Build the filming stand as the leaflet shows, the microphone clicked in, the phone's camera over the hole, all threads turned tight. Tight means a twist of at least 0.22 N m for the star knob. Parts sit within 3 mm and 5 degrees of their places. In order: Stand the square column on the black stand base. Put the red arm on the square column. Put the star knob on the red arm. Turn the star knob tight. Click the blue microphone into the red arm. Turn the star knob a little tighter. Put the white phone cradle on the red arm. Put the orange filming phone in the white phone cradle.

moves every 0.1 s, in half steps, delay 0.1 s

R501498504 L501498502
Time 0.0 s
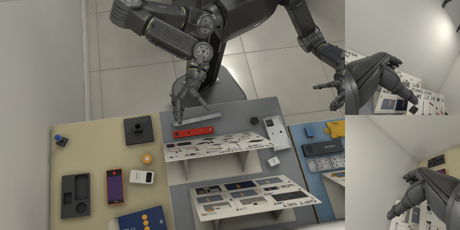C567 R514710340534508406410531470081t513490603i518589604m503590605r489590602l476588586e460692427 L636740371407512466472536589081t513510603i518411604m503411605r489410602l476412586e661786467

R501494504 L501496502
R501486502e501488497 L501486504e500488500
R499472503e499474498 L501472504e500474500
R499456503e499458498 L500456504e500458500
R500442504e500448500 L500442504e501446497
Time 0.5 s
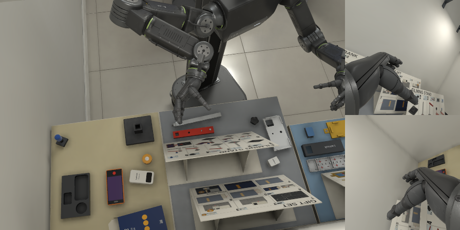C567 R514708340534509406410531470081t513490603i518589604m503590605r489590602l476588586e460690427 L636738371407512466472536589081t513510603i518411604m503411605r489410602l476412586e661784467

R500432504e500442500 L499434503e503440497
R501432504e502440499 L501432502e502438495
R501436504e502442499 L501436502e501440497
R501440504e501442497 L501440504e501442497
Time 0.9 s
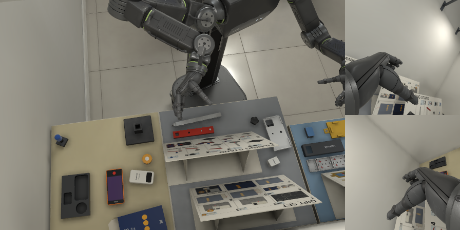C567 R514699340534508406410531470081t513490603i518589604m503590605r489590602l476588586e460682428 L636728371407512466472536589081t513510603i518411604m503411605r489410602l476412586e662775467

R501440504e499444498 L501440504e500444500
R500444504e501444497 L501444504e498444501
R500440504e501442497 L500440504e500442500
R499442503e501442497 L499442503e500442500
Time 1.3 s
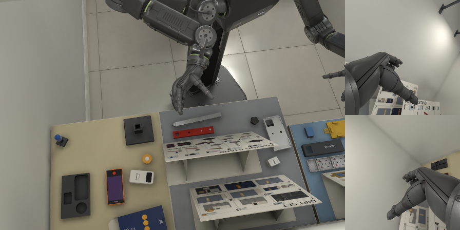C567 R514689340534509406410531470081t513490603i518589604m503590605r489590602l476588586e460673428 L636719371407512466472536589081t513510603i518411604m503411605r489410602l476412586e662766467

R501442502e501442497 L499442503e500442500
R501442504e501444497 L501442502e499444498
R501442504e501446497 L501444504e499444498
R501442504e501446497 L501444504e499446498
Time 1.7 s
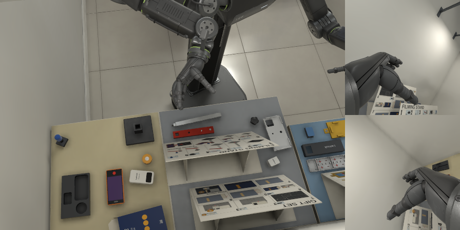C567 R514680340534509406410531470081t513490603i518589604m503590605r489590602l476588586e460663428 L636710371407512466472536589081t513510603i518411604m503411605r489410602l476412586e662757467

R500446504e501448497 L501446504e498446501
R500450504e500446496 L501450504e496448501
R500460504e500450494 L500458504e495452504
R501472504e500464494 L499472503e495466504
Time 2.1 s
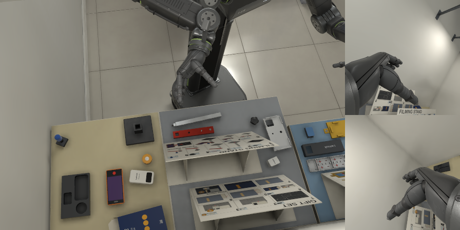C567 R514672340534509406410531470081t513490603i518589604m503590605r489590602l476588586e460655428 L636701371407512466472536589081t513510603i518411604m503411605r489410602l476412586e662748467

hold
R501492502 L501494502
hold
hold
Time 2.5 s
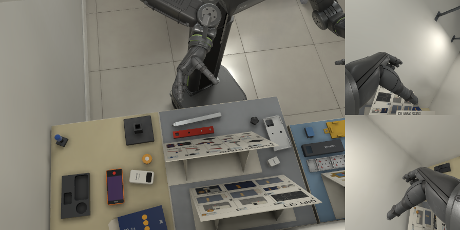C567 R514669340534508406410531470081t513490603i518589604m503590605r489590602l476588586e460650427 L636698371407512466472536589081t513510603i518411604m503411605r489410602l476412586e661744468

hold
hold
R501500504
R509514501506496493500
R523540493515492482500e499516475
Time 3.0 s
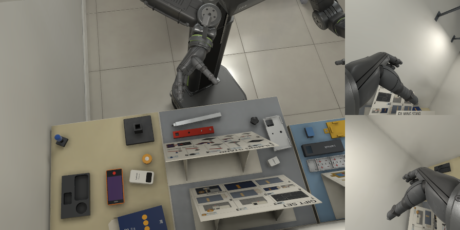C567 R514669340534509406410531470081t513490603i518589604m503590605r489590602l476588586e460650427 L636698371407512466472536589081t513510603i518411604m503411605r489410602l476412586e661744467

R544576488527486464500e497528458
R567614486541482449500e500546436
R593648493557478430500e499566423
R617676510572478411500e500590415
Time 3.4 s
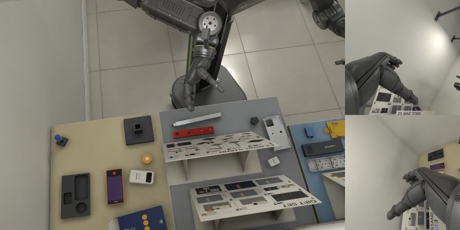C567 R522682338543515411420553470081t513490603i518589604m503590605r489590602l476588586e460654422 L636698371407512466472536589081t513510603i518411604m503411605r489410602l476412586e661744467

R640692533588482392500e505614411
R660698562604490378500e512638412
R675690591623502367500
R682670616639516358500e525680442
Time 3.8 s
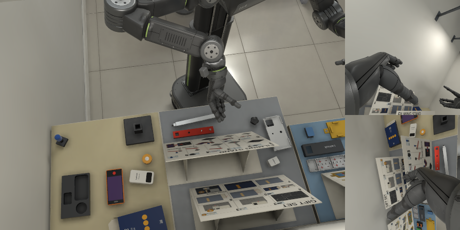C567 R545713343562523425467594502081t513490603i518589604m503590605r490590602l476588586e460671408 L636698371407512466472536589081t513510603i518411604m503411605r489410602l476412586e661744468

R682638628657532354500
R669606627672548355500
R649576613686562358500e545716530
R623558589696574367500e554716565
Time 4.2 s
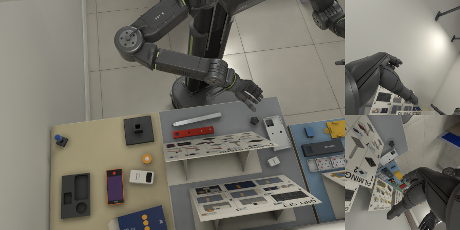C567 R574735362570528435544555571081t513490603i518589604m503590605r490590602l476588586e464700400 L636698371407512466472536589081t513510603i518411604m503411605r489410602l476412586e661744468

R594556559701582376500e561710601
R566566533705586387500
R539588518703590397500
R516614513698590407500
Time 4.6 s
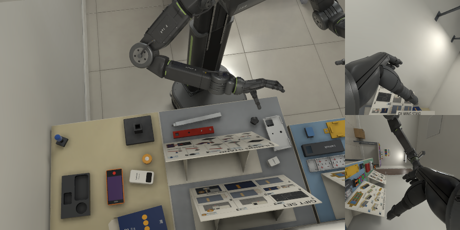C567 R589745371570548447570439536081t513490603i518589604m503590605r490590602l476588586e473732412 L636698371407512466472536589081t513510603i518411604m503411605r489410602l476412586e661744468

R499638520688590419500
R487652535675586430500
R483656551657580441500
R484648566638572453500
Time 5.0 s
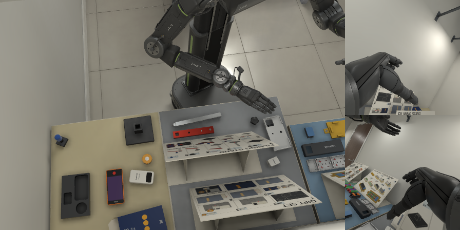C567 R589767375575559470528431433081t513490603i518589604m503590605r490590602l476588586e484752438 L636698371407512466472536589081t513510603i518411604m503411605r489410602l476412586e661744467

R486630571618562462500
R490606570596552473500
R493578560572538482500
R496550542547526489500
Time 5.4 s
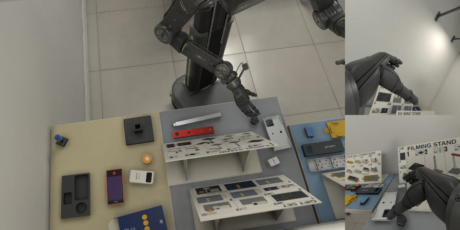C567 R587787385580558482490484402081t513490603i518589604m503590605r490590602l476588586e494756459 L636698371407512466472536589081t513510603i518411604m503411605r489410602l476412586e661744467

R498526524
hold
hold
R499500503
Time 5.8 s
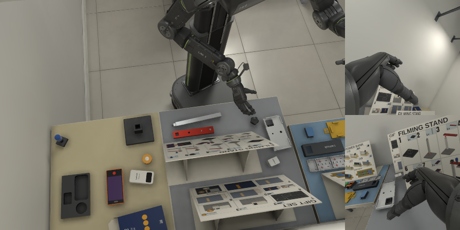C567 R587792389580557484481500402081t513490603i518589604m503590605r490590602l476588586e498756465 L636698371407512466472536589081t513510603i518411604m503411605r489410602l476412586e661744467

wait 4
R496498501
hold
R497498503
R499498503
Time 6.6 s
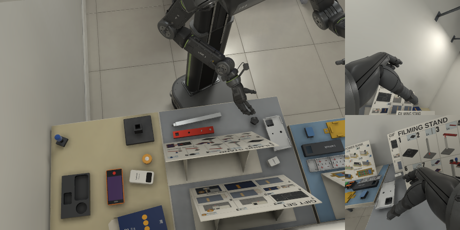C567 R587792390580558484481500402081t513490603i518589604m503590605r490590602l476588586e498756465 L636698371407512466472536589081t513510603i518411604m503411605r489410602l476412586e661744467

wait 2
B500498498
B499492494
B498482487
B497472480
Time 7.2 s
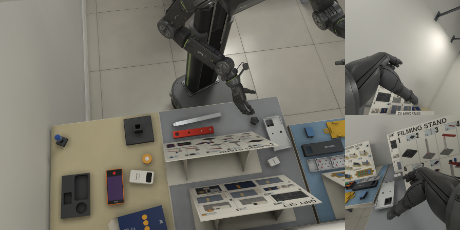C567 R586791389580558484480500402081t513490603i518589604m503590605r490590602l476588586e496756465 L635698370406512467473536589081t513510603i518411604m503411605r489410602l476412586e660744466

B496464473
B495456468
B495449463
B494443458
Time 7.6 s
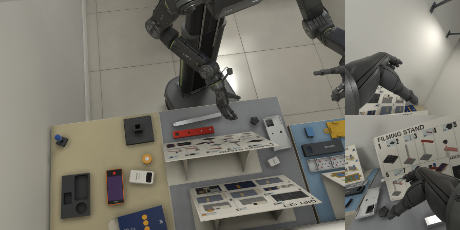C567 R564792382579558478473500404081t513490603i518589604m503590605r490590602l476588586e481756465 L611698359404512474480536591081t513510603i518411604m503411605r489410602l476412586e644744453

B492439454
B491435452
B492433451
B492433451
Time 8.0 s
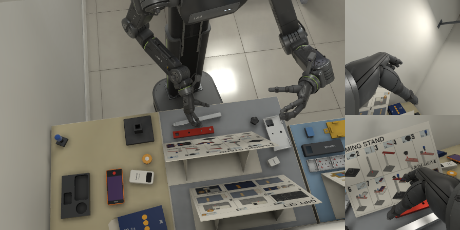C567 R526792373575558468460500408081t513490603i518589604m503590605r490590602l476588586e455756467 L570698345402512487492536593081t513510603i518411604m503411605r489410602l476412586e615744434

B491434452
B492436453
B493440456
B493445459
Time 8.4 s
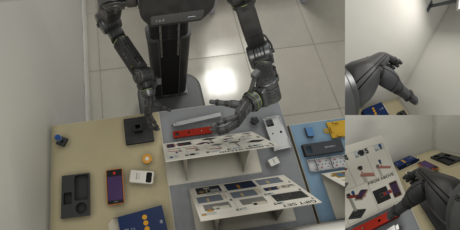C567 R483792370570557457448500415081t513490603i518589604m503590605r490590602l476588586e427756473 L523698335401512501505536593081t513510603i518411604m503411605r489410602l476412586e580744417

B494451464
B496459469
B497467476
B497476482
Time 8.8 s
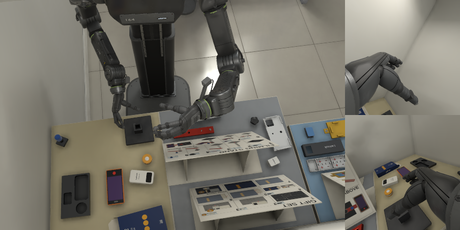C567 R451792372565557450439500421081t513490603i518589604m503590605r490590602l476588586e406756480 L486698333402513512516536592081t513510603i518411604m503411605r489410602l476412586e553744408

B498485489
hold
hold
hold
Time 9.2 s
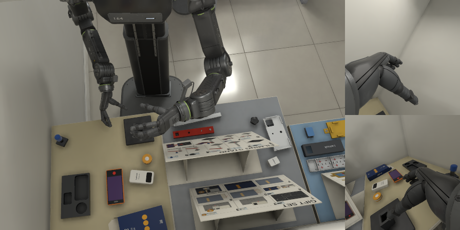C567 R440791373563557447436500423081t513490603i518589604m503590605r490590602l476588586e400756483 L474698333402513515519536591081t513510603i518411604m503411605r489410602l476412586e543744405

hold
hold
hold
hold
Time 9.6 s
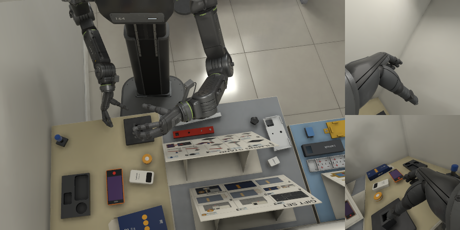C567 R441792373563558447436500423081t513490603i518589604m503590605r490590602l476588586e400756483 L475698333402512515519536591081t513510603i518411604m503411605r489410602l476412586e544744405

hold
hold
E503500
E520500
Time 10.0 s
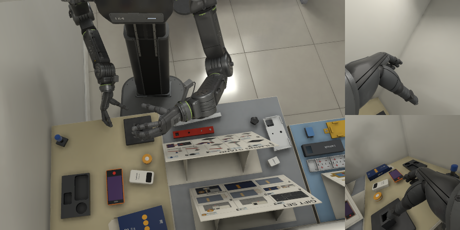C567 R441791373563558447436500423081t513490603i518589604m503590605r490590602l476588586e400756483 L475698333402512515519536591081t513510603i518411604m503411605r489410602l476412586e544744405

E549500
E584501
E613501
E629501
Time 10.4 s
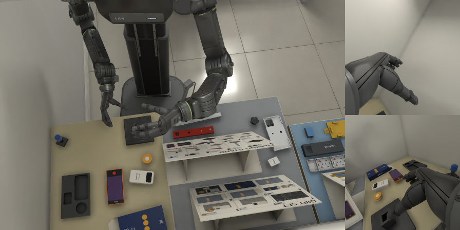C567 R441791373563558447436500423081t513490603i518589604m503590605r490590602l476588586e400756483 L475698333402512515519536591081t513510603i518411604m503411605r489410602l476412586e544744405

E630501
E614501
E584501
hold
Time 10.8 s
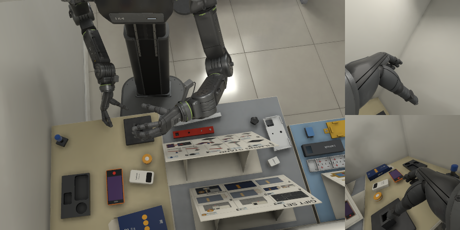C567 R441791373563558447436500423081t513490603i518589604m503590605r490590602l476588586e400756483 L475698333402512515519536591081t513510603i518411604m503411605r489410602l476412586e544744405

hold
hold
hold
hold
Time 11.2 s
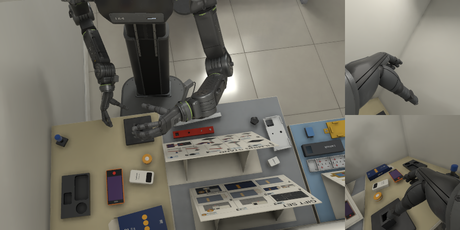C567 R441791373563558447436500423081t513490603i518589604m503590605r490590602l476588586e400756483 L475698333402512515519536591081t513510603i518411604m503411605r489410602l476412586e544744405

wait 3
Lr500504501
Li501500500m501500500r500524499l501513505
Li502500500r501550481l504539502
Lm502500500r502549460l506552481
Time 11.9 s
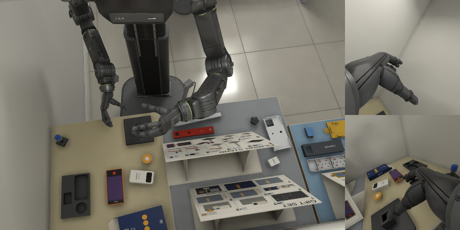C567 R441791373563558447436500423081t513490603i518589604m503590605r490590602l476588586e400756483 L475698333402512515519536591081t513510603i518411604m504411605r489428602l477421590e544744405

Lr502527457l504538461
Ll502515465
Ll500501484
hold
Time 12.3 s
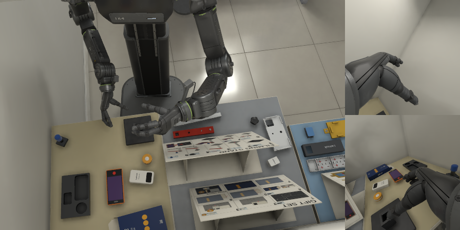C567 R441791373563558447436500423081t513490603i518589604m503590605r490590602l476588586e400756483 L475698333402512515519536591081t513511603i520411604m505411605r491466557l482468553e544744405

L504504504498498498500t500496501i500507501m500504500r500500499l501499498
L516520510494494494500t500490501i500513501m500510500
L532540518490488490500t500489501i500514500m500512500
L548566528486480482500t500487500i500511500m500512500l500500499
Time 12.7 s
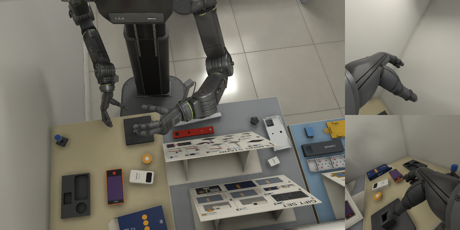C567 R441792373563558447436500423081t513490603i518589604m503590605r490590602l476588586e400756483 L476700333402514513518537591071t513503605i520422605m505418605r491466556l482467551e544744406

L560586538486474474500t500488500i500512500m500512500
L566598545486470468500t500488500i500505500m500512500
L564604550490470466500t500495500i500505500m500505500
L562606552494470462500t500496500m500504500
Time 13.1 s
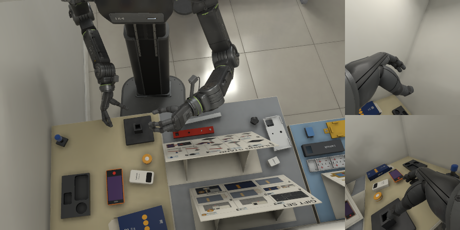C567 R441791373563558447436500423081t513490603i518589604m503590605r490590602l476588586e400756483 L486714338404528498510542590044t513489605i520433605m505433605r491466556l482467550e551749418

L558606554498470462500t500495500i500503500m500503500
L554604556500472460500t500501500i500501500m500501500
L550602556502472458500t500497500i500502500m500502500e527504604
L548600556506474458500t499500500i500499500m499500500e513504598
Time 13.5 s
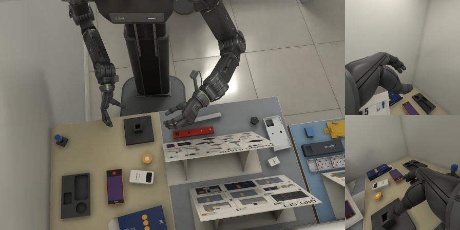C567 R441791373563558447436500423081t513490603i518589604m503590605r490590602l476588586e400756483 L495731346414547482503542591039t513487605i520436605m505435605r491466556l482467550e560751436

L544598556508474458500t500499500i500499500m499500500
L542596556512476458500m500499500
L538594554514476456500m501500500
L536592552514478456500
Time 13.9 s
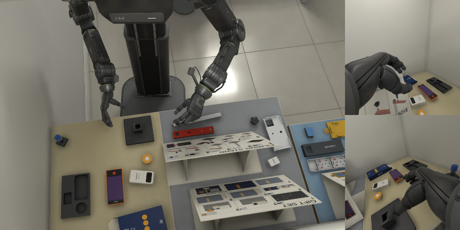C567 R441791373563558447436500423081t513490603i518589604m503590605r490590602l476588586e400756483 L503747354430566473500538593038t513485605i520435605m505435605r491466556l482467550e561751452

L532590552516478456500
L530588550516480456500
L528586550518480456500
L526584550518480456500
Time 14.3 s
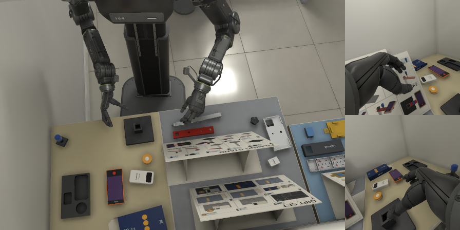C567 R441791373563558447436500423081t513490603i518589604m503590605r490590602l476588586e400756483 L509762362451582472497530595038t513485605i520435605m506435605r491466556l482467550e557753463

L524584548520480458500
L522582548520482458500
L520580546522482458500
L518578544522484456500
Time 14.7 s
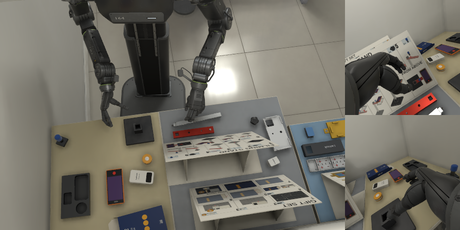C567 R441791373563558447436500423081t513490603i518589604m503590605r490590602l476588586e400756483 L514776370474594477493522597038t513485605i520435605m506435605r491466556l482467550e550754471

L516578542522484456500
L516576540522484456500
L514576540522484458500
L512574538522484458500
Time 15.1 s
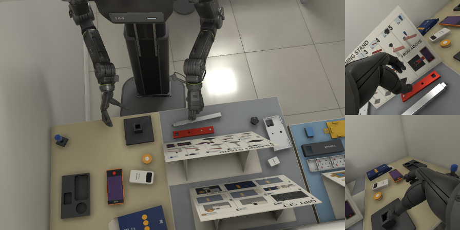C567 R441791373563558447436500423081t513490603i518589604m503590605r490590602l476588586e400756483 L518789377498599487488512598038t513485605i520435605m506435605r491466556l482467550e542756476

L512572534522484458500
L512570528522486460500e468512486
L510562522520486462500e484512476
L508552514516490468500
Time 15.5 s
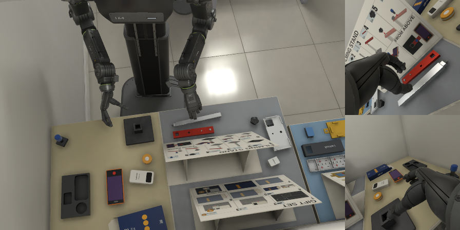C567 R441791373563557447436500423081t513490603i518589604m503590605r490590602l476588586e400756483 L521801382521598500481504598038t513485605i520435605m506435605r491466556l482467550e534758476

L506536508512492476500
L504522504
hold
L500502502
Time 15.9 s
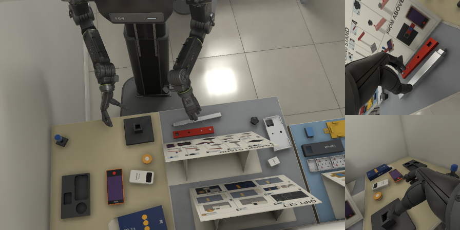C567 R441791373563558447436500423081t513490603i518589604m503590605r490590602l476588586e400756483 L522807384533594508477500597038t513485605i520435605m506435605r491466556l482467550e532760473

hold
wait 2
L506522496t500498500i500502500m500502500
L510544492t500497500i500501500
L516566492t500491499i500504500m500504499r500500499l500500499
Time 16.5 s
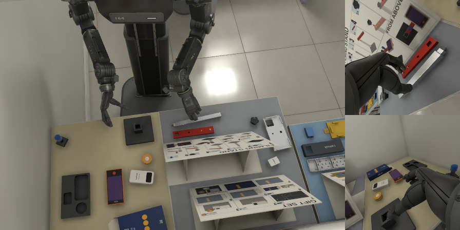C567 R441791373563557447436500423081t513490603i518589604m503590605r490590602l476588586e400756483 L522807384533594508477500597037t513485605i520436605m506436605r491466556l482467550e532760473

L518574494t500498500i500501500m500501500r501500500l501500500
L518568498t500501500i500501500
L514554500
L510534502
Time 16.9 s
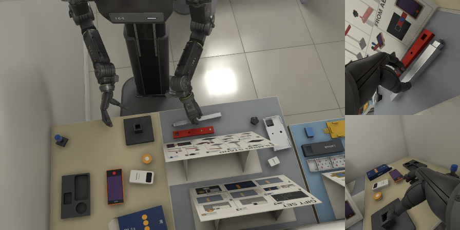C567 R441791373563558447436500423081t513490603i518589604m503590605r490590602l476588586e400756483 L525818383533594508477500597030t513481604i520438605m506438605r492467555l483467550e532760471

Lr499500500
hold
Lt500497500i500503500m500503500
L500500500t500495500i500505500m500505500
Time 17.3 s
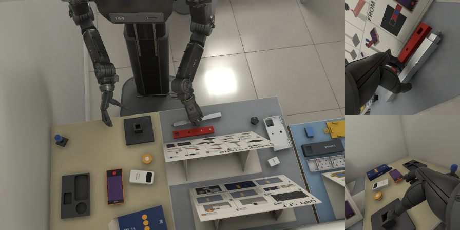C567 R441791373563557447436500423081t513490603i518589604m503590605r490590602l476588586e400756483 L526823383533594508477500597032t513483604i520438605m506438605r492467555l483467550e532760470

Li500505500m500505500
Lt500496500i500505500m500505500
Lt500496500i500505500m500505500
Lt500496500i500505500m500505500
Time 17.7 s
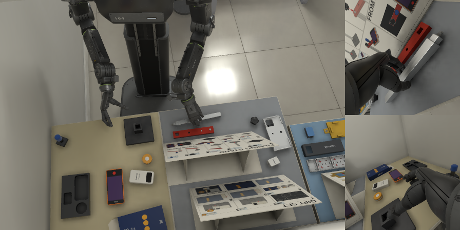C567 R441791373563557447436500423081t513490603i518589604m503590605r490590602l476588586e400756483 L526823383533594508477500597022t513478604i520443605m506443605r491467555l483467550e532760470

Lt500496500i500506500m500506500
Lt500496499i500502499m499503499
Lt501488496i499505498m499505497r500499498l500500498
Lt502480493i499508497m499508496r500500497
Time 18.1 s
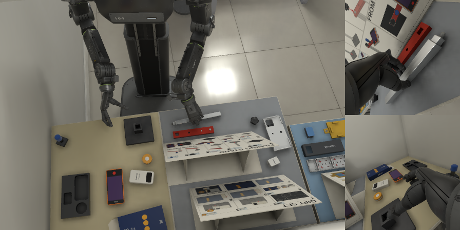C567 R441791373563557447436500423081t513490603i518589604m503590605r490590602l476588586e400756483 L526823383533594508477500597017t513477605i520447606m506447606r491467555l483467550e532760470

Lm500508496l500500498
Lt502481493i499510497m500510496r500500498l501500498
Lr500500498
Lr500500498l501500498
Lr500500498l500500498
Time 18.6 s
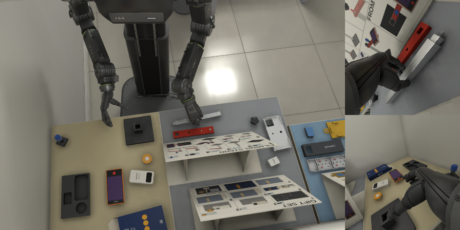C567 R441791373563557447436500423081t513490603i518589604m503590605r490590602l476588586e400756483 L526823383533594508477500597015t513475604i520447605m506447605r492467552l483467547e532760470

hold
Lr500500498l500500498
L500498500
L500486500
L498472500500500502500
L496452500498500508500r500499499l500499499
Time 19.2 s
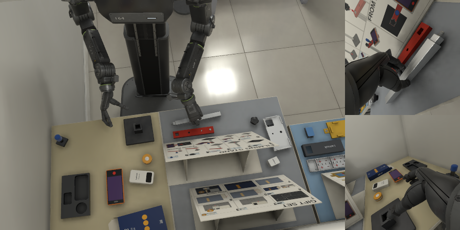C567 R441791373563557447436500423081t513490603i518589604m503590605r490590602l476588586e400756483 L526822383533594508477500597015t513474604i520447605m506447605r492467549l482467544e532760470

L490438500496500518500e524492514
L478428498492500530500
L464426494492500538500
L450428490490500544500r500499499l500499500
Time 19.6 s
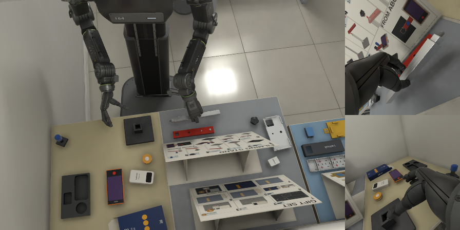C567 R441791373563557447436500423081t513490603i518589604m503590605r490590602l476588586e400756483 L524812383523597505477500597015t513474604i520447605m506447605r492466548l482466543e535759472

L438434488490502546500
L430442487490502548500
L426448487488502548500
L424452487488500548500r499499500
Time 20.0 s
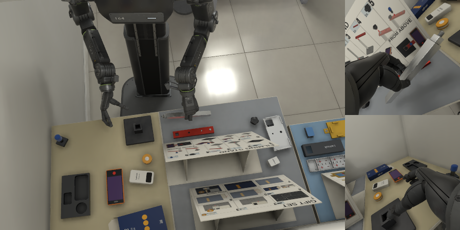C567 R441791373563557447436500423081t513490603i518589604m503590605r490590602l476588586e400756483 L513802380498600500478500597015t513474604i520447605m506447605r492465547l482465543e536759474

L422456485488500548500
L420458485490500548500e494502496
L420460485490502548500e506502490
L422462485490502548500e514500488
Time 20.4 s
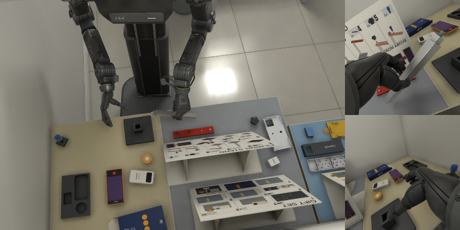C567 R441791373563557447436500423081t513490603i518589604m503590605r490590602l476588586e400756483 L500795378472596494478500598015t513474604i520447605m506447605r491464547l482465543e533759474

L422464485488502550500e508502490
L422466485488502550500
L422468487490502550500
L424468487490502550500
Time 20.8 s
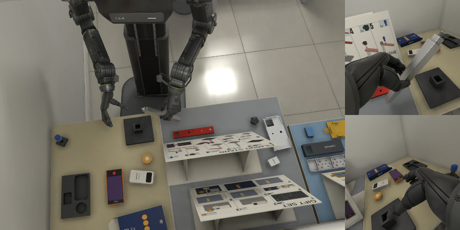C567 R441791373563558447436500423081t513490603i518589604m503590605r490590602l476588586e400756483 L486789375448585489479500598015t513474604i520447605m506447605r491464547l482465543e534759472

L426468487490504548500
L430470487490504548500
L432470487490504548500
L436472490490504550500
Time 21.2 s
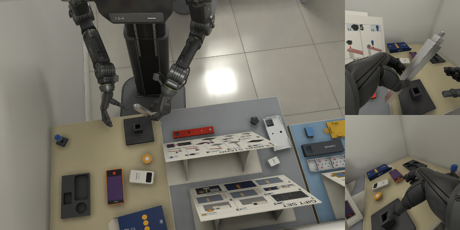C567 R441791373563557447436500423081t513490603i518589604m503590605r490590602l476588586e400756483 L474784373428568486481500598015t513474604i520447605m506447605r491464547l482465543e532760471

L442472492490504548500
L452476494492504546500
L462482496494504540500
L474492498496504532500
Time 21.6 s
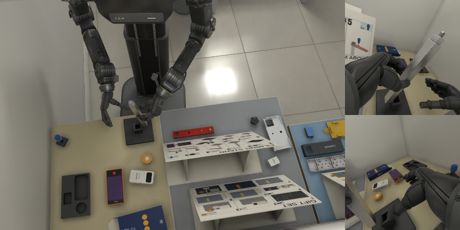C567 R441791373563557447436500423081t513490603i518589604m503590605r490590602l476588586e400756483 L464779372412546485483500599015t513475604i520447605m506447605r491464547l482465543e533761468

L484504500498502522500
L494506500498502514500
Lt503481494i498511497
hold
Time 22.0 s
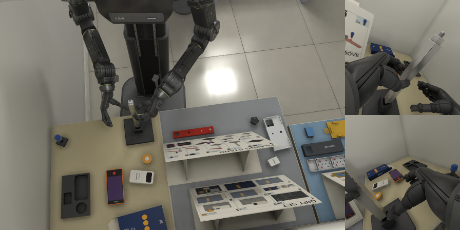C567 R441791373563558447436500423081t513490603i518589604m503590605r490590602l476588586e400756483 L461779371407534486485500599015t513475604i520447605m506447605r491464547l482465543e537761465

hold
hold
L500500500
L500502498500498500500
L502504496502498502500
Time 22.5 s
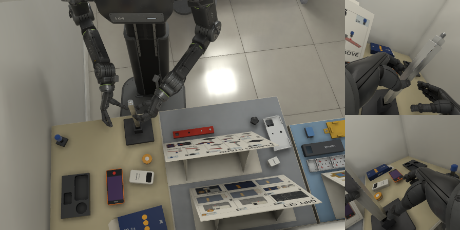C567 R441791373563557447436500423081t513490603i518589604m503590605r490590602l476588586e400756483 L461779371407534486485500599015t513475605i520448606m506447605r491464547l482465543e538761464

L502504496502496504500
L504506496502496506500
L502508498
L502512498
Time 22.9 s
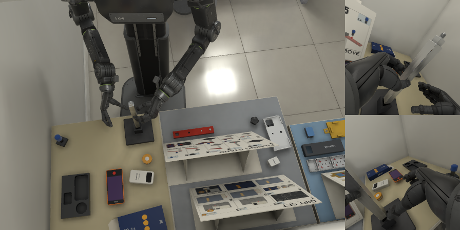C567 R441791373563557447436500423081t513490603i518589604m503590605r490590602l476588586e400756483 L461780370406532485483499599015t513475605i520448606m506447605r491464547l482465543e538761464

L500514500
L502514500
L502514500
L502514502
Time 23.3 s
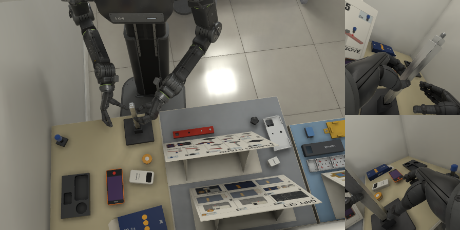C567 R441791373563557447436500423081t513490603i518589604m503590605r490590602l476588586e400756483 L462782370406531484483498598015t513475605i520448606m506447605r491464547l482465543e538761463

L500514502
L500514502
L500514500
L500514500
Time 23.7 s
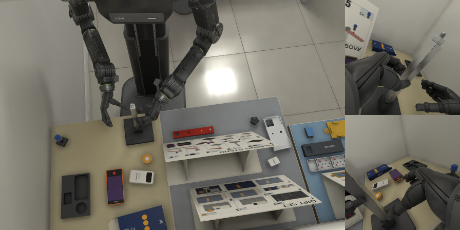C567 R441791373563557447436500423081t513490603i518589604m503590605r490590602l476588586e400756483 L462784370406531484483498598015t513475605i520448606m506447605r491464547l482465543e539761462

L500514502
L500516502
L500514502
L502514500
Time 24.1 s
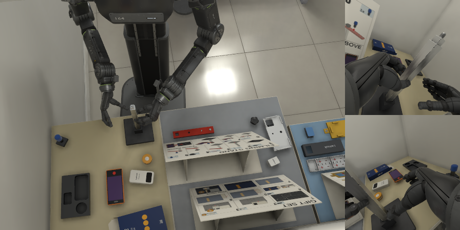C567 R441791373563558447436500423081t513490603i518589604m503590605r490590602l476588586e400756483 L461787370406531484483498598015t513475605i520448606m506447605r491464547l482465543e540761460

L502514502
L500514502
L500514502
L500516500
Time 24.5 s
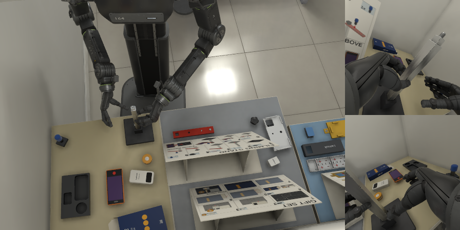C567 R441791373563558447436500423081t513490603i518589604m503590605r490590602l476588586e400756483 L462789370406531484483498598015t513475605i520448606m506447605r491464547l482465543e541760459

L500514500
L500514502
L500510502
L500506502
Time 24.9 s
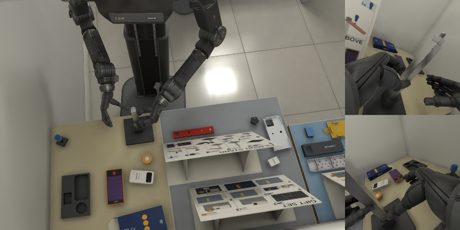C567 R441791373563558447436500423081t513490603i518589604m503590605r490590602l476588586e400756483 L462792370406531484483498598015t513475605i520448606m506447605r491464547l482465543e542760457

hold
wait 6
L500500502t502488497i499507498m499505498
Lt500498500i500501500m500501500
Lt500501500i500499500m500499500
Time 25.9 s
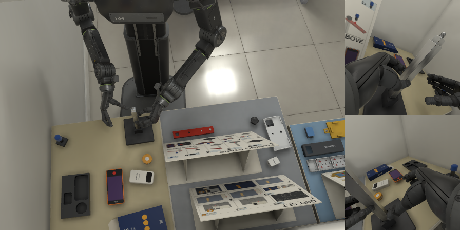C567 R441791373563557447436500423081t513490603i518589604m503590605r490590602l476588586e400756483 L462792370406531484483498598015t513475605i520448606m506447605r491464547l482465543e543760457

Lt500501500i500498500m500499500
Lt500501500i500498500m500498500
Lt500502500i500498500m500498500
Lt500506499i500493499m500493499r500500501l500500501
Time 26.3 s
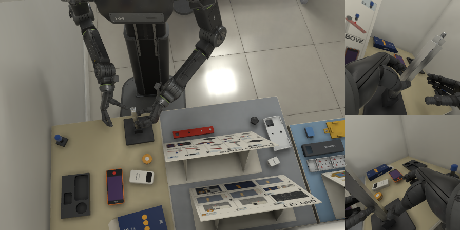C567 R441791373563557447436500423081t513490603i518589604m503590605r490590602l476588586e400756483 L462792370406531484483498598020t513477605i520445606m506445606r491464547l482465543e543760457

Lt500509499i500490499m500491499r501503503l501502503
Lt500507500r500501505l501502504
Lr500501503l500501502
Lr500500502l500500501
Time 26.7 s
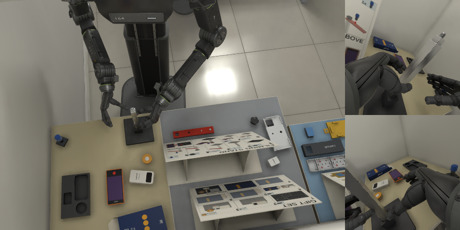C567 R441791373563557447436500423081t513490603i518589604m503590605r490590602l476588586e400756483 L462793370406531484483498598036t513485604i520436605m506437605r492466551l482467546e543760457

Lr500500502l500500501
hold
Lr500500502l500500501
Lr500500502l500500501
Ll500500501
L506496502l501500501
L518488504l501500501
L532478508
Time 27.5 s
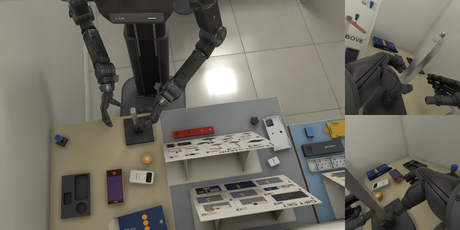C567 R441791373563557447436500423081t513490603i518589604m503590605r490590602l476588586e400756483 L462792370406531484483498598039t513486605i520435605m506435605r492466555l482467549e543760457

L544470510l500500501
L548468510
L544470508
L534476506
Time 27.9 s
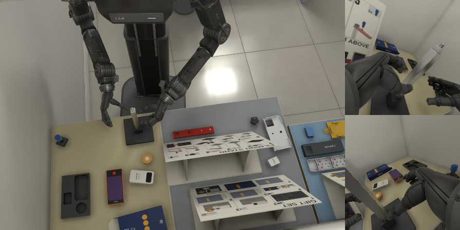C567 R441791373563557447436500423081t513490603i518589604m503590605r490590602l476588586e400756483 L468789372406531484483498598039t513486605i520435605m506435605r492466555l482467550e548758459

hold
hold
hold
hold
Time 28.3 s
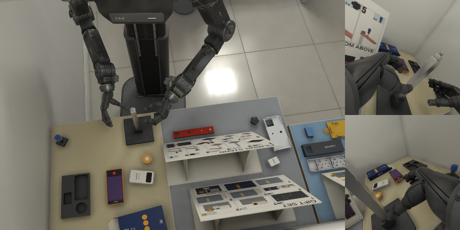C567 R441791373563558447436500423081t513490603i518589604m503590605r490590602l476588586e400756483 L472786372406531484483498598039t513486605i520435605m506435605r492466555l482467550e552756461

hold
Lt500501500i499498501m499502500
Lt500508501i498491502m499513493
Lt500516500i496483500m499523479
Lt500520499i495481498m500524464
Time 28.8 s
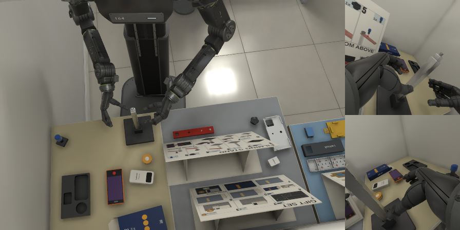C567 R441791373563558447436500423081t513490603i518589604m503590605r490590602l476588586e400756483 L472786372406531484483498598042t513491605i519428607m505445600r492466555l482467550e552756460

Lt500516498i495486497m499513471
Lt500509498
Li498498499m501502494
Lm501500495
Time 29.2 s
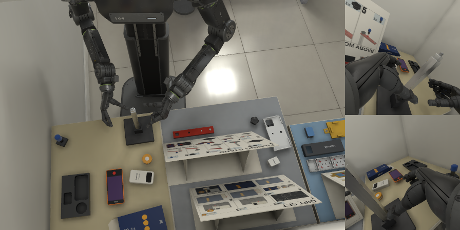C567 R441791373563557447436500423081t513490603i518589604m503590605r490590602l476588586e400756483 L472786372406531484483498598059t513510604i514412604m504463567r492466555l482467550e552756460

hold
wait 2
R500492502e500492500 L500492500e502490498
R500476502e500476500 L500476500e502476498
R500458502e500460500 L500458500e502460498
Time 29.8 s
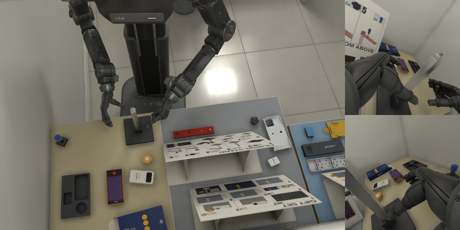C567 R441791373563558447436500423081t513490603i518589604m503590605r490590602l476588586e400756483 L472786372406531484483498598060t513510603i513412604m505463563r492466555l482467550e552756460

R500446500e498450500 L500446502e500450502
R500444500e500446500 L500442502e500446502
R500452500e502450500 L500452502e502448498
Re502466500 Le502464496
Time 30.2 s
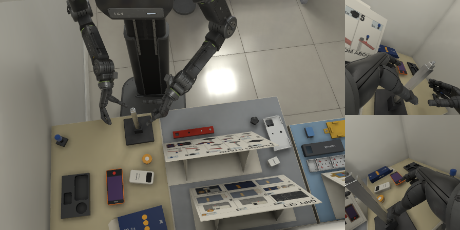C567 R441784373563557447436500423081t513490603i518589604m503590605r490590602l476588586e399749483 L472778372406531484483498598060t513510603i513412604m505463563r492466555l482467550e552749461

L500486500
hold
hold
R498496502 L498498502
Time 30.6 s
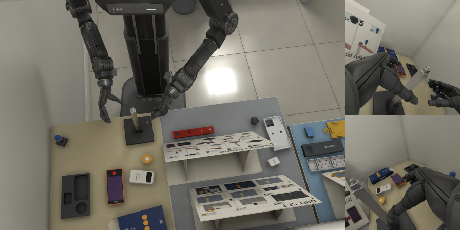C567 R441780373563558447436500423081t513490603i518589604m503590605r490590602l476588586e400744482 L472775372406531484483498598060t513510603i513412604m505463563r492466555l482467550e552745460

hold
hold
hold
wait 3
L514498508500500492500t500491501i500505501
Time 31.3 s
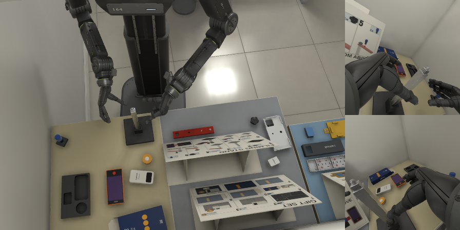C567 R441780373563558447436500423081t513490603i518589604m503590605r490590602l476588586e399744483 L472774372406531484483498598060t513510603i513412604m505463563r492466555l482467550e552745460

L528500516502502480500t500486501i500511501
L548510526502502468500t500486501i500512501
L562520534504502460500t500488500i500508499
L572530539504500454500t500495500i500508499
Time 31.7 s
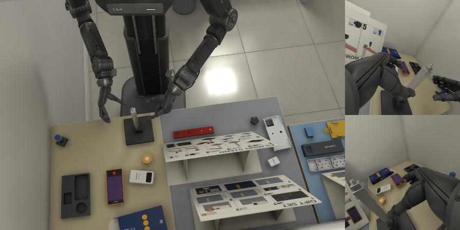C567 R441780373563557447436500423081t513490603i518589604m503590605r490590602l476588586e399744483 L477775375410541485483499599040t513496605i513425606m505463563r492466555l482467550e552744464

L574534537504500450500t500496500i500503500
R500500500 L570538533504500450500t500499500
L566538526506500448500t500493500i500505500m500500499l500500499
L560538518506500448500t500499500i500501500m500501500l501500500
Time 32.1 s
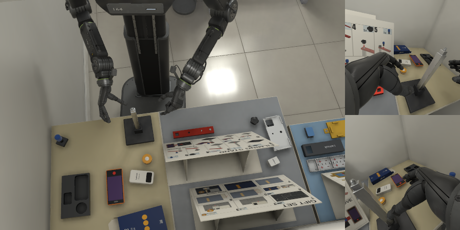C567 R441780373563557447436500423081t513490603i518589604m503590605r490590602l476588586e399744483 L489782380424564487484501599032t513491605i513429606m505463563r492466555l482467550e553741473

L556536512506500450500t500496500i500504500
L552534508508500450500t500502500i500499500l500500501
L550532502508500450500
L544530498508498448500
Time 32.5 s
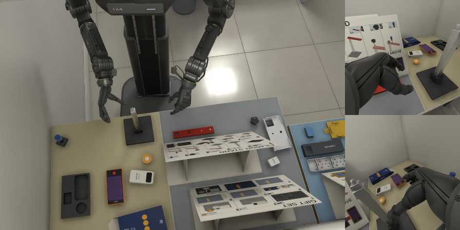C567 R441780373563557447436500423081t513490603i518589604m503590605r490590602l476588586e399744482 L498788382444582490484502599028t513489605i513432606m505464563r492466555l482467550e551741477

L542528492506498448500m500499500
L538526488506500448500
L534526486508500450500
L532526482508500450500
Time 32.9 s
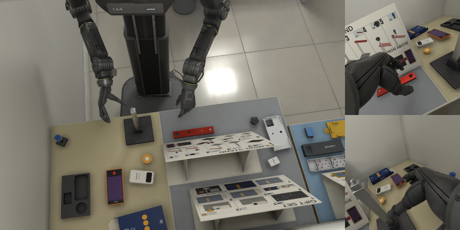C567 R441780373563557447436500423081t513490603i518589604m503590605r490590602l476588586e399744482 L506793381470595493485503599030t513490605i513431606m505463563r492466555l482467550e546743477

L530526478508498450500
L526524474508500450500
L524522472508500450500
L520522470510500448500
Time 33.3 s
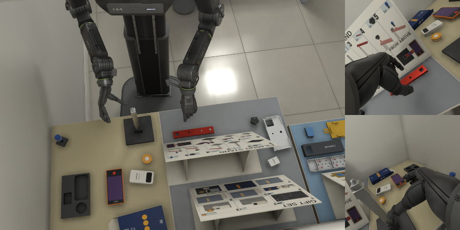C567 R441780373563558447436500423081t513490603i518589604m503590605r490590602l476588586e399744483 L512798378496600497485502599030t513490605i513431606m505463563r492466555l482467550e540747472

L520524468510500448500
L518526466508500450500
L516526464508500450500
L514528464508500452500
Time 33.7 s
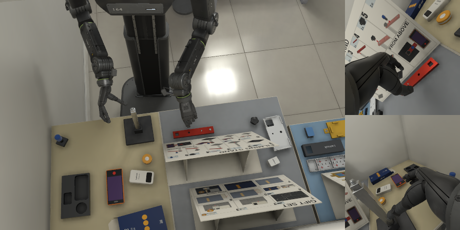C567 R441780373563558447436500423081t513490603i518589604m503590605r490590602l476588586e399744483 L516802373524597502486501599030t513490605i513431606m505463563r492466555l482467550e534750464

L510530466508502454500
L510532472506502464500
L510534480504502474500
L508526488
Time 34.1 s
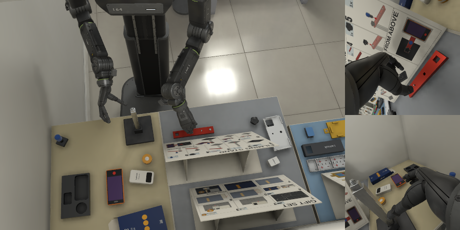C567 R441780373563558447436500423081t513490603i518589604m503590605r490590602l476588586e399744483 L519807368546589506486500599030t513490605i513431606m505463563r492466555l482467550e528752455

L504514496
hold
hold
hold
L506520502500498500500t500499500i500501500
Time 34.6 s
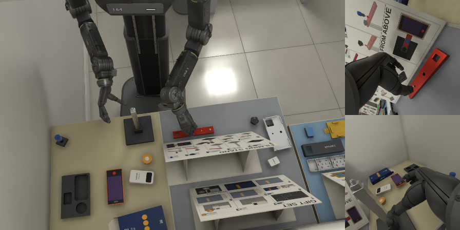C567 R441780373563558447436500423081t513490603i518589604m503590605r490590602l476588586e399744483 L519809367550586506487500599030t513490605i513431606m505463563r492466555l482467550e527752453

L510542502t500493499i500506499m500500499l500500499e506500488
L514560504t500498500i500502500m500501500e514498480
L516566504500500502500t500495500i500504500e522496472
L516562504t500501500i500499500l501500500e526496470
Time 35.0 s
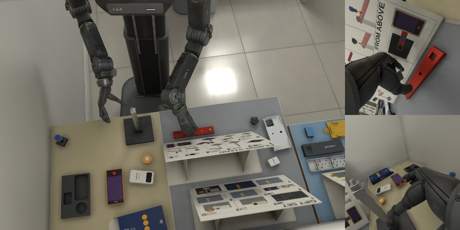C567 R441780373563557447436500423081t513490603i518589604m503590605r490590602l476588586e399744482 L521814367550586507486500599024t513486604i513435605m505463562r492466555l482467550e528752451

L514550504e526496470
L510532504e520496478
L506516502
hold
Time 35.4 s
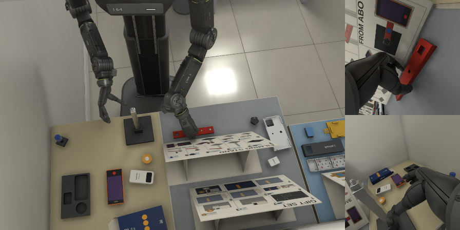C567 R441780373563558447436500423081t513490603i518589604m503590605r490590602l476588586e399744483 L523823367549587507486500599025t513487604i513434605m505464563r492466555l482467550e531752447

Lt500497500i500502500
Lt500495500i500505500
hold
Lt500496500i500504500
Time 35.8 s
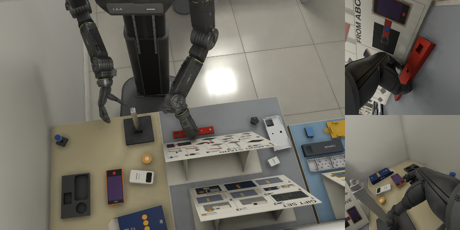C567 R441780373563557447436500423081t513490603i518589604m503590605r490590602l476588586e400744482 L523824367549587507486500599022t512485604i513436605m505464563r492466555l482467550e532751446

Lt500496500i500504500
Li500504500
Lt500501500i500505500
Lt501494499i501506499m500499499
Lt501487497i501512497m500500498r500500498l500500498
Lt502481495i502517495m500500497
Lt502485496i502513496m500500497r500500497l500500498
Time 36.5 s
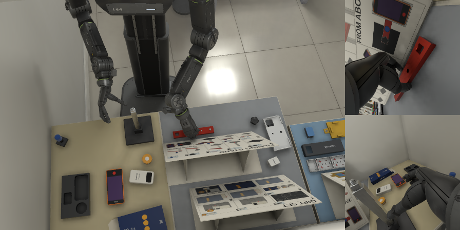C567 R441780373563558447436500423081t513490603i518589604m503590605r490590602l476588586e400744482 L523824367549587507486500599017t512481604i513441605m505464561r492466555l482467549e532751446

Lt501491498i501508498m500500497l501500498
Lt501493499i501506499m500500497r500500498
Lr500500498l500500498
Lm500500497r500500498l500500498
Lr500500498
hold
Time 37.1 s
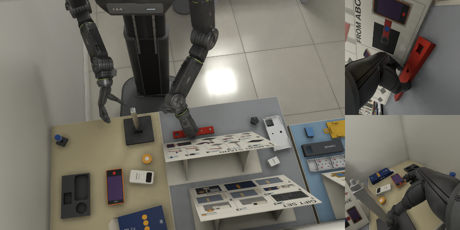C567 R441780373563557447436500423081t513490603i518589604m503590605r490590602l476588586e400744482 L523824367549587507486500599016t512481604i513441605m505464555r492466550l482467545e532751446

L500498500m500499499r500499498l500499499
L500486500
L500468500
L500442502498506500500
L498418504496516500500
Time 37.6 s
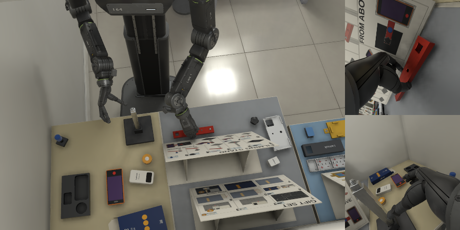C567 R441780373563558447436500423081t513490603i518589604m503590605r490590602l476588586e400744482 L523821367549587507486500599017t513481604i513440605m505463554r492466548l482466544e533751447

L494392504492528500500t499492498i501508498m500500499r500499499l500499499
L488376504488538502500t499490498i501510498
L482372502486544500500t499488497i501512497e580474531
L478380502484548500500t501487497i502513497r499499499
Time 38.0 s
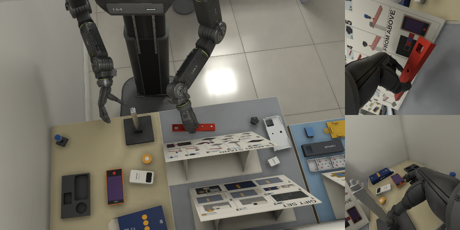C567 R441780373563557447436500423081t513490603i518589604m503590605r490590602l476588586e399744482 L522805367548587495501505600017t512481604i513441605m505463553r492465547l482465543e540750453

L474394502486548498500t501485496i502515496
L472404500486550498500t502483495i502517495
L470414500486550498500
L468422500486550496500
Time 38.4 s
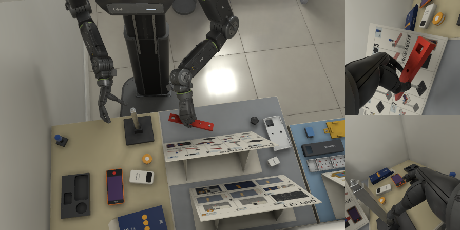C567 R441780373563557447436500423081t513490603i518589604m503590605r490590602l476588586e399744482 L518788366545586476528512595016t512480604i513441605m505463553r491464547l482465543e552745455

L466430500486550496500t501484496
L464436500486550494500
L464442498488550494500
L464446498488550494500
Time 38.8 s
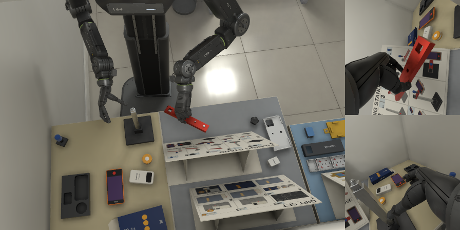C567 R441780373563557447436500423081t513490603i518589604m503590605r490590602l476588586e399744482 L512777365538582458553518583016t513480604i513441605m505463553r491464547l482465543e562740454

L462450498488552492500
L462454500490552492500
L460458500490552490500
L460460498490550490500
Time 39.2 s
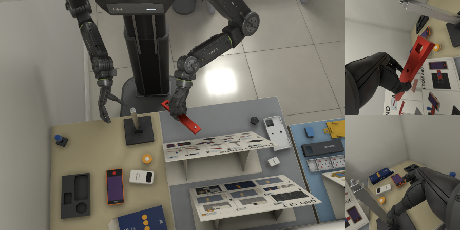C567 R441780373563558447436500423081t513490603i518589604m503590605r490590602l476588586e399744483 L506769365528578444574519564016t513480604i513441605m505463553r491464547l482465543e569734450

L458462498490550490500
L458464498492550490500
L456466498494550490500
L456468498494550488500
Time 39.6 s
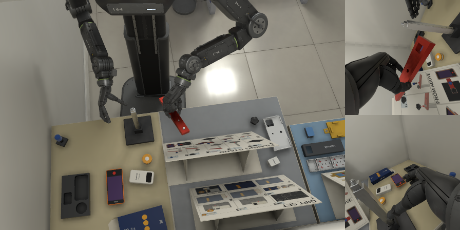C567 R441780373563558447436500423081t513490603i518589604m503590605r490590602l476588586e400744483 L499763364516573434590517540016t513481604i513441605m505463553r491464547l482465543e575728443

L456470498494550488500
L454472498494552486500
L454474498496552486500
L454476498496550486500
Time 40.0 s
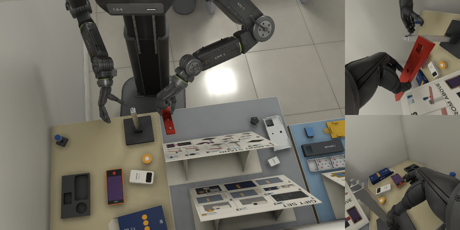C567 R441780373563558447436500423081t513490603i518589604m503590605r490590602l476588586e400744483 L491758363502570429598511514016t513480604i513441605m505463553r491464547l482465543e578722433

L454476498498550486500
L452478498498550486500
L452478498500550486500
L450480500500550486500
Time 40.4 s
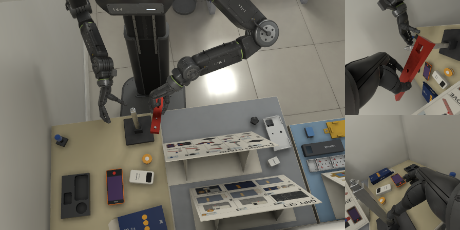C567 R441780373563558447436500423081t513490603i518589604m503590605r490590602l476588586e400744483 L483755363488570429599503486016t513480604i513441605m505463553r491464547l482465543e578715421

L450480500502550486500
L448482500504550486500
L448482500504552486500
L448482498504552486500
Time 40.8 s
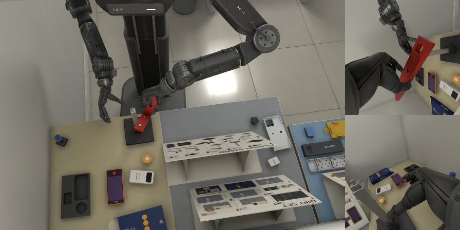C567 R441780373563558447436500423081t513490603i518589604m503590605r490590602l476588586e400744483 L475752363475572435591496460016t513480604i513441605m505463553r491464547l482465543e575707409

L448484498506550486500
L446486500506550486500
L446488502508550486500
L444490502508550488500
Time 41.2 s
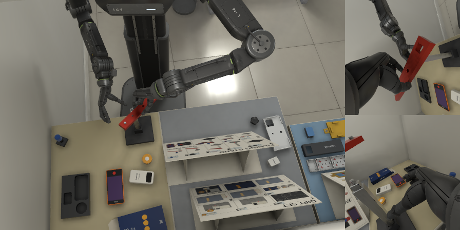C567 R441780373563558447436500423081t513490603i518589604m503590605r490590602l476588586e400744483 L467751363464576446576491436016t513480604i513441605m505463553r491464547l482465543e568700396

L444490502510550488500
L444492504510550490500e420498449
L444494506512550490500e416500453
L444496506512550492500e410502457
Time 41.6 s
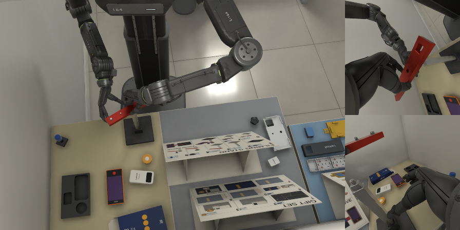C567 R441780373563558447436500423081t513490603i518589604m503590605r490590602l476588586e400744483 L458750364456581461555490417016t513480604i513441605m505463553r491464547l482465543e556699388

L442500506514548492500t500483495
L442504506514548492500
L442512506514544494500
L444522508514538496500
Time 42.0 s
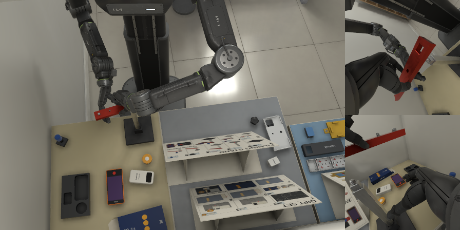C567 R441780373563558447436500423081t513490603i518589604m503590605r490590602l476588586e400744483 L448751365452586481530495405016t512480604i513441605m505463553r491464547l482465543e542700382

L452534510510526498500
L464542510
L480534508
L492520506
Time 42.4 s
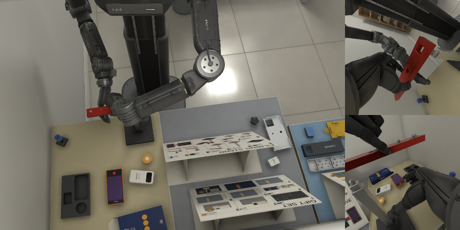C567 R441780373563557447436500423081t513490603i518589604m503590605r490590602l476588586e400744483 L441756366451587493516501401016t512480604i513441605m505463553r491464547l482465543e528703380

hold
hold
hold
L500498502
hold
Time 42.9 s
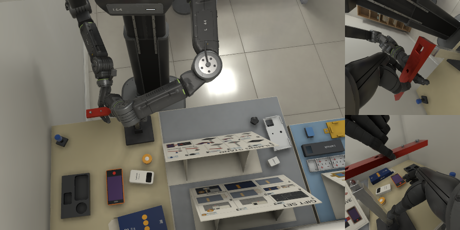C567 R441780373563557447436500423081t513490603i518589604m503590605r490590602l476588586e400744483 L440758366451587492516500401016t512480604i513441605m505463553r491464547l482465543e526705380

L502502504
L504504506502498502500
L504508506
L504510506
L502512504
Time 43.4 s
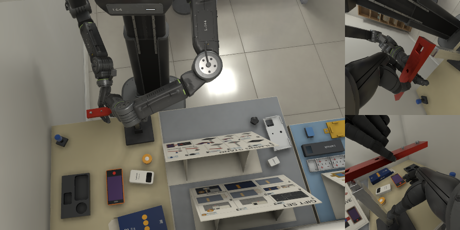C567 R441780373563557447436500423081t513490603i518589604m503590605r490590602l476588586e400744483 L440759367451587493517501401016t512480604i513441605m505463553r491464547l482465543e526705381

L502514504
L500514502
L500514502e494502500
L502512502e496500498
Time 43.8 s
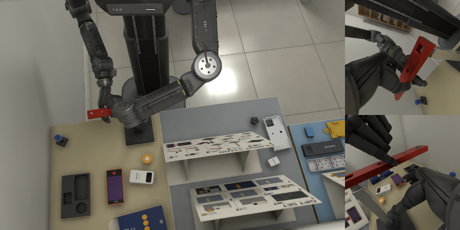C567 R441780373563557447436500423081t513490603i518589604m503590605r490590602l476588586e400744483 L440762367451587493517501401016t512480604i513441605m505463553r491464547l482465543e526707381

L502512502
L502512502
L502510502
L502508502
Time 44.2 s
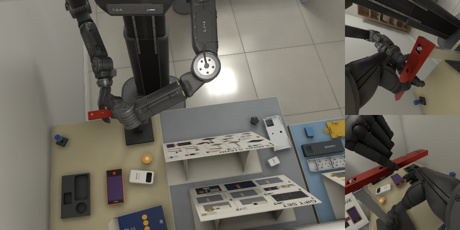C567 R441780373563557447436500423081t513490603i518589604m503590605r490590602l476588586e399744483 L440764367451587493517501401016t512480604i513441605m505463553r491464547l482465543e525707381

hold
L500502502
hold
hold
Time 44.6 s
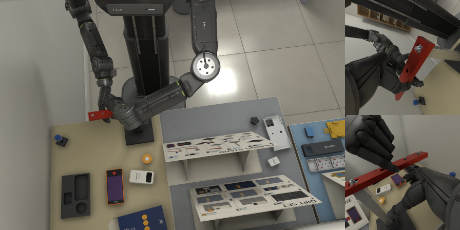C567 R441780373563557447436500423081t513490603i518589604m503590605r490590602l476588586e399744483 L440765367451587493517501401016t512480604i513441605m505463553r491464547l482465543e525708381

hold
Lt501489498i501511498
Lt500497500i500503500
Lt500501500i500499500
Lt500501500i500499500
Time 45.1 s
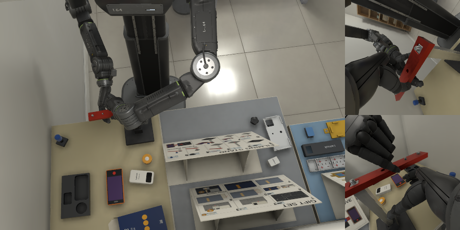C567 R441780373563557447436500423081t513490603i518589604m503590605r490590602l476588586e399744483 L440765367451587493517501401017t512481604i512440606m505463553r491464547l482465543e525708381

Lt500502500i500498500
Lt500502500i500498500
L502500502t500507500i500494500m500500502r500500501l500500501
Lt500507500i500494500m500500505r501503503l500500503
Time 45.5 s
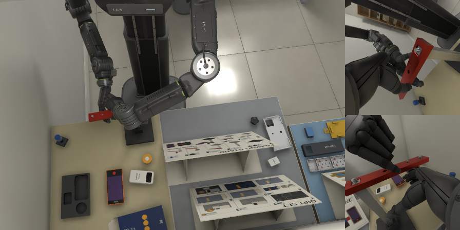C567 R441780373563557447436500423081t513490603i518589604m503590605r490590602l476588586e399744483 L440765367451587493517501401021t512483604i512438605m505463553r491464547l482465543e525708381

Lt501505500i500495500r500502505l500501503
Lm500500505r500501503l501502504
Lm500500504r500500502l500501503
Lt500501500m500501504r500500502
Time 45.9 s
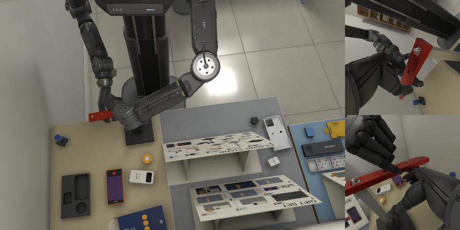C567 R441780373563557447436500423081t513490603i518589604m503590605r490590602l476588586e399744483 L440765367451587493517501401029t512489604i512432605m505463559r491466551l482467547e525708381

Ll500500501
Lm500500501r500500502l501500501
Lr500500502
hold
L502492502r500500502l500500501
L502478502r500500501
L506462504l500501501
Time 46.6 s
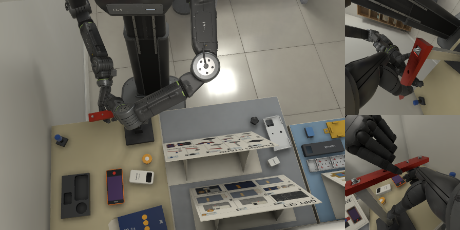C567 R441780373563557447436500423081t513490603i518589604m503590605r490590602l476588586e399744483 L440765367451587493517501401030t512490604i512432605m505463562r492467555l482467549e525708381

L512448504
L516442504
L516448504
L514460504
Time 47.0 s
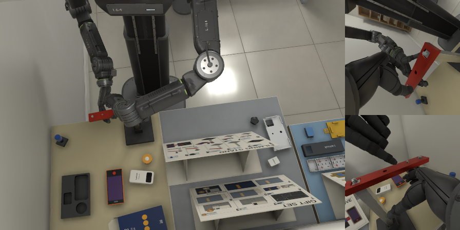C567 R441780373563557447436500423081t513490603i518589604m503590605r490590602l476588586e399744483 L441758367451587492517501401030t512490604i512432605m505463562r492467555l482467550e528705380

L508474504
hold
hold
hold
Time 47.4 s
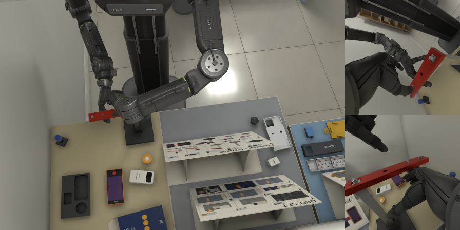C567 R441780373563557447436500423081t513490603i518589604m503590605r490590602l476588586e399744483 L443753367451587492517501401030t512490604i512432605m505463562r492467555l482467550e531703380

hold
Li500499500
Lt500503501i501495501m499500506
Lt500510501i503488501m499493524
Lt500516500i505485500m499471539
Lt500516498i503488498m501451533
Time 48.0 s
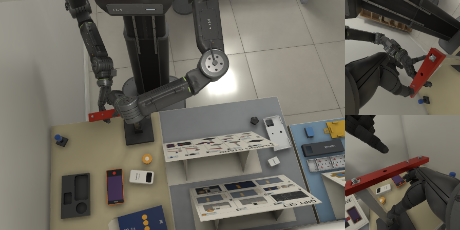C567 R441780373563557447436500423081t513490603i518589604m503590605r490590602l476588586e399744483 L443753367451587493517501401043t512497605i514422607m504461580r492467555l482467550e531703380

Li502492498m501456517
Li503495499m501477503
Lm500490499
hold
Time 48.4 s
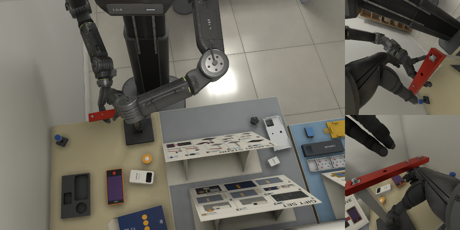C567 R441780373563557447436500423081t513490603i518589604m503590605r490590602l476588586e399744483 L443753367451587493517501401081t512510603i519411604m505414606r492467555l482467550e531703380

R496498508 L504494502500498500500t500493501i501503501m500504500e506490498
R478500524 L512482506500492498500t500487501i500508500m500511500
R456500544 L524472510500484494500t500486500i500511500m500513500
R430500565 L536472518500472490500t500489500i500510499m500512500
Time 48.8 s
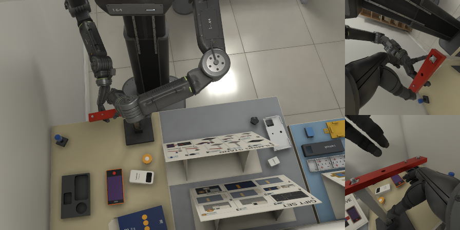C567 R439780375563558447436500423081t513490603i518589604m503590605r490590602l476588586e399744484 L444752367451587492519501402069t512500605i519419606m505419605r492467555l482467550e532702380

R413500581 L548480524502462488500t500495500i500504500m500505500
R405500587 L556490528502456488500t500497500i500505500m500505500
R409500585 L562498528502454488500t500494500i500503500m500502500l500500499
R423500571 L566506528502452486500t500499500i501500500m500501500l501500500e582476527
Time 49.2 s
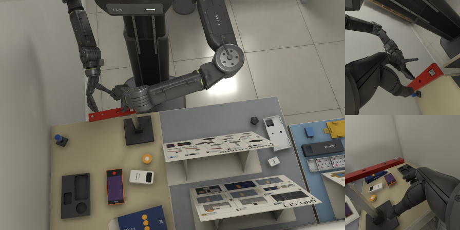C567 R426780387563558448436500423081t513490603i518589604m503590605r490590602l476588586e392735494 L452749370460590483539499408052t512492604i519427605m505428605r492467555l482467550e542698381

R442500556 L570512527502452486500i500501500m500501500e578474529
R466500534 L572518527502450488500e580476535
L574522527502450488500i500502500e576482539
L576524529502450490500e574482543
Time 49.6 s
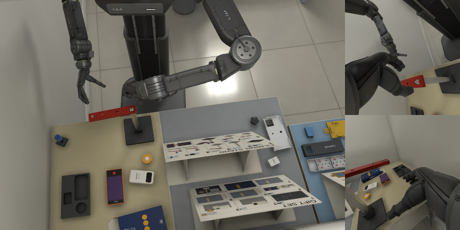C567 R417780395563557448436500423081t513490603i518589604m503590605r490590602l476588586e388727503 L463751374473592474562496422050t512491604i520429605m505429605r492467555l483467550e555695386

L578526527502452490500e570488547
R500498502 L578528527502452490500e568492551
L578530525502450492500e566498556
L580530525502450492500
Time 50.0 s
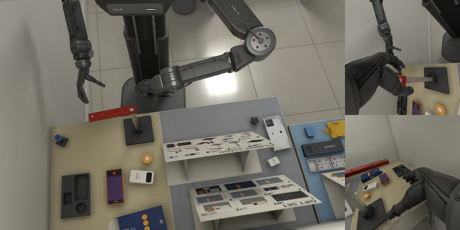C567 R416780396563557447436500423081t513490603i518589604m503590605r490590602l476588586e388726503 L476756377486594469581493441050t512492604i520429605m505429605r492467555l483467550e566692393

L582532523502450492500
L584534521502450492500
L584534519502450494500
L584534519502450496500
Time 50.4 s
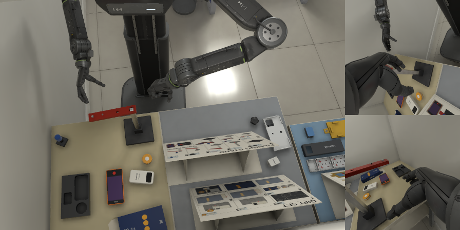C567 R416780396563557447436500423081t513490603i518589604m503590605r490590602l476588586e388726503 L489761380499595468593490466050t512492604i520429605m505429605r492467555l483467550e577693403

L584536517502450496500
L586536517502448496500
R498500502 L586536515502448498500
L588536513502450498500
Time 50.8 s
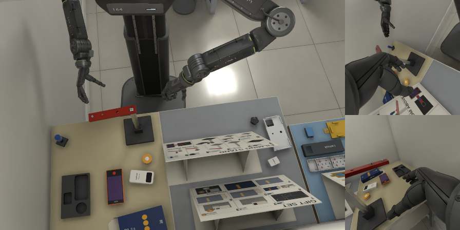C567 R417780396563557447436500423081t513490603i518589604m503590605r490590602l476588586e388726503 L503767383509595470599488493050t512492604i520429605m505429605r492467555l483467550e585694416

L590538513502450500500
L590538511502450500500
L590538509502450502500
L590538507502450502500
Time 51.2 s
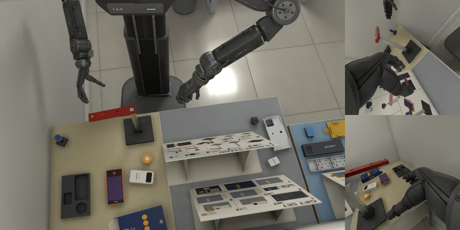C567 R416780396563558447436500423081t513490603i518589604m503590605r490590602l476588586e388726503 L518773385517595475597489521050t512492604i520429605m505429605r492467555l483467550e590693428

L590536507502450502500
L590536505500448504500
L590536505500450504500
L590538503500450506500
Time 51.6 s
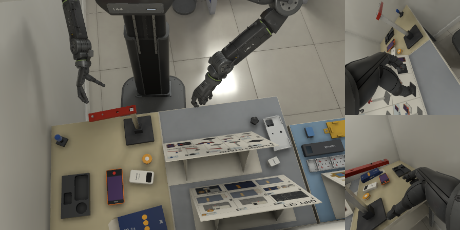C567 R416780396563558447436500423081t513490603i518589604m503590605r490590602l476588586e388726503 L533779385521596481588490547050t512492604i520429605m505429605r492467555l483467550e593691436

L592536503502450506500
L590536501502450508500
L592536499502450508500
L590536499500450510500
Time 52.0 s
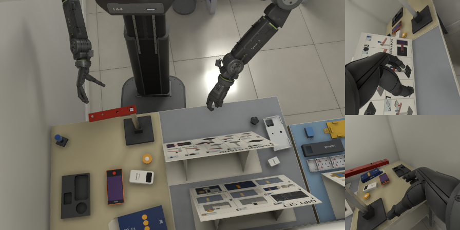C567 R416780396563558447436500423081t513490603i518589604m503590605r490590602l476588586e388726503 L547785386521597488572493569050t512492604i520429605m505429605r492467555l483467550e594689442

L590534497500450510500
L590534497500450512500
L590534495500450512500
L588534495500450512500
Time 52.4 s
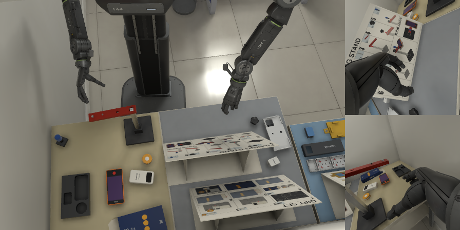C567 R416780396563558447436500423081t513490603i518589604m503590605r490590602l476588586e388726503 L562791385518598494551497586050t512492604i520429605m505429605r492467555l483467550e595689444

L588534493500450512500
L586532493500450512500
L584532491500450512500
L582532489500450514500
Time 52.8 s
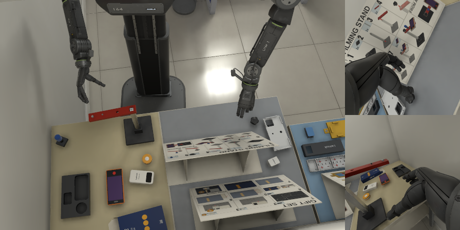C567 R416780396563558447436500423081t513490603i518589604m503590605r490590602l476588586e388726503 L576797384512599498526499597050t512492604i520429605m505429605r492467555l483467550e594691445

L578532489500450514500e494524494
L574530489498452514500e492528492
L564528490498456512500
L554528490500466510500
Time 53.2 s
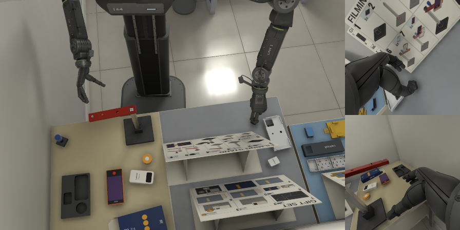C567 R416780396563558447436500423081t513490603i518589604m503590605r490590602l476588586e388726503 L588802382504600500499500600050t512492604i520429605m505429605r492467555l483467550e593695444

L540526494500478506500
L524518498
hold
hold
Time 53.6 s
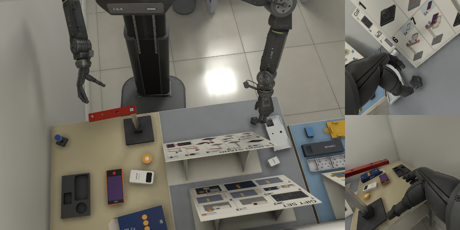C567 R417780396563558447436500423081t513490603i518589604m503590605r490590602l476588586e388726503 L595806381500600500487500599050t512492604i520429605m505429605r492467555l483467550e592699443

hold
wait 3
R498500500 L496498498
R496502498 L496498496
hold
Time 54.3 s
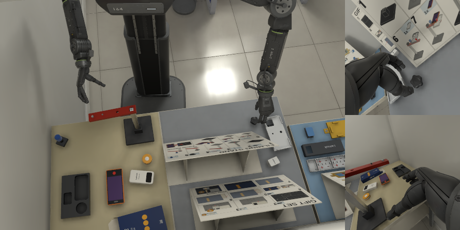C567 R416780396563558447436500423081t513490603i518589604m503590605r490590602l476588586e388726503 L595806381500600500486500599050t512492604i520429605m505429605r492467555l483467550e592700443

hold
R498500500 L498498500
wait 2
L498518500i500501500
L498540498
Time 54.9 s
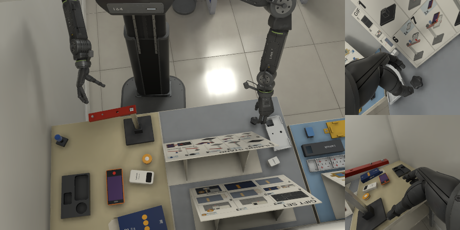C567 R416781396563558447436500423081t513490603i518589604m503590605r490590602l476588586e388726503 L595806380500600500487500599050t512492604i520429605m505429605r492467555l483467550e592700443

L496560498
L498568500
L498562502
L500552504
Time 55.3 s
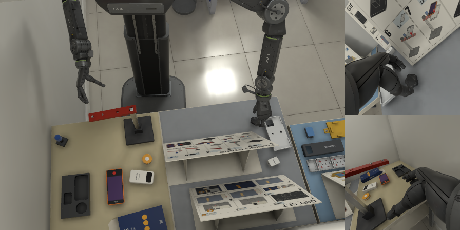C567 R416781396563558447436500423081t513490603i518589604m503590605r490590602l476588586e388726503 L595815380499600500487500599049t512492604i520430605m505429605r492467555l483467550e588708443

L500532504
hold
L498506502
Lt500497500i500503500m500503500
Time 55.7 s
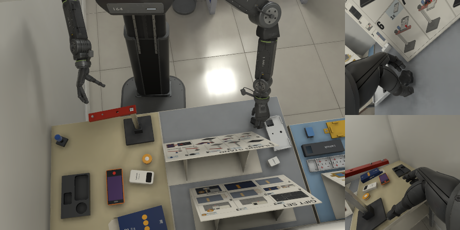C567 R416781396563558447436500423081t513490603i518589604m503590605r490590602l476588586e388726503 L595821380500600500487500599049t512492604i520430605m505429605r492467555l483467550e584716445

Lt500495500i500505500m500505500
Lt500495500i500505500m500505500
Lt500496500i500505500m500505500
Lt500496500i500505500m500505500
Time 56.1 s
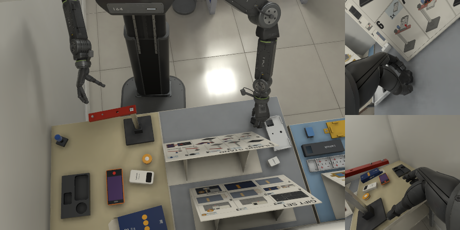C567 R416781396563558447436500423081t513490603i518589604m503590605r490590602l476588586e388726503 L595821380500600500487500599040t513487604i520435605m505434605r492467555l483467550e584717445

Lt500496500i500505500m500505500
Lt500496500i500505500m500505500
Lt500501500i500501500m500505500
Lt501493499i499503499m500503499l500500499
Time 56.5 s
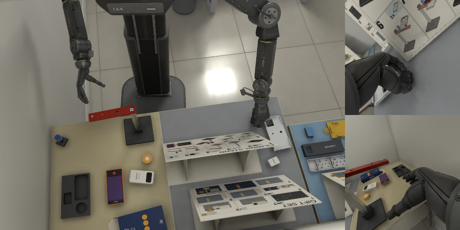C567 R416781396563558447436500423081t513490603i518589604m503590605r490590602l476588586e388726503 L595821380500600500487500599033t513485605i520440606m505439606r492467555l483467550e584717445

Lt501484497i499506499m500505498r500500498l500500498
Lt502477494i499510498m500508497
Lr500500497l501500498
Lt501479494i499512497m500511496l501500498
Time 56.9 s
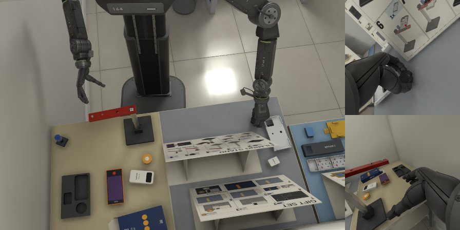C567 R416781396563558447436500423081t513490603i518589604m503590605r490590602l476588586e388726503 L595821380500600500487500599030t513483604i520440605m505440605r492467554l482467548e584717445

Lr500500498
Lr500500498l500500498
hold
Lr500500498l500500498
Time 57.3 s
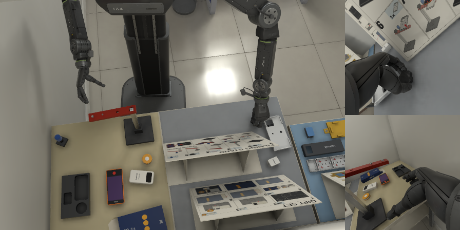C567 R416781396563558447436500423081t513490603i518589604m503590605r490590602l476588586e388726503 L595821380500600500487500599030t512483604i520441605m506440605r492467551l482467546e584717445

L498496500
L498484500r500499498l500499498
L496470498
L490452494500500502500
L478444492502498506500
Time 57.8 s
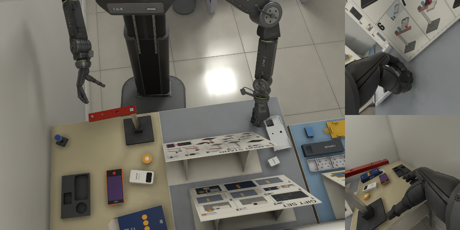C567 R416781396563558447436500423081t513490603i518589604m503590605r490590602l476588586e388726503 L594819380500600500487500599030t512483604i520441605m506440605r492466549l482466544e585714445

L456440486506498520500t502479494r500499499l500499499
L434442480510498532500
L410444473512498542500
L394446467512496546500
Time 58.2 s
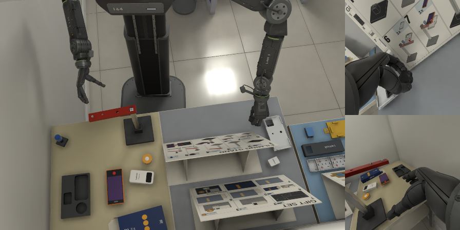C567 R416781396563558447436500423081t513490603i518589604m503590605r490590602l476588586e388726503 L589811378492600502486497599030t512483604i520441605m506440605r492465548l482466543e590704440

L382448467514498546500r499499499
L374448467514498544500
L370448467512498540500
L366448469510498536500
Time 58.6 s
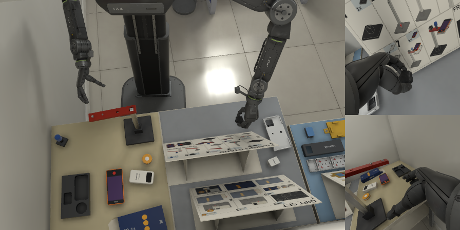C567 R416781395563558447436500423081t513490603i518589604m503590605r490590602l476588586e388726503 L570803373468594508486487598030t512483604i520441605m506440605r491464547l482465543e591697433

L366448471510500532500
L364446475508500528500
L366444477506500522500
L366442481506500518500t503479494e478472438
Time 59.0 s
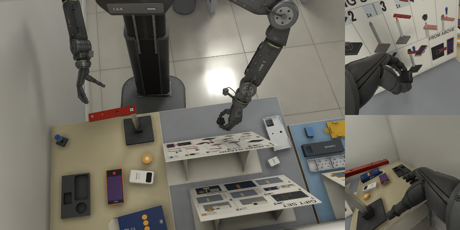C567 R416781395563558447436500423081t513490603i518589604m503590605r490590602l476588586e388726503 L549794369451586513489479597030t512483604i520441605m506440605r491464547l482465543e589692424

L366440483504500512500e476472438
L366438485502500508500e474478442
L366436489e474488450
L366434493500500500500e474498456
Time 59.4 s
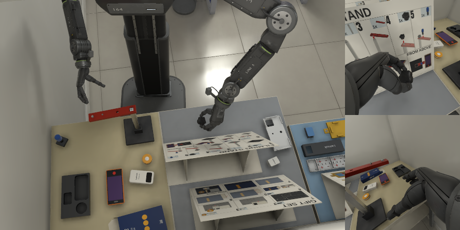C567 R416781395563558447436500423081t513490603i518589604m503590605r490590602l476588586e388726503 L527785365445582514490476597030t513483604i521441605m506440605r491464547l482465543e586688414

L368432495500502496500e470506456
L368428497498502492500e462506448
L368426501498502486500e447500432
L366426505496502482500e431494417
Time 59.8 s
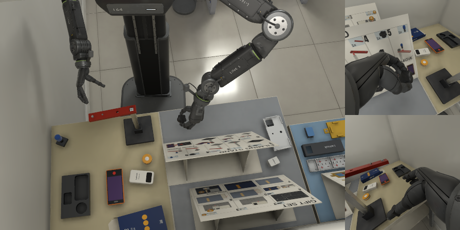C567 R416781395563558447436500423081t513490603i518589604m503590605r490590602l476588586e388726503 L506774364446583514490477597030t513483604i521441605m506440605r491464547l482465543e581688407

L366424507494502476500e411482403
L368424509492502470500e385476395
L370424513490504462500e361462391
L372428517488504456500e331446393
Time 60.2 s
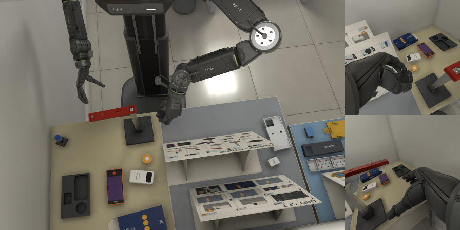C567 R416781395563558447436500423081t513490603i518589604m503590605r490590602l476588586e388726503 L485763364456589512488481597030t513483604i521441605m506440605r491464547l482465543e568686393

L382436519486504454500e311428405
L396450521486502452500e301412428
L416468521486502454500e304418457
L434486519486502456500e324438479
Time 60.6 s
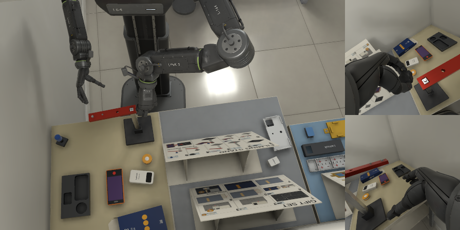C567 R416781395563558447436500423081t513490603i518589604m503590605r490590602l476588586e388726503 L467753366479598507486490599030t513483604i521441605m506440605r491464547l482465543e540676377

L456508516490502466500e364456493
L474524510494502478500e400476501
L488524506e438486504
Le468494504
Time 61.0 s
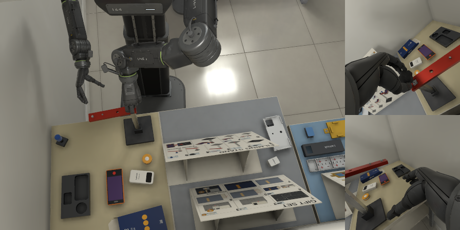C567 R416781395563557447436500423081t513490603i518589604m503590605r490590602l476588586e388726503 L458753369500600501486499599030t513483604i521441605m506440605r491464547l482465543e516668375

hold
hold
hold
hold
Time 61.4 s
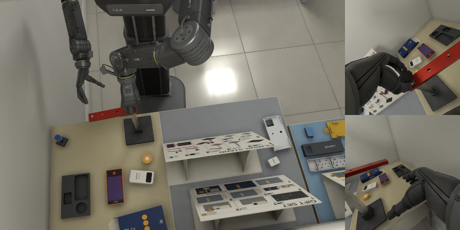C567 R416781395563557447436500423081t513490603i518589604m503590605r490590602l476588586e388727503 L458755369502600501486499599030t513483604i521441605m506440605r491464547l482465543e512667375

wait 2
L504498502
L506498504
hold
L506500504
L504500502
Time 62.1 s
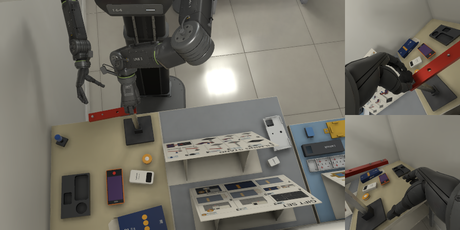C567 R416781395563557447436500423081t513490603i518589604m503590605r490590602l476588586e388727503 L458755369501600501486499599030t513483604i521441605m506440605r491464547l482465543e513667375

L504500502500500498500t501479495
hold
hold
hold
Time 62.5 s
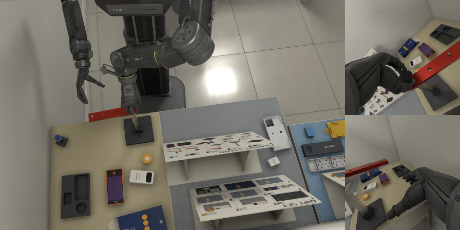C567 R416781395563557447436500423081t513490603i518589604m503590605r490590602l476588586e388727503 L458755369502600501486499599030t513483604i521441605m506440605r491464547l482465543e513667375

L502502504498500500500
L502506506496500500500
L502510506
L502512506
L502512504
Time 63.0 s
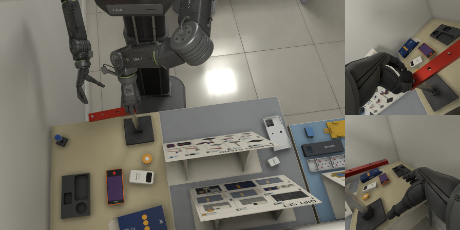C567 R416781395563557447436500423081t513490603i518589604m503590605r490590602l476588586e388727503 L458756369502600500486501599030t513483605i520441605m506440605r491464547l482465543e512667375

L502510504
hold
L502498502
hold
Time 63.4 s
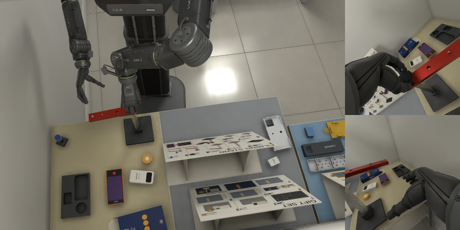C567 R416781395563557447436500423081t513490603i518589604m503590605r490590602l476588586e388727503 L458757370502600499486501599030t513483604i520441605m506440605r491464547l482465543e512669375

hold
hold
hold
hold
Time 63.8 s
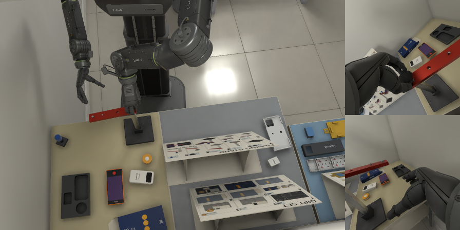C567 R416781395563557447436500423081t513490603i518589604m503590605r490590602l476588586e388727503 L458757369502600499486501599030t513483604i520441605m506440605r491464547l482465543e512668375

hold
hold
hold
hold
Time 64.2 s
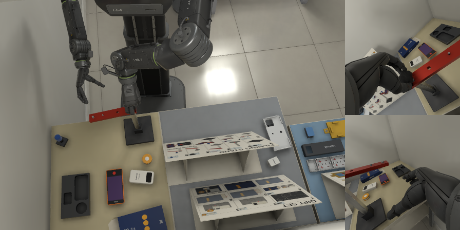C567 R416781395563557447436500423081t513490603i518589604m503590605r490590602l476588586e388727503 L458757369502600499486501599030t513483604i520441605m506440605r491464547l482465543e512668375

hold
hold
hold
hold
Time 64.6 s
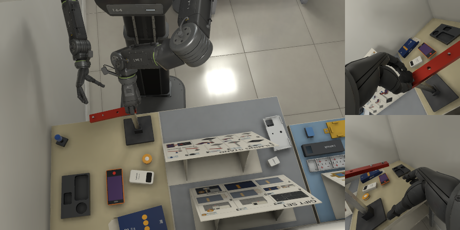C567 R416781395563557447436500423081t513490603i518589604m503590605r490590602l476588586e388727503 L458757369502600499486501599030t513483604i520441605m506440605r491464547l482465543e512668375

hold
hold
hold
hold
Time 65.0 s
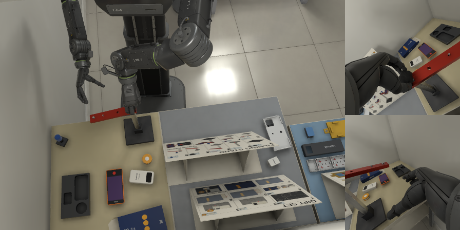C567 R416781395563557447436500423081t513490603i518589604m503590605r490590602l476588586e388727503 L458757369502600499486501599030t513483604i520441605m506440605r491464547l482465543e512668375

hold
hold
hold
Lt503478494
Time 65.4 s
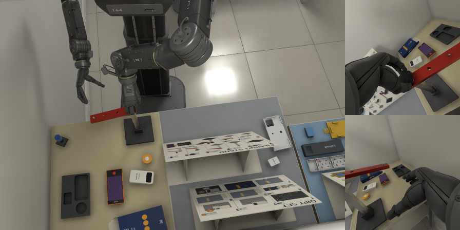C567 R416781395563557447436500423081t513490603i518589604m503590605r490590602l476588586e388727503 L458757369502600499486501599030t513483604i520441605m506440605r491464547l482465543e512668375

hold
hold
hold
hold
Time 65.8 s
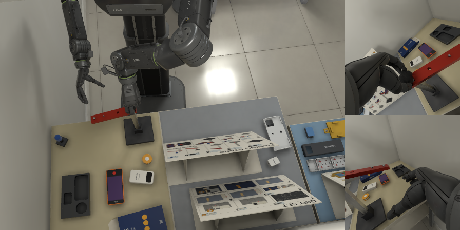C567 R416781395563557447436500423081t513490603i518589604m503590605r490590602l476588586e388727503 L458757369502600499486501599030t513483604i520441605m506440605r491464547l482465543e512668375

hold
hold
hold
hold
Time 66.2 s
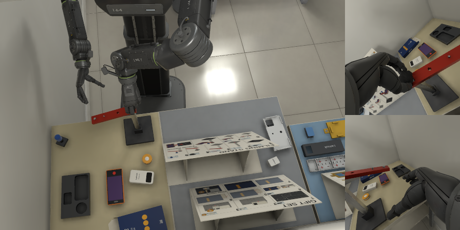C567 R416781395563557447436500423081t513490603i518589604m503590605r490590602l476588586e388727503 L458757369502600499486501599030t513483604i520441605m505440605r491464547l482465543e512668375

hold
hold
hold
hold
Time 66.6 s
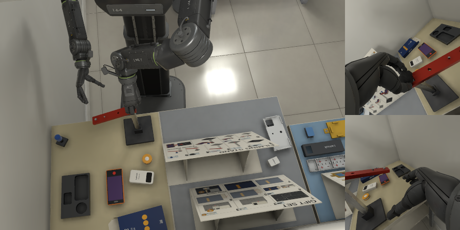C567 R416781395563557447436500423081t513490603i518589604m503590605r490590602l476588586e388727503 L458757369502600499486501599030t513483604i520441605m505440605r491464547l482465543e512668375

hold
hold
hold
hold
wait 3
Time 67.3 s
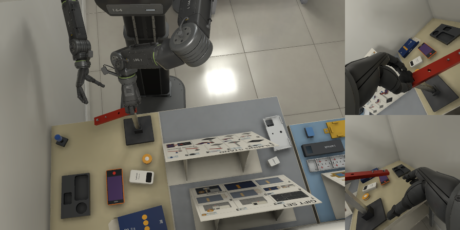C567 R416781395563557447436500423081t513490603i518589604m503590605r490590602l476588586e388727503 L458757369503600499486501599030t513483605i520441605m505440605r491464547l482465543e512668375

hold
L500500504
L498496504
L496496506502500502500
L498500504
L500504504
L502506504
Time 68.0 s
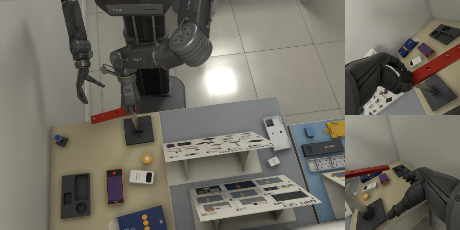C567 R416781395563557447436500423081t513490603i518589604m503590605r490590602l476588586e388727503 L458757370502600500486500599030t514483605i520441605m505440605r491464547l482465543e512669375

L502506502
L502506502t501478494m499510498
L502504502
L502498502
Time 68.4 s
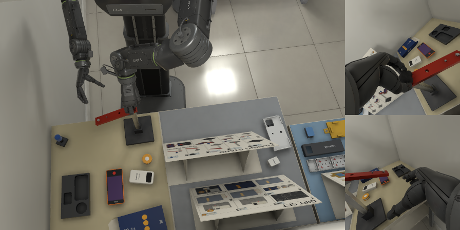C567 R416781395563557447436500423081t513490603i518589604m503590605r490590602l476588586e388727503 L458758370502600500486500599030t513483605i520441605m505440605r491464547l482465543e512669375

hold
hold
hold
hold
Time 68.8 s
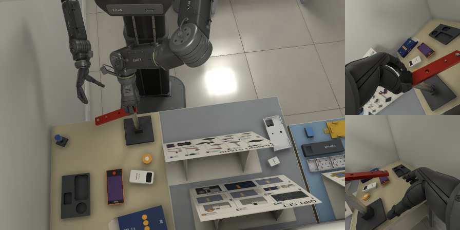C567 R416781395563557447436500423081t513490603i518589604m503590605r490590602l476588586e388727503 L457757370502600500486500599030t513483604i520441605m505440605r491464547l482465543e512669375

hold
hold
hold
hold
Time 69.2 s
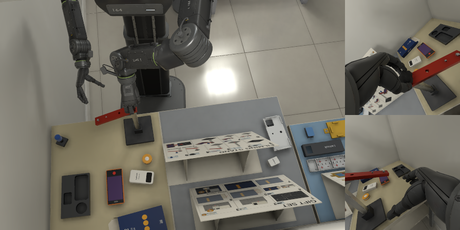C567 R416781395563557447436500423081t513490603i518589604m503590605r490590602l476588586e388727503 L457757370502600500486500599030t513483604i520441605m505440605r491464547l482465543e512669375

hold
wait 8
Lt500478494m500510496
hold
hold
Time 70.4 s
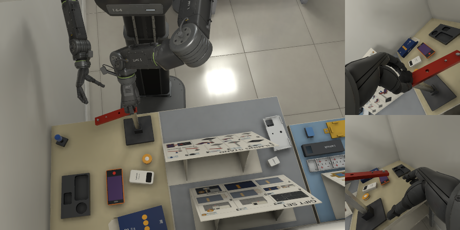C567 R416781395563557447436500423081t513490603i518589604m503590605r490590602l476588586e388727503 L457757370502600500486500599030t513483604i520441605m505440605r491464547l482465543e512669375

hold
hold
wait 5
Lt503478494
hold
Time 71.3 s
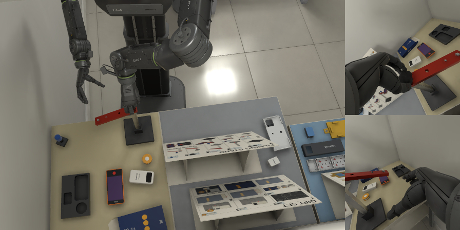C567 R416781395563557447436500423081t513490603i518589604m503590605r490590602l476588586e388727503 L457757370502600500486500599030t512483604i520441605m505440605r491464547l482465543e512669375

hold
hold
hold
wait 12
L506498502
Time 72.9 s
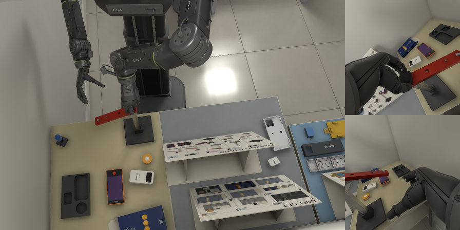C567 R416781395563557447436500423081t513490603i518589604m503590605r490590602l476588586e388727503 L457757370502600500486500599030t512483604i520441605m505440605r491464547l482465543e512669375

L510498502e496486502
L512496502498500502500
L514496500
L512498502
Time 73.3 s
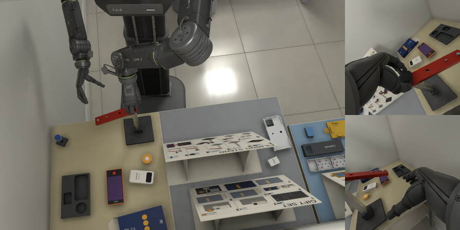C567 R416781395563557447436500423081t513490603i518589604m503590605r490590602l476588586e388727503 L458757370501600500486500599030t513483604i520441605m505440605r491464547l482465543e512668375

L508502500
L506506502
L504508502
hold
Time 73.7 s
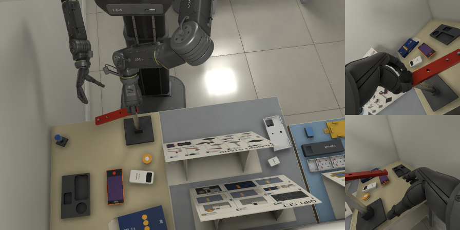C567 R416781395563557447436500423081t513490603i518589604m503590605r490590602l476588586e388727503 L459757370501600500486501599030t513483604i520441605m505440605r491464547l482465543e512667375

hold
hold
hold
hold
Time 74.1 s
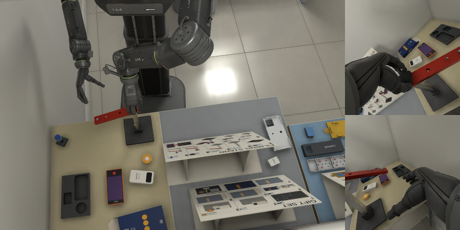C567 R416781395563557447436500423081t513490603i518589604m503590605r490590602l476588586e388727503 L459758370501600499486501599030t513483604i520441605m505440605r491464547l482465543e512667375

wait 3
L502504502
L502504502500500502500
hold
hold
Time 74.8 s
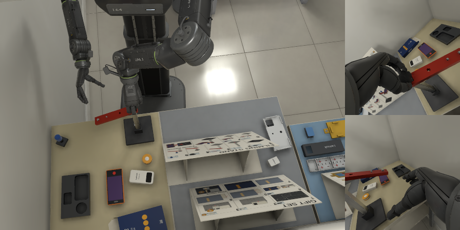C567 R416781395563557447436500423081t513490603i518589604m503590605r490590602l476588586e388727503 L459758370501600499486501599029t513483604i520442605m505440605r491464547l482465543e512668375

hold
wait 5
Lt500479494i498510497m501510498
hold
hold
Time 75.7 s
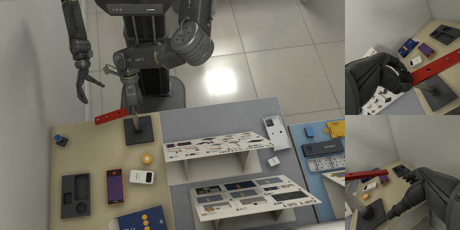C567 R416781395563557447436500423081t513490603i518589604m503590605r490590602l476588586e388727503 L459758370500600499486501599029t513483604i520442605m505440605r491464547l482465543e513668375

hold
hold
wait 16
L504502502
L506500502498500502500
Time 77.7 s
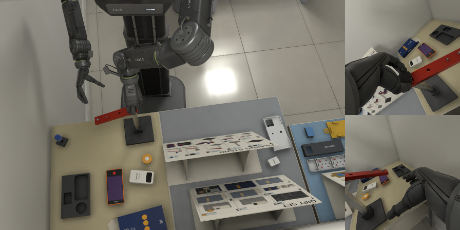C567 R416781395563557447436500423081t513490603i518589604m503590605r490590602l476588586e388727503 L459758370500600499486501599029t512483604i520442605m506440605r491464547l482465543e513668375

L506500502498500504500
L506502502
L504506502
L502508502t502478494i498509498
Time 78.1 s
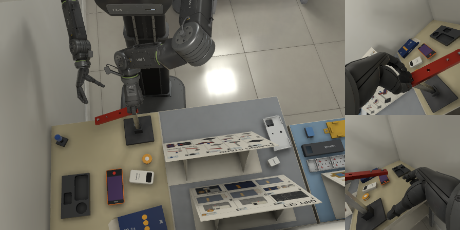C567 R416781395563557447436500423081t513490603i518589604m503590605r490590602l476588586e388727503 L460758370499600498486501599029t512483604i520442605m506440605r491464547l482465543e513668375

L502510502
hold
hold
L502500500
hold
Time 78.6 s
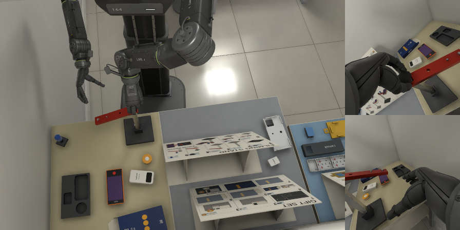C567 R416781396563557447436500423081t513490603i518589604m503590605r490590602l476588586e388726503 L460758370499600498486502599029t512482604i520442605m506440605r491464547l482465543e513668375

hold
hold
hold
hold
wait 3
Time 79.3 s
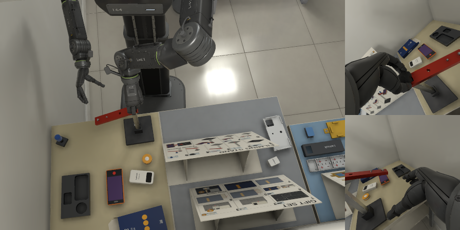C567 R416781395563557447436500423081t513490603i518589604m503590605r490590602l476588586e388727503 L460758369499600498486501599029t512482604i520442605m506440605r491464547l482465543e514668375

Lt503479494m499511496
hold
hold
hold
hold
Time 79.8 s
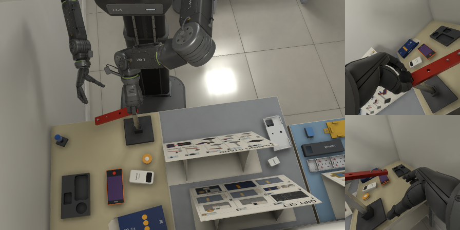C567 R416781395563557447436500423081t513490603i518589604m503590605r490590602l476588586e388727503 L460758369499600498486501599029t514482604i519442605m505440605r491464547l482465543e514668375

hold
hold
Lt500479494
hold
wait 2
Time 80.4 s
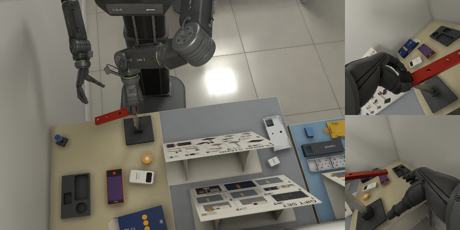C567 R416781395563557447436500423081t513490603i518589604m503590605r490590602l476588586e388727503 L460758369499600498486501599029t514482604i519442605m505440605r491464547l482465543e514668375

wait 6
Lt499479494i499510498
hold
hold
hold
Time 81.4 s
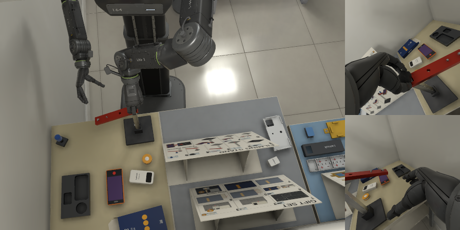C567 R416781395563557447436500423081t513490603i518589604m503590605r490590602l476588586e388727503 L460758369499600498486501599029t513482604i520442605m505440605r491464547l482465543e514668375

hold
hold
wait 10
L504500504
L506498504498500502500
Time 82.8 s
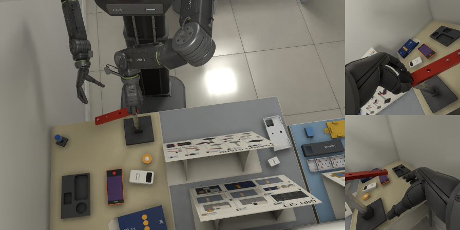C567 R416781395563557447436500423081t513490603i518589604m503590605r490590602l476588586e388727503 L460758369499600498486501599029t512482604i520442605m505440605r491464547l482465543e514668375

L508496504
L506500502
L504504502498502502500
L502508502
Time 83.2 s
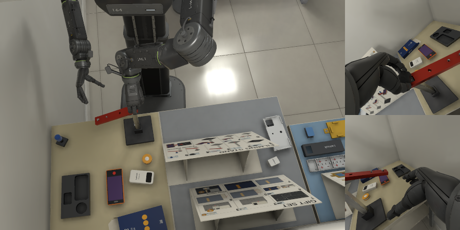C567 R416781395563557447436500423081t513490603i518589604m503590605r490590602l476588586e388727503 L460757369498600498486502599029t512482604i520442605m505439605r491464547l482465543e514668375

hold
L502508502500500500500
hold
hold
L502500500
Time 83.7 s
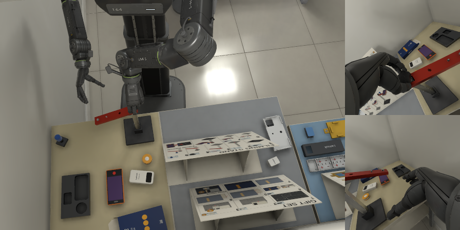C567 R416781396563557447436500423081t513490603i518589604m503590605r490590602l476588586e388726503 L460758369497600497487503599029t511482604i520442605m505440605r491464547l482465543e514668375

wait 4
Lt502479494
hold
hold
hold
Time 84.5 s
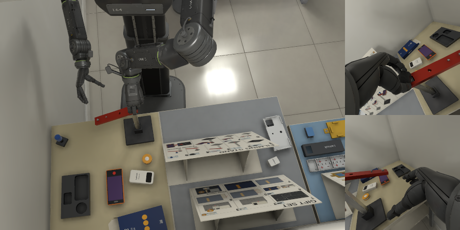C567 R416781395563557447436500423081t513490603i518589604m503590605r490590602l476588586e388727503 L460757369498600497487503599029t512482604i520442605m505440605r491464547l482465543e514668375

hold
hold
hold
hold
hold
hold
hold
hold
hold
hold
hold
Lt503479494i499510497m500511497
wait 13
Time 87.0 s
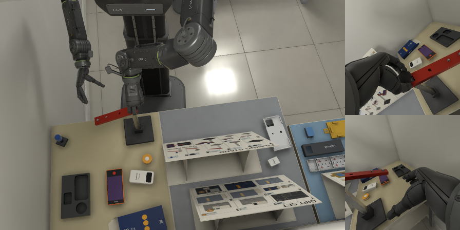C567 R416781395563557447436500423081t513490603i518589604m503590605r490590602l476588586e388727503 L460757369498600497487503599029t513482604i520442605m505440605r491464547l482465543e514668375

hold
hold
hold
hold
hold
hold
hold
hold
hold
hold
hold
hold
hold
hold
hold
hold
hold
hold
hold
hold
hold
hold
hold
hold
hold
hold
hold
hold
hold
hold
hold
hold
hold
hold
hold
hold
hold
hold
hold
hold
hold
hold
hold
hold
hold
hold
hold
hold
hold
hold
hold
hold
hold
hold
hold
hold
hold
hold
hold
hold
Lt501479495
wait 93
Lt501478494m500510498
hold
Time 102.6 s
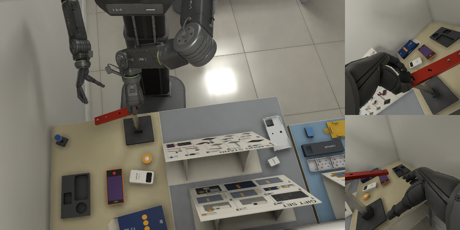C567 R416781395563557447436500423081t513490603i518589604m503590605r490590602l476588586e388727503 L460757369498600497487503599029t512483604i520442605m505440605r491464547l482465543e514668375

hold
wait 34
Lt503478494m500511496
hold
hold
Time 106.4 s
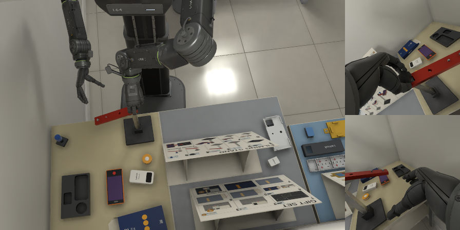C567 R416781395563557447436500423081t513490603i518589604m503590605r490590602l476588586e388727503 L460757369498600497487503599029t512483604i520442605m505440605r491464547l482465543e514668375

hold
hold
hold
hold
hold
hold
hold
hold
hold
hold
hold
hold
Lt501478494m500510497
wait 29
Lt500478494i498509498
hold
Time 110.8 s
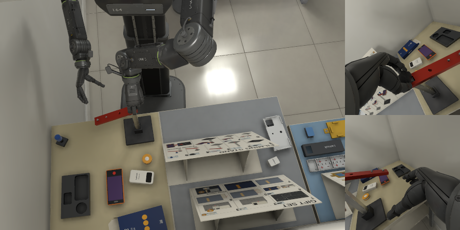C567 R416781395563557447436500423081t513490603i518589604m503590605r490590602l476588586e388727503 L460757369498600497487503599029t513483604i520442605m505440605r491464547l482465543e514668375

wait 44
Lt502478494
hold
hold
hold
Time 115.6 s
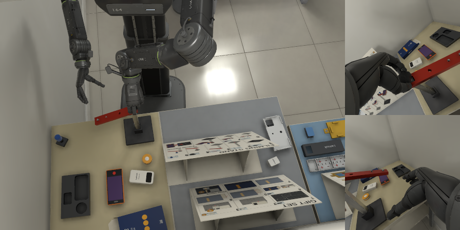C567 R416781395563557447436500423081t513490603i518589604m503590605r490590602l476588586e388727503 L460757369498600497487503599029t512483604i519442605m505440605r491464547l482465543e514668375

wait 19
R502500500498500500500
R504504496490500498500 L504502504
R508510490482502496500
R512516484470502494500
R518522478462502494500
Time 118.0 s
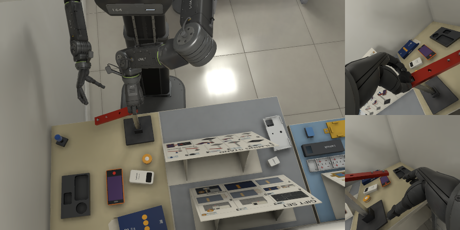C567 R416782394563553444436496424081t513490603i518589604m503590605r490590602l476588586e391728503 L460757369498600497487503599029t512483604i519442605m505440605r491464547l482465543e514668375

R520526476456502492500
R522528474454502490500
R522528474452504490500e592550441
R522528472452504490500e565548430
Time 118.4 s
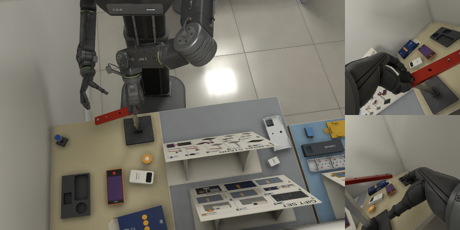C567 R419785390565536433435481427081t513490603i518589604m503590605r490590602l476588586e410736499 L460757369498600497487503599029t512483604i519442605m505440605r491464547l482465543e514668375

R520526472452504490500e539548422
R520526470452504490500e519548414
R518526470452504490500e505548406
R520526470452504490500e495546394
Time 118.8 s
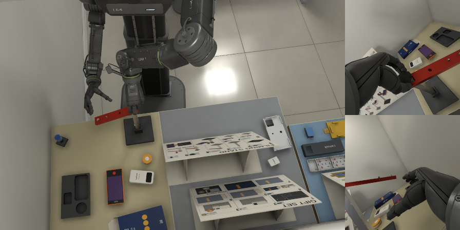C567 R422789385565513425432467435081t513490603i518589604m503590605r490590602l476588586e418743488 L460757369498600497487503599029t512483604i519442605m505440605r491464547l482465543e514668375

R522524466454504490500e491542384
R528520460458504492500e489536376
R534510454468502494500e493526392
R538500452e495516418
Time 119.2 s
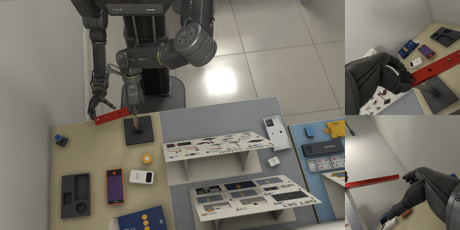C567 R426792379563489423428455447081t513490603i518589604m503590605r490590602l476588586e417750470 L460757369498600497487503599029t512483604i519442605m505440605r491464547l482465543e514668375

R538494454e496510446
R534490460e496506466
R524486474e492504488
R514482486500500500500e490500502
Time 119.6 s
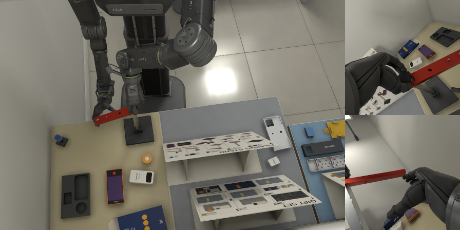C567 R432791371563485424427453450081t513490603i518589604m503590605r490590602l476588586e417753459 L460757369497600497487503599029t512483604i519442605m505440605r491464547l482465543e514668375

R504482496e490500510
R500484500e492500512
R496484500e494500514
R494482500
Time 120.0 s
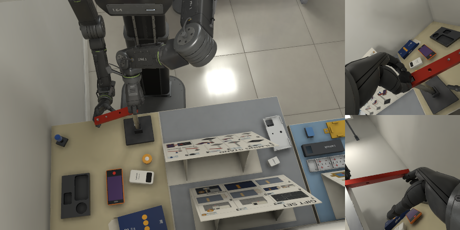C567 R432789370563485424427453450081t513490603i517589604m503590605r490590602l476588586e415752460 L460757369498600497487503599029t512483604i519442605m505440605r491464547l482465543e514668375

R494478502
R494474502 L500500502
R494472502 L500498502
R492470502 L500496502
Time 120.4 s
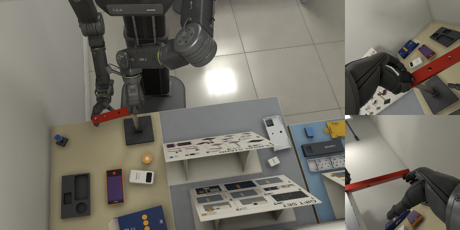C567 R431785370563485424427453449081t513490603i517589604m503590605r490590602l476588586e414752463 L460758369497600497487503599029t512483604i519442605m505440605r491464547l482465543e514668375

R492470500i501501500 L502494502500500502500
R494470500 L502494502498500504500
R496472500e482496514 L500494504498500508500
R498474502e480496512 L500496504498500512500
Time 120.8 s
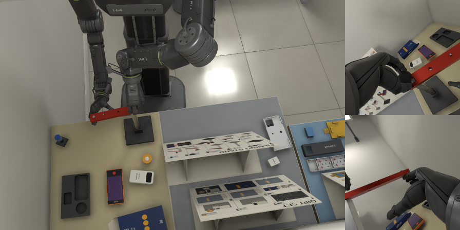C567 R430781370563485424427453449081t513490603i517588604m503590605r490590602l476588586e413751467 L460757369496600497487503599029t512483604i519442605m505440605r491464547l482465543e515668375

R498478502i501502499e478496510 L500498504498500516500
R500480502e482498508 L500498504496500518500
R500484502e482498504 L500498502496500516500
Re484498502 L500498502496500514500
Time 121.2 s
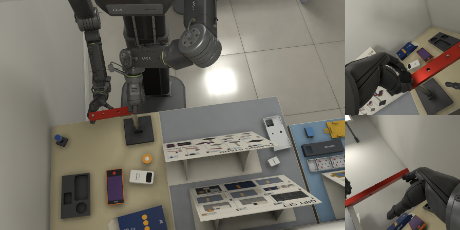C567 R430778369563485424427453449081t513490603i517587605m503590605r490590602l476588586e410751469 L460757370488599495486503599029t512483604i519442605m505440605r491464547l482465543e518669374

R500492502i502504499
R500496502i502505498
hold
Ri501504498
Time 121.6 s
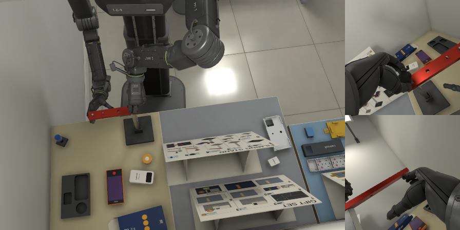C567 R430777370563485424427453449081t513490603i518588605m503590605r490590602l476588586e408750470 L460757369483598494486504599029t512483604i519442605m505440605r491464547l482465543e520670374

hold
Ri500505498
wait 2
R502498504
R504496504
hold
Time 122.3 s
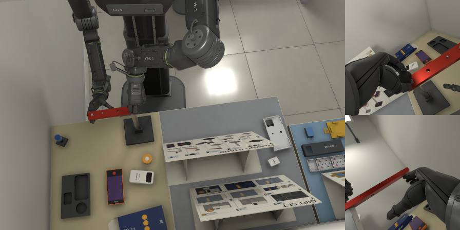C567 R430777370563485424427453449081t513490603i518590604m503590605r490590602l476588586e408750470 L460757369483598494486504599029t512483604i519442605m505440605r491464547l482465543e520670374

Ri501502499
hold
Li500509498
hold
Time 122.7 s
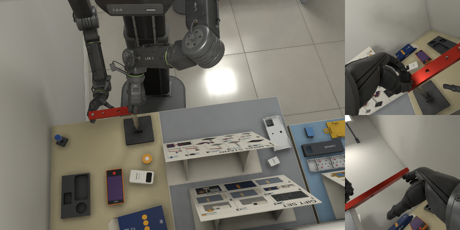C567 R430776370563485424427453449081t513490603i518589604m503590605r490590602l476588586e408750470 L460757369483598494486504599029t512483604i519442605m505440605r491464547l482465543e520670374

hold
L498500504500500498500
L496500506500500494500
L494500508500500492500
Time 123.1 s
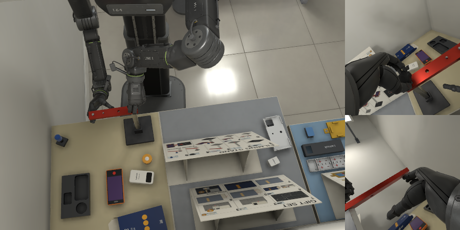C567 R430776370563485424427453449081t513490603i518589604m503590605r490590602l476588586e408750470 L459757370484599494486504599029t512483604i521442605m505440605r491464547l482465543e520670374

L496502506
hold
L500504502
Ri501504498 L502504502
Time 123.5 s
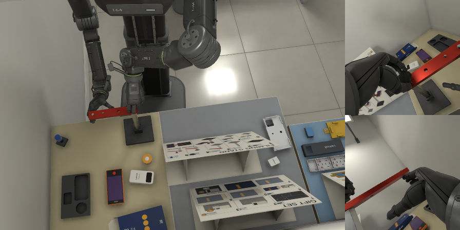C567 R430776370563485424427453449081t513490603i518589604m503590605r490590602l476588586e408750470 L459757370487599494486504599029t512483604i521442605m505440605r491464547l482465543e517670374

L502506502
Ri501504498 L502506502
Ri501504498
Ri501504498 L500504504t503478494m499511496
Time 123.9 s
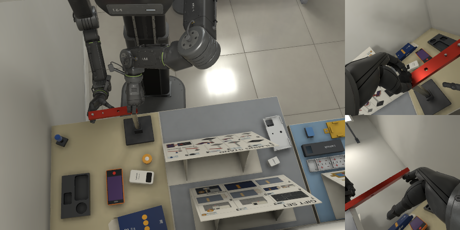C567 R430776370563485424427453449081t513490603i518589604m503590605r490590602l476588586e408750470 L459758370487599494486504599029t512483604i521442605m505440605r491464547l482465543e517671374

Ri501504498
Ri501505497
L502498502
Ri501505497
Ri501505497
Ri501506497
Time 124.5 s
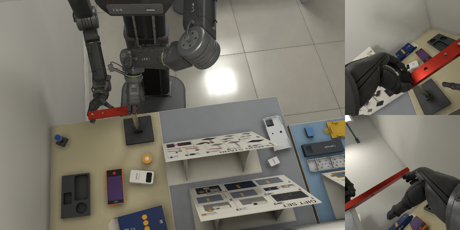C567 R430776370563485424427453449081t513490603i518589604m503590605r490590602l476588586e408750470 L459758370487599494486504599029t513482604i521442605m504440605r491464547l482465543e517671374

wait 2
Ri501505497 L502500502500506500500
L502500502500516500500
L502500502500528500500e528500500
L502500504500538500500e546508500
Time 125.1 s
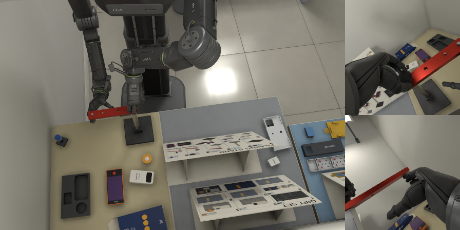C567 R430776370563485424427453449081t513490603i518591603m503590605r490590602l476588586e408750470 L459758370487599495489504599029t513482604i521442605m504440605r491464547l482465543e518671374

L502500504500544500500e554516502
Ri501504498 L502500502500548500500
L502500502498548502500
L502500502498548502500t500479494
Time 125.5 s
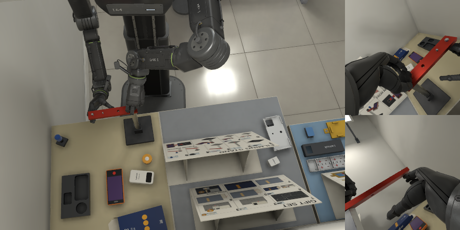C567 R430776370563485424427453449081t513490603i518591603m503590605r490590602l476588586e408750470 L459758370486599498511504599029t514482604i521442606m504440605r491464547l482465543e525672374

L500500504500548500500
Ri501503498 L500500502500550500500e526476506
Ri501503498 L502500502500550500500
Ri501503498 L502500502500548500500t499479494i498509497
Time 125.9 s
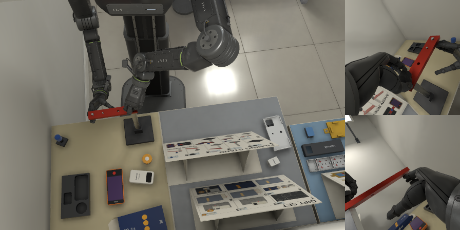C567 R430776370563485424427453449081t513490603i518591603m503590605r490590602l476588586e408750470 L459758371486599501537504593029t514482604i521442606m504440605r491464547l482465543e531669375

Ri501503498 L502500502500548500500
L502500502500548500500e514480506
L502500502500548500500
L502500504500548500500
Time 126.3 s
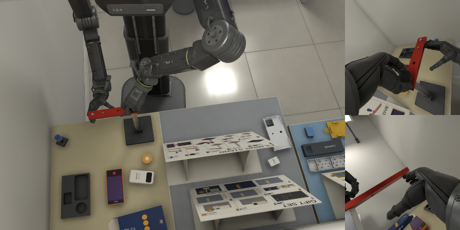C567 R430776370563485424427453449081t513490603i518591604m503590605r490590602l476588586e408750470 L459758371487599504561505579029t514482604i520442605m504440605r491464547l482465543e534666376

Ri501504498 L502500502500548500500t498479494m501511497
L500500502500548500500
L502500502500548500500
L502500502500548500500
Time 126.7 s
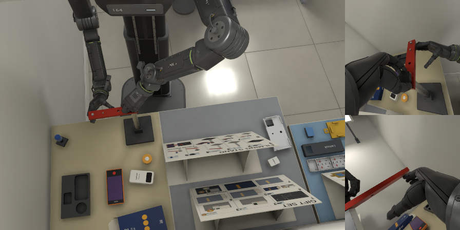C567 R430776370563485424427453449081t513490603i518590604m503590605r490590602l476588586e408750470 L459758371489599508579504561029t513482604i520442605m505440605r491464547l482465543e535663377

L502500502500548500500
L502500502500550500500
L500500502500550500500
L500500502500548500500
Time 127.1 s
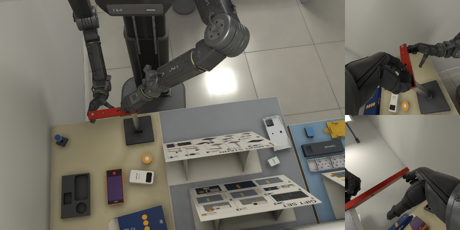C567 R430776370563485424427453449081t513490603i518590604m503590605r490590602l476588586e408750470 L459758371491599510593504537029t512482604i520442605m505439605r491464547l482465543e535661377

L500500502500548500500
L502500502500548500500
L502500502498548500500
L502500502498546500500t500484496i499507498m500509497
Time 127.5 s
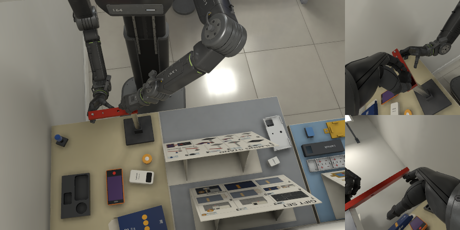C567 R430776370563485424427453449081t513490603i518591604m503590605r490590602l476588586e408750470 L459758371494599512599504511029t512482604i520442605m505439605r491464547l482465543e533661377

L500500502500534500500t500495499i500502499m500503499
L500500502500520500500t500501500i500499500m500499500
L500500502494508498500t500501500i500499500m500499500
L500498502488502498500t500501500i500498500m500498500
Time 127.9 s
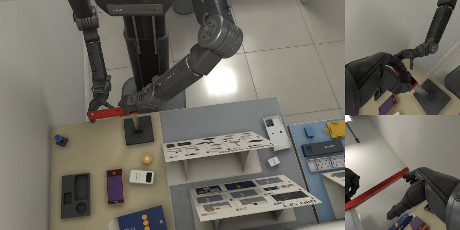C567 R430776370563485424427453449081t513490603i518591604m503590605r490590602l476588586e408750470 L459758371497599513599504490031t512483604i520441605m505439605r491464547l482465543e530661376

L500496502480500496500t500502500i500498500m500498500
L498496504476494496500t500505500i500494500m500495500r500501501l500500501
L498496504480474496500t500506500i500493500m500494500r500502503l501502502
L498498502488446496500t500504500m500496500r500501505l500501504
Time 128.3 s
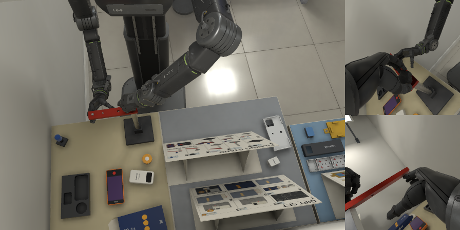C567 R430776370563485424427453449081t513490603i518591604m503590605r490590602l476588586e408750470 L459758371499600504599502490037t512486604i520437605m505435606r491465547l482465543e529659377

L500498502496410500500l500501503
L500498502500384502500r500500502e508514498
L502498502500366502500i500499500r500500502l500500503e528558492
L504500502500358500500e536606488
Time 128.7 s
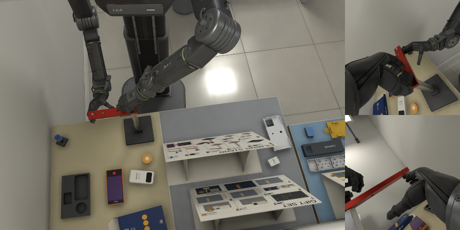C567 R430776370563485424427453449081t513490603i518591604m503590605r490590602l476588586e408750470 L459758370499600499596501529046t512490604i520432605m505431606r491466552l482467546e528657377

L508502504502356498500r500500502
L510502506502356498500r500500502l501500501e472604486
L508500506502358498500e428566487
L502500506500366498500e386504491
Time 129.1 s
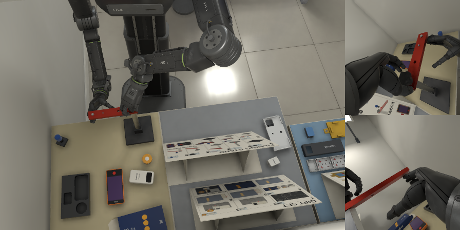C567 R430776370563485424427453449081t513490603i518591604m503590605r490590602l476588586e408750470 L459758370499600500547501588046t512490604i520432605m505431606r491466554l482467549e531672375

L500498504498402498500r500500501l500500501e392480497
hold
L500496502498476500500
Ri501504497
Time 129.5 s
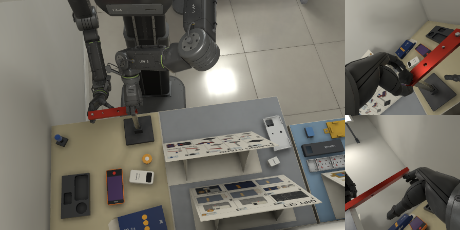C567 R430776370563484424427453449081t513490603i518591604m503590605r490590602l476588586e408750470 L459758370500600500490500599046t512490604i520432605m505431606r491466555l482467550e516672374

hold
hold
hold
Lt500497500i500503500m500503499e490492502
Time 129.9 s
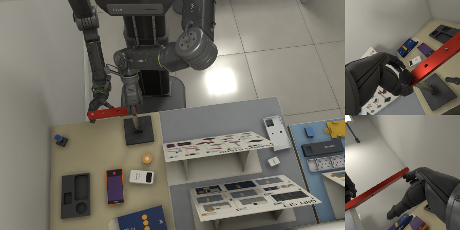C567 R430776370563485424427453449081t513490603i518591603m503590605r490590602l476588586e408750470 L459758370499600499486500599046t512490604i520432605m505431606r491466556l482467550e515672374

L500500504500506500500t500495500i500505500m500505499e490482502
L502500502498528500500t500495500i500505500m500505500e500470502
L502498502498556500500t500495500i500505500m500504500
L502498502500590498500t500496500i500504500m500504500e532448506
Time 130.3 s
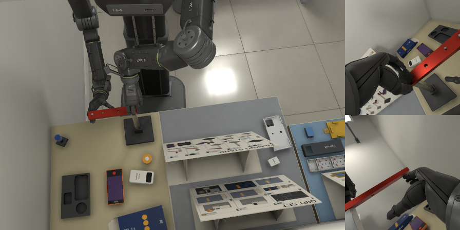C567 R430776370563485424427453449081t513490603i518591603m503590605r490590602l476588586e408750470 L459758370500600499490501600038t512486604i520436605m505436605r491466556l482467550e514670374

L502498502500618498500t500496500i500504500m500505500e550440508
L502498504500636498500t500501500i500499500m500502500
L504498504500644500500t500492499i499502500r500500499l500500499e564450512
L504498504500646500500t500484497i499506499m500505498r500500497l500500498
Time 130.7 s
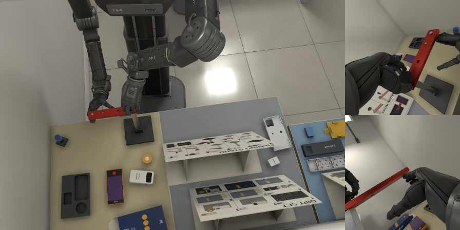C567 R430776370563485424427453449081t513490603i518591603m503590605r490590602l476588586e408750470 L459758370500600499545501589033t513485605i520439605m505439605r491466556l482467550e520662375

L506498504500646500500t501478494i499509498m500509497l501500498
L506498504500646498500t500481495m500510497r500500498l501500498
L506498502500646498500t500480495i499510498m500512497r500500498l501499498
L504496502500646498500m500512496r500500498e498524494
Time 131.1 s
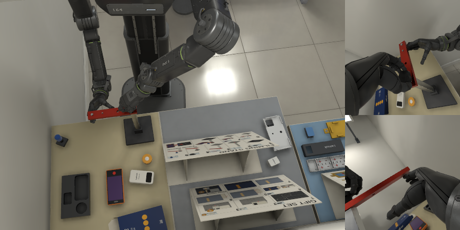C567 R430776370563485424427453449081t513490603i518591603m503590605r490590602l476588586e408750470 L459758371500600499595501530030t514481604i520440605m505438605r491466553l482467548e527657377

Ri501503498 L502496502500646500500t500480494r500500498l500500498e496554488
L504498502500638498500r500500498l500500498e498576486
L508498498500622498500t499484496i499507498m500508497e500586488
L508498498498586498500t500494499i500502499m500503499r500500501l500500501e502570492
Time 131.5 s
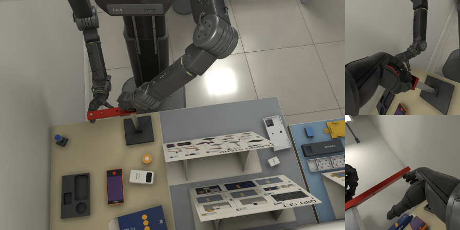C567 R430776370563485424427453449081t513490603i518591603m503590605r490590602l476588586e408750470 L458758371499600499588501453030t514482604i520441605m505439605r492466550l482466546e527662376

L506498498498542498500t500501500i500499500m500499500e508550496
L502498500500492498500t500501500i500499500m500499500
L502500502500448500500t499501500i500498500m500498500
L500498502500410500500t500502500i500498500m500498500
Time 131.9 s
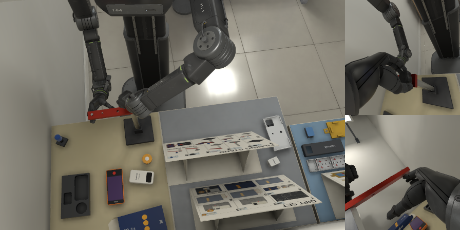C567 R430776370563485424427453449081t513490603i518590604m503590605r490590602l476588586e408750470 L459758370500600499568499427033t514484605i520439605m504438605r492466551l482466546e528671375

L500498502500382502500t500505500i500495500m500495500r500500501
L500498504500372502500t499504500m500497500r500500502l500500501
L498496504500372504500t499502500m501498500
L498496502500370504500r500500502l500500501e444428510
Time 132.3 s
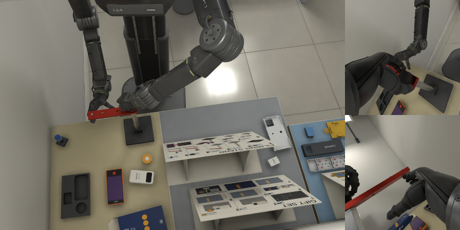C567 R430776370563485424427453449081t513490603i518590604m503590605r490590602l476588586e408750470 L459758371500600499596499473041t513488605i520435605m504433605r492466552l482466547e531663376

L502496498500366504500r500500502l500500501e458464506
L508500496498360500500l500500501e486510496
Ri502504498 L512504498500356496500r500500501l500500501e514560486
L514504504502356496500r500500501e528614482
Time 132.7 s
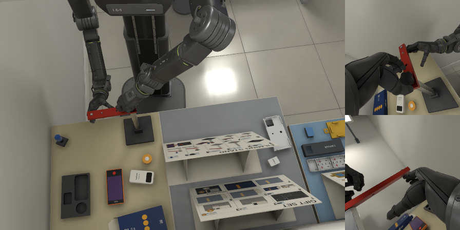C567 R430776370563484424427453449081t513490603i518591604m503590605r490590602l476588586e408750470 L457758370497600499589503544043t512489605i520434605m505433605r492466555l482466548e525655377

L514504506504356496500t500499500m500501500l501501502e520644484
Ri501504497 L512504508504360496500t500495500i500505500m500505500e482622488
L508502508502368496500e422552493
L504500506500400496500t500495500m500505500e400492497
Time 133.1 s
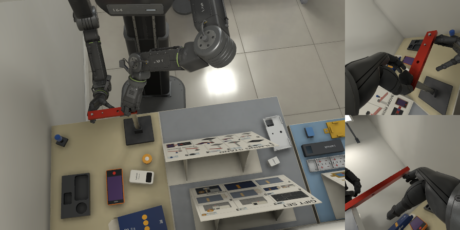C567 R430776370563485424427453449081t513490603i519591604m503590605r490590602l476588586e408750470 L459758370498600499531501595040t513487605i520435605m505435605r492466556l482467550e527673375

Ri500504497 L498498506498440498500t500495500i500504500m500505500e416468501
L498498504498488498500t500501500i499499500m500505500
L500500504500532498500m500503500
L502498502500574500500t502490498i499504499m500503498r500500499l500500499e530462504
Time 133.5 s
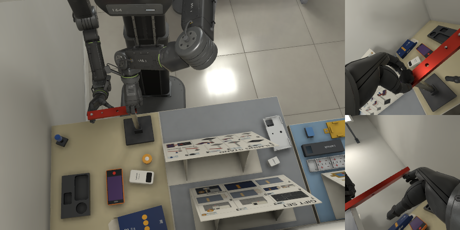C567 R430776370563484424427453449081t513490603i518591604m503590605r490590602l476588586e408750470 L459758370500600499490501599032t512484605i520438605m506440606r492466556l482467550e515671374

L504500502500608500500t502481496i499508499m500505498r500500497l500500498e550448506
L502498502500630500500t501486497i500506499m500504498
Ri501504498 L502498504500642498500t500486497i500507499m500505498l501500498e562444512
L502498504500646498500t500484497i499508499m500507498r500500498l501499498
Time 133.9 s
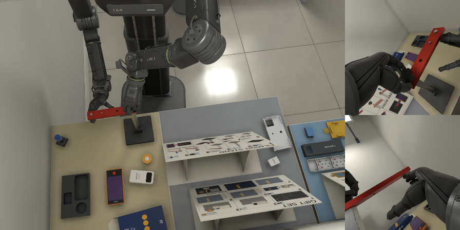C567 R430776370563485424427453449081t513490603i518591603m503590605r490590602l476588586e408750470 L459759370500600499537501593030t513482604i520438605m505441605r492466553l482467549e521664375

L502498504500646500500t500482496i499509498r500500498
L504498504500646500500t501480495i499510498m499509498r500500498l500500498
L504498504500646500500i499511498m499510497r500500498l500500498
Ri501504498 L504498504500648500500t502480494r500500498e488504498
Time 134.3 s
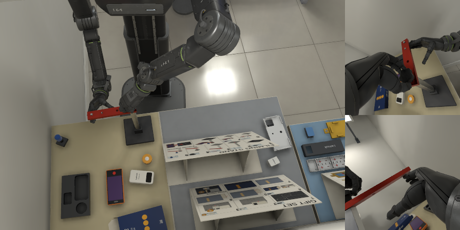C567 R430776370563485424427453449081t513490603i518591603m503590605r490590602l476588586e408750470 L459759370500600499592501538029t512481604i520438605m505441605r492466551l483467546e528657377

L504498506500648500500r500500498l500500498e486530492
L504498506500640498500e494558488
Ri501504498 L506498504500630496500t502481495m501509497e494580486
L508498502498600496500t501490498i500505499m500504499e500574490
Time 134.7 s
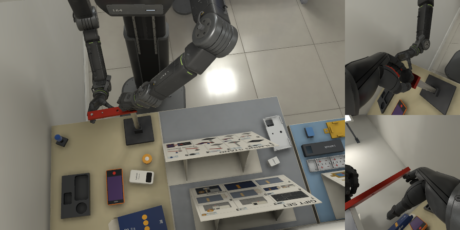C567 R430776370563485424427453449081t513490603i518591603m503590605r490590602l476588586e408750470 L458758370498600499591501459029t512482604i520439605m504442605r492466549l482467544e527661376

L508498502498562496500t501500500i500499500m500499500r500500501l500500501e502556494
L506498502500510498500i500498500e518538498
L504500502500464500500t500501500i500498500m500498500e544520504
L502500502500422500500t499501500i500498500m500498500
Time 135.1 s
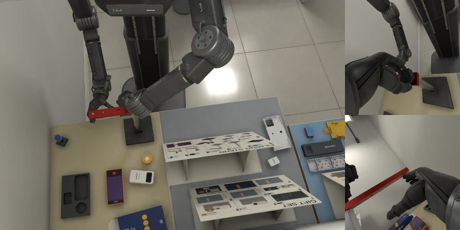C567 R430776370563485424427453449081t513490603i518591604m503590605r490590602l476588586e408750470 L459758371500600499567499425032t513484605i520437605m505440606r492466549l482467545e527670375

L500498502500390502500t500503500i500497500m500497500
L500496502500384502500t500505500i500497500m500494500r500500502l500500501
L500496504500392504500t501503500l501501502
Ri501503498 L500496504500406504500l501501502
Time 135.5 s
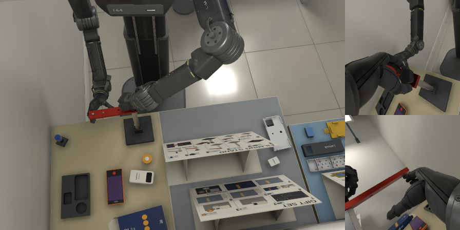C567 R430776370563485424427453449081t513490603i518591603m503590605r490590602l476588586e408750470 L459759370501600499594499466039t512487605i520434605m505436606r492466550l482467545e533665376

Ri501503498 L498496502500414504500r500500502l501501502e450440508
Ri501503498 L500498500500402502500m501500500e454460506
L502500498500382500500r500500502l500500501e472488500
L508502498500366498500r500500502l500500501e498530492
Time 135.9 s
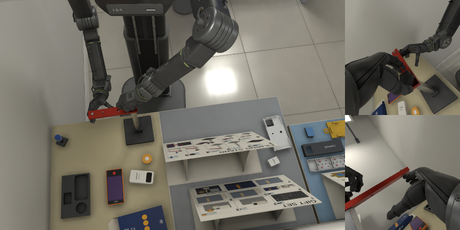C567 R430776370563485424427453449081t513490603i518591604m503590605r490590602l476588586e408750470 L458758371498600500599502517043t512489605i520433605m505433606r492467553l483468548e526655377

L510502502500358496500l500500501e520580484
L512504506502356496500t500499500l500500501e526624482
L512502508502358496500r500500501e504628484
L510502506502364496500e468602488
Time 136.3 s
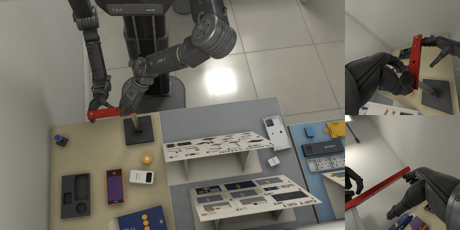C567 R430776370563485424427453449081t513490603i518590604m503590605r490590602l476588586e408750470 L458758370498600499560502580043t512489605i520433605m506433606r492467554l482468549e527663375

L506500506502376498500l500499501e414536495
L500500506500410500500e410496499
hold
L498498504498478500500
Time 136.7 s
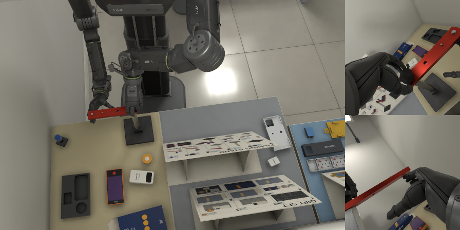C567 R430776370563485424427453449081t513490603i518590604m503590605r490590602l476588586e408750470 L460759370499600500496500600042t512488605i520433605m506433606r492467555l482467550e519673374

Ri502505497 L500498502
hold
hold
hold
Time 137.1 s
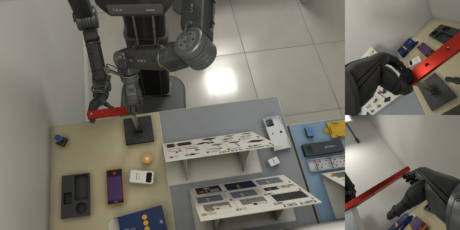C567 R430776370563485424427453449081t513490603i518591604m503590605r490590602l476588586e408750470 L459758371500600499486501599042t512488605i520433605m506433606r492467555l482467550e515672374

Ri501504498 Lt500498500i500502500m500503500e496490500
Ri500504498 L500498502500506500500t500495500i500505500m500506500
L502498502500530500500t500495500i500505500e506474502
L502498502500560500500t500495500i500506500m500506500e516456504
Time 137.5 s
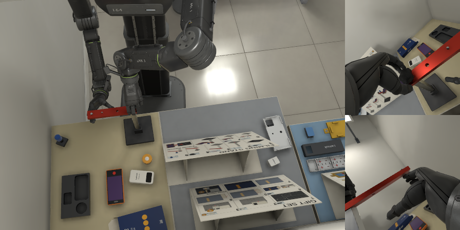C567 R430776370563485424427453449081t513490603i518591603m503590605r490590602l476588586e408750470 L459758371500600499487501599038t512486605i520435606m506436606r492467555l482467550e514671374

L502500502500596498500t500495500i500503500m500506500e532442506
L502498502500624498500t500499500i500501500m500501500e548438510
L502498504500640498500t500491498i499505499m500503498l500500499
L504498504500648500500t501483496i499508498m499507497r500500498l500500498e566452513
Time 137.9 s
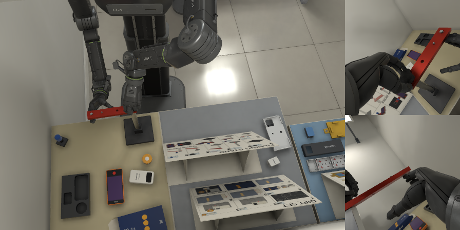C567 R430776370563485424427453449081t513490603i518591603m503590605r490590602l476588586e408750470 L459759370500600499529501596033t513485605i520438606m506441606r492467555l482467550e518663375

L504498504500652500500t501477494i499511497m499510496
L504498504500654500500t501479494i499511497r500500497l501500498
L506498504500654498500t501478494i499512497m500510497l501500498
L506498504500654498500r500500498
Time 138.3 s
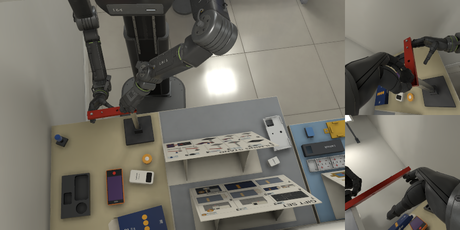C567 R430776370563485424427453449081t513490603i518591603m503590605r490590602l476588586e408750470 L459759370500600499590501544030t513482604i520439605m505441605r492467553l482467548e527657377

Ri501504498 L504496504500654500500t502479494i499513497r500500498l500500498e498536492
L504498504500650500500e498570486
L506498504500642498500r500500498l500500498e500588486
L510498502498626496500t502483496i499509498m500507497e494594488
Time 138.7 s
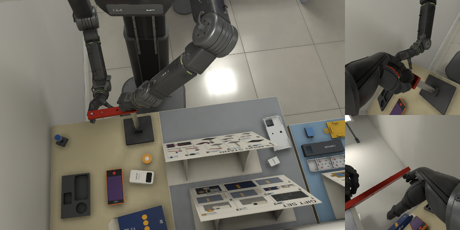C567 R430776370563485424427453449081t513490603i518591603m503590605r490590602l476588586e408750470 L458759371499600499592501462030t512483604i520440605m505442605r492467551l483467546e527661376

Ri501504498 L508498500498588496500t501494499i500503499m500502499r499500500l501500500e490574492
L506498500500544498500t500501500i500499500m500499500r500500501l500500501e500554496
L502498500500490500500t499501500i500499500m500499500e532536502
L502500502500446500500t499501500i500498500m500498500e552518506
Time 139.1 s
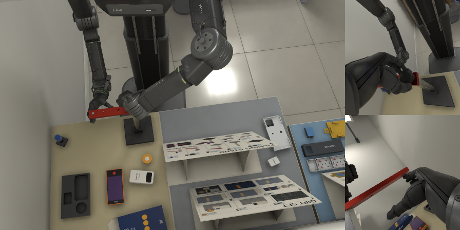C567 R430776370563485424427453449081t513490603i518591604m503590605r490590602l476588586e408750470 L459759371500600499558499418032t513484605i521438605m505441605r492467550l483467545e526673374

L502500502500404500500t499502500i500498500m500497500
L502498504500378502500t500505500i500495500m500493500r500500501l500500501
L500496504500378504500t501503500i500497500r500500503
L498494504500392504500l500501502
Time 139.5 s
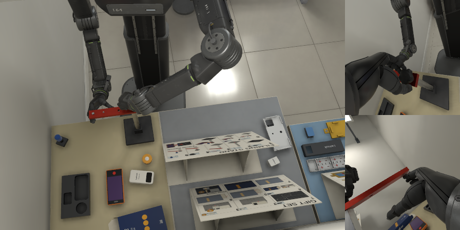C567 R430776370563485424427453449081t513490603i518591603m503590605r490590602l476588586e408750470 L459759370501600498585498448038t511487605i521435605m505437605r492467551l482467546e534672376

L498494504502406504500i499500500r499499503l500501502
L498496502502412504500e436424508
Ri501503498 L502498500500412502500l500500501e448448508
Ri501503498 L506500498498410500500r500500501l500500501
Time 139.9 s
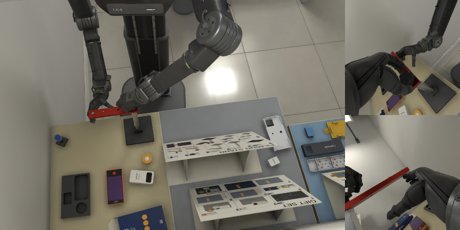C567 R430776370563484424427453449081t513490603i518591603m503590605r490590602l476588586e408750470 L458758371499600500600501501043t512489605i520434605m505433605r492466554l482468548e528657377

L510502498498406498500e478492500
L508502500498392498500l500500501e498526492
L504500502500374498500e520570484
L504502504500360498500e528620480
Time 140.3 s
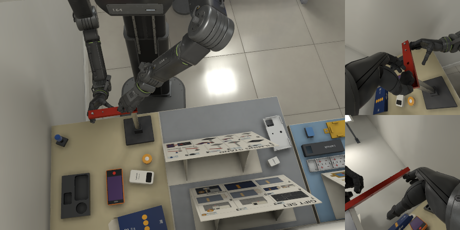C567 R430776370563485424427453449081t513490603i518590604m503590605r490590602l476588586e408750470 L458758370498600499586502551043t512489605i520434605m505433605r492466555l482468549e524655377

L508502506502354498500i500503500m500503500l501499501e512646484
L510502506502360498500i500505500m500505500e474614488
L506500506502374498500i500505500m500505500e416538495
Ri502504497 L502498506500412498500i500505500m500505500e408484499
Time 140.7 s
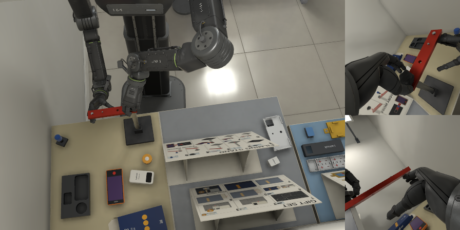C567 R430776370563485424427453449081t513490603i518590604m503590605r490590602l476588586e408750470 L459759370499600499525501597040t512489605i520436605m505436605r492466555l482467550e526673374

L496496504498456500500i500505500m500505500
Ri501505497 L496496502498508500500i500505500m500505500e474464504
L498498502498552500500i501500500m500505500e504456504
L502498502500594500500i500499500m500506500e532442506
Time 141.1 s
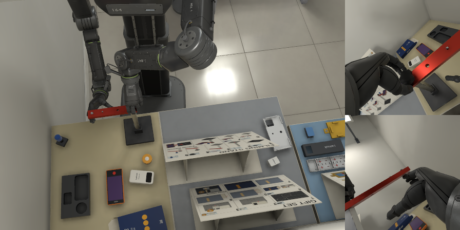C567 R430776370563484424427454449081t513490603i518590604m503590605r490590602l476588586e408750470 L459759370500600499491501600035t513488605i520441606m505442606r492466555l483467550e515671374

L502498504500622500500t500494499i500504499m500502499e552438508
L502498504500640500500t501487498i499508498m500504497r500500498l500500498
Ri501503498 L500498506500648498500t501480496i499512497m500507496e562450512
Ri501503498 L502498506500652498500t502480496i498514497m500509497r500500497l500500498
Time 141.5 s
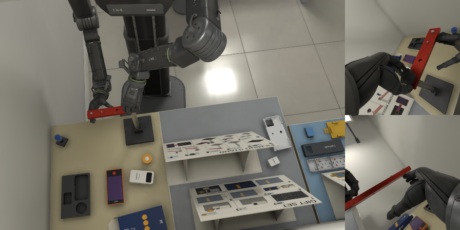C567 R430776370563485424427453449081t513490603i518592603m503590605r490590602l476588586e408750470 L459759370500600499547501588030t512485604i520440606m505445605r492466555l482467550e521662375

Ri501503498 L502496508500654498500t502482496l500500498
L504496508500654500500i498514496r500500498
L506498508500654500500m500508496r500500498l501500498
L506498506500652500500t503482496r500500498e500536492
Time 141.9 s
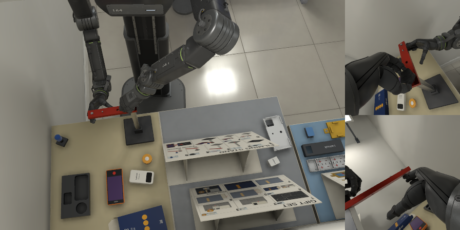C567 R430776370563485424427453449081t513490603i518590604m503590605r490590602l476588586e408750470 L458759370500600499597500524028t512484604i520440606m504445605r492466552l482467547e527657377

L506498506500650498500e496568486
L506498504500642496500m501507497r500500498l500500498e496586486
L510498502500626496500t502485497i499509498m500505498e490592488
Ri501504497 L510498500500588496500t501495499i500503499m500502499r500499500l501500500e490576492
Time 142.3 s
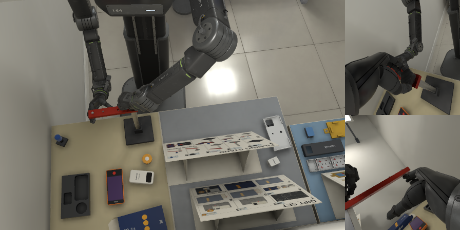C567 R430776370563485424427453449081t513490603i518590604m503590605r490590602l476588586e408750470 L458759371498600499583501444028t512485604i520441605m505446604r492467550l483467545e527664375

L506498500500544498500t499500500i500499500m499499500r500500501l500500501e504552498
L504498502500490498500t499502500i500499500m500499500e532534502
Ri500505497 L504498502500446500500t499502500i500499500m500499500l500500501e558516508
Ri500505497 L504498502500404500500t500503500i500499500m500498500
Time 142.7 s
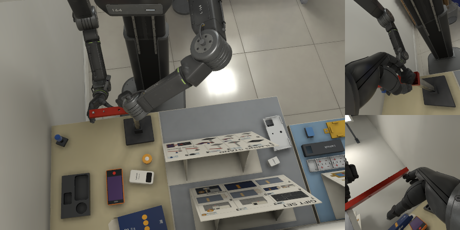C567 R430776370563485424427453449081t513490603i518590604m503590605r490590602l476588586e408750470 L459759371500600499559499419032t512486604i520439606m504444605r492467550l482467545e527674375

L504500502500378502500t500505500i500495500m500493500r500500501
Ri501504498 L500498504500378504500t501504500m501489500r500500503l500500501
L498496504500392504500t501501500l500501502
L498494506502406506500t501498500m501496500r500499503
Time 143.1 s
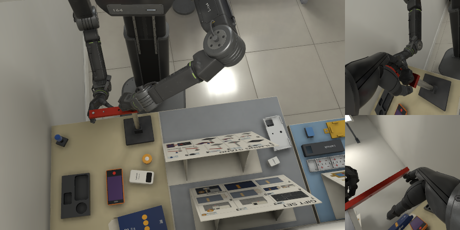C567 R430776370563485424427453449081t513490603i517592603m503590605r490590602l476588586e408750470 L460759370501600498593498463042t511490604i520435606m504437605r492467551l482467546e535669376

Ri502503498 L498494504502412504500r500499503l500501502e436422508
Ri502503498 L502496500500412504500r500500502e446444508
Ri501503498 L506500496498410498500e456466506
Ri501502498 L510502498498404498500l500499501e476492500
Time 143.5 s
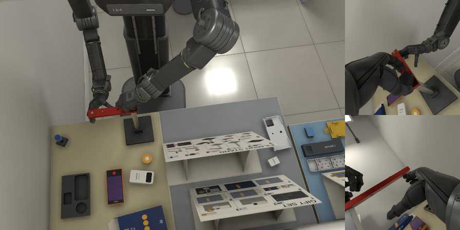C567 R430776370563484424427453449081t513490603i518591603m503590605r490590602l476588586e408750470 L458758371498600500599502513044t512489604i520433606m505433605r492466555l482468549e526656377

L508502500500390498500t501498500e498526492
L504500502500372498500e516572484
Ri501503498 L504502504500358498500t500499500e526620480
L508502506502354498500e504636484
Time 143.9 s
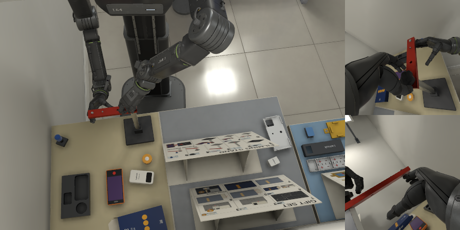C567 R430776370563485424427453449081t513490603i518590604m503590605r490590602l476588586e408750470 L458758370498600499576503566043t512489604i520433606m505433605r492466555l482467550e524658376

L510502508502358498500e470610488
Ri501504498 L506500506502374498500e420542495
L502498506500412498500e416498499
Ri501505497 L498498504498450500500
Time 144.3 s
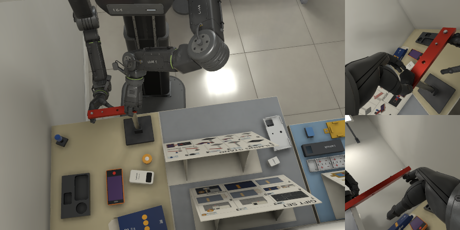C567 R430776370563485424427453449081t513490603i518590604m503590605r490590602l476588586e408750470 L460759370499600500508500600042t512488604i520433606m505433605r492466555l482467550e522674374

hold
hold
hold
hold
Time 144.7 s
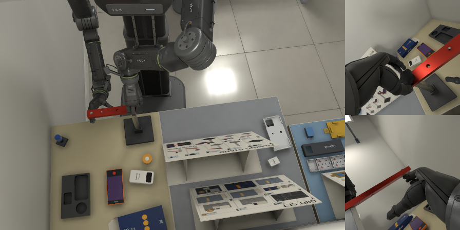C567 R430776370563485424427453449081t513490603i518590604m503590605r490590602l476588586e408750470 L459759370500600499486501599042t512488604i520433606m505433605r492466555l482467550e515672374

hold
Lt500497500i500503500m500502500e496490500
L500498504500506500500t500495500i500505500m500505500
L500498502500530500500i500506500e504472502
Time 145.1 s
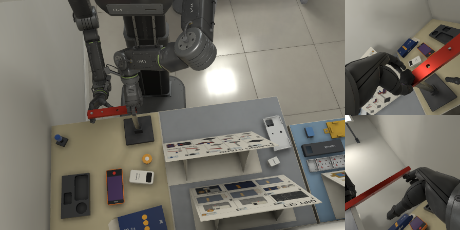C567 R430776370563485424427453449081t513490603i518591604m503590605r490590602l476588586e408750470 L459759370500600499486501599041t512487604i520434606m505433605r492466555l482467550e515672374

L500498502500560500500t500496500i500506499m500504500e516460504
L502498502500596498500t500501500i500501499m500504500e534442506
L502498502500622498500m500504500e552438508
L504498502500640498500m500505500e564440510
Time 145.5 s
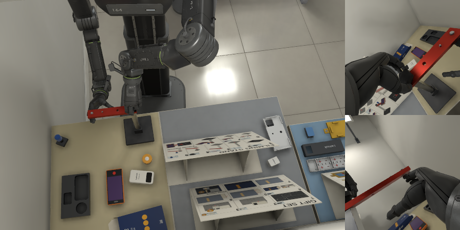C567 R430776370563485424427453449081t513490603i518591604m503590605r490590602l476588586e408750470 L459759370500600499512501599034t513485605i520439605m505439605r492466555l482467550e516666375

L504498504500648500500i500499500m500502500
Ri502504498 L504498504500652500500t501491499i500503500m500502499e554462512
L504498506500654500500t501483497i499507499m500505498r500500498l500500498
L506498506500654498500t502478495i499510499m500509497l501500498
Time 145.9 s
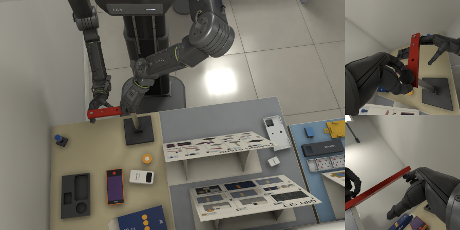C567 R430776370563485424427453449081t513490603i518591603m503590605r490590602l476588586e408750470 L459759370500600499578501562033t513485604i520438605m505442605r492466555l482467550e525658376

L506498504500654498500t501481495i499510498m500509497r500500497
Ri501504498 L504496504500654498500t501480495i499512497m500511496l501499498e500536492
L504498506500652500500r500500498e496568486
Ri500504498 L508498504500642498500r500500498l500500498e498588486
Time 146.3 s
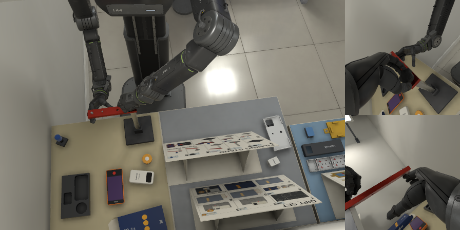C567 R430776370563485424427453449081t513490603i519591603m503590605r490590602l476588586e408750470 L458759370499600499598501482029t513482604i520439605m505442605r492467552l483467547e527659376

L510498502500626496500t501484496i499508498m500508497l500500499e490594488
L508498502500586496500t501495499i500502500m500503499r500500501e490576492
L506498500500544498500t500501500i500499500m500499500l500500501e504552498
L504498502500490500500i500499500m500498500e530536500
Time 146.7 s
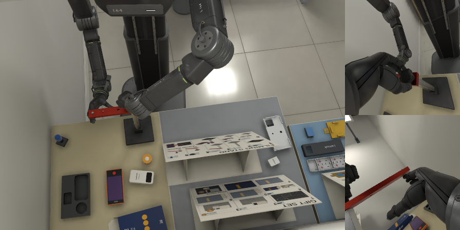C567 R430776370563485424427453449081t513490603i518591604m503590605r490590602l476588586e408750470 L459759371499600499562500422030t513483604i520439605m505442605r492467551l482466545e526672375

L502498502500446500500t499501500i500498500m500498500e556514508
L502498502500404500500t499502500i500498500m500498500
L502498502500380502500t500505500i500495500m500494500l500500501
L500498504500382502500t500503500i500496500m500494500r500500502
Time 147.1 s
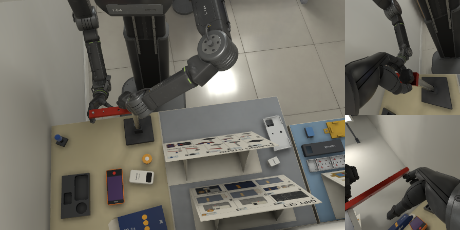C567 R430776370563485424427453449081t513490603i518591603m503590605r490590602l476588586e408750470 L459759370501600499575499434035t512485605i520437605m505439605r492467552l482467546e532675375

L500496504500396504500i500498500l500500501
Ri501503498 L498496504500412504500l500500501
L498496504500418504500r499500501l500500501e438422508
L500496502500416504500r499500501l500500501e444440508
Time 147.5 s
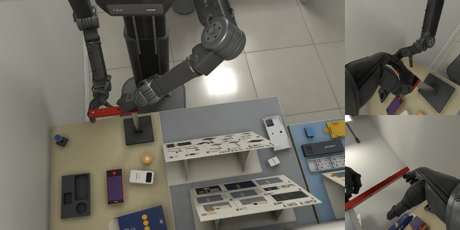C567 R430776370563485424427453449081t513490603i518591603m503590605r490590602l476588586e408750470 L459759371500600499599500488042t512488605i520433605m505434605r492467554l482467548e532662376

L504498498500410500500t501499500r500500501l500500501e454462506
L508500498498404498500l500500501e474488500
L508502500500388498500e490522494
L506502502500372498500e512570486
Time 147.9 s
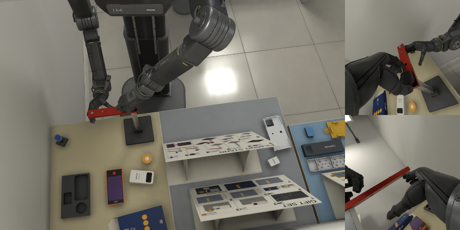C567 R430776370563485424427453449081t513490603i518591604m503590605r490590602l476588586e408750470 L458758370498600500594502535043t512489605i520433605m505434605r492467555l482467549e524654377

L506502504500358498500l500501501e528614480
L508502504502354496500i500502500m500502500e520646482
L510502506504358496500i500505500m500505500e480622488
L508502506502370498500e418546495
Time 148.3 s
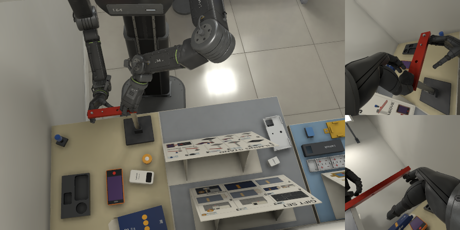C567 R430776370563485424427453449081t513490603i518591604m503590605r490590602l476588586e408750470 L458759370498600499546502589042t512489605i520434605m505434605r492467555l482467550e527668375

L502500506500408500500i500505500m500505500e406488499
L496496504498450500500i500505500m500505500
L496496504498504500500i500505500m500505500e470466504
L498498502498548500500i499500500m500505500e502460504
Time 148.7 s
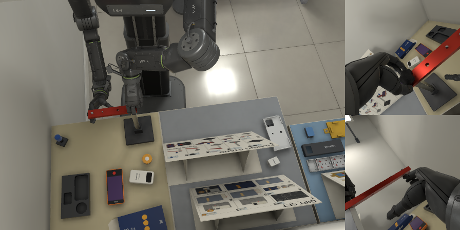C567 R430776370563485424427453449081t513490603i518590604m503590605r490590602l476588586e408751470 L460759370500600500490500600035t513488605i520440605m505440605r492467555l482468550e516672374

L502498502498590500500t500499500i499501500m501500500e524442506
L502498502500620500500t500493499i499503499m500502499
Ri501504498 L502498504500640498500t501486498i500508499m500505498r500499498l501499498e562440510
L502498506500648498500t501479495i499511497m500509496r500500497
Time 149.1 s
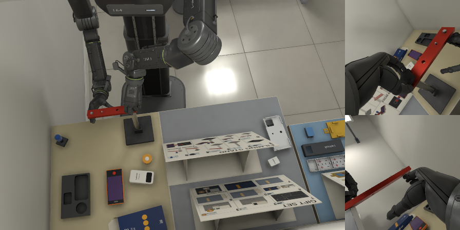C567 R430776370563485424427453449081t513490603i518591604m503590605r490590602l476588586e408750470 L459759370500600499527501596033t513487604i519440605m505443605r492467555l482468550e518664375

L502496506500652498500t501479496i499512497l501500498
L504496506500654500500t501479495i499514496m500511496r500500498l500500498
L504496506500654500500r500500498l500500498
L506498506500654500500t503480495r500500498l500500498
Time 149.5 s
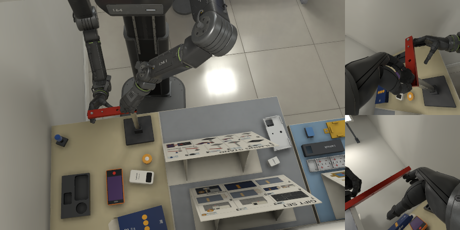C567 R430776370563485424427453449081t513490603i518590604m503590605r490590602l476588586e408750470 L459759370500600499589500546030t512484604i520441605m506443605r492466552l483467548e527658377

Ri501505497 L504496506500654500500r500500498l500500498e494534492
Ri501505497 L504496506500652498500e498562488
L506498504500644496500t504478495r500499498l500499498e496588486
L510498502500628496500t503482497i498509498m499507498e492596488
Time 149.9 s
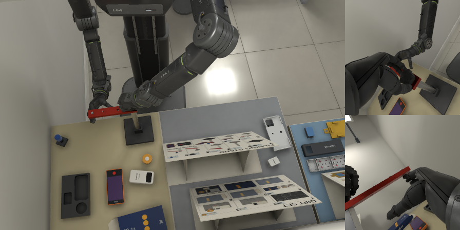C567 R430776370563485424427453449081t513490603i518591603m503590605r490590602l476588586e408750470 L458759371498600499593501463030t512486604i521442605m506445605r492466550l482467545e527661376

Ri501504498 L510498500500590496500t501493499i499503499m500502499r499500500l501500500e490578492
Lt499500500i500499500m500499500r500501501l500501501e496552496
L504498500500496498500t499501500m501498500e526534500
L502498500500450500500t499502500i500499500m500499500e552518506
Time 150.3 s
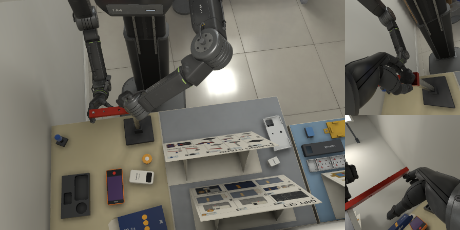C567 R430776370563485424427453449081t513490603i518591603m503590605r490590602l476588586e408750470 L459759371500600499558500419032t513486604i520440605m506443605r492466549l482467545e526673374

L504500502500408500500t499502500i500499500m500498500
L502498502500380502500t500505500i500495500m500494500r500500501l500500501
Ri501503498 L500496504500380504500t500502500i500494500m500491500r500500502l500500502
L498496504500394504500t501499500l500500503
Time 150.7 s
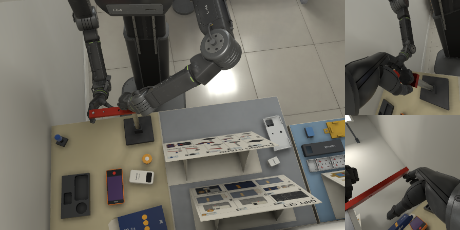C567 R430776370563485424427453449081t513490603i518591603m503590605r490590602l476588586e408750470 L459759370501600499584498446038t512489605i521438606m506440605r492467550l482467545e534673376

L498496506500410504500m500497500r499499503l500500503
L498496504500420504500r499499503l501500503e438420508
L500496502500418504500r500499503e446440508
L504498498500410500500i499500500r500500502e456462506
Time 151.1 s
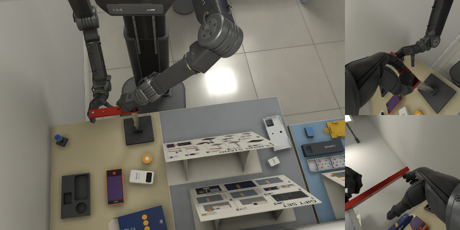C567 R430776370563484424427453449081t513490603i518591603m503590605r490590602l476588586e408750470 L459759371499600500600501497043t512489605i521433605m506433605r491466553l482467549e529659377

L508500498500402498500e470484502
L508502498500388498500t500498500e490516494
L506502502500372498500t500499500e512562486
L506502504500360498500e524614482
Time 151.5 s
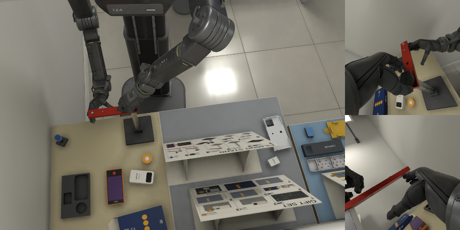C567 R430776370563485424427453449081t513490603i518591604m503590605r490590602l476588586e408750470 L458759370498600500588502547043t512489605i520433605m506433605r492466555l482467550e524655377

L508502506502354496500e516632482
L510502506502358496500t501499500e480620488
Re500502498 L508500508502368498500e426552493
L502498506500402500500e412504499
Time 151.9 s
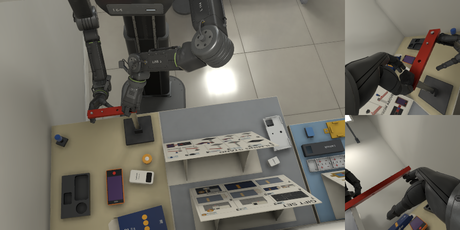C567 R430776370563485424427453449081t513490603i518590604m503590605r490590602l476588586e408750470 L459759370499600500529501596043t512488605i520433605m506433605r492466555l482467550e526672374

L498496504498442500500
hold
L500498502
hold
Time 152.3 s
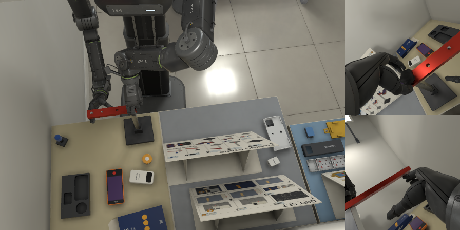C567 R430776370563485424427454449081t513490603i518590604m503590605r490590602l476588586e408751470 L459759370500600499487501599042t513488605i520433605m506433605r492466555l482467550e515672374

hold
hold
hold
Lt500498500i500502500m499502500e496492500
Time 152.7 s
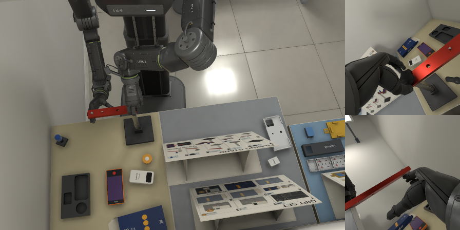C567 R430776370563485424427453449081t513490603i518590604m503590605r490590602l476588586e408751470 L460759370500600499486501599042t513488605i520433605m506433605r492466555l482467550e515672374

Ri500505497 L500498502500506500500t500495500i500505500m499505500
L500498502500526500500m500505500e500476502
L500500502500554500500t500495500i500505500m500505500e516460502
L502500502500588500500t500499500i500505500m500505500e528446506
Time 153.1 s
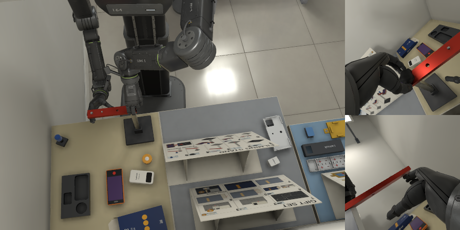C567 R430776370563484424427453449081t513490603i517591604m503590605r490590602l476588586e408750470 L459759370500600499490501600035t513485605i520437606m505437605r492466555l482467550e514671374

Ri501504498 L502498502500614500500t500501500i500501500m500505500
Ri502504498 L502498504500630498500t500494499i500503499m500501499e556444510
L504498504500636498500t500484497i500506499m500503499r500500498l500500498
L504498504500640500500t500476494i499510498m500506497e552460512
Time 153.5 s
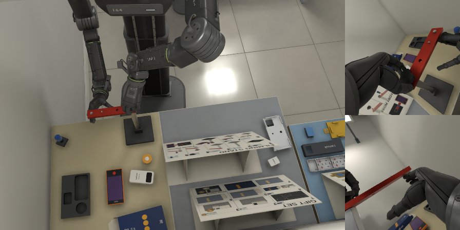C567 R430776370563485424427453449081t513490603i517591603m503590605r490590602l476588586e408750470 L459759370500600499543501590033t514486605i520439606m505441605r492466555l482467550e520662375

L504498504500640500500m500508497r500500498
L504498504500642500500t501478494i499513497m500510497r500500498l501500498
Ri501503498 L506498504500642498500r500500498
L504498504500642500500r500500498l501500498
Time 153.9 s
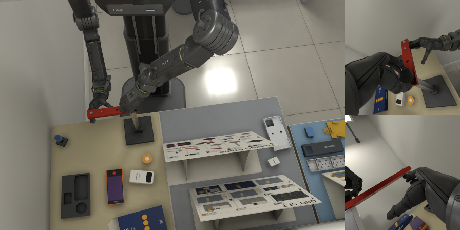C567 R430776370563485424427453449081t513490603i518591603m503590605r490590602l476588586e408751470 L459759370500600499593501536030t513482604i520438606m505441605r492466552l482467548e527657377

Ri501504498 L504498504500640500500r500500498l500500498e500544490
L504498504500632500500e504564488
L506498502500616498500t503483496i499509498m500507497r500500499e504578488
L508498502498580496500t501494499i500503499m500502499e506566492
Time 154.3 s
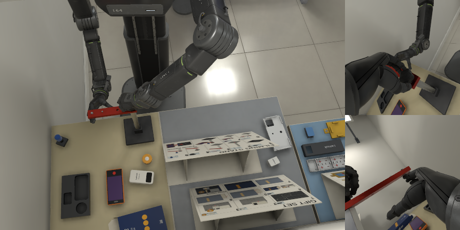C567 R430776370563485424427453449081t513490603i518590604m503590605r490590602l476588586e408750470 L458759371498600499592501460030t512483604i520439606m505441605r492466550l482467545e527662376

L508498502498540496500t500501500i500499500m500499500r500500501l500500501e510546496
L506498502500492498500i500499500m500499500e526518502
L502498502500450500500t499501500i500498500m500498500
L500500502500412502500t500502500i500498500m500498500
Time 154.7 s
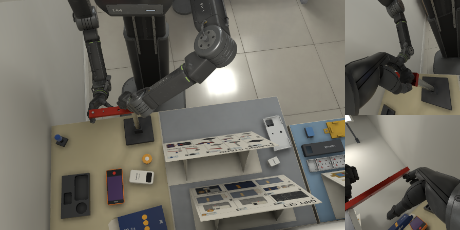C567 R430776370563485424427453449081t513490603i518590604m503590605r490590602l476588586e408750470 L459759370500600499574499433034t512485605i521437606m505439605r492467550l482467546e529670375

L500498502500386502500t500505500i500495500m500494500r500500501l501500501
L498498504502370502500t501504500i500497500m500495500r500500502l500500501
L498496504502362504500t501502500l500500502e446414512
L502496500500360504500i499500500r500500502l500500502e450446508
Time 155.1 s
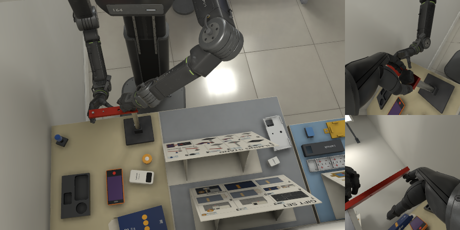C567 R430776370563485424427453449081t513490603i518591603m503590605r490590602l476588586e408750470 L459759371500600500598500481042t512489605i521433606m505434605r492467552l482467547e530662376

L506498498498358500500r500500502e476490500
L512502496498358496500t500498500l500500501e506544490
L514504502500360496500t500498500r500500502l500500501e528596484
L514504504502360496500l500500501e532634484
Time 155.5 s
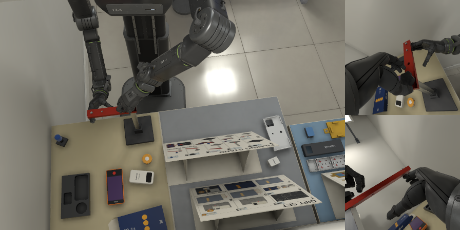C567 R430776370563484424427453449081t513490603i518591603m503590605r490590602l476588586e408750470 L457758370497600499583503555044t512489605i520433606m505433605r492467554l482467549e525657377

L514504506504362496500t501499500i500503500m500503500e494624488
L510502508504368496500i500505500m500505500e448586492
L504502508502384496500i500505500m500505500e402512495
L500500508500418498500i500506500m500505500e404476499
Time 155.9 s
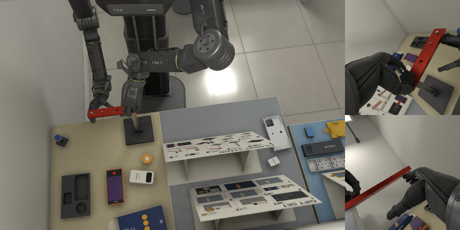C567 R430776370563485424427453449081t513490603i518591604m503590605r490590602l476588586e408750470 L459759370498600500522501597040t513488605i520436606m505436605r492467555l482467550e526675374

L498498504498460498500i500506500m500505500e434464501
Ri500504498 L500498504498508498500i500503500m500505500
L502498504498548498500i500500499m500505500e502458504
L504498502500586498500t500495499i500504499m500502499e524446506
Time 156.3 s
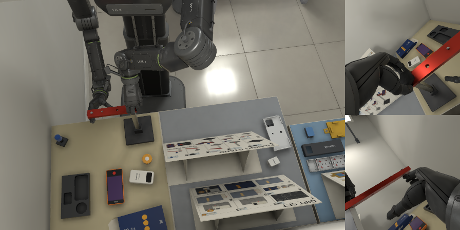C567 R430776370563484424427454449081t513490603i518590604m503590605r490590602l476588586e408750470 L459759370499600499491501600035t513488605i520440606m505441606r492467555l482467550e515671374

L504498502500612498500t500487498i499508498m500505497r500499498l500500499e542438508
L502498504500630498500t501481497i499511498m500507497r500500497l501500498
Ri502504498 L502498506500638500500t501480496i499512497m500508497e558450512
L502498506500640500500t501480496i499514497m499509497r500500498l501500498
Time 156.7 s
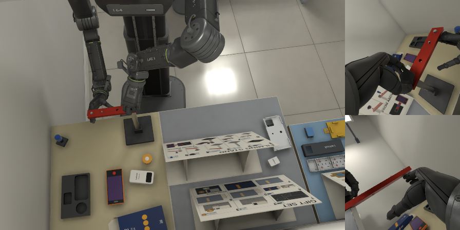C567 R430776370563485424427453449081t513490603i517591604m503590605r490590602l476588586e408750470 L459759370500600499543501590030t513485604i520441605m505444604r492466554l482467549e520663375

L504498506500640500500t501480495r500500498l500500498
L506498506500642498500r500500498
L506498506500642498500i498514496m500510497r500500498l500500498
L504498506500642498500
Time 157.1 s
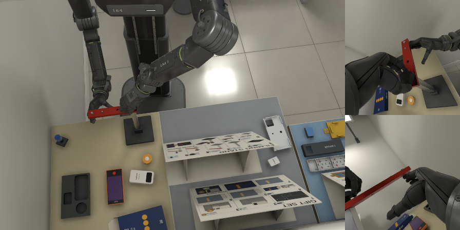C567 R430776370563485424427453449081t513490603i518591604m503590605r490590602l476588586e408751470 L459759370500600499593501536029t512484604i521442606m505444605r492467551l482467546e527657377

L504498506500638500500t503480495r500500498l500499498e500542490
L504498504500630500500e506564488
L508498502500616498500t502484497i499510498m500506498e508580488
L510498500500582496500t500494499i500503499m500502499r500500501l500501500e508570492
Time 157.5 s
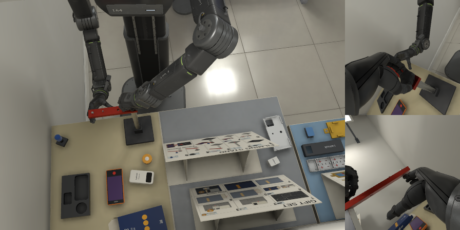C567 R430776370563485424427453449081t513490603i518591604m503590605r490590602l476588586e408750470 L458759371498600499592501460029t512485604i520443606m505445605r492467549l482466544e527662376

L508500500500542496500t499500500i500499500m500499500l500501501e506546496
L504500500500492498500t499501500i500499500m500498500e518520500
L502500502500450500500t499502500i500498500m500498500e526492504
L502498502500412500500i500498500m500498500
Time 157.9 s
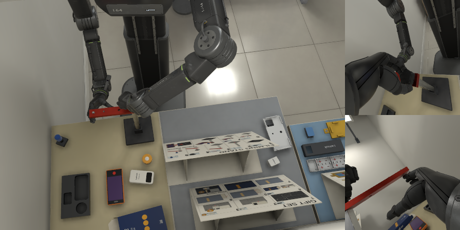C567 R430776370563485424427453449081t513490603i518591604m503590605r490590602l476588586e408750470 L459759370500600499574500433032t512487605i521440606m505443605r492467550l482467545e529670375

L502498504500384502500t500505500i500493500m500493500r500500501l500500501
L500496504500370502500m500491500r500500503l500500502
L498496504500362504500t501502500m500493500l500500503e448416512
Ri500504498 L500496500500360504500t501498500r499500503l500500503e450446508
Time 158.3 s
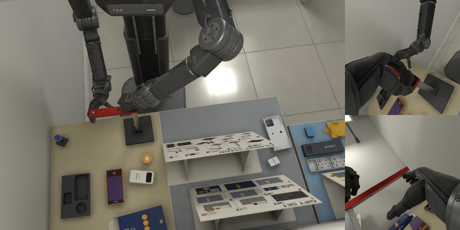C567 R430776370563485424427453449081t513490603i518591603m503590605r490590602l476588586e408750470 L459759371500600500598500481043t512491605i521435606m505436606r492467551l482467546e530662376

L506500498498358500500t501496500r499500503l501500503e474492500
L512502496500360496500r500500502e508544490
L514504502500360496500e528596484
L514504504502360496500e532634484
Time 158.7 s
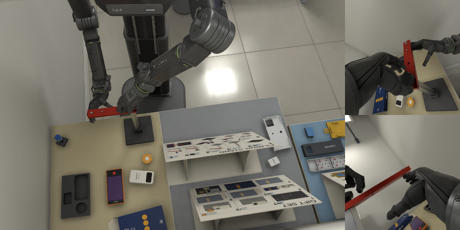C567 R430776370563484424427453449081t513490603i517591603m503590605r490590602l476588586e408750470 L457759370497600499583503555044t512489605i521433606m505433606r492467555l482467550e525657377

Ri502503498 L512504508504362496500t501497500e494626488
L510502508504368496500t500499500e450584492
L504500508502382498500e404512495
L500498506498418498500e408484499
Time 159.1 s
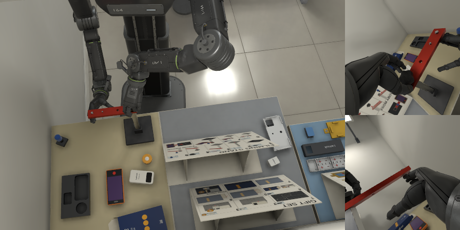C567 R430776370563485424427453449081t513490603i518591603m503590605r490590602l476588586e408750470 L459759370499600500522501597042t513488605i521433606m505433606r492467555l483467550e526675374

hold
L500498502498480498500
L504498502
hold
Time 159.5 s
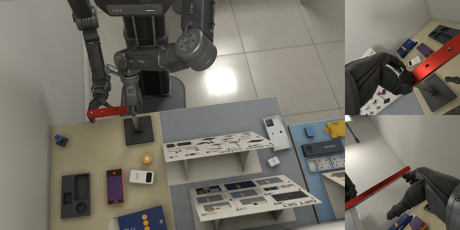C567 R430776370563485424427454449081t513490603i518590604m503590605r490590602l476588586e408751470 L459759370500600499487501599042t512488605i521433606m505433606r492467555l483467550e515673374

L502500504500500500500
hold
Lt500497500i499504500m500503500
L500498502500502500500t500495500i499507500m500505500e496488500
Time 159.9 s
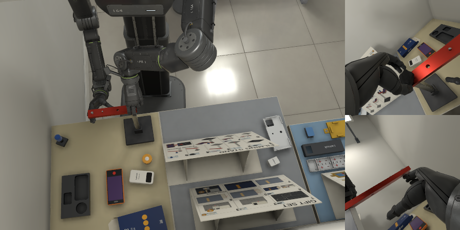C567 R430776370563485424427453449081t513490603i518590604m503590605r490590602l476588586e408751470 L459759370500600499486501599042t512488605i521433606m505433606r492467555l483467550e515673374

L502500502500506500500m500505500e490484502
L502498502500528500500t500496500i500507500m500506500e502474502
L500500502500556500500t500501500i500502499m500506500e516462502
L500498502500590500500m500506500e534446504
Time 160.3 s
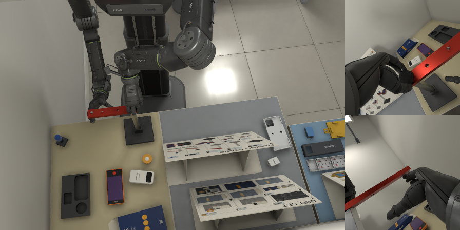C567 R430776370563484424427453449081t513490603i518590604m503590605r490590602l476588586e408750470 L459759370500600499490501600033t513485605i520439606m505439606r492467555l483467550e514671374

L502498502500614498500t500498499i500504499m500501499e550440506
Ri501504498 L504498504500630498500t500488498i500507499m500502499e558442510
L504498504500638498500t501480496i499511498m500505498r500500498l500500498
L504498506500642500500t501476494i498513497m500509497e554460512
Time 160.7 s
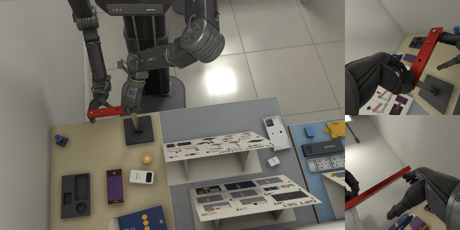C567 R430776370563485424427453449081t513490603i518591604m503590605r490590602l476588586e408750470 L459759370500600499543501590032t513486604i520440606m505442605r492467555l483467550e520663375

L504498504500644500500i498514497r500500497
L504498504500644498500l501500498
L506498504500644498500r500500498
Ri500504497 L504498504500642498500r500500498l500500498
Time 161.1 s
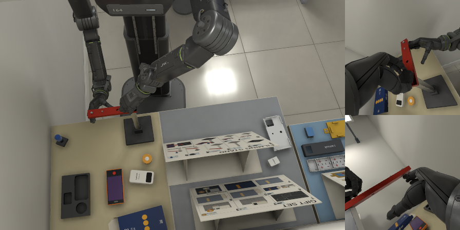C567 R430776370563485424427453449081t513490603i518590604m503590605r490590602l476588586e408750470 L459759370499600499594501534030t512483604i520440606m505442605r492467552l482467547e527657377

L504498504500640500500e500546490
L504498504500634500500r500500498l500500498e504568488
L506498502500618498500t502483496i499511497m500507497e502580488
L508498500500582496500t501494499i500503499m500502499r500499500l501500500e502568492
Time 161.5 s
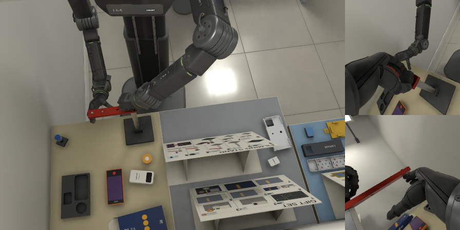C567 R430776370563485424427453449081t513490603i517591604m503590605r490590602l476588586e408750470 L458759371498600499591501458030t512484604i520441606m505443605r492467550l482467545e527663376

Ri501504497 L508498500498542496500t500501500i500499500m500499500r500500501l500500501e506546496
Ri502504497 L504498500500492498500i500499500m500498500e524518502
L502498502500450500500t499501500i500498500m500498500e530494504
L502500502500410502500t500502500i500498500m500498500
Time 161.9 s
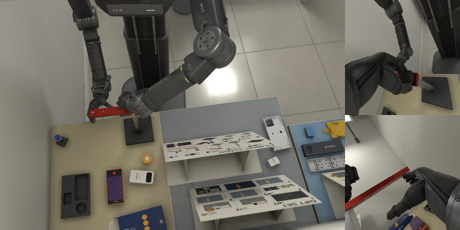C567 R430776370563485424427453449081t513490603i517591604m503590605r490590602l476588586e408750470 L459759370500600499572499431033t512486604i520439606m505441605r492467550l482467545e529671375

L502498504500386502500t500505500i499494500m500494500r500500501l500500501
L500498504500378502500t500504500m500494500r500500503l500500502
L500496504500382502500t500501500l500500503
L498496502500384504500t501499500i500500499r499499503l500500503e446434510
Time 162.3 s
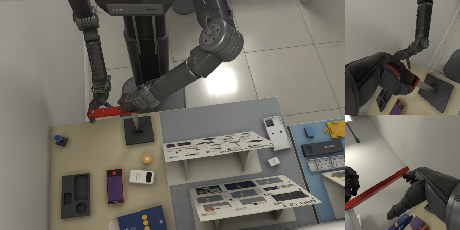C567 R430776370563485424427453449081t513490603i518591603m503590605r490590602l476588586e408750470 L459760371500600499597500477042t512489604i520433606m505435605r492467552l482467547e531663376

L502496498500378502500r499499502e460468506
Ri501503498 L506500498500370500500e486510498
L510502500500362498500t501498500r500500501e514558488
L512504504500360496500e534608482
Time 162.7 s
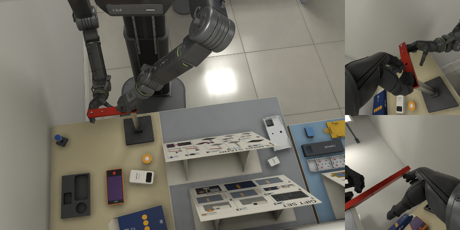C567 R430776370563484424427453449081t513490603i518591603m503590605r490590602l476588586e408751470 L458759370497600500590503543043t512489604i520434605m505434605r491466555l482467549e524655377

L512504506502360496500e524636484
L512504506504362496500t500499500i500504500m501505500e490622488
L508502506504370496500i500505500e438568492
L504500508500390498500t500501500m500505500e400504497
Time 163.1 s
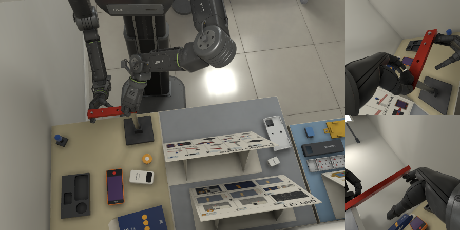C567 R430776370563485424427453449081t513490603i518591604m503590605r490590602l476588586e408750470 L459759370498600499535501594041t513488604i520434605m505435605r492466555l482467550e528673375

L498498508498430498500i500504500m500505500e412472499
L498498506498474498500i500504500m500505500e446462502
L500498502500520498500i500504500m500505500
Ri500504498 L502498502500560500500t500498500i500499500m500501499
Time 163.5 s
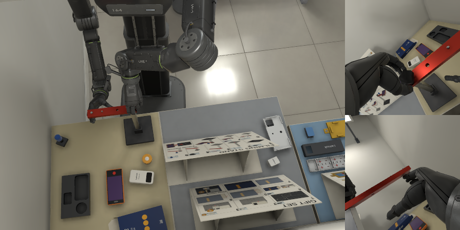C567 R430776370563485424427453449081t513490603i518590604m503590605r490590602l476588586e408750470 L459759370500600499489501599036t513489604i520439605m505441606r492466555l482467550e515672374

L502498502500596500500t500491499i500502499m500503498e546454504
Ri501504498 L502498504500622500500t501484498i499506499m500506498r500500498l501500498e556446508
L500498504500636498500t501479496i499510498m500509497
L502498506500640498500m500509497r500500497e556450512
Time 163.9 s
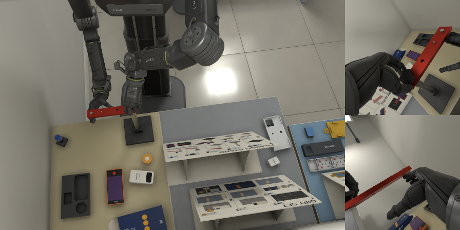C567 R430776370563485424427453449081t513490603i517591604m503590605r490590602l476588586e408750470 L459760370499600499531501595030t513485604i520440605m505443605r492466555l482467549e520666375

L502498506500642498500t501480495i499513497m499512496l501500498
L504498506500644500500r500500498
L504498506500644500500r500500498l500500498
Ri501505497 L504498506500644500500r500500498l500500498
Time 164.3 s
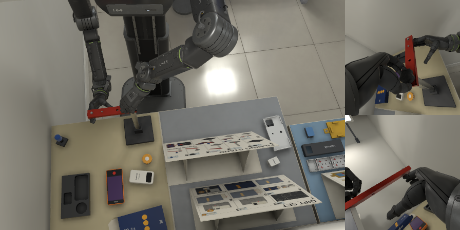C567 R430776370563485424427453449081t513490603i518590604m503590605r490590602l476588586e408750470 L459760370500600499588500547028t513483604i520441605m505444605r492466552l483467547e527658377

Ri501505497 L504498506500644500500e490522494
L504498506500640500500r500500498l500499498e492546490
L506498504500630498500e498568488
L508498502500608496500t501487498i499506499m500506498e500572490
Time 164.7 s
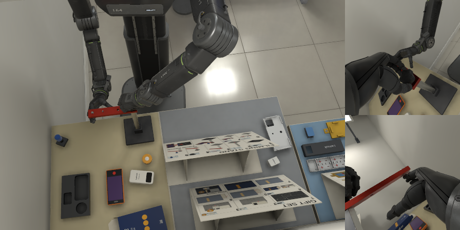C567 R430776370563485424427453449081t513490603i518591604m503590605r490590602l476588586e408750470 L458759370498600499595501469029t512485604i520442605m504445605r492467549l482467544e527660376

L508498502500570496500t500497500i500501500m500501500r500500501l500501501e504556494
L508498500500526498500t499501500i500499500m500499500e514536498
Ri501504498 L506500502500478498500t499501500i500499500m500498500e534524502
L504500502500438500500t499501500i500498500m500498500
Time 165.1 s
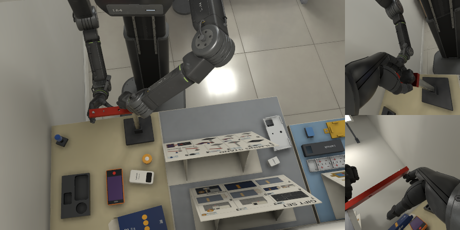C567 R430776370563485424427453449081t513490603i518591603m503590605r490590602l476588586e408750470 L459759371499600499571500430031t513486605i520440606m504444606r492467549l482467544e527670375

L502500502500402500500t500502500i500498500m500498500
L500498504500380502500t500505500i500495500m500491500r500500502l500500501
L498496504500370504500i500495500m501490499r500500503l500500503
Ri501503498 L498494504500368504500t501501500m501493500e444418510
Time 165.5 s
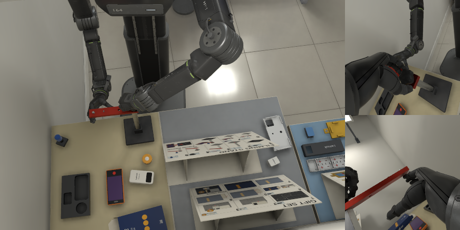C567 R430776370563485424427453449081t513490603i518591603m503590605r490590602l476588586e408750470 L459760370501600499594499466038t512489605i520437606m504439606r492467550l482467545e532666376

Ri501503498 L500496500500364504500t501498500m501498500r500499503e446444508
Ri501503498 L508500496498360500500r500499503l500500501e472490500
Ri501503498 L512504496498358496500t500497500m500501500r500500502l500500501e504542490
Ri501503498 L514504500500358496500l501500501e528596484
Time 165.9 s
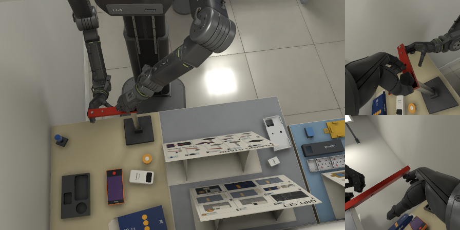C567 R430776370563484424427453449081t513490603i518591603m503590605r490590602l476588586e408750470 L457759371497600500592503538045t512490605i520434606m505433605r492466554l482467548e525656377

L514504504502358494500t501497500r500500501l501500502e528634484
L514504506504360496500t502496500e494624488
Ri502504498 L512502508504366496500t501498500l500500501e448580492
L508500508502384496500t500500499e404514497
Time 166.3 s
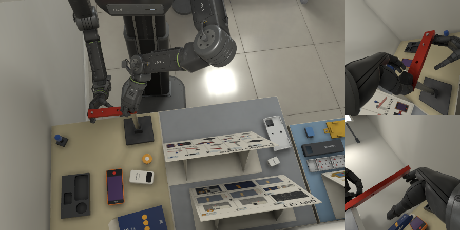C567 R430776370563485424427453449081t513490603i517590604m503590605r490590602l476588586e408750470 L458759370498600499539502592042t512488605i520434606m505433605r492466556l483467550e528672375

L502498508498420496500t500501500e416484497
L500498506498456498500e440480502
L502498504
Ri501505497
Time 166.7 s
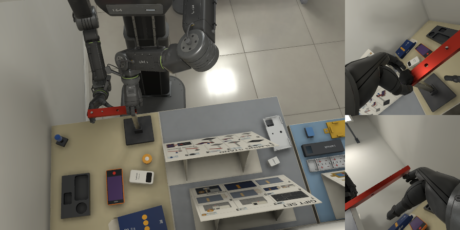C567 R430776370563485424427453449081t513490603i518590604m503590605r490590602l476588586e408750470 L459759370499600499489501599042t513488605i520434606m505433605r492466556l482467550e516673374

hold
hold
hold
hold
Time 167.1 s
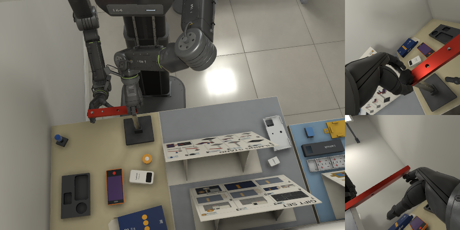C567 R430776370563485424427453449081t513490603i518590604m503590605r490590602l476588586e408751470 L459759370499600499486501599042t513488605i520434606m505433605r492466556l482467550e515673374

Lt500495500i500505500m500505500e496492500
Ri500505497 L500500502500506500500
Ri500505497 L502500502500526500500t500495500i500506500m500505500e500474502
L500500502500552498500t500495500i500506500m500505500e524474500
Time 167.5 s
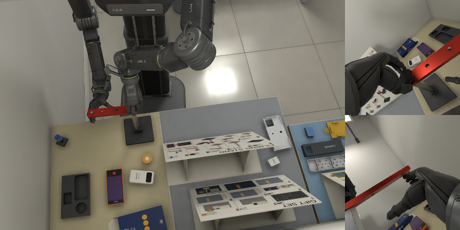C567 R430776370563485424427453449081t513490603i518590604m503590605r490590602l476588586e408750470 L459759370499600499487501599035t513485605i520437606m505437605r492466556l482467550e514672374

L502498504500584498500t500500499i500501500m500505500e572498501
L502498504500610498500m500506500e618528505
L504500504500626500500t500491499i499506499m500503499r500500499e628522511
Ri502504498 L504500502500632502500t500482497i499511498m500505498r500500497l500500498e614504517
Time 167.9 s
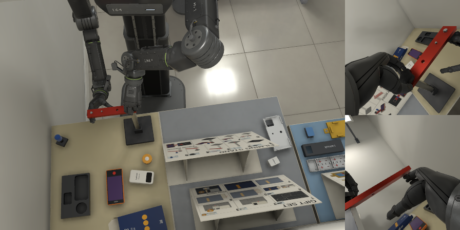C567 R430776370563485424427454449081t513490603i517591603m503590605r490590602l476588586e408750470 L459760370501600500524500597033t513486604i520438606m505442606r492466556l482467550e522671374

Re500500498 L502498504498634502500t501476494i499514497m500508496
L500498504498634502500l501500498
Ri502504498 L500498504498628502500m500509497r500500498l501499498
L500496502500614500500t501483497i499511498m500507498l500500499
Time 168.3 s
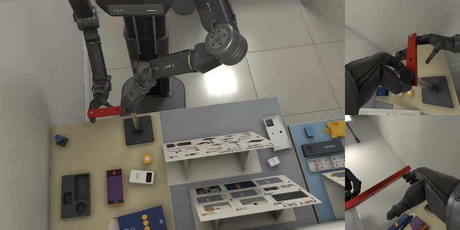C567 R430776370563485424427453449081t513490603i517591604m503590605r490590602l476588586e408750470 L459760370501600499582500557030t512483604i520439606m505442605r492466553l482467548e536668376

L502496502500580500500t501494499i499504499m500503499r499500500
Ri502505497 L502496502502542500500t501501500i500499500m500499500r500500501l500500501
Ri502505497 L502498504502492500500t500501500i500498500l500500501
L502498504500452502500t500501500i500498500m500498500
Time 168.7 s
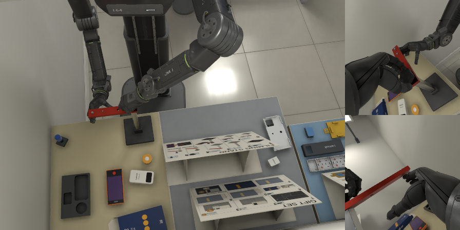C567 R430776370563485424427453449081t513490603i518590604m503590605r490590602l476588586e408750470 L459760370500600499600500509032t513484605i520438606m505441605r492466552l482467547e530659377

L502498504500416502500t500502500i500498500m500498500e558566500
L502498504500390502500t500504500i500495500m500494500r500500501l500500501
L502498502500374500500t500504500i500496500r500500502e526596496
Ri501505497 L502498502500368500500i500498500l500500502e490590494
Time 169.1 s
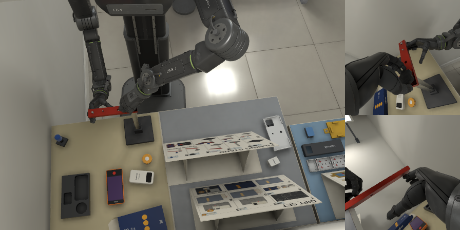C567 R430776370563485424427453449081t513490603i518591604m503590605r490590602l476588586e408750470 L459760371500600499590500543039t512487605i520435606m505437605r492466553l482467548e537667377

Ri501505497 L502498502498366502500t501500500
Ri501505497 L500498502498366502500t500499500e436570490
Ri501505497 L500498504498372500500r500500501e390510485
Re500500498 L500498504498386500500t500499500e360448487
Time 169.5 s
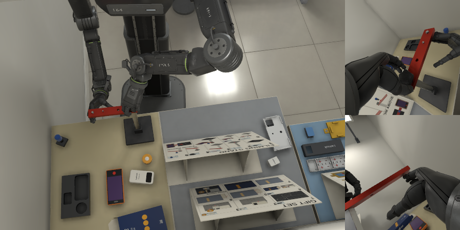C567 R430776370563485424427453449081t513490603i518591604m503590605r490590602l476588586e408750470 L459760370499600500539500592043t513489605i520433606m505434605r492466555l482467550e534680376

L500496502496420498500e380432493
L500496500496454498500
hold
hold
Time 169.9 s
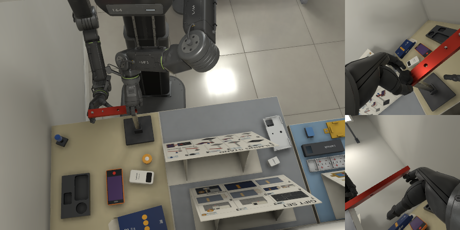C567 R430776370563484424427454449081t513490603i518591603m503590605r490590602l476588586e408750470 L459760371499600500489500599043t513488605i520433606m505434605r492466556l482467550e516674374

hold
hold
Ri502504498
Lt500497500i500504500m500503500
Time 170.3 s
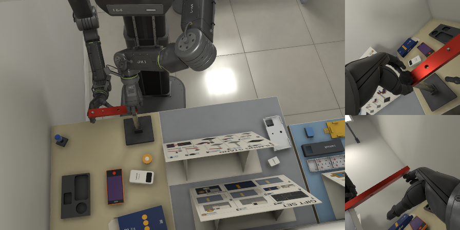C567 R430776370563485424427453449081t513490603i518591603m503590605r490590602l476588586e408750470 L459760370500600499486501599043t513488605i520433606m505434605r492466556l482467550e515673374

Lt500495500i500506500m500505500e496490500
Lt500495500i500507500m500505500
Ri501504498 L502498502500502500500t500495500i500507500m500505500
L502498502500506500500t500501500i500508500m500501500e494490502
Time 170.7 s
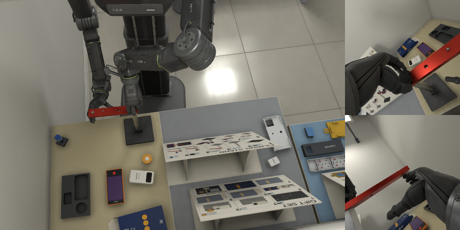C567 R430776370563485424427453449081t513490603i518591603m503590605r490590602l476588586e408750470 L459760370500600499486501599034t513485605i520438606m505438606r492466556l482467550e514672374

L500500502500528500500t500494499i499505499m500503499e510478500
L500500502500554500500t501481495i498508497m500507497r500500498l500500498
L502500504500574500500t502470491i498512496m500512496l501500498e524456504
L502498504500586500500t502469490i498515495m500513495r500500497
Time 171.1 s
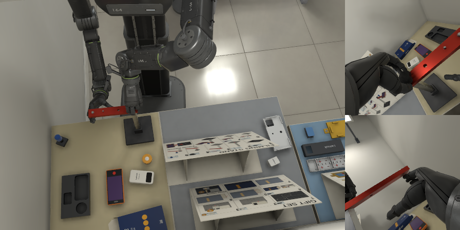C567 R430776370563485424427453449081t513490603i518591604m503590605r490590602l476588586e408750470 L459760370500600499498501600031t513484605i520441606m505440605r492466555l482467550e515670374

Ri501504498 L504498504500590500500i498516495m500515495l501500498e540454506
L502498504500588500500r500500498
L504498504500576500500r499500498l500500498
L502498502500562500500r499500498l500500498e526478506
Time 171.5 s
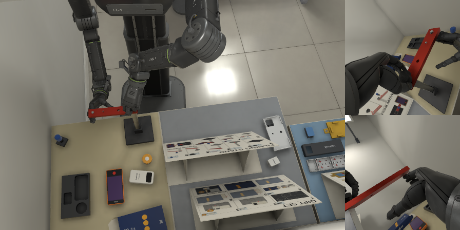C567 R430776370563485424427453449081t513490603i518591603m503590605r490590602l476588586e408750470 L459760370500600499544501590030t514483604i519441605m505440605r492466552l483467547e520663375

L502498502500550500500
L502498502500544500500t499470489m500513495r500500498l500500498
L502498502500542500500
L502498502500540500500
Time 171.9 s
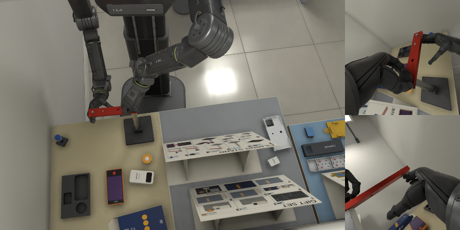C567 R430776370563485424427453449081t513490603i518591604m503590605r490590602l476588586e408750470 L459760370500600499570501572030t516483604i519441605m505441605r491466550l482467545e524660376

L502498502500534500500t497470490i499516495r500499499l500499499
L502498502500526500500
L502498502500520500500t495470489r500499499
L500498502500496500500
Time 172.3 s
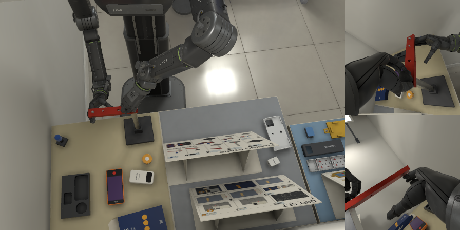C567 R430776370563485424427453449081t513490603i518591604m503590605r490590602l476588586e408750470 L459760370500600499582500557030t517483604i520441605m505441605r492466548l482466543e526659376

hold
hold
Lt495470489r500499499l500499499
hold
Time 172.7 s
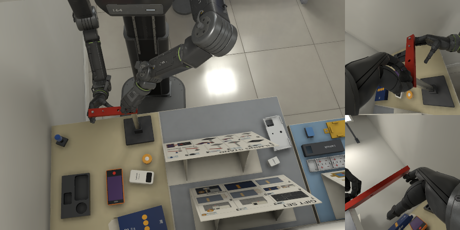C567 R430776370563485424427454449081t513490603i517591603m503590605r490590602l476588586e408750470 L459760370500600500581500559030t515483604i520441605m505440605r492465548l482466543e526659376

L502498502500502500500t496469488i498517495m500515494
L502498502500510500500
L502498502500516500500
L502498502500520500500e518504500
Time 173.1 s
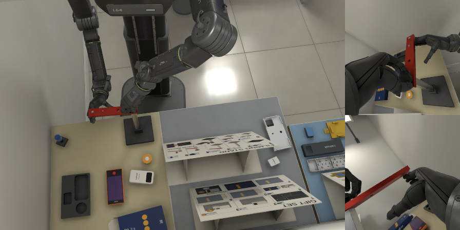C567 R430776370563485424427454449081t513490603i517591603m503590605r490590602l476588586e408750470 L459760370500600500582500557030t515483604i520441605m505440605r492464547l482465542e526659376

Ri502503498 L502498504500522500500
L502498502500524500500
L502498502500524500500t495468488r500499500
Ri502504498 L502498502500500500500
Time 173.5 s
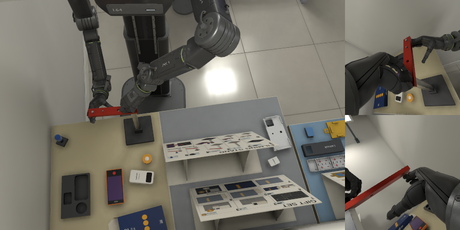C567 R430776370563485424427454449081t513490603i518591604m503590605r490590602l476588586e408750470 L459760370500600500588500548030t515483604i520441606m505440605r492464547l482465542e528659376

hold
hold
hold
hold
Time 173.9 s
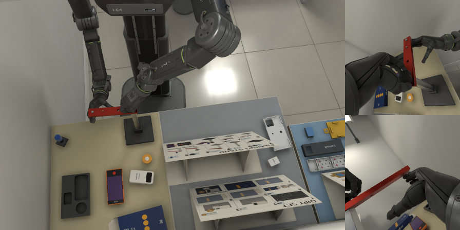C567 R430776370563485424427454449081t513490603i518590604m503590605r490590602l476588586e408750470 L459760370500600500587500550030t512483604i520441606m505440605r492464547l482465542e529659376

L500498502500502500500
L500498502500508500500
L502498504500512500500
L502498504500516500500e508502500
L502498504500518500500
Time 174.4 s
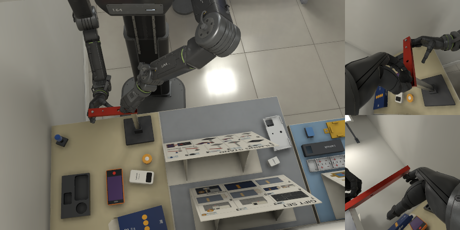C567 R430776370563485424427454449081t513490603i518591604m503590605r490590602l476588586e408750470 L459760370500600500588500548030t512483604i520441606m505440605r492464547l482465542e529659376

L500498504500516500500
L500498502500514500500e508506500
hold
Ri502504497
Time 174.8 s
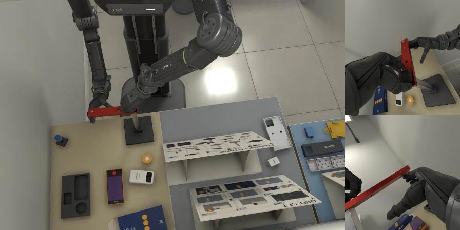C567 R430776370563485424427454449081t513490603i518590604m503590605r490590602l476588586e408750470 L459760370500600500591500541030t513483604i520441606m505440605r492464547l482465542e530660376

L502498504
hold
hold
hold
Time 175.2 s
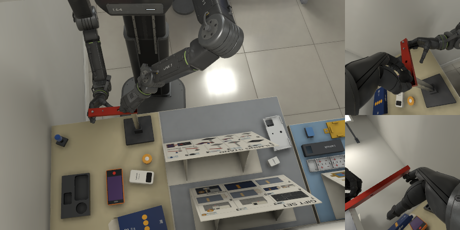C567 R430776370563485424427454449081t513490603i518590604m503590605r490590602l476588586e408750470 L459760370500600500592500539030t513482604i520440606m505440605r492464547l482465542e531660376

Ri502505497
R500500512i502505497
R498504530i502505497e484498514
R496504548e472494526 Lm500515495
R492502562e462488536
R492492558i501504498e460484534
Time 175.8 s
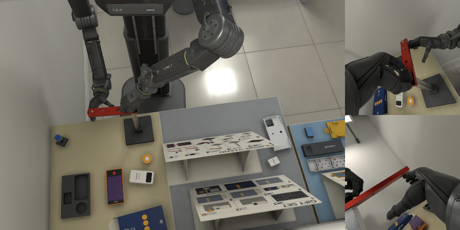C567 R430777373563485424427453449081t513490603i519592603m503590605r490590602l476588586e406749472 L459760370500600500592500539030t513482604i520440606m505440605r492464547l482465542e531660376

R494480542i500501499e458484528
R498474524i499500500e466488518
Ri499499500e478494508
Ri499499500
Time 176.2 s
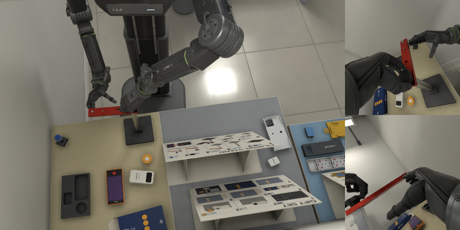C567 R429775380563485424427453449081t513490603i518590604m503590605r490590602l476588586e400747477 L459760370500600500592500539030t512482604i520440606m505440605r492464547l482465542e531661377

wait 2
R502498502
hold
R502498500
R502498494
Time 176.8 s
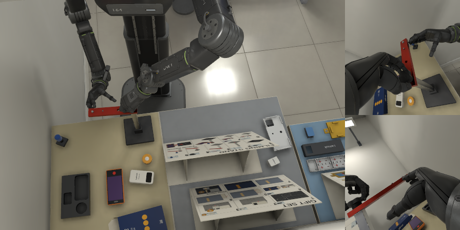C567 R429774381563485424427453449081t513490603i517586605m503590605r490590602l476588586e399746477 L459760370500600500592500539030t512482604i520440606m505440605r492464547l482465542e531660377

R502498490
R502498488
R502500488
R502500488
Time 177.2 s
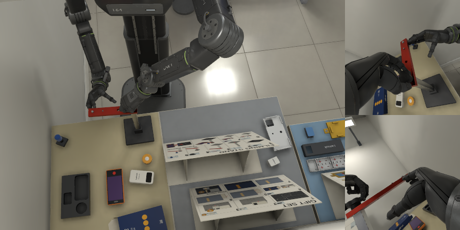C567 R429774379563485424427453449081t513490603i517586605m503590605r490590602l476588586e399747476 L459760370500600500592500539030t512482604i520440606m505440605r492464547l482465542e531660377

R502498486i500504499
R502498486i500505498
R502498488i500505498
Ri500505498
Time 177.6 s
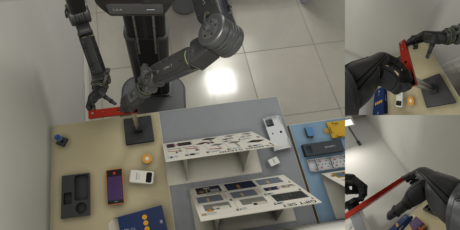C567 R429774377563484424427453450081t513489603i518587605m503590605r490590602l476588586e399748475 L459760370500600500592500539030t512482604i520440606m505440605r492464547l482465542e531661377

Ri500506498
hold
Ri500506498
hold
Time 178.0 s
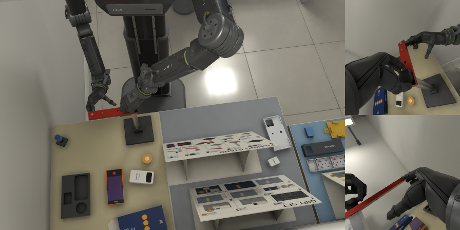C567 R429774376563484424427453450081t513489603i518589604m503590605r490590602l476588586e400748474 L459760370500600500592500540030t512482604i520440606m505440605r492464547l482465542e531660377

hold
Ri499502499 Lt499469488
hold
R502498500
R502498498i499502499
hold
R504500496i499501499
hold
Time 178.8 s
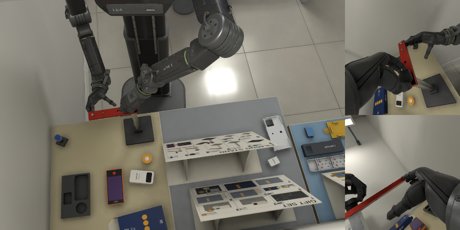C567 R429774376563484424427453450081t513489603i518590604m503590605r490590602l476588586e400748474 L459760370500600500592500539030t513482604i520440606m505440605r492464547l482465542e531660377

hold
R504498498
Ri498501500
hold
Ri498500500
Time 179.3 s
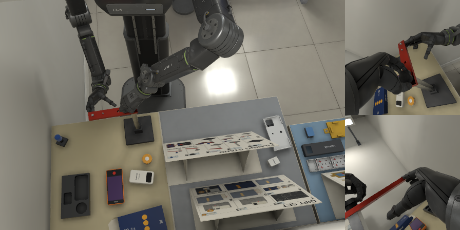C567 R429774375562484423427453450081t513489603i518591604m503590605r490590602l476588586e400748473 L459760370500600500592500539030t513482604i520440606m505440605r492464547l482465542e531660377

Ri498499500
hold
R500498512i498498500
R496498536i498498501
R494500556 Lt498483496i499510498m500508498
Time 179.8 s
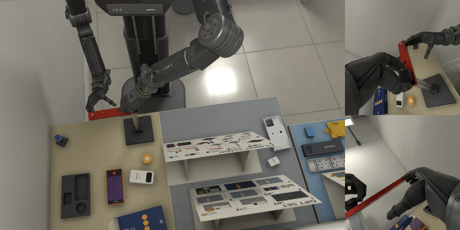C567 R429774376562484423427453450081t513490603i518591603m503590605r490590602l476588586e400748474 L459760370500600500592500539030t513482604i520440606m505440605r492464547l482465542e531660377

R491500566i499498501 Lt501500500i499500500m500501500
R492498556 Lt501501500i500499500m500499500
Ri501500500 Lt501501500i500498500m500499500
L500490500t500501500i500498500m500498500
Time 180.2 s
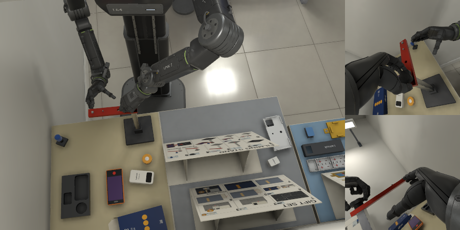C567 R427774385563485424427453450081t513490603i516589604m503590605r490590602l476588586e398745480 L459760371500600500592500539034t513485604i520438606m505438606r492464547l482465542e531660377

Ri501501500 L502474500t500502500i500498500m500498500e506480506
L502458502t500507499i500493499m500492499r500502502l500501503e510466510
L502444504t500508500i500491500m500491500r500501503e512456514
L500440504t500505500i500493499r500502505l501501505
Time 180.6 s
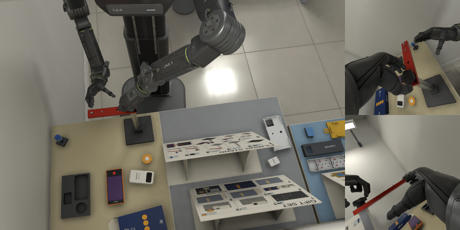C567 R427774386563485424427453449081t513489603i517589604m503590605r490590602l476588586e397745481 L459756370500600500592500539044t513489604i520433606m505433605r492465548l481466544e532658377

L500448502i500498500m500498500r500500504l501501502
L500462502r500500502l500500501
R500500502 Lr500500502l500500501
hold
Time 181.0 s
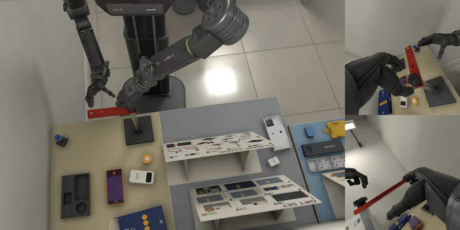C567 R427774386563485424427453450081t513489603i517589604m503590605r490590602l476588586e397745481 L459748371500600500592500538051t513492604i520429606m505429605r492465552l482467547e532650380

hold
Lr500500502l500500501
Ll500500501
Ll500500501
L502496502500498504500l500501502
L502492502504492510500
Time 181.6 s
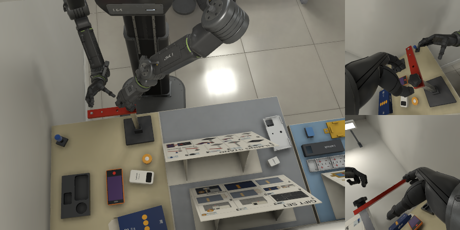C567 R427774386563485424427453449081t513489603i517589604m503590605r490590602l476588586e397745481 L459747370500600500592500538051t513492604i520429606m505429605r492466555l482467549e532649380

L504490500508484518500
L508490500512476526500
L510494500516472532500
L512498500518470536500
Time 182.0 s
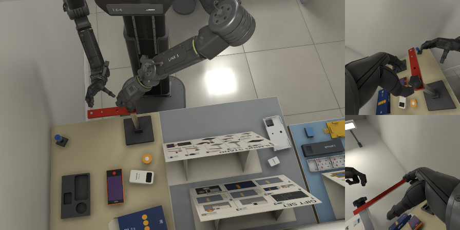C567 R427774386563485424427453449081t513489603i517589604m503590605r490590602l476588586e397745481 L459746370493600503589505545051t513492604i520429606m505429605r492466555l482468550e539653380

L512500500520470538500
L512502500520470538500
L512504500522470538500
L514504500522470536500
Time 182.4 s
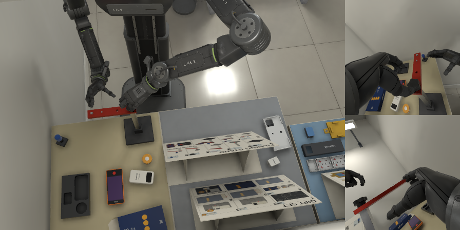C567 R427774386563485424428453449081t513489603i517589604m503590605r490590602l476588586e397745481 L460746370472595511578516560051t513492604i520429606m505429605r492466555l482468550e554668383

L514504500524472536500
L514504500524472536500
L514502500526472536500
L516502502526472536500
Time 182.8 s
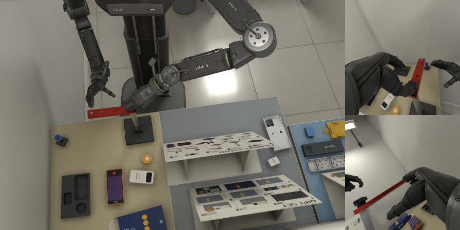C567 R427774386563485424428453449081t513489603i517589604m503590605r490590602l476588586e397745481 L461746370452586516564522574051t513492604i520429606m505429605r492466555l482468550e565683390

L516498504528472534500
L516496506528472532500
L514490506530470530500
L516484508530468528500e528546552
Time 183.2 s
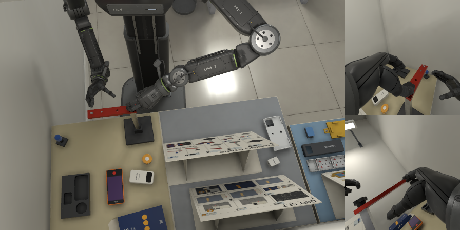C567 R427774386563485424428453449081t513489603i517589604m503590605r490590602l476588586e397745481 L463745371434573520548520586051t513492604i520429606m505429605r492466555l482468550e572696399

L516476510530468524500e526530546
L516466512530468516500e524514536
L514460514528470510500e520500526
L512458512522474502500
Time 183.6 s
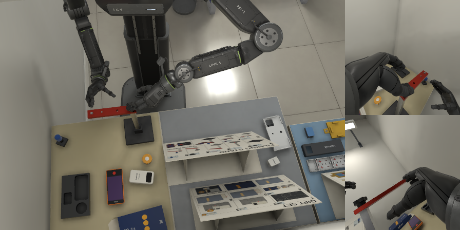C567 R427774386563485424428453449081t513489603i517589604m503590605r490590602l476588586e397745481 L466742372422560518530510595051t513492604i520429606m505429605r492466555l482468550e576701406

L508466510514482500500
L504478508
hold
hold
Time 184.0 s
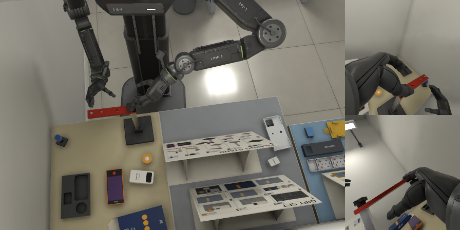C567 R427774386563485424427453450081t513489603i517589604m503590605r490590602l476588586e397745481 L467736373419557514518501598051t513492604i520429606m505429605r492466555l482468550e578700408

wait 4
L498498502
hold
hold
L498498502
Ri501500500r500493501l500499501
Ri502500500m501500500r500468497l501483506
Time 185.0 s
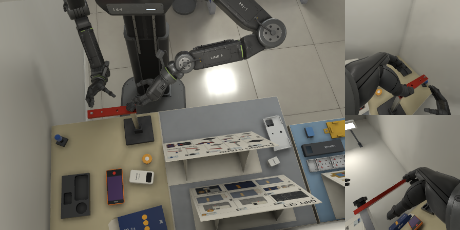C567 R427774386563485424427453449081t513489603i517589604m503590605r490590602l476588586e397745481 L467736373419557514518501598051t513492604i520429606m505429605r492466555l482468550e578700408

Ri502500500m502500500r501447475l505456499
Rr502456458l506448476
Ri501500500r501479463l504467460
Rl501490468
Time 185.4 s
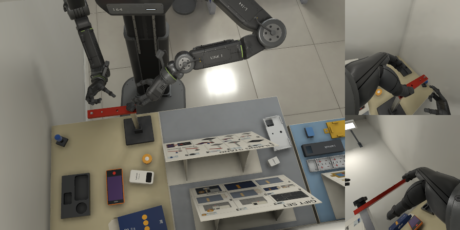C567 R427774386563485424427453449081t513490603i519589604m505590605r491534570l482535574e397745481 L467735373419557514518501598051t513492604i520429606m505429605r492466555l482468550e578700408

hold
Rr500500498
R498500500500502500500r500500498l500500498
R486502494502508500500
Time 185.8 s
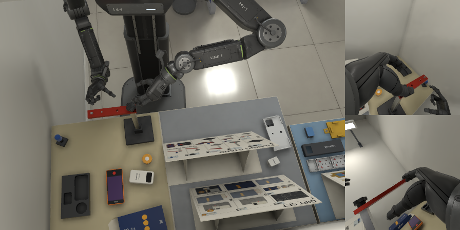C567 R427774386563485424427453449081t513489603i520589604m505590605r491533559l482533551e397745481 L467735373419557514518501598051t513492604i520429606m505429605r492466555l482468550e578700408

R462506484508518502500r500500498e496500498
R432512469514532502500e490500496
R402522459522546504500r500500498e484500492
R376532451532558502500e486502490
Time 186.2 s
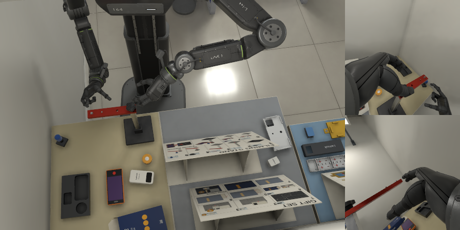C567 R421775382554489417423455456081t513489603i520589604m505590605r491533557l482533550e397745481 L467735373419557514518501598051t513492604i520429606m505429605r492466555l482468550e578700408

R356542451540564502500r500501499e484500490
R344552455550566498500e484500488
R344562463558562492500e482500486
R356568473562556486500e482500486
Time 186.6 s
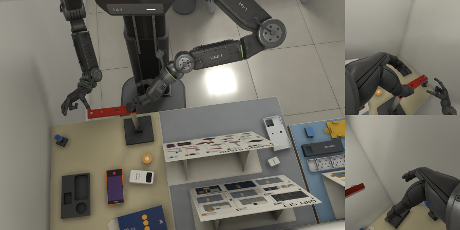C567 R397783374524509403411462475081t513489603i520589604m505590605r491534556l482533550e394745479 L467735373419557514518501598051t513492604i520429606m505429605r492466555l482468550e578700408

R374570481562546480500e482500486
R398566485560534476500e482500486
R422556487554522472500e484500486
R446544488544512470500
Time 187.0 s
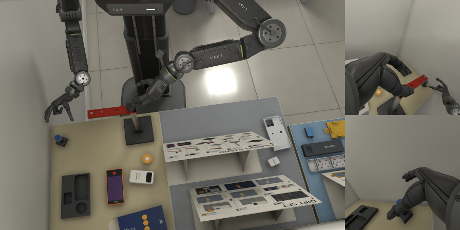C567 R377795371503539408403478488081t513489603i520589604m505590605r491534556l482533550e391745476 L467735373419557514518501598051t513492604i520429606m505429605r492466555l482468550e578700408

R466532488534504472500
R480522488526500474500e488498490
R488514490518498480500e490500492
R492508492510498486500e494500494
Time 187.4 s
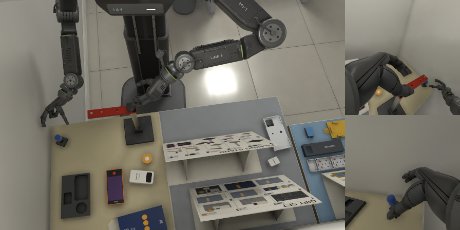C567 R371801369508555417401495488081t513489603i520589604m506586606r491534556l482533550e388744474 L467735373419557514518501598051t513492604i520429606m505429605r492466555l482468550e578700408

Rm499505499e494500496
R492500498502498496500m499506499
R492500500m499507498 L496500502
Rm499507498
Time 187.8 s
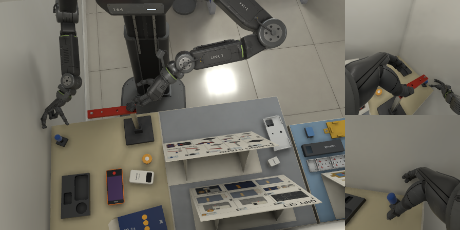C567 R371801368511557419401500487081t513489603i520589604m506586606r491534556l482533550e388745474 L467735373419557514518501598051t513492604i520429606m505429605r492466555l482468550e578700408

Rm499508498
hold
Rt500502500i500495501m499503498
R492504498t500507501i500489501m500495499
R492508494t500512501i500486501m500490499
R492512490t500515501i500488500m500489500
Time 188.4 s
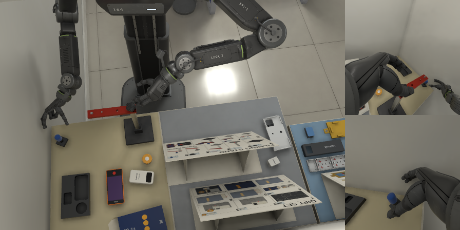C567 R371801368511557419401500487078t513493604i520583605m505584606r491534556l482533550e388744474 L467736373419557514518501598051t513492604i520429606m505429605r492466555l482468550e578700408

R492516486t500513500i500489500m500488500
R494518484t500512500i500489500m500488500
R496520484t500503500i500499500m500499500
R500520482t500510499i500496499m500496499r500500499l501500499
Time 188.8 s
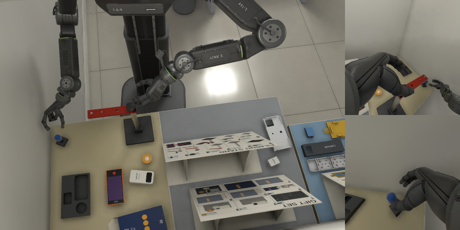C567 R370804366511557419401500487046t513509605i520567606m505567606r491534556l482533550e388745471 L467736373419557514518501598051t513492604i520429606m505429605r492466555l482468550e578700408

R500522482t501518497i499491499m500492498r500500497l501500498
R500522482t502525495i499487498m499488497
R500520484t501520495i499488498m499489497r500500498l501500498
R500518484t499489502i501505501m500504502r500500502l500500501
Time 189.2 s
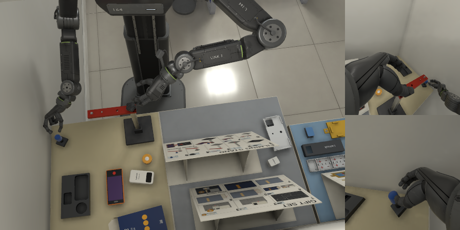C567 R370807363511557419401500487019t514527602i519558604m505558604r491534554l482533548e389747467 L467736373419557514518501598051t513492604i520429606m505429605r492466555l482468550e578700408

R502516486i501508502r500500502
R502514488
R502514490r500500501l500500501
R502512490i500501500
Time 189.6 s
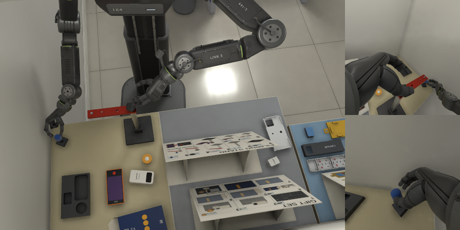C567 R370810360511557419401500486031t513518604i520562605m505562605r491534555l482533549e391748463 L467736373419557514518501598051t513492604i520429606m505429605r492466555l482468550e578700408

R502512490
R502510492
R500508494
hold
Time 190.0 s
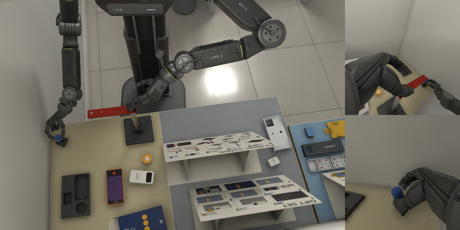C567 R371812358511557419401500486034t513516604i520563605m505562606r492534556l482533550e392749460 L467736373419557514518501598051t513492604i520429606m505429605r492466555l482468550e578700408

hold
hold
Rt500502501i500497500m500497500
Rt500505501i500495500m500494500
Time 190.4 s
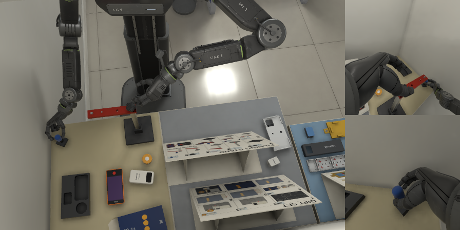C567 R371813358511557419401500486034t513516604i520563605m505562606r492534556l482533550e392749460 L467736373419557514518501598051t513492604i520429606m505429605r492466555l482468550e578700408

Rt500505500i500494500
Rt500506500i500494500m500494500
Rt500506500i500494500m500494500
Rt500501500i500496500m500496500
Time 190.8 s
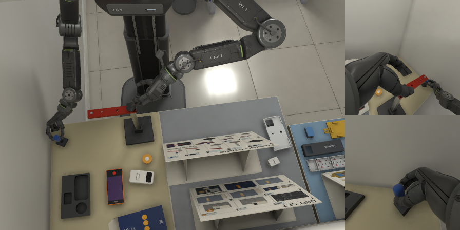C567 R371813358511557419401500486023t513521605i520556606m505556606r492534556l482533550e392749460 L467736373419557514518501598051t513492604i520429606m505429605r492466555l482468550e578700408

Rt501509498i499496499m500496498r500500499
Rt502519494i499493497m500493496r500500497l500500498
Rt503527490i498490496m499490495l501500498
Rt502525491i498489496
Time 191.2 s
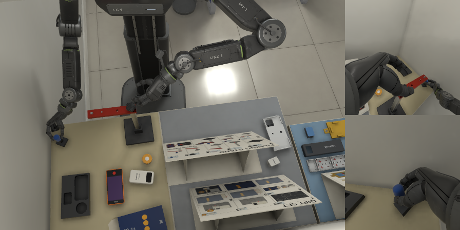C567 R371813358511557419401500486020t513522605i520555605m505554605r492534554l482533549e392749460 L467736373419557514518501598051t513492604i520429606m505429605r492466555l482468550e578700408

Rt502525491i498487496m499487495r500500498l501501498
Rt502524491m500487495r500500498
Rr500500498l500500498
hold
Rr500500498l500500498
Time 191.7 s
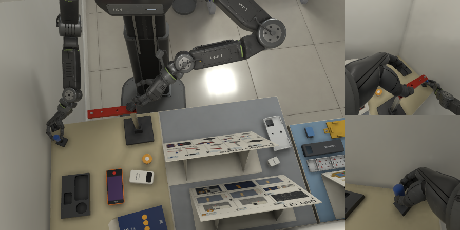C567 R371813358511557419401500486019t513523605i520555605m505554605r492534551l482533546e392749460 L467736373419557514518501598051t513492604i520429606m505429605r492466555l482468550e578700408

R500498502
R500488502
R500472502t502524491r500501498l500501499
R502452500
R506432498
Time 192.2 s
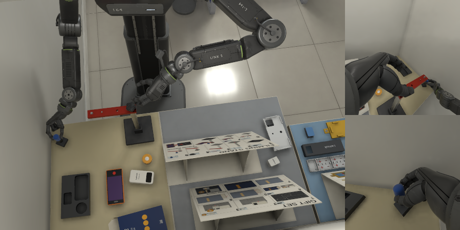C567 R371811358511557419401500486019t513523605i520555605m505554605r492534549l482534544e391749460 L467736373419557514518501598051t513492604i520429606m505429605r492466555l482468550e578700408

R518410496
R530390492
R544380488496498502500
R556376486492496502500
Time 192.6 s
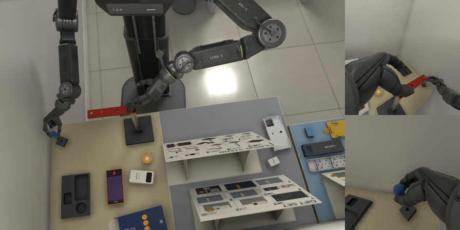C567 R373799357511558419401500487019t513523605i520555605m505554605r492534548l482534544e388747465 L467736373419557514518501598051t513492604i520429606m505429605r492466555l482468550e578700408

R566380487486492504500
R574382489482488506500
R580386491478486508500
R584390495474484508500
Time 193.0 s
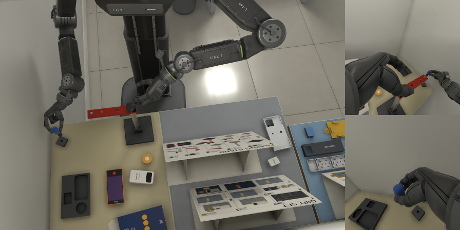C567 R382779355513554416401497484019t513523605i520555605m505554605r492534548l482534544e386746468 L467736373419557514518501598051t513492604i520429606m505429605r492466555l482468550e578700408

R592396497474482510500
R596402501474482510500
R604408505476480510500
R608414511478478510500
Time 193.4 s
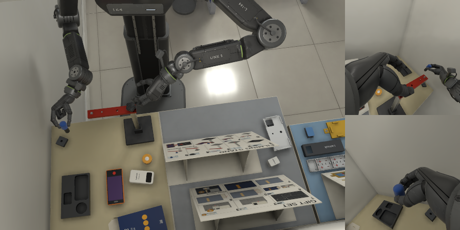C567 R396762354518544412404490476019t513523605i520555605m505554605r492534548l482534544e389746470 L467736373419557514518501598051t513492604i520429606m505429605r492466555l482468550e578700408

R612420517484476510500
R616428525490474508500
R620442535498472506500e526506508
R622454543506472502500e528504508
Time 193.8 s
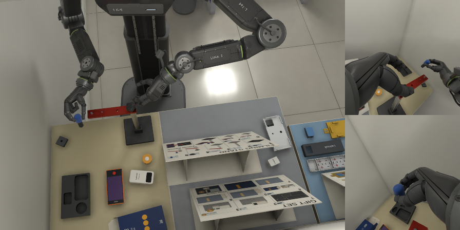C567 R414749356526537411408482465019t513523605i520555605m505554605r492534548l482534544e393747470 L467736373419557514518501598051t513492604i520429606m505429605r492466555l482468550e578700408

R616474551516472500500e524504508
R608490555526470496500e518502506
R588508553532472492500e510502504
R568520545534476490500e504500500
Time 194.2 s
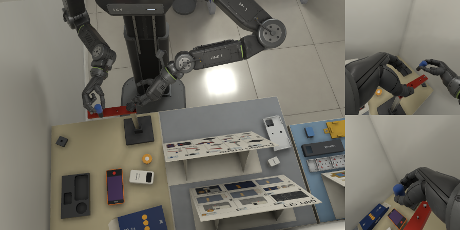C567 R433744363539543418414484451019t513523605i520555605m505554605r492534548l482534544e397748472 L467736373419557514518501598051t513492604i520429606m505429605r492466555l482468550e578700408

R546526532532480490500t501524491r500501499l500501499
R526528522526486492500
R512520512518490494500
hold
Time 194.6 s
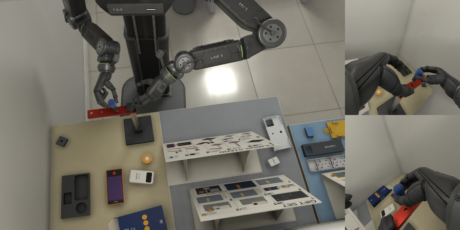C567 R443748369549554432420498440019t512523605i520555605m505555606r492535547l482535543e398748472 L467736373419557514518501598051t513492604i520429606m505429605r492466555l482468550e578700408

hold
R500500504
hold
hold
hold
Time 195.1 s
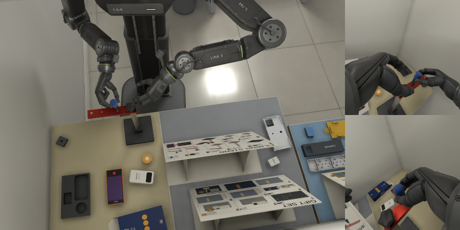C567 R444750370552556436421502438019t512523604i520554605m505555606r492535547l482535543e397748471 L467736373419557514518501598051t513492604i520429606m505429605r492466555l482468550e578700408

hold
R496500500
hold
hold
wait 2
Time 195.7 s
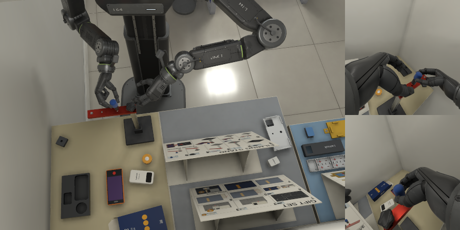C567 R443750369552556436421502438019t512523604i520554605m505555606r492535547l482535543e396748471 L467736373419557514518501598051t513492604i520429606m505429605r492466555l482468550e578700408

R500500502500500502500
R500502502498500508500
R500502502498500512500
R502502502498500514500
R502504502500500512500
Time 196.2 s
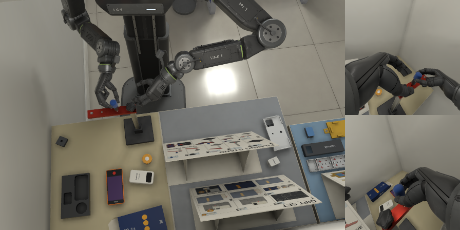C567 R443750369550558435421498438019t512523604i520554605m505555606r492535547l482535543e397748471 L467736373419557514518501598051t513492604i520429606m505429605r492466555l482468550e578700408

R500508502500500510500
R500510504
R498512504
R498512504
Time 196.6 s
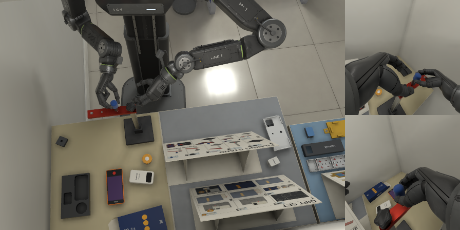C567 R443752369546560435421494438019t512523604i520554605m505555606r492535547l482535543e397748470 L467736373419557514518501598051t513492604i520429606m505429605r492466555l482468550e578700408

R498512502
R500512502t503524491r499501500
R500510502
R500508502
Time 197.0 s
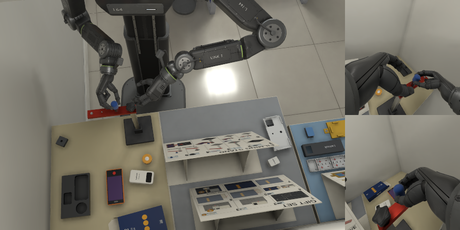C567 R443754369546560435422494438019t512523604i520554605m505555606r491536547l482535543e397748471 L467736373419557514518501598051t513492604i520429606m505429605r492466555l482468550e578700408

hold
hold
hold
R498504502t503528489i498485495m500485493
R500508502t504529488
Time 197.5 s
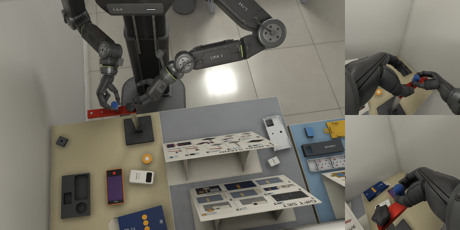C567 R443754370546560435421494438019t512523604i520555605m505555606r491536547l481535543e397748471 L467736373419557514518501598051t513492604i520429606m505429605r492466555l482468550e578700408

R500510502m499484493
R500512502
R500512500t502529488i498484494
R500512500t501529488
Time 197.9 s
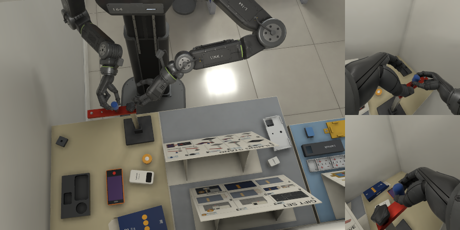C567 R443755370546560435421494438019t515523604i520555606m506554605r491536547l481535543e397748471 L467736373419557514518501598051t513492604i520429606m505429605r492466555l482468550e578700408

R500514500
hold
hold
R500510500t498528488m499487494
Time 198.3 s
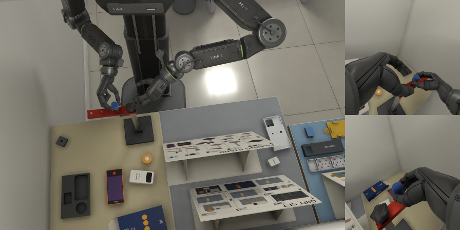C567 R443756370547560435422494438017t517524604i522555605m505552605r491536547l481535543e397748471 L467736373419557514518501598051t513492604i520429606m505429605r492466555l482468550e578700408

R500510500
hold
Rt496527489i495482494m500489495
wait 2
R498504500t494527489i496481493
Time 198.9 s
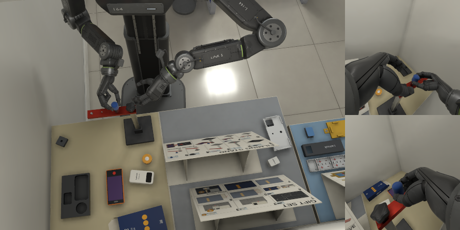C567 R444756370547560435422494438016t518525604i521556606m504551605r491536547l481535543e397748471 L467735373419557514518501598051t513492604i520429606m505429605r492466555l482468550e578700408

R498498500
R498494500
R498492500
hold
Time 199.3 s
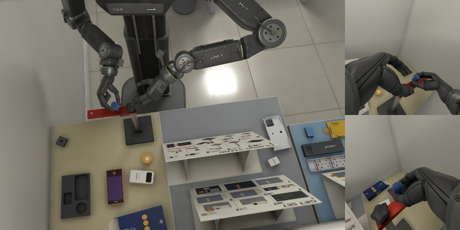C567 R444756370547560435422494438017t516525604i521556606m504552605r491536547l481535543e397748471 L467736373419557514518501598051t513492604i520429606m505429605r492466555l482468550e578700408

R498494502
R498494502t495527489m501488494
hold
hold
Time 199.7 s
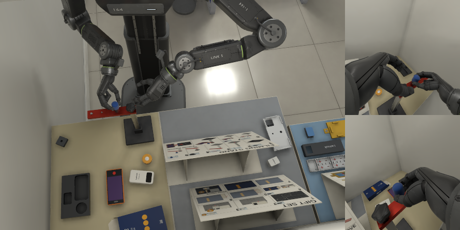C567 R444755370547560435422495438017t514524604i520555606m504552605r491536547l481535543e397748471 L467736373419557514518501598051t513492604i520429606m505429605r492466555l482468550e578700408

hold
R496500500t497529487
R496504500
R496510502
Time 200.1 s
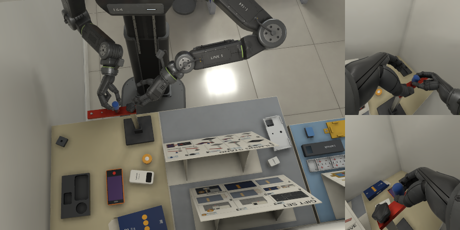C567 R444755370547560436422495438017t514524604i520555605m505552605r491536547l481535543e397748471 L467736373419557514518501598051t513492604i520429606m505429605r492466555l482468550e578700408

R496516502
R496520500
R496520500
hold
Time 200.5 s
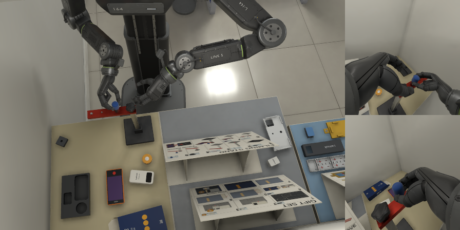C567 R444756370547560435422494438017t515524604i521555606m505552605r491536547l481535543e397748471 L467735373419557514518501598051t513492604i520429606m505429605r492466555l482468550e578700408

Rt494527488i496481493
Rt501529488i497482494m499487494
R498514500
R498516500
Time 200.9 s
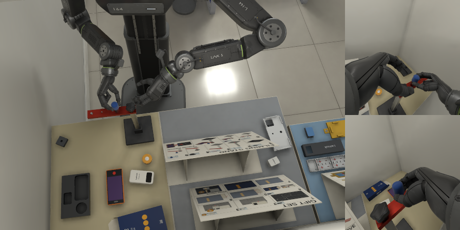C567 R444757370547560435422494438016t517525604i522556606m505552605r491536547l481535543e396748472 L467736373419557514518501598051t513492604i520429606m505429605r492466555l482468550e578700408

hold
R500514498
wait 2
R500506498
R500500498
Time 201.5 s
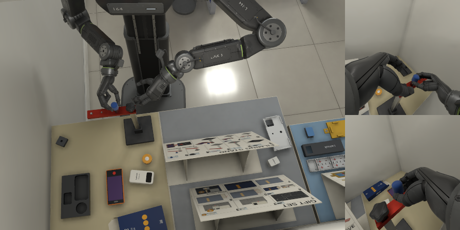C567 R443757370547559434422494438016t518526604i523557606m505552605r491536547l481535543e396748472 L467735373419557514518501598051t513492604i520429606m505429605r492466555l482468550e578700408

R500494498
R500492498
R500490500
hold
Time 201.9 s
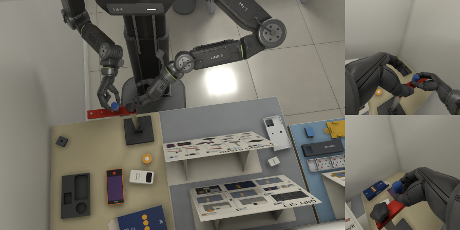C567 R444756369546560435422494438016t517525604i522557606m504552605r491536547l481535543e397748471 L467736373419557514518501598051t513492604i520429606m505429605r492466555l482468550e578700408

R498492502
Rt501529487i496482494
hold
hold
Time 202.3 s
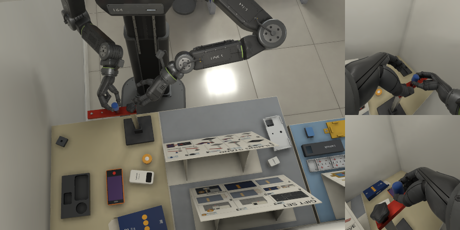C567 R444756369546561435421494438016t516525604i522556606m504551605r491536547l481535543e397748471 L467736373419557514518501598051t513492604i520429606m505429605r492466555l482468550e578700408

hold
R498500502t501522491i497486495m500491495
R498502502t500508498i499495499m500497499
R498504504t500499500i500501500m500501500
Rt500499500i500501500m500502500
Rt499498500i500501500m500502500
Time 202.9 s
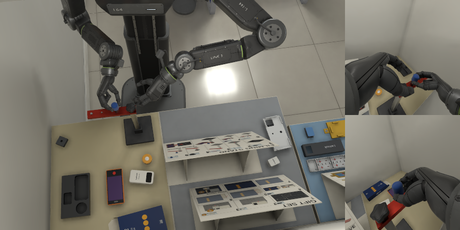C567 R444756369546560435421494438018t517524604i522558606m504552605r491536547l481535543e397748471 L467735373419557514518501598051t513492604i520429606m505429605r492466555l482468550e578700408

R498498504t499498500i500502500m500502500
R492488510t499495500i499505499m500506500r500499501l500500501
R486474520t498490500i498508499m501512500r500500503
R480462530t497491500m501511500r500499503l501498504
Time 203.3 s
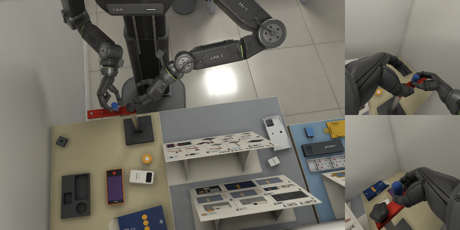C567 R443756370546560435421494438025t516521604i522561606m504556605r491536547l481535543e396748471 L467736373419557514518501598051t513492604i520429606m505429605r492466555l482468550e578700408

R476456534t497494500m501507500r500499506l501497504
R478460532i499501500l501499504
R482466526r500499504l500500503
R488480518i500499500r500500502
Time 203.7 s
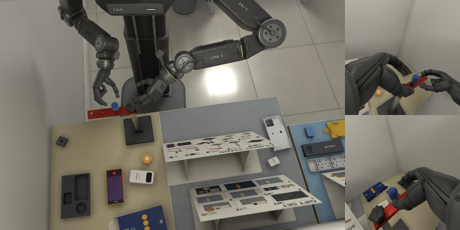C567 R440749374546560435422494438042t513512604i520567605m505566605r491534553l482533547e393746474 L467736373419557514518501598051t513492604i520429606m505429605r492466555l482468550e578700408

hold
Rl500500501
hold
hold
R494506504 L496502502496504492500t500498500m500501500
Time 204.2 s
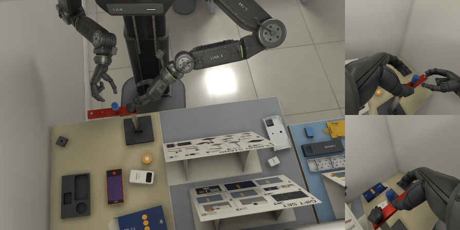C567 R439747376546560435422494438042t513512604i520566605m505567605r491534555l482533550e392745476 L467736373419557514518501598051t513492604i520429606m505429605r492466555l482468550e578700408

R486514506 L494506500492510486500t500492500i500503500m500504500r500500499l501499499
R478526510 L488510498488518478500t500498500i500501500m500502500r500501500l501500500
R470534512 L486510496484524472500t500494500i500502500m500503500
R464542514 L484512496480530468500t499502500m501500500
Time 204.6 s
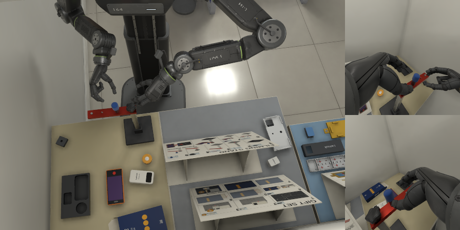C567 R437749377546560435422494438042t513512604i520566605m505567605r491534555l482533550e390744477 L467737373423562516522503598044t513488604i520431606m505432605r492466555l482467550e577698405

R460546516 L484514496480530466500
R460550518 L484514496478532466500m500499500
R460552516e474474530 L484516496478530464500e456438444
R464552512e482480522 L484516496478532464500t500501500e452436446
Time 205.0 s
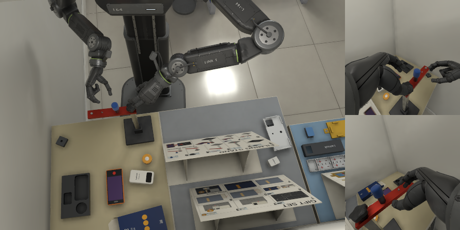C567 R432756379547560435422494438042t513512604i520566605m505567605r491534555l482533550e383740481 L464739372438576520538507592045t512489604i520431606m506432605r492467556l483468550e572691397

R470548504 L484516496480530464500e450438448
R478542498 L484516496480530464500e446442452
R484536494 L484516498480530466500e440440454
R490528494 L484516498478532466500e438440458
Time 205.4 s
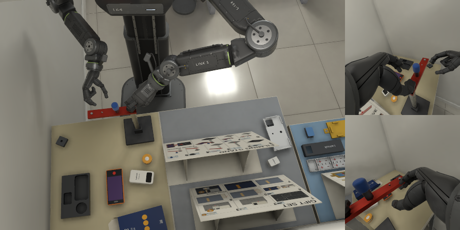C567 R426764379547560435422494438042t513512604i520566605m505567605r491534555l482533550e381737484 L462743371457588519555508583046t512490604i520431606m505431605r492467556l483468550e565681389

R492522494 L484516500478532466500
L484516500478532464500
R498506500 L484516500478530464500
L484518500480530466500
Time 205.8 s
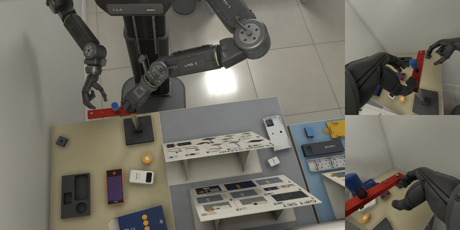C567 R425768378546560435422494438042t513512604i520566605m505567605r491534555l482533550e381737483 L460746370478597514570506571046t512490604i520431606m505431605r492467556l483468550e554673383

L486524498480528468500
L488536500484524474500
L492550502488516480500
L496556504
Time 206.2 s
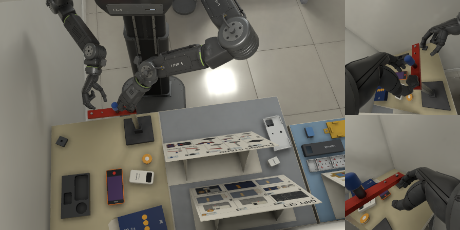C567 R425768378546560435421494438042t513512604i520566605m505567605r491534555l482533550e381738483 L459750370497600505581499559046t512490604i520431606m505431605r492467556l483468550e543667379

L500554504e484540492
L502538504e492530496
hold
hold
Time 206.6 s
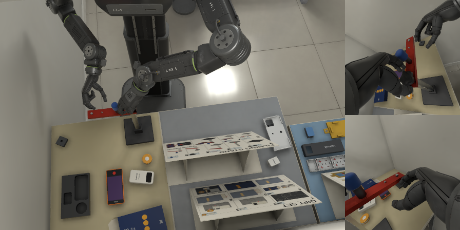C567 R425768378546560435421494438042t513512604i520566605m505567605r491534555l482533550e381738483 L458758370502600502583497556046t512490604i520431606m505431605r492467556l483468550e539672377

Lt500497500i500503500m500503500
Lt500495500i500505500m500505500
Lt500495500i500505500m500505500
Lt500496500i500506500m500505500
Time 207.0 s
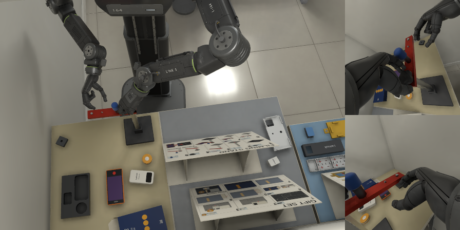C567 R425768378546560435421494438042t513512604i520566605m505567605r491534555l482533550e381738483 L458759370502600502583497556041t512488604i520434606m505434605r492467556l483468550e539673377

Lt500496500i500506500m500505500
Lt500501500i500506500m500505500
Lt501500500i500502500m500501500
Lt501488498i499506498m500504498r500499499l500499499
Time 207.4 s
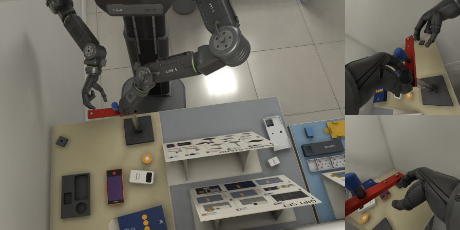C567 R425768378546560435421494438042t513512604i520566605m505567605r491534555l482533550e381738483 L458759370502600502583497556034t512487605i520440606m505440606r492467556l483468550e539673377

Lt502475494i498510497m500509497r500500498l500500498
Lt502469490i498515496m500513495r500500497
Ll501500498
Lt501478495i499513497m499511497r500500498l501500498
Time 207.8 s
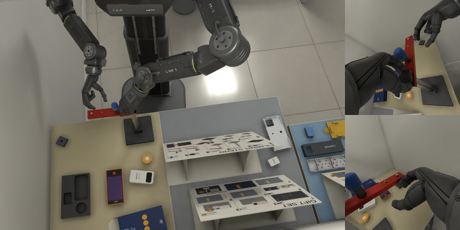C567 R425768378546560435421494438042t513512604i520566605m505567605r491534555l482533550e381738483 L458759370502600502583497556030t513483604i520441606m506440605r492466553l483467548e539673377

L500500502500502500500t501477493i498514496m499512496r500500498l501500498
Lt501473492i498515496m499513496r500500498l500500498
Lt501475492i498514496m500512496r500500498l500500498
Lt501479494i499512497m500510497r500500498l500500498
Lt501476493i498513496m500511496r499500498
Lt501473492i498515496m500512496l500499499
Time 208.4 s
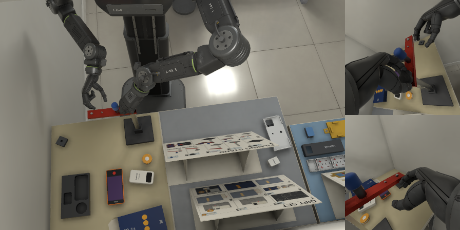C567 R425768378546560435421494438042t513512604i520566605m505567605r491534555l482533550e381738483 L458759370502600502583497556030t513483604i520441605m505441605r492467549l483467545e539673377

Lt501470490i498516495m500514495r500499499l500499499
R502498502 L502500502r500499499
L504500502r500499499l500499499
Lr500499499
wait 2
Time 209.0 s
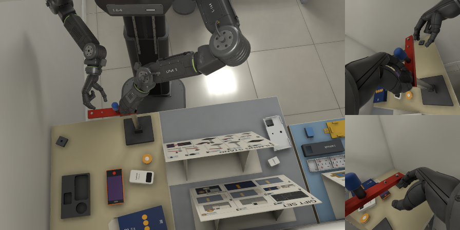C567 R425768378546560435421494438042t513512604i520566605m505567605r491534555l482533550e381738483 L458759370502600502583497556030t513483604i520441605m505441605r492465547l482466543e539673377

L502500502500482500500t501469489i498516495r499499499
R502500502 L500500502498464500500t501468488i498517495m500515494
L500500502498440498500e494544498
L502500502498422498500t503468488r500499500l500499500e476550496
L502500502498406498500
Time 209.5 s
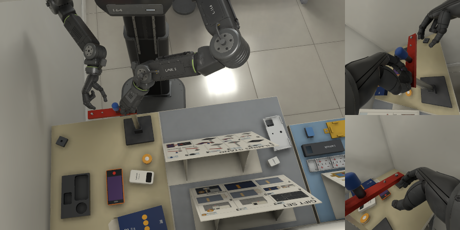C567 R425768378546560435421494438042t513512604i520566605m505567605r491534555l482533550e381738483 L458759370502600502573497568029t510483604i521442605m505440605r491464547l482465543e540676377

L502500502498396498500t509468489m499517494e440540490
L500498502496400498500t514468489i496513496e428532489
L500498502496412496500e412496487
L502500502498440496500t515467488i497514495e430478489
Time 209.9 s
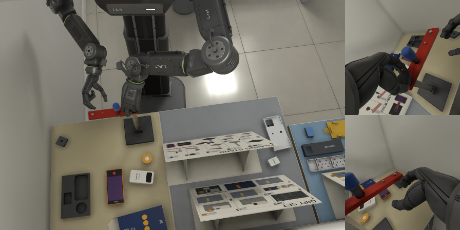C567 R425768378546560435421494438042t513512604i520566605m505567605r491534555l482533550e381738483 L458760370501600503530497595028t505483604i521444605m506440605r491464547l482465543e532683376

L502500502
hold
Lt505467487m499515494
L502500502
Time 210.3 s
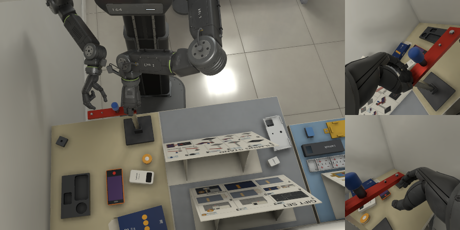C567 R425768378546560435421494438042t513512604i520566605m505567605r491534555l482533550e381738483 L458759370502600503504497600029t515483605i521442605m505441605r491464547l482464543e524681374

hold
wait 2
R502498498 Lt503468488i497517494
R502498492
R504498490
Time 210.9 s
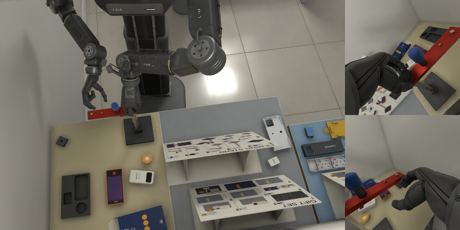C567 R425768378546560435421494438042t513512604i520566605m505567605r491534555l482533550e381738483 L458759370502600502504497600029t515483604i520441605m505441605r491464547l482464543e524680374

R502498490
R502498492
R502498494 Lt502468488i498517495
R502498496 Lt501473491i498515496m500512496
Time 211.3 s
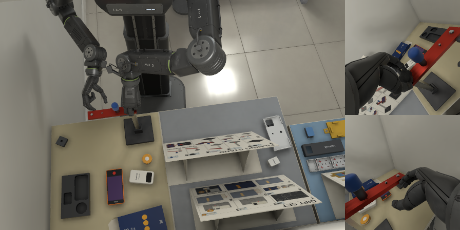C567 R425768376546560435421494438042t513512604i520566605m505567605r491534555l482533550e381738481 L458759370502600503504497600029t514483604i520441605m505441605r491464547l482464543e523680374

R502500498 Lt500477494i498513497m500510497
Ri499501500
Lt500476493m500511496
Lt501472491i498515496m500512495
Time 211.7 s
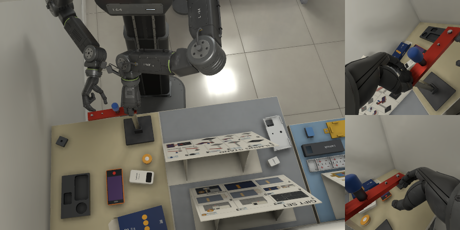C567 R425768375546560435421494438042t513512604i520566605m505567605r491534555l482533550e381739481 L458759370502600502504497600030t514484605i520441605m505441605r491464547l482464543e523680374

Ri500501500 Lt500476493i499513496m500510496
R502498502
L502500502500514502500t500475493
Ri501501500 L502500502500534502500t501472491i498514496m500512496
L502500502500558502500t501469489i498516495m500514495
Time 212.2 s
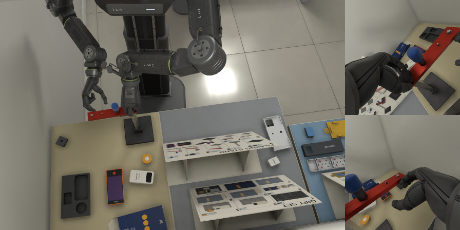C567 R425768375546560435421494438042t513512604i519567605m505567605r491534555l482533550e381739481 L458759370502600502507497600030t513483604i520441605m505441605r491464547l482464543e524680374

L504500502502580502500t502467488i498517495m500515494e548464506
L502500502502590502500
L504500502502592502500e544456508
L504500502502582502500t501468488i497517495
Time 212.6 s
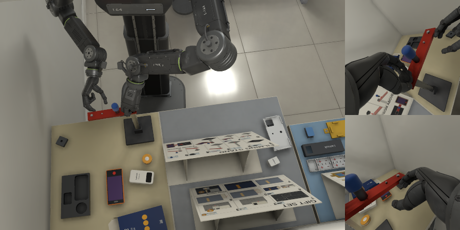C567 R425768375546560435421494438042t513512604i520567605m505567605r491534555l482533550e381739481 L458760370502600502546497589029t514483604i521441605m505441605r491464547l482464543e530676375

L504500502502572502500
L502500504502560502500
L502498502502552502500e504468504
L502500502502542502500
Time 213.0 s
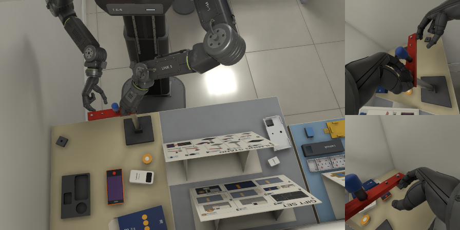C567 R425768375546560435421494438042t513512604i520566605m505567605r491534555l482533550e381739481 L458760370503600502576497564029t516483604i520440606m504441605r491464547l482464543e535670376

L502500502500534502500t496468488m501514495
L502498504500526502500
hold
L500500502500512500500t494468488i499519494m500512495
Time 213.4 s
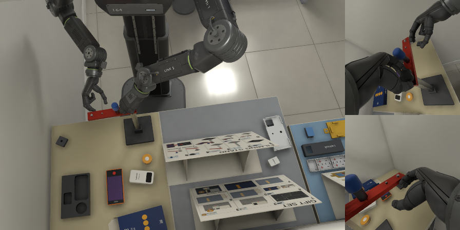C567 R425768375546560435421494438042t513512604i520566605m505567605r491534555l482533550e381739481 L459759370502600502587497550029t517483604i519440606m505442605r491464547l482464543e535666376

hold
L500500502500508500500
hold
Ri500502501 L502500504500506500500t493468488
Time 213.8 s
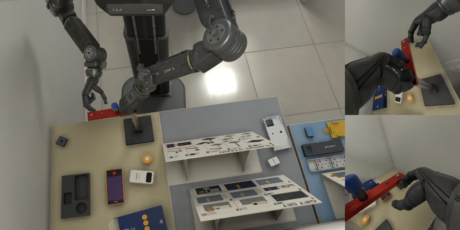C567 R425768376546560435421494438042t513512604i520566605m505567605r491534555l482533550e381739481 L458760369502600502588497547029t516483604i521440606m505442605r491464547l482464543e535665376

hold
hold
Ri501502500
hold
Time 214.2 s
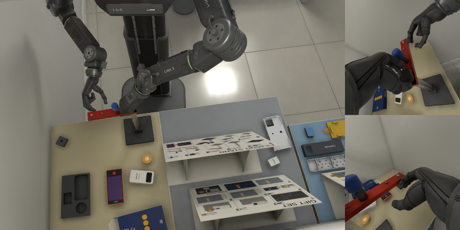C567 R425768376546560435421494438042t513512604i519566606m505567605r491534555l482533550e381739481 L458760369502600502589497545029t514482604i521440606m505442605r491464547l482464543e534665376

hold
Ri501503500 L502500504500506500500
L500500504500510500500
L500500504500512500500
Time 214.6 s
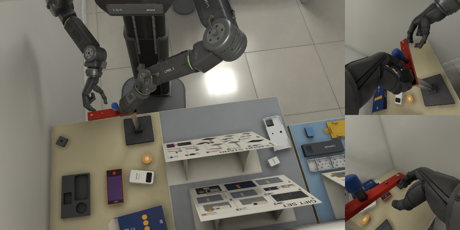C567 R425768376546560435421494438042t513512604i520566606m505567605r491534555l482533550e381739481 L458760369502600502589497545029t513482604i521440606m505442605r491464547l482464543e534665376

L500500504502512500500
hold
hold
hold
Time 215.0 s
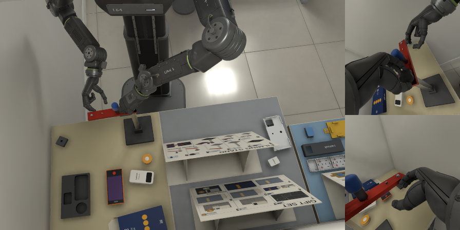C567 R425768376546560435421494438042t513512604i520566605m505567605r491534555l482533550e381739481 L458760370502600503591497541029t513482604i521440606m505442605r491464547l482464543e534664376

hold
Lt497476493i498514496m500509497
Ri500503500 Lt498492498i499505499m500503499
Lt500501500i500499500m500499500
Lt500501500m500499500
L502498502t500501500i501498500m500498500
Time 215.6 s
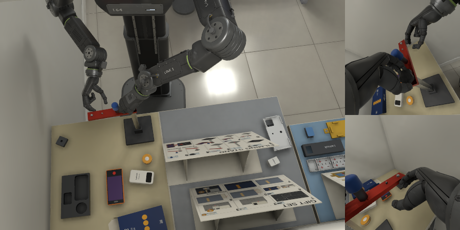C567 R426768375546560435421494438042t513512604i520566605m505567605r491534555l482533550e381739481 L458760370502600503592497540032t514485604i520439606m505441605r491464547l482464543e533664376

Ri501503500 Lt500501500i500498500m500498500
Lt500505500i500495500m500494500r500501501l500501501
Lt499506500i500494500m501491500r500500503
Lt499504500i500496500m501492500r500502505l500501502
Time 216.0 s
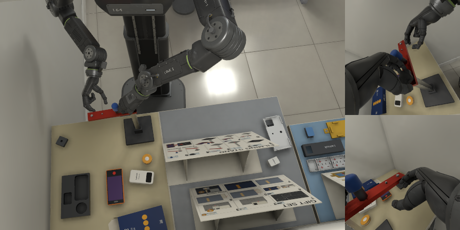C567 R425768375546560435421494438043t513512604i520568605m505567605r491534555l482533550e381739481 L458759370502600503592497539040t513488604i521435606m505436605r491464548l481465544e533663376

Ri500500499 Lt499501500i499498500m501497500r500501503l501501505
R500500506i500499500 Lr500502503l501501504
R498500524 Lm500501500r500501503l500500502
R496498546i500498500 L500496502l500500501
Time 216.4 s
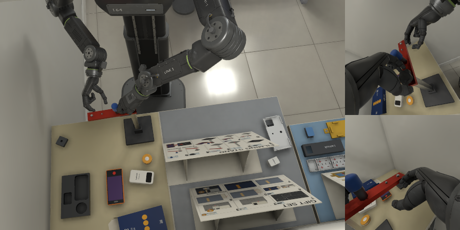C567 R425768376546560435421494438043t513512604i520568605m505567605r491534555l482533550e381739481 L459759370502600503592497539046t512490604i520432606m506431605r492466552l482466548e533663376

R494498558 L500482502r500500502l500500501
R494500556 L500462504
R496500540 L500444504r500500501l500500501
L502436504e492430516
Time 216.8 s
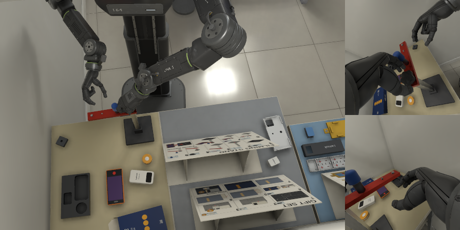C567 R424768384546560435421494438042t513512604i520567605m505567605r491534555l482533550e380735487 L458756370502600503592497539046t512490604i520432606m506431605r492467555l482466549e533661377

L502440502e490432518
L502450502l501501500e490444516
L502468502l501501501e492462512
R502498502
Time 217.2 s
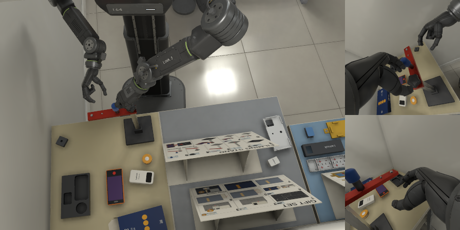C567 R424768385546560435421494438042t513512604i520567605m505567605r491534555l482533550e380733489 L458747370502600502592497539046t512490604i520432606m506431605r492467555l482467550e532651379

hold
hold
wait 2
Lt500502500i499497500m499504499
Lt500508501i497490501m499517491
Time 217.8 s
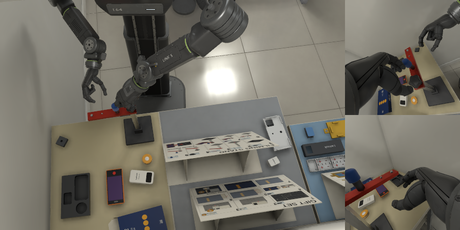C567 R424768385546560435421494438042t513512604i520567605m505567605r491534555l482533550e380733489 L459746370502600503592497539046t512490604i520432606m506431605r492467555l482467550e531648380

Lt500515500i495484499m499528476
Lt501517499i495484498m500525463
Lt500512498i496490497m501513469
Lm501504486
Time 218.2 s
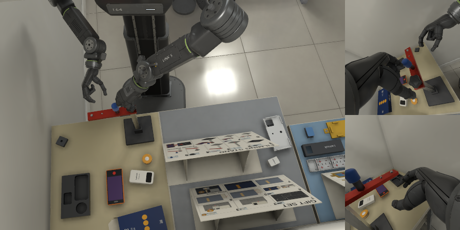C567 R424768385546560435421494438042t513512604i520567605m505567605r491534555l482533550e380733489 L459746370502600503592497539054t513504605i515416605m504460580r492467555l482467550e531648380

Lm500501495
Li500499500m500500498
hold
hold
hold
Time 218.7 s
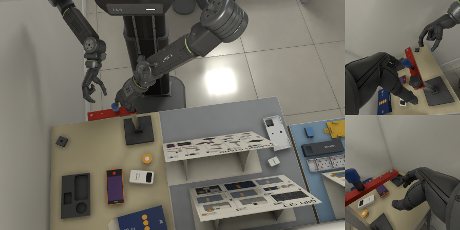C567 R424768385546560435421494438042t513512604i520567605m505567605r491534555l482533550e380733489 L459746370502600503592497539061t512510603i513411604m505463563r492467555l482467550e531648380

hold
L502492500502492502500
L504486500504482506500
L508486502508468510500
L514490502510460512500
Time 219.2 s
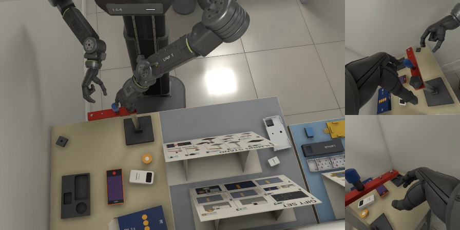C567 R424768385546560435421494438042t513512604i520567605m505567605r491534555l482533550e380733489 L458745370500600504590498544060t512510603i513411604m505463563r492467555l482467550e533648380

L522496502512456512500
L526504502512454512500
L530510504512452512500e564558506
L532516504514452514500e558560508
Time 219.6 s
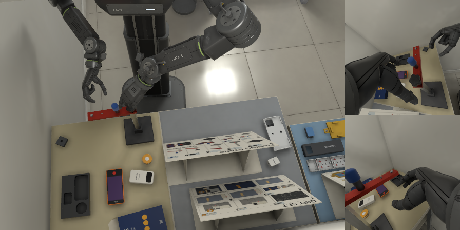C567 R424768385546560435422494438042t513512604i520567605m505567605r491534555l482533550e380733489 L461744370492599510577500564060t512510603i513411604m505463563r492467555l482467550e542655381

L534520504514452514500
L536524504514452512500
L540528506514452512500
L542532506514450510500
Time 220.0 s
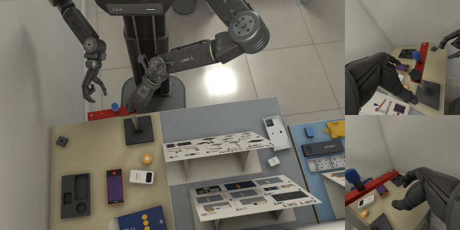C567 R424768385546560435422494438042t513512604i520567605m505567605r491534555l482533550e380733489 L466748370482597514557499582060t512510603i513411604m505463563r492467555l482467550e551664382

L544534506514450510500
L546536506514452510500
L548538506512452510500e542552526
L550538506512452510500
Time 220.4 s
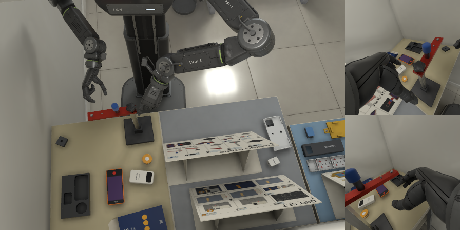C567 R424768385546560435422494438042t513512604i520567605m505567605r491534555l482533550e380733489 L473753371472595515533494594060t512510603i513411604m505463563r492467555l482467550e559675385

L554540508514450508500
L556540508514450508500
L558542508514450508500
L558544508514452506500
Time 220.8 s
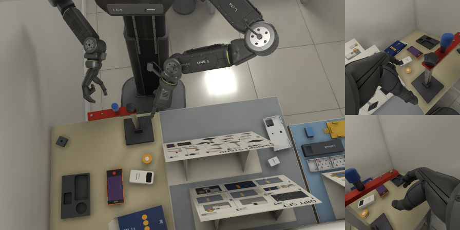C567 R424768385546560435422494438042t513512604i520567605m505567605r491534555l482533550e380733489 L481759372463592514507488599060t512510603i513411604m505463563r492467555l482467550e566683390

L562544506514452506500e532534536
L564546506512450504500e530530534
L566546508512450504500e530528536
L568546509512450504500e528528538
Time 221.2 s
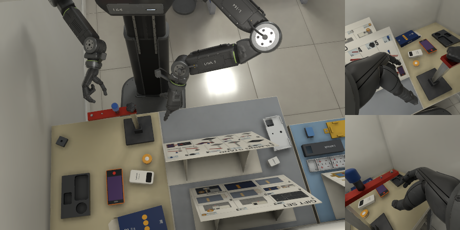C567 R424768385546560435422494438042t513512604i520567605m505567605r491534555l482533550e380733489 L491767372457590510480480596060t512510603i513411604m505463563r492467555l482467550e572689396

L572546511512450502500e528524538
L574546509512450502500e530530546
L578548509510450500500e530532550
L580548509510450500500
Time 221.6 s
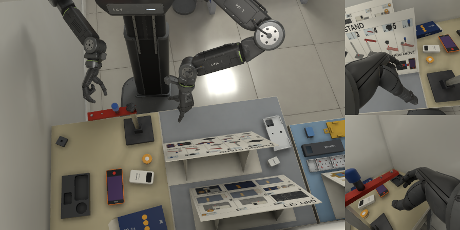C567 R424768385546560435422494438042t513512604i520567605m505567605r491534555l482533550e380733489 L502774373453588503456473585060t512510603i513411604m505463563r492467555l482467550e577693403

L586548511508450498500
L588546511508448496500
L592546509508448496500
L594546509508448494500
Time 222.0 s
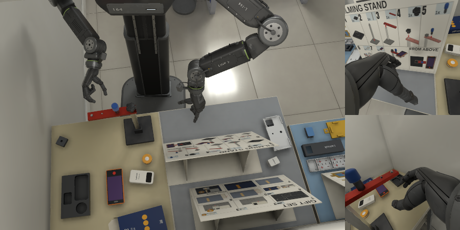C567 R424768385546560435422494438042t513512604i520567605m505567605r491534555l482533550e380733489 L516782374454589495434470568060t512510603i513411604m505463563r492467555l482467550e581697411

L598546509506450492500
L602544509504450490500
L608544509502450488500
L612542509500450488500
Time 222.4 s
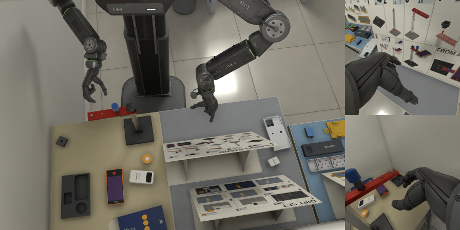C567 R424768385546560435422494438042t513512604i520567605m505567605r491534555l482533550e380733489 L532789374460591486416470546060t512510603i513411604m505463563r492467555l482467550e584699416

L618540509498450486500
L622540509498450484500
L628536507494450482500
L632534507492452480500e508514528
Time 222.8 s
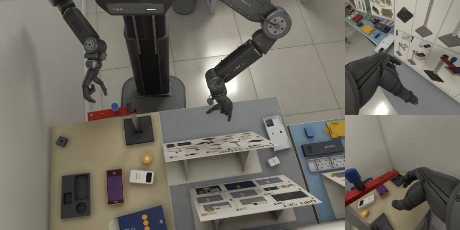C567 R424768385546560435422494438042t513512604i520567605m505567605r491534555l482533550e380733489 L551796375472593476405477521060t512510603i513411604m505463563r492467555l482467550e586700421

L636530507490454478500e506518532
L640528507488458478500e506528542
L642524507486460478500e504534550
L644520507484464478500e502538554
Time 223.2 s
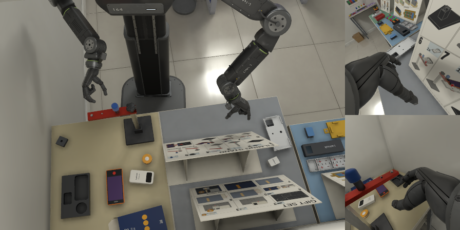C567 R425768385546560435422494438042t513512604i520567605m505567605r491534555l482533550e380733489 L574802375490593466401488498061t512510603i513411604m505463563r492467555l482467550e587702426

L646516505484468478500e500532548
L646512505486474482500e498526538
L644510501490482486500e498522532
L634510499e496518524
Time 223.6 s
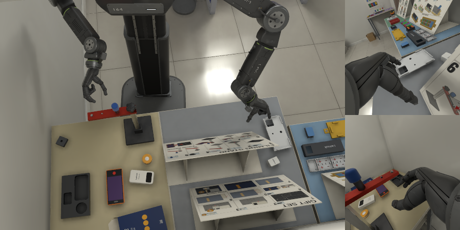C567 R425768385546560435422494438042t513512604i520567605m505567605r491534555l482533550e380733489 L597805375506591458402498481061t512510603i513411604m505463563r492467555l482467550e587707433

L610516497
L582518495
L548516496
hold
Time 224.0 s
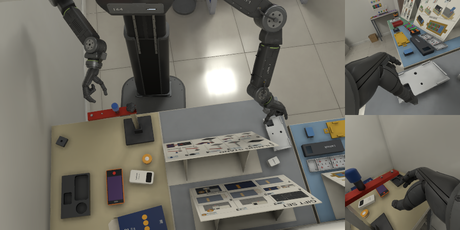C567 R425768385546560435422494438042t513512604i520567605m505567605r491534555l482533550e380733489 L615807374509590457402500478061t512510603i513411604m505463563r492467555l482467550e586711436

hold
hold
L498498500
hold
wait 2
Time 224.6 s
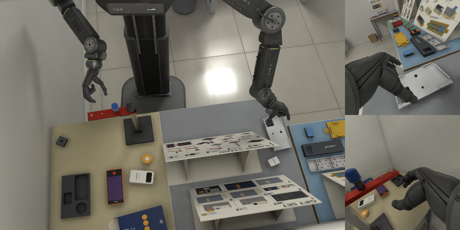C567 R425768385546560435421494438042t513512604i520567605m505567605r491534555l482533550e380733489 L617808374509590457402500479061t512510603i513411604m505463563r492467555l482467550e585712435

L496498500
L496498498
hold
hold
hold
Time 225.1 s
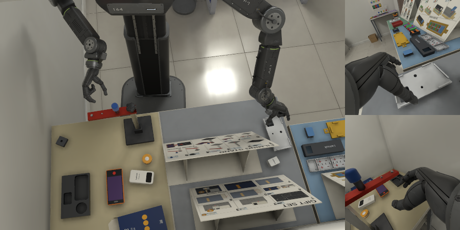C567 R425768385546560435421494438042t513512604i520567605m505567605r491534555l482533550e380733489 L617808374509590457402500479061t512510603i513411604m505463563r492467555l482467550e585712435

R498500502
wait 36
L498518498
L500538494e474542494
L500556492e458562490
L502564492e446570486
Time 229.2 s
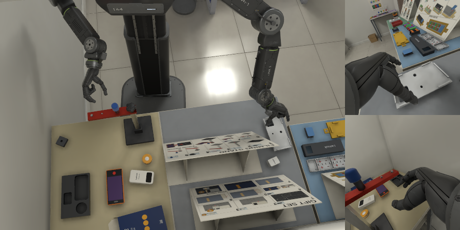C567 R425768385546560435421494438042t513512604i520567605m505567605r491534555l482533550e380733489 L617811373509590457402500479061t512510603i513411604m505463563r492467555l482467550e584714434

L502558492
L500550494
L498530496
hold
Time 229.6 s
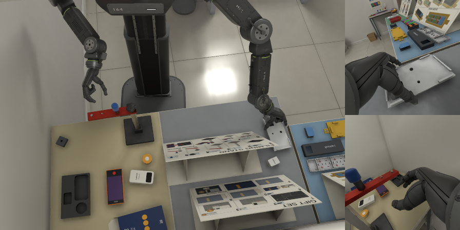C567 R425768385546560435421494438042t513512604i520567605m505567605r491534555l482533550e380733489 L617820372509590457402500479061t512510603i513411604m505463563r492467555l482467550e576724432

hold
Lt500493501i499508501
Lt500491501i499510501
Lt500492501i500509501
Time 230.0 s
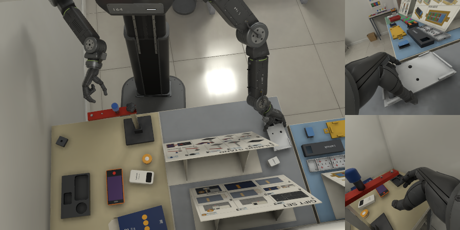C567 R425768385546560435421494438042t513512604i520567605m505567605r491534555l482533550e380733489 L617822371509590457402500479058t512508604i513413604m505463563r492467555l482467550e573726430

Lt500492502i501507502m500500499l500500499
L500498502t500488502i501514503m500500497r500500498l500500498
Lt501482502i501520503
Lt500482502m500500497r500500497l501500498
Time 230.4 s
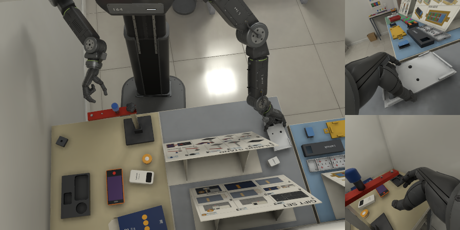C567 R425768385546560435421494438042t513512604i520567605m505567605r491534555l482533550e380733489 L617822371509590457402500479054t512506604i513416605m505463562r492467555l482467549e573726430

Li500518502m500500497l501500498
Lr500500498
Lm500500497r500500498l500500498
hold
Li501518502m500500498r500500498l500500498
Lm500500498r500500498
hold
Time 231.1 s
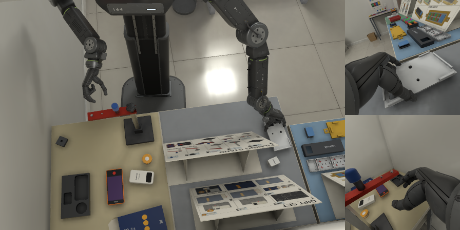C567 R425768385546560435421494438042t513512604i520567605m505567605r491534555l482533550e380733489 L617822371509590457402500479054t513506604i513416605m505463555r492467550l482467545e573726430

Lm500499498r500499499l500499499
L498492500
L498478500
L506460494500504502500r500499499l500499499
L520444480500512508500
L536424468502522514500
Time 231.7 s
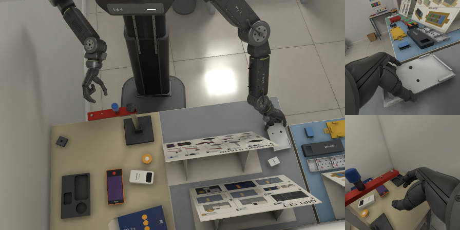C567 R425768385546560435422494438042t513512604i520567605m505567605r491534555l482533550e380733489 L617820371509590457402500479054t512506604i513416605m505462553r492466548l482466544e575724432

L546400460502532518500
L548380466502540518500t501482502r499499499
L542368480504546518500
L534366502504548514500
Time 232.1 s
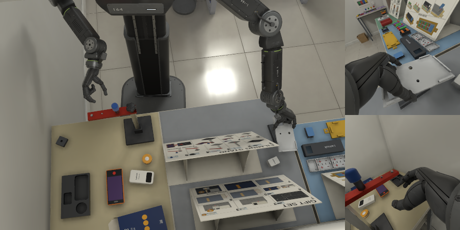C567 R425768385546560435422494438042t513512604i520567605m505567605r491534555l482533550e380733489 L623806366495591458401492493054t512506604i513416605m505462553r492465548l482465543e584713434

L524366526504550510500
L512372548506552508500
L499380568506552504500
L485394584506552504500
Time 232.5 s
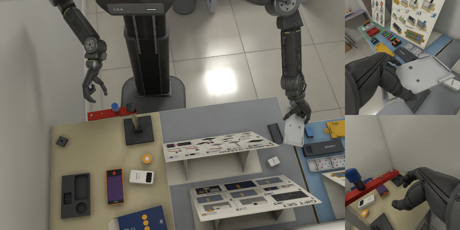C567 R425768385546560435422494438042t513512604i520567605m505567605r491534555l482533550e380733489 L628786367479591464403485519054t512506604i513416605m505462553r491465547l482465543e593694441

L469408598506552502500
L449422602504552502500t502481502i500518502r500499500
L429438601504552500500
L407452595502552502500
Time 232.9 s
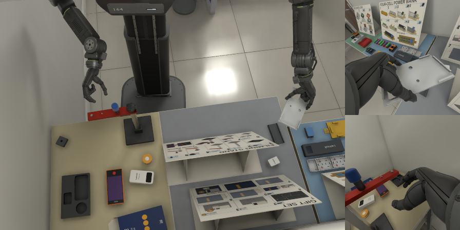C567 R425768385546560435421494438042t513512604i520567605m505567605r491534555l482533550e380733489 L625771381470592474412484545054t512506604i513416605m505462553r491465547l482465543e596673450

L389466585498552502500
L373476571494552504500
L364482553492552504500
L354486535488552504500
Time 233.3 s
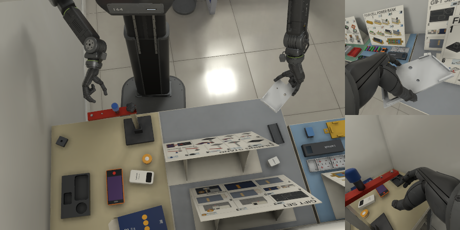C567 R425768385546560435421494438042t513512604i520567605m505567605r491534555l482533550e380733489 L610764395465592483428485568054t513506604i512416605m505462553r491464547l482465543e594662462

L350484517486550502500
L350482501482548500500
L356478489482546500500
L372478483482540500500
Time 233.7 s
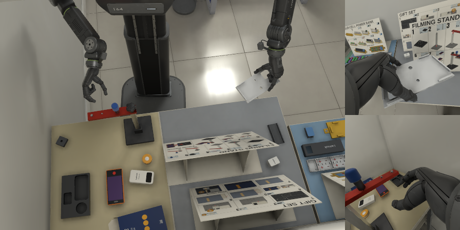C567 R425768386546560435422494438042t513512604i520567605m505567605r491534555l482533550e380733489 L587761399461591487449490585054t513506604i512416605m505462553r491464547l482465543e592664474

L394478481484534500500
L424484485488524500500
L454490490492514500500
hold
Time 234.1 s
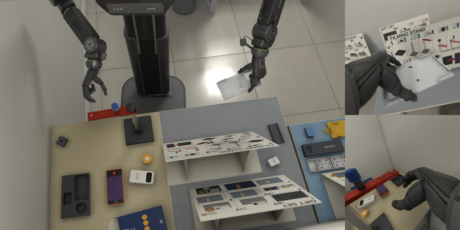C567 R425768386546560435421494438042t513512604i520567605m505567605r491534555l482533550e380733489 L570758397459590487466498594054t513506604i512416605m505462553r491464547l482465543e591668478

Lt500482502
hold
L498498500
hold
B501498496
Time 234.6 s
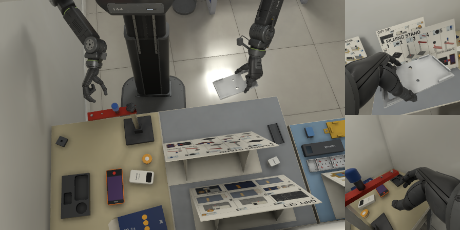C567 R425768386546560435421494438042t513512604i520567605m505567605r491534555l482533550e380733489 L567758396458590487469500595054t512506604i512416605m505462553r491464547l482465543e591669478

B503494485
B506487469
B508480454
R492502496500500498500 B510474442
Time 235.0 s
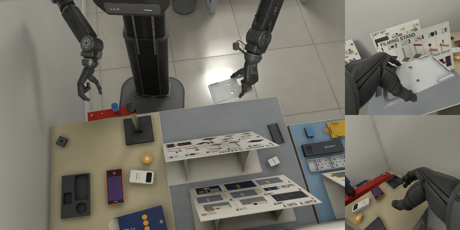C567 R417768387542560432418494443042t513512604i520567605m505567605r491534555l482533550e378733492 L560758389457590489475500597054t512506604i512416605m505462553r491464547l482465543e589669471

R492502497 B512471434
B513469430
B512469431
B511471436
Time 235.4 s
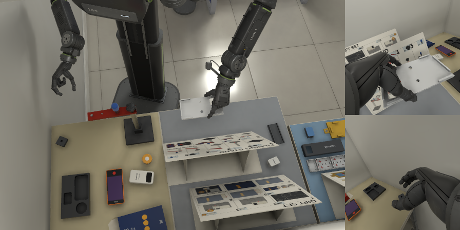C567 R388768393528560425408494461042t513512604i520567605m505567605r491534555l482533550e372733504 L528758367456590498494500600054t512506604i512416605m505462553r491464547l482465543e575669444

B510476445
B508481457
B505488471
hold
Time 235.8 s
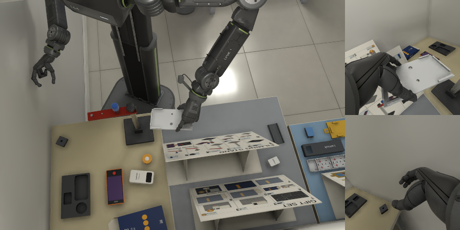C567 R367768402517560422403495475042t513512604i520567605m505567605r491534555l482533550e369733515 L502758355457590505509500600054t512506604i512416605m505462553r491464547l482465543e559669422

hold
hold
L481486495 B500500499
L449470489
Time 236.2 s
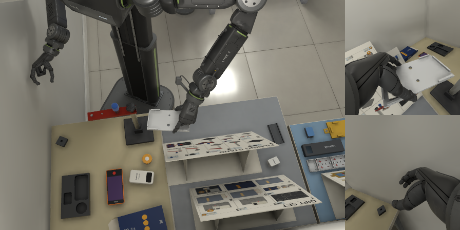C567 R367768403516560422403494476042t513512604i520567605m505567605r491534555l482533550e368733516 L502758355456590505510500599054t512506604i512416605m505462553r491464547l482465543e556669420

L414450483501508502500
L393440480501516502500t499481502
L382436480502526505500
L376436482502534505500
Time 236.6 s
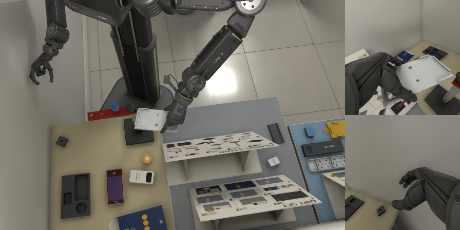C567 R366768404516560421403494476042t513512604i520567605m505567605r491534555l482533550e368733517 L488750352457590507515499599054t511506604i512416605m505462553r491464547l482465543e556669415

L374438488501542508500
L372444493501546508500t502481502
L377452498501548506500
L383458502499550507500
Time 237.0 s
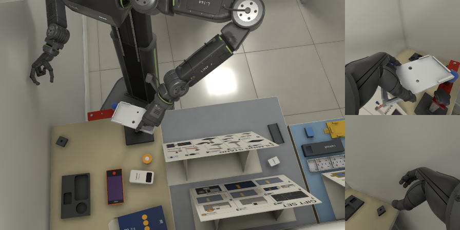C567 R367768403516560422403494476042t513512604i520567605m505567605r491534555l482533550e369733516 L469741350457588518537499593054t511506604i512416605m505462553r491464547l482465543e553668401

L393466506498550505500
L401474509498550505500
L408482510497550503500
L413490512496550502500
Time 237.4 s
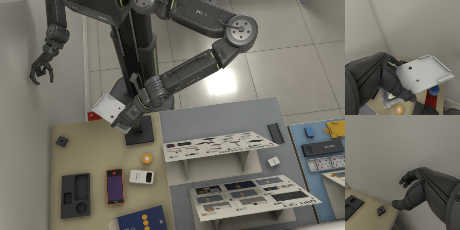C567 R366768403516560422403494476042t513512604i520567605m505567605r491534555l482533550e369733516 L452736351461587529561500579054t511506604i512416605m505462553r491464547l482465543e548676389

L419500514498550501500
L424508516497550499500e441554432
L429518518497550499500
L434528518497550497500
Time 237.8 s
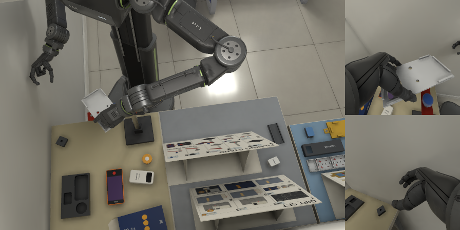C567 R366768403516560422403494476042t513512604i520567605m505567605r491534555l482533550e369733516 L439737353471588538580501560054t511506604i512416605m505462553r491464547l482465543e541686379

L439542520497550497500
L445554520497550497500
L454574520497546497500
L464586518498542495500
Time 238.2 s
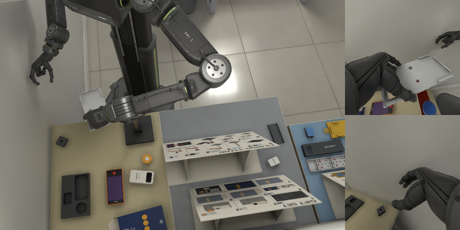C567 R366768403516560422403494476042t513512604i520567605m505567605r491534555l482533550e369733516 L430744356484589543594500535054t511506604i512416605m505462553r491464547l482465543e530694370

L475586513498532496500
L487574510498524496500
L494550507
hold
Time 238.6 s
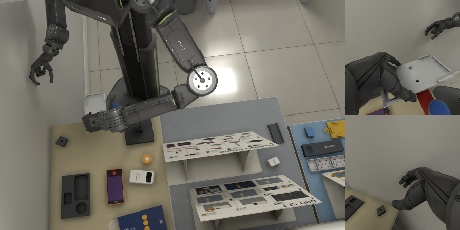C567 R366768403516560422403494476042t513512604i520567605m505567605r491534555l482533550e369733516 L427757358493589545598499518054t511506604i512416605m505462553r491464547l482465543e521703366

hold
Lt503481502i501517502
hold
hold
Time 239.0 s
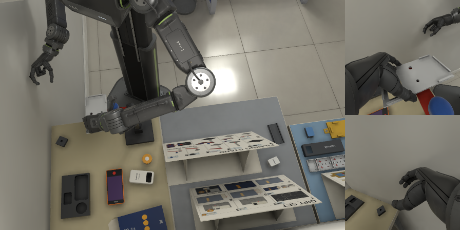C567 R366768403516560422403494476042t513512604i520567605m505567605r491534555l482533550e369733517 L427759358494590544599498516054t512506604i512416605m505462553r491464547l482465543e520705366

L500500500503500501500
L498502501507500501500t500481502
L498504501510500502500
L498504501513500501500
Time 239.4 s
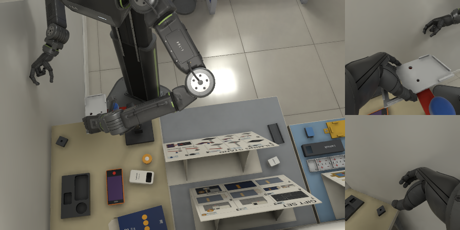C567 R366768403516560422403494476042t513512604i520567605m505567605r491534555l482533550e369733516 L426760358494589546599498516054t513506604i512416605m505462553r491464547l482465543e520705366

L498506501513500501500
L498506501513500501500
L497508503512500501500
L499508503
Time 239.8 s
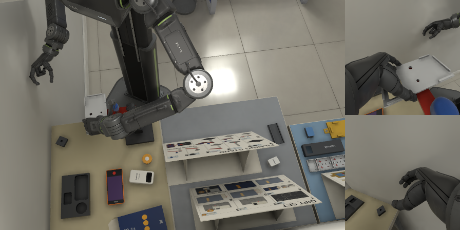C567 R366768403516560422403494476042t513512604i520567605m505567605r491534555l482533550e369733516 L426761358494585552599498516054t513506604i512416605m505462553r491464547l482465543e518706365

L499510503
L501510502
L501510502
L501510502
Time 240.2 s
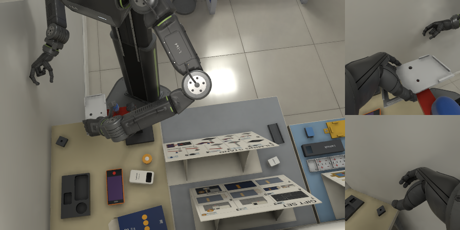C567 R366768403516560422403494476042t513512604i520567605m505567605r491534555l482533550e369733517 L426762358493584554599498516054t513506604i512416605m505462553r491464547l482465543e517708366

hold
hold
hold
L499500503
hold
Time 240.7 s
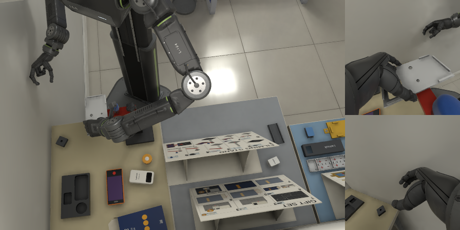C567 R366768403516560422403494476042t513512604i520567605m505567605r491534555l482533550e369733517 L426764358493584554599498516054t512506604i513416605m505462553r491464547l482465543e517708366

hold
hold
hold
L502498504
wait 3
L502500504t500491502i500509502
Lt501500500i500501500
Lt500501500i500499500
Lt500501500i500499500
Lt500502500i500499500
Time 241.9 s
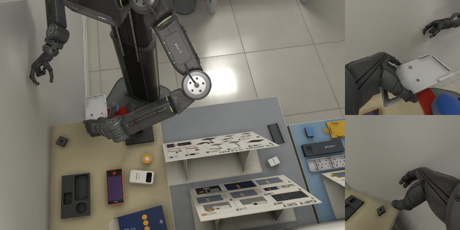C567 R366768403516560422403494476042t513512604i520567605m505567605r491534555l482533550e369733517 L426764358493584554599498516058t513508604i512413604m505462553r491464547l482465543e517708366

Lt500502500i500498500
Lt500503499i500496499m500501503r500502502l500500501
Lt500502499i500498499m500500505r500502503l500501505
Lt500501500m500500505r500501505
Lm500500505l500501502
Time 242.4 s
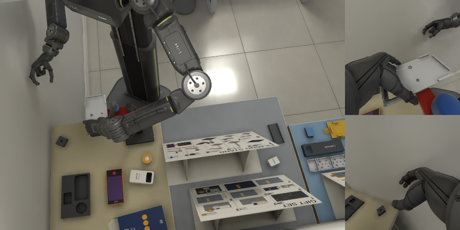C567 R366768403516560422403494476042t513512604i520567605m505567605r491534555l482533550e369733516 L426764358493584554599498516062t513511603i512411604m505463557r491466550l482466546e517709366

Lm500501504r500500502l500500501
Lm500501503r500500502l500500501
hold
Lm500500501r500500502l501500501
Ll501500501
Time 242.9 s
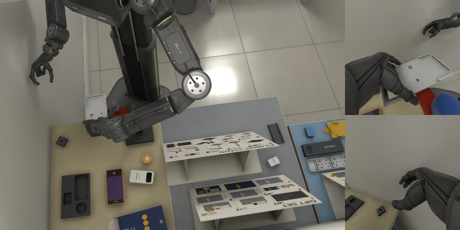C567 R366768403516560422403494476042t513512604i520567605m505567605r491534555l482533550e369733516 L426764358493584554599498516061t512511603i512410603m505464562r491466554l481467548e517709366

Lr500500501
Li500501501r500500501l500500501
hold
hold
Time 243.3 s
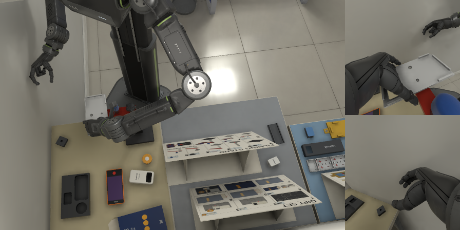C567 R366768403516560422403494476042t513512604i520567605m505567605r491534555l482533550e369733516 L426764358493584554599498516061t512511603i512410603m505464562r491466555l482467549e517709366

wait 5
L501498502
hold
L501488502
L500474500
L500456496
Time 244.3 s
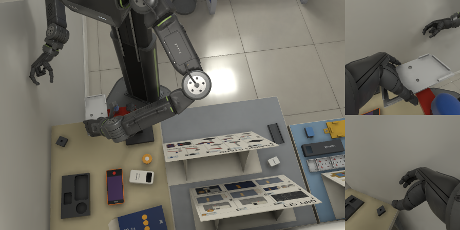C567 R366768403516560422403494476042t513512604i520567605m505567605r491534555l482533550e369733516 L426764358493584554599498516061t512511603i512411604m505464562r491466555l482467550e517708366

L502444490
L502444486
L502450486e504474489
L502464490
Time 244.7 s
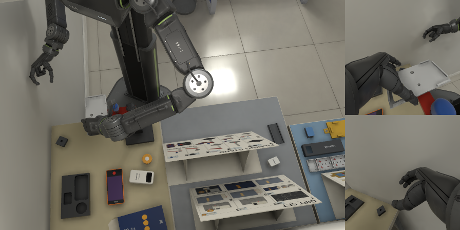C567 R366768403516560422403494476042t513512604i520567605m505567605r491534555l482533550e369733516 L426756356493584554599498516061t513511603i512411604m505464562r491466555l482467550e518705365

hold
hold
hold
hold
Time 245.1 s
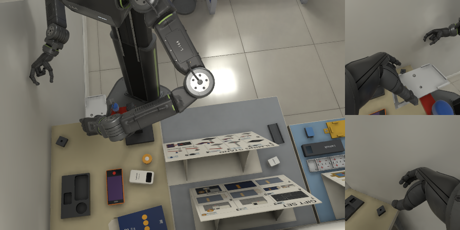C567 R366768403516560422403494476042t513512604i520567605m505567605r491534555l482533550e368733517 L427752355493584554599498516061t513511603i512411604m505464562r491466555l482467550e519703364

L501482488498498496500t500499500
L503468472492498492500
L509474446484496488500
L514496424475498483500
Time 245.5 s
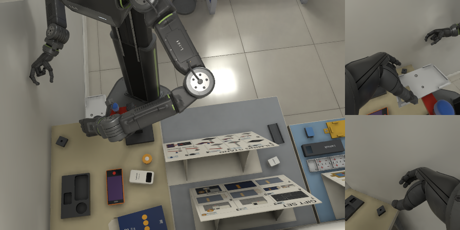C567 R366768403516560422403494476042t513512604i520567605m505567605r491534555l482533550e368733517 L427749352495585553599496517060t513510603i512411604m505464562r491466555l482467550e519702363

L518528407468498481500
L519554400462500484500
L522574401457502486500
L523586404454506490500
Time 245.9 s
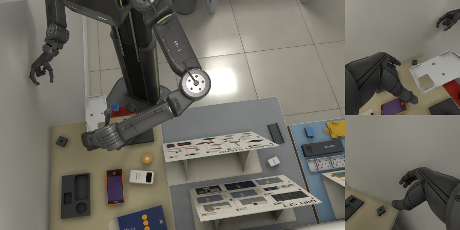C567 R366768403516560422403494476042t513512604i520567605m505567605r491534555l482533550e368733517 L430754337502593538598490519060t513510603i512411604m505464562r491466555l482467550e515700361

L524592411453508492500
L522596416451508498500
L522600420450508500500e480532504
L520604426451510502500
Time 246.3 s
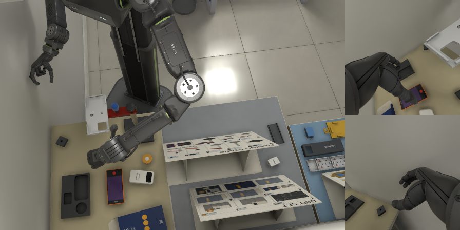C567 R366768403516560422403494476042t513512604i520567605m505567605r491534555l482533550e369733517 L433769321506599514598491518060t513510603i512411604m505464562r491466555l482467550e511704360

L519604435451510504500
L517602444457510506500
L515592459467506506500
L510576474479504503500
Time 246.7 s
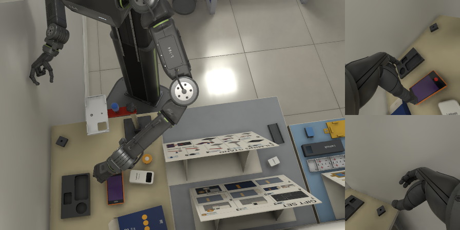C567 R366768403516560422403494476042t513512604i520567605m505567605r491534555l482533550e369733517 L436785310503599490599498513060t513510603i512411604m505464562r491466555l482467550e507711362

L507550486
hold
hold
hold
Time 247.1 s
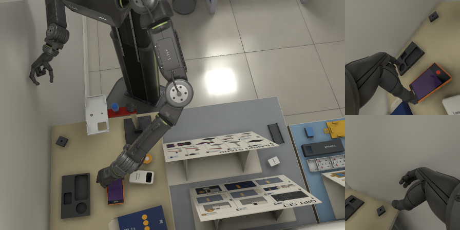C567 R366768403516560422403494476042t513512604i520567605m505567605r491534555l482533550e369733517 L437793307503599484599499512060t513510603i512411604m505464562r491466555l482467550e504716364

hold
L499500503
R501510502e500510500 L499508503e499508498
R501526502e500526500 L499526503e499524498
R499546503e500544500 L501544502e499542498
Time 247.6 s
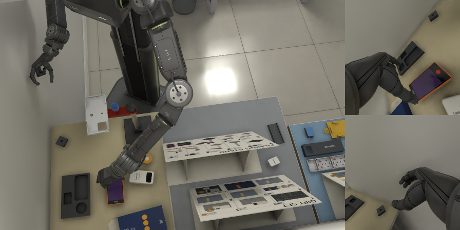C567 R366769403516560422403494476042t513512604i520567605m505567605r491534555l482533550e369733517 L437794307503599483599499512060t513510603i512411604m505464562r491466555l482467550e503717364

R499558503e500554500 L501558502e498556501
R499562503e500558500 L501562502e498560501
R501556502e500558500 L501556502e500558500
R501540502e497548499 L501540502e504544498
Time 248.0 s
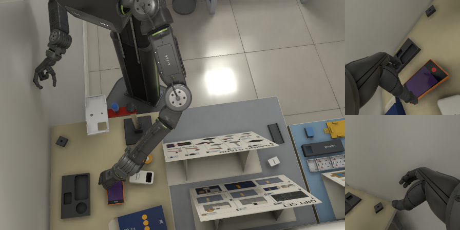C567 R366778403516560422403494476042t513512604i520567605m505567605r491534555l482533550e369741517 L437803307503599483599499512060t513510603i512411604m505464562r491466555l482467550e503724364

hold
hold
hold
hold
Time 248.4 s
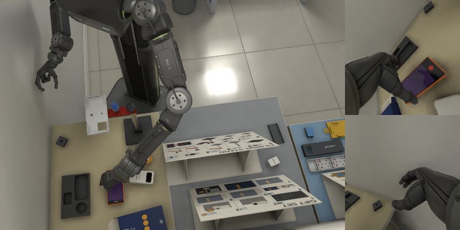C567 R366782403516560422403494476042t513512604i520567605m505567605r491534555l482533550e368747517 L437807307503599483599499512060t513510603i512411604m505464562r491466555l482467550e504730363

L498520501t500497501i500502500
L497542497498500501500t500494502i500502501
L498560495t500498501i500502501
L498568495
L499562498
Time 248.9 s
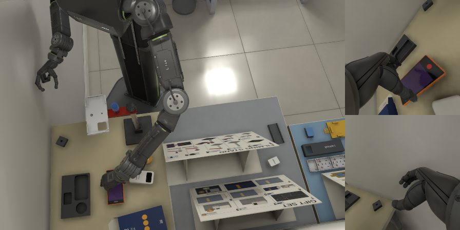C567 R366782403516560422403494476042t513512604i520567605m505567605r491534555l482533550e368747517 L437812306502599483599500512055t513506605i512413604m505464562r491466555l482467550e500733364

L500552500
L501534502
hold
hold
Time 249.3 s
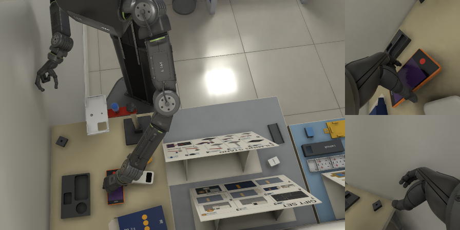C567 R366782403516560422403494476042t513512604i520567605m505567605r491534555l482533550e368747517 L437821305502598483599500512056t512507604i512414605m505464562r491466555l482467550e492738366

Lt500497500i500503500
Lt500495500i500505500
Lt500495500i500505500
Lt500495500i500505500
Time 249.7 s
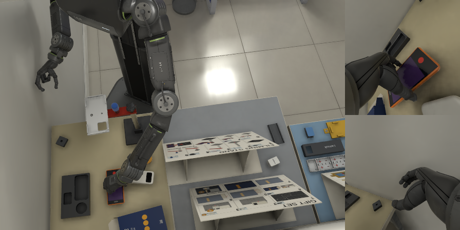C567 R366782403516560422403494476042t513512604i520567605m505567605r491534555l482533550e368747517 L437822305502598483599500512051t513504605i513418605m505464562r491466555l482467550e492738366

Lt500499500i500503500
Lt500493501i500507501m500500499
Lt500485501i500514501m500500497r500500497l500500498
Lt501479501i501520501l501500498
Lm500500497
Lt501480500i502520500m500500497r500500498l501500498
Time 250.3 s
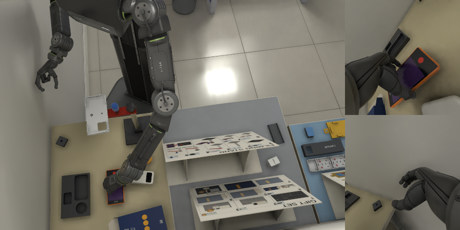C567 R366782403516560422403494476042t513512604i520567605m505567605r491534555l482533550e368747517 L437822305502598483599500512046t513501605i512422605m505463560r492466553l482467548e492738366

Li501520500r500500498
Lt500480500m500500497r500500498l500500498
hold
Lm500500498r500500498l500500498
Lm500500498r500500498
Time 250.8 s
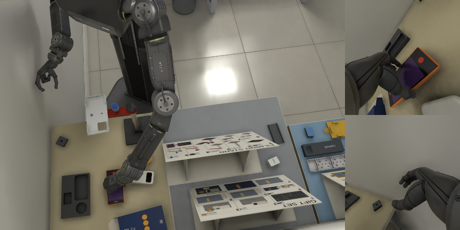C567 R366782403516560422403494476042t513512604i520567605m505567605r491534555l482533550e368747517 L437822305502598483599500512045t513500605i512422606m505463555r492466550l482467545e492738366

hold
R501490502e500490500 L500488500e497488499
R501474502e500474500 L500472500m500499499r500499499l500499499e497472499
R501454502e500458500 L500452500e501454497
R501440502e498448501 L499438503e507444497
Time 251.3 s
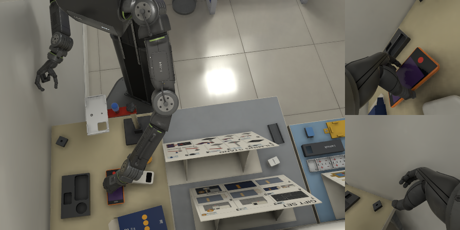C567 R366781403516560422403494476042t513512604i520567605m505567605r491534555l482533550e368746517 L437820305502598483599500513046t513500605i512422606m505463553r492466549l482466544e492737366

R500436504e497444499 L500432504e510440498
R499442503e497444499 L500438504r500499499l500499499e502444499
R499458503e502452499 L499454503501500502500e492454501
Re504470498 Le488472503
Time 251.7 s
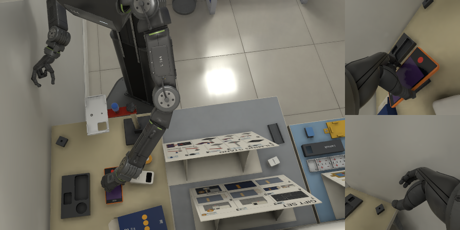C567 R366771403516560422403494476042t513512604i520567605m505567605r491534555l482533550e368737517 L437811305502598483599500513046t513500605i512422606m505462553r492465548l482465543e493728366

hold
hold
hold
hold
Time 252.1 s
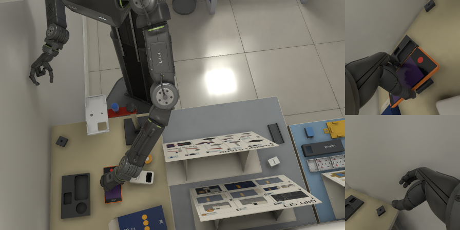C567 R366768403516560422403494476042t513512604i520567605m505567605r491534555l482533550e369733517 L436808305502599483599500512046t513500605i512422606m505462553r492464547l482465542e491725366

L501472502
L499444503
L497410503
L496386506503498501500
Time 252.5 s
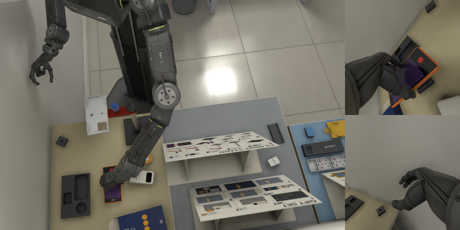C567 R366768403516560422403494476042t513512604i520567605m505567605r491534555l482533550e369733517 L436805305502598483599500513046t513500605i512422606m505462553r492464547l482465542e494723366

L493372510
L491364515503498503500e564430481
L487362521e559430485
L487362530503500503500e553430487
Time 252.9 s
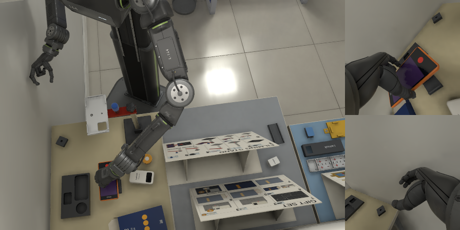C567 R366768403516560422403494476042t513512604i520567605m505567605r491534555l482533550e369733517 L435787306501599483599501513046t513500605i512422606m505462553r492464547l482465542e505713363

L484366542e550436493
L482372554e546446499
L479382571503498501500e541454504
L477392587
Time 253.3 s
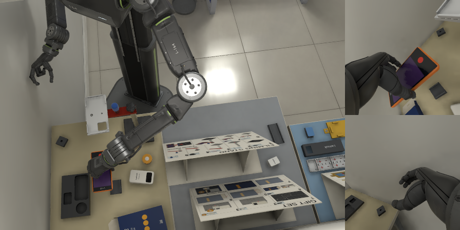C567 R366768403516560422403494476042t513512604i520567605m505567605r491534555l482533550e369733517 L433766311500599484599502514046t513500605i512422606m505462553r492464547l482465542e514703361

L476410605
L477430617502498499500
L478456628501498497500
L478476634
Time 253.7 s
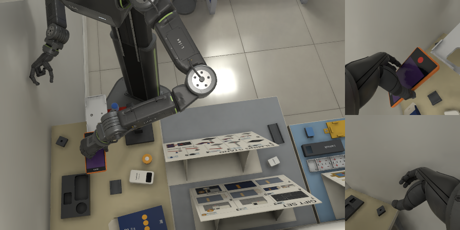C567 R366768403516560422403494476042t513512604i520567605m505567605r491534555l482533550e369733517 L430751326501599485599502515046t513500605i512422606m505462553r492464547l482465542e520698363

L480498638499498498500
L482514637498498496500
L486528626
L487536613497498497500
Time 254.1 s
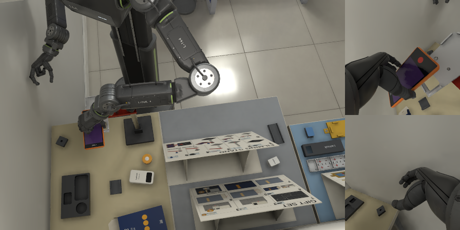C567 R366768403516560422403494476042t513512604i520567605m505567605r491534555l482533550e369733517 L427749347503599484599500516046t513500605i512422606m505462553r492464547l482465542e522699365

L491538589
L493536564
L497526538499500498500
hold
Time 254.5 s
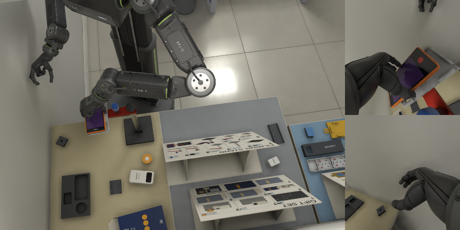C567 R366768403516560422403494476042t513512604i520567605m505567605r491534555l482533550e369733517 L425755362504598482598499517046t513500605i512422606m505462553r492464547l482465542e521706367

hold
hold
hold
hold
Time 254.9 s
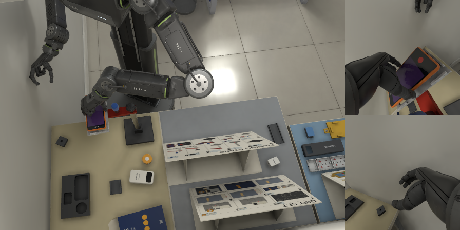C567 R366768403516560422403494476042t513512604i520567605m505567605r491534555l482533550e369733517 L425757364505598482599498517046t513500605i512422606m505462553r492464547l482465542e520708367

L502502504497500499500
L502506504496500500500
L502510504
L501512502
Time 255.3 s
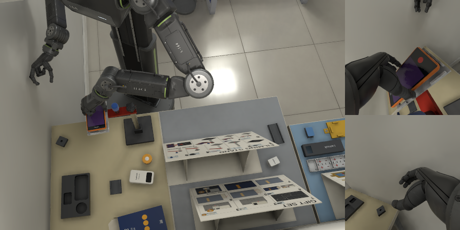C567 R366768403516560422403494476042t513512604i520567605m505567605r491534555l482533550e369733517 L425758364505598481599498517046t513500605i512422606m505462553r492464547l482465542e520708367

L501514502
L501514502e500500500
L501512502e499498498
L501508502
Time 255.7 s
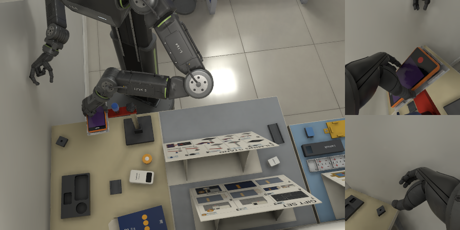C567 R366768403516560422403494476042t513512604i520567605m505567605r491534555l482533550e369733517 L425760364505598481599498517046t513500605i512422606m505462553r492464547l482465542e520709368

hold
L502502504
hold
hold
L501500502
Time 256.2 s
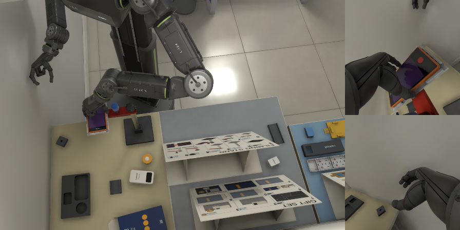C567 R366768403516560422403494476042t513512604i520567605m505567605r491534555l482533550e369733517 L425761364505598481599499517046t512500605i512422606m505462553r492464547l482465542e520709368

L502500499
L502500495501500502500
L503500492503500501500
L502500490
L501500493503500501500
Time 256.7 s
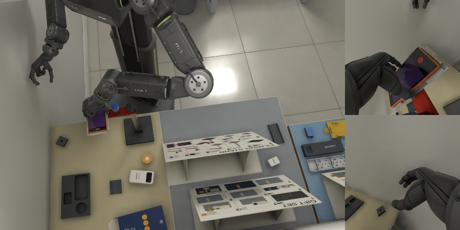C567 R366768403516560422403494476042t513512604i520567605m505567605r491534555l482533550e369733517 L425762364504598481599499517046t512500605i512422606m505462553r492464547l482465542e520708368

hold
L502502499
hold
hold
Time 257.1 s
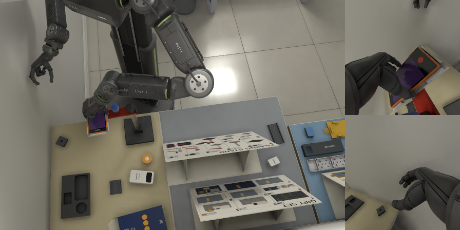C567 R366768404516560422403494476042t513512604i520567605m505567605r491534555l482533550e369733517 L425762363504598482599499517046t513500605i512422606m505462553r492464547l482465542e520708368

hold
L501500497
L502500495501500502500
L502500490503500501500
L502502490503500503500
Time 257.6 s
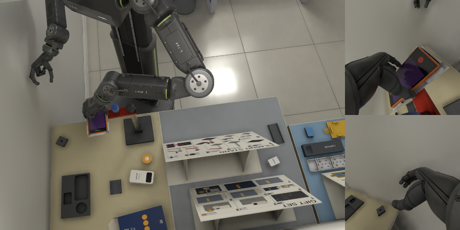C567 R366768404516560422403494476042t513512604i520567605m505567605r491534555l482533550e369733517 L425762363504598483599499517046t513500605i512422606m505462553r492464547l482465542e520708368

hold
Lt498480500r499499500
hold
hold
L502502495
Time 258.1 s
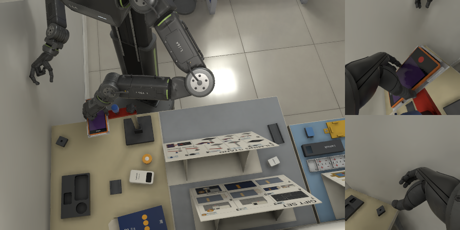C567 R366768404516560421403494476042t513512604i520567605m505567605r491534555l482533550e369733517 L425762362503599484599499517046t514500605i513422606m505462553r491464547l482465542e521707368

L500502491503502501500
L501502488505502502500
hold
Lt495480500i501520500
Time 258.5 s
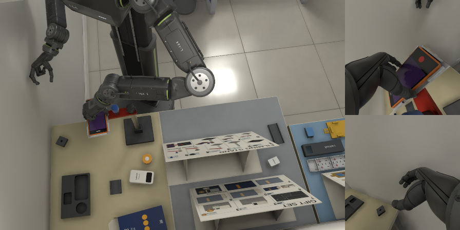C567 R366768404516560421403494476042t513512604i520567605m505567605r491534555l482533550e369733517 L425762361503599486599499517046t515501605i513422606m505462553r491464547l482465542e521707367

hold
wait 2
L501504493
L502504490503500501500
L502504486505500502500
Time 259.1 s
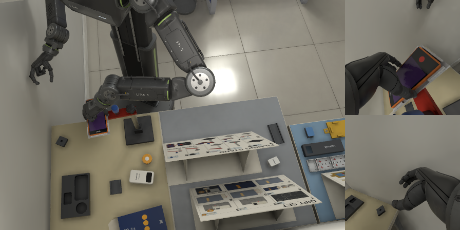C567 R366768404516560421403494476042t513512604i520567605m505567605r491534555l482533550e369733517 L426761361503599487599499517046t515501605i513422606m505462553r491464547l482465542e521706367

L502504484
L502504486503502503500
L502506490
Lt493480500i501519500
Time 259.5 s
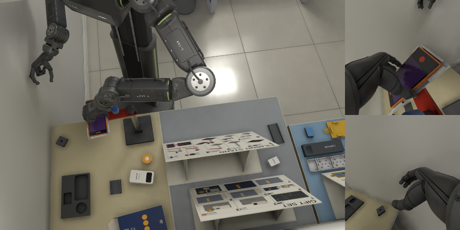C567 R366768404516560421403494476042t513512604i520567605m505567605r491534555l482533550e369733517 L426761360503599489599499517046t515501605i513422606m505462553r491464547l482465542e521706367

hold
hold
L502506495
L501506497498502501500
L501506502
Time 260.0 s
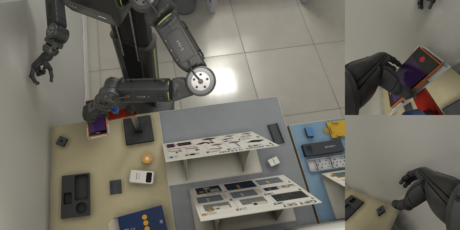C567 R366768404516560421403494476042t513512604i520567605m505567605r491534555l482533550e369733517 L426761360502599490599499516046t515501605i514422606m505462553r491464547l482465542e521705367

L500506504496502502500
L501506506496502500500
L501506506494502501500
L501506506
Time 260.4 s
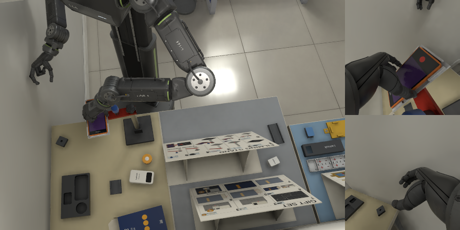C567 R366768404516560421403494476042t513512604i520567605m505567605r491534555l482533550e369733517 L425762361503599488599499516046t515501605i514422606m505462553r491464547l482465542e521706367

L501506506496502502500
L501506506
L500504504498502501500
L502504504498502501500
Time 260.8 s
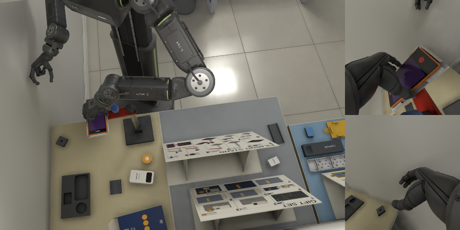C567 R366768404516560421403494476042t513512604i520567605m505567605r491534555l482533550e369733517 L425762362503599486599500516046t513500605i513422606m505462553r491464547l482465542e521707367

hold
hold
hold
L500498500500500500500
hold
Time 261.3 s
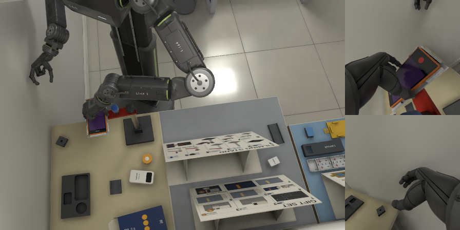C567 R366768404516560422403494476042t513512604i520567605m505567605r491534555l482533550e369733517 L425762362503599485599499516046t512500605i513422605m505462553r491464547l482465542e521707368

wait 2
L501498502500500500500
hold
Lt498480500i502520500
hold
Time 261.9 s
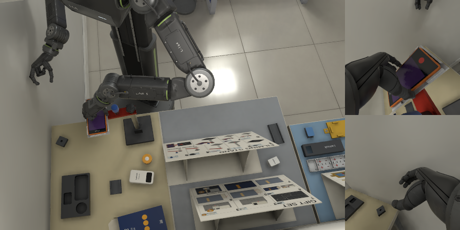C567 R366768404516560422403494476042t513512604i520567605m505567605r491534555l482533550e369733517 L425761362504599486599499517046t511500605i513422606m505462553r491464547l482465542e521707367

Lt499481500i501519500
L501502502t499491501i500509501
L501506502499504503500t499500500i499500500
L501508502t500501500i500499500
L503506501t500501500i500499500
Lt500502500i501498500
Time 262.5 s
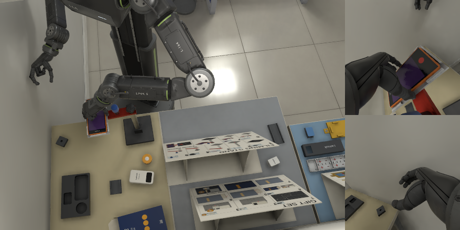C567 R366768404516560422403494476042t513512604i520567605m505567605r491534555l482533550e369733517 L425762362503599485599500516048t511502604i513420605m505462553r491464547l482465542e521707368

Lt500503500i501497500
Lt501508499i501493499m500501504r500500502l500501501
Lt502508498i500494498m500500505r500502505l501502504
Lm500500505r500501503l500501503
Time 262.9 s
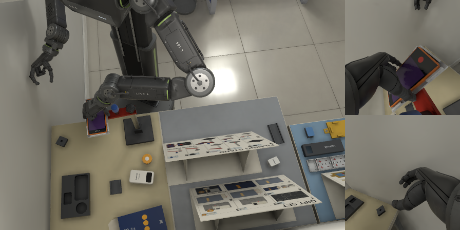C567 R366768404516560422403494476042t513512604i520567605m505567605r491534555l482533550e369733517 L425762362503599485599500515055t511507604i513414605m505463554r491464548l481465543e521707368

Lt501500500i499500500m500500505r500501504l500500504
Li499499500m500501504r500501504l500501503
Lt500498501l501501503
Ll501501502
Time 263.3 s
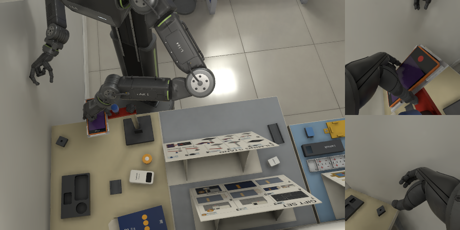C567 R366768403516560422403494476042t513512604i520567605m505567605r491534555l482533550e369733517 L425763362502599485599500515059t513510603i513413604m505463561r491466553l481466548e521707368

Lm500500501
L499482503r500500501l500500501
L500456504
L499420507
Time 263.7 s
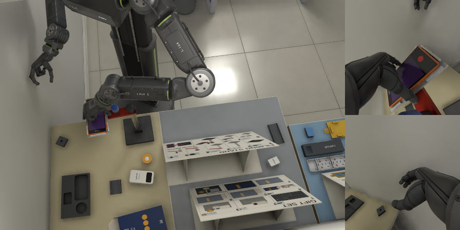C567 R366768403516560422403494476042t513512604i520567605m505567605r491534555l482533550e369733517 L425762362502599485599500515058t513509604i512413604m505464562r491466555l482467550e521707368

L500390509
L500368511
L499358513
L499358513
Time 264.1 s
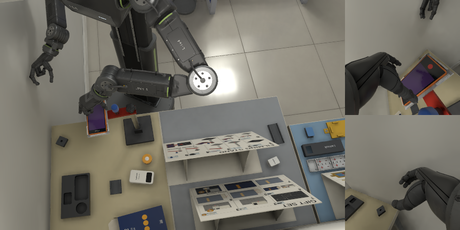C567 R366768403516560422403494476042t513512604i520567605m505567605r491534555l482533550e369733517 L425747363502599485599500515058t513509604i512413604m505464562r491466556l482467550e522702365

L499364513
L500382511e487446475
L500406509
L501436506
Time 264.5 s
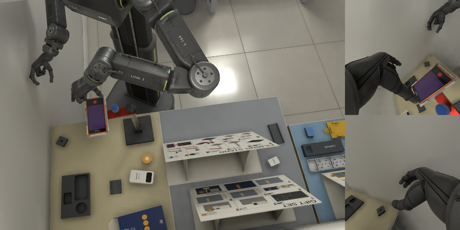C567 R366768403516560422403494476042t513512604i520567605m505567605r491534555l482533550e369733517 L425726364502599485599500515058t513509604i512413604m505464562r491466556l482467550e520693361

L501466506
hold
hold
L501498502
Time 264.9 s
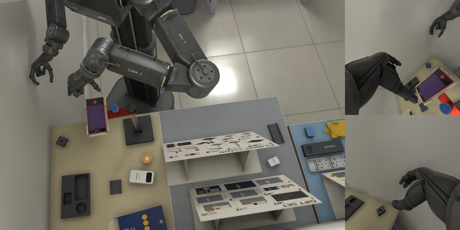C567 R366768403516560422403494476042t513512604i520567605m505567605r491534555l482533550e369733517 L425718365502599485599500515058t513509604i512413604m505464562r491466556l482467550e519689360

hold
hold
hold
hold
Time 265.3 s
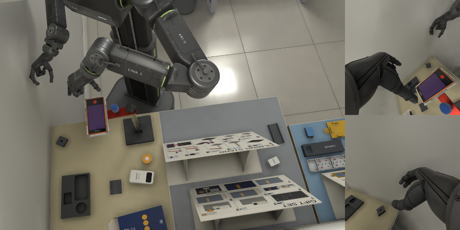C567 R366768403516560422403494476042t513512604i520567605m505567605r491534555l482533550e369733517 L425718365502599485599500515058t513509604i512413604m505464562r491466556l482467550e519689360

hold
hold
hold
hold
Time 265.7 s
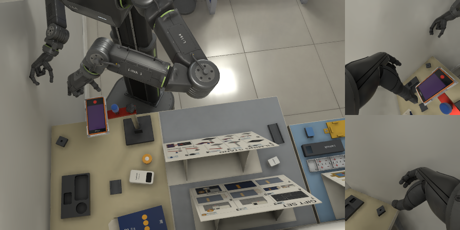C567 R366768403516560422403494476042t513512604i520567605m505567605r491534555l482533550e369733517 L425718365502599485599500515058t513509604i512413604m505464562r491466556l482467550e519689360

done
